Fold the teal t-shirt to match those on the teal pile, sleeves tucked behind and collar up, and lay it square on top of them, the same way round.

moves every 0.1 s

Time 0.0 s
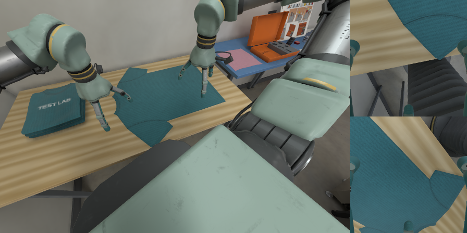C555 R522581358500600500422500438142t500418647i571541647m429541647e586501335 L436586324500600500578500562142t500582647i571459647m429459647e389534271 E461555

R500498498 L500499498
E509498
E532493
E566486
R500499499 E601479
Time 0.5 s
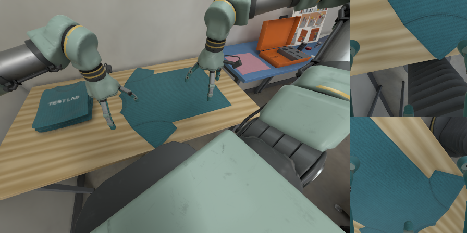C554 R534581355500600500416500446142t500418647i571541647m429541647e595501325 L444587329500600500584500554142t500582647i571459647m429459647e393534281 E467554

E629473
E644470
E646469
E632472
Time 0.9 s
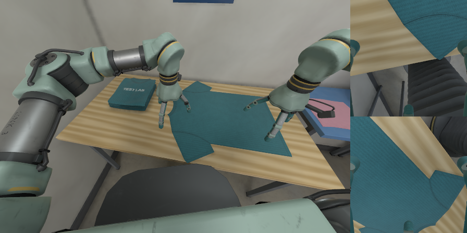C547 R590583317500600500400500497142t500418647i571541647m429541647e627503260 L500588341500600500600500503142t500582647i571459647m429459647e432536327 E498548

E606478
E569486
hold
hold
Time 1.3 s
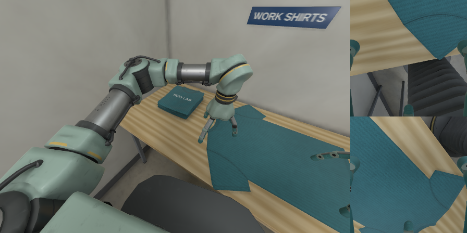C543 R613584277500600500406500533142t500418647i571541647m429541647e627504210 L538589332500600500594500467142t500582647i571459647m429459647e469537343 E519543

hold
hold
hold
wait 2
B498496497
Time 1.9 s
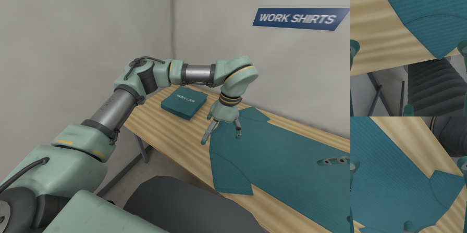C543 R614584275500600500406500535142t500418647i571541647m429541647e627504208 L540589331500600500594500465142t500582647i571459647m429459647e471537343 E520543

B495487492
B490476486
B485466479
B480456473
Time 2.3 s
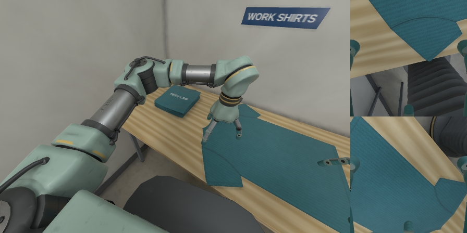C543 R615584274500600500406500535142t500418647i571541647m429541647e627504209 L541590330500600500594500465142t500582647i571459647m429459647e470537343 E520543

B476449468
B473443465
B472440462
B471439461
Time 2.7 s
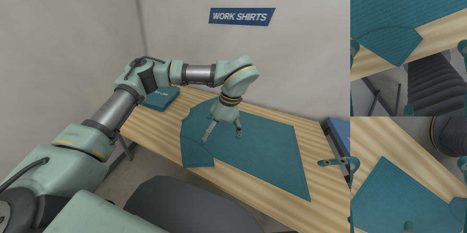C543 R614584274500600500406500535142t500418647i571541647m429541647e625504212 L540589331500600500594500465142t500582647i571459647m429459647e467537345 E520543

B472441462
B473444465
B477448468
B480455472
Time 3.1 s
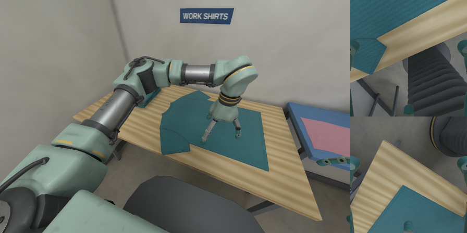C543 R613584275500600500406499535142t500418647i571541647m429541647e624504212 L540589331500600500594500465142t500582647i571459647m429459647e467537346 E520543

B484464477
B488475484
B494486491
hold
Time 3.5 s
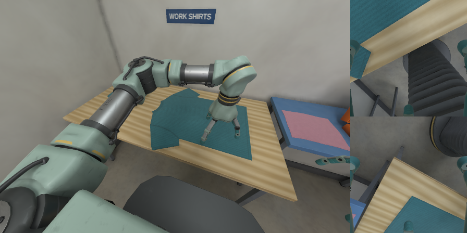C542 R613584276499600500406499535142t500418647i571541647m429541647e625504211 L539589332500600500594501465142t500582647i571459647m429459647e468537345 E520543

hold
hold
hold
hold
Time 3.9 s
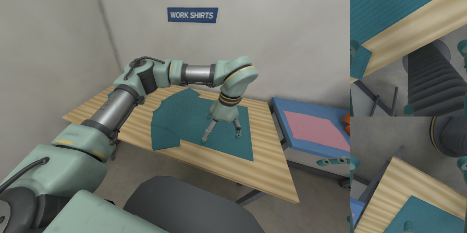C543 R614584274500600500406500535142t500418647i571541647m429541647e627504207 L540590331500600500594500465142t500582647i571459647m429459647e471537343 E520543

hold
hold
hold
hold
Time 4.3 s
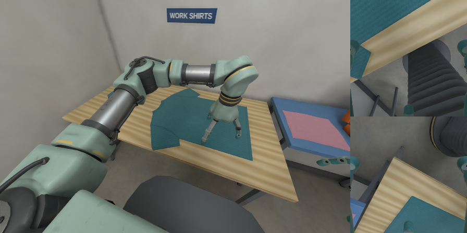C543 R614584275500600500406500535142t500418647i571541647m429541647e627504208 L540589331500600500594500465142t500582647i571459647m429459647e471537344 E520543

E492501
E470505
E445509
E430511
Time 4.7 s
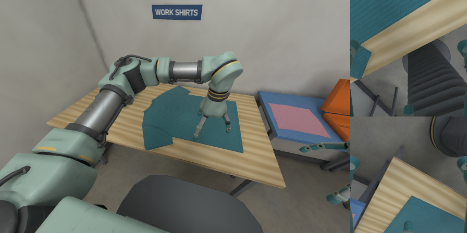C544 R608584289500600500403500523142t500418647i571541647m429541647e629504225 L528589336500600500597500477142t500582647i571459647m429459647e457537340 E513544

E439510
hold
hold
hold
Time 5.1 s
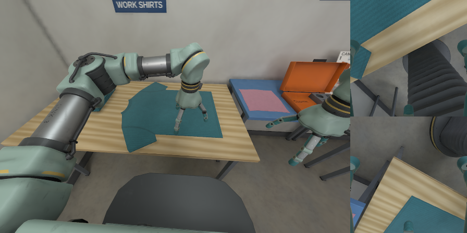C546 R597583308500600500400500506142t500418647i571541647m429541647e629503248 L510589340500600500600500494142t500582647i571459647m429459647e440536332 E503546

hold
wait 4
R501499499501501500500
R503499498501502501500
R507499498502504502500
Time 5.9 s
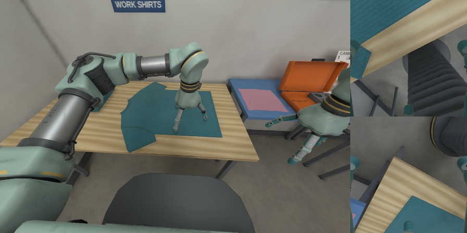C546 R597583308499600500400499506142t500418647i571541647m429541647e629504248 L509589340500600500600500494142t500582647i571459647m429459647e440536331 E503546

R511500498502505503500
R514501498503507503500
R517503498503508504500
R518505497503510505500
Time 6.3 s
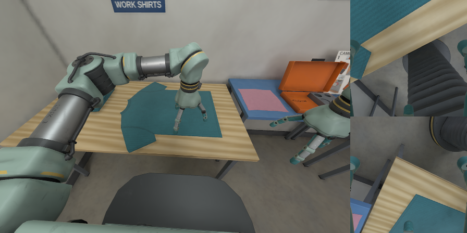C546 R601584308496600503401496513142t500418647i571541647m429541647e632508243 L509589340500600500600500494142t500582647i571459647m429459647e440536332 E503546

R520507497504511506500
R520510497504512507500
R519514498504512509500e516538481
R517518500504512510500e516544484
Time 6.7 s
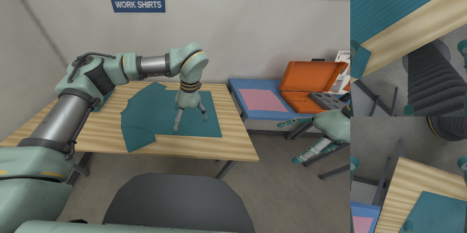C546 R607587308489599508404487525142t500418647i571541647m429541647e636517237 L509589340500600500600500494142t500582647i571459647m429459647e439536332 E503546

R514522502503511511500e515549489
R509526505503510512500e514555492
R503530508502509512500e512559498 L499499499
R496533513501507513500e510561505
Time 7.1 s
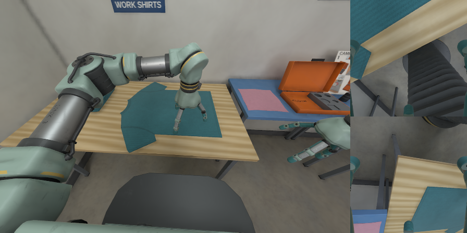C546 R611595309478596514410474535142t500418647i571541647m429541647e641533233 L509589340500600500600500494142t500582647i571459647m429459647e439536332 E503546

R488535517501505513500e507561515
R481535522500502513500e503563523
R473534527500500512500e500560532
R466532532499498511500e495557541
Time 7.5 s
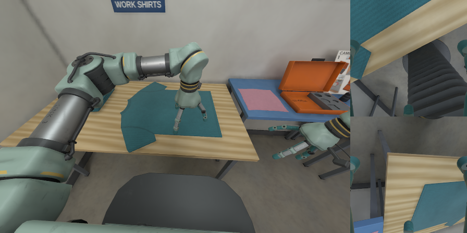C546 R607606316465592515416462538142t500418647i571541647m429541647e642551238 L509589340500600500600500494142t500582647i571459647m429459647e439536332 E503546

R459530536498496509500e491551549
R451527539497494508500e486545559
R448523540497492505500e482535563
R446518540496491503500e479524565
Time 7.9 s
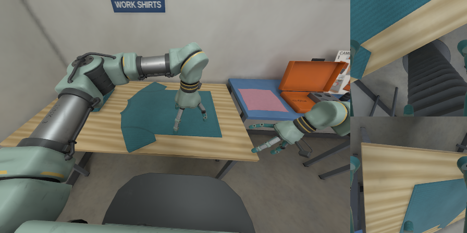C546 R593615327455589510418455535142t500418647i571541647m429541647e639565253 L509589340500600500600500494142t500582647i571459647m429459647e439536332 E503546

R446513539496490500500e475515568
R448508538497489497500e472506569
R450504536497488494500e469496569
R454500535498488491500e467489566
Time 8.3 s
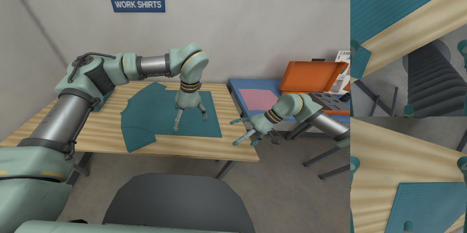C546 R577620339455589501414457528142t500418647i571541647m429541647e631568274 L509589340500600500600500494142t500582647i571459647m429459647e439536331 E503546

R458495533499489489500e466481562
R464491531500490487500e465476557
R469488529501491485500e466471550
R475485527502492484500e466468545
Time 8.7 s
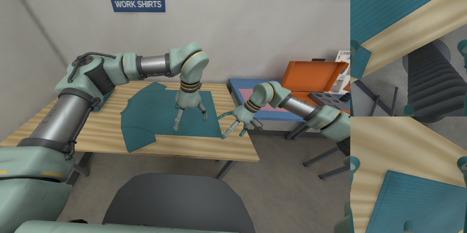C546 R566618349467594495407468518142t500418647i571541647m429541647e622562291 L509589340500600500600500494142t500582647i571459647m429459647e440536331 E503546

R480484525502493484500e465466542
R485482524503494484500e467465536
R489481522503495485500e469469530
R492480519503496486500e472470524
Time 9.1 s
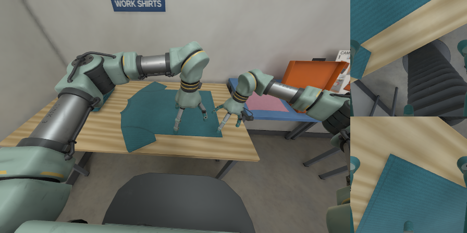C546 R561613357483599496402484510142t500418647i571541647m429541647e612550303 L509588340500600500600500494142t500582647i571459647m429459647e440536331 E503546

R495481516503497488500e475474520
R496484513503498489500e477476517
R498487511503498491500e482481512
R499488508503499493500e485485510
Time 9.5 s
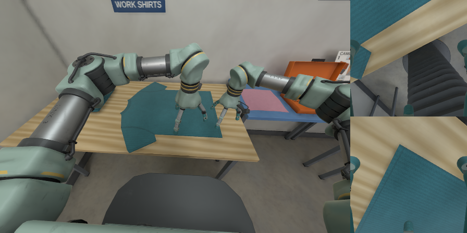C546 R561609362496600498400496507142t500418647i571541647m429541647e606543308 L510589340500600500600500494142t500582647i571459647m429459647e440536331 E503546

R499491505502499495500
R499494502
hold
hold
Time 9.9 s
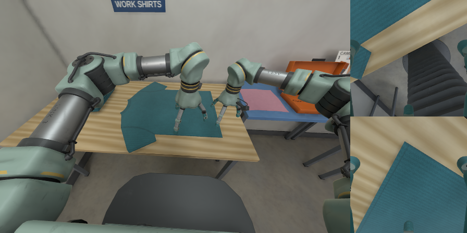C546 R561607364500600500400500506142t500418647i571541647m429541647e604540309 L510589340500600500600500494142t500582647i571459647m429459647e440536331 E503546

hold
hold
hold
R498497498
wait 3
R499498498
hold
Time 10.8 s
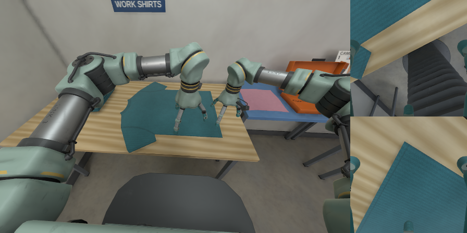C546 R561607364500600500400500506142t500418647i571541647m429541647e604540309 L510589340500600500600500494142t500582647i571459647m429459647e440536331 E503546

hold
R499499499t500502500i498499500m502499500 L496499499t500497500i498501500m502501500
R499501499t500511500i491495500m509495500 L491500499t500489500i490506500m510506500
R499503499t500512500i490494500m510494500 L485501499t500488500i490506500m510506500
R498505499t500510499i491495499m509495499 L479502499t500490500i491505500m509505500
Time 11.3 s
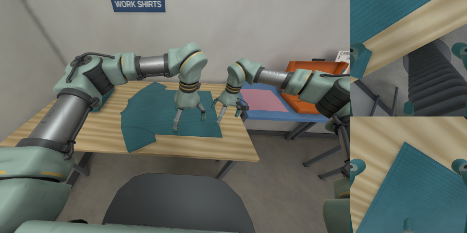C546 R561607364500600500400500506128t500428647i563536647m437536647e604540309 L508589340500600500600500494128t500572647i562464647m438464647e438536331 E503546

R498507498t500507499i491495499m509495499 L472503499t500493500i491505500m509505500
R498508498t500505500i490494500m510494500 L467505500t500495500i490505500m510506500
R499510498t500505500i489494500m511494500 L462507500t500495500i491505500m509505500
R499511499t500506500i489494500m511494500 L459509500t500494500i491506500m510505500
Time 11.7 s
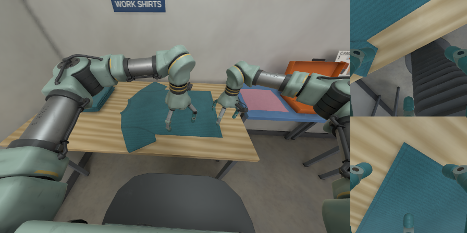C546 R560610364500600500400500506105t500436647i551529647m449529647e604542309 L499590340500600500600500494106t500564647i551470647m449470647e429537330 E503546

R499512499t500508500i490494500m510494500 L458511500t500493500i490506500m510506500
R499512499t500508500i490494500m510494500 L458512500t500492500i490506500m510506500
R499513499t500509500i490494500m510494500 L459514500t500492500i490506500m510506500
R500513499t500509500i490494500m510494500 L460515500t500492500i490506500m510506500
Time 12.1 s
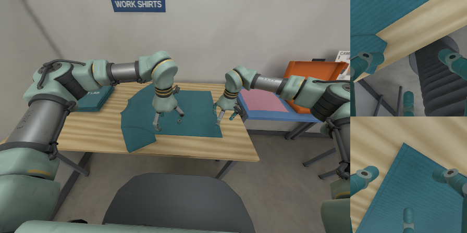C546 R560614364500600500400500506079t500446646i538522647m462522647e604545309 L486594341500600500600500494082t500554647i540477647m460477647e417540328 E503546

R500513499t500509500i490494500m510494500 L462516500t500492500i489506500m511506500
R500512499t500512500i496497500m504497500 L463517500t500490500i495503500m505503500e469515489
R500512498t500512500i496498500m504498500 L464518500t500488500i495503500m505503500
R499512499t500511500 L465519499t500488500
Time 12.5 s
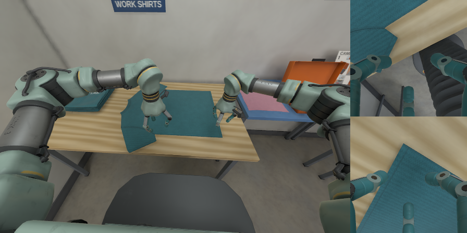C546 R561619364500600500400500506058t500460647i531517647m469517647e604547309 L475600341500600500600500494060t500542647i531482647m469482647e406543324 E503546

R499512499t500504499i491495498m509495498 L466519499t500497499i494503498m506504498
R499513499t500502500i499499500m501499500 L468520499t500491497i486508495m513508495
R500513498t500505499i494497498m506497498 L469521500t500496499i497502499m503501499
R500513498t500502501i503502501m497502501 L470522500t500492499i494503499m505503499
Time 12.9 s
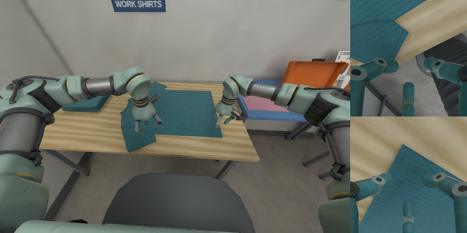C546 R561623364500600500400500506046t500466646i526515646m474515646e604550310 L465606341500600500600500494038t500532645i521488644m479488644e398547320 E503546

R500512499 L471522499t500501502i507496503m493496503
R500513499 L472522499t500502501
R499513499 L473523499
R500513499 L474523500i503498500
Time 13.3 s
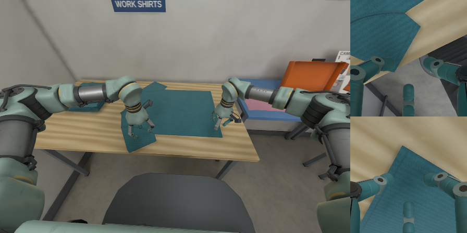C546 R561627364500600500400500506049t500467647i528516647m472516647e603553310 L456614342500600500600500494048t500533646i527484647m473484647e390551315 E503546

R500512499 L475525499500501500500
R500512499 L476527499
R500512499 L478529499
R500512499 L479532499
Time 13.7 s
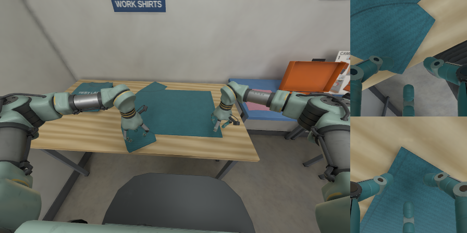C546 R561632364500600500400500506050t500467647i528516647m472516647e603555310 L448622342500600500600500493050t500533646i528483646m472484647e385556311 E503546

R500512499 L481532499
R500512498 L483531500
R500510499 L486528499
R500508499 L489523499
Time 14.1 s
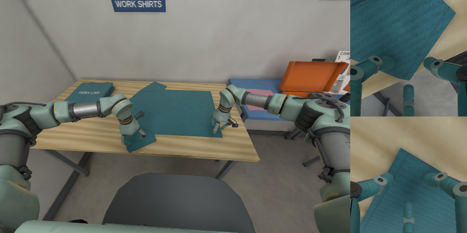C546 R561636364500600500400500506050t500467647i528516647m472516647e603558310 L443632342500600500600500493050t500533646i528483646m472484647e382561308 E503546

R500505499 L492518499
R500504498 L494513499
hold
hold
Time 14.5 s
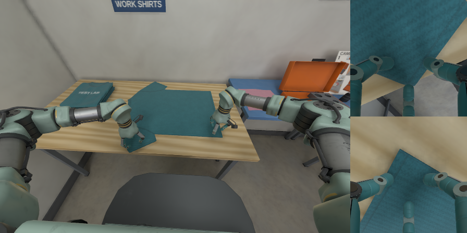C546 R561638364500600500400500506050t500467647i528516647m472516647e602559310 L440638342500600500600500493050t500533646i528483646m472484647e381563307 E503546

L500500499
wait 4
R502499499 L501498498
L501497498
hold
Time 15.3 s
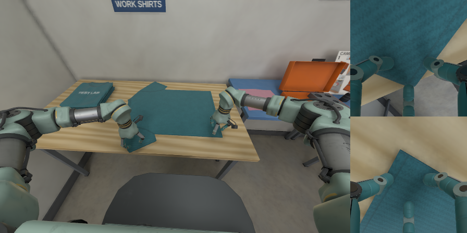C546 R561638364500600500400500506050t500467647i528516647m472516647e602559310 L440638342500600500600500493050t500533646i528483646m472484647e381563307 E503546

hold
hold
hold
R500500499 L501501499
R500503499 L501504499
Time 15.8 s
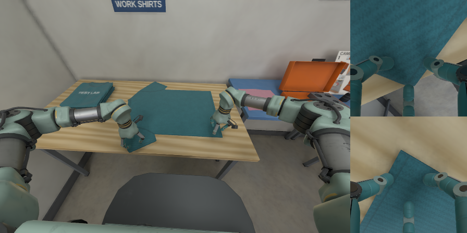C546 R561638364500600500400500506050t500467647i528516647m472516647e602559310 L441638342500600500600500493050t500533646i528483646m472484647e381563307 E503546

R500507499 L501508499
R500509499 L501510499
R500510499 L500511500
R500510498 L500511500
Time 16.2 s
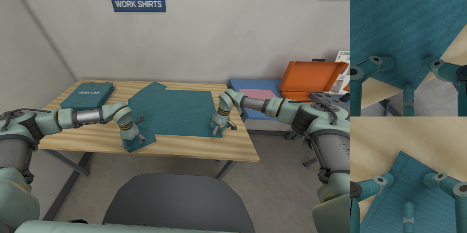C546 R561641364500600500400500506050t500467647i528516647m472516647e602561310 L441641342500600500600500493050t500533646i528483646m472484647e382565307 E503546

R500509498 L500509500
R500507498 L500507499
R500505499 L500505499
R500505499 L500505499
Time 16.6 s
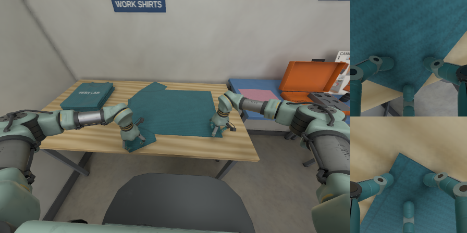C546 R561643364500600500400500506050t500467647i528516647m472516647e602562311 L441643343500600500600500494050t500533646i528483646m472484647e382566307 E503546

R500504499 L500504499
R500503499 L500502499
Rt500501499i501500500m499500500 Lm499499500
R500502499
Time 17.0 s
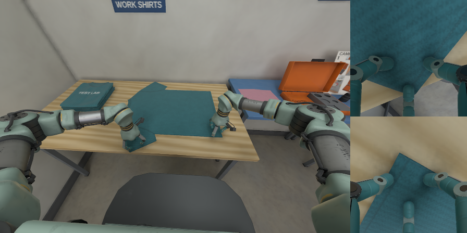C546 R561643364500600500400500506049t500467646i529516646m472516646e601562311 L441643343500600500600500493050t500533646i528483646m472484646e382566308 E503546

Lt500501501i501501501
R500502498
Rt500500501
Rm498501501
Lm499499501
Ri500501501
Rt500499500
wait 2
Rm498501501
Li502501501
Rt500504500i496498500m503498500 Lt500495500i497503501m504502501
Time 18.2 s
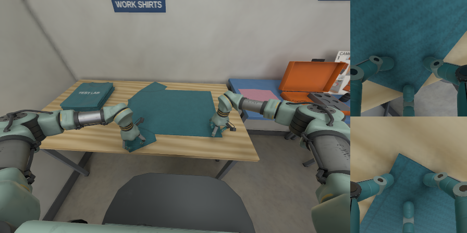C546 R561643364500600500400500506049t500467646i528516647m472516646e601562311 L441643343500600500600500494049t500533647i528483647m472484647e382566307 E503546

Rm504498500 L500501499i496503500m504502500
Rt500504500i495498500m504498500 Lt500494500i495503500m505503500
Rt500504500i496498500m504498500 Lt500494500i495503500m505503500
R500502498500500500500t500504500i496498500m504498500 L500502498t500494500i495503500m505503500
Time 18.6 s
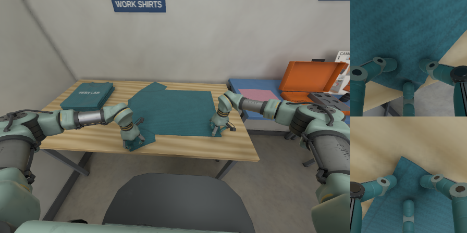C546 R561643364500600500400500506039t500473646i523514646m475514646e601562311 L441643343500600500600500494037t500525647i524486647m477487647e382566307 E503546

Rt500504500i496497500m504498500 Lt500494500i495503500m505503500
Rt500504500i496497500m504498500 Lt500494500i495503500m505503500
R501502498t500504500i496497500m504498500 Lt500494500i495503500m504503500
Rt500504500i496498500m504498500 Lt500494500i495503500m504503500
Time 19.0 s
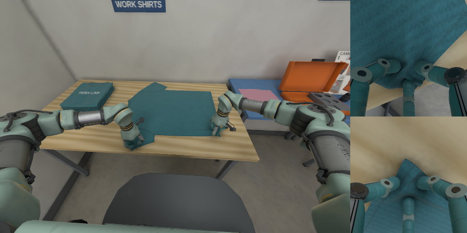C546 R561643364500600501400500506030t500477646i519511646m479512646e602562311 L441643343500600500600500493024t500518647i519489647m482490647e382566307 E503546

Rt500504500i496498500m504498500 Lt500494500i495503500m505503500
Rt500504500i496498500m504498500 Lt500494500i495503500
Rt500504500i496497500m504498500 Lt500494500i495503500m505502500
Rt500504500i496497500m504497500 Lt500494500i495503500m505502500
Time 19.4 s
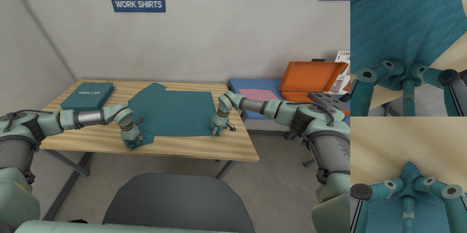C546 R561643364500600501400500506021t500482646i514509647m482510647e602562310 L441643343500600500600500493012t500511647i514492647m487493647e382566307 E503546

Rt500504501i496497500m504497500 Lt500494500i495503500m505503500
Rt500504501i496497500m504497500 Lt500494500i495503500m505503500
Rt500504500i496497500m504497500 L499502498t500499499i494503499m505504499
R500503498t500505500i495497500m505497500 L499502498i493504499m506504499
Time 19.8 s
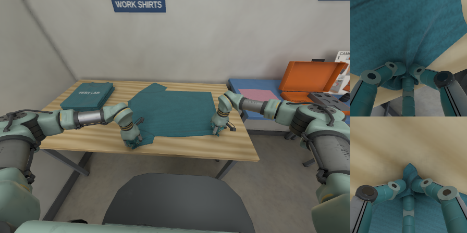C546 R561643364500600501400500506012t500487647i511506647m486508647e602562311 L441642343500600500600500493007t500509648i511494648m490494648e382566307 E503546

Rt500505500i495497500m505497500 Lt500491496i490505495m509506495
Rt500505500i495497500m505497500 L500502498t500481491i481510487m519511487
R501503498t500506499i494496499m506497499 Lt500474485i473515478m528515478
R501502498t500501499i498499499m506496499 Lt500474484i472516477m529516477
Rt500504498i495496497m505497498
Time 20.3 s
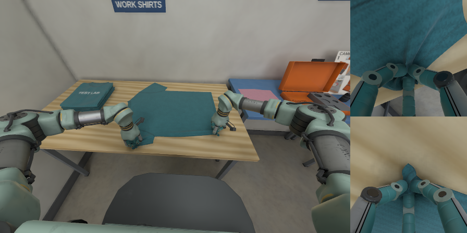C546 R561643364500600501400500506006t500489648i508506648m489506648e602562311 L441642343500600500600500493003t500507647i509494647m491495647e382566308 E503546

Rt500513494i484490490m515491491
Rt500521488i475485481m524486482
Rt500525484i470482475m528483476
Rm528483477 L499502499
Rt500524485i471482476
hold
hold
hold
R500503498
hold
R500502498
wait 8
R500503498
hold
R500502498
hold
hold
hold
hold
R500500497 L499501497
R500498495 L498498495
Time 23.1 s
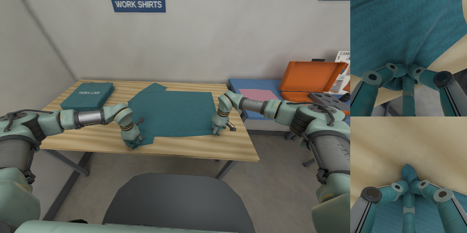C546 R561643364500600500400500506003t500491647i507505647m491506647e602562310 L441642343500600500600500493003t500507647i509494647m491495647e382566307 E503546

R500494492 L498494491
R500489488 L498490488
R500486484 L498487483
R500485480 L498486480500499501500
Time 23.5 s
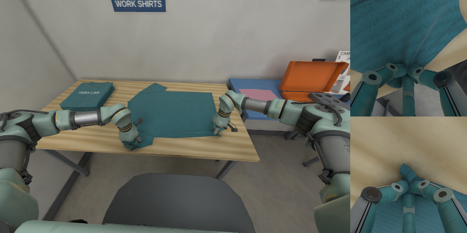C546 R561640360500600500400500506003t500491647i507505647m491506647e604561309 L441640339500600500600500493003t500507647i508493647m491495647e381565305 E503546

R500489478 L498489477499499501500
R500492476 L499492477497499501500
R499495476 L499495476496500500500
R499496475499500500500 L499496476496500500500
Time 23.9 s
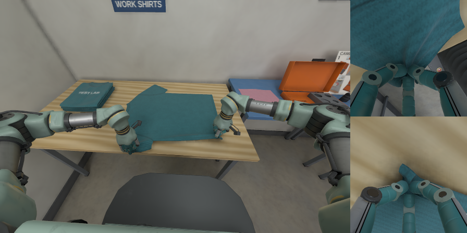C546 R560638354500600500400500506003t500491647i507505647m491506647e608559306 L440638332499600497600500494003t500507647i508493647m491495647e378564304 E503546

R499497475 L499497475496500500500
R499497474 L499497474496500500500
R499497474 L499497473496500500500
R499497473 L498497473496500500500
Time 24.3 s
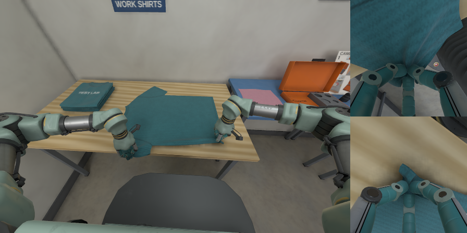C546 R560637346500600500400500506003t500491647i507505647m491506647e612559303 L440637324500600493600500494003t500507647i508493647m491495647e376564302 E503546

R499497472 L498497472496500500500
R499498472 L498498472496500501500
R498498471 L499498471496500501500
R498498471 L499498471496500501500
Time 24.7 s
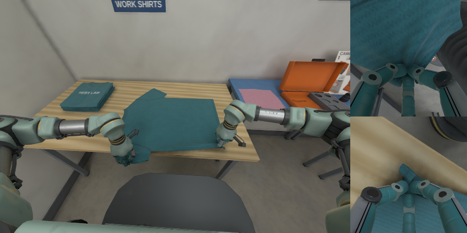C546 R559637338500600500400500506003t500491647i507505647m491506647e615559300 L439637316499599489600500494003t500507647i508493647m491495647e375564300 E503546

R498498470 L499498470496500500500
R499498469 L498498470496500500500
R499499468 L498498469496500500500
R499499468 L498498469496500500500
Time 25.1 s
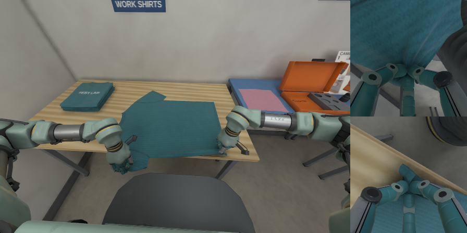C546 R559637328500600499400500506003t500491647i507505647m491506647e618559297 L438637306499599485600500494003t500507647i508493647m491495647e373564297 E503546

R499499467e508500491 L498499468496500500500
R498498468e507500492 L498499468496500500500
R498498470e507498493 L498499470496500500500
R498499474 L499499474
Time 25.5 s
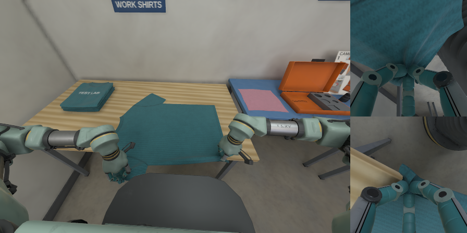C546 R558637319500600499400500506003t500491647i507505647m491506647e621560294 L438637297499598481600500494003t500507647i508493647m491495647e371566295 E503546

R499499479 L499499480498500500500
R500499485 L499499485498500501500
R500499490
hold
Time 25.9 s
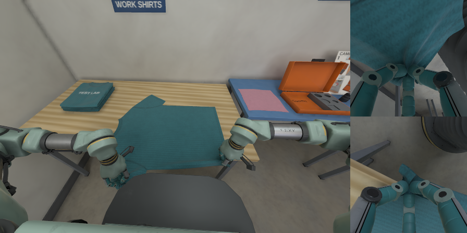C546 R558637314500600499400500506003t500491647i507505647m491506647e622560292 L437637293498598480600501494003t500507647i508493647m491495647e370566294 E503546

hold
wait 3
R500498499 L501496500
R500497500 L501494501
R500496501499500500500 L501489503
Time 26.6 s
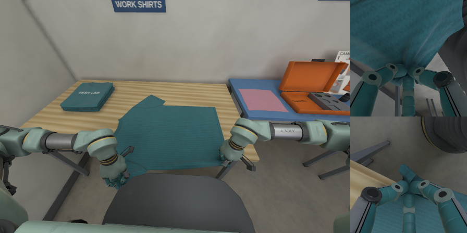C546 R558637314500600499400500506003t500491647i507505647m491506647e622560292 L438636293498598479600501494003t500507647i508493647m491495647e371566294 E503546

R500495502498500500500 L501486505
R501494504497500500500 L501481508
R501493505497500500500 L501478511500500499500
R501493506496501500500 L501475515
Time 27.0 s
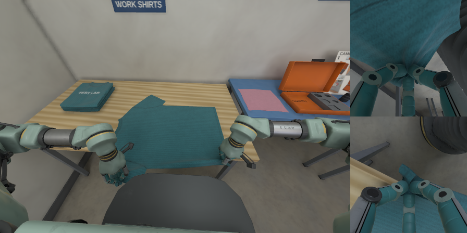C546 R558635315500600497400500506003t500491647i507505647m491506647e622559293 L438631295498598479600501494003t500507647i508493647m491495647e371563295 E503546

R501492507495500500500 L501472518
R500492508494500501500 L501470521
R500491509494500501500 L502469523
R501491510494500501500 L502469526
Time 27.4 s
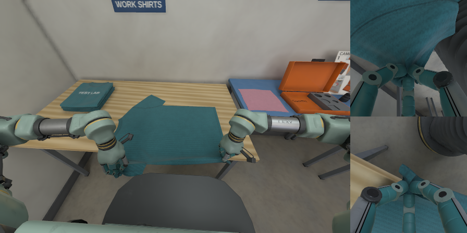C546 R558633318499600491400500506003t500491647i507505647m491506647e620557295 L438623301499598479600500494003t500507647i508493647m491495647e371558297 E503546

R501491510493500500500 L502470528
R501492510493500500500 L502470531
R501492511492500500500 L502471533
R501493511492500500500 L502474535
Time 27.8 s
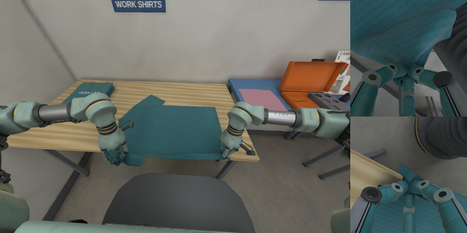C546 R558631321499599483400500506003t500491647i507505647m491506647e618556297 L439614311499598479600500494003t500507647i508493647m491495647e373553300 E503546

R501494512492500500500 L503478536
R501496512492500501500 L503482537
R501497512492500501500 L502486537
R501498513492500501500 L502489538
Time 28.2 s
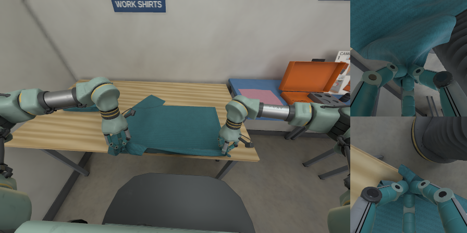C546 R559630325498597475400500506003t500491647i507505647m491506647e615555300 L440608322499598479600500494003t500507647i508493647m491495647e377548304 E503546

R501498513492500500500 L502491539
R500498513492500500500 L502494540
R501499513492500500500 L502496539
R500500512492500500500 L502501539
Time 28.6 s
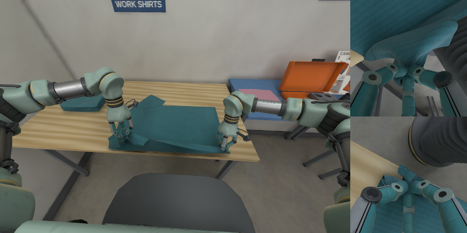C546 R559629329498594466400500506003t500491647i507505647m491506647e611554304 L440606335499598479600500494003t500507647i508493647m491495647e382546309 E503546

R501501512492500500500 L503506539
R500503511492500501500 L503511539
R501504511493500501500 L502515538
R500505510493500501500 L502518536
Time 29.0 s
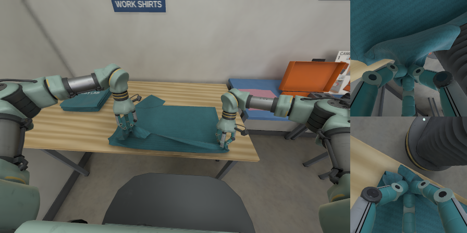C546 R559630332497591458400500506003t500491647i507505647m491506647e606555308 L441609347499598479600500494003t500507647i508493647m491495647e388546314 E503546

R501505509493500500500 L502520534
R500506508494500500500 L502523532
R501507507494500500500 L502526530
R500507507495500500500 L501530529
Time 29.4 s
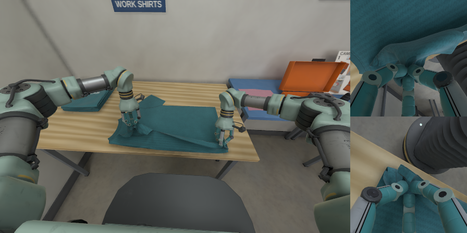C546 R559632335497587451400500506003t500491647i507505647m491506647e601556311 L442616358499598479600500494003t500507647i508493647m491495647e395549318 E503546

R500507506495500500500 L501532527
R500507505495500500500 L501533524
R501508505495500500500 L501531521500500500500
R501507504496500500500 L501529518
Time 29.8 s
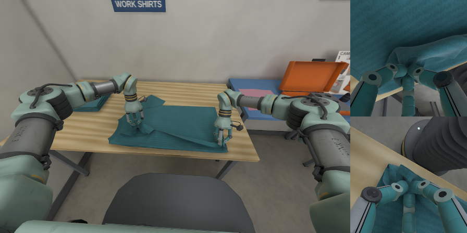C546 R559635337497584446400500506003t500491647i507505647m491506647e597558313 L442626366499598478600500494003t500507647i508493647m491495647e402555322 E503546

R501506503497500500500 L501525514499500500500
R500505502498500500500 L501521511499500500500
R500504501 L501517508
R500503500499500500500 L500513505499500501500
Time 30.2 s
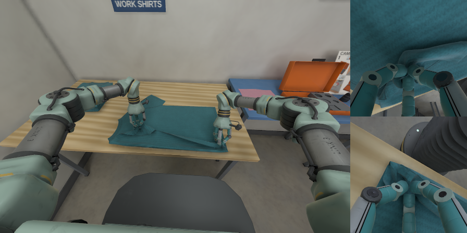C546 R560637338497583444400500506003t500491647i507505647m491506647e594560315 L442634371499597477600499494003t500507647i508493647m491495647e408560324 E503546

R500502499499500500500 L500510503
R500501499 L500506501
L500502500500500500500
hold
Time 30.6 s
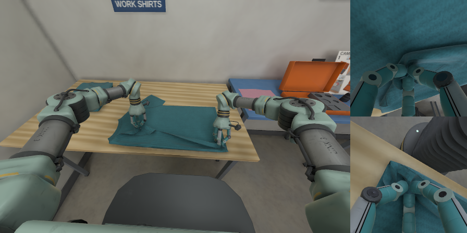C546 R559638339497582443400500506003t500491647i507505647m492506647e593561315 L442637372498597476600500494003t500507647i508493647m491495647e410561325 E503546

hold
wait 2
R500498498 L500496498
R500497498 L500492497499500500500
R500495497 L500487496
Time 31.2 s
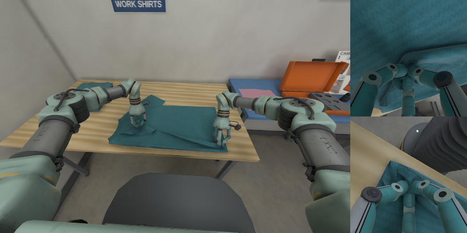C546 R559638338497582443400500506003t500491647i507505647m492506647e593561315 L442636372499597476600500494003t500507647i508493647m491495647e410561325 E503546

R500494497 L500482495498500500500
R500493496 L500478493498499500500
R500492495 L500474491497499500500
R499491493 L499470488497500500500
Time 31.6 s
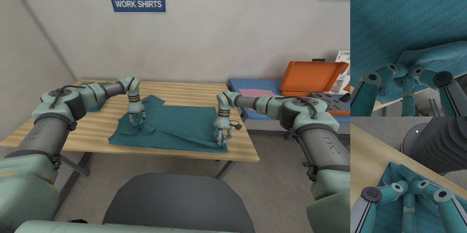C546 R559636338497582443400500506003t500491647i507505647m492506647e594559315 L443631370499597474600500494003t500507647i508493647m491495647e409557325 E503546

R499490493 L499467485496500500500
R499490492 L499466483496500500500
R500490492 L499468481496500500500
R500491491 L499471479496500500500
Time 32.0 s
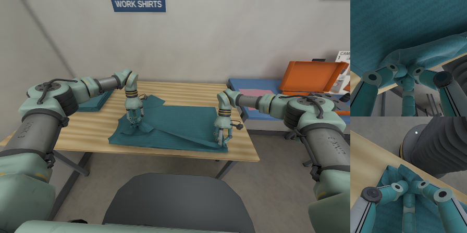C546 R559634336497582443400500506003t500491647i507505647m492506647e596558314 L442621366499596470600500494003t500507647i508493647m491495647e406551324 E503546

R500492491 L499473478496500500500
R499492490 L499476476496500501500
R500493490 L499478473
R500493488 L498481468
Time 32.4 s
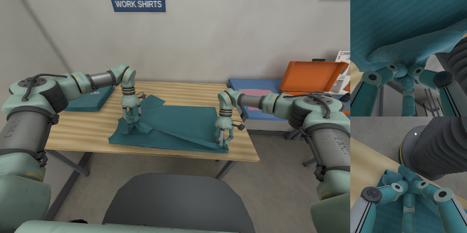C546 R559631334497582443400500506003t500491647i507505647m492506647e598557313 L442614359498594467600500494003t500507647i508493647m491495647e401547322 E503546

R500494487 L498483463
R499494486 L498485460
R499495487 L498487461
R499496490 L498490467
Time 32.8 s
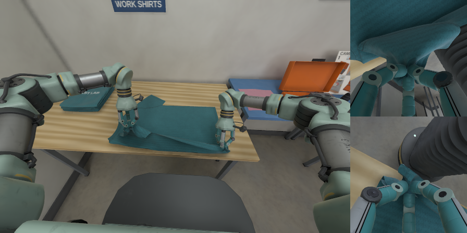C546 R559630330497582443400500506003t500491647i507505647m492506647e601556311 L441609348498594467600500494003t500507647i508493647m491495647e393544317 E503546

R500498492 L499494476
R500500495 L499500484
R500502496 L500506490
R500503498 L500512495498500499500
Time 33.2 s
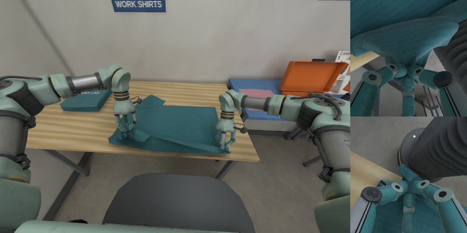C546 R559630328497582443400500506003t500491647i507505647m492506647e602556310 L441608342498594466600500494003t500507647i508493647m491495647e389545315 E503546

R500504499 L500515499e504515504
R500504502 L500518507497500500500
R500505504 L501521515496500500500
R501505507 L502523523496500501500
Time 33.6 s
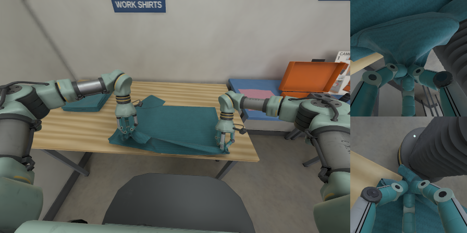C546 R559632329497582443400500506003t500491647i507505647m492506647e601557311 L441614343498593464600500494003t500507647i508493647m491495647e391549316 E503546

R501505508 L502525527496500500500
R501505509 L502525526497500501500
R501505508 L502524525498500500500
R500505507 L501524522
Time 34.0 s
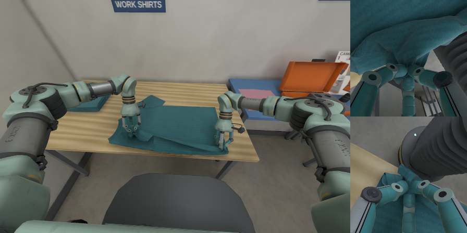C546 R559634332497582443400500506003t500491647i507505647m492506647e599558312 L441622351498591459600500494003t500507647i508493647m491494647e399553321 E503546

R500505507 L501524520
R500505506500500500500 L501524518
R501506506499500500500 L501523516
R501506505497500500500 L501522512500500500500
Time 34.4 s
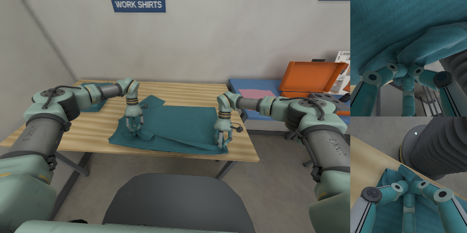C546 R559636334497582443400500506003t500491647i507505647m492506647e597560313 L442630358498591459600499494003t500507647i508493647m491494647e406558324 E503546

R500505505495500501500 L501519509
R500504504494501501500 L500516506499500500500
R500502503494501501500 L500512504
R500501501 L500509503
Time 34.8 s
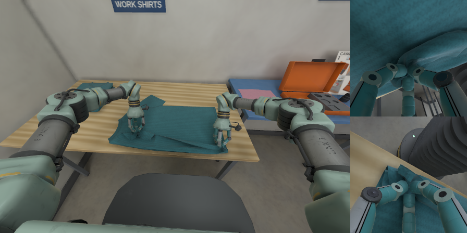C546 R559638336496578438400500507003t500491647i507505647m492506647e592561315 L442636361498591458600499494003t500507647i508493647m491494647e411561325 E503546

R500501500497500500500 L501506501
L500503500
hold
hold
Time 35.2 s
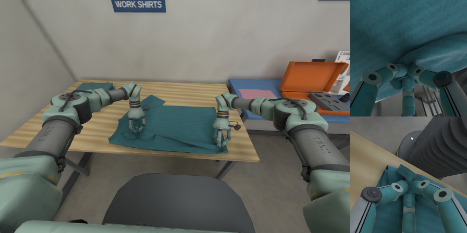C546 R559638336495577436400500507003t500491647i507505647m492506647e590562316 L442638361498591458600499494003t500507647i508493647m491494647e412562326 E503546

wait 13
R500498499t500520487i474484479m524485481 L500498498t500479486i476516481m525515480
Rt500506494i490493490m510493491 Lt500494494i490507491m510507491
R500498500t500489499i508503498m493503499 L500498499t500512498i508497498m493496498
R500498500t500484500i515508500m486507500 L500497499t500517500i514493500m487492500
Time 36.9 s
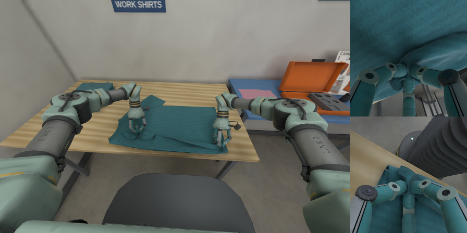C546 R559638337495577436400500507010t500485645i510506645m489506645e590562316 L442638361498591458600499494010t500513645i511493645m489494645e412562326 E503546

R500497500t500483501i517509501m484509501 L500497500t500519501i515492501m485491501
Rt500491501i511506502m490506502 Lt500510501i510495502m490494501
R500497499t500498501i504502501m496502501 Lt500503500i503498500m496498500
Rt500501500 L500498499
R500497500i499500500m501500500 L500497500t500499500m501500500
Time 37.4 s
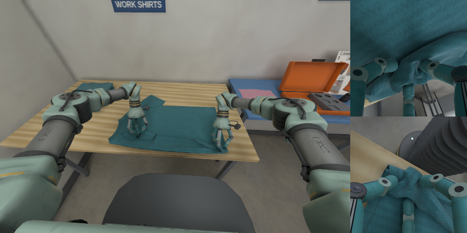C546 R559638337496577436400500507037t500474647i523513647m477513647e590562317 L442637362498591458600499494037t500527647i523487646m477487646e412562326 E503546

Lt500497499i497502499m503502499
R501497500 L500497500t500494498i493504498m507504498
Lt500500501i501500501m500500501
R500498499 Lt500502501i503499501m498499501
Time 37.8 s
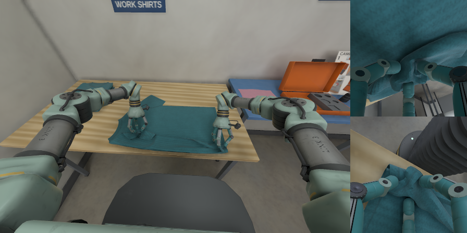C546 R559637337496577436400500507036t500474646i523513647m477513647e589562317 L442637362498591458600499494029t500523646i519489645m481489645e413562326 E503546

R500498499 Lt500503501
hold
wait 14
R500499499501500500500 L500499500501500500500
R500499501503500500500 L500499503502500500500
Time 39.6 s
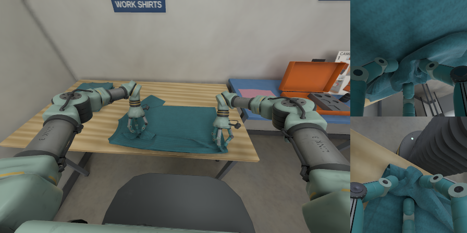C546 R559637338496577436400500507036t500474646i523513647m478513647e589561317 L442637362498591458600499494036t500526647i523487646m478487646e413562326 E503546

R501500503507500499500 L500499506505500500500
R501500505510500499500 L501500510507500500500
R502501508513500499500 L502500513509500500500
R501501510515500499500 L502501516511500500500
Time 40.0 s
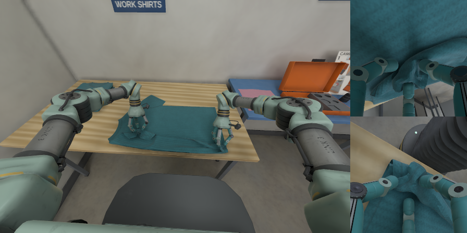C546 R560638339496582443400500507036t500474646i523513647m478513647e592561316 L442637366498593464600500494036t500526647i523487646m478487646e413562326 E503546

R502501511517500499500 L502501518512500500500
R502500512517500499500 L502501519512500500500
R502500513517500499500 L502500520512500500500
R502500514516499499500 L502500520511500500500
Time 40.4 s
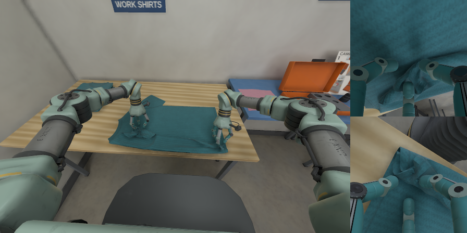C546 R560639344498591458400500506036t500474646i523513647m478513647e597559313 L443638372498597475600500494036t500526647i523487646m478487646e412562326 E503546

R502501515515500499500 L502500521511500500500
R503501515514500499500 L503500522510500499500
R503501516514500500500 L503499522509500499500
R503500516514500500500 L502499522509500499500
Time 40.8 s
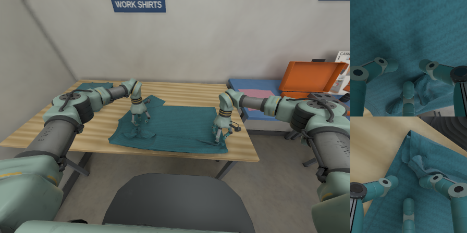C546 R561640349499596473400500506036t500474646i523513647m478513647e601559311 L444639380499599486600500494036t500526647i523487646m478487646e414562326 E503546

R503500518513500500500 L502499521508500500500
R502499518512500499500 L501499520508500500500
R502497519511500499500 L501498520506500500500
R501495520510500499500 L501496519505500500500
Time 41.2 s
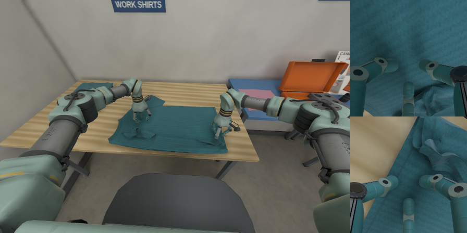C546 R562640356499599486400500506036t500474646i523513647m478513647e602559310 L444639387499600494600500494036t500526647i523487646m478487646e417563327 E503546

R501493521509500500500 L501494519504500500500
R501492521508500500500 L501492518504500500500
R501491520507500500500 L501491516
R501490518506500499500 L501491513503500500500
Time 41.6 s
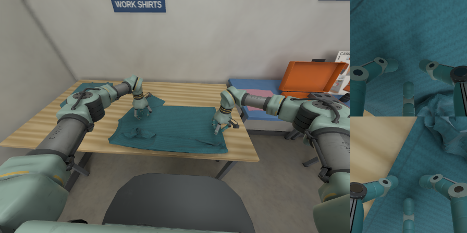C546 R563638363499600494400500506036t500474646i523513647m478513647e602559310 L445637393499600497600501494036t500526647i523487646m478487646e423563329 E503546

R501491515505500499500 L501492510
R500493510504500500500 L500493506
R500495506 L500495503
L500497500501500500500
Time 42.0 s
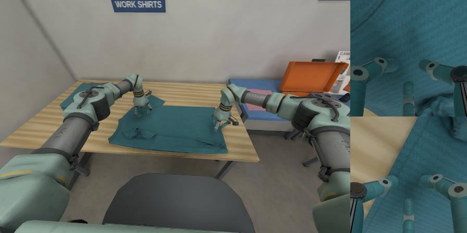C546 R563636367500600499400500506036t500474646i523513647m478513647e601558311 L445636397499600499600501494036t500526647i523487646m478487646e427562330 E503546

L500498498
hold
hold
hold
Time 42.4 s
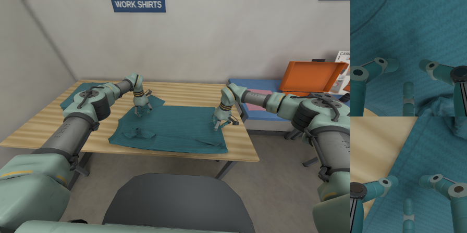C546 R563636368500600499400500506036t500474646i523513647m478513647e601558311 L445636397499600500600501494036t500526647i523487646m478487646e427562330 E503546

L500498497
hold
L500498496
hold
hold
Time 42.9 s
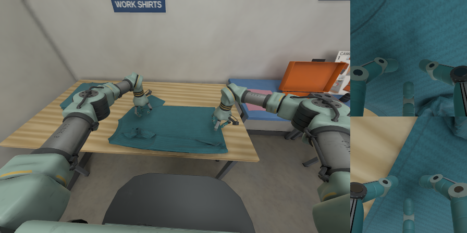C546 R563636368500600499400500506036t500474646i523513647m478513647e601558311 L445635397499600500600501494036t500526647i523487646m478487646e427562330 E503546

hold
hold
R499497498 L500496495
R499496497499500500500 L500494492499500500500
R498493495 L499491488498500500500
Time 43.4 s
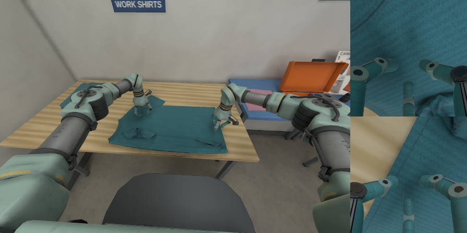C546 R563636367500600499400500506036t500474646i523513647m478513647e601557311 L445635396499600499600501494036t500526647i523487646m478487646e425562329 E503546

R498491493497500500500 L498489484497500500500
R497489490496500500500 L497487479496500500500
R497488489495500500500 L498486474495500500500
R496489487495500500500 L497485471495500500500
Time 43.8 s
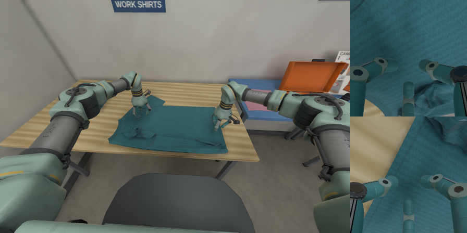C546 R562633365499600495400500506036t500474646i523513647m478513647e601556311 L444631390499600495600501494036t500526647i523487646m478487646e419559328 E503546

R496489485495500500500 L497486469494500500500
R496490484494500500500 L497487469494500500500
R497491483494500500500 L497489468493500500500
R497492482494500500500 L497490468494500500500e482498493
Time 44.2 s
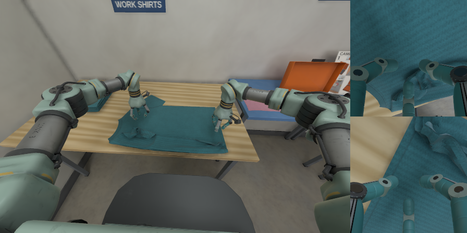C546 R561630360499599489400500506036t500474646i523513647m478513647e601554311 L443628381499599489600500494036t500526647i523487646m478487646e411556326 E503546

R497494481494500500500 L497493466493500500500
R497495480494500500500 L498494466494500500500
R497496480494500500500 L497496466493500500500
R497497479494500500500 L497497465494500500500
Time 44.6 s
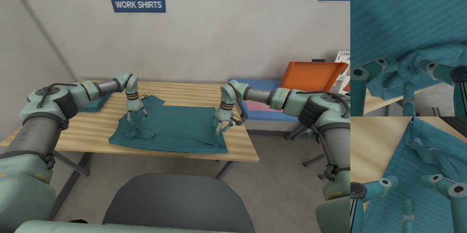C546 R560629354499598483400500506036t500474646i523513647m478513647e602553310 L443626371499598483600500494036t500526647i523487646m478487646e405555323 E503546

R496498478494500500500 L497499464493500500500
R496500475493500501500 L497501460493500500500
R496502472493500501500 L497504457493500500500
R496504470493500501500 L497507455493500500500
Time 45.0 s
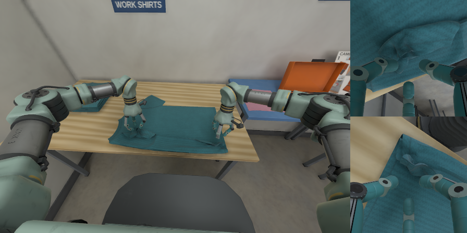C546 R559629347499597476400500506036t500474646i523513647m478513647e604553309 L442627359499597476600500494036t500526647i523487646m478487646e398555320 E503546

R496506469493500500500 L497510455493500500500
R497507471494500500500 L497512458493500500500
R498508474494500500500 L497513463493500500500
R498509479495500500500 L498513472494500500500
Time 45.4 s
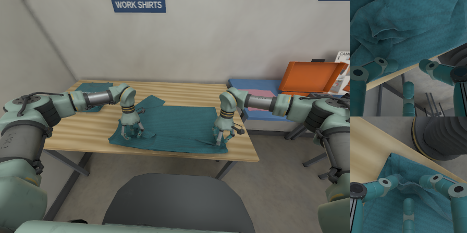C546 R558632338499595470400500506036t500474646i523513647m478513647e606555308 L440631346499595469600499494036t500526647i523487646m478487646e393558316 E503546

R499509485495500500500 L499513481
R499511490 L499514488
R500513493 L499515492
R500514494 L499515494499500500500
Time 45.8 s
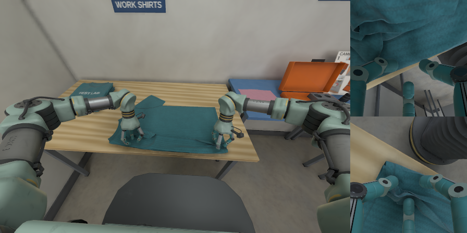C546 R557636335499594466400501506036t500474646i523513647m478513647e606557308 L440636342499594466600499494036t500526647i523487646m478487646e391561315 E503546

R500513496501500500500 L500514496500500500500
R500510499505500500500 L500511500504500500500
R500508503509500500500 L501507504509500500500
R500505509513500500500 L501504512514500499500
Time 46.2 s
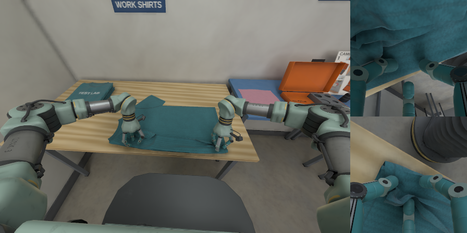C546 R557639335499596471400501506036t500474646i523513647m478513647e607560307 L440640343498596471600500494036t500526647i523487646m478487646e391563314 E503546

R501503515515500500500 L501502518517500499500
R501502519517500499500 L502502523518500499500
R501502520517500499500 L502501526518500499500
R501502519513500499500 L502501527514500499500
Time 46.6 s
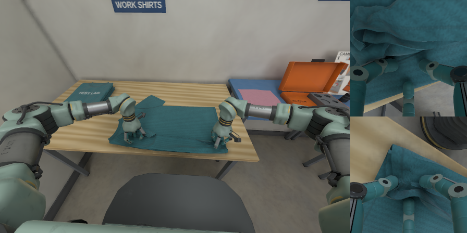C546 R558641342500599488400500506036t500474646i523513647m478513647e609560305 L441641351500599489600500494036t500526647i523487646m478487646e389564313 E503546

R501501517509500500500 L501500527
R501500515506500500500 L502500526506500500500
R502500513505500500500 L502500526504500500500
R502500512 L502500526504500500500
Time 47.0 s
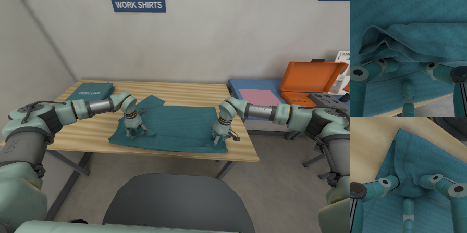C546 R558641347500600495400500506036t500474646i523513647m478513647e609561305 L441641359500600495600500494036t500526647i523487646m478487646e391564314 E503546

R502500511504500500500 L502499526503500500500
R501500511 L501499526503500500500
R501500511504500500500 L502499526503500500500
R501500512 L501499526503500500500
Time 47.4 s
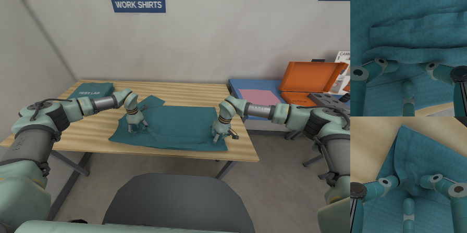C546 R559642351500600498400500506036t500474646i523513647m478513647e608561306 L442642368500600498600500494036t500526647i523487646m478487646e395565317 E503546

R501499513503500499500 L502499526
R502499513 L501499526502500500500
R502498513 L502499526
R502499513501500500500 L501499526
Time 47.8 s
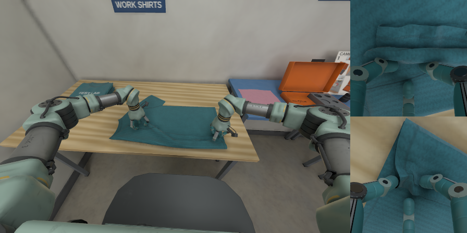C546 R559642355501600500400501506036t500474646i523513647m478513647e606561307 L442642376500600500600500494036t500526647i522487646m478487646e401565320 E503546

R501498513 L502499527
R501499514i500499499 L502499527
R502499514 L501499526i500499501
R502499514i499499499 L501498524
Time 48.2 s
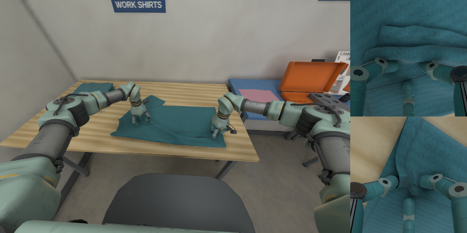C546 R560642360500600500400500506036t500474646i523513646m478513647e604562308 L443642385500600500600500494035t500526647i522487646m478487646e409565324 E503546

R502498514i499500500 L501498523
R502497515 L501497522
R502495516 L501496520
R504491517 L501491517i501500500
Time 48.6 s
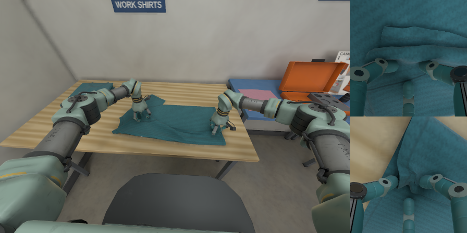C546 R560641365500600500400500506036t500474646i522513646m478513647e601562310 L443641392500600500600500494035t500526647i522487647m478487646e417565327 E503546

R504487517 L501486515
R504484515 L501483512
R503483513 L501483509
R502485510 L500485506
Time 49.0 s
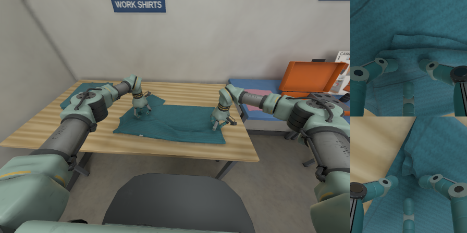C546 R562637370500600500400500506036t500474646i522513646m478513647e599559312 L443637397500600500600500494036t500526647i522487647m478487646e424564329 E503546

R501488507 L501489503
R501492504 L500492500
hold
hold
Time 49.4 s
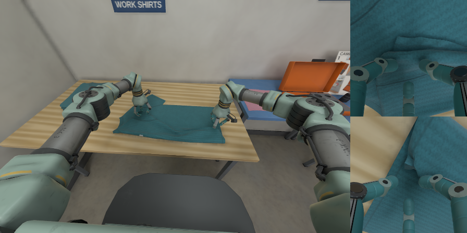C546 R562635371500600500400500506036t500474646i522513646m478513647e598558313 L444635398500600500600500494036t500526647i522487647m478487646e427562329 E503546

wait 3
R499499498499500500500 L498498496
R499499497498500500500 L495498495
R498499495495500500500 L490499493
R498499493493500500500 L486499491
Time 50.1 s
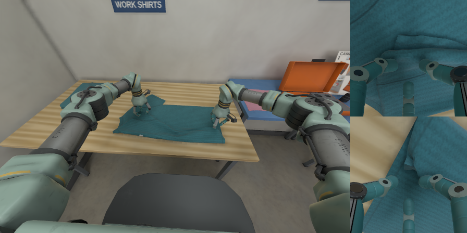C546 R562635371500600498400500506036t500474646i522513646m478513647e597558313 L442635397500600500600500494036t500526647i522487647m478487646e425562329 E503546

R497499491491500501500 L483500490
R497499491489500501500 L482500489
R497499490488500501500 L481500488
R497499491488500501500 L482501488
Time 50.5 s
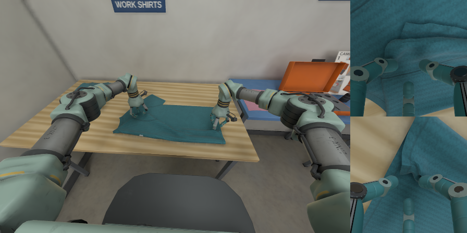C546 R561635368499599488400500506035t500474646i522513646m478513647e594558315 L437635395500600500600500494036t500526647i523487647m478487646e418562327 E503546

R497499491488500501500 L484502489
R498499491488500501500 L487502490
R498500492488500501500 L489503491
R499500492488500501500 L492503492
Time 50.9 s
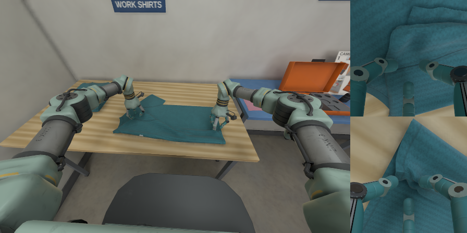C546 R561635366498597475400500506035t500474646i522513646m478513647e588558318 L433636392500600500600500494036t500526647i523487647m478487646e412562325 E503546

R499502492491500500500 L494505492
R499504493494500500500 L496507493
R499508493 L498510493
R500511493498500500500 L498511494
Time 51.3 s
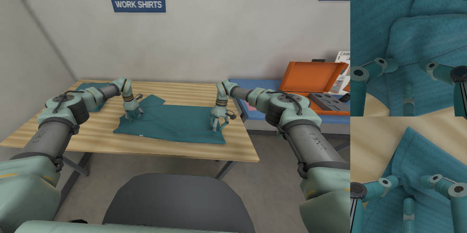C546 R560637364498594467400500506035t500474646i522513646m478513647e584560319 L431639390500600500600500494036t500526647i523487647m478487646e409563324 E503546

R500511492 L499510494
R500509492 L499507494
R500505491 L499504492
R500502490 L499501490e495506497
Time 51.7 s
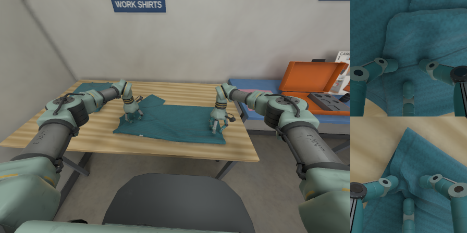C546 R560640362498594466400500506035t500474646i522513646m478513647e585562319 L431642389500600500600500494036t500526647i523487647m478487646e408565323 E503546

R500500489 L498499488
R500499488 L499499486
R500498487 L498498484
R500498486 L499498483
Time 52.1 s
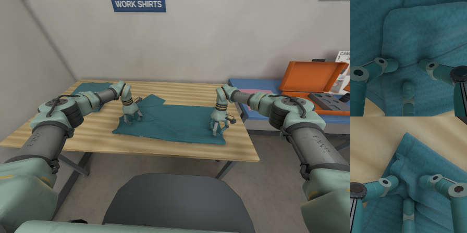C546 R560640359498594466400500506035t500474646i522513646m478513647e588561317 L430642386500600500600500494036t500526647i523487647m478487646e404565321 E503546

R500499485 L498498481
R500499484 L498499480
R500499483 L498499478
R500499483 L498499477
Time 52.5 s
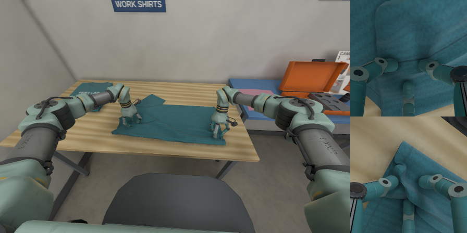C546 R560640354498594466400500506035t500474646i522513646m478513647e592561315 L429642380500600500600500494036t500526647i523487647m478487646e398565318 E503546

R500499483e508497497 L498498477
R500499484e507497497 L498498478
R500499487e506498496 L499498482
R501498490 L499498486
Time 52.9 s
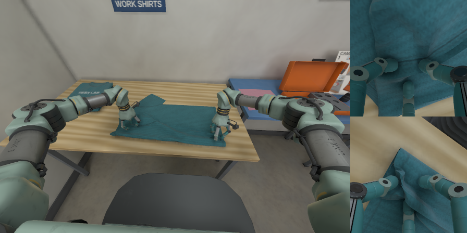C546 R560640350498594466400500506035t500474646i522513646m478513647e596559314 L429641374500600500600500494036t500526647i523487647m478487646e392564315 E503546

R500499493 L500499491
hold
hold
hold
hold
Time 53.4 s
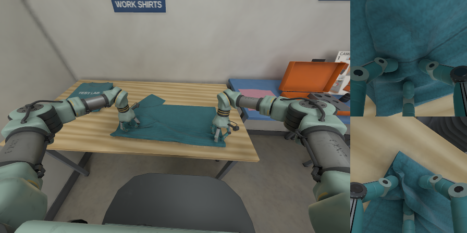C546 R560640349498594466400500506035t500474646i522513646m478513647e597560313 L428642372500600500600500494036t500526647i523487647m478487646e391564314 E503546

hold
L500499499
L500499500
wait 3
R501499499t500504500i497498500m504497500 L501499500t500496500i496502500m503502500
Rt500505500i496498500 Lt500495500i495503500m504502500
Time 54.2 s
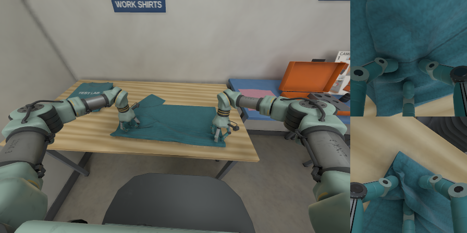C546 R560640349498594466400500506034t500475646i521512646m478513647e597560313 L428642372500600500600500494034t500525647i522487647m478488646e391564314 E503546

R501500500t500505500m504497500 L500499501t500495500m504502500
R500500500t500505500i496498500m505497500 L500499501t500495500i495503500m504502500
R500500500t500505500i496498500m505497500 L500499502t500495500i495503500m504502500
R500500500t500505500i496498500m505497500 Lt500495500i495503500m504502500
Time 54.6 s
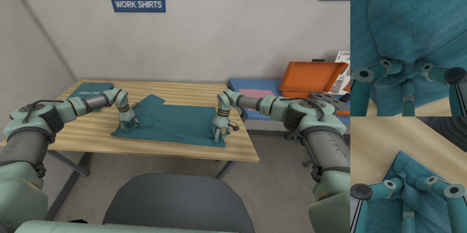C546 R560641349498594466400500506022t500482647i517510646m484509647e597560313 L428642373500600500600500494022t500518647i516490647m483490647e392565315 E503546

Rt500505500i496498500m505497499 Lt500495500i495503500m504503500
Rt500505500i496497500m505497499 Lt500495500i495503500m504503500
Rt500505500i496497500m505497500 Lt500494500i494503499m505503500
Rt500505500i496497500 Lt500494500i494504499m505503500
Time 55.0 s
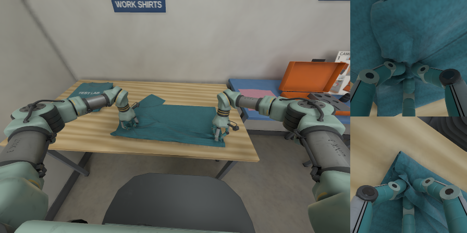C546 R560641349498594466400500506010t500488647i513507647m489506647e597560313 L428642373500600500600500494011t500512647i512493647m487493647e392565315 E503546

Rt500505500i496497500m505497500 L500500499t500494499i494504499m505503499
Rt500506500i495497500m506497500 Lt500494499i495503499m506503499
Rt500507499i494497499m506496499 Lt500493499i494504499m506503499
Rt500508499i493496499m508495499 Lt500498499i498502499
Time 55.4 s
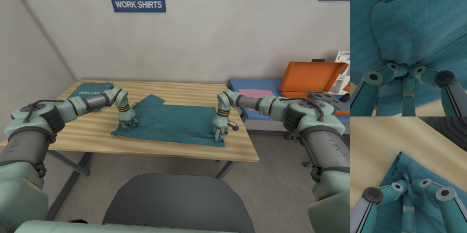C546 R560641349498594466400500506006t500491649i511507648m491506649e597560313 L428642374500600500600500494005t500509648i509494648m491495648e392565315 E503546

Rt500508496i492495496m509494495 Lt500496498i497502498m503502498
Rt500517490i480488487m521487486 Lt500487494i486509491m514508492
Rt500526484i471482478m531482476 Lt500479489i476514483m523513484
Rt500529482i468481474m533481472 Lt500474483i470518475m530517476
hold
Rt500528482
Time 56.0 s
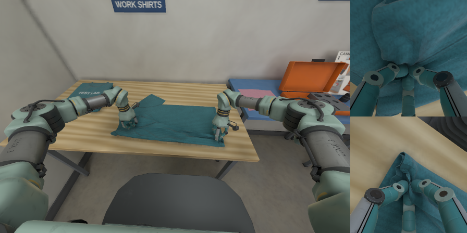C546 R560641349498594466400500506003t500492649i509506648m492505649e596560313 L428642374500600500600500494002t500507648i507495647m492495647e392565315 E503546

Lt500475484
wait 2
R500496497 L500496496
R500493495 L499493493
R501491493 L499489491
R501490493 L498487490
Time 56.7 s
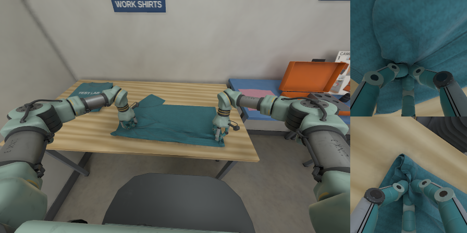C546 R560639348498594466400500506003t500492649i509506648m492505649e598560313 L428640372500600500600500494002t500507648i507495647m492495647e391564314 E503546

R501489492 L499486490
R501489493 L499486491
R501489493 L499487491
R501489493 L498487491
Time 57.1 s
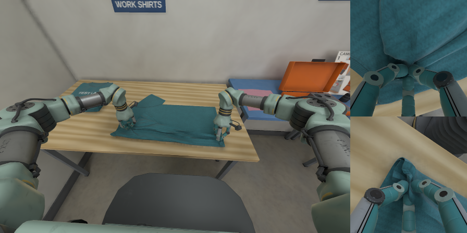C546 R560636346498594466400500506003t500492649i509506648m492505649e600558312 L428637370500600500600500494002t500507648i507495647m492495647e388561313 E503546

R501489493 L499487491
R501489493 L499487491
hold
hold
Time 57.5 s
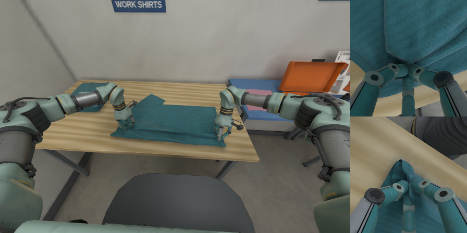C546 R560634345498594466400500506003t500492649i509506648m492505649e601556311 L427634367500600500600500494002t500507648i507495647m492495647e386559311 E503546

L500496498
hold
hold
hold
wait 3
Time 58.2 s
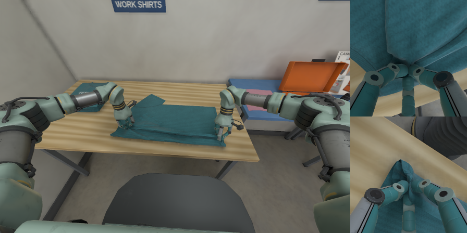C546 R560634345498594466400500506003t500492649i509506648m492505649e602556311 L427633367500600500600500494002t500507648i507495647m492495647e386559311 E503546

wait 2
R500498497 L500498496
R500497496501500500500 L500497494
R500496494502500500500 L500496490
R500495493503500500500 L500495486
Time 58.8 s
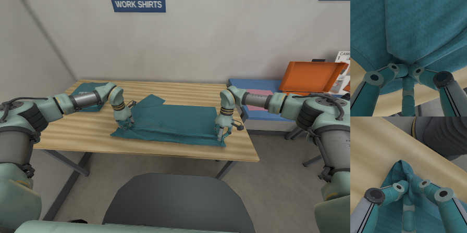C546 R560633344498594467400500506003t500492649i509506648m492505649e602556310 L427633366500600500600500494002t500507648i507495647m492495647e385559311 E503546

R501495491503500500500 L499494482
R500495489504500500500 L498494480
R500495488504500500500 L498494478
R500496487504501500500 L499496478
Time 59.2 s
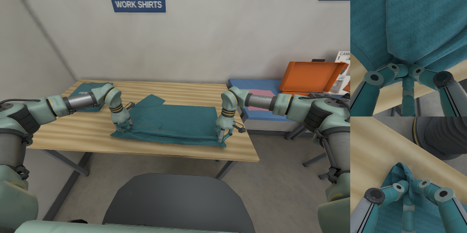C546 R560632341498595470400500506003t500492649i509506648m492505649e606555308 L427631360500600500600500494002t500507648i507495647m492495647e382558308 E503546

R500497487504501500500 L499497477
R500498487504500500500 L499498477
R500499487505500499500 L498499477
R500500487506500499500 L498500477
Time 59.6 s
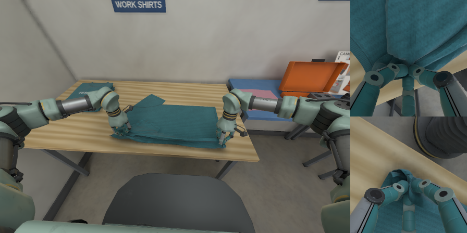C546 R560632338498597475400500506003t500492649i509506648m492505649e609555305 L426631353500600500600500494002t500507648i507495647m492495647e378558304 E503546

R500502486506500499500 L498502477
R500504486507500500500 L499504477
R499505486507500500500 L499506478
R499506486507500500500 L499507479
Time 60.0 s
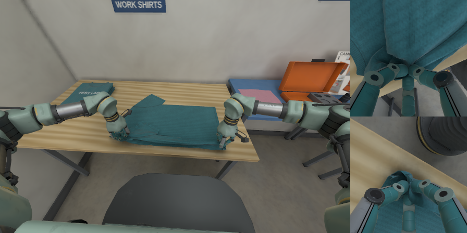C546 R560633334499598482400500506003t500492649i509506648m492505649e613556302 L426633347500600500600500494002t500507648i507495647m492495647e374558301 E503546

R499506487506500500500 L499508481
R500507488505500500500 L499508483
R500508489504500500500 L500509485
R500509490504500500500 L500510486
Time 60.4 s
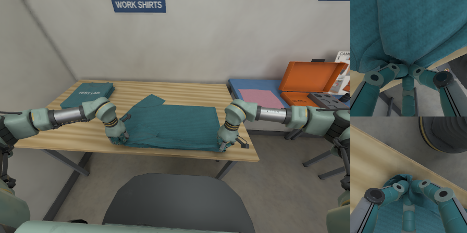C546 R560636331499599487400500506003t500492649i509506648m492505649e615557300 L425636342500600500600500494002t500507648i507495647m492495647e372560298 E503546

R500510490504500500500 L500510488
R500509492 L499510490
R500508493502500500500 L500508493
R500506495502500500500 L500506495
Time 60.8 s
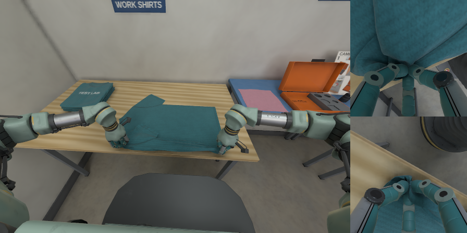C546 R559639329499600491400500506003t500492649i509506648m492505649e617560298 L425639339500600500600500494002t500507648i507495647m492495647e372562296 E503546

hold
hold
hold
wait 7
R500499502501500500500 L500499502
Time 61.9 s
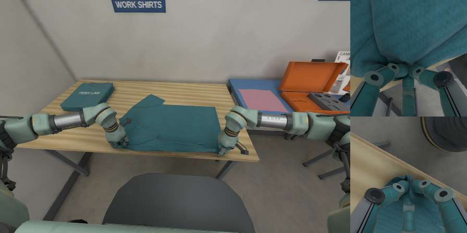C546 R559640328499600492400500506003t500492649i509506648m492505649e617560298 L425640339500600500600500494002t500507648i507495647m492495647e372562296 E503546

R501499505502500500500 L500499505
R501499508504500500500 L500500508
R501499509504500500500 L501500509
R501499510504500499500 L501500510
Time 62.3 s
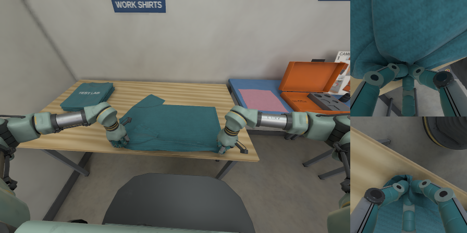C546 R560640330499600494400500506003t500492649i509506648m492505649e617560298 L425640341500600500600500494002t500507648i507495647m492495647e372562297 E503546

R501499510504500499500 L501499510
R501499510504500499500 L501499510
R501499509504500500500 L500499509
L500499506
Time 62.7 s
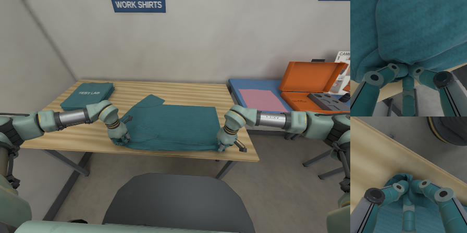C546 R560640334500600498400500506003t500492649i509506648m492505649e616560298 L425640344500600500600500494002t500507648i507495647m492495647e374562299 E503546

R500499503502500500500 L500499503
hold
hold
hold
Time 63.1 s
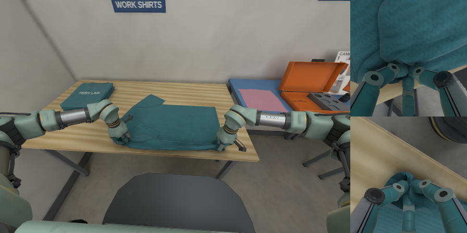C546 R560640335500600500400500506003t500492649i509506648m492505649e616561298 L425640345500600500600500494002t500507648i507495647m492495647e374563300 E503546

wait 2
R501498499t500524484i472483478m529483476 Lt500479486i474516479m526515480
Rt500508492i488492489m513492488 L500498500t500494493i489507490m511507490
R501497500t500488498i506502497m493504496 L500497500t500512498i508496498m493496498
R500497500t500485498i513507499m486508498 Lt500517500i515492500m486492500
R500497500t500482500i515508501m484510500 L500496500t500519501i517490501m484490501
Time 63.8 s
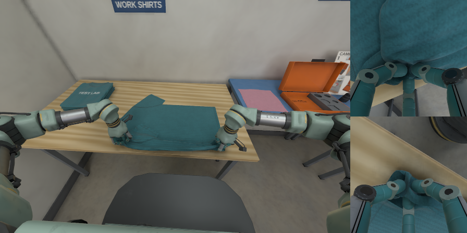C546 R560640335500600500400500506016t500483646i513508645m487507645e616560298 L425640345500600500600500494016t500517646i513493645m487492645e374562300 E503546

R500497500t500490500i511506501m489506501 Lt500510501i511494502m490494502
R500497500t500497501i504502501m496502501 Lt500502500i504498500
R500497500 L500497499m500500501
R500497500t500502499i496498499m503498499 L500496499i499500500m501500500
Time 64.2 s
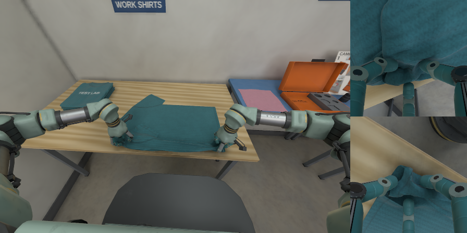C546 R560639335500600500400500506037t500474647i523513647m477513647e616560298 L425640346500600500600500494037t500526647i523487646m477486647e374562300 E503546

R501496500t500506498i491495497m509495497 L501495500
R501492501t500506498 L501492501
R501487502t500503500i496498499m504498499 L501487501
R500480501t500496502i506503502m494504502 L501481501
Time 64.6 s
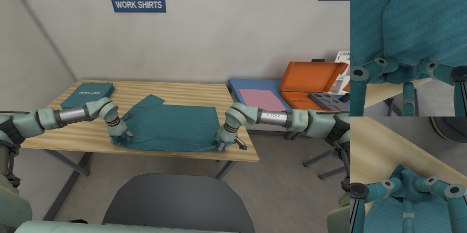C546 R560637336500600500400500507022t500479645i515509644m484509644e616559299 L425638346500600500600500494036t500526647i522487647m477487647e374561300 E503546

R500476500i507504502 L500475500
R500473499t500496501 L500472499
R500473499e502483500 L500471499
R500476499e500485501 L500474499
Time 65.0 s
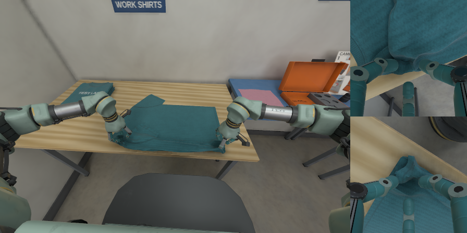C546 R560630336500600500400500506035t500474647i522513646m478513646e617555298 L425630346500600500600500494036t500526647i522487647m478487647e374557300 E503546

R500480499e500487501 L500479499
R500486499e501492500 L501486499
Re500495501 L501492499
hold
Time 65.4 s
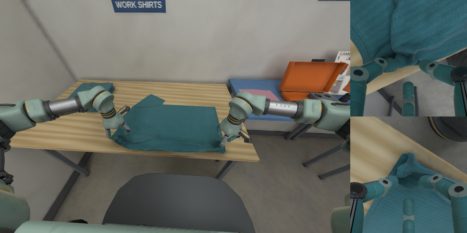C546 R560625336500600500400500506036t500474647i522513646m478513646e617551298 L425625346500600500600500494036t500526647i522487647m478487647e373555300 E503546

hold
hold
hold
R501500500t500503500i498499500m502498500 L502499503t500497500i498502500m503502500
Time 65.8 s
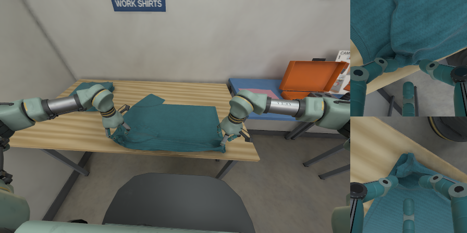C546 R560624336500600500400500506036t500474647i522513646m478513646e617550298 L425624346500600500600500494036t500526647i522487647m478487647e373554300 E503546

R501502501t500505498i495497498m505497498 L504499509t500495499i494503498m506504498
R502504502t500502500i498499500m502499500 L507500518t500498500i498501500m502502500
R502506503t500505498i495497498m505497498 L510501525t500495499i494503498m506504498
R503507504t500499501i501500501m499500501 L512503529t500501501i501500501m499499501
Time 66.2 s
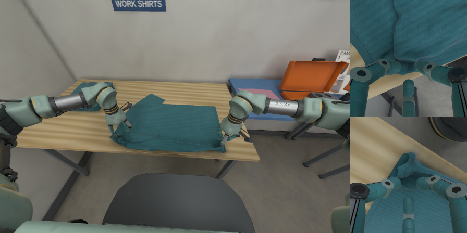C546 R561625337500600500400500506025t500479645i518510645m482510645e617550299 L428624352500600500600500494025t500521646i517490645m483490646e376554303 E503546

R503507504500499501500i501501501 L514504529
R503508504 L515506528m497498501
R503508504 L515506527
R503507504 L515509526i501499500
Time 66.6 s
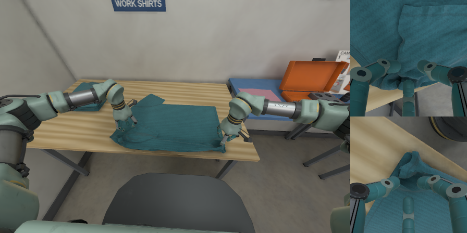C546 R561628339499600500400499506030t500477647i520511646m480511646e617552298 L432626361500600500600500494030t500523647i519489647m480488647e383556309 E503546

R503507505 L515511525500500501500
R502507505 L516515524
R502507504 L516517523
R502506503 L513516519
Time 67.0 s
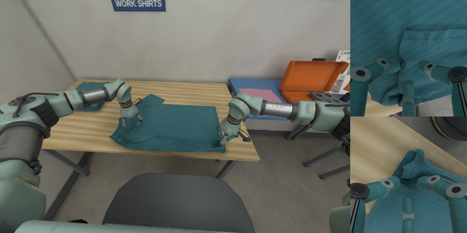C546 R562630341499600500400499506030t500477647i520512646m480511646e616553299 L437631369499600499600500494031t500523647i520488646m480488647e391558315 E503546

R502505502 L510512514
L506507507
L503503503
hold
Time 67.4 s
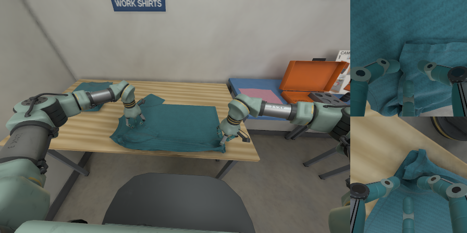C546 R562632341499600500400499506030t500477647i520512646m480511646e616554299 L439634372499600499600501494031t500523647i520488646m480488647e395560318 E503546

hold
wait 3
R497499503 L502499499
R495499506 L504500499
R492500511 L507502500
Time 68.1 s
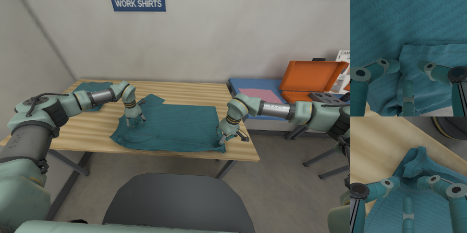C546 R562632342499600500400499506030t500477647i520512646m480511646e616554300 L440634372499600500600501494031t500523647i520488646m480488647e396560318 E503546

R491502514 L509504500
R491504513 L508505500
R492506511 L506506500
R495508506 L504507499
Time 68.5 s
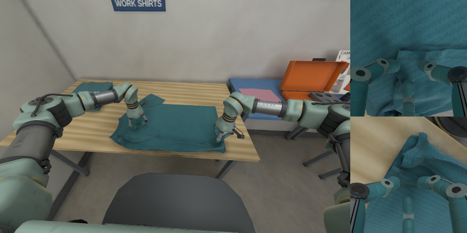C546 R559633347499600500400499506030t500477647i520512646m480511646e612555303 L442636372499600500600501494031t500523647i520488646m480488647e398562319 E503546

R497510502 L502508499
R499513500 L501509498
R500515499 L500509499
R500515499 L500508499
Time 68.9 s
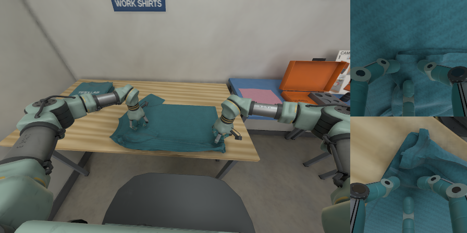C546 R559638347499600500400499506030t500477647i520512646m480511646e611558304 L442639372499600499600501494031t500523647i520488646m480488647e398563319 E503546

R500513499 L500507499
R500508499
R500504499
hold
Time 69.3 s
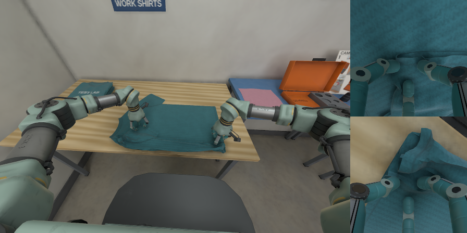C546 R559641347499600500400499506030t500477647i520512646m480511646e610560304 L442641372499600500600501494031t500523647i520488646m480488647e399565319 E503546

hold
hold
Rt500504500i497498500m503498500 Lt500495500i497502500m504503500
Rt500505500i496498500m504498500 Lt500494500i496502500
Rt500505500i496498500m504498500 Lt500494500i496502500m505503500
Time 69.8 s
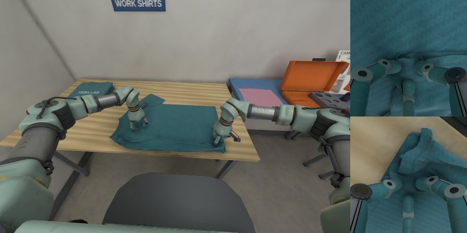C546 R559641347499600500400499506023t500481647i517510646m483510647e610560304 L442641372499600500600501494023t500519647i518490647m483490647e399565319 E503546

Rt500505500i496498500m504498500 Lt500494500i496503500m505503500
Rt500505500i496497500m504498500 Lt500494500i496503500m505503500
Rt500505500i496497500m504498500 Lt500494499i496503500m505503499
Rt500505500i496497500m504498500 Lt500494499i495502500m506503499
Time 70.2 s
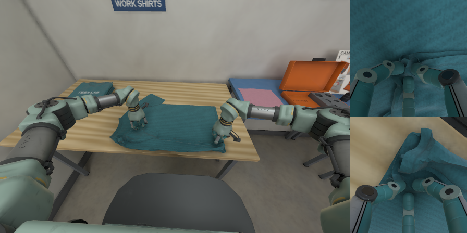C546 R559641347499600500400499506012t500487647i513507647m487507647e610560304 L442641372499600500600501494011t500512647i513493647m488493647e399565319 E503546

Rt500505500i496498500m504498500 Lt500494500i495502500
Rt500505500i496498500m505498500 Lt500495500i495503500m505503500
Rt500505500i495498500m505497500 Lt500495500i495503500m505503500
Rt500505500i495497500m505497500 Lt500494499i494504499m505503499
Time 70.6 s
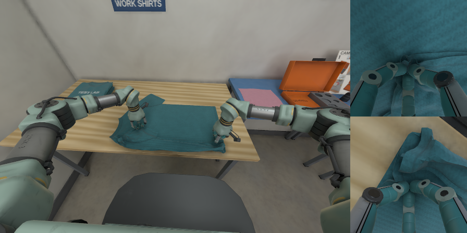C546 R559641347499600500400499506001t500493647i508505647m492505647e610560304 L442641372499600500600501494004t500508648i510494648m491494648e399565319 E503546

Rt500506500i495497500m505497500 Li493504499m507504499
Rt500507499i495496499m506496499 Lt500498498i492505498m503502498
Ri493496499m507496499 Lt500488494i486508492m513509492
Rt500508496i492494495m508494495 Lt500479488i476514482m523514482
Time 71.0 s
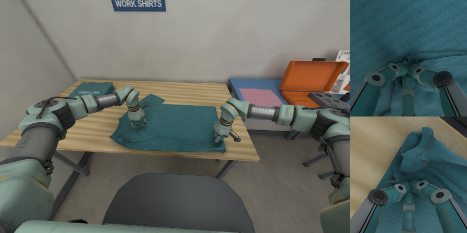C546 R559641347499600500400499506000t500494649i507505649m493505649e610560304 L442641372499600500600501494001t500507648i508495649m493495648e399564319 E503546

Rt500518490i480488486m520488486 Lt500472482i469518473m530518474
Rt500526484i471483476m529483476 Lt500473483i470518474m530519475
Rt500528482i469481473m531481473
hold
Rt500526482
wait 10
R500495498 L499495498
R500491498 L499491498
R500487497 L499487498
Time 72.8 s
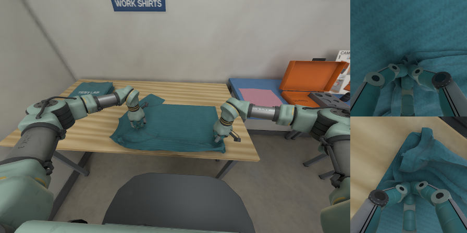C546 R559640347499600500400499506000t500496648i505505648m495505648e610560304 L442640372499600499600501494000t500506648i507495648m494494648e398564319 E503546

R500486497 L499485498
R500486497 L499484498
R500486497 L499484497
R501486497 L499484497
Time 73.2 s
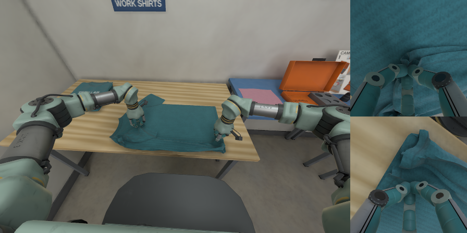C546 R559636346499600500400499506000t500496648i505505648m495505648e611558303 L442636372499600500600501494000t500506648i507495648m494494648e397561319 E503546

R501486497 L499485497
R501486497t500500498i498497498m502497498 L499484498
R500487497 L499485498
R500490497 L499489498
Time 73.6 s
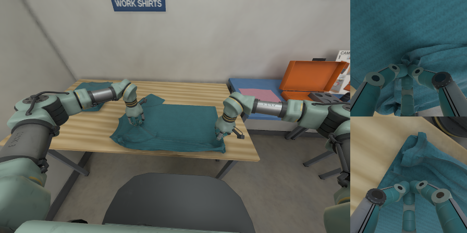C546 R559632346499600500400499506000t500493648i507504648m493504648e612555303 L442632371499600500600501494000t500506648i507495648m494494648e396559319 E503546

R500494498t500510495i488492493m512492493 L499493498
Rt500509496i489493494m511493494
Rt500505498i494496497m506496497
Rt500503498i495497497m505497497
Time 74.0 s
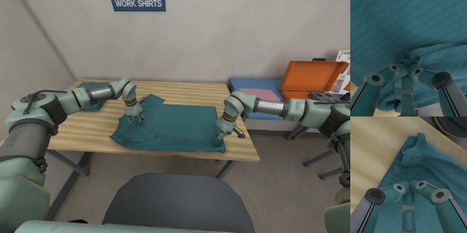C546 R559631346499600500400499506000t500493648i507504648m493504648e612555302 L441630371499600500600501494000t500506648i507495648m494494648e396558319 E503546

Ri496498497m504498497
Rm505498497
Rt500505497i494497496m506497496
Rt500505497i493496496m507496496
Rt500504498i494497497m506497497
R501498497t500496499i501501498m498501498
R503498494t500487499i511507499m489507499
R506498491t500486499i515509499m485509499
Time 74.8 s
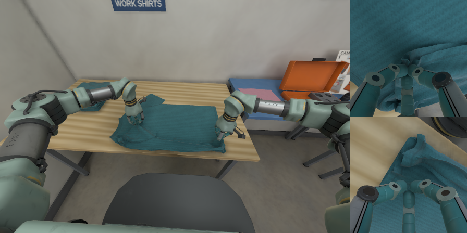C546 R559631345499600500400499506012t500485646i511507646m488507646e613555302 L441630371499600500600501494000t500506648i507495648m494494648e396558319 E503546

R508498489t500486500
R508498488
R508498489
R506498490i501500500m499500500
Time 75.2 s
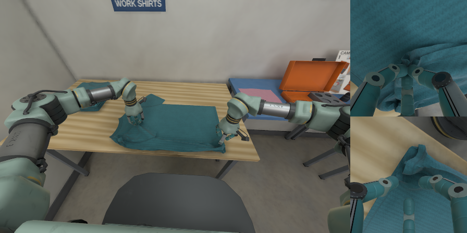C546 R562631342499600500400499506034t500475646i521513646m478513646e615554300 L441630371499600500600501494000t500506648i507495648m494494648e396558319 E503546

R505498491
R504499493
R503501494
R502505496
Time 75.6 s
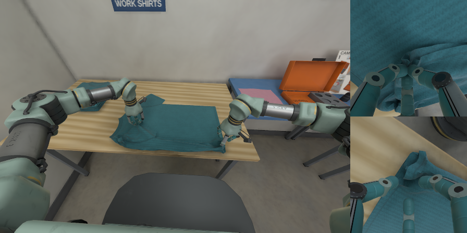C546 R563631340499600500400499506035t500475646i522513646m478513646e617554298 L441630371499600500600501494000t500506648i507495648m494494648e396558319 E503546

R501510497
R500513498
R500514498
R500515498
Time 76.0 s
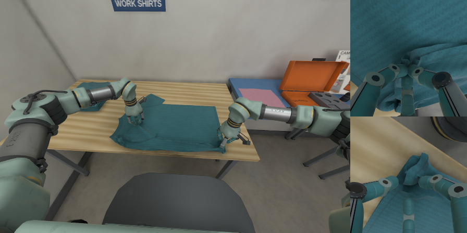C546 R563635339499600500400499506035t500475646i522513646m478513646e617557298 L441630371499600500600501494000t500506648i507495648m494494648e396558319 E503546

R500514499
R500513499
R500509499e496503503
hold
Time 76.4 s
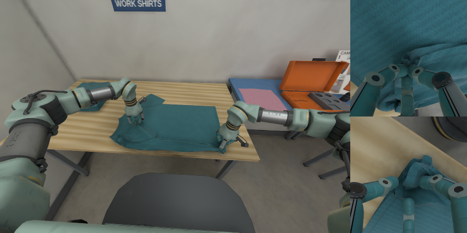C546 R563640339499600500400499506035t500475646i522513646m478513646e617559298 L441630371499600500600501494000t500506648i507495648m494494648e396558319 E503546

hold
hold
hold
R499499499
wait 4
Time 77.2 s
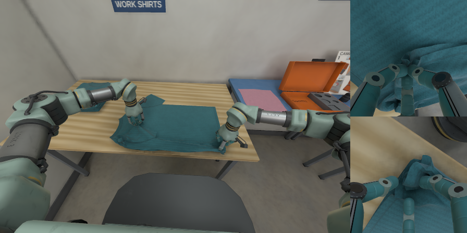C546 R563641339499600500400499506035t500475646i522513646m478513646e616560298 L441631371499600500600501494000t500506648i507495648m494494648e396559319 E503546

R499499499
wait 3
Rt500502500i499499500m502499500
Rt500504500i497498500m504497500
Ri497498500
Rt500504500i496498500m504497500
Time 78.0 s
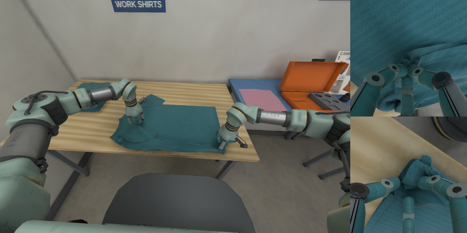C546 R563641339499600500400499506028t500478646i520512646m481511646e616560298 L441631371499600500600501494000t500506648i507495648m494494648e396558319 E503546

Rt500504500i496498500m504498500
Rt500504500i496498500m504498500
Rt500504500i496498500m504498500
Rt500504500i496497500m504498500
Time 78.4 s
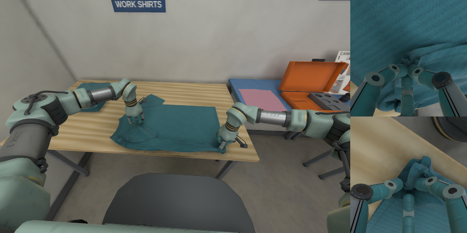C546 R563641339499600500400499506019t500483646i515509646m486508647e616560298 L441631371499600500600501494000t500506648i507495648m494494648e396559319 E503546

Rt500504500i496497500m504498500
Rt500504500i496497500m504497500
Rt500504500i496497500m504497500
Rt500504500i495497500m505497500
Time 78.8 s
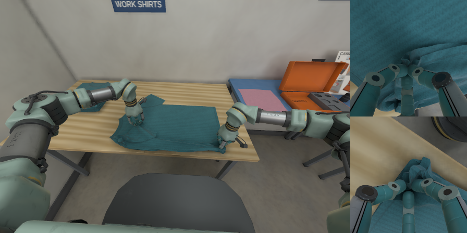C546 R563641339499600500400499506008t500488646i511506647m490505647e616560298 L441631371499600500600501494000t500506648i507495648m494494648e396559319 E503546

Rt500504500i495497500m505498500
Rt500504501i495497500m505497500
Rt500505500i494497499m505497499
Rt500506499i493496498m506497499
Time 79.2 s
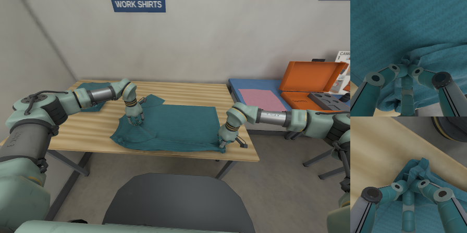C546 R563641339499600500400499506002t500491648i509505649m493504648e616560298 L441631371499600500600501494000t500506648i507495648m494494648e396559319 E503546

Rt500508499i496498498m507496499
Rt500510495i487492493m512493493
Rt500519489i476485483m523487483
Rt500527482i466480473m532481472
hold
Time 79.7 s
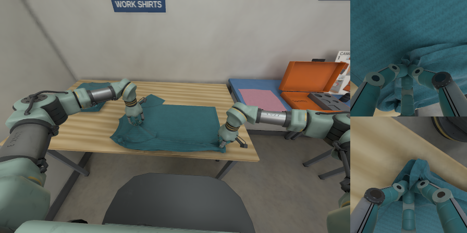C546 R563641339499600500400499506000t500493648i507506649m495503648e616560298 L441631371499600500600501494000t500506648i507495648m494494648e396559319 E503546

hold
hold
Ri468480473m531482473
hold
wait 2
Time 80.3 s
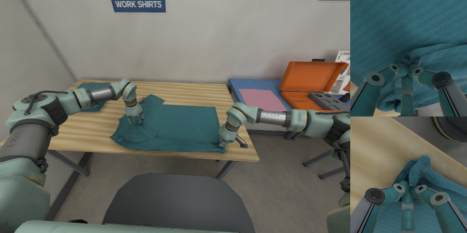C546 R563641339499600500400499506000t500493648i500507646m494500648e616560298 L441631371499600500600501494000t500506648i507495648m494494648e396559319 E503546

Ri476479476
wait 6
R500494500
R500490501
R501485501
R501484501
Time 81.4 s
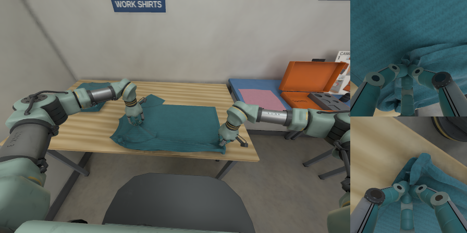C546 R563639340499600500400499506000t500493648i500507646m494500649e616559298 L441631371499600500600501494000t500506648i507495648m494494648e396559319 E503546

R501484502
R501484502
R501484502
R501485501
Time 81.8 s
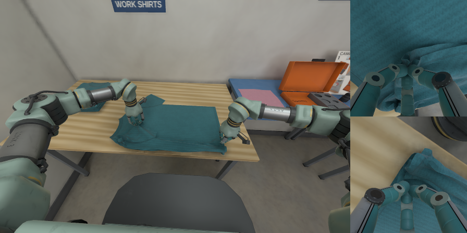C546 R564634341499600500400499506000t500493648i500507646m494500649e617556298 L441631371499600500600501494000t500506648i507495648m494494648e396559319 E503546

R501488500t500504498i502494499m504501497
R500493500
Rt500507497i498492497m508499495
Rt500513493i488489491m516493490
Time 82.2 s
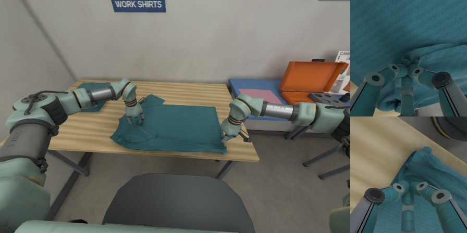C546 R564632341499600500400499506000t500493648i505505648m493503648e617555298 L441631371499600500600501494000t500506648i507495648m494494648e396558319 E503546

Rt500510495i490492493m513494493
Rt500505497i496495497m506497496
Rt500504498i497495498m506497497
Ri497495497
Rt500505497m506497496
hold
Ri496495497m507497496
R500499499500501500500t500504498i497495497m505498497
R499499498500503500500t500496499i505500499m498502499
R498499498500507500500t500487499i514505499m489507499
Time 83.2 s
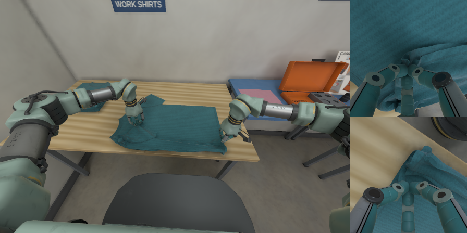C546 R564632341499600500400499507000t500492647i506505647m492503647e617555298 L441631371499600500600501494000t500506648i507495648m494494648e396558319 E503546

R497499498500512499500t500484500i516507500m486509500
R496500498500517499500t500487500m488507500
R496500498500520499500
R495501498501521500500t500498500
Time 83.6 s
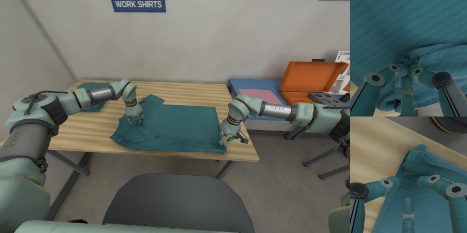C546 R563632341500600500402500522032t500476647i521511647m479511647e616556299 L441631371499600500600501494000t500506648i507495648m494494648e396558319 E503546

R496501498501521500500m499501500
R496503497501520500500
R496504497500519500500t500501500i499500500m501500500
R496507497500517500500
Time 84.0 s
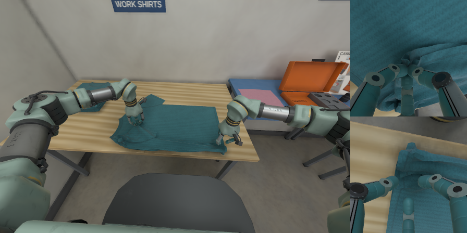C546 R562633340500600500409500542033t500475647i522512647m478512647e616558299 L441631371499600500600501494000t500506648i507495648m494494648e396558319 E503546

R497510498500514500500
R498512498500511500500
R499513498500507500500
R499513499
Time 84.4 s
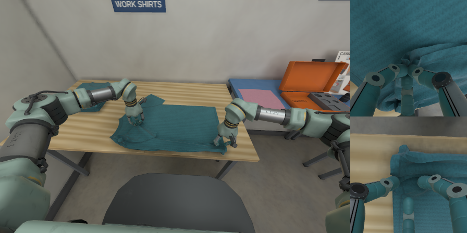C546 R561637340500600500416500554032t500476647i521512647m479512647e615561299 L441631371499600500600501494000t500506648i507495648m494494648e396559319 E503546

R500514499
R500513499
R500511499
R500507498
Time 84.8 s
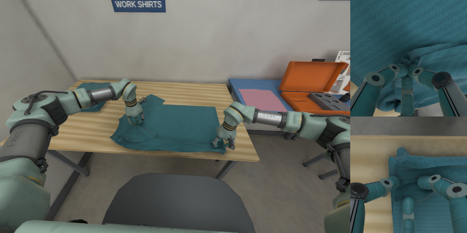C546 R561641340500600500417500555032t500476647i521512647m479512647e615564299 L441631371499600500600501494000t500506648i507495648m494494648e396559319 E503546

hold
hold
R500500499
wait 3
Rt500505500i496498500m504498500
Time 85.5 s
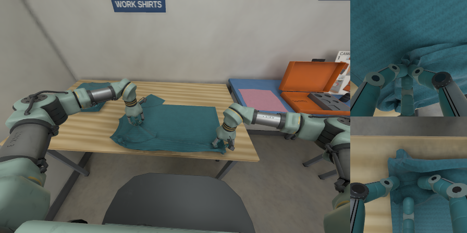C546 R561642340500600500417500555032t500476647i521512647m479512647e615565299 L441631371499600500600501494000t500506648i507495648m494494648e396559319 E503546

hold
Rt500505500i495497500m504498500
Rt500505500i495497500m504497500
Rt500505500i495497500m504497500
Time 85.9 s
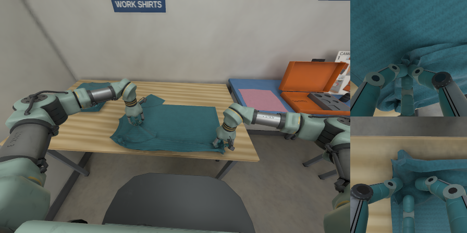C546 R561642340500600500417500555021t500482647i516509647m484510647e615565299 L441631371499600500600501494000t500506648i507495648m494494648e396559319 E503546

Rt500506500i495497500m505497500
Rt500506500i495497500m505497500
Rt500506500i495497500m505497500
Rt500506499i494496499m505497499
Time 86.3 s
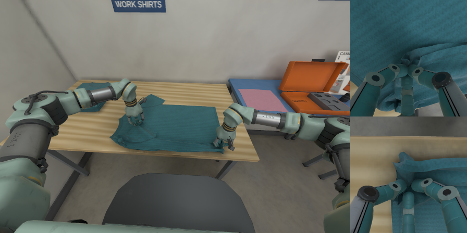C546 R561642340500600500417500555008t500489647i511506647m489506647e615565299 L441631371499600500600501494000t500506648i507495648m494494648e396559319 E503546

Rt500506499i494496499m505497499
Rt500506499i494496499m505497500
Rt500501499i494496499
Ri498498498m506497499
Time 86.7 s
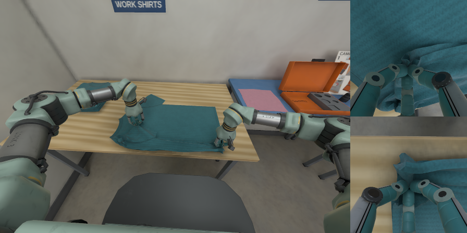C546 R561642340500600500417500555003t500490648i508505649m492505648e615565299 L441631371499600500600501494000t500506648i507495648m494494648e396559319 E503546

Rm507496499
Rm507496498
Rt500509496i487492493m511493492
Rt500518490i477487485m520488483
Rt500524485i470483476m528483474
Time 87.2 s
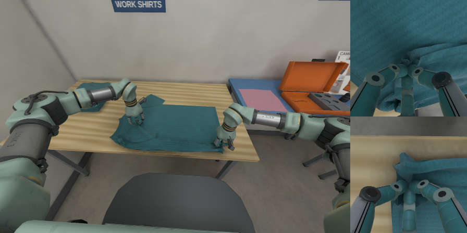C546 R561642340500600500417500555000t500490647i507504647m497503646e615565299 L441631371499600500600501494000t500506648i507495648m494494648e396559319 E503546

Ri470483476m526484477
Rm525484477
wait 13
R500495499
R501491500
R501487501
R502486501
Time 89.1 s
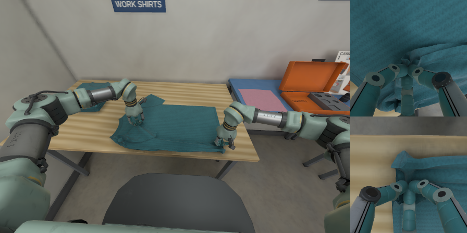C546 R561640340500600500417500555000t500490647i507504647m497503646e615564299 L441631371499600500600501494000t500506648i507495648m494494648e396559319 E503546

R501485501e499490503
R502486501e499489503
R501485501
R502485501
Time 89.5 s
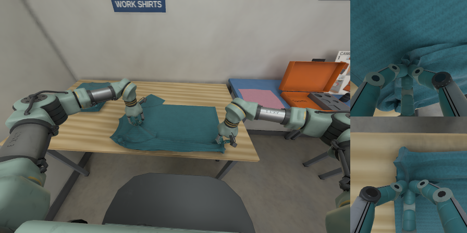C546 R561636341500600500417500555000t500490647i507504647m497503646e615560299 L441631371499600500600501494000t500506648i507495648m494494648e396558319 E503546

R501485501
R502486501
R501490501
hold
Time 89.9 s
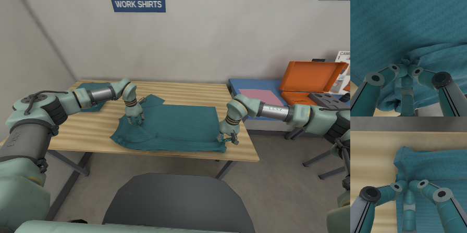C546 R562632342500600500417500555000t500490647i507504647m497503646e616558299 L441631371499600500600501494000t500506648i507495648m494494648e396558319 E503546

hold
R500498499
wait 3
R500497499 L500494498
R500495499 L499489496
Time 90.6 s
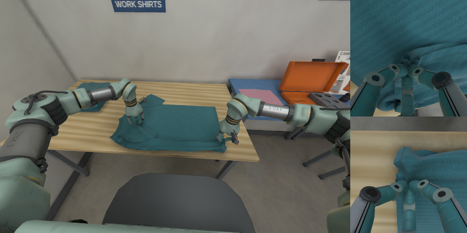C546 R562632342500600500417500555000t500490647i507504647m497503646e616558299 L441631371499600500600501494000t500506648i507495648m494494648e396558319 E503546

R500493498 L498480494499500500500
R499490497500499500500 L498473491498500500500
R499488496 L497464487497500500500
R499486495500498500500 L497459484497500500500
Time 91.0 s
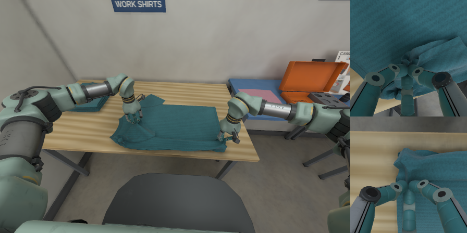C546 R562629341500600500416500555000t500490647i507504647m497503646e616556299 L441623368499600498600500494000t500506648i507495648m494494648e394554318 E503546

R499486493 L496456480496500500500
R499486492500498500500 L496458478496500500500
R500487491 L496462475496500500500
R500488490500498500500 L496466473496500500500
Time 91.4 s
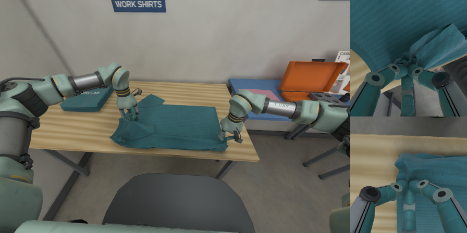C546 R562625339500600500415500553000t500490647i507504647m497503646e617554298 L439610362499600494600500494000t500506648i507495648m494494648e391546316 E503546

R500489489500498500500 L495470471495500500500
R499490488500497500500 L496474469494500500500
R499491485500497500500 L496476466494500500500
R499492483500497500500 L496478462494500500500
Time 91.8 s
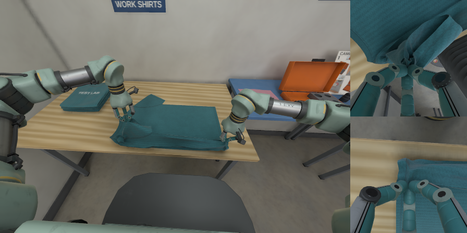C546 R561622336500600500414500551000t500490647i507504647m497503646e619553297 L438602353499599489600500494000t500506648i507494648m494494648e386541312 E503546

R499493480500497500500 L496480459494500500500e487494488
R499493478500497500500 L496483457494500501500e486496487
R499495477500497500500 L496486455494500501500e486499487
R499496477500497500500 L497490455494500501500
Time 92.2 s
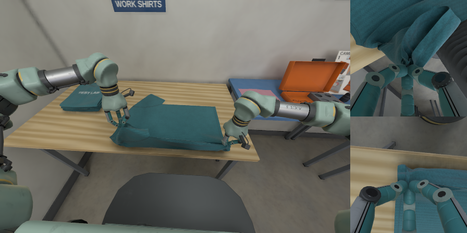C546 R561620329500600500412500548000t500490647i507504647m497503646e621552294 L437597339499599483600500494000t500506648i507495648m494494648e381539308 E503546

R499498477500497500500 L497495454494500500500
R499500476500496500500 L497500454494500500500
R499503475500496500500 L497506453494500500500
R498505475500496500500 L497510452494500500500
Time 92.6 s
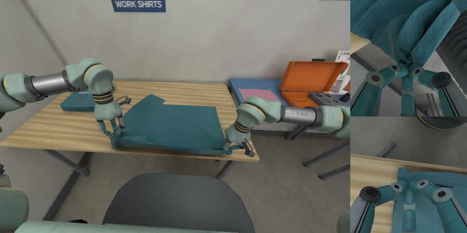C546 R561621322500600501410500544000t500490647i507504647m497503646e623552292 L436597325498597477600500494000t500506648i507495648m494494648e377541303 E503546

R499508474499497500500 L498515451494500500500
R499509475499497500500 L498518451495500500500
R499510476500497500500 L498519455495500500500
R499509479 L498519460
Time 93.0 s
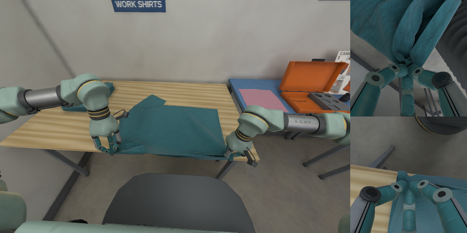C546 R560624315500600500409500541000t500490647i507504647m497503646e624554290 L435603311498596472600500493000t500506648i507495648m494494648e372545299 E503546

R499508483500498500500 L498516469497500500500
R499506488 L499512477
L500507486
R500501496 L500503492499500500500
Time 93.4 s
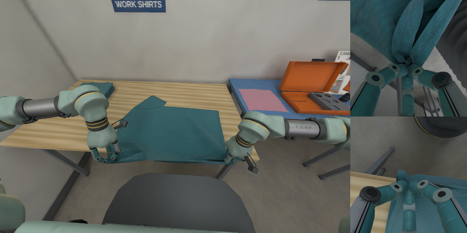C546 R560626312500600500408500540000t500490647i507504647m497503646e625556289 L434607304498595470600500494000t500506648i507495648m494494648e370548296 E503546

hold
hold
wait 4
L500497502
R500499500 L500496505
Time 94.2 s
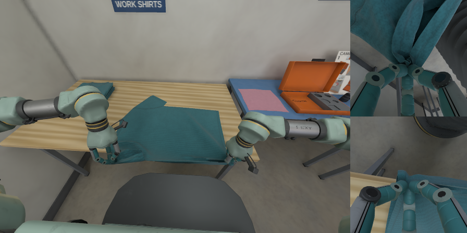C546 R560626311500600500408500540000t500490647i507504647m497503646e625556289 L434607304498595470600500494000t500506648i507495648m494494648e370549296 E503546

R500499502 L501494509501500500500
R500499503e498497503 L501492513502500500500
R501499505e498496503 L502491518503500500500
R501499506 L502489522504500500500
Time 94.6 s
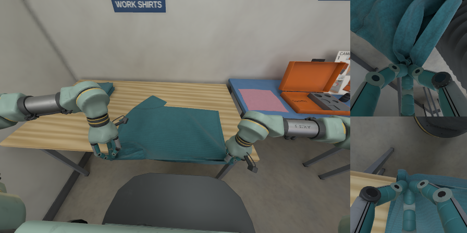C546 R560627313500600500408500540000t500490647i507504647m497503646e625556289 L435605308498596471600500494000t500506648i507495648m494494648e371548297 E503546

R501500507 L502489527505499500500
R501500508 L502489530505500500500
R501500509 L503491532505500500500
R501500509 L503493533505500500500
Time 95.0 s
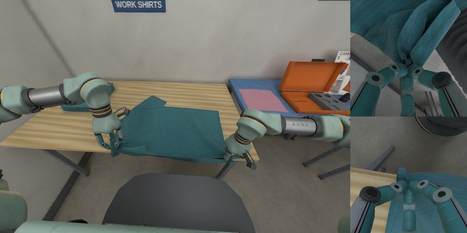C546 R560627315500600500408500540000t500490647i507504647m497503646e624555290 L435603318499597476600500494000t500506648i507495648m494494648e373545300 E503546

R501500510 L503495534506500500500
R501501510 L503497535506500500500
R501502510 L503500536506500500500
R501502510 L504501537506500500500
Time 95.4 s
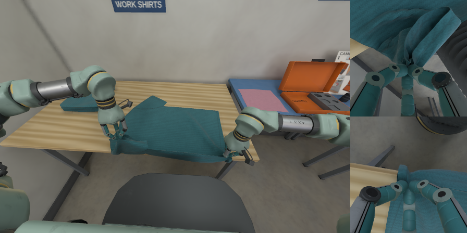C546 R561628319500600500408500540000t500490647i507504647m497503646e624556291 L437602329499598482600500494000t500506648i507495648m494494648e376544303 E503546

R501502511 L504502537506500500500
R501503511 L504502537507500500500
R501503511 L504503537507500500500
R501504511 L504504536507500500500
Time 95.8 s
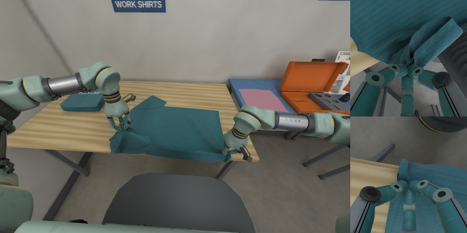C546 R561629322500600500408500540000t500490647i507504647m497503646e623556292 L438603341499599488600500494000t500506648i507495648m494494648e380543307 E503546

R501504510 L504508536506500500500
R501505510 L504511536505500500500
R501505510 L503517537505500499500
R501506510 L503521537505500499500
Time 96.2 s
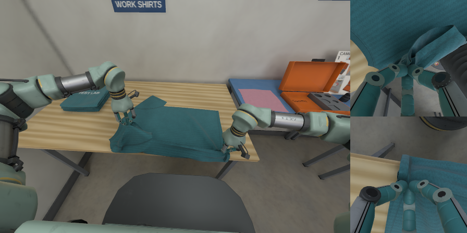C546 R561631326500600500408500540000t500490647i507504647m497503646e622557293 L439607353499600493600500494000t500506648i507495648m494494648e385545311 E503546

R502506510501499500500 L503526536505500499500
R502507509 L504529533505500500500
R502507508 L503530530505500500500
R501508507 L504530527
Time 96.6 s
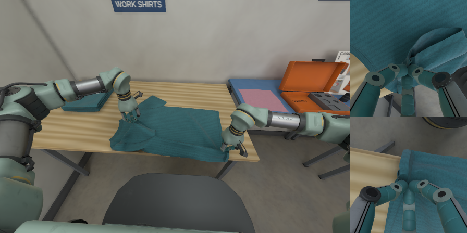C546 R562633329500600500408500539000t500490647i507504647m497503646e621558294 L440617364500600498600500494000t500506648i507495648m494494648e390550315 E503546

R501508507 L503531525503500500500
R501508506 L503532523
R501508506 L503533520
R501507505 L503532517
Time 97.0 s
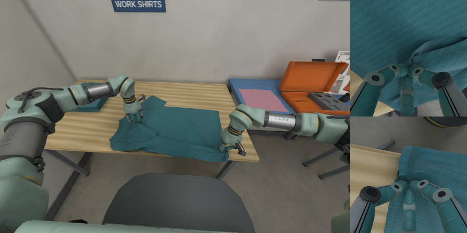C546 R562636331500600500408500539000t500490647i507504647m497503646e620560294 L441627371500600499600500494000t500506648i507495648m494494648e395556318 E503546

R500506504 L502529513
R500505503 L501525510
R500504501 L501519507
R500503501 L501513504
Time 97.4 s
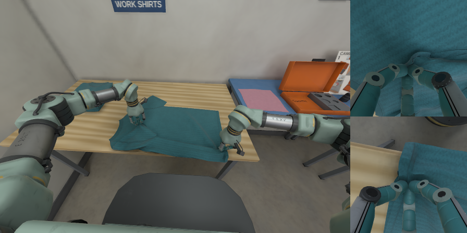C546 R562638332500600501408500539000t500490647i507504647m497503646e619561295 L442635375500600499600500494000t500506648i507495648m494494648e399561320 E503546

L501507502
hold
hold
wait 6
R500499501 L500499501
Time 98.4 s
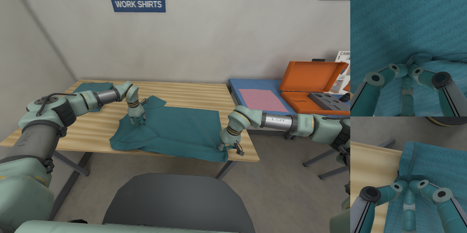C546 R562639333500600501408500539000t500490647i507504647m497503646e619561295 L442637376500600500600500494000t500506648i507495648m494494648e400562321 E503546

R501499503 L501500504
R501499506 L503501507
R501500508 L503503508
R501500509 L503504508
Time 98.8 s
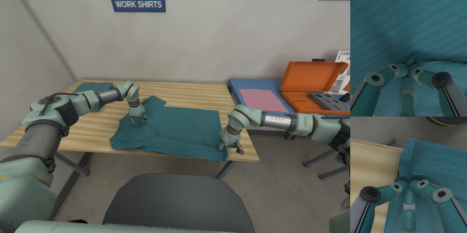C546 R563639334500600501408500539000t500490647i507504647m497503646e619561295 L443637378500600500600500494000t500506648i507495648m494494648e402562322 E503546

R500501508 L502505508
R500502507 L502506506
R500504505 L500507505
R500505504 L500508503
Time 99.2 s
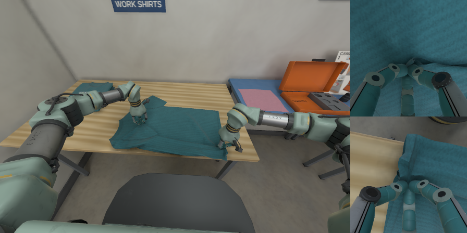C546 R563640337500600500408500539000t500490647i507504647m497503646e618562297 L443639380500600499600500494000t500506648i507495648m494494648e405564323 E503546

R500505502 L500507502
R500503501
hold
L500500499
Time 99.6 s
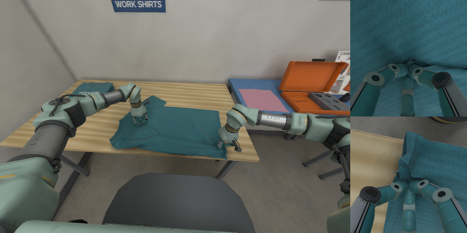C546 R563641338500600501408500539000t500490647i507504647m497503646e617563297 L443641381500600500600500494000t500506648i507495648m494494648e406565323 E503546

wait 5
Rt500522486i472484477m524485479 Lt500475484i472517476m528518477
Rt500512492i483490487m513492488 Lt500487490i483511485m516512486
Rt500496497i502501496m494502497 Lt500506497i502500496m497501496
Rt500487500i513508499m483509500 Lt500515499i513494499m486494499
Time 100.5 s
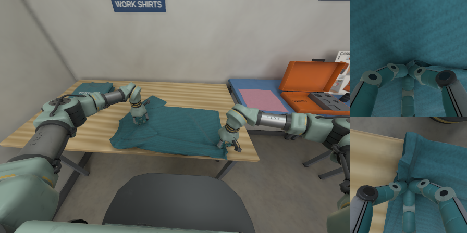C546 R563641338500600501408500539003t500488645i508504645m494504644e617563297 L443642381500600500600500494003t500510646i508495645m492495645e406565323 E503546

Rt500485501i515509500m481510502 Lt500518500i515493500m484493500
Rt500489502i512507502m486508503 Lm487493502
Rt500497500i505503501m495503501 Lt500505500i505497500m494497501
Lm499499501
Rt500501500 Lt500499500i498501500m501500500
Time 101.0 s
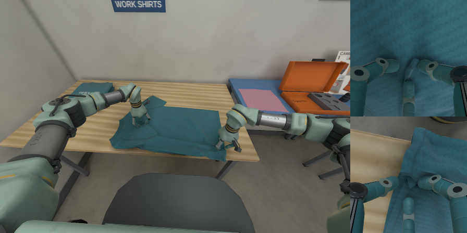C546 R563641338500600501408500539033t500476646i521512646m479512647e617563297 L444642381500600500600500494033t500525646i521488646m479488646e406565323 E503546

Lt500496499i494503498m506503498
Lt500492498i490506496m510506496
hold
Lt500497499i496502499m504502499
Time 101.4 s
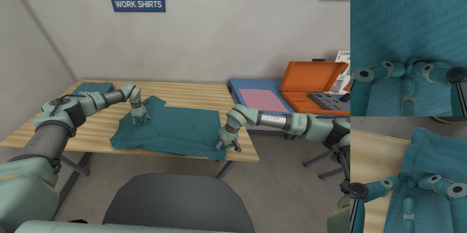C546 R563641338500600501408500539032t500476647i521512646m479512647e617563297 L443642381500600500600500494014t500517644i512493643m488493643e406565323 E503546

Li500499501m500499501
Lt500501501i502498502m498498502
Lt500502502i503498502m497498502
hold
Li502499501
R500498499 L499498499
R500494499 L499494499i501500501m499499501
R500490499 L499489499
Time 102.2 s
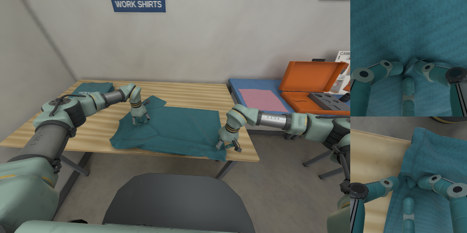C546 R563641338500600501408500539032t500476647i521512646m479512647e617563297 L443641381500600500600500494021t500519646i516491646m485491646e406565323 E503546

R500484500e499489503 L500484499
R500479502 L500479501m499500500
R500474504 L500474504t500505500i505497500m495497500
R500471507 L500470507
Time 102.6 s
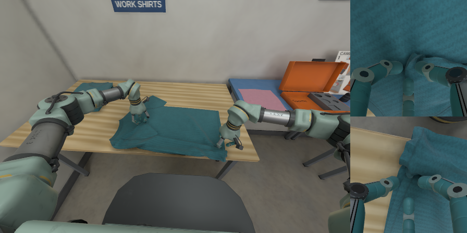C546 R563636338500600501408500539032t500476647i521512646m479512647e617559297 L443636381500600500600500494024t500521646i517490646m483490646e405562323 E503546

R500470510 L501470510
R500473512 L501473511
R500481508 L501481508
hold
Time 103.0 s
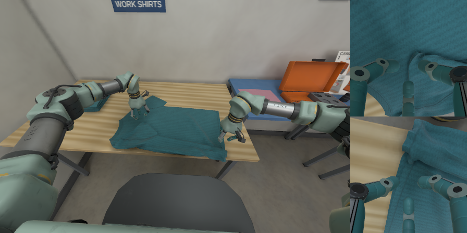C546 R563628342500600501408500539032t500476647i521512646m479512647e617554298 L444628385500600500600500494032t500524646i521488646m480488646e407557325 E503546

hold
hold
hold
hold
B503500500
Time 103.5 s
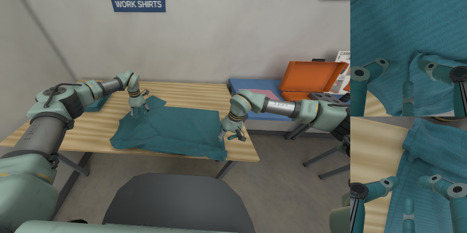C546 R563627342500600501408500539032t500476647i521512646m479512647e617554298 L444627385500600500600500494032t500524646i521488646m480488646e408556325 E503546

B512501499
B523501499
B533502499
B541502500
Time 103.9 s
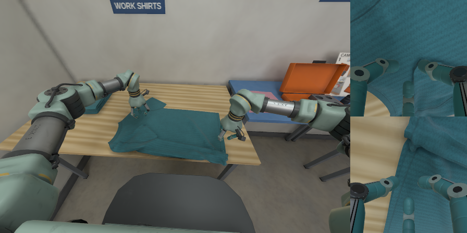C545 R563627343500600501408500539032t500476647i521512646m479512647e617554301 L444627387500600500600500494032t500524646i521488646m480488646e409557327 E503546

B546503499
B548503499
B547503499
B543502499
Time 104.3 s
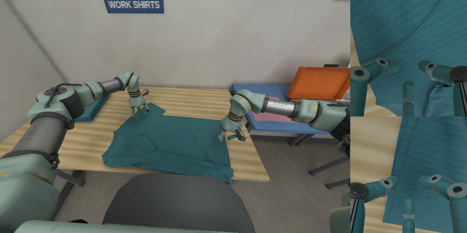C546 R563627342500600500408500539032t500476647i521512646m479512647e617554298 L444627385500600500600500494032t500524646i521488646m480488646e408556324 E503546

B535502499
B526502499
B515501500
hold
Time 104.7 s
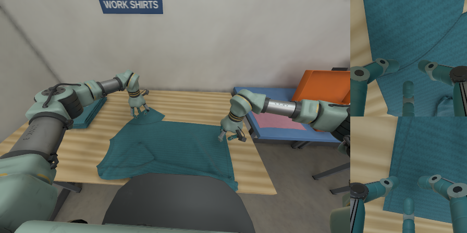C546 R563627341500600500408500539032t500476647i521512646m479512647e617554296 L444627384500600500600500494032t500524646i521488646m480488646e407556323 E503546

hold
hold
hold
hold
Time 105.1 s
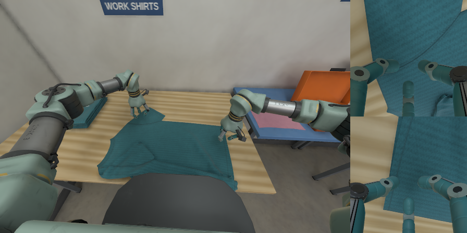C545 R563627342500600501408500539032t500476647i521512646m479512647e617554299 L444627385500600500600500494032t500524646i521488646m480488646e408556326 E503546

hold
hold
hold
hold
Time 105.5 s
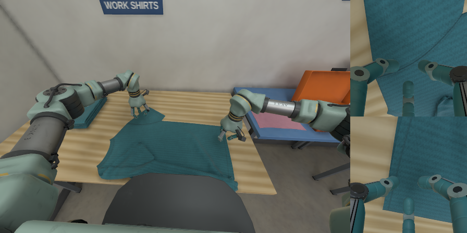C546 R563627342500600500408500539032t500476647i521512646m479512647e617554298 L444627385500600500600500494032t500524646i521488646m480488646e408556325 E503546

hold
hold
hold
hold
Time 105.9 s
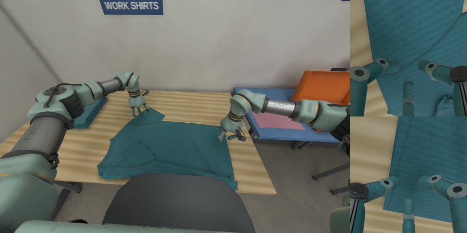C546 R563627342500600501408500539032t500476647i521512646m479512647e617554298 L444627385500600500600500494032t500524646i521488646m480488646e408556325 E503546

R500498499e499502502 L500498498e504503502
Re498503501 Le503504502
Re499506501 L499497498e502505502
Le502507501
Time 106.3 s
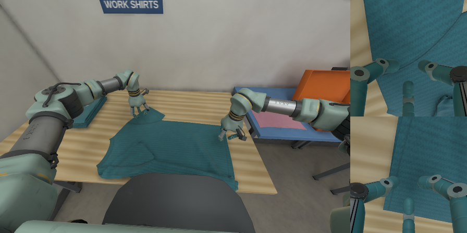C546 R563625342500600501408500539032t500476647i521512646m479512647e617553298 L444625385500600500600500494032t500524646i521488646m480488646e408555325 E503546

R499498499e499508501 Le502507502
Re499510501 Le502509502
Re500513500 L500498499e503511502
R500498498e500515500 Le503514501
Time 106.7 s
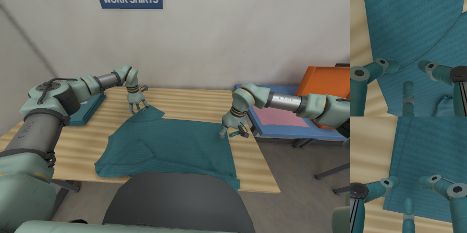C546 R563619342500600501408500539032t500476647i521512646m479512647e617549298 L444619385500600500600500494032t500524646i521488646m480488646e407551325 E503546

Re499513500 Le503513501
Re499513500 Le503512501
R500499499e498511501 Le504511501
Re498511501 L500499498e504511501
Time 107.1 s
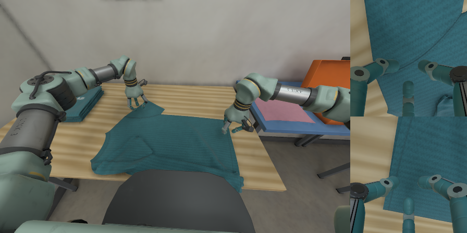C546 R563610342500600501408500539032t500476647i521512646m479512647e618544297 L444610385500600500600500494032t500524646i521488646m480488646e407546325 E503546

Re498509501 Le504509501
hold
Re498505502 L500500499e505505502
L500499499
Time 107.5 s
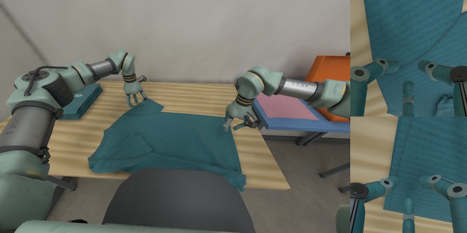C546 R563605342500600501408500539032t500476647i521512646m479512647e618542297 L444605385500600500600500494032t500524646i521488646m480488646e407543324 E503546

hold
hold
hold
R500499502500501500500 L500499502501501500500
R501499506 L501499505502503500500
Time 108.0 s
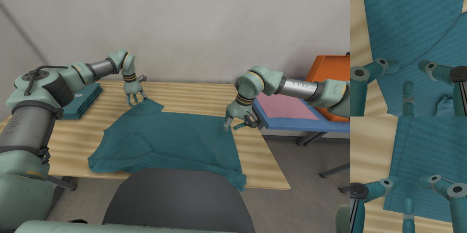C546 R563605342500600501408500539032t500476647i521512646m479512647e617542297 L444605385500600500600500494032t500524646i521488646m480488646e407543325 E503546

R503500512500503500500 L503500511505506501500
R504501518500504500500 L505501517507509501500
R505502522500505500500 L507502521508511501500
R506502525500505500500 L507502524509512501500
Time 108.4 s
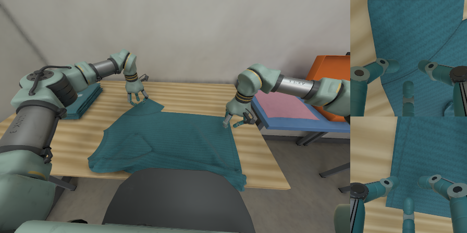C546 R564605347500600500410500543032t500476647i521512646m479512647e616542299 L445605390499600506599502486032t500524646i521488646m480488646e409544326 E503546

R506503526500505500500 L507503525510513501500
R506504527500505500500 L507503525510513501500
R506505526500506500500 L506504525510514501500
R506505526500506500500 L505505525510514501500
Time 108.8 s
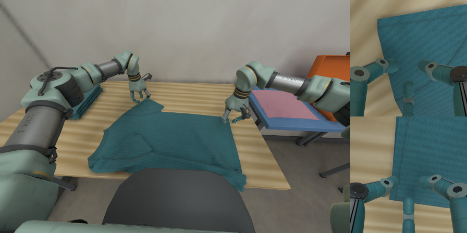C546 R566607356500600500412500548032t500476647i521512646m479512647e612543302 L447607399500599516596505473032t500524646i521488646m480488646e413545327 E503546

R505506525500506500500 L505506524511514501500
R505507525501506500500 L505506524511513501500
R504508524501505499500 L504507523511511502500
R504508523501505499500 L504508523510510502500
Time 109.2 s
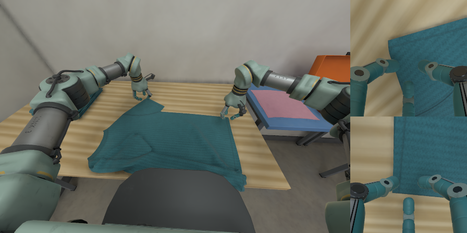C546 R568609364500600500415500553032t500476647i521512646m479512647e608544306 L449609407501596526591510460032t500524646i521488646m480488646e416548328 E503546

R504510523500505500500 L504510523510509502500
R504512522500505500500 L504512522510508502500
R504514521500505500500 L503514521509507502500
R503514519501504500500 L503513519509507502500
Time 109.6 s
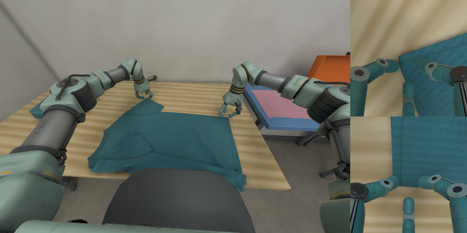C546 R570613371500600499418500558032t500476647i521512646m479512647e603547310 L450613415502593536587516453032t500524646i521488646m480488646e419552329 E503546

R503511515501503500500 L502511515507506502500
R502508511501502500500 L501508510506504502500
R501504506 L501504505
hold
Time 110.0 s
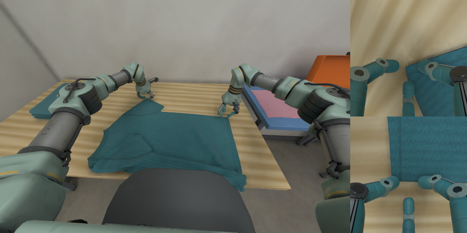C546 R570617376500600500420500560032t500476647i521512646m479512647e600549312 L451616419502591542584521450032t500524646i521488646m480488646e422555329 E503546

hold
hold
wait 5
R500500498 L499500497
R500503498 L499502496
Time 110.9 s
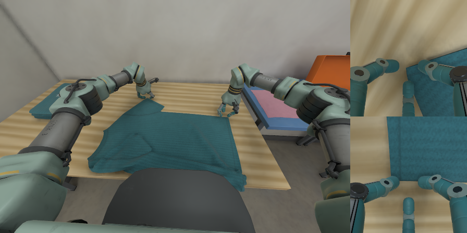C546 R571617376500600500420500560032t500476647i521512646m479512647e600549312 L451616420502591542584521450032t500524646i521488646m480488646e422555329 E503546

R500507498 L499504496
R499508498 L499506496
R499509499 L499506496
R499509499 L499507496500501500500
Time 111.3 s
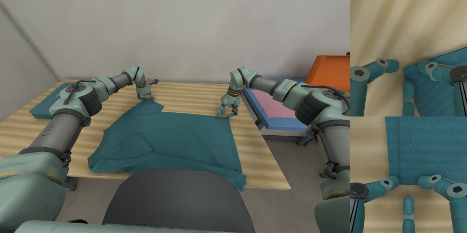C546 R570620376500600500420500560032t500476647i521512646m479512647e600551312 L451619419502591542584521450032t500524646i521488646m480488646e421557329 E503546

R500508499 L499506496
R500506498
R500504498 L499502497
R500504498 Lt500500501
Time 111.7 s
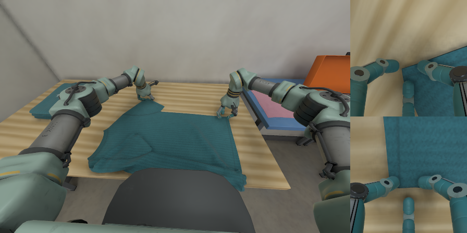C546 R571621376500600500420500560032t500476646i521512646m479512647e600552312 L451620419503591542584521450032t500523646i521488646m480488646e421557329 E503546

R500503499
L500502498
hold
R500502499 L500503499t500502501
hold
Lt500503501m499501501
Ri500499501
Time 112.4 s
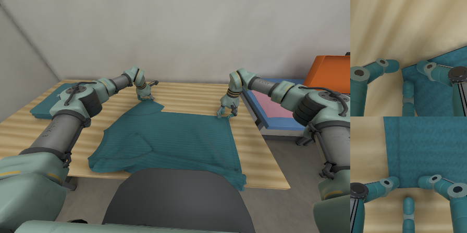C546 R571621376500600500420500560032t500476646i521512647m479512647e599552313 L451620419503591542584521449031t500523646i521488646m480488647e421558330 E503546

Rt500499501
Lt500503501
Lt500504501
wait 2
Rt500506500i495497500m504497500 Lt500497501i497502500m504503500
hold
Rt500506500i495497500m504497500 Lt500496500i497502500m504503500
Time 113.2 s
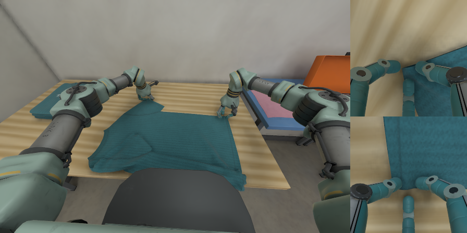C546 R570621376500600500420500560023t500481647i517510647m482510647e599552313 L451620419503591542584521449024t500520646i519489646m483490647e421558330 E503546

Rt500505500i495497500m505498500 Lt500496500i497502500m504503500
Rt500505500i495498500m505498500 Lt500496500i497502500m504502500
Rt500505500i495497500m505498500 Li496502500m504502500
Rt500505500i495497500m505497500 Lt500497501m504502500
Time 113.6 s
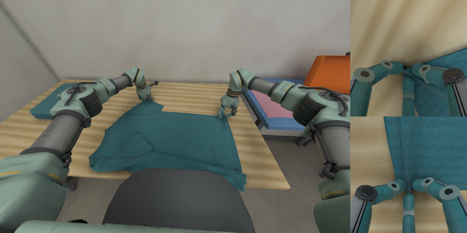C546 R570621376500600500420500560012t500487647i512507647m487508647e600552313 L451620419503591542584521449015t500514646i515492646m488493646e421558330 E503546

Rt500505500i495497500m504497500 Lt500497501i496502500m504503500
Rt500505500i495497500m505497500 Lt500497501i496502500m504503500
Rt500505500i495497500m505497500 Lt500496500m504503500
Rt500501499i499499499m506496499 Lt500496500i496502500m504503500
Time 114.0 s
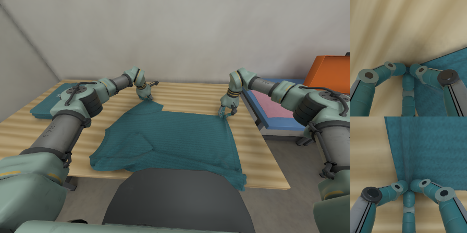C546 R570621376500600500420500560005t500491648i510506648m491506648e600552313 L451620419503591542584521449006t500510647i511493646m492495647e421558330 E503546

Rt500500499m506496499 L499501499t500495500i496502500m505503499
Rm507495499 Lt500495500i496502500m506504499
Rm507495499 Lt500499500i495503500m502502499
Rt500505498i493496497m508495495 Lt500500499i495503500
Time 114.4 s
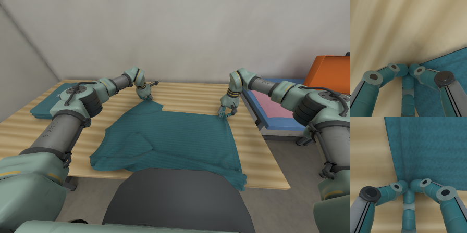C546 R570621377500600501420499560001t500490647i510505647m496503648e600552313 L451620419503591542584521449002t500509648i508496647m492494648e421558330 E503546

Rt500513493i482490489m517489486 Li495503500
Rt500521488i474486481m525485478 Li494503499
Rt500522486i472484478m525485476
Ri474485479m524485478 Lt500490495i488506492m513509492
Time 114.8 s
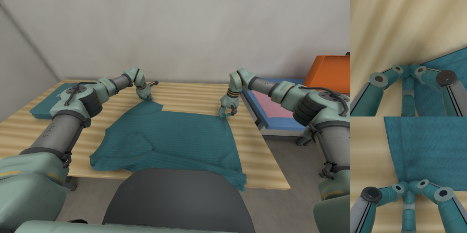C546 R571622376500600500420500560000t500493645i507503646m498502646e600552313 L451620419503591542584521449000t500509647i503499647m493495648e421558329 E503546

Lt500482490i479512483m523514483
Lt500476485i474515476m529518475
hold
hold
hold
L499501498
L499502498
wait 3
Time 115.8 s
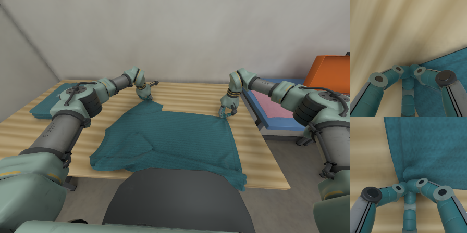C546 R571622376500600500420500560000t500493645i508500645m499503646e600552313 L451621419503591542584521450000t500509647i503499646m494495647e421558329 E503546

L499503498
hold
hold
hold
Lm528518476
hold
L499503499
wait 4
R499499499 L499502498
R499497500 L499501498
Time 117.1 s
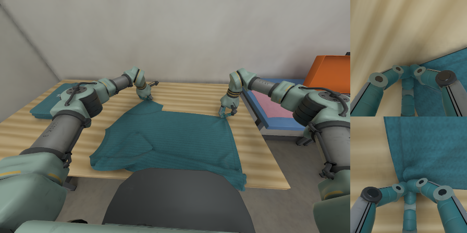C546 R570622376500600500420500560000t500493645i508500645m499504646e599552313 L451621419503591542584521449000t500508647i503499646m494494647e421558330 E503546

R499493501 L499499498
R499490503 L499496498
R500488504 L499494498
R500488506500499500500 L499492498
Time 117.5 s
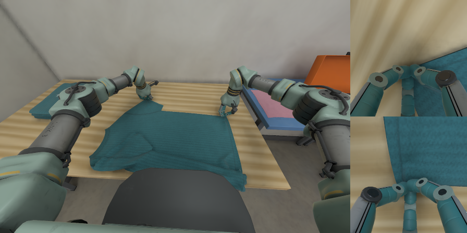C546 R570619377500600500420500560000t500493645i508500645m499504646e599551313 L451620418503591542584521449000t500509647i503499646m494495647e421557329 E503546

R500490507500498500500 L499491498
R499491509500496500500 L499490498
R499493510500496500500 L499491498
R499494512500496500500 L499491498
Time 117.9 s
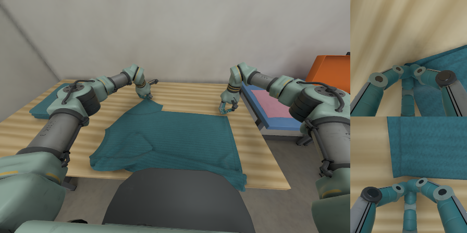C546 R571617380500600500418500557000t500493645i508500645m499504646e596550314 L450618418502591542584521449000t500508647i503499646m494494647e420556329 E503546

R500495511 L499492497
R500496509500498499500 L499493497
R500497505
Rt500514492i480493487m518486485
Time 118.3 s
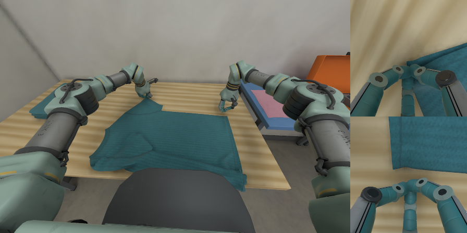C546 R571616383500600499417501556000t500493645i508500645m499504646e592549316 L450616418502591542584521450000t500509647i503499646m494494647e419555329 E503546

Rt500508496i488497494m510491492
R500499499t500501499i496502499m501496498 L500498498
Rt500500499i497502499m500496498
hold
hold
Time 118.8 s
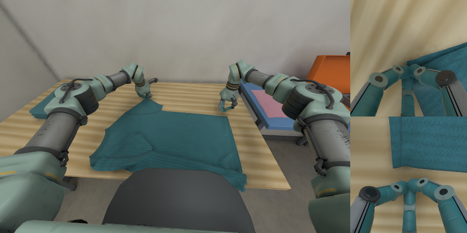C546 R571616384501600500417501555000t500491646i510501646m497504646e592549317 L450616418502591542584521450000t500508647i503499646m494494647e419555329 E503546

hold
hold
Rt500502501i497502501m498499501
hold
Rt500503500i496501500
Rt500501498i497500498m501497498
Rt500503498i495498497m504495497
Rt500504498
Ri495499498
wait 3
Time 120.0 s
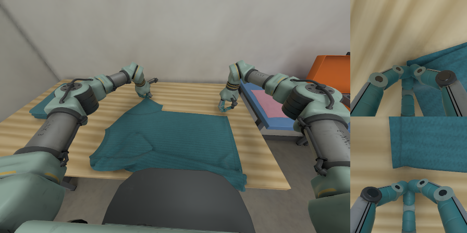C546 R571616384501600500417501555000t500492647i508502646m495504647e592549317 L450616418502591542584521449000t500509647i503499646m494494647e419555329 E503546

hold
hold
hold
Rt500503498
hold
hold
hold
hold
Ri495499498
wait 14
Ri494499498
hold
hold
R499498497t500501499i498501498m500498498
R499498494t500492500i506506500m491503500
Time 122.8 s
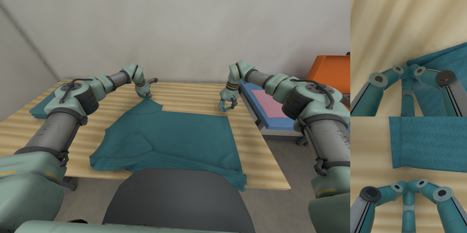C546 R571616384501600500417501555000t500491646i508502647m495503646e592549316 L450616418502591542584521449000t500509647i503499646m494494647e419555329 E503546

R498498490500501500500t500486500i513510500m483508500
R498498487t500484501i514509501m483509501
R498498485500502501500t500490500
R497498485501502501500i505503500m495504500
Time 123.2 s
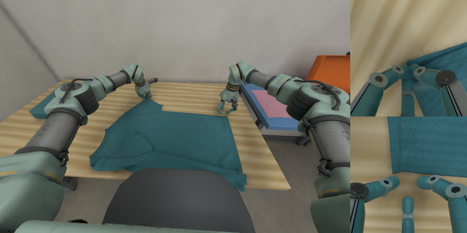C546 R570616381501600500417501556033t500475647i521512647m478511647e595549315 L450616418502591542584521449000t500509647i503499646m494494647e419555329 E503546

R498499486501503501500
R497499487500503500500
R498499489500503500500m501500500
R499499491
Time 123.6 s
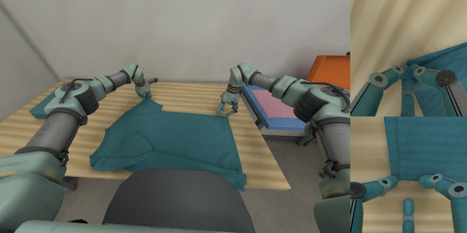C546 R569616377500600500419500559036t500474646i523513646m477513646e599549313 L450616418502591542584521450000t500509647i503499646m494494647e419555329 E503546

R499502493500502500500
R500506494
R499508495
R500508496
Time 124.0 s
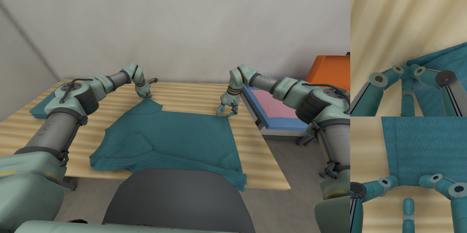C546 R569618375500600500420500560036t500474646i523513646m478513646e600550312 L450616418502591542584521449000t500509647i503499646m494494647e419555329 E503546

hold
hold
R499500498
hold
hold
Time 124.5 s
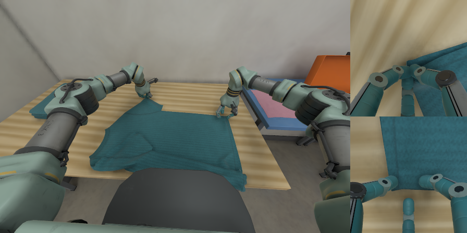C546 R569620375500600500420500560036t500474646i523513646m478513646e600551312 L450616418502591542584521449000t500509647i503499646m494494647e419555329 E503546

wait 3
R500499499
R500501499
R500502499
R500503499
R500502499
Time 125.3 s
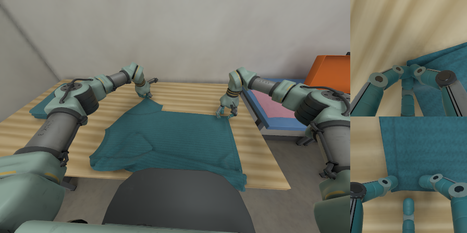C546 R569620375500600500420500560036t500474646i523513646m478513646e600552312 L450616418502591542584521449000t500509647i503499646m494494647e419555329 E503546

R500503499
R499503498
R499503498
R499503498
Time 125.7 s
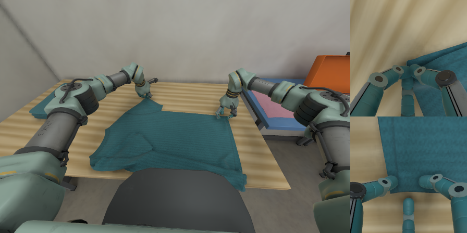C546 R569621375500600500420500560036t500474646i522512646m478513646e600552312 L450616418502591542584521450000t500509647i503499646m494494647e419555329 E503546

R500503499
R500503499t500500501
Ri500501501
hold
hold
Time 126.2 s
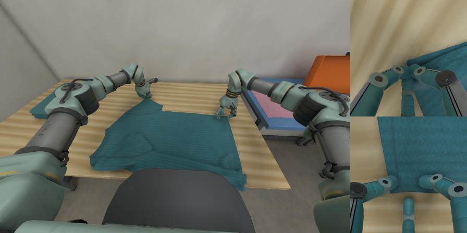C546 R569621376500600500420500560035t500474647i522512646m478513646e600552312 L450616418503591542584521449000t500509647i503499646m494494647e420555329 E503546

hold
hold
Ri500502501
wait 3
Ri501502501
hold
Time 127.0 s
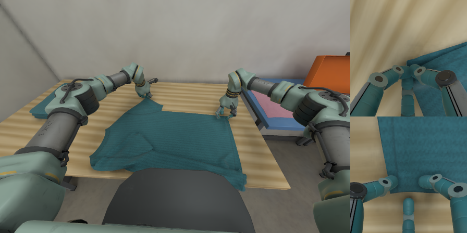C546 R569621376500600500420500560035t500474647i522512647m478513646e600552313 L450616418502591542584521449000t500509647i503499646m494494647e420555329 E503546

Rt500505500i496499500m504498500
Ri496498500
R500502498t500505500i496498500m504498500
Rt500505500i496498500m504498500
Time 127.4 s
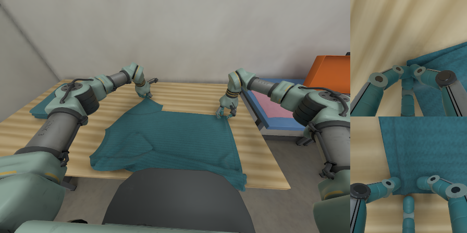C546 R569621375500600500420500560026t500479647i519511646m482511647e600552312 L450616418503591542584521449000t500509647i503499646m494494647e420555329 E503546

Rt500505500i496498500m504498500
Rt500505500i496498500m504497500
Rt500505500i496497500m504497500
Rt500504500i496497500m504497500
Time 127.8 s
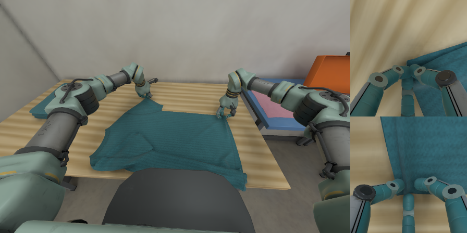C546 R569621375500600500420500560016t500486646i515509647m486508647e600552312 L450616418503591542584521450000t500509647i503499646m494494647e420555329 E503546

Rt500505500i496497500m505497500
Rt500505500i496497500m505497500
R501503499t500505500i495497500m506497499
Rt500505500i499499500m507496499
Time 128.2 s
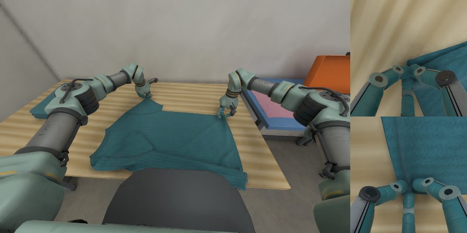C546 R569621375500600500420500560009t500490647i513508648m489506648e600552312 L450616418503591542584521450000t500509647i503499646m494494647e420555329 E503546

R502503499t500500499
hold
R501502499t500508496i489493495m511493493
R501502498t500518492i479488487m520488485
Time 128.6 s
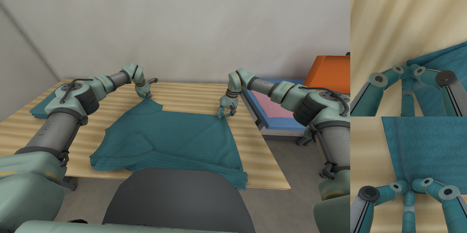C546 R569621375500600500420500560005t500491646i510506646m493506648e600552312 L450616418503591542584521449000t500509647i503499646m494494647e420555329 E503546

R501502498t500524486i472484479m528483476
Rt500523486i474484480
hold
hold
hold
R501503498
hold
hold
R500502498
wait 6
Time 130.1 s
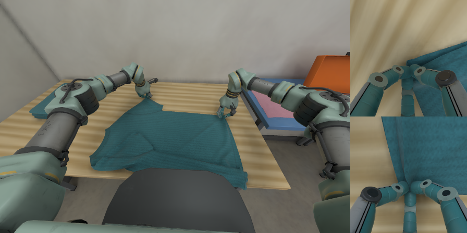C546 R569621375500600500420500560003t500492646i508506646m494507647e600552312 L450616418503591542584521449000t500509647i503499646m494494647e420555329 E503546

hold
R501503498
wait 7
R500499499
R500498499
R501496500
R501493501
R501491503500499500500
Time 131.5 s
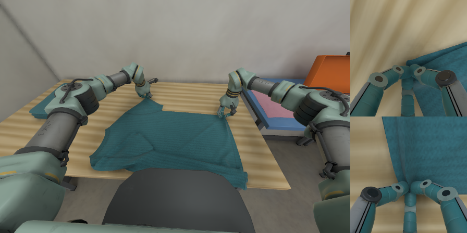C546 R569621375500600500420500560002t500492646i508506645m494507647e600552312 L450616418502591542584521449000t500509647i503499646m494494647e419555329 E503546

R500490504500498500500
R500491506500497500500
R500492507500496500500
R500494509
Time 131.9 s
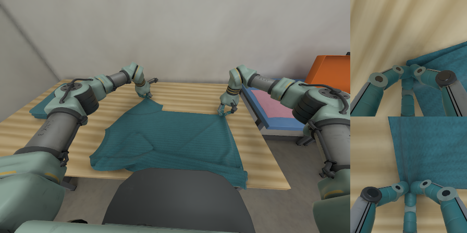C546 R569618377500600500419500558002t500492646i508506645m494507647e598550313 L450616418502591542584521450000t500509647i503499646m494494647e419555329 E503546

R500495509500496500500
R500496509
R501497507500497500500
R500497504
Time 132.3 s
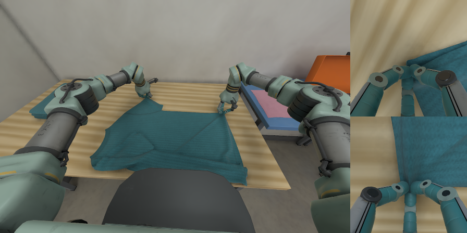C546 R569617381500600500417500555002t500492646i508506645m494507647e595550315 L450616418502591542584521450000t500509647i503499646m494494647e419555329 E503546

hold
R500498500
hold
hold
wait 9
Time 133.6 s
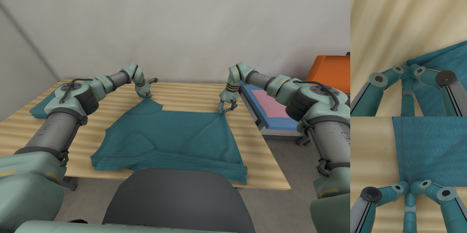C546 R569617381500600500416500554002t500492646i508506645m494507647e594550315 L450616418502591542584521449000t500509647i503499646m494494647e419555329 E503546

hold
hold
hold
hold
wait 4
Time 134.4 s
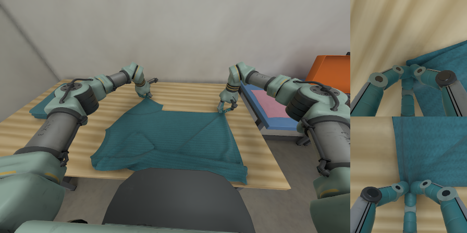C546 R570617381500600500416500554002t500492646i508506645m494507647e594550315 L450616418502591542584521449000t500509647i503499646m494494647e419555329 E503546

hold
hold
hold
hold
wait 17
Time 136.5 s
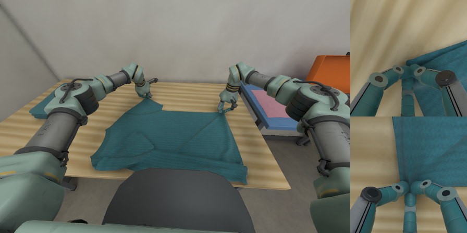C546 R570617381500600500416500554002t500492646i508506645m494507647e594550315 L450616418502591542584521449000t500509647i503499646m494494647e419555329 E503546

hold
hold
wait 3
R500497498 L499494497
R500496497501500500500 L499489495
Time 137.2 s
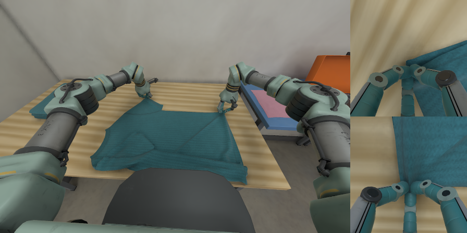C546 R569617381500600500416500554002t500492646i508506645m494507647e594550315 L450616418502591542584521449000t500509647i503499646m494494647e419555329 E503546

R499494496503499499500 L498481492
R499492494504499499500 L497474489
R499490493505498499500 L496468487
R499490492505498500500 L496466484500499500500
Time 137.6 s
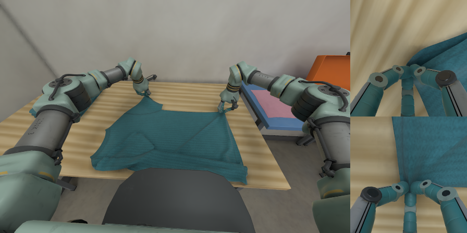C546 R569615380501600504415499553002t500492646i508506645m494507647e597549314 L449608415502591542584521450000t500509647i503499646m494494647e415551328 E503546

R499490492505498500500 L496466483
R499490492505498500500 L496467481
R499490492505498500500 L497468480
R500490492505498500500 L496470479
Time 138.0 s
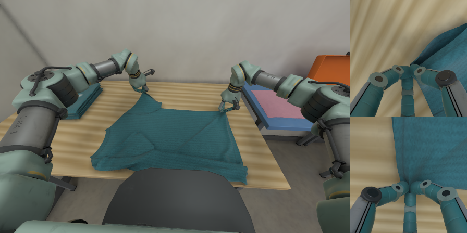C546 R569613378500600509414496551002t500492646i508506645m494507647e602547311 L448598410502591542584521450000t500509647i503499646m494494647e409544325 E503546

R500491491505498499500 L497472477501500500500
R500491491505498499500 L496473476
R499491491505498499500 L496474474502500500500
R499491491505498500500 L496474473
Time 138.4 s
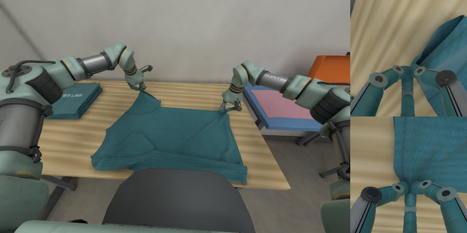C546 R569610376501599514413494549002t500492646i508507645m494507647e606546308 L447590403502590544584522451000t500509647i503499646m494494647e403539322 E503546

R499491491505498500500 L497476471
R500492491505498500500 L497478471501500499500
R500493492504498499500 L498482475
R500495494503499499500 L498487481501500500500
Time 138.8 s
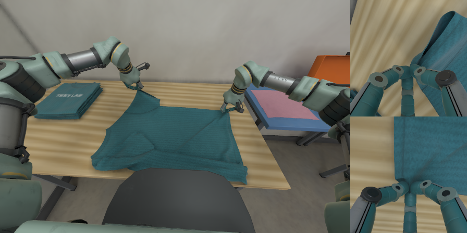C546 R569608374501598519412492547002t500492646i508507645m494507647e609546306 L446584395503589545584522451000t500509647i503499646m494494647e396535318 E503546

R500497496502499500500 L499491488501500500500
hold
hold
hold
hold
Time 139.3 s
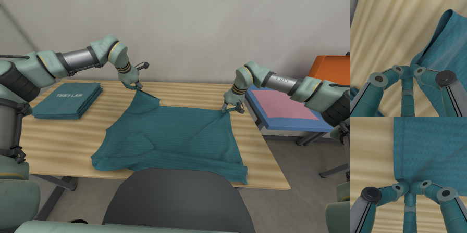C546 R569608374501598521412491546002t500492646i508507645m494507647e610546305 L446583393502589546584523451000t500509647i503499646m494494647e394533316 E503546

hold
hold
B492500500
B478500501
B464500501
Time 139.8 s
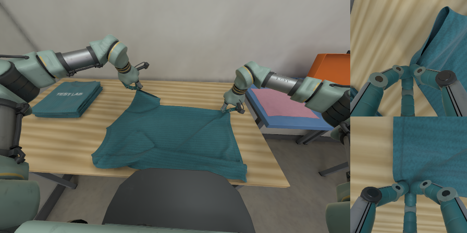C546 R569609372501598520412491546002t500492646i508507645m494507647e610546303 L446584392502589545584522451000t500509647i503499646m494494647e394533315 E503546

B458500501
B462500501
R500499500 B477500501
hold
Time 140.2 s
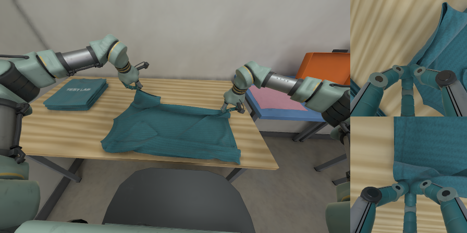C545 R569606375501598522412490546002t500492646i508507645m494507647e611546309 L446581395503588547584523451000t500509647i503499646m494494647e394534321 E503546

hold
hold
hold
hold
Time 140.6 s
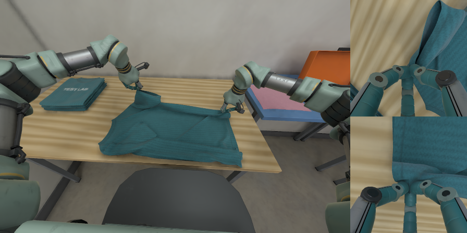C546 R569608373501598520412491546002t500492646i508507645m494507647e610546303 L446583393502589545584523451000t500509647i503499646m494494647e394533315 E503546

hold
hold
hold
hold
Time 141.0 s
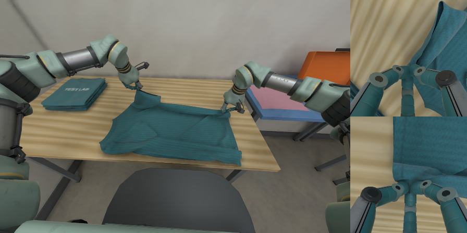C546 R569608374501598521412491546002t500492646i508507645m494507647e610546305 L446583393503589546584523451000t500509647i503499646m494494647e394533316 E503546

hold
hold
hold
hold
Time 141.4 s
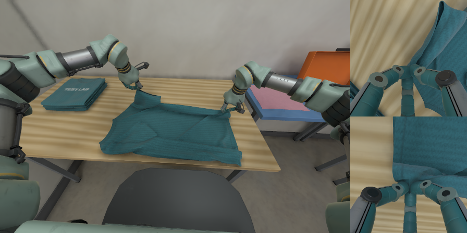C546 R569608374501598521412491546002t500492646i508507645m494507647e610546305 L446583393503589546584523451000t500509647i503499646m494495647e394533316 E503546

hold
hold
hold
hold
R500498498501500500500 L500497496
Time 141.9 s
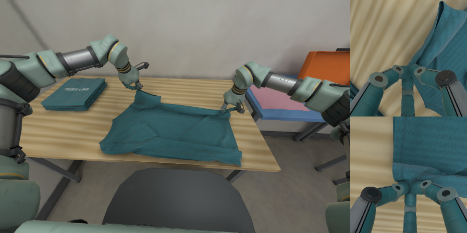C546 R569608374501598521412491546002t500492646i508507645m494507647e610546305 L446583393503589546584523451000t500509647i503499646m494495647e394533316 E503546

R500497497502500500500 L500496493
R500496496503499500500 L500493488501500500500
R500495494504499499500 L500492483
R501495493506498499500 L499491478502500500500
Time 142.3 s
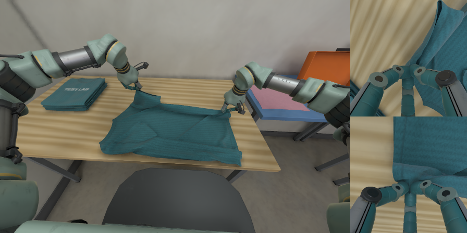C546 R569607373501597524411490545002t500492646i508507645m494507647e611546303 L446581390503589546584523451000t500509647i503499646m494495647e393533315 E503546

R501495491507498499500 L499491474502500500500
R501496490508498499500 L499493472502500500500
R501496489508498499500 L499495471502501500500
R500497489509498499500 L499497471502501500500
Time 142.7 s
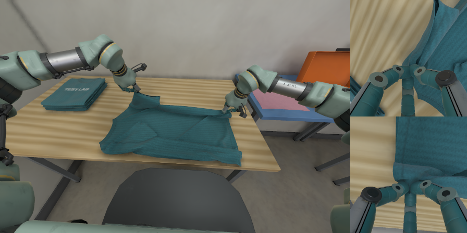C546 R569606370502595532410487542002t500493646i508507645m494507647e615546300 L446580382503587548584524451000t500509647i503499646m494495647e388531312 E503546

R500498489508498499500 L498498470502500500500
R500499488508498499500 L498501470502500500500
R500500488507498498500 L498505469502500500500
R500502487507498498500 L499511469503500500500
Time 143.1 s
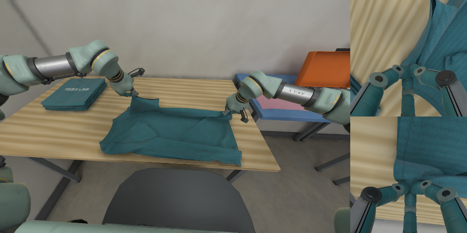C546 R569606367502592540409485539002t500493646i508507645m494507647e619547296 L445580373503586551584526452000t500509647i503499646m494495647e383532308 E503546

R499504487507498499500 L499516469
R499505486507498499500 L498521469502500499500
R499506486507499499500 L498525470502500499500
R499506487506499499500 L498527470502500500500
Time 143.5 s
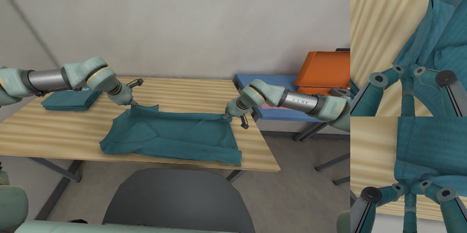C546 R569608364503589546408484537002t500493646i508507645m494507647e622549293 L445587364503585553584526453000t500509647i503499646m494495647e379535304 E503546

R499507487506499499500 L499529471502500500500
R499508488506498499500 L499530473502500500500
R500508488506498499500 L499533474502500500500
R500509489506498499500 L499536475502500500500
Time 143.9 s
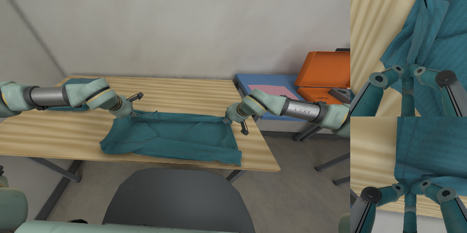C546 R569610361503585552408483534002t500493646i508507645m494507647e624552290 L444597356503584555584528453000t500509647i503499646m494495647e376540302 E503546

R500510489505498499500 L499539476502500500500
R499510490504499499500 L499538478502500500500
R499510492504499499500 L499535481
R499508494503499499500 L499528485
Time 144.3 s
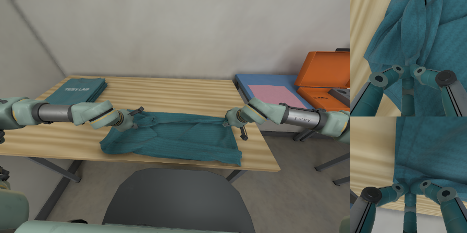C546 R569614358503583556407482532002t500493646i507507645m494507647e626555288 L444609350503582557584529454000t500508647i503499646m494495647e375547302 E503546

R500506495 L499520489501500500500e500509501
L500512493e500501500
R500501497501500500500
R500499498
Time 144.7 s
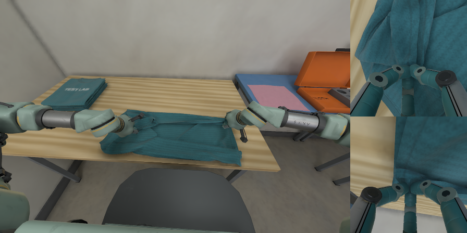C546 R569615357503582557407482531002t500493646i507507645m494507647e626556288 L444613348503582557584529454000t500508647i503499646m494495647e374549302 E503546

L500499499
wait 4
L500499500
L500499501
hold
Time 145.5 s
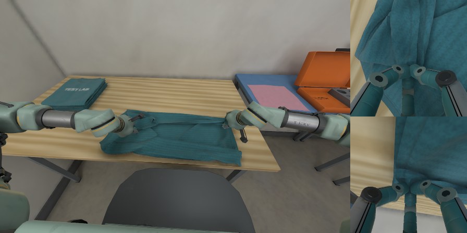C546 R569615357503582557407482531002t500493646i507507645m494507647e626556287 L444613348503582557584529454000t500509647i503499646m494495647e375549302 E503546

hold
hold
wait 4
L500499497499500500500
L500499495497500500500
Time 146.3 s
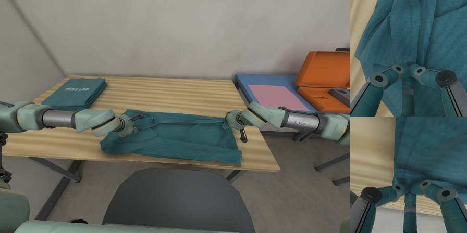C546 R569615357503582557407482531002t500493646i507507645m494507647e626556287 L444613348503582557584529454000t500509647i503499646m494495647e375549302 E503546

L500499492495500500500
L500499489493500500500
L500499488491501500500
L500500487491501500500
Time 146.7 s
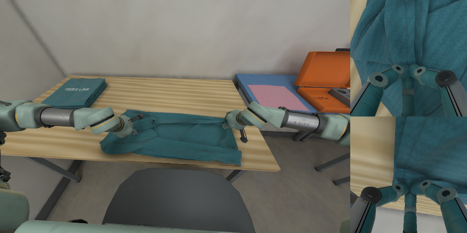C546 R569615357503582557407482531002t500493646i507507645m494507647e626556287 L444614345503586550584525452000t500508647i503499646m494496647e375548302 E503546

L500500488490500500500t500478486
L500500488490500500500
L501500488490500501500
L501500487491500501500
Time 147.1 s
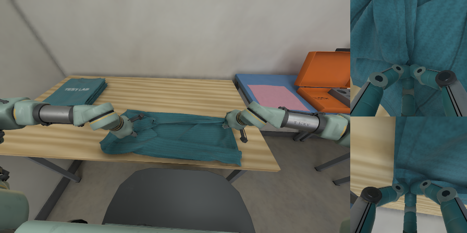C546 R569615357503582557407482531002t500493646i507507645m494507647e626556287 L444614341503591541584520449000t500508647i503500646m494496647e375547302 E503546

L501500489492500501500
L500499491494500500500
L500499494
Li474513478
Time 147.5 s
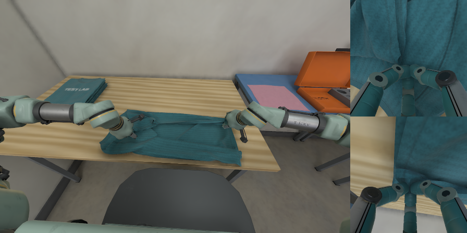C546 R569615357503582557407482531002t500493646i507507645m494507647e626556287 L444614338503594535584517448000t500508647i503500646m494496647e375546302 E503546

L500499498499500500500t500484490i481509485m520513484
Lt500491494i488504492m512509491
Lt500498498i497499498m503504497
Lt500499498i498499498m502503497
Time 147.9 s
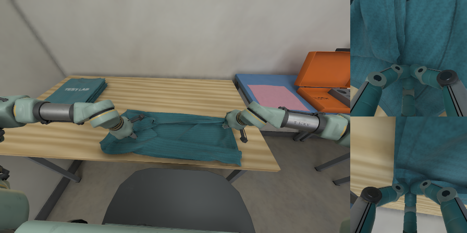C546 R569615357503582557407482531002t500493646i507507645m494507647e626556287 L444615338502594534584517448000t500510646i504498646m493496647e375546302 E503546

hold
L500498500500498500500t500503500i503497500m498500499
L500497501499496499500t500511500i512492501m489494500
L500496503498493498500t500516501i518489502m484491501
L501494505496490498500i515491501m486491501
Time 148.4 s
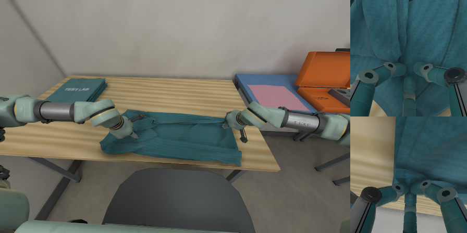C546 R569615357503582557407482531002t500493646i507507645m494507647e626556287 L444614339502594534585516450021t500520646i514491646m484492646e375546302 E503546

L501493507495486497500m492495500
L501493508494483497500i503498500m498498500
L501493509493481496500
L501494510493481496500t500499500
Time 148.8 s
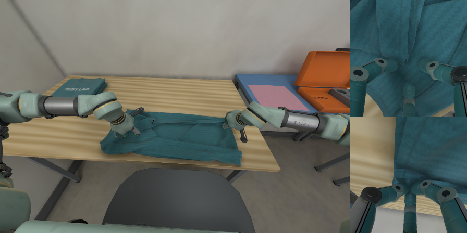C546 R569615357503582557407482531002t500493646i507507645m494507647e626556287 L444612341500596528593510464037t500527647i523486647m477487647e377545304 E503546

L501494510493480496500i500501500m501500500
L501495511493480496500
L502496511493480496500
L502496511493480496500i499501500m501500500
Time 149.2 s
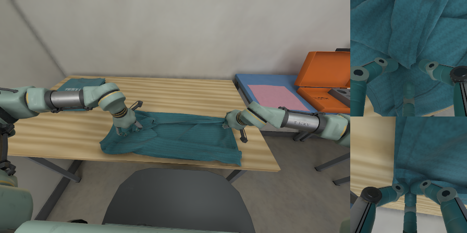C546 R569615357503582557407482531002t500493646i507507645m494507647e626556287 L444611344499598520599504484036t500526647i523487647m477487647e380545307 E503546

L502497511493480496500
L501498511493479496500i499500500
L501499511493479496500
L501500512493479497500
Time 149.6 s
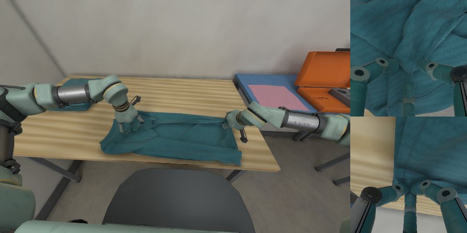C546 R569615357503582557407482531002t500493646i507507645m494507647e626556287 L445611348500599512600499506035t500526647i522487647m478487647e382546309 E503546

L502501513494480498500
L502502514494480499500
L502503513494480499500
L501504512494480499500
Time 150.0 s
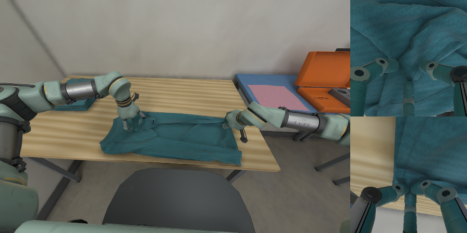C546 R569615357503582557407482531002t500493646i507507645m494507647e626556287 L445612352500600505596499528035t500526647i522487647m478487647e386548312 E503546

L501505508495483500500
L501506504496487500500
L500506502498492500500
L500507500
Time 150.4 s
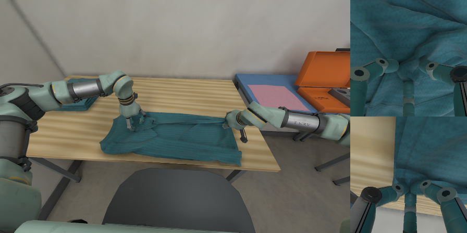C546 R569615357503582557407482531002t500493646i507507645m494507647e626556287 L446614354500600500590500543035t500526647i522487647m478487647e388549314 E503546

L500507499
L500506499
L500504499
L500503499
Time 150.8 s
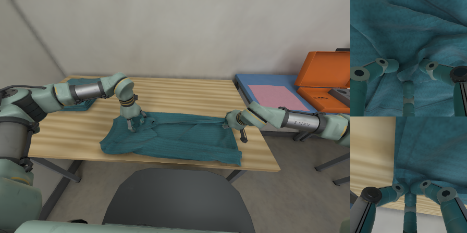C546 R569615357503582557407482531002t500493646i507507645m494507647e626556287 L446616354500600500590500544035t500526647i522487647m478487647e388551314 E503546

hold
hold
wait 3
L500500499
L500502499
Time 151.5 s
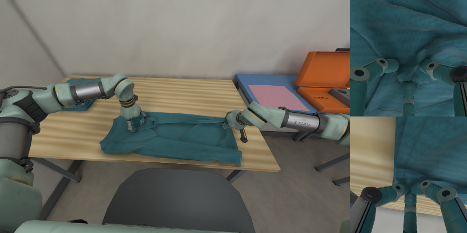C546 R569615357503582557407482531002t500493646i507507645m494507647e626556287 L446617354500600500590500544035t500526647i522487647m478487647e388551314 E503546

L500504499
L500504499
L500504499
L500504499
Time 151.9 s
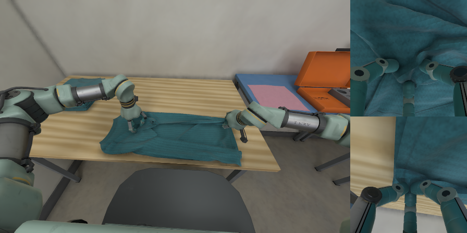C546 R569615357503582557407482531002t500493646i507507645m494507647e626556287 L446618354500600500590500544035t500526647i522487647m478488647e388552314 E503546

hold
hold
L499500499
hold
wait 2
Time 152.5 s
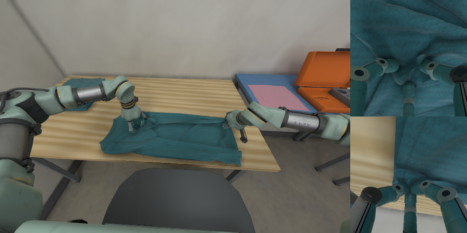C546 R569615357503582557407482531002t500493646i507507645m494507647e626556287 L446619354500600500590500544034t500525647i522487647m478488647e388553314 E503546

Lt500499500
L500500498
Lm501500500
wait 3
Lt500499500i499501500m501500500
Lt500495500i496503500m504502500
hold
Lt500495500i495503500m504502500
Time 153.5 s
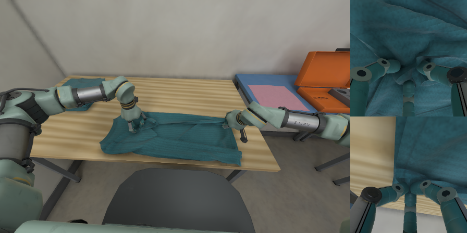C546 R569615357503582557407482531002t500493646i507507645m494507647e626556287 L446620354500600500590500544027t500521647i519489647m481489647e388553314 E503546

Lt500495500i495502500m504502500
Lt500495500i495503500m504502500
Lt500495500i495503500m504503500
Lt500495500i495503500m505503500
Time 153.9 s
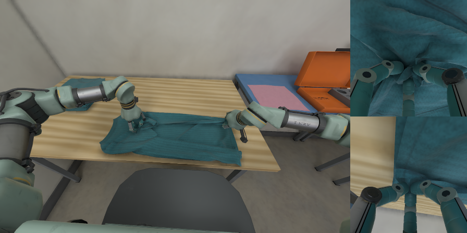C546 R569615357503582557407482531002t500493646i507507645m494507647e626556287 L446620354500600500590500544017t500515647i514492647m485491647e388553314 E503546

Lt500494500i494503500m505503500
Lt500494500i494503499m505503500
Lt500494500i493504499m506503500
Lt500494499i493504498m506503499
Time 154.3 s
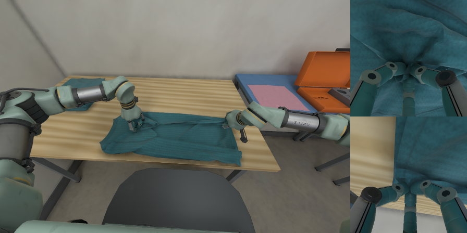C546 R569615357503582557407482531002t500493646i507507645m494507647e626556287 L446619354500600500590500544008t500509648i511494648m488494648e388553314 E503546

Lt500493499i492504498m507504499
Lt500496499i497502498m507504499
Lt500496498i495503497m504502498
Lt500487493i483510490m516509490
Lt500479487i473516481m525514481
Lt500474483i468520474m531518474
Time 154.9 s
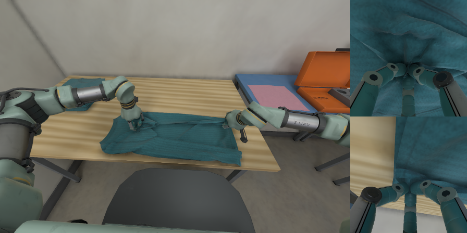C546 R569615357503582557407482531002t500493646i507507645m494507647e626556287 L446619354500600500590500544002t500507648i508493648m493495648e388553314 E503546

Lm530518475
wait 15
L499497499
L499494498
L499489497
L500485495
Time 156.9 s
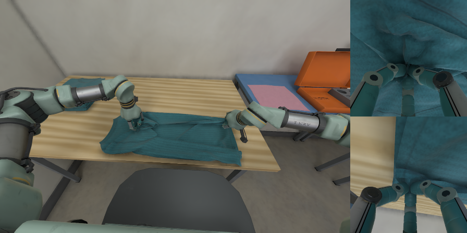C546 R569615357503582557407482531002t500493646i507507645m494507647e626556287 L446618354500600500590500544002t500507648i508493648m493495648e388552314 E503546

L500484494
L500487493
L500492492
L500496490
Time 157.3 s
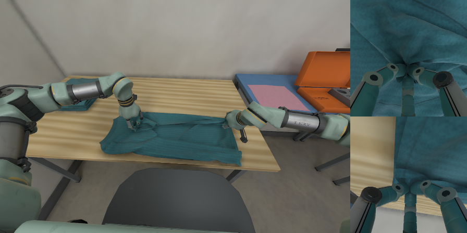C546 R569615357503582557407482531002t500493646i507507645m494507647e626556287 L446614352500600500590500544002t500507648i508493648m493495648e387550313 E503546

L499498488
L499498486
L500498483
L500499482
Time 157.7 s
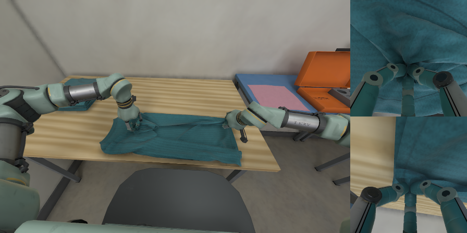C546 R569615357503582557407482531002t500493646i507507645m494507647e626556287 L446614349500600500590500544002t500507648i508493648m493495648e385550312 E503546

L501499480
L501499479
L501499481
L500499484
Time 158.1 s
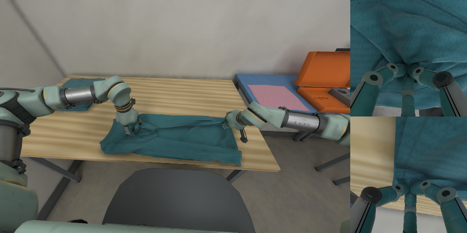C546 R569615357503582557407482531002t500493646i507507645m494507647e626556287 L446614343500600500590500544002t500507648i508493648m493495648e383550310 E503546

hold
hold
hold
hold
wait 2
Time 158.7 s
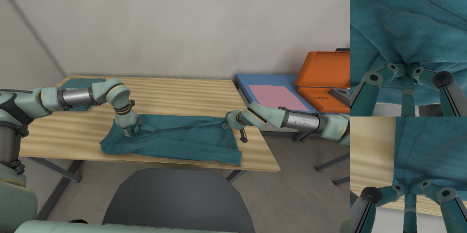C546 R569615357503582557407482531002t500493646i507507645m494507647e626556287 L446614340500600500590500544002t500507648i508493648m493495648e383550310 E503546

L500501500
R500499499 L500504500
L500507501
R500499498 L500509501
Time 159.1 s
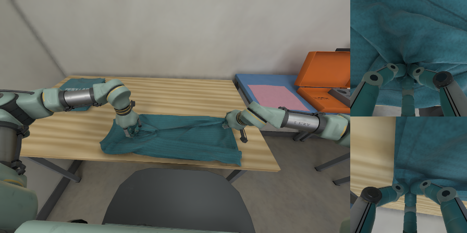C546 R569615357503582557407482531002t500493646i507507645m494507647e626556287 L446616341500600500590500544002t500507648i508493648m493495648e383551310 E503546

L500509502
R500499497 L501508501
R500499498 L501505501
hold
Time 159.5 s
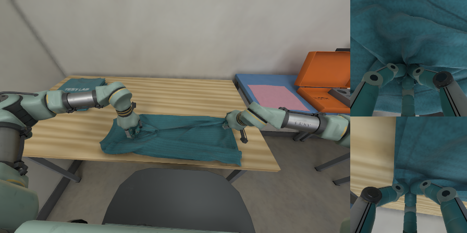C546 R569615357503582557407482531002t500493646i507507645m494507647e626556287 L446618342500600500590500544002t500507648i508493648m493495648e383552310 E503546

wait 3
Rt500521487i477484481 Lt500475484i469519475m528518476
Rt500512492i485489488m517486485 Lt500484489i479514483m520512484
Rt500496498i501498497m499497495 Lt500503496i498503494m501502494
Rt500484501i513505501m486504499 Lt500515499i512495499m487494499
Rt500483501i515507502m484507500 Lt500518500i514493500m485492500
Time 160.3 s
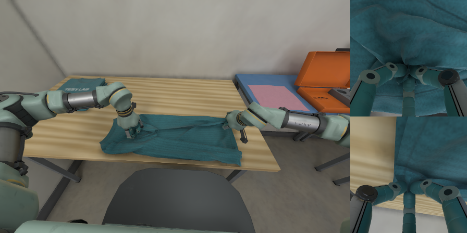C546 R569615357503582557407482531008t500486645i511506644m491506644e626556287 L446618342500600500590500544008t500512645i510494645m490495645e384553310 E503546

Rt500486502i513507503m485508503 Lt500515501i514492501m486491502
Rt500495500i505503501m494504501 Lt500506501i506497501m494496501
Rt500499500
Rt500501500 Li499501500m501501500
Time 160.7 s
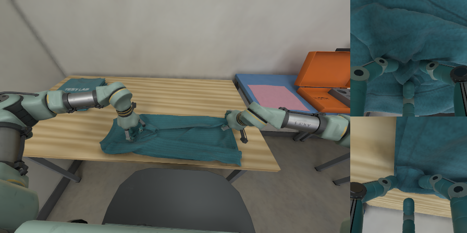C546 R569615357503582557407482531035t500474647i522513647m478513646e626556287 L446618342500600500590500544036t500526647i522487647m478487647e383553310 E503546

Rt500501500 Lt500495499i494503498m506504498
Lt500494498i492504497m508504497
Lt500496498i495503498m505503498
Lt500499500i499501500m501501500
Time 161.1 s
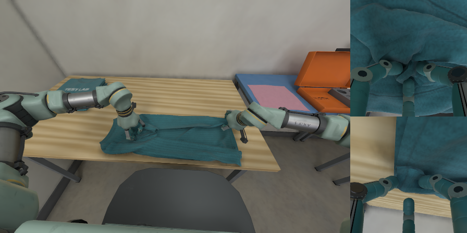C546 R569615357503582557407482531035t500475647i522513647m478513646e626556287 L446618342500600500590500544024t500521646i517490645m484490645e383553310 E503546

Li501499501m499499501
Lt500501501i502499501m498499501
R500499496499500500500 Lm499499501
R500498493497500500500e500495501
R500498487495500500500e501492500 Lm499499501
R500498482492500500500
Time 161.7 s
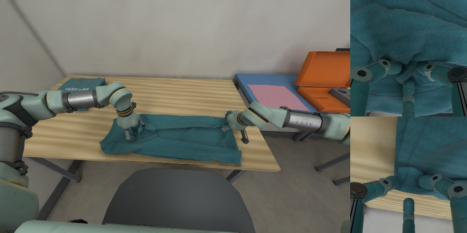C546 R569615354503584555407483532035t500475647i522513647m478513646e626555287 L446618342500600500590500544026t500521646i518490645m482490646e383552310 E503546

R500498478490499500500 L499496499i501499501
R499497477488498500500 L499493499
R498494477486497499500 L499488499
R497490477484496499500 L500483499
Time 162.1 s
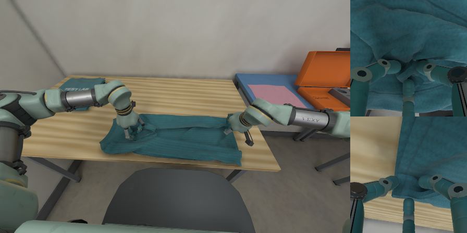C546 R568614347502590544406487532035t500475647i522513647m478513646e627552286 L446616342500600500590500544027t500521646i519489646m482489646e383552310 E503546

R496487478483495499500 L499480499
R496484480483495499500 L499479499t500504500i503498500m496498500
R495483482485495499500 L498479499500502500500
R495482484487495499500 L498479499500505500500
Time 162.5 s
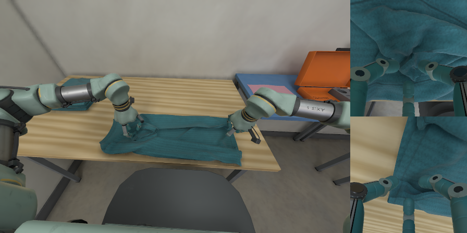C546 R567610341501596528404493528035t500475647i522513647m478513646e626547288 L446610342500600500590500544033t500525646i521488646m479488646e383548310 E503546

R494481486489494499500 L496479500500507500500
R493480487490494499500 L494480501500509500500
R492478488490494499500 L493480501500509500500
R492478490491495499500 L492481501500509500500
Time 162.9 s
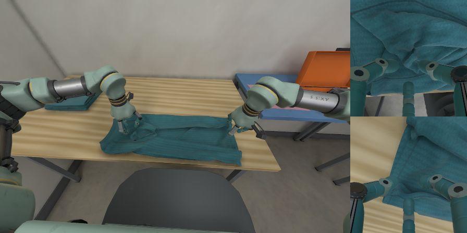C546 R565604337501599517403497523035t500475647i522513647m478513646e624543290 L444604342500600500594500535035t500525646i521487646m478487646e382544309 E503546

R492480492492496500500 L492483501500508500500
R494484495494497500500 L493487501500506500500
R496490497 L496491500
hold
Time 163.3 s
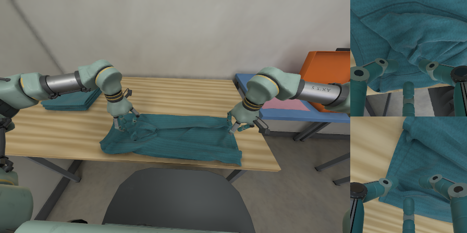C546 R563600335501599511402498520035t500475647i522513647m478513646e623539292 L442600343500600500596500529035t500525646i521487646m478487646e381541308 E503546

hold
hold
hold
B500503499
B499511496
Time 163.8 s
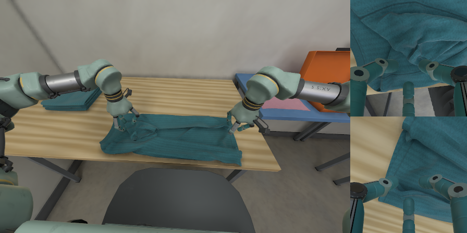C546 R563600335500599510402498520035t500475647i522513647m478513646e622539292 L442600343500600500596500529035t500525646i521487646m478487646e381541307 E503546

B498523490
B497536485
B496547481
B495557477
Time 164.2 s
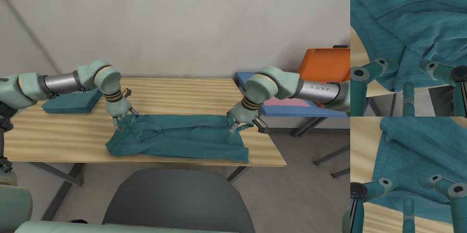C546 R562600335500599510402498520035t500475647i522513647m478513646e623539293 L441600343500600500596500529035t500525646i521487646m478487646e382541306 E503546

B495564474
B495568472
B495569471
B495569471
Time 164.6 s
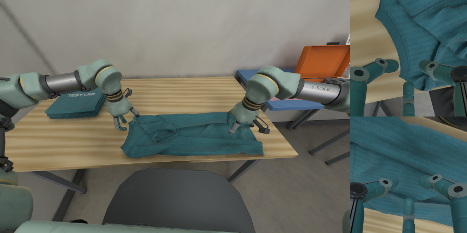C546 R563600335501599510402499520035t500475647i522513647m478513646e625539294 L442600343500600500596500529035t500525646i521487646m478487646e384541307 E503546

B495566473
B495560476
B495552479
L502498499 B496542483
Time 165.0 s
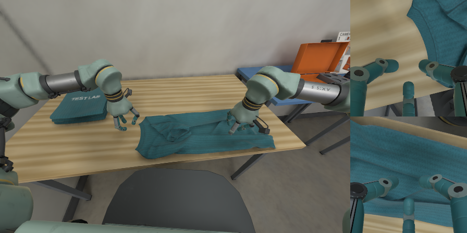C546 R564600335501599510402499520035t500475647i522513647m478513646e625539293 L443600343500600500596500529035t500525646i521487646m478487646e384541307 E503546

B497530488
B499517493
hold
hold
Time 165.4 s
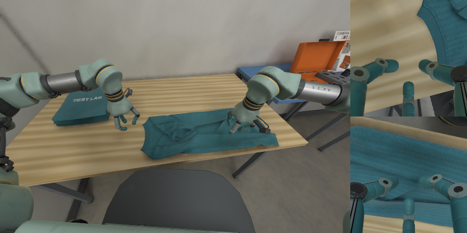C546 R564600335501599510402499520035t500475647i522513647m478513646e623539291 L443600343500600500596500529035t500525646i521487646m478487646e382541308 E503546

hold
hold
hold
hold
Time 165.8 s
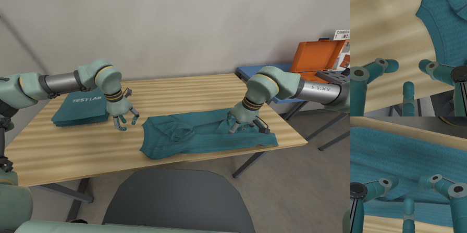C546 R563600335501599510402499520035t500475647i522513647m478513646e622539292 L442600343500600500596500529035t500525646i521487646m478487646e381541308 E503546

hold
hold
hold
R494499497t500498500i502501500m498501500 L501499500t500502500i502499500m498499500
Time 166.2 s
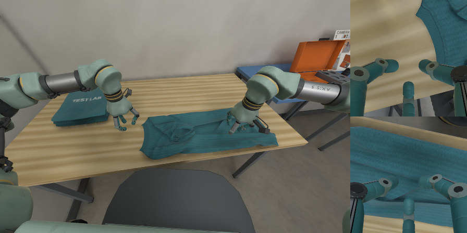C546 R563600335501599510402498520035t500475647i522513647m478513646e622539292 L442600343500600500596500529035t500525646i522487646m478487646e381541308 E503546

R485499496500499500500 L502499502500499500500
R473499493500498500500 L504499505
R462499492499497500500 L506499507500498500500
R450499489499497500500 L508499509500498500500
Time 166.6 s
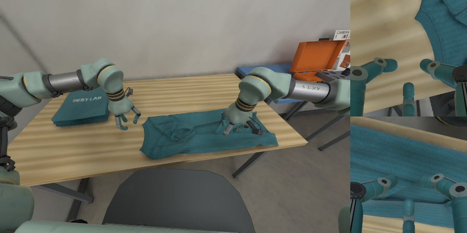C546 R555600334500599510402499518039t500473647i524514647m476514646e619539296 L443600344500600500595500530039t500527646i523486646m476486646e382541309 E503546

R440499487498496500500 L509499511500497500500
R432499485498495500500 L510499513500497500500
R428499485498495500500 L511500514501496500500
R428500485498495500500 L511500514501496500500
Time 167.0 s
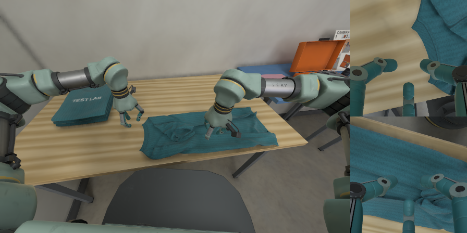C546 R534600330500600508401499513039t500473647i524514647m476514646e605539308 L447600349500600500594500534039t500527646i523486646m476486646e386541312 E503546

R429500485498495500500 L512500514501496500500
R433501485498495500500e438500531 L511500514500496500500
R436501486498495500500 L511500513500496500500
R439501487498495501500 L511501512500496500500
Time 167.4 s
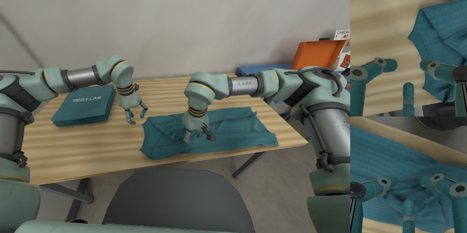C546 R514600326501600506400500508039t500473647i524514647m476514646e585539319 L450601353500600500593500538039t500527646i523486646m476486646e390541315 E503546

R442501488498494501500 L511501512500496500500
R445501489498494501500 L510501512501496500500
R449501489498494500500 L510501511501496500500
R453501490499495500500 L510502510501496500500
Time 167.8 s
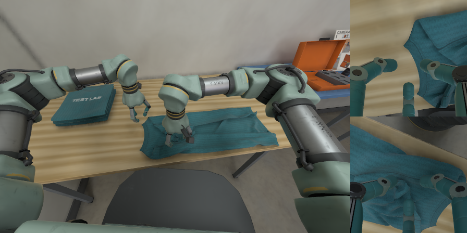C546 R496601323500600503400500501039t500473647i524514647m476514646e568539324 L453601357500600500591500542039t500527646i523486646m476486646e394542317 E503546

R456501490499495500500 L509502509500496500500
R460502491499495500500 L509502509500496500500
R463502492498494501500 L509502508500496500500
R467503493498494501500 L508503508500496500500
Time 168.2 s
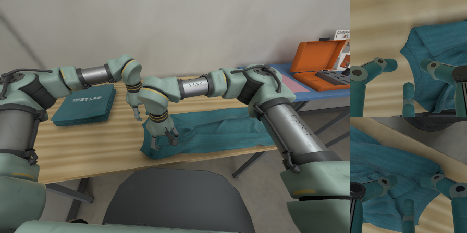C546 R483602320500600501400500496039t500473647i524514647m476514646e554540326 L456602360500600500589500546039t500527646i523486646m476486646e398542320 E503546

R470503494498495501500 L508503507500496500500
R473505495499496500500 L507505507500496500500
R476507496500496500500 L507507506501496500500
R478510496500496500500 L507511506501496500500
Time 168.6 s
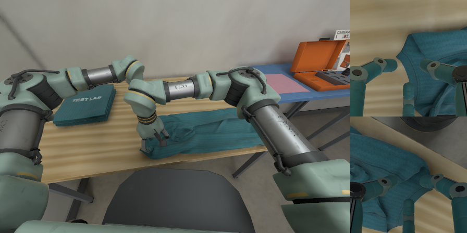C546 R475604319500600500400500491039t500473647i524514647m476514646e545541326 L458604363500600500587500550039t500527646i523486646m476486646e400544321 E503546

R480513497 L507514505501496500500
R482515497500497501500 L506516505500496500500
R485516498500497500500 L505517504500496500500
R489515498500497500500 L504516503
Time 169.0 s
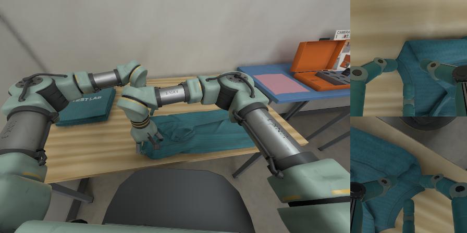C546 R469609319500600500401500487039t500473647i524514647m476514646e539545325 L459610365500600500585500553039t500527646i523486646m476486646e403547322 E503546

R492513499 L504514502500497501500
R495510499501498501500 L503511501
R497507499 L503507501
hold
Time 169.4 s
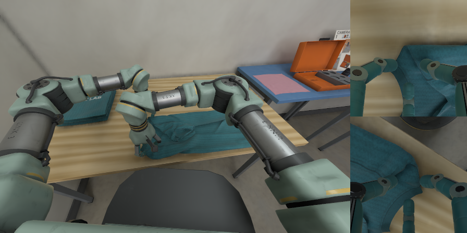C546 R467612319500600500401500485039t500473647i524514647m476514646e537547325 L460614365500600500584501555039t500527646i523486646m476486646e404549323 E503546

hold
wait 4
R502499499
L501498498
hold
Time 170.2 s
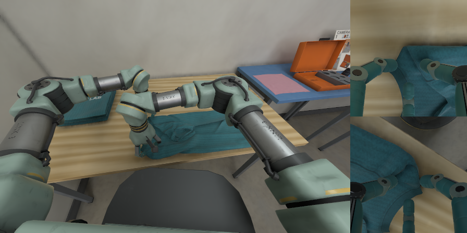C546 R467613318500600500401500485039t500473647i524514647m476514646e537548325 L460614365499600500584501555039t500527646i523486646m476486646e404550323 E503546

hold
L501498499
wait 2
R502501499 L502501499
R502504500 L502504499
R503508500 L503508498
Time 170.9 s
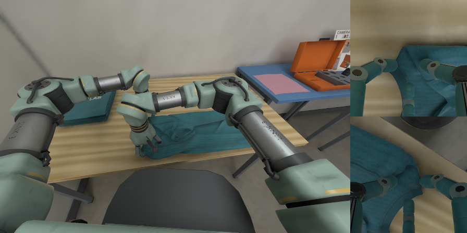C546 R467613319500600500401500485039t500473647i524514647m476514646e537548325 L461614365500600500584500555039t500527646i523486646m476486646e404550323 E503546

R503511501 L503510498
R503512501 L503511498
R503512501 L503511498
R503512500 L502511498
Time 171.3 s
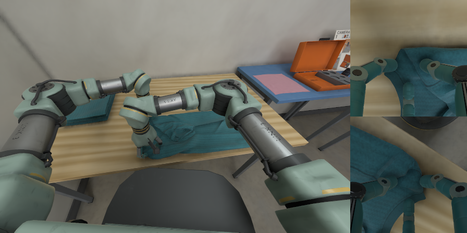C546 R468617319500600500401500485039t500473647i524514647m476514646e537550325 L461618365499600500583501555039t500527646i523486646m476486646e405552324 E503546

R503512500 L502511498
R503511500 L502510498
R502508500 L502508498
R501506500 Lt500501501
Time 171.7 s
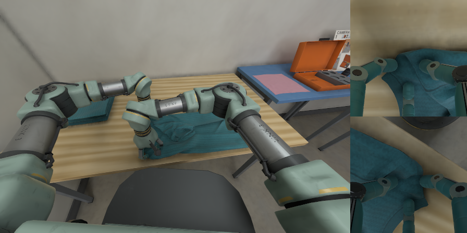C546 R469620320500600501401500485038t500474646i524514647m476514646e538553325 L462620365500600501583500555038t500526645i523486646m477486646e405554324 E503546

R501504500 L501504498t500502502m499500501
R501503499t500498501 L500503498t500501501i497502499m502502500
R501502499 Lt500497499i492505497m506505498
Rt500497501 Li493504498m506504498
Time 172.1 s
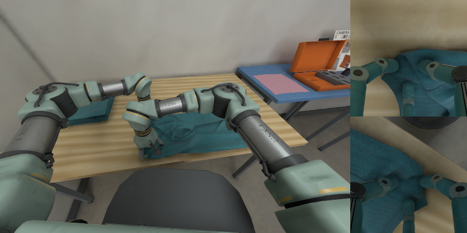C546 R469621320500600501401500486038t500474646i524514647m477514646e538553326 L462620366500600501583499555033t500525645i520488645m479488646e405554324 E503546

Rt500497502 Lt500499500i497502499m503502499
R500501499 Li501500501m499500501
Rt500496502m499499501 Lt500501501i502499501m498499501
Lt500502502i503499501
R501502499 Li502499501m498499501
Li502499501
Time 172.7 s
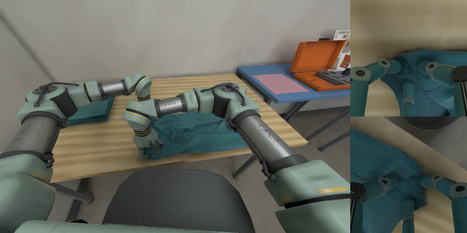C546 R469620320500600501401500485038t500473646i524514647m476513647e537553325 L462620365500600501583499555031t500524645i520489646m480489646e405554324 E503546

Rt500496502
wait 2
Rt500504501i496498500m505497500 Lt500497499i494503498m505503498
Rt500505500 L500503498t500489496i485508493m514508493
R501502499t500506500i496498500m506497500 Lt500482492i477513486m523513487
R500501499t500500499i496497500m506497500 Lt500482492i479512486m521512487
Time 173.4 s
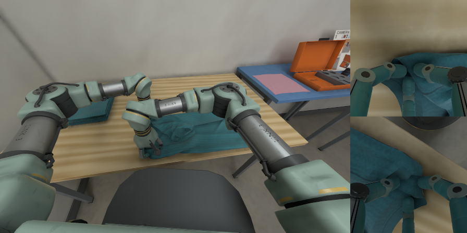C546 R469620320500600501401500486030t500477647i520512647m480511647e537553325 L462621365500600500584500555005t500514641i507496640m492496640e405554324 E503546

Rt500499500i496497500m506497499 Lt500488495i486508491
Ri496497500m506497499 L500500499500500500500t500489496m514507492
Ri495497500m506497499 L501501499i486507492m515507491
R501502498i495498500m506497500 L501502499t500488494m516508490
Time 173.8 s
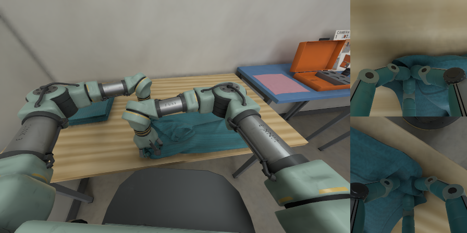C546 R469620320500600501401500486023t500477646i516509647m486508647e538553325 L462621365500600500584500555001t500511642i506497640m493496641e405554324 E503546

Ri495497500m505497500 Lt500487493i485508490m517509489
Ri495497499m505497499
Ri495497499m506497499 Li484509490
Ri495497499m506497499 Lt500487493
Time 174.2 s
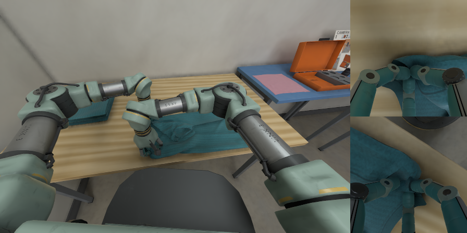C546 R469620320500600501401500486015t500477646i510506646m490505647e538553325 L462621365500600500583500555001t500511642i505497641m493496642e405554324 E503546

Ri496498500 Li484509489
Ri496498500m506497499 Lm518510487
Ri495497500m506497499
Ri494497499m502499499 Lt500486493
R501502499499500500500t500504499i493497496m508496496
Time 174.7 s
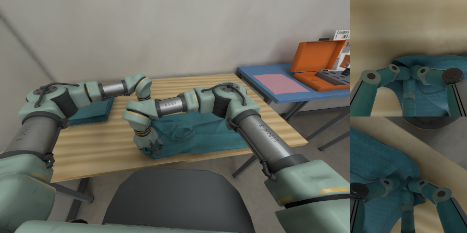C546 R469620320500600501401500485012t500476647i508503648m491503648e538553326 L462621365500600500583500555000t500510643i505497641m492496642e405554324 E503546

R501502499t500514495i482491488m520490487 Li484509488m519510487
Rt500521490i474486479m529486478
Rt500519490i470486476m532486475
R501501498i470488477 Lt500486492i483510488
L500502498
R501502499
Lm520511486
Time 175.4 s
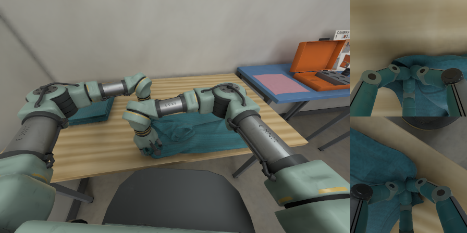C546 R469621320500600500401500486004t500486643i508499646m493498647e538553325 L462621365500600500583500555000t500510643i504497642m492496643e405554324 E503546

hold
Li483510487
Lt500485492
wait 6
R501502498
hold
hold
R502499498 L500499498
R502496498 L500496498
R503491498 L500491498
R503486498 L501487498t500485491
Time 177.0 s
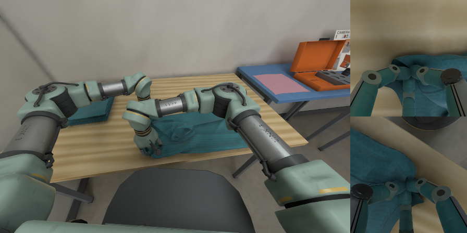C546 R469620320500600500401500486004t500486643i508499646m493498647e538553325 L462620365500600500583500555000t500510643i504497642m492496643e405554324 E503546

R504483498 L502483499m521511485
R505482498 L503481499
R506482499 L505481500i483510487
R506483499 L506482501t500484491
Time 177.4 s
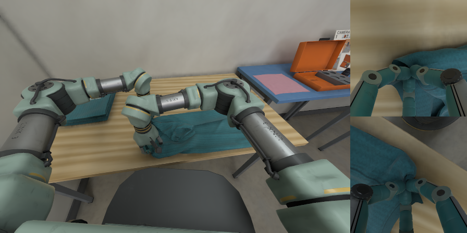C546 R470615319500600500401500485004t500486643i508499646m493498646e539549325 L462615365500600500583500555000t500510643i504498642m492496643e405551324 E503546

R506485499 L507484501
R506487499 L506487500
L505491500i482510487
Lm521512484
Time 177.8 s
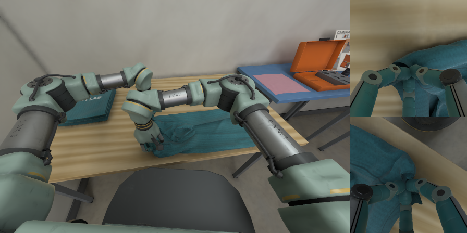C546 R471611319500600500401500485004t500486643i508499646m493498646e541546325 L464611365500600500583500555000t500510644i504498642m492496643e407548324 E503546

hold
R501498499 Lt500484490i482510486
Lm522511484
hold
R501498499
R503495499500500501500 L502495499500500501500
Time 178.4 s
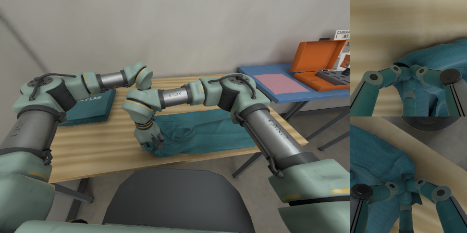C546 R472611320500600500401500485004t500486643i508499646m493498646e541546325 L464611365500600500583500555000t500510644i503498642m492497644e407548325 E503546

R505490500500500503500 L505490499500500503500
R509484500499500505500 L509483500500500505500
R513478501499500507500 L513478501499500507500
R516476501499500508500 L516475502499500508500
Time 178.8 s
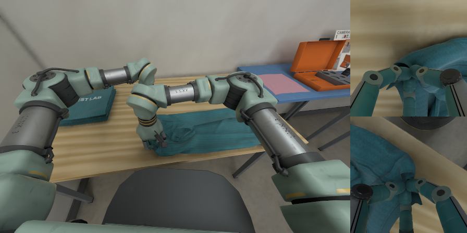C546 R474606320495600499401495485004t500486643i508499646m493498646e546545326 L467606366495600499583505555000t500510644i503498642m492497644e411544326 E503546

R518475501499500508500 L518475502499499508500
R519476501499500509500 L519476502499499509500
R520477501498500509500 L521477502499500509500
R522479501498499510500 L522479502499500510500
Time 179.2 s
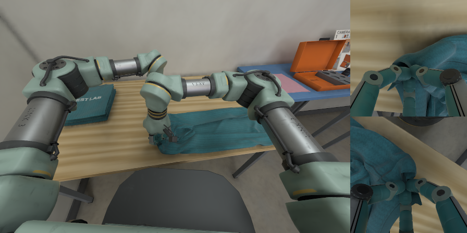C546 R479599321485599498402485486004t500486643i508499646m493498646e556544326 L472599367486599498582513555000t500510644i503498642m492497644e420537328 E503546

R524481502498500510500 L524480503499500511500
R526482502498500511500 L525482502498500511500
R526484502498500510500 L526482502498500511500
R523487501498500509500 L523485501499500509500
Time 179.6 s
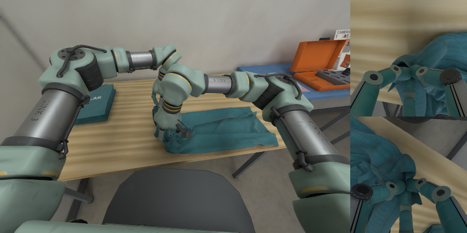C546 R486594321474597496404474486004t500486643i508499646m493498647e569546324 L479594368474597496580524555000t500510644i503498642m492497644e434531330 E503546

R518490500499500507500 L519489501500500507500
R511493499 L511493500
R506496499 L505496500500500502500
hold
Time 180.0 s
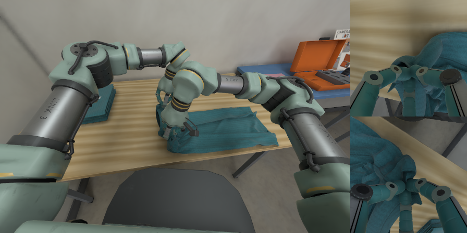C546 R490592322470595496406469486004t500486643i508499646m493498647e576547323 L482592368470595496579528555000t500510644i503498642m492497644e442528330 E503546

hold
hold
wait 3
R498499499 L499500499
hold
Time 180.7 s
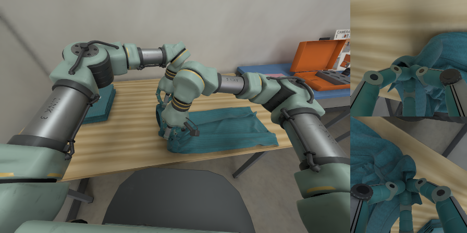C546 R490592322470595495406469486004t500486643i508499646m493498647e576547323 L483592368470595496579528555000t500510644i503498642m492497644e443528330 E503546

hold
hold
hold
hold
B501495500
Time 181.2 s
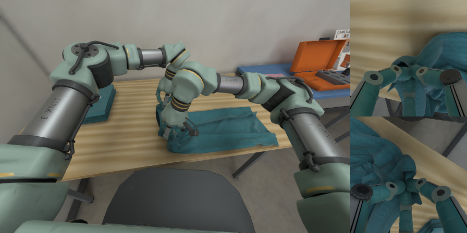C546 R490592322470595495406469486004t500486643i508499646m493498647e576547323 L482592368470595496579528555000t500510644i503498642m492497644e443529330 E503546

B502487500
B504476500
B506466500
B509456500
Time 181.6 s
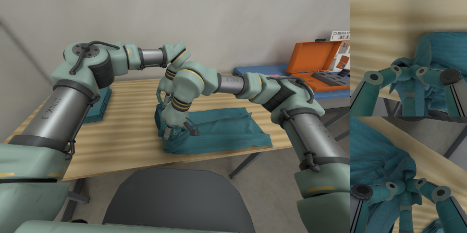C546 R491592322470595496406470486004t500486643i508499646m493498647e576547323 L483592368470595496579527555000t500510644i503499642m492497644e442529330 E503546

B510448500
B511441500
B512436500
B513432500
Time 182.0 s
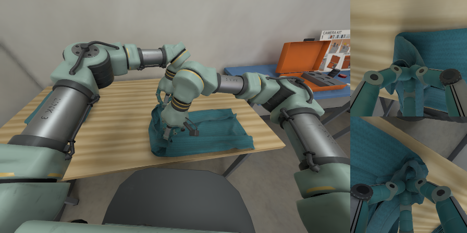C546 R490592322470595495406469486004t500486643i508499646m493498647e573547322 L483592368470595496579528555000t500509644i503499642m491497644e440529329 E503546

L500498498 B513429500
B513427500
B514427500
B513429500
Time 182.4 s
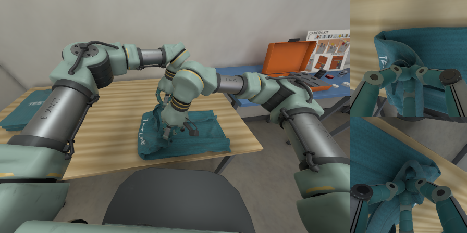C546 R490592322470595496406469486004t500486643i508499646m493498647e572547322 L482592368470595496579528555000t500509644i503499642m491497644e439528329 E503546

B513432500
B512437500
B511444500
B509451500
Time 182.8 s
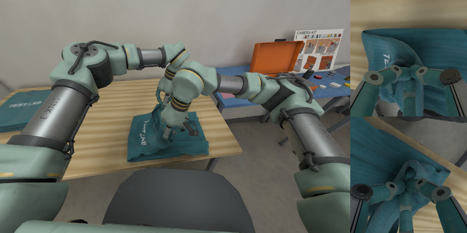C546 R489592322469595495406469486004t500486643i508499646m493498647e572547322 L482592368469595496579528555000t500509644i503499642m491497644e439528329 E503546

B507459500
B505469500
B504479499
B502489500
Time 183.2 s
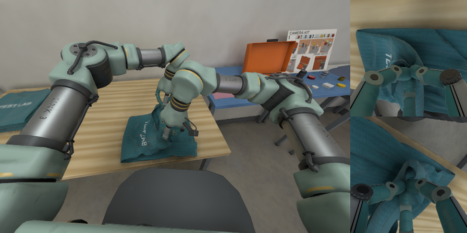C546 R489592322469595496406469486004t500486643i508499646m493498647e574547323 L481592368469595496579528555000t500509644i503499642m491497644e440528330 E503546

hold
hold
hold
hold
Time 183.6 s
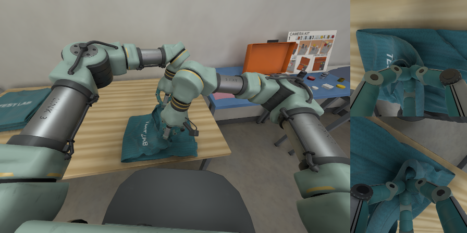C546 R490592322470595496406470486004t500486643i508499646m493498647e576547323 L482592368470595496579528555000t500509644i503499642m491497644e443528330 E503546

hold
hold
hold
hold
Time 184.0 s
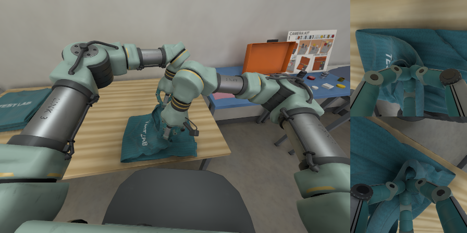C546 R490592322470595495406469486004t500486643i508499646m493498647e576547323 L482592368470595496579528555000t500509644i503499642m491497644e443528330 E503546

hold
B500499500
B503491500
B506480499
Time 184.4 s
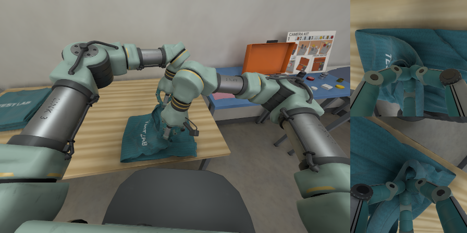C546 R490592322470595496406470486004t500486643i508499646m493498647e577547323 L483592368470595496579527555000t500509644i503499642m491497644e443529330 E503546

B508472499
B507475498
hold
hold
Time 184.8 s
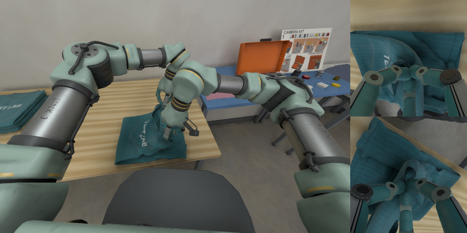C546 R489592322469595495406468486004t500486643i508499646m493498647e573547322 L481592368468595495579529555000t500509644i503499642m491497644e439528329 E503546

hold
hold
L501499499
hold
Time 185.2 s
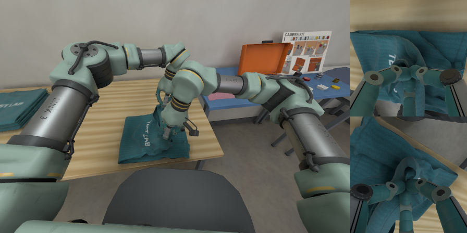C546 R490592322470595496406470486004t500486643i508499646m493498647e577547323 L483592368470595496579527555000t500509644i502499642m491497644e443528330 E503546

hold
hold
hold
hold
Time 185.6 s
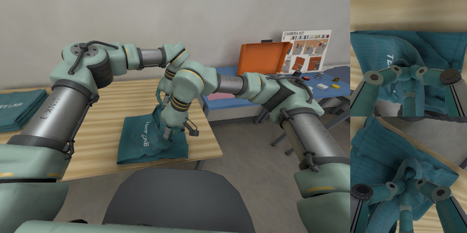C546 R490592322470595495406469486004t500486643i508499646m493498647e576547323 L482592368470595496579528555000t500509644i502499642m491497644e443528330 E503546

hold
hold
hold
R501501499500500501500 L501500499500500501500
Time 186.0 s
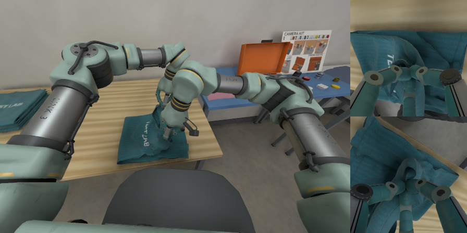C546 R490592322470595495406469486004t500486643i508499646m493498647e576547323 L482592368470595496579528555000t500509644i502499642m491497644e442528330 E503546

R501503498500500503500 L501502499500500502500
R502506498499500506500 L502506499499500505500
R503509498499500509500 L503509499499500506500
R504511498498500511500 L504512498499500508500
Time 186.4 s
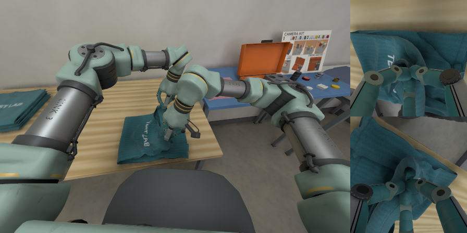C546 R490594322464593495408463486004t500486643i508499646m493498647e579551322 L483594368465594495577532555000t500509644i502499642m491497644e446529330 E503546

R505513497498500511500 L504512499499500508500
R504513497498500511500 L504513498499500509500
R504513497498500511500 L503512499499500509500
R504513497499500511500 L503513499499500509500
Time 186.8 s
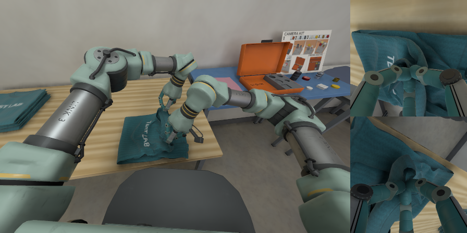C546 R491598321453588493413452487004t500486643i508499646m493498647e585560319 L484599368457590493574540554000t500509644i502499641m491497644e453531330 E503546

R504513498499500511500 L503513499499500508500
R504513498499500512500 L503513499499500508500
R503513498498500512500 L504512499499500508500
R504514497498500511500 L504512499499500509500
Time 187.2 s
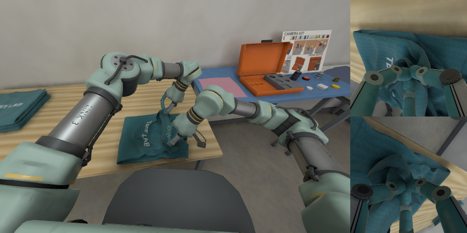C546 R492603321442581492420442488004t500486643i508499646m493498647e592570314 L485603368449586492570547554000t500509644i502499641m491497644e460535329 E503546

R503513497498500511500 L503512499499500508500
R503511498499500509500 L502510499499501507500
R502508498499499507500 L501507499500501505500
hold
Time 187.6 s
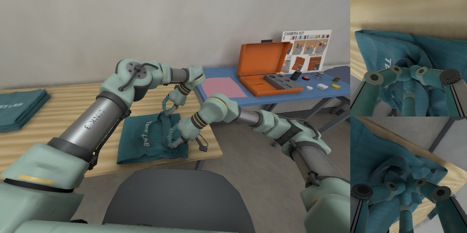C546 R493606320435575490426434489004t500486643i508499646m493498647e596577309 L485606368442581492567553553000t500509643i502499641m491497644e467538328 E503546

hold
R499500499500500501500 L499500499
hold
L499500499500500500500
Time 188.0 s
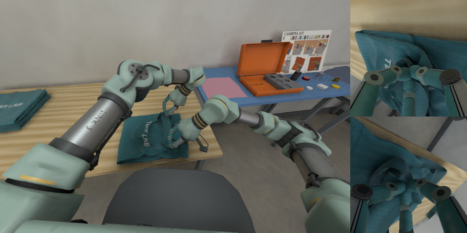C546 R493606320434574490427433488004t500486643i508499646m493498647e597579308 L486606368442581492566553553000t500509643i502499641m491497644e468539328 E503546

L499499498
hold
hold
R498499498
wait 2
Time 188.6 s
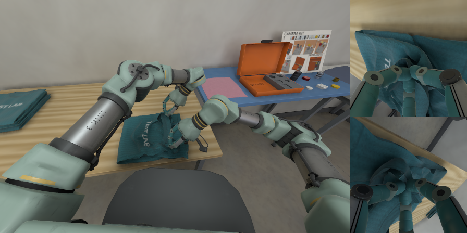C546 R493606320434574490427433489004t500486643i508499646m493498647e597579308 L486606368442581492566553553000t500509643i502499641m491497644e468539328 E503546

hold
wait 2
R499499499499500501500t500512494i474490481m527490480 L498499499500500501500t500488492i487508489m520510486
R499499499499500503500t500500499i491500493m509501492 L498499499499500502500t500501498i501499498m505501495
R499498499499500506500t500487502i512512499m488513499 L499499499499500504500t500516502i519489504m488491501
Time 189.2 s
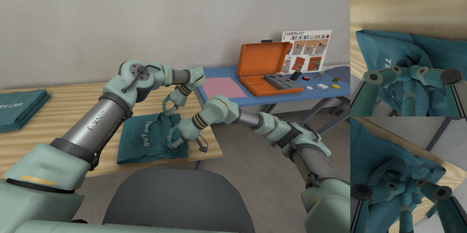C546 R493606320433573489428432489005t500485643i508501645m492500645e597579308 L485606368441580491566554553000t500510643i503498641m491496643e469539328 E503546

R500498499499500509500t500482503i519516500m480517500 L499498499499500506500t500522503i523487505m481488503
R500498499499500510500t500484503i523516502m477517502 L499498498499499507500t500520503i522487505m481488504
R500498499498500511500t500493502i513508502m487509502 L499497498499499507500t500509501i512493502m489494502
R499498499498500511500i504503501m496503501 L499497499499500507500t500503501
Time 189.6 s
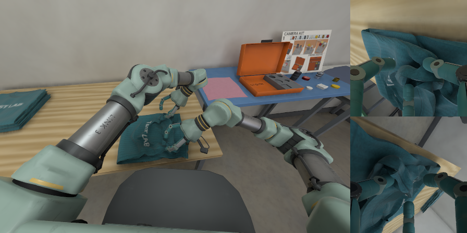C546 R493606320425565488435424490049t500468647i528516647m472517647e599584304 L485606368435576490561559552047t500532646i526485646m473484646e474541326 E503546

R499498499498500510500 L499497498499500507500
R499498499499500507500m501499500 L499497498
R500497500i500499500 L499497498e511512497
R500497499500500502500e502502497 L500497498e507510498
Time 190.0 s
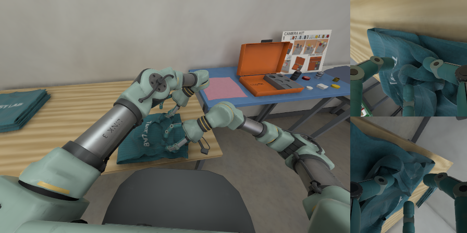C546 R493605320420559488441420491048t500468647i528516647m472516647e601587301 L485605369431572489558563552048t500532647i527484646m472484646e479543325 E503546

R500497499e502499499 L500497498
R501496499 L500497498
R502497499 L500497498
R502497500500500498500 L501497498500500499500
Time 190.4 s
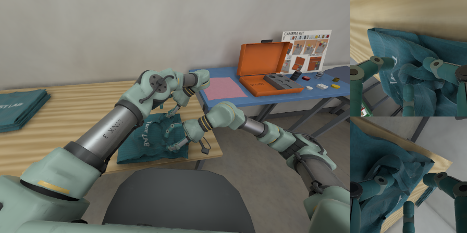C546 R493605320420559488442419491048t500468647i528516647m472516647e602587301 L486605369431572489558563552048t500532647i527484646m472484646e479544325 E503546

R503496500500500496500 L502496499500500497500
R504496500501500491500 L504496499501500493500
R506496500502500487500 L505495499502500490500
R508494500503500484500 L507494499502500487500
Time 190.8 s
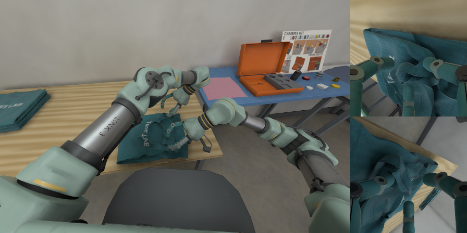C546 R495604321426566488435425490048t500468647i528516647m472516647e602583303 L488604369436577490562558552048t500532647i527484646m472484646e478542325 E503546

R509494501503500482500 L509494499502500486500
R511494501503500482500 L510494500502500485500
R511493501503500481500 L511494500503500485500
R510493501503500482500 L509494500503500485500
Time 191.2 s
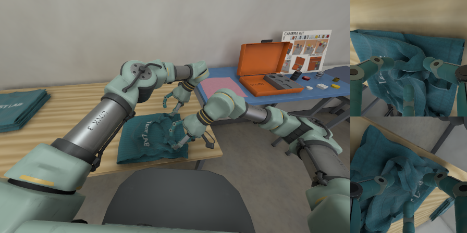C546 R499603321440579490422439488048t500468647i528516647m472516647e600573308 L492603369449586492570547553048t500532647i527484646m472484646e471539327 E503546

R508493500503500481500 L508493500503500486500
R506493500503500481500 L506493499502500485500
R505492500503500480500 L505493499502500485500
R504492500504500480500 L503493499502500484500
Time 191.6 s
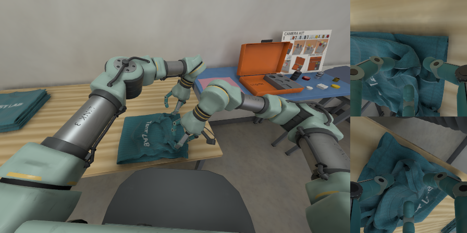C546 R502601322457590493411456487048t500468647i528516647m472516647e595563314 L495601370463593494577534554048t500532647i527484646m472484646e462537329 E503546

R503491500504500480500 L502492499502500485500
R502491500504500480500 L502491499503499485500
R501491499503500481500 L502491499503499485500
R501492499503500483500 L501492499502499487500
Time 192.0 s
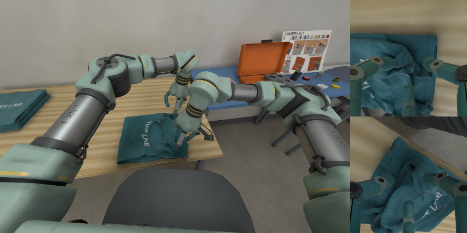C546 R503599322476597496404476485048t500468647i528516647m472516647e587551319 L496599370478598497581520556048t500532647i527484646m472484646e452537331 E503546

R500493499502501486500 L500493499501500489500
L499495499501500493500
hold
hold
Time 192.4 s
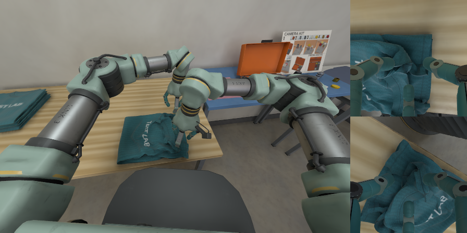C546 R504598322486599498402486486048t500468647i528516647m472516647e582545321 L497598370486599498582513556048t500532647i527484646m472484646e447537331 E503546

hold
hold
hold
R499499498500498500500t500497500i503502500m497502500 L498499498500502500500t500504500i504498500m496497500
R497499498500497499500t500494500i505503500m495503500 L497499497500505499500t500506500i505497500m495497500
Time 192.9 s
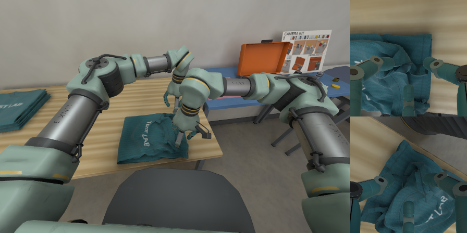C546 R504598322486599498402486486049t500467647i529516647m472516647e581545321 L496598370486599498582513556050t500533647i528484646m471484646e446537331 E503546

R496499498501494499500 L495499497499509499500
R494499499501492498500 L493498496499513498500t500502500
R492499499501489498500 L491499495499517498500
R491499499501487497500 L489499495499521497500i501500500
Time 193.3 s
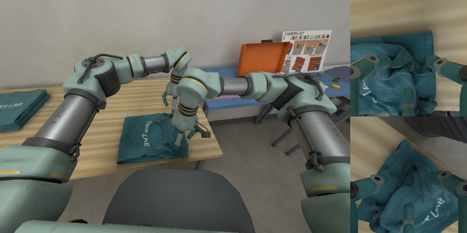C546 R502598322488599497403487478060t500462647i533519647m468519647e579543322 L495598369487599498588512545059t500538647i532481646m467481646e443537331 E503546

R490499499502486497500 L488499494499523497500
R491499499502486497500 L488499494499524497500
R491499499502486497500 L489499494499524497500
R491499499502486498500 L490499495499524497500
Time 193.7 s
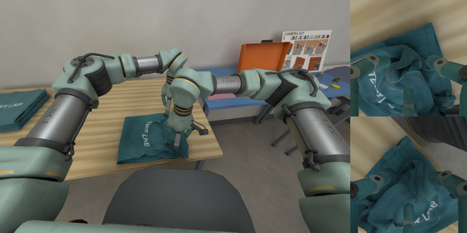C546 R500598322491600497407491464060t500462647i533519647m467519647e575541323 L492598368490600500597510522060t500538647i533481646m467481646e437536331 E503546

R491500498502485498500 L490499495499524497500
R492500498501485497500 L490500495499524497500
R493500498501485497500 L491500495499524497500
R493500499501485497500 L491500495499524497500
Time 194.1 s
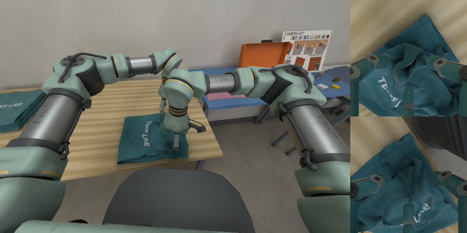C546 R497599322495600498414494449060t500462647i533519647m467519647e570539324 L489599367494600501600507496060t500538647i533481646m467481646e431536330 E503546

R493500499502485497500 L492500495498524497500
R494501499502485497500 L493500496498524497500
R494501499502486497500 L494500496499524497500
R494501499502486498500 L494500496499524497500
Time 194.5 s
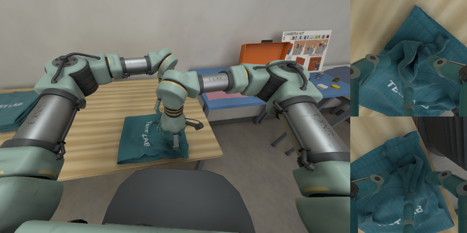C546 R496599322498600499423498436060t500462647i533519647m467519647e566537324 L486599366497600501595503470060t500538647i533481646m467481646e427536330 E503546

R494501499501487498500 L494501496499522497500
R495503499501487498500 L495502496499519498500
R496505499501489499500 L495504497499515499500
R496508499501490500500 L496506497500512499500
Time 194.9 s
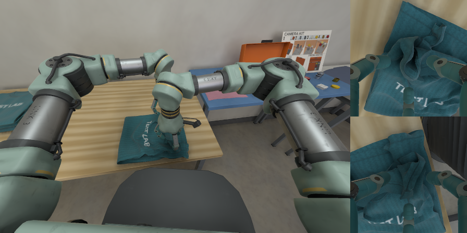C546 R494600322500600500433500426060t500462647i533519647m467519647e563535324 L485600365500600500587500450060t500538647i533481646m467481646e424536329 E503546

R497509498500492500500 L497508497500509500500
R498509498500493500500 L498508497500507500500
R499507499500494500500 L499506497500505500500
R499505499 L499504498500504500500
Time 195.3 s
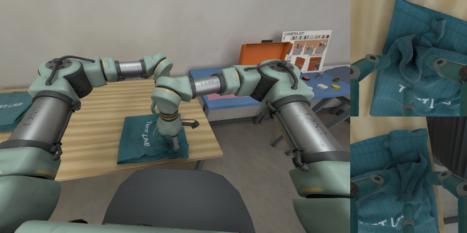C546 R493603322500600500439500420060t500462647i533519647m467519647e562537325 L484603364500600500582500443060t500538647i533481646m467481646e423537329 E503546

hold
R500500499500499500500
R500499499
hold
hold
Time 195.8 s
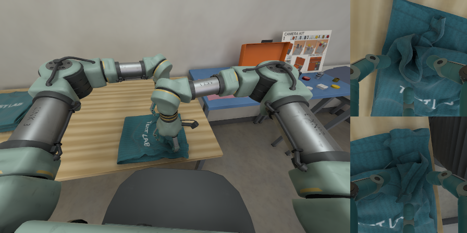C546 R493604322500600500441500419060t500462647i533519647m467519647e562537325 L484603364500600500581500441060t500538647i533481646m467481646e423538329 E503546

hold
R501499499
R502499499 L501498499
hold
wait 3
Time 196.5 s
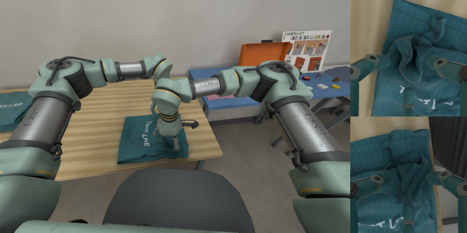C546 R493604322500600500441500419060t500462647i533519647m467519647e562537325 L484603364500600500581500441060t500538647i533481646m467481646e423538329 E503546

Rt500506500i495498500m505497500 L500499498500498500500t500491500i493504500m507504500
L499498498500496500500t500488500i490506500m510506500
Rt500506500i495497500m505497500 L497498497500493500500t500487500i490506500m510506500
R500499498t500504499i496498499m504497499 L495498497500490500500t500494500i495503500m504502500
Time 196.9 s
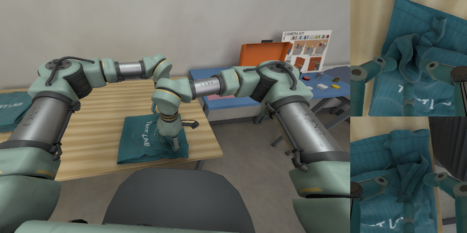C546 R493604322500600500441500419048t500469647i528516647m472516647e562537325 L483603364500600500583500444037t500525647i524487646m477487646e423538329 E503546

R500499497t500501500i498499500m501499500 L494498496500487500500t500496500i496502500m504502500
L493498496500484500500t500497499i497501499m503502499
R500499497 L493497496500483500500t500492497i491505496m509505496e493507499
R500499497 L494498496500482500500t500498500i498501500m501501500
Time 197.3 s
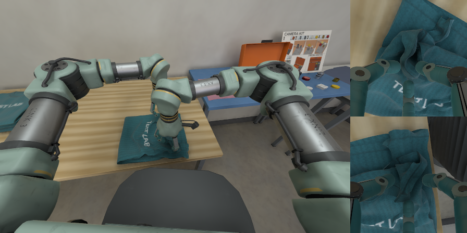C546 R493604321500600500441500419046t500469647i527516647m473515647e562538325 L481603363500600500591500459024t500519645i517490644m483490644e420538329 E503546

L494498496500482500500t500496498i495503498m505503498
R500500497 L495499496500481500500t500504501i503499502m498499502
L495498496500481501500i502499502
R501500497 L496498496500482501500
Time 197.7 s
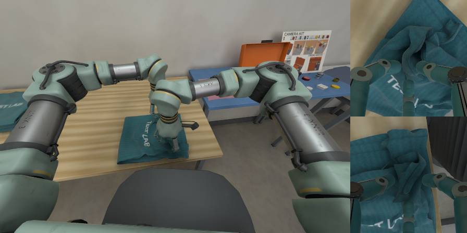C546 R493605321500600500441500419046t500469647i527516647m473515647e562538325 L479603362500600500598500478027t500522646i519489646m482490646e418540328 E503546

R501500498 L496499497501484501500
R501502498 L497501497501486500500
R501504498 L497505498500489500500
R501507498 L498508498500492500500
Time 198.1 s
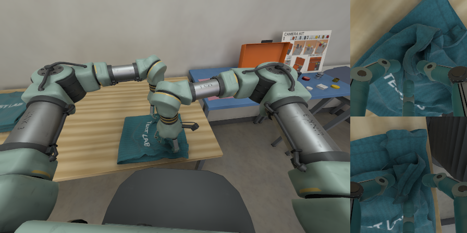C546 R493606321500600500441500419046t500469647i527516647m473515647e562538325 L478604362500600500600500493028t500522646i519489647m481489646e417541328 E503546

R501509498 L499511498500494500500
R501510499 L499512498500496500500
R501511499 L500512498
R500511499 L500511498
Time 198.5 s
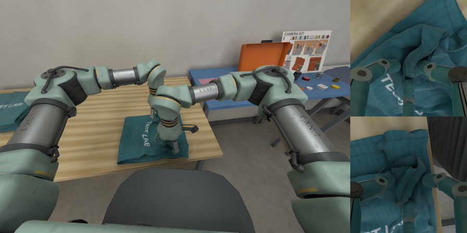C546 R493609320500600500441500419046t500469647i527516647m473515647e562541325 L478608362500600500600500497028t500522646i519489647m481489646e416544328 E503546

R500510499 L500511498
R500509499 L500510499
R500507499 L501508499
R501505499 L501505499
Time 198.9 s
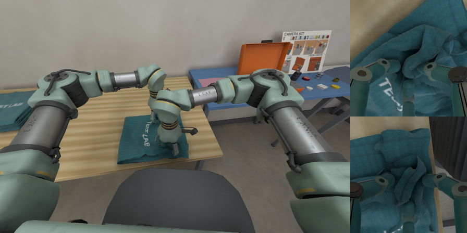C546 R493612320500600500441500419046t500469647i527516647m473515647e562543325 L478611362500600500600500497028t500522646i519489647m481489646e416546328 E503546

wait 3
L500499499
hold
hold
R500499499t500506500i495497500m505497500 L501500499t500496501i495503500m504502501
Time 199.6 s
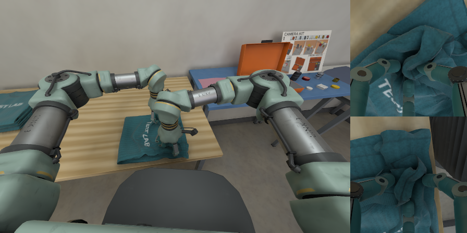C546 R493613321500600500441500419046t500469647i527516647m473515647e562544325 L478612362500600500600500497028t500522646i519489647m481489646e416546328 E503546

L501501500
R500500499t500506500i495497500m505497500 L501502500t500495500i495503500m505502500
Rt500506500i495497500m505497500 L501503500t500494500i495503500m506503500
Rt500506500i495497500m505497500 Lt500494500i495503500m505503500
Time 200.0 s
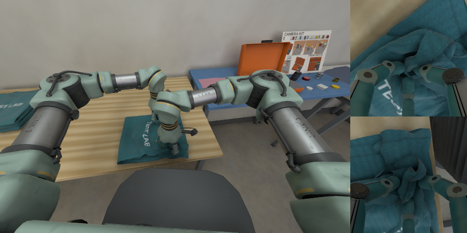C546 R493613321500600500441500419030t500477647i520512647m479512647e561544325 L478613362500600500600500497015t500515647i513493647m487492647e416547328 E503546

Rt500506500i495497500m505497500 Lt500495500i494503500m505503500
Rt500506500i495497500m506497500 Lt500494499i494503499m506504499
Rt500506500i495497500m506497500 Lt500494499i494503499m506504499
Rt500506499i495497499m506497499 Lt500495500i494503499m506503499
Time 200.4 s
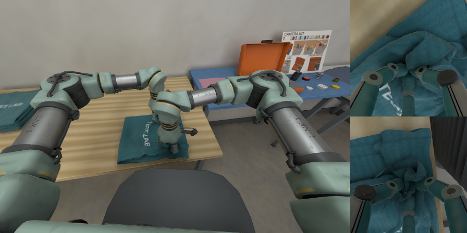C546 R493613321500600500441500419017t500484647i515509647m486509647e561544325 L478613362500600500600500497004t500510647i508495648m492495648e417547328 E503546

Rt500507499i495497499m506496499 Lt500494499i494504499m506504499
Rt500506499i495497499m505496499 Lt500499499i494504499m506504499
Rt500505500i496497500m505497500 Li496503498
Rt500505500i495497500m505497500 Lt500487494i486509491m513509491
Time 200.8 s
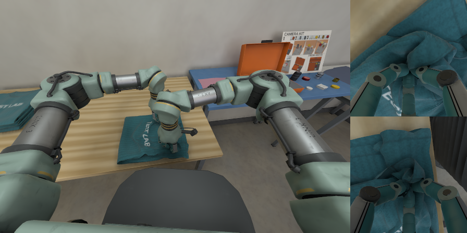C546 R493613321500600500441500419007t500489647i511506647m490507648e561544325 L478613362500600500600500497002t500512648i507496649m493496649e417547328 E503546

Rt500506499i495497499m505496499 Lt500478489i477513482m523513482
Rt500507499i494496499m506495499 Lt500473484i470517474m530517474
Rt500502498i493496498m503497498 Lm529518474
Rt500502498
Rt500509496i491495495m509493495
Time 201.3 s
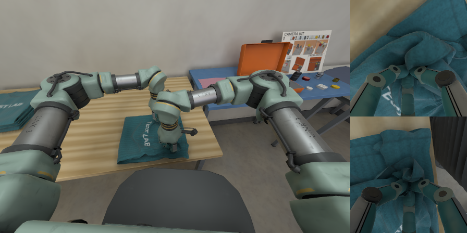C546 R493613321500600500441500419004t500490648i509505648m491506648e561544325 L478613362500600500600500497000t500510648i505494648m495495648e416547328 E503546

Rt500518491i481490487m520488487
Rt500526485i473484478m529483478
Rt500527483i470482475m531481474
hold
Rm530481475
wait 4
R501497499500501500500 L501496500500499500500
R501494499500503500500 L502493501
R502490499500506500500 L504489502500498500500
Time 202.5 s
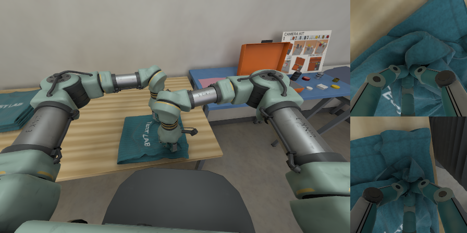C546 R493613321500600500440500420003t500491648i508505648m492506648e562543325 L478612362500600500600500498000t500510648i505494648m495495648e417547328 E503546

R503488499500508501500 L506486503501497500500
R504486500500509501500 L508484503501497500500
R505486500500510501500 L509484503501497501500
R506486501500512502500 L510484503501497503500
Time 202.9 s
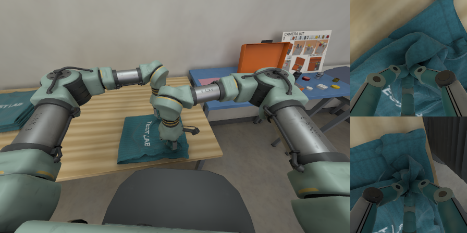C546 R494609321499600500432500426003t500491648i508505648m493506648e563542325 L480608364500600500600500501000t500510648i505494648m495495648e419544329 E503546

R507487501500514504500 L511486503501496504500
R508487501500515505500 L512486504501496505500
R509488501500515506500 L513487504502496505500
R508490501500514505500 L512489503501497505500
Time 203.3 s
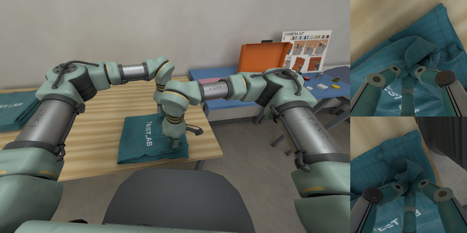C546 R496605322494600500422496438003t500491648i508505648m493506648e568542324 L484604365495600501600505505000t500510648i505494648m495495648e424541330 E503546

R507492501500511504500 L510491502501498504500
R505494500500507503500 L507494501
hold
hold
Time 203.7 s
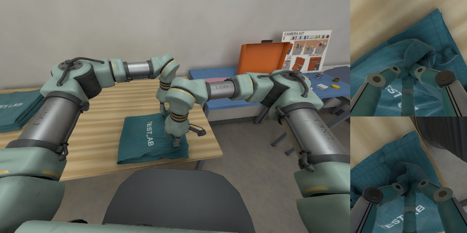C546 R497604322491600501417493444003t500491648i508505648m493507648e572543324 L486603366492600502599508507000t500510648i505494648m495495648e429539330 E503546

hold
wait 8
R502499499500503502500 L503498500501499502500
R504499499500505504500 L506499501502498504500
R508500500500509507500 L511499502503496507500
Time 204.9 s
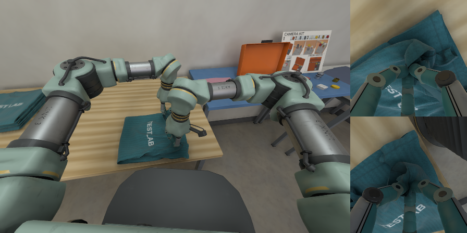C546 R498604322489599501416491447003t500491648i508505648m493507648e574544323 L487603366490599503599510508000t500510648i505494648m495495648e430538331 E503546

R511500500499511510500 L515499503504495509500
R512501500499513512500 L517499503504494510500
R513501500499513512500 L517500504505494511500
R512502500498513512500 L517501503506494511500
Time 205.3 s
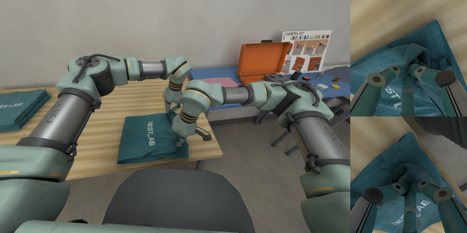C546 R501604322477597502411480458003t500491648i508505648m493507648e582549321 L491603368479598506597520515000t500510648i505494648m495495648e440536331 E503546

R511503500498512512500 L516503503506494511500
R510505500498512512500 L516504503507494511500
R510506499498511512500 L515506503507494511500
R508506499498510510500 L513506503507495510500
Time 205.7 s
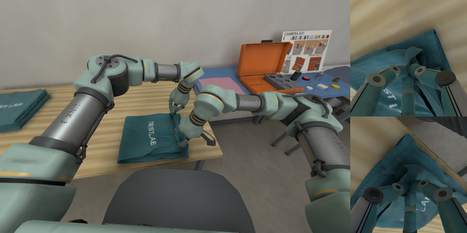C546 R504606323465594504410468470003t500492648i509505648m494507648e592557316 L496605369467594511593530523000t500510648i505494648m495495648e452536331 E503546

R506505499498508508500 L510505502506496508500
R503503499499505505500 L506503501
R501501499499503503500
hold
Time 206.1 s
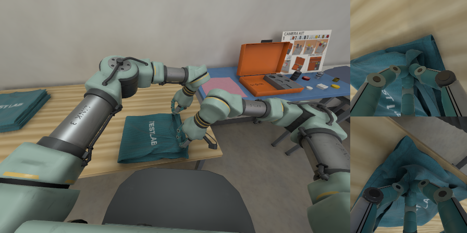C546 R505607323460592505411462476002t500492648i509505648m494507648e597562313 L498606370461591513590534526000t500510648i505494648m495495648e459536330 E503546

hold
hold
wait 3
R498499499 L497499499
hold
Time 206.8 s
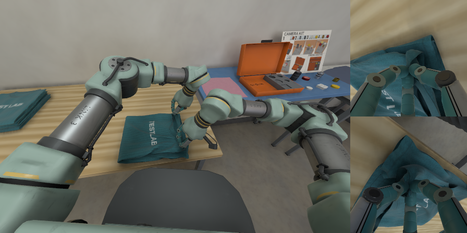C546 R505607323460591505411462476002t500492648i509505648m494507648e597562313 L498606370461591514590534526000t500510648i505494648m495495648e459537330 E503546

hold
hold
L499499499
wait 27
R500501499500500502500 L500501499501500502500
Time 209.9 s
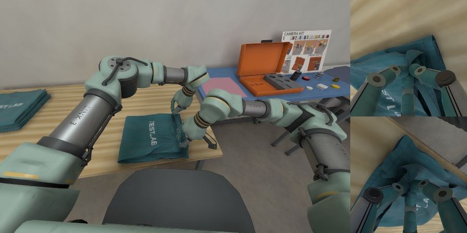C546 R505607323460591505411462476002t500492648i509505648m494507648e597562313 L497606370461591514590534526000t500510648i505495648m495495648e459537330 E503546

R501503499499501504500 L501503499502499504500
R503506499499502507500 L502506498503499507500
R504508499498503509500 L503508498504498509500
R504509500497503511500 L504510498504498510500
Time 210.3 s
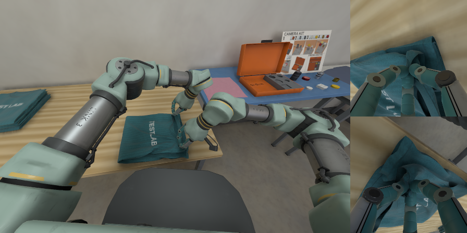C546 R505609323453588504413455478002t500492648i509505648m494507648e600566310 L498608370455588516587540529000t500510648i505495648m495495648e463537329 E503546

R504510500497504512500 L504511499505498510500
R503510500497504512500 L503512499505499510500
R502511500497504512500 L502511499505499510500
R501511499498503511500 L501511499504499510500
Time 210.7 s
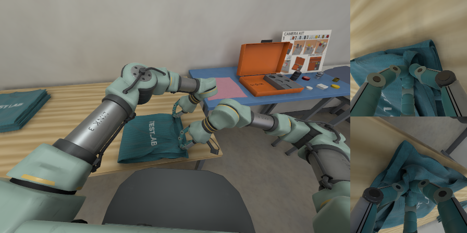C546 R506612323442582503419444483002t500492648i509505648m494507648e606574304 L499612370445582519582547532000t500510648i505495648m495495648e471540328 E503546

R500511499498503511500 L501511499504499510500
R501511499498503510500 L501512499504499509500
R500511499498503510500e511517482 L500512498504499509500
R500509499499502508500 L499510498504499507500
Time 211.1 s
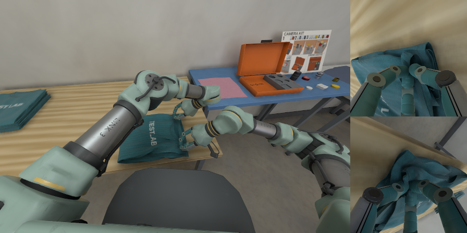C546 R506616323434575504425435487003t500492648i509505648m494508648e609581298 L499616370437575521576554535000t500510648i505495648m495495648e478545325 E503546

R500507499499502506500 L499507498503500506500
L499504499
R499502499 Lm528518475
hold
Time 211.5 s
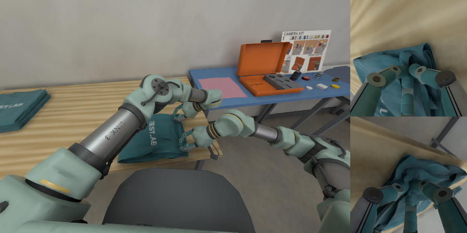C546 R506617324431572504428432488003t500492648i509505648m494508648e611583295 L499617370434572523574557536000t500510648i505495648m495495648e481547324 E503546

hold
R499500499500500500500
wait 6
R499499499i471483476 L499499499i472519475
R499498499t500517489i479488484m520484484 L499498499t500483489i480514483m520513483
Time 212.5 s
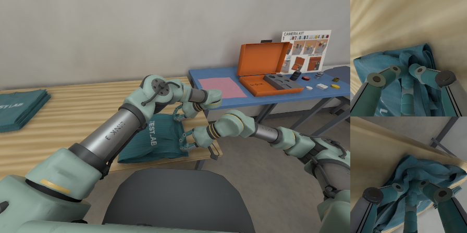C546 R507617324430572504428431488003t500492648i509505648m494508648e611583295 L499617370434571523574557536000t500510648i505494648m495495648e481547324 E503546

R499496499t500501496i495497494m503494494 L500497499t500498496i498504494m502503494
R499496499t500490499i507504499m490501499 L500496499t500509499i510497498m490496499
R499495500t500489499i509506499m488503499 L500495499t500511500i513495500m487495500
R500495500t500490500i509507500m488503500 L500495499t500511501i514494502m487495502
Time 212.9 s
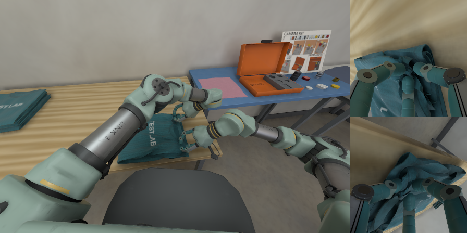C546 R507616323431572504428431488019t500482646i515508646m486509646e611583295 L499616370434572523574557536019t500519646i514492646m486491646e482547324 E503546

Rt500495501i505503501m492503501 Lt500504500i507497501m493497501
Rt500499501i501501501m498501501 Li501499500m498499500
R499498499t500502499i497498499m503499499 L499498499t500499500
Rt500506497i492495496m509495496 Lt500498500i496502499m503502499
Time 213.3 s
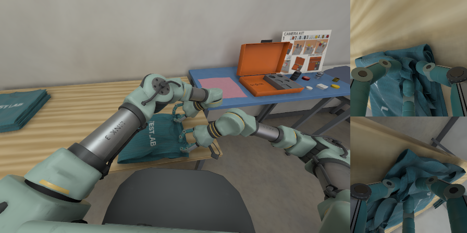C546 R507616324431572504428431488023t500481646i516509646m483510646e611582295 L500616370434572523574557536025t500521646i518490647m482490646e482546324 E503546

Rt500508496i490494495m511494495 Lt500495498i493504497m507504497
Rt500506498i493496497m507496497 Lt500492497i490506496m510506496
Rt500502500i498499499m503498499 Lt500495498i494504497m506504497
Rt500500501i501501501m500500501 Lt500504502i505497503m495497503
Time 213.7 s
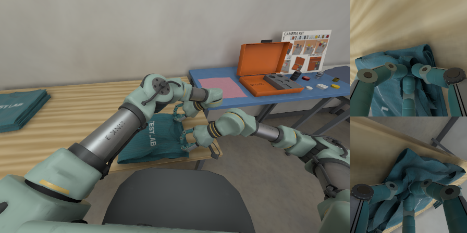C546 R507616324431572504428432488009t500486644i510505643m489506643e611582295 L500616370434572523574557536008t500514644i510495643m490495643e482546324 E503546

Rt500499501i502501502m499500501 Lm492495504
Rt500499501i503502502m498501501
Rt500499501m498501502 Lm497498501
Rt500499501 Li501499500
Ri502501501m498501501
hold
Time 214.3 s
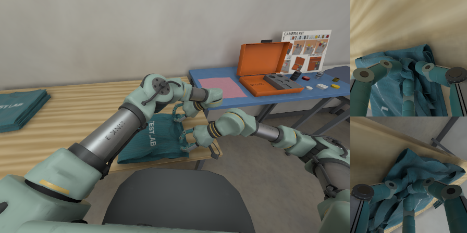C546 R507616324431572504428431488015t500484646i513508645m487508646e611582295 L500616370434572523574557536024t500520647i517490647m483490647e482546324 E503546

Lt500505500i505497500m495497500
R500498499t500496500i504502501m496502500 L500498499t500508500i507496500m493496500
R502498499t500491501i508505501m492504501 L501498499
R505497499t500489501i510506501m491505501 L504497499501500499500
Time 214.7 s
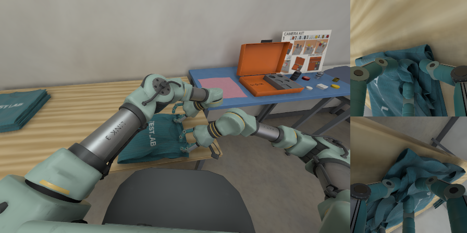C546 R507616324431572504428432488028t500478647i518511646m481511646e612582295 L500616370434572523574557536038t500527647i523486647m477487647e482546323 E503546

R507496499m493504501 L506496500
R509495500500500499500 L509495501501500498500
R511494500 L510494501501500498500
R512494501500499498500 L512494501501501497500
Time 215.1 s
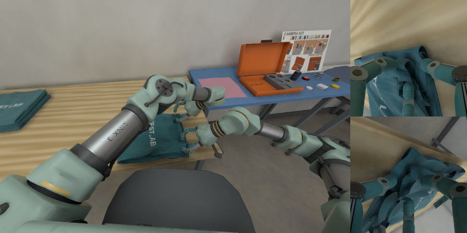C546 R510614324431572504428432488040t500472647i524514647m476514647e614581294 L503615371435573524575555537039t500528647i524486647m476486647e484547322 E503546

R513493500500499497500 L512493501500502496500
R514493501501498495500 L514493502499503495500
R515492501502498494500 L513492502498503495500
R513491501503497493500 L512491502497504494500
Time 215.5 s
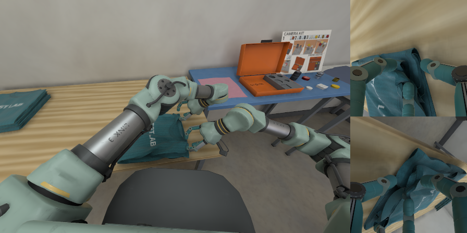C546 R515613324435576504425436486040t500472647i524514647m476514647e616578293 L508613372439576524579552534039t500528647i524486647m476486647e486546321 E503546

R510491500503495492500 L509490501496505494500
R505489499505493490500 L504489501493508492500
R501488498506490488500 L500488501491511492500
R498486497507488487500 L497486501489514491500e475489512
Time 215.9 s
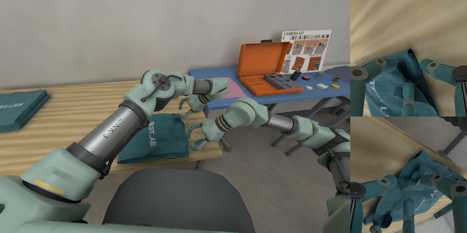C546 R517610324442582503420445477040t500472647i524514647m476514647e615572296 L510610373448582523585548523039t500528647i524486647m476486647e483543323 E503546

R497486497507487486500 L497485501488515491500
R498486497507487486500 L496485501488515491500
R498486497507487486500 L496485502488516491500
R497487497507486487500 L496486502489516492500
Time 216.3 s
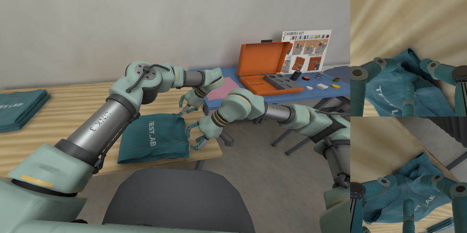C546 R517606324455589502417459462040t500472647i524514647m476514647e611564302 L509606373459589520591541503039t500528647i524486647m476486647e475539326 E503546

R496488497506484489500 L495487501489517493500
R493489496506483490500 L493488500490518494500
R492489496505483490500 L491489500490519494500
R489489495505482490500 L489489500491519494500
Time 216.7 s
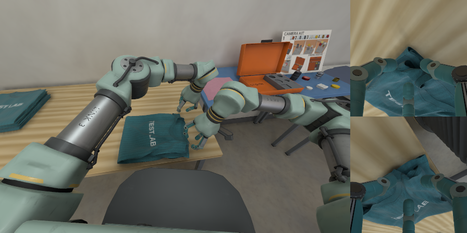C546 R516603323465594501422471445040t500472647i524514647m476514647e605556308 L508603374469593517592534480039t500528647i524486647m476486647e467536328 E503546

R488489495505482491500 L487489499491519494500
R487490495505482491500 L486490499491519494500
R486491495505483491500 L485491499491518495500
R485492495505483491500 L485493499491518495500
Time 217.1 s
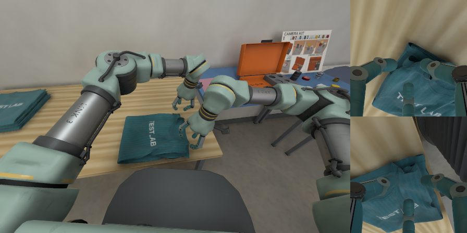C546 R513601321474597500431481430040t500472647i524514647m476514647e598549313 L504600374477597513588526459039t500528647i524486647m476486647e459533329 E503546

R486494495505482491500 L486494499491519495500
R486495495505482491500 L486495499491519495500
R487497495504481491500 L487496499492520494500
R488497495503481492500 L487497499494520494500
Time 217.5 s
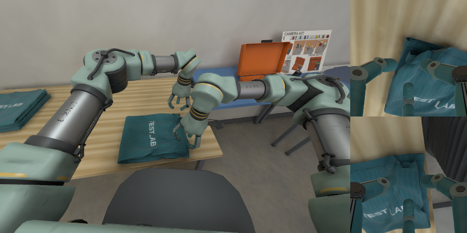C546 R509599320483599500445491417040t500472647i524514647m476514647e589543318 L501599374485599508578517440039t500528647i524486647m476486647e452532330 E503546

R488498496502480493500 L487498499495521494500
R489498496502480493500 L487499499495521495500
R489499496502479493500 L488499499495521495500
R489499496502479493500 L488499499495521495500
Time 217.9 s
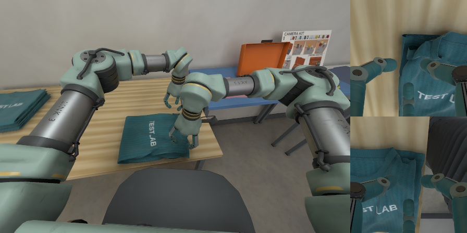C546 R506599319491600499464496407040t500472647i524514647m476514647e582539320 L497599374492600505563509423039t500528647i524486647m476486647e445533331 E503546

R489499496501480493500 L488499499495521494500
R489499496501482493500 L489499498496519495500
R491499496501484494500 L491499498496517495500
R493499497501487496500 L493499498497513497500
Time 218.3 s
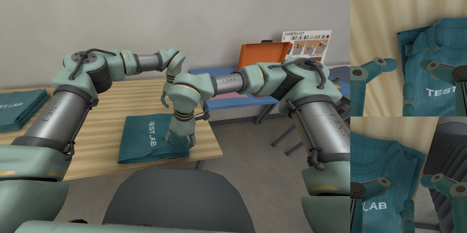C546 R503599318498600499483499401040t500472647i524514647m476514647e574535322 L495599374498600501546502411039t500528647i524486647m476486647e440533331 E503546

R495498498501491497500 L495499499498509498500
L497498499499505499500
hold
R500499498500499500500
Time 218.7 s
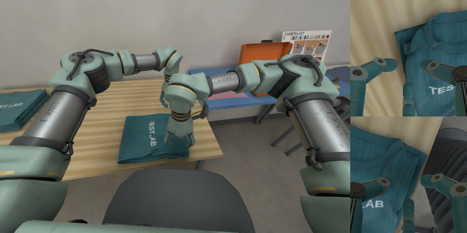C546 R502599318500600500489500401040t500472647i524514647m476514647e571533322 L494599374500600500541500409039t500528647i524486647m476486647e438533331 E503546

hold
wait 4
L501499498
hold
hold
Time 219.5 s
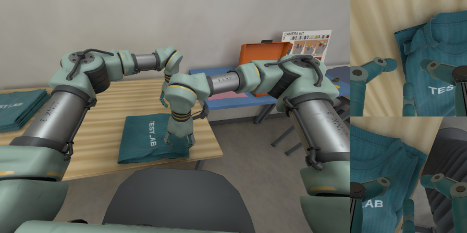C546 R502599318500600500489500401040t500472647i524514647m476514647e571533322 L494599374500600500541500409039t500528647i524486647m476486647e438533331 E503546

hold
R499500499501499500500t500499500i501500500m499501500 L500500498500502500500t500501500i501499500m499499500
R499502499501497500500t500491500i508505500m492505500 L499501498499504499500t500510500i509495500m491495500
R498505498502495500500m492505500 L498504498498507499500
R497508498502493500500 L497507498498509499500
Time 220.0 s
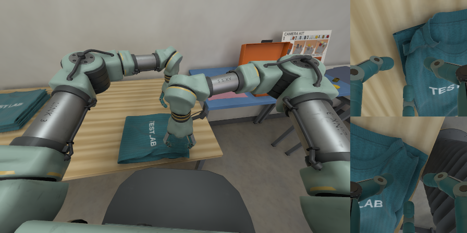C546 R502600318500600501492501400053t500465647i530517647m471517647e571533323 L494600373500600499538499407054t500535647i530482647m470483647e438534331 E503546

R497510498503491500500 L497510497498511499500
R497511498503490500500 L497511497497512499500
R497511498503490500500m499500500 L498512497497513499500
R498512498503490500500 L498512498497513499500
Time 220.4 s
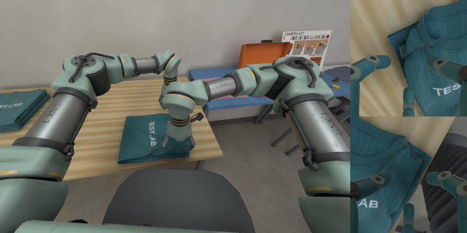C546 R501604318500600503501503400058t500463647i532519647m468519647e570534323 L493603373501600496526496404060t500538647i533481647m467481647e437536331 E503546

R498513498503491500500 L498513498497512499500
R498514498503491500500 L498514498498511499500
R498515498503493500500 L499515498498508499500
R499516499502495500500 L499515498499506499500
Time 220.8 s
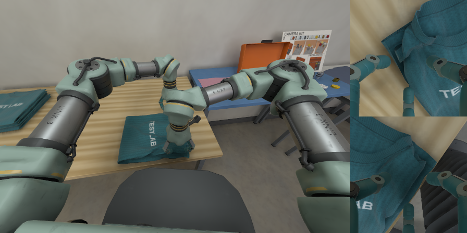C546 R500608318499600506511507401059t500463647i532519647m468519647e568536324 L492608373501600493514493401060t500538647i533481647m467481647e438539331 E503546

R499517499502496500500 L499516499499504499500
R500517499 L499517499499503500500e503518501
R500514499501498500500 L499515499499502500500
R500511499501499500500 L500511499
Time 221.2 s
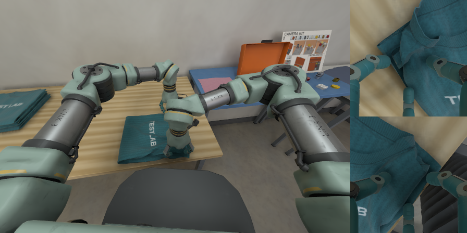C546 R500614318499600508514508401059t500463647i532519647m468519647e568540324 L492614373501600492510492401060t500538647i533481647m467481647e438543332 E503546

L500506499
R500503499
L500500498
hold
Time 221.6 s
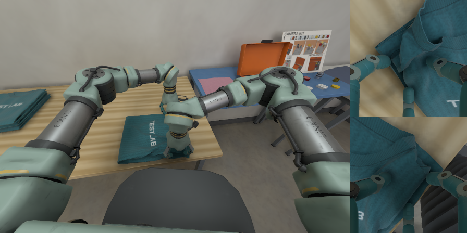C546 R500616318499600509515509402059t500463647i532519647m468519647e567541324 L492615373501600491510491401060t500538647i533481647m467481647e438545332 E503546

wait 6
L500500499
R500503498 L500504499
R501507498 L501508499
R501510498 L501511499
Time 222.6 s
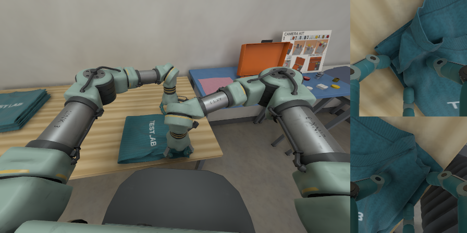C546 R500616318499600509515509401059t500463647i532519647m468519647e567542324 L492617373501600491510491401060t500538647i533481647m467481647e438545332 E503546

R501511498 L501512499
R500509499 L500510499
R500507499 L500507498
R500504499
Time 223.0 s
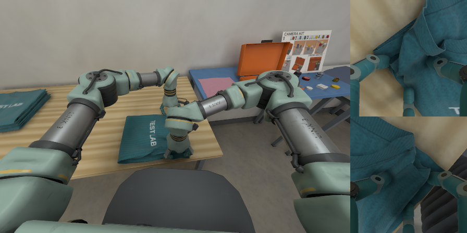C546 R500619318499600509515509402058t500463647i532519647m467519647e567544325 L492619373501600492510492401060t500538647i533481647m467481646e439547332 E503546

Rt500499500 L500503498
Lm500500501
Rt500499500
hold
Rt500499500 Lm501500501
hold
R500502499
L500502498
Li500500499
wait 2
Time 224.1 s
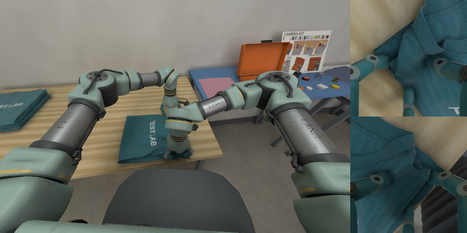C546 R500620318499600509515509402059t500463646i532519647m468518647e567544325 L492619373501600492510492401059t500537647i532481646m467481647e439547333 E503546

Rt500499501
Lt500499500i500500501
Ri501500500m500501499
R500502499500499500500 L500503499498500500500
L500504499497500502500
Rt500498501 L500504499496500503500
R500502499500500500500m499501501 L501503499496500503500
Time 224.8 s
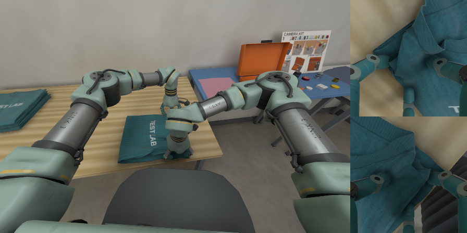C546 R500620318499599510515510402059t500462647i532519646m468519646e567544325 L492619373499599490510490401059t500537647i532482647m467481647e441547333 E503546

hold
R500503499500500500500m499500501 L500504498498500501500
Li501499500
hold
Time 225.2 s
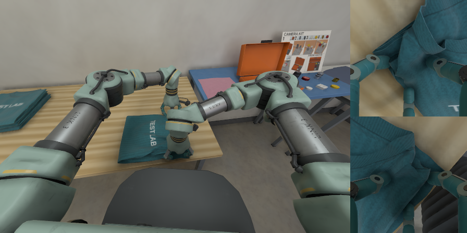C546 R500620318498599511515511402059t500462647i533519646m468519646e567544325 L493619373497599488510488401059t500537647i532482646m467481647e444547333 E503546

L499503498
Lt500501500i501499501
hold
Rt500499500
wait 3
R500502500t500504500i496498500m504498500 Lt500495500i497501501m506502500
R500502501500500500500 L500503497498500500500i497502501m505502500
R500502502501500500500t500504500m504498500 L500503495t500495500i496502501m505502500
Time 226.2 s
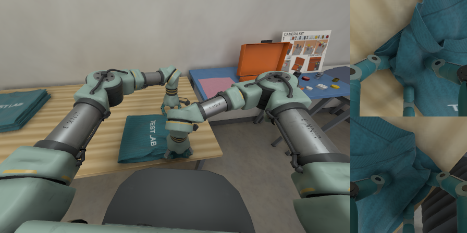C546 R500620318498599511515511402054t500464646i530517646m470517646e567544325 L493619373498599488510488401053t500534647i530483646m470483647e444547333 E503546

R500503503502500500500t500505500i496498500m504498500 L500504494497500501500t500495500i496502500m505503500
R500502503503500500500i496498500m504498500 L500503493496500501500t500495500i496502500m505503500
R500502503503500500500t500504500m504498500 L500503493496500501500t500495500i496502500m505503500
R500502503503500501500t500504500i497498500m504498500 L500503493496500501500t500495500m505503500
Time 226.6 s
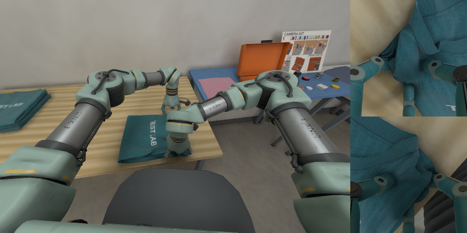C546 R500620319498599514515514402045t500469646i526515646m474515646e567544325 L493619372497599485510485402044t500529647i526485646m473485647e445547333 E503546

R500502503t500504500i497498500m503498500 L500503493496500500500t500495500i497502501m505503500
R500503504503500500500t500504500m503498500 L500504493496500500500t500494500i497502501m505503500
R500502504503500500500t500504501i497498501m503498501 L500504493496500500500t500494500i497502501m505503500
R499502504503500500500t500504501m503498501 L500503493t500494499i496502500m505503499
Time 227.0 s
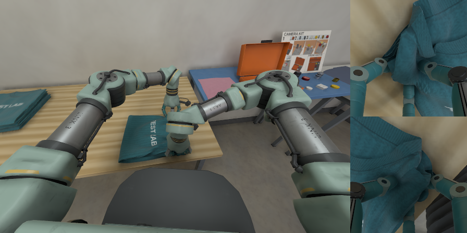C546 R500620321497598517515518403037t500473647i522514646m477514646e567544325 L493619371497598481510482402034t500523647i522487646m477487647e446547333 E503546

R499503504503500500500t500504500i497498500m503497500 L500503493497500501500t500494499i496502500m506503499
R500503504503500500500t500505500i496497500m504497500 L500503494497500501500t500494499i496503500
R500503504503500500500t500505500m504497500 L500503494496500500500t500495500
R500502504503500500500t500505500i497497500m504497500 L500503494496500500500t500495500i497502501m504503500
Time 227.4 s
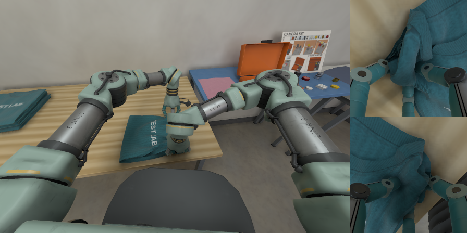C546 R500620322497598521515521403028t500478647i519512646m481511647e567543325 L493619370496598479510479403026t500519647i518489646m480488647e447548333 E503546

R500502504503500500500t500505500i497497500m504497500 L500504493496500500500t500494500i497502501m504503500
R500503504503500500500t500505500i497497500m504497500 L500504493t500494499i497503500
R500503504503500501500t500505500i497497500m504497500 L500504492496500501500i496503500m500501500
R500503504t500500499i496497500m505497500 L500504493t500499499i496504500
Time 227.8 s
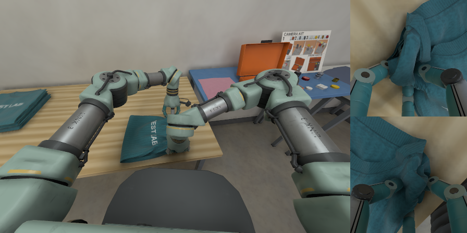C546 R499620323496597524515524404022t500482647i517511647m484510647e566543325 L493619368496597476510476403021t500515647i515490647m481488647e447548333 E503546

R500503503502500500500i496496500m505497500 L500503494497500500500i496504500
Ri500499500m506496500 L500504496i496504500
Rt500508497i493495496m508495495 Li495504499
Rt500517493i483490489m518490488 Li495504499
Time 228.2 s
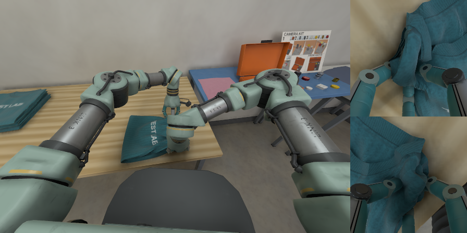C546 R499620324496597525515525404018t500482646i515509646m487507646e566543325 L493619368496597474510475404020t500517647i511493647m480488647e448548333 E503546

R500502500t500523488i474485482m525486480 Lt500493497i493505496m507505497
Rt500522488i475485483m524487482 Lt500484493i483510489m518511491
Ri478487485m522488484 L499503496t500477487i475515480m527515483
Lt500478487i475515480m526514483
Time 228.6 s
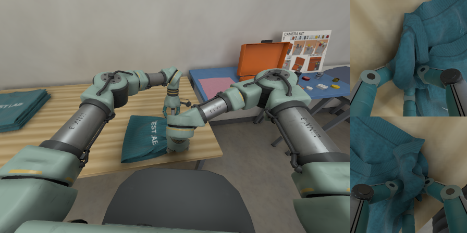C546 R499620324496597526515526405010t500485645i511507644m491505644e566543325 L493620367496596474510474404009t500512645i508495645m485493644e448548332 E503546

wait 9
R501500499 L499500498
R501497499 L499497498
R501492498 L498492498
R500487498500499499500 L497488498500499499500
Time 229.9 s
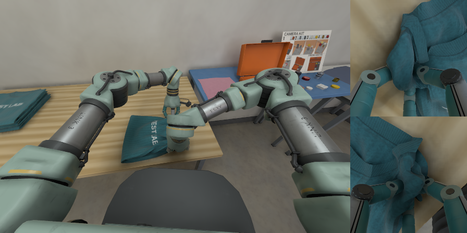C546 R499619324496597525515526405009t500485645i511507643m491505644e566542325 L493619367496596474510474404008t500511645i507495645m486494644e448548332 E503546

R500483498500499498500 L496483497m523511486
R499480498 L496480497501499498500
R498478499500499497500 L495478497501498497500
R498478499500498497500 L494478498501498496500
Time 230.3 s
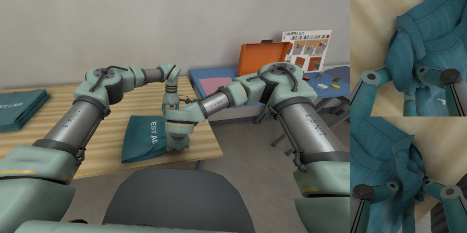C546 R499614323498597525516525405009t500486645i510506643m491505643e565538324 L492614366498597474510475404007t500511645i507495644m486494644e444544332 E503546

R497477499501498496500 L493478498501497496500
R496477498501498496500 L492477498500498496500
R495476498501498496500 L491477497500497496500
R494476498501497496500 L490475497500497496500
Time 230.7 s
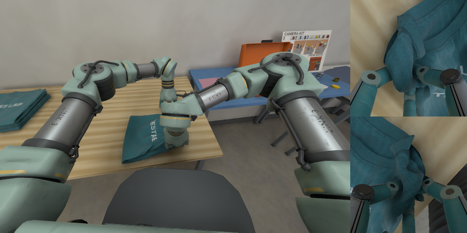C546 R498607323501597526520525405008t500486645i510506643m491505643e563531324 L490607366503597475512474404007t500511645i507495644m486494644e439541332 E503546

R493475498501497496500 L488475497501497496500
R492475498501497496500 L488475497501498496500
R493479498501498496500 L489479497501498497500
R494483498 L492482497
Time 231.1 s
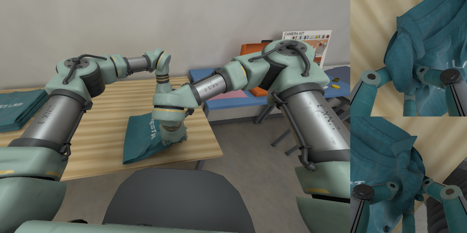C546 R496600323505596527524525406008t500486645i510506643m491505644e559525322 L486600366507597476513475404007t500511645i507495644m486494644e432537331 E503546

L495489497500499498500
hold
R500497499 Li477514482
hold
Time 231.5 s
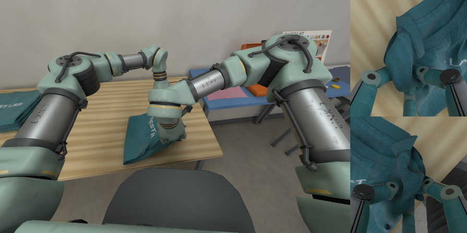C546 R495598323506596527524525406008t500486645i510506643m491505644e557523322 L485598366509597476514475404007t500511645i507495644m486494644e429535330 E503546

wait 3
R501499499
R502499499
hold
hold
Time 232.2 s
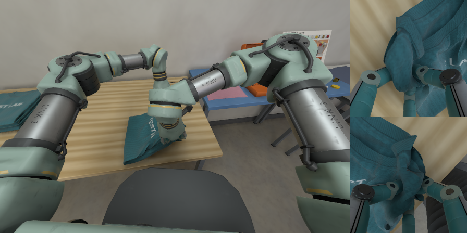C546 R496598323506596527524525406008t500486645i510506643m491505644e558523322 L485598366509597476514475404007t500511645i507495644m486494644e429535330 E503546

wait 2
R499497499 L500496499
R498494499500499500500 L498494499501499500500
R497490499500498499500 L496490499501498500500
R496487499501497499500 L494488498
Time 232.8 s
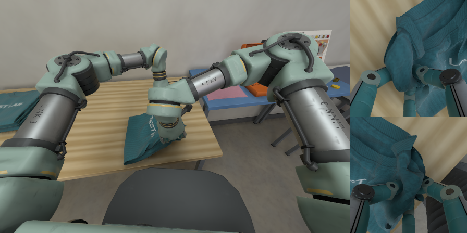C546 R495597323506596527525525406008t500486645i510506643m491505644e557522322 L485597366510597476514475404007t500511645i507495644m486494644e429535330 E503546

R495484499501497499500 L492484498501497499500
R493482499501496498500 L490481498500497499500
R492478499501496498500 L488477499500495498500
R491475500501495498500 L486474499500495498500
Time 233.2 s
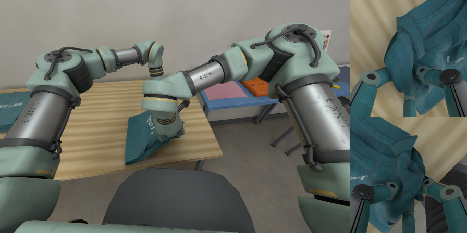C546 R493592323507596528529525408008t500486645i510507643m491505644e555518320 L482592366511597477517475405007t500511645i507495644m486494644e425532329 E503546

R491472501501495498500 L484472499501494498500
R491470502501494498500 L484470499501494498500
R491469502501494497500 L484469499501494497500
R492469503501493497500 L484469499501494497500
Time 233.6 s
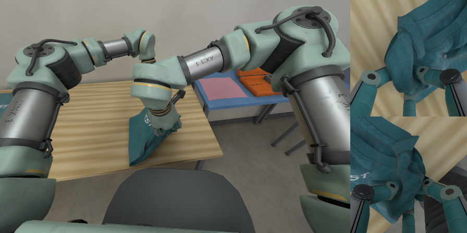C546 R490583324507595530535525410008t500486645i510507643m491505644e553512318 L477583366515597479523476406007t500511645i507495644m486494644e420528326 E503546

R494470504501493497500 L483470499501494497500
R495471505501493497500 L484470500501493498500
R497471506501492498500 L485471500501492498500
R499472506502491498500 L486471500501491498500
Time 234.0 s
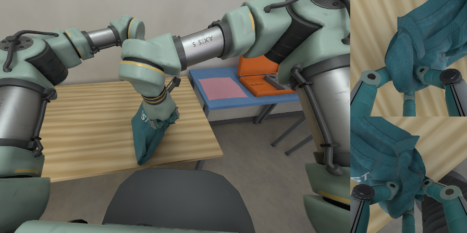C546 R488574326508595531543525413008t500486645i509507643m491505644e552505315 L472574367520596481529476407007t500511645i507495644m487494644e415523324 E503546

R501472507502490498500 L485472500501489498500i477514482
R501472509502488498500 L485472501501488499500
R502472510501487499500 L485472501501487499500
R503473511501487499500 L485473502501487499500
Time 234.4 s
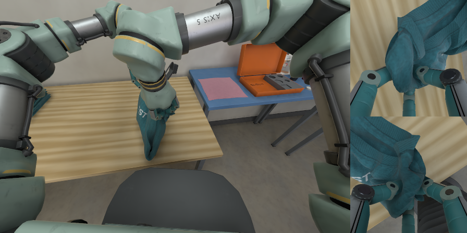C546 R488566329506594533553525419008t500486645i509507643m491505644e553500312 L467566367523596485539476411007t500511645i507495645m487494644e411520321 E503546

R504474513501487499500 L485473502502487499500
R504474514501487499500 L486474502501487499500
R504474515501487499500 L486474502502487499500
R505475516502487499500 L487475502501487499500
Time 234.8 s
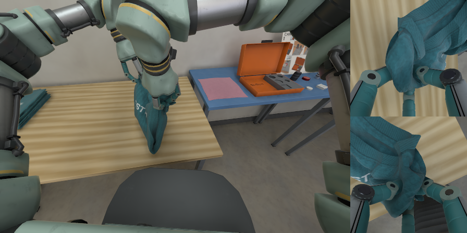C546 R489558334502594535564525428008t500486645i509507643m490504644e557497309 L462558369527596490551477417007t500511645i508495645m487493644e407516318 E503546

R506475516502487499500 L488476502501487499500
R506477516502486499500 L488476501501486499500
R506477517501486499500 L490477501501486499500
R506478517501486499500 L491478501501486499500
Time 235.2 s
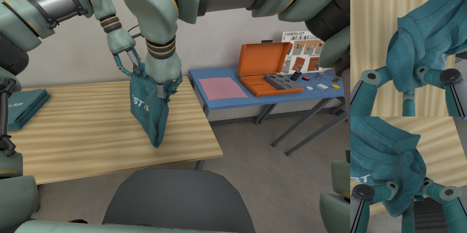C546 R490551339498593536575525438008t500486645i508507643m490504644e560495307 L458551370529596495562477425007t500511645i508495645m488493644e404513315 E503546

R505479517501487499500 L493479500501487499500
R506480517501487499500 L495480500501487499500
R506481517501487499500 L496481499501487499500
R506482517501486499500 L497482499501486499500
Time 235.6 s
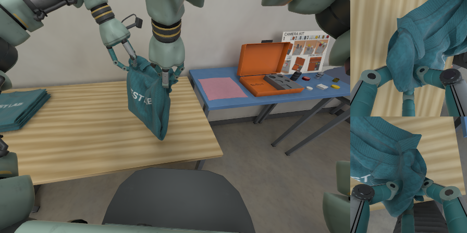C546 R492545345494593537583525450008t500486645i508507643m490504644e563493306 L456545370531595500572477434007t500511645i508496645m488493644e403511313 E503546

R506483517501486500500 L497482499501486500500
R506483518500486500500 L498482499500486500500
R506483518500486500500 L498483499500486500500
R506483519500486500500 L499484499500485500500
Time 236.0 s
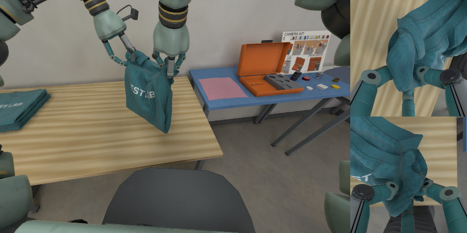C546 R493540351489593536590524463008t500486645i508507643m490504644e565494306 L455540371531595505581477446007t500511645i508496645m488493644e402509312 E503546

R506484519500485500500 L499484499500485500500
R506485519501485501500 L499484499500486500500
R507486519500485501500 L499485498500486500500
R507486520500486501500 L499486498500486501500
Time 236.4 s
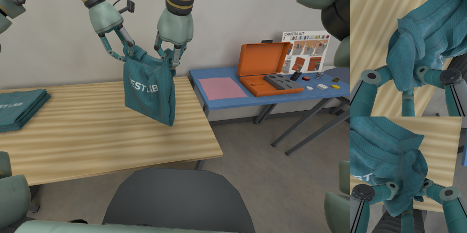C546 R494536357484593533594525478008t500486645i507507643m490504644e566495306 L454536371530595509588477459007t500511645i508496645m489492644e402507310 E503546

R507487519500487500500 L500487498500486501500
R506488518501488500500 L500488498500487500500
R506490516501489500500 L501490498500489500500
R506491514501490500500 L501491498500490500500
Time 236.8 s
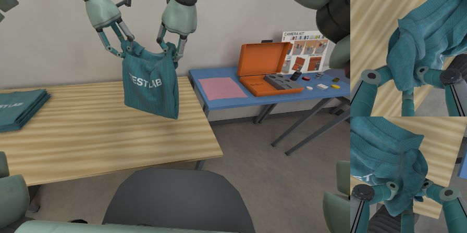C546 R496533363479593531596525491008t500486645i507507643m489503644e565495307 L454533371528595513593477472007t500511645i508496645m489492643e402505309 E503546

R505492512500491500500 L501492499500492500500
R504494510500493500500 L501493499500493500500
R504495507500494500500 L501495499500494500500
R503496505 L501496498
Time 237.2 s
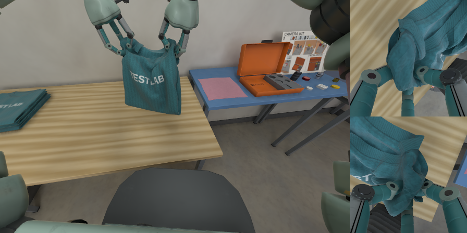C546 R497531367477593529597524499008t500486645i507507642m489503644e564496308 L454531371527595516595477480007t500511645i509496645m489492643e402504308 E503546

L501497498
hold
hold
hold
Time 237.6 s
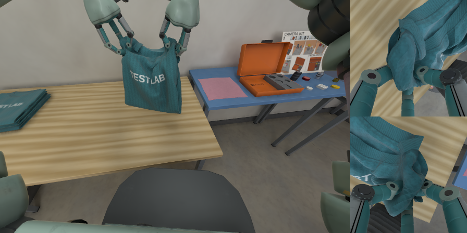C546 R497530368476593529597524500008t500486645i507507642m489503644e563496308 L454530371526595516595477482007t500511645i509496645m489492643e402503308 E503546

hold
R501499498500499500500
R502498498 L502498498
hold
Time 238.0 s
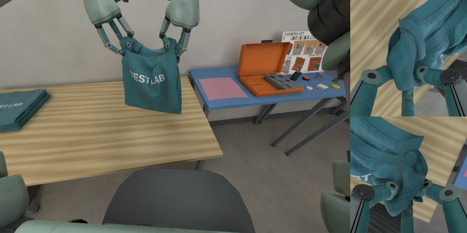C546 R497531368476593529597524501008t500486645i507507642m489503644e563496308 L454530371526595516595477481007t500511645i509496645m489492643e402503308 E503546

hold
hold
hold
R501499498
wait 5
B500503501
B500508502
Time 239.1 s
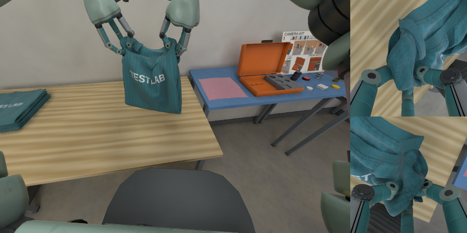C546 R497530368476593529597524501008t500486645i507507642m489503644e563496308 L454530371526595516596477481007t500511645i509496645m489492643e402503308 E503546

B500514503
B500520505
B500527506
B500533508
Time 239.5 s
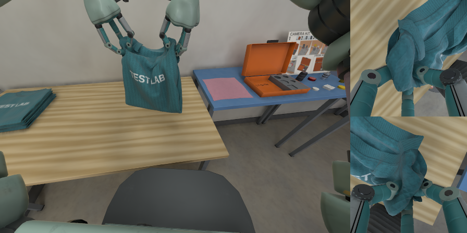C546 R497530368476593529597525501008t500486645i507507642m489503644e563496308 L454530371526595516596477481007t500511645i509496645m489492643e402503308 E503546

B499539509
B499544511
L499499498 B499550511
B499554513
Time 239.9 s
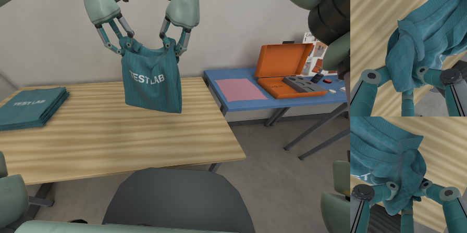C546 R497530368476593529597525501008t500486645i507507642m489503644e563496308 L454530371526595516596477482007t500511645i509496645m489492643e402503308 E503546

B499558514
B499562515
B499565515
B499568516
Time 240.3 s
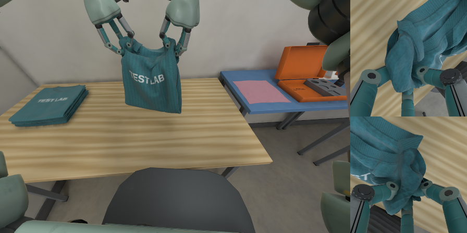C546 R497531368476593528597524501008t500486645i507507642m489503644e563496308 L454530371526595516596477481007t500511645i509496645m489492643e402503308 E503546

B499570517
B499572517
B498573517
B498574517
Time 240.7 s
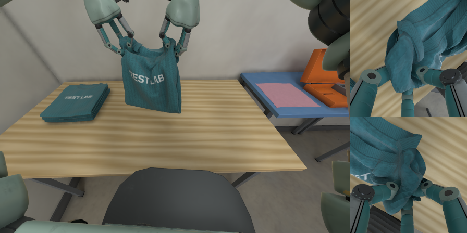C546 R497531368476593528597524501008t500486645i507507642m489503644e563496308 L454530371526595516595477481007t500511645i509496645m489492643e402503308 E503546

B499574518
B499573518
B499572517
B498570516
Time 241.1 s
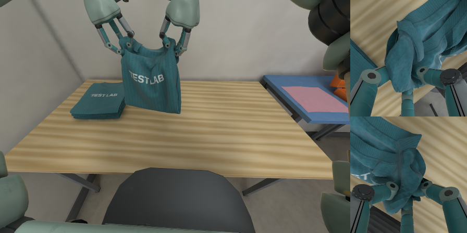C546 R497531368476593528597524501008t500486645i506507642m489503644e564496308 L454531371526595516595477481007t500511645i509496645m490492643e403503308 E503546

B499568516
B499565516
B499562515
B499558513
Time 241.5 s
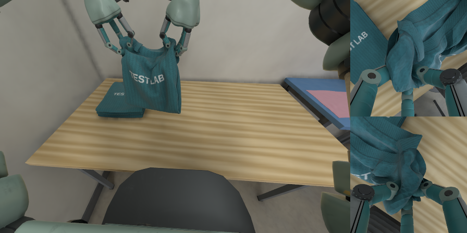C546 R498530368476593529597524501008t500486645i506507642m489503644e564496308 L454530371526595516595477481007t500511645i509496645m490492643e403503308 E503546

B499553512
B499548511
B499543511
B500538509
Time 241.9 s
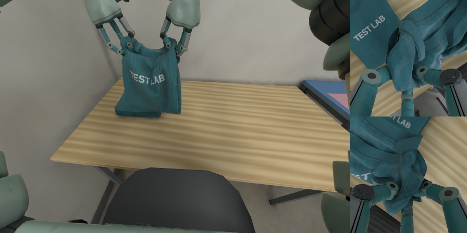C546 R498530368477593529597524501008t500486645i506507642m489503644e565496308 L455530371526595516595477481007t500511645i509496645m490492643e403503308 E503546

B500533508
B500527506
B500520505
B500513503
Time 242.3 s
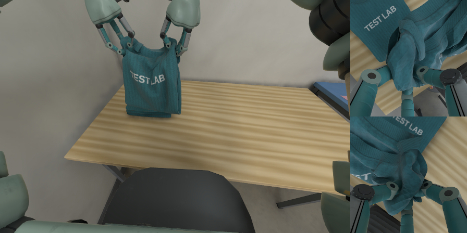C546 R498531368477593528597524501008t500486645i506507642m489503644e565496308 L455531371527595516595476481007t500511645i509496645m490492643e404503308 E503546

B500507502
hold
Li475513481
hold
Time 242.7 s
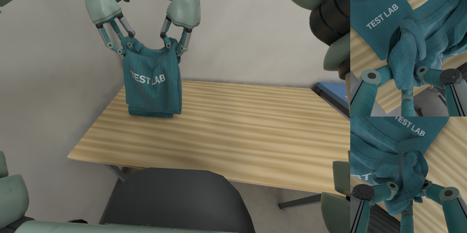C546 R498530368476593529597524501008t500486645i506507642m489503644e564496308 L455530371526595516595477481007t500511645i509497645m490492643e403503308 E503546

hold
hold
hold
hold
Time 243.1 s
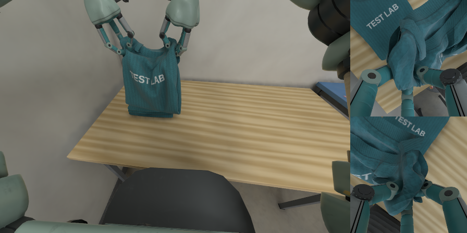C546 R497530368476593528597524501008t500486645i506507642m489503644e564496308 L454530371526595516595477481007t500511645i509497645m490492643e403503308 E503546

hold
hold
hold
hold
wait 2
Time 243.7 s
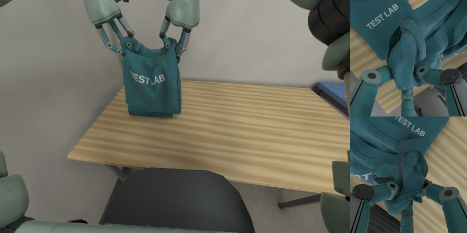C546 R497530368476593529597524501008t500486645i506507642m489503644e563496308 L454530371526595516595477481007t500511645i509497645m490492643e402503308 E503546

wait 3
B501503500
B506512500
B514526500
B520538500
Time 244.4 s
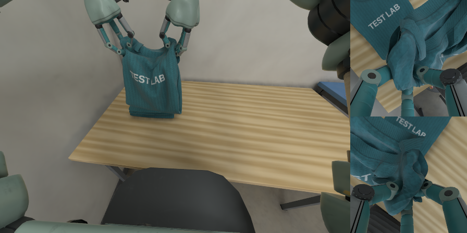C545 R497530368476593529597525501008t500486645i506507642m489503644e561496310 L454529371526595517596478481007t500511645i509497645m490492643e400503310 E503546

B522542500
B519536500
B513524500
hold
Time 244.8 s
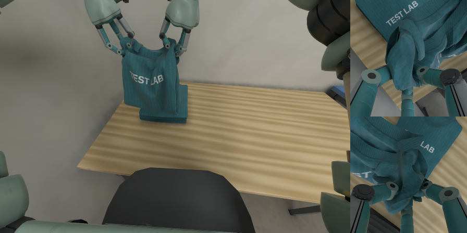C546 R498531368477593528597523501008t500486645i506507642m489503644e567496306 L454532371527595515595476482007t500511645i509497645m490492643e406503306 E503546

hold
R510496494
L501499499
hold
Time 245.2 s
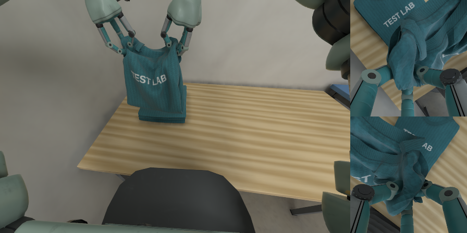C545 R498530368476593529597525501008t500486645i506507642m489503644e562496309 L454529371526595517596478481007t500511645i509497645m490492643e401503309 E503546

hold
hold
hold
hold
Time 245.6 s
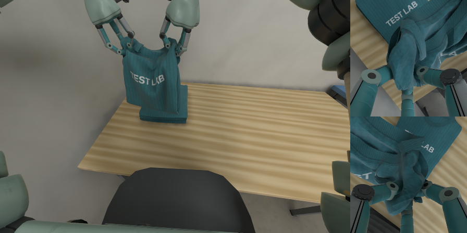C546 R498531368477593528597524501008t500486645i506507642m489503644e564496308 L454531371527595516595476482007t500511645i509497645m490492643e403503308 E503546

hold
hold
hold
R500499499 L500499499
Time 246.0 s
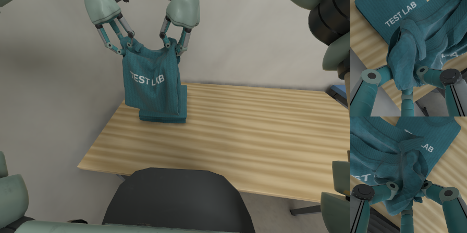C546 R497530368476593529597524501008t500486645i506507642m489503644e563496308 L454530371526595516595477481007t500511645i509497645m490492643e402503308 E503546

hold
hold
hold
hold
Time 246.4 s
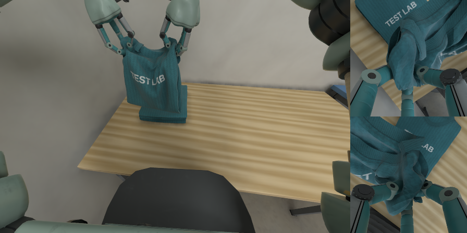C546 R498530368476593529597524501008t500486645i506507642m489503644e564496308 L454530371526595516595477481007t500511645i509497645m490492643e403503308 E503546

hold
hold
hold
R502499499 L502499499
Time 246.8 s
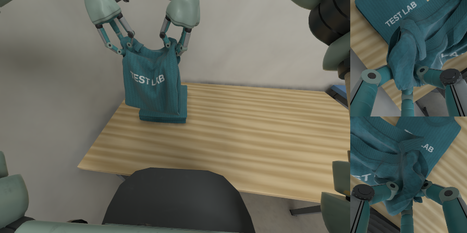C546 R498530368476593529597524501008t500486645i506507642m489503644e564496308 L454530371526595516595477481007t500511645i509497645m490492643e403503308 E503546

R504499500 L502500499
R506499501 L503501501501500500500
R508499502501500500500 L503502502
R509499503 L504503503
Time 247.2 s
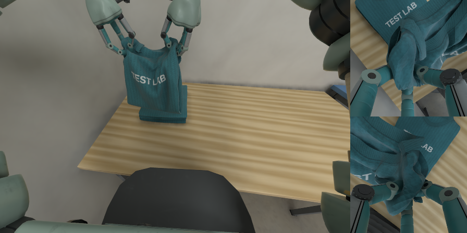C546 R499530369476593529597524501008t500486645i506507642m489503644e564496308 L455531372526595517595477481007t500511645i509497645m490492643e403504309 E503546

R510499503 L504503503501499500500
R510499503501500500500 L504503503
R510499503 L504503503502499500500
R510499503 L504503503
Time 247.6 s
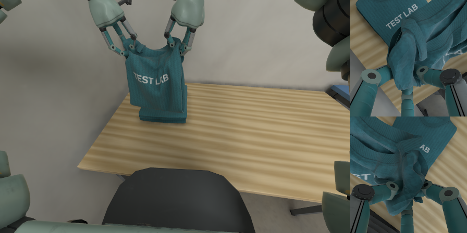C546 R501531370477593530597524501008t500486645i506507642m489503644e566497308 L456532373526595518596477482007t500511645i509497645m490492643e403505309 E503546

R510499503501499500500 L504503503
R510499503 L503503503501500500500
R510499504 L504503503
R510499504501500500500 L504503503502500500500
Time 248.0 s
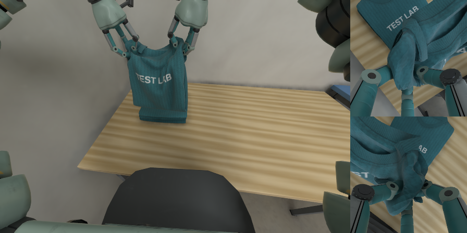C546 R504531371476592530597524502008t500486645i506507642m489503644e568497308 L456534375526595519596477481007t500511645i509497645m490492643e403505310 E503546

R510499503 L504503503
R508499502 L503502502
R506499501501500500500 L502501502501499500500
hold
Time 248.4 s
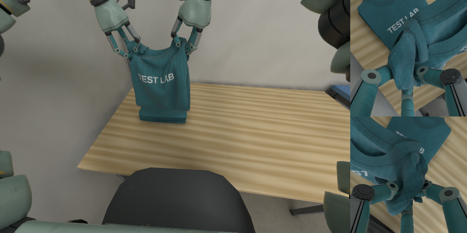C546 R506531373476592531597524502008t500486645i506507642m489503644e569498308 L457535376526594520596477481007t500511645i509497645m490492643e404506311 E503546

hold
hold
L501499498
hold
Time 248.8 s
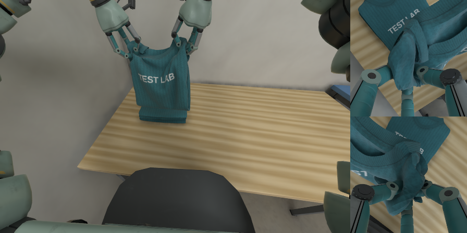C546 R507531373477592531597524502008t500486645i506507642m489503644e569498308 L457535376526594521596477482007t500511645i509497645m490492643e404506311 E503546

hold
hold
hold
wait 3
R502502498e499506502 L501502498e503505503
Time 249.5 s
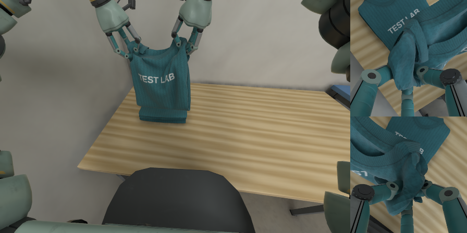C546 R507531373477592531597524502008t500486645i506507642m489503644e569498308 L457535376526594521596477482007t500511645i509497645m490492643e404507311 E503546

R502510498e499514502 L501510498e503513503
R502520498e500523502 L501520498e503522503
R501527499e499530502 L501527499e502528502
R501529499e499532502 L500529499e502530502
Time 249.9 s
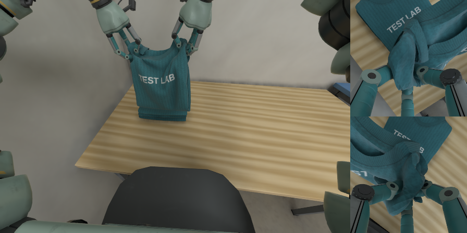C546 R507532373477592531597524502008t500486645i506507642m489503644e570497308 L458536376526594521596477482007t500511645i509497645m490492643e403506311 E503546

R501526499e497530501 L500525499e504528502
R501517498e497523501 L500517498e504521502
R501508498e497514501
Re497506501 L501501498500500500500
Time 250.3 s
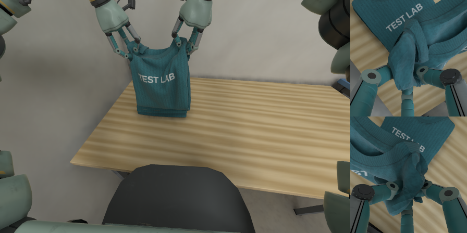C546 R507531373477592531597524502008t500486645i506507642m489503644e569498308 L457535376526594521596477482007t500511645i509497645m490492643e403506311 E503546

hold
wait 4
L501499498
hold
hold
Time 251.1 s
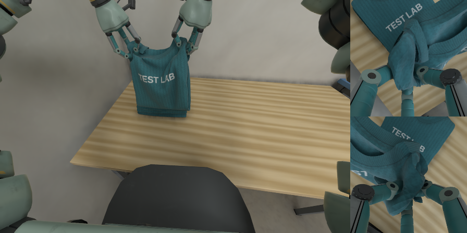C546 R507531373477592531597524502008t500486645i506507642m489503644e569498308 L457535376527594520596477482007t500511645i509497645m490492643e404507311 E503546

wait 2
R500499499 L500499499
hold
R499499500 L498500500
R498499500 L497501500
R497500501501500501500 L496502501
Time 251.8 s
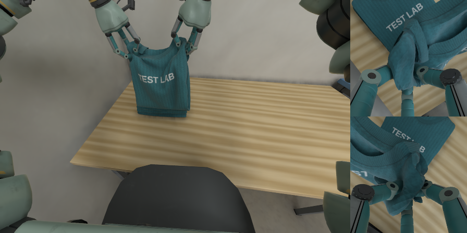C546 R506531374477592531597524502008t500486645i506507642m489503644e569498308 L457536377527594520596477482007t500511645i509497645m490492643e403507311 E503546

R496500501 L495503501
R497501501 L496504502
R498501501 L497505501
R499502501 L498505501
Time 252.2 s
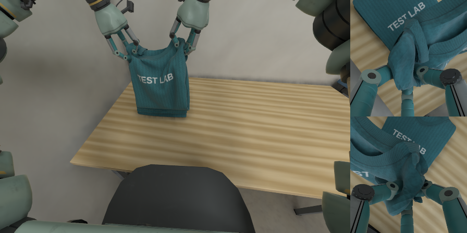C546 R505532374476592532597525502008t500486645i506507642m489503644e568498309 L455538378527594520596477482007t500511645i509497645m490492643e403508311 E503546

R499504501 L499506501
R500506501 L499507501
R500507501 L500508501
R501508502 L500509502
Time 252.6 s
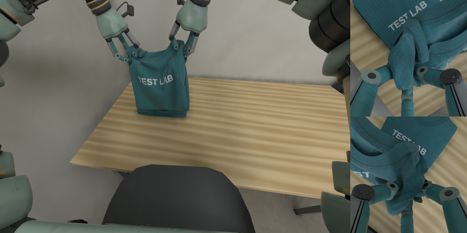C546 R504534375476592532597525502008t500486645i506507642m489503644e568500310 L455540378527594520596477482007t500511645i509497645m490492643e402509312 E503546

R501508503 L501509502
R501508505 L501509503501500500500
R501508506501500500500 L501508504
R501508506 L501508505
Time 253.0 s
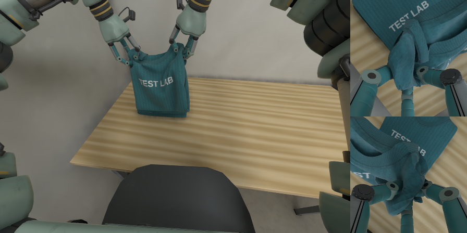C546 R504537377476592532597525502008t500486645i506507642m489503644e568501311 L455543380527594521596477481007t500511645i509497645m490492643e401511312 E503546

R502508506 L501507505501500500500
R502508506501500500500 L501507505
R502507507 L502507505501500500500
R502507507502500500500 L502506505
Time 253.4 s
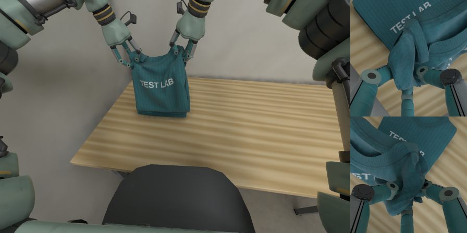C546 R505540380476591533597525502008t500486645i506507642m489503644e567503312 L455546382527594522595477481007t500511645i509497645m490492643e401513313 E503546

R502507507 L502506505501500500500
R502507507 L501506505502500500500
R502506506 L501506505
R501505506501499500500 L501505505
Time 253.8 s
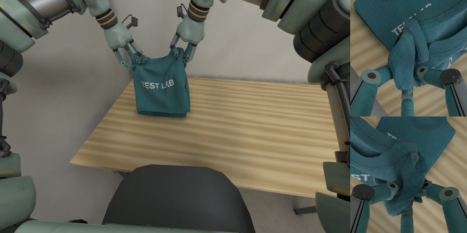C546 R505542382476591534597524503008t500486645i506507642m489503644e567505313 L455548384527594523595477481007t500511645i509497645m490492643e402515314 E503546

R501504505 L501504504
L501502503
R501501502501500500500 L501501502
L501500501
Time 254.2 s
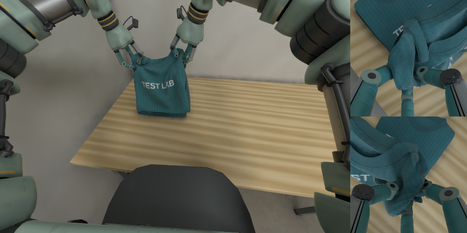C546 R505543384476591534597524503008t500486645i506507642m489503644e567506314 L455550386527593523595477480007t500511645i509497645m490492643e402516315 E503546

hold
R501499499
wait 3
R501499499 L500497499
R501499500 L500496501
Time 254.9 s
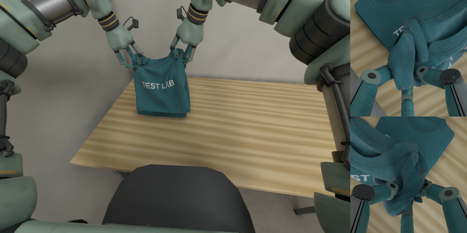C546 R505543384476591535597524503008t500486645i506507642m489503644e566506314 L455550386527593523595477481007t500511645i509497645m490492643e403516315 E503546

R500499502 L499495503501499500500
R499499504 L499494505
R499500505 L499494507
R499500506 L499494508501500500500
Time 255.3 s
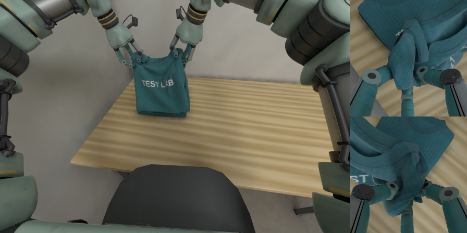C546 R504544386476591535597524503008t500486645i506507642m489503644e565507314 L455548388527593524596477481007t500511645i509497645m490492643e404515316 E503546

R500500507501500501500 L499496508
R500500508 L500497508502500501500
R501500509502501500500 L500498509
R500501509502500500500 L500498509502499500500
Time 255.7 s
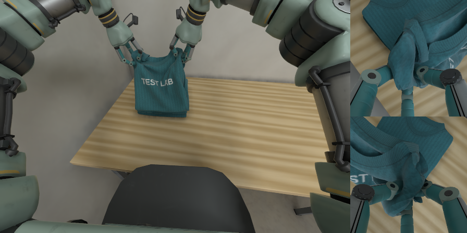C546 R504544389476590536597525503008t500486645i506507642m489503644e563508315 L454548391527593525596478480007t500511645i509497645m490492643e406515317 E503546

R501502510 L500499510502499500500
R501502510502500500500 L500500510
R501502509 L501500509502500500500
R501501507502500500500 L501500506
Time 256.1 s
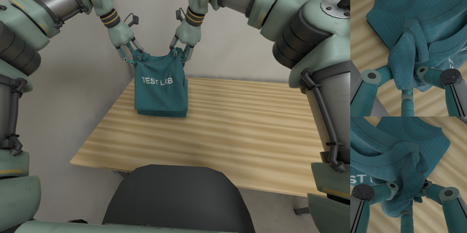C546 R504545392476590537597524503008t500486645i506507642m489503644e561509316 L454548395527593527596478481007t500511645i509497645m490492643e408515318 E503546

L501499503
R501499501
hold
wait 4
R502500500 L501500500
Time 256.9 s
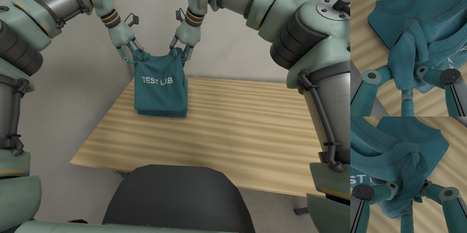C546 R504545394476589538597524504008t500486645i506507642m489503644e560509316 L454548395527592527596478480007t500511645i509497645m490492643e409515318 E503546

R502502501 L501501502501500500500
R502505505501500500500 L502504505
R502508508502500500500 L502507507502500500500
R503511511503500500500 L502511511503500500500
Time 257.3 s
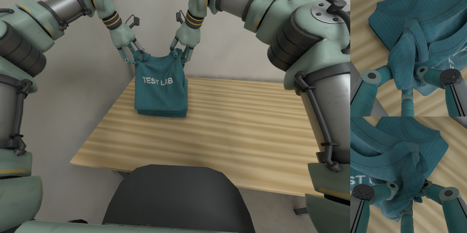C546 R504547396476589539597524504008t500486645i506507642m489503644e559511317 L454550398527592528595478480007t500511645i509497645m490492643e410516319 E503546

R504514514504500500500 L502513513504500500500
R504516515504500500500 L502515515504500500500
R504517516505500499500 L503515515504500500500
R504518516504500499500 L503517515504500500500
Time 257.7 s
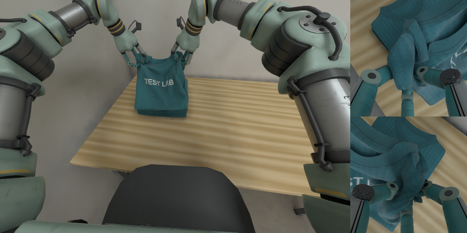C546 R505553401477587542597523505008t500486645i506507642m489503644e559514319 L455555403527591532595479479007t500511645i509496645m490492643e411520321 E503546

R504519516505500499500 L502517515504500500500
R504518516505500500500 L502517514505500500500
R504519515505500500500 L502517514505500500500
R504519515505500500500 L502517513505500500500
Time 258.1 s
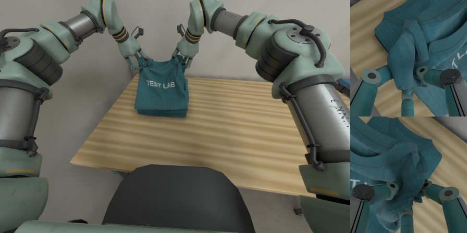C546 R506559407477585547597523506008t500486645i506507642m489503644e558519320 L455561408527589536595480478007t500511645i509496645m490492643e412524323 E503546

R503519514505500500500 L501518513505500500500
R503520514505500500500 L501518513505500500500
R503520513505500500500 L501519513506500500500
R503520513505500500500 L502519513506500500500
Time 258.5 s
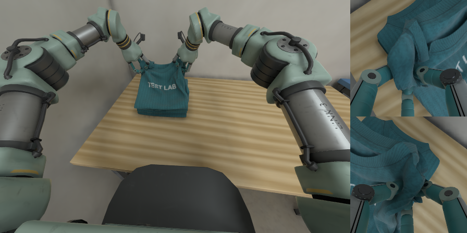C546 R507565412477583551597522507008t500486645i506507642m489503644e558524322 L456567412528587540595481477007t500511645i509496645m490492643e412528324 E503546

R503520513506500500500 L502519512506500500500
R503521513506500500500 L501519512505500500500
R503521513506500499500 L501519511505500500500
R503521512505500500500 L501519511505500499500
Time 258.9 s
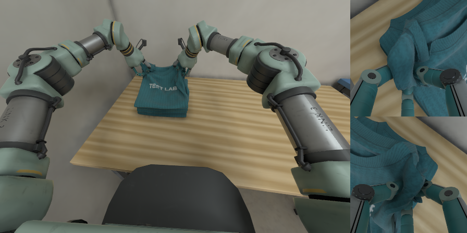C546 R508572416478580555597521508008t500486645i506507642m489503644e558529323 L456573417528585545595482475007t500511645i509496645m490492643e412533325 E503546

R503521512505500499500 L502519511505500499500
R503521511505500500500 L502520511505500500500
R503521510506500500500 L502520510505500500500
R502520509505500500500 L502518508505500500500
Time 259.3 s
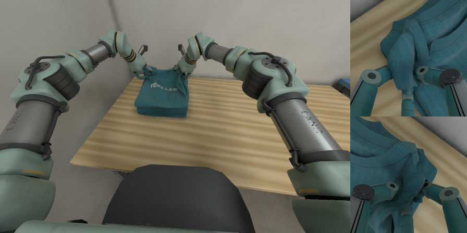C546 R508579421478577560597521509008t500486645i506507642m489503644e558534324 L456580421528582549595482474007t500511645i509496645m490492643e413538326 E503546

R503517507504500500500 L502515506505499500500
R502512505503500500500 L501511504
R502508503 L501508503503500500500
R502504501502500500500
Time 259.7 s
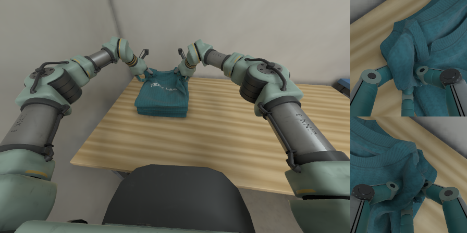C546 R509583423478576562597520510008t500486645i506507642m489503644e557538325 L457584423528580552595483474007t500511645i509496645m490492643e413542326 E503546

hold
R501500498
hold
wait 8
Lt500493500i492503496m499501501
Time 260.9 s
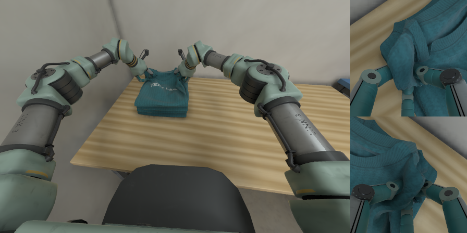C546 R509584423478575562597520510008t500486645i506507642m489503644e557539325 L457584423529580553595483474007t500511645i509496645m490492643e413543326 E503546

Lm489496503
hold
Lm490496502
Lm494497501
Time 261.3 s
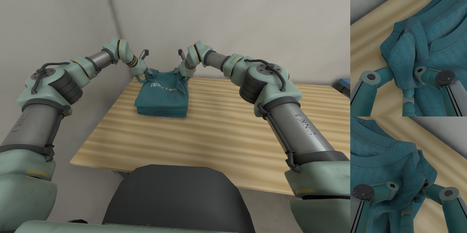C546 R509584423478575562597520510008t500486645i506507642m489503644e557539325 L457584423529580553595483474013t500509647i508493646m479488646e413543326 E503546

hold
hold
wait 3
Rt500508500i495493499m504501499
Rt500509500m494507501
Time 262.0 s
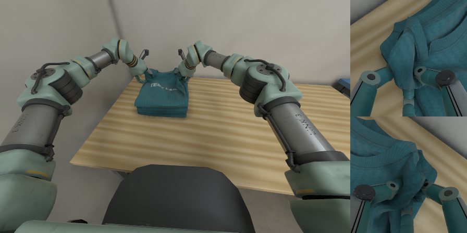C546 R509584423478575562597520510009t500485647i507507644m488505645e557539325 L457584423529580553595483474016t500509647i508493646m476486647e413543326 E503546

Rt500510499i494493498m494507501
Rm493505501
Rm491505501
hold
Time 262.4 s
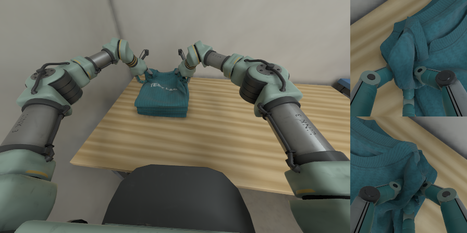C546 R509584423478575562597520510015t500487648i506508645m479513646e558539325 L457584423529580553595483474016t500509647i508493646m476486647e413543326 E503546

hold
hold
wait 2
R501500499 L501499499
R501501500501500500500 L501501501501500500500
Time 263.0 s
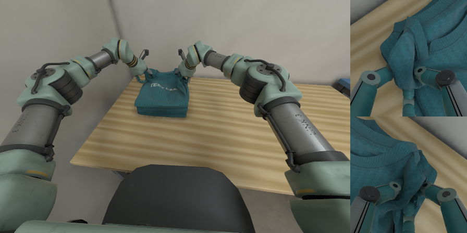C546 R509584423478575562597520510018t500487648i506508645m476514646e558539325 L457584423529580553595483474016t500509647i508493646m476486647e413543326 E503546

R501503501502500500500 L501503503502500500500
R501505502503500500500 L501504505503500500500
R502506502504500500500 L501505506504500500500
R502506503504500500500 L501505506504499500500
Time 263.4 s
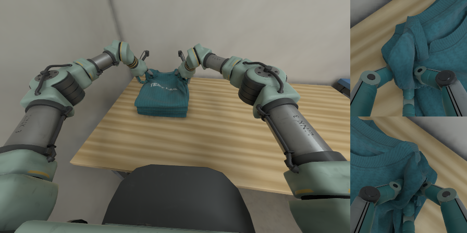C546 R509586425478573564597520511018t500487648i506508645m476514646e557541325 L457586426529578555595484473016t500509647i508493646m476486647e414544327 E503546

R502506503505500500500 L501506506504499500500
R501506503 L501505507504499500500
R501507503504500499500 L500506507504500500500
R501507503504500499500 L501506507505500500500
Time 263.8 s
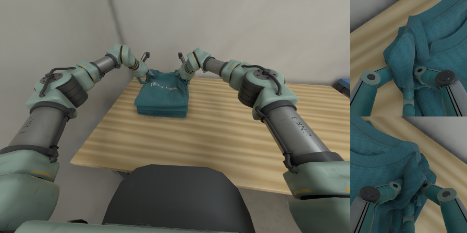C546 R509588426479571567598519512018t500487648i506508645m476514646e558543326 L457588428529576558595485473016t500509647i508493646m476486647e415546327 E503546

R501506503504500499500 L500505505
R501504502503500500500 L501504504503500500500
R501503501 L501503502502500500500
hold
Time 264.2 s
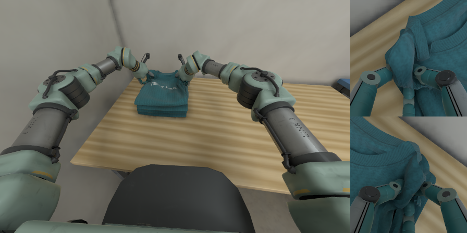C546 R509589428479569569598518512017t500487648i506508645m477514646e557544326 L457589430529574561595485473015t500509647i508493646m477487646e415548328 E503546

hold
hold
hold
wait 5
Rt500489498i515503502m505496501 L500501500t500514499i513496501m505503501
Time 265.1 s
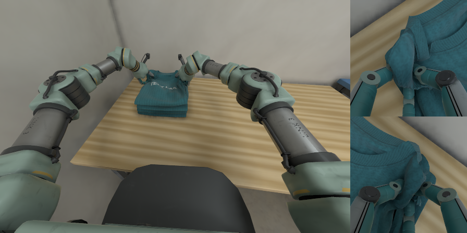C546 R509589428479569569598518512017t500487648i506508645m477514646e557545326 L457589430529574561595486473015t500510647i508493646m478487646e415548328 E503546

R502500499t500481497i523507501m500499501 L499500500t500521498i521491501m500500501
R503499499t500480497i525508501 Lt500524498i523490501m498499501
Rt500491499i511505500m496501501 L499498498t500511500i510494501m496497501
R503497498t500500501i500501500 L499497498t500500501i500499500m495496501
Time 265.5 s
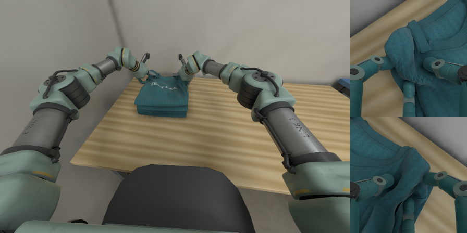C546 R509589428479569569598518512044t500468645i529515646m478512647e558544326 L456589430529574561595486473043t500533646i528485647m479489646e415548328 E503546

R503497498t500504501m496502501 L498497498t500496500i492503498m505502498
R503497498i496499500 L498497498t500490497i484509494m514507494
R503497498m496503500 L498496498t500484494i478513489m522512489
L499496498t500489497i486508494m514508494
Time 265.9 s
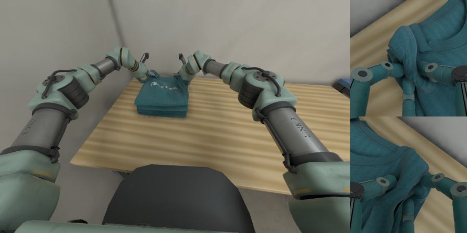C546 R510589428479569570598518512040t500472646i525514646m476513647e558544325 L456589430529574561595485473008t500519642i509495639m494497639e415548327 E503546

Lt500497500i497502500m504502500
Lt500502502i504498504m497498504
Rt500502500i497499499m503499499 Lt500502502i505497504m496498504
Rt500505499i493496498m508496498 Lt500502502i504497503m496498503
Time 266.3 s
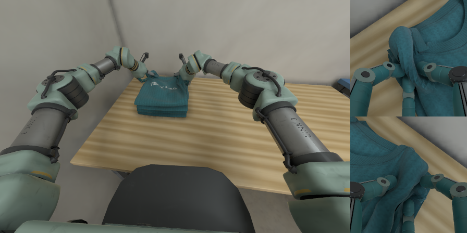C546 R510589428479569570598518512038t500473646i523513646m477513646e559544325 L455589430529574561595485473013t500520644i512493643m492496643e415548327 E503546

Rt500506498i491495497m510495497 Li503498503m497498503
Ri494496498m507496498 Lt500501501i503499502m498499502
Rt500502500i498499500m502498500 Lm498499502
Rt500500501i501501501m499500501
Rt500499501i502501501m498501501 Li501499501
Rt500499501i502501501
Ri502501501m498501501 Lt500501501
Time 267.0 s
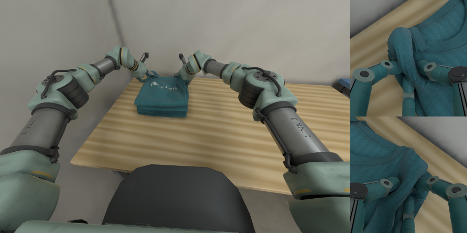C546 R510589428479569570598518512027t500477646i518511645m482510645e559544325 L455589430529574561595485473020t500522646i516491646m489494646e414548327 E503546

hold
R501498498t500499500 Lm499500500
R503498498t500498500i502501501m498501501 L500498498t500501500i503499500m496498500
R504497497t500496501i505503501m495503501 L498498498t500504500i506496501m490494501
R507497497t500496501i506503501m494504501 L495497499t500506500i508495501m487493501
R510496497t500497500 L492496499i507496500m490494500
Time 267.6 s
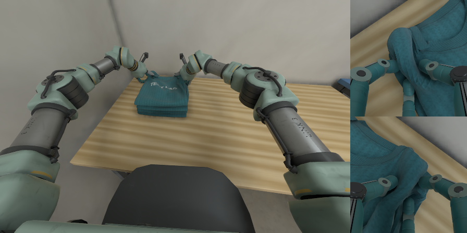C546 R511589428479569570598518512037t500473647i523513646m478513647e559544325 L455589430529574561595485473033t500527647i521488647m481489647e414548327 E503546

R513497497t500498500 L489496499
R514497497 L488497499m497498500
R514498497 L488498500
R514499497 L488499500
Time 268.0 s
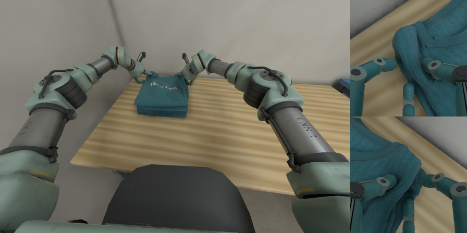C546 R515588428479569570598518512041t500471647i525514647m475515647e563543325 L451588431529574561595485473042t500529647i525486646m475486646e413548327 E503546

R514499497 L488499500
R513500497 L488499500
R514500496 L488499499
R514499496 L488499499
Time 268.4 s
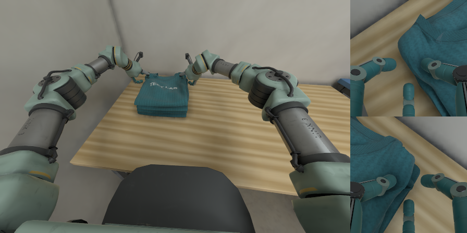C546 R519588427479569570598518512042t500471647i525514647m475515647e566543324 L447588432529574561595485473042t500529647i525486646m475486646e413548327 E503546

R514499496 L488499499
R514498497 L488499499
R513498497 L488499499
R512498497 L489498499
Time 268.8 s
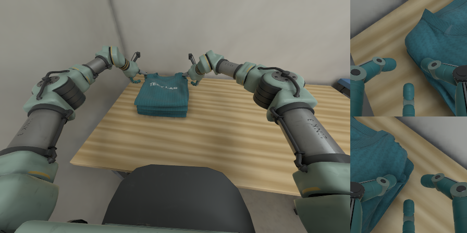C546 R523589427479569570598518512042t500471647i525514647m475515647e570543324 L443588432529574561595486472042t500529647i525486646m475486646e412548326 E503546

R511499497 L490498499
R509499497 L493498499
L496498498
hold
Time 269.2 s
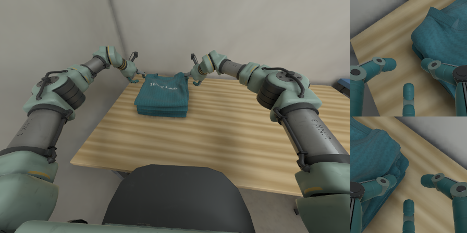C546 R526589427479569570598518512042t500471647i525514647m475515647e572543323 L440588433529574561595486473042t500529647i525486646m475486646e412548326 E503546

hold
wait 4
L501498497
L501498496
hold
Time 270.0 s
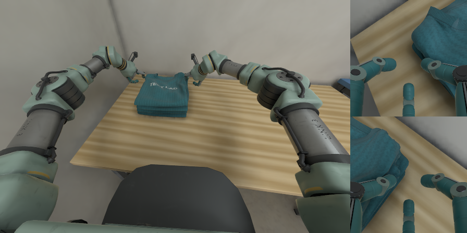C546 R526589427479569570598518512042t500471647i525514647m475515647e573543323 L440588432529574561595485473042t500529647i525486646m475486646e412548326 E503546

hold
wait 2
R501496498 L501496497
R502493497 L500493497
R502488497 L499488496
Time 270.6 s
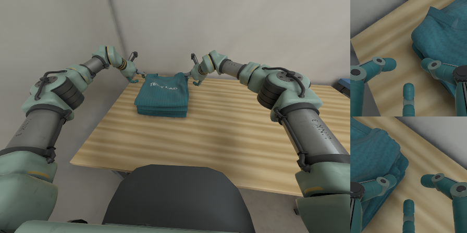C546 R526588427479569570598518512042t500471647i525514647m475515647e573543323 L440588432529574561595485473042t500529647i525486646m475486646e411548326 E503546

R503483495 L499484495499500500500
R502478494 L499478494
R502474493 L499474493
R502472492499499500500 L499472491
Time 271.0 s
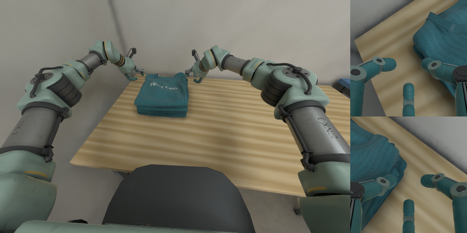C546 R526583426479569570598518512042t500471647i525514647m475515647e574540323 L439583431529575560595485473042t500529647i525486646m475486646e410545326 E503546

R501471491 L499471490499500500500
R499471490498499501500 L500471489498500500500
R498471489497500501500 L501471488497500500500
R496472488496500501500 L504472487496500500500
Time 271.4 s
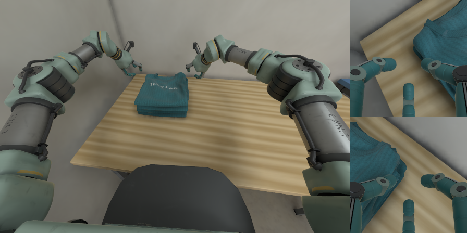C546 R526574423478570568597519513042t500471647i525514647m475515647e575534322 L439574429529575559595485473042t500529647i525486646m475486646e409539325 E503546

R495472487496500500500 L506472486496500500500
R492473485495500500500 L508472484496500500500
R492473484496500500500 L509472483496500500500
R491474484496500500500 L509473482495500500500
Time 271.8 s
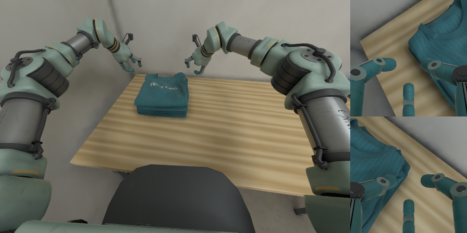C546 R524566419478573565597519512042t500471647i525514647m475515647e574528321 L441566425529578556595484474042t500529647i525486646m475486646e409534324 E503546

R491474484496500500500 L510474482495500500500
R491475484496500500500 L510475482495500501500
R491475484496500500500 L510475483496501501500
R491476483496500501500 L510475483496501500500
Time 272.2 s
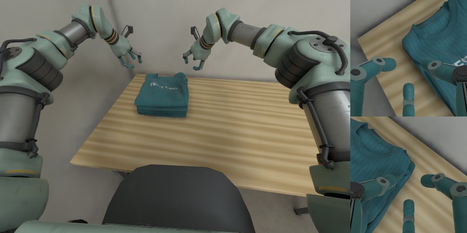C546 R521559415478575562597520511042t500471647i525514647m475515647e573522319 L443559420529581552595483475042t500529647i525486646m475486646e409528323 E503546

R491476483496500501500 L510476482496500500500
R491477483496500500500 L510477482496500500500
R490477483496500500500 L510478482
R490478483496500500500 L510478481497500500500
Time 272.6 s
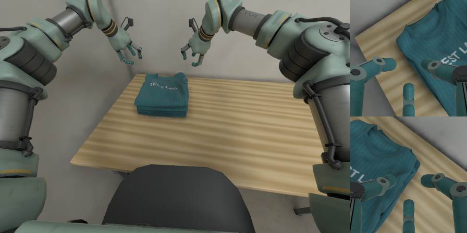C546 R518552410477578558597521510042t500471647i525514647m475515647e571517318 L446552415529583548595482475042t500529647i525486646m475486646e409523321 E503546

R491478483 L510479481496500500500
R492481484497500500500 L509480483
R493484486497500500500 L509484485497500500500
R494488489 L507487488
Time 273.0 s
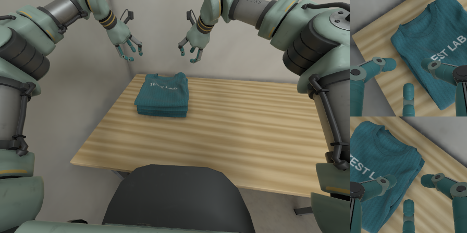C546 R515546406477580556597521509042t500471647i525514647m475515647e569513317 L449546410529584545595481476042t500529647i525486646m475486646e409519320 E503546

R496491492 L505491491498500500500
R497494494499500500500
hold
hold
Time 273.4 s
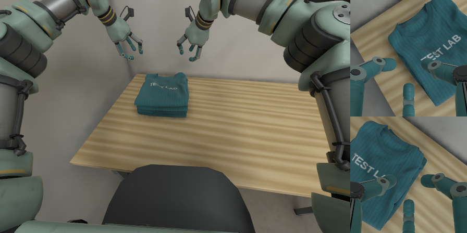C546 R514544404477581554597521509042t500471647i525514647m475515647e568511316 L450544408529585544595480476042t500529647i525486646m475486646e410517319 E503546

hold
L501498498
hold
R501500500 L502499498500500501500t500508500i507496500m493496500
R500501502501500500500 L503501497t500516500i514492500m486492500
R499504507502500500500 L504504497499500502500
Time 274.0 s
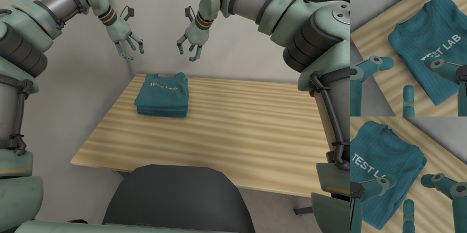C546 R514544404477581554597521509042t500471647i525514647m475515647e568511316 L450544408528585544595481476057t500537647i531482647m469482647e410517319 E503546

R497507511503500500500 L506507497498499502500
R495511516504500500500 L508511497496499503500
R494514520506500500500 L510514496495498503500
R493517523507500500500 L512517496494498504500
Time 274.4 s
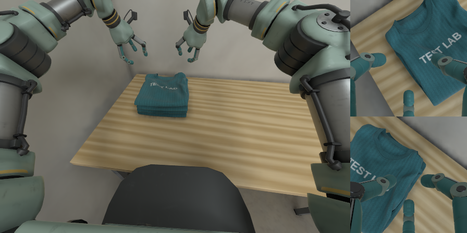C546 R512547409478579557597521510042t500471647i525514647m475515647e565514318 L452547408526587541596482477074t500545647i539478646m461478646e412517320 E503546

R493519526507500500500 L512519496494498504500
R492520526508500500500 L513520496493498505500
R492521525508500500500 L513520495493498505500
R492520523508501500500 L513521495493498505500
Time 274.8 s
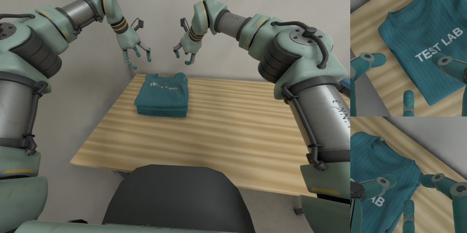C546 R510554418478574563597520511042t500471647i525514647m475515647e560521321 L455554407521591535597486481074t500545647i539478646m461478646e417518322 E503546

R493520521508501500500 L513520495493498505500
R494520520508501500500 L512520495493498505500
R494520518508500500500 L512520495493498505500
R495520516508500500500 L512521495494498505500
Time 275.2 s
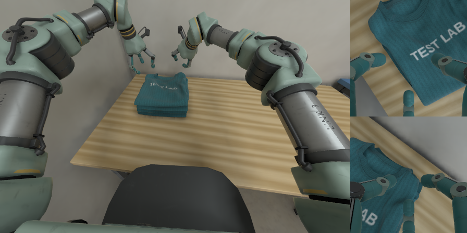C546 R507560425478569569598519512042t500471647i525514647m475515647e555527323 L459561405515595529598489484074t500545647i539478646m461478646e423520325 E503546

R496519515508500500500 L511521495494498505500
R496519513507500500500 L511521495495499504500
R497518512506500500500 L511521495495499504500
R497518511 L511522495495499504500
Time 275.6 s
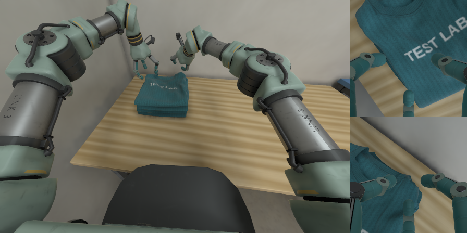C546 R506566430478564574598518513042t500471647i525514647m475515647e553533324 L462568404510597523599493486074t500545647i539478646m461478646e428522326 E503546

R497518510504500500500 L511522495495499504500
R498518508504500500500 L509522495496499504500
R499518505504500500500 L507521496496499504500
R499517502504500499500 L505520496497499503500
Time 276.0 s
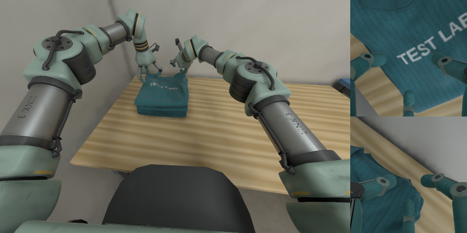C546 R505572434478561576598517514042t500471647i525514647m475515647e549538325 L465575403506598518599497487074t500545647i539478646m461478646e432525328 E503546

R499516500 L504519497
R500517498 L502518497499500501500
R501516497 L501517497
R501516497 L500517497
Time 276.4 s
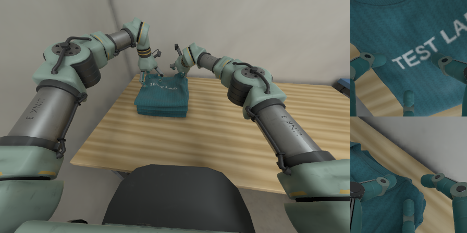C546 R504578435479559578598516515042t500471647i525514647m475515647e549542326 L466581403504599516599498488074t500545647i539478646m461478646e433528329 E503546

R501515497 L500516497
R501513497 L500514498
R501511497 L500511498
R501508496 L500508498
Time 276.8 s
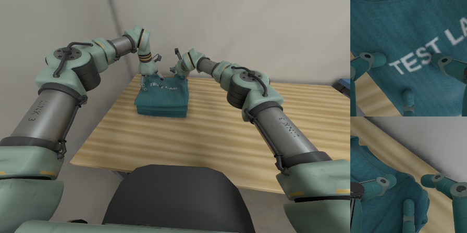C546 R505583435479559578598516515042t500471647i525514647m475515647e549544326 L465586403504599516599498488074t500545647i539478646m461478646e432531329 E503546

R501506496 L501506497
R501504496
L501501498
Rm499500500
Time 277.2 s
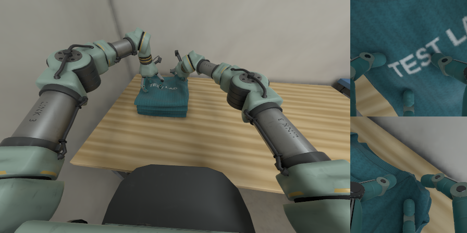C546 R505584435479559578598516515041t500471647i525514647m476515647e550545326 L466588403504599516599498488074t500545647i539478646m461478646e432532330 E503546

hold
Rm498500500
hold
Rm497500500
hold
hold
L500499498
Rm497500501
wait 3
L500500498
hold
R500500497 L500501498
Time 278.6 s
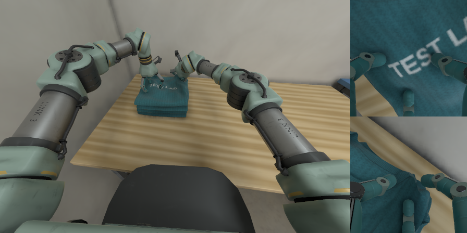C546 R505585435479560577598516515042t500471647i525514647m475514647e550545326 L465588403504599516599498488074t500545647i539478646m461478646e432532330 E503546

hold
L500501498
R501500498
hold
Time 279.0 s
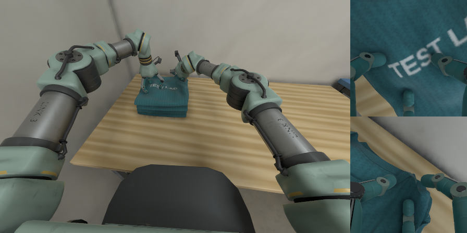C546 R505585435479560578598516515042t500471647i525514647m475514647e549546326 L465589403504599516599498488074t500545647i539478646m461478646e432533330 E503546

R501500497
R501500497 L500500498
Lm499499500
Rm498501500
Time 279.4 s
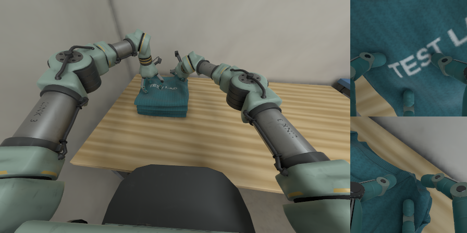C546 R505585435479560577598516515042t500471647i525514647m475514647e549546326 L465589403504599516599498488074t500545647i539478646m461478646e432533330 E503546

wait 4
R500498497m497501501 L501497498m500499501
R500496497 L501495498
R500493497 L501492498
R500489497 L500489498
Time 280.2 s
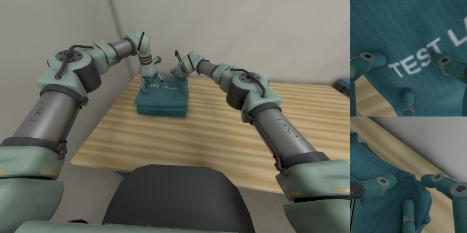C546 R505584435479560577598516514042t500471647i525514647m475515647e549545326 L465588403504599516599498488074t500545647i539478646m461477647e432532330 E503546

R500486497 L500486498
R500484496m498500500 L500483498m500500499
R500483496m499500500 L501482497
R501482496m501500500 L501481497
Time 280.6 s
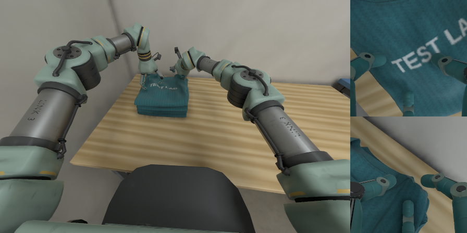C546 R504580435479560578598516515043t500471647i525514647m473515647e549543326 L465583403504599516599498488074t500545647i539478646m461477646e433530329 E503546

R502481495499500501500 L500481497501500499500
R502480494498500501500m502500500 L499479497503500498500
R503479491497500501500 L497478498504500497500
R503477489497500500500 L496477498505501496500
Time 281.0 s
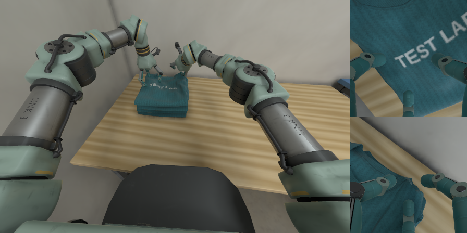C546 R505575434478561576598517514042t500471647i525514647m475515647e550540325 L465577403506598519599496487074t500545647i539478646m461477646e431527328 E503546

R504475486496500500500 L495475498506501496500
R505476485496500500500 L494475498506501496500
R505478486 L495478498505500497500
R504483489498500500500 L496482498503500497500
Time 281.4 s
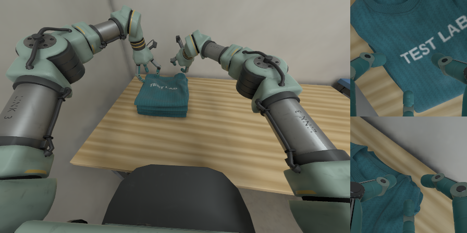C546 R506568430478564574598517514042t500471647i525514647m475515647e553534325 L463570403510596525599493486074t500545647i539478646m461477646e426523326 E503546

R503489492 L498489498
L499494498501500499500
hold
hold
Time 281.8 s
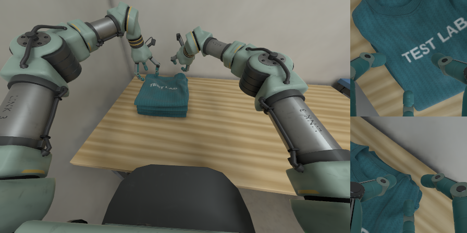C546 R506566429478564573598517513042t500471647i525514647m475515647e554532324 L463568403511596525599492486074t500545647i539478646m461477646e424522326 E503546

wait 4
R501498497
hold
hold
hold
R501496495499500500500t500496500i503502500m497501500 L500496498t500503500i503498500m497499500
R502493491498500500500t500488500i511506500m490506500 L499493497
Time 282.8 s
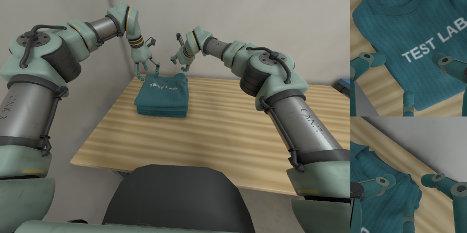C546 R506566429478565573598517513046t500469647i527515647m473516647e555532324 L463568403511596526599492486077t500546647i540477646m460477646e424522326 E503546

R503488485496500501500t500482500i516509500m484509500 L497487496501501499500
R504483479495500501500i513508500 L496483494502501498500
R504480475493500501500 L494478493503501497500
R504477472492500500500 L493476492503501497500
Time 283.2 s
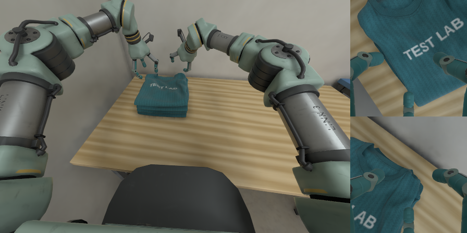C546 R507561423478568570597519512078t500453647i541524647m459524647e558527323 L461563402513595527598490485080t500548647i542476646m458476646e422520324 E503546

R504476471492500500500 L493474492502502496500
R505475471492500500500 L493474492502502496500
R505476471492500500500 L493474493502502496500
R505475471492500501500 L493475493503501497500
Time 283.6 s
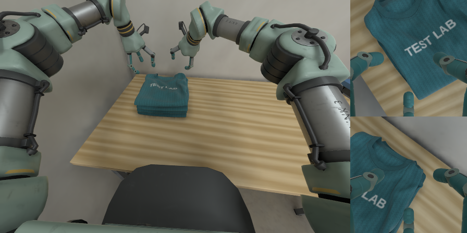C546 R508554415478574564597520511079t500452647i541524647m459524647e562520321 L459556401518594529598487483080t500548647i542476646m458476646e417517322 E503546

R504475471491500501500 L493474493503501497500
R504475471491500501500 L493473492503501497500
R504475471491500500500 L494474492502502497500
R505475471492500500500 L494474493502502497500
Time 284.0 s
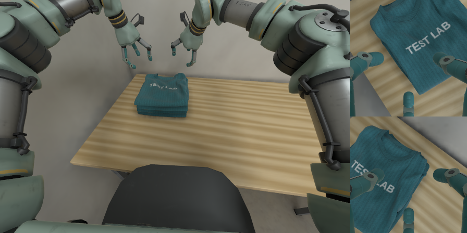C546 R509547406477579557597522509080t500452647i541524647m459524647e565514318 L457548399521592532597484481080t500548647i542476646m458476646e414514320 E503546

R505476471492500500500 L493474493502502497500
R505476471492500500500 L493474493503501497500
R504477472492500501500 L493475493503501497500
R504478474492500501500 L494477493503501497500
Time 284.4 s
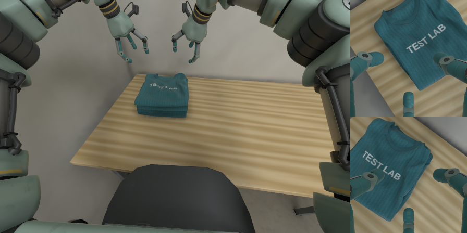C546 R510540398477584550597523507080t500452647i541524647m459524647e566507314 L455540398525591534596481479080t500548647i542476646m458476646e412511317 E503546

R503482478 L495481494
R503486484495500500500 L497485495501501498500
R502491490
L500495498
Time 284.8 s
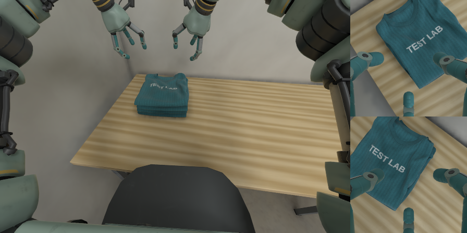C546 R511536393477586545597523506080t500452647i541524647m459524647e567504312 L454536397527590535595480478080t500548647i542476646m458476646e411509316 E503546

hold
R501499498
hold
hold
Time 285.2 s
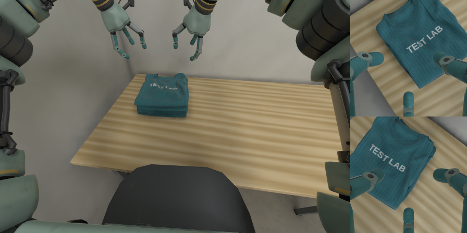C546 R511536393477586545597523506080t500452647i541524647m459524647e567504312 L453536397527590534595479478080t500548647i542476646m458476646e411509316 E503546

hold
hold
L501499498
hold
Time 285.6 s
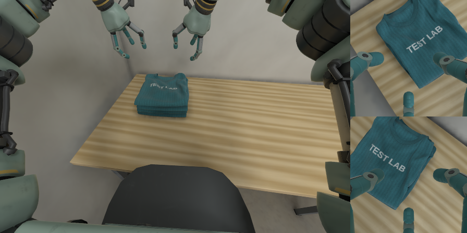C546 R511536393477586545597523506080t500452647i541524647m459524647e567503312 L453536397527590534595479478080t500548647i542476646m458476646e411509316 E503546

done
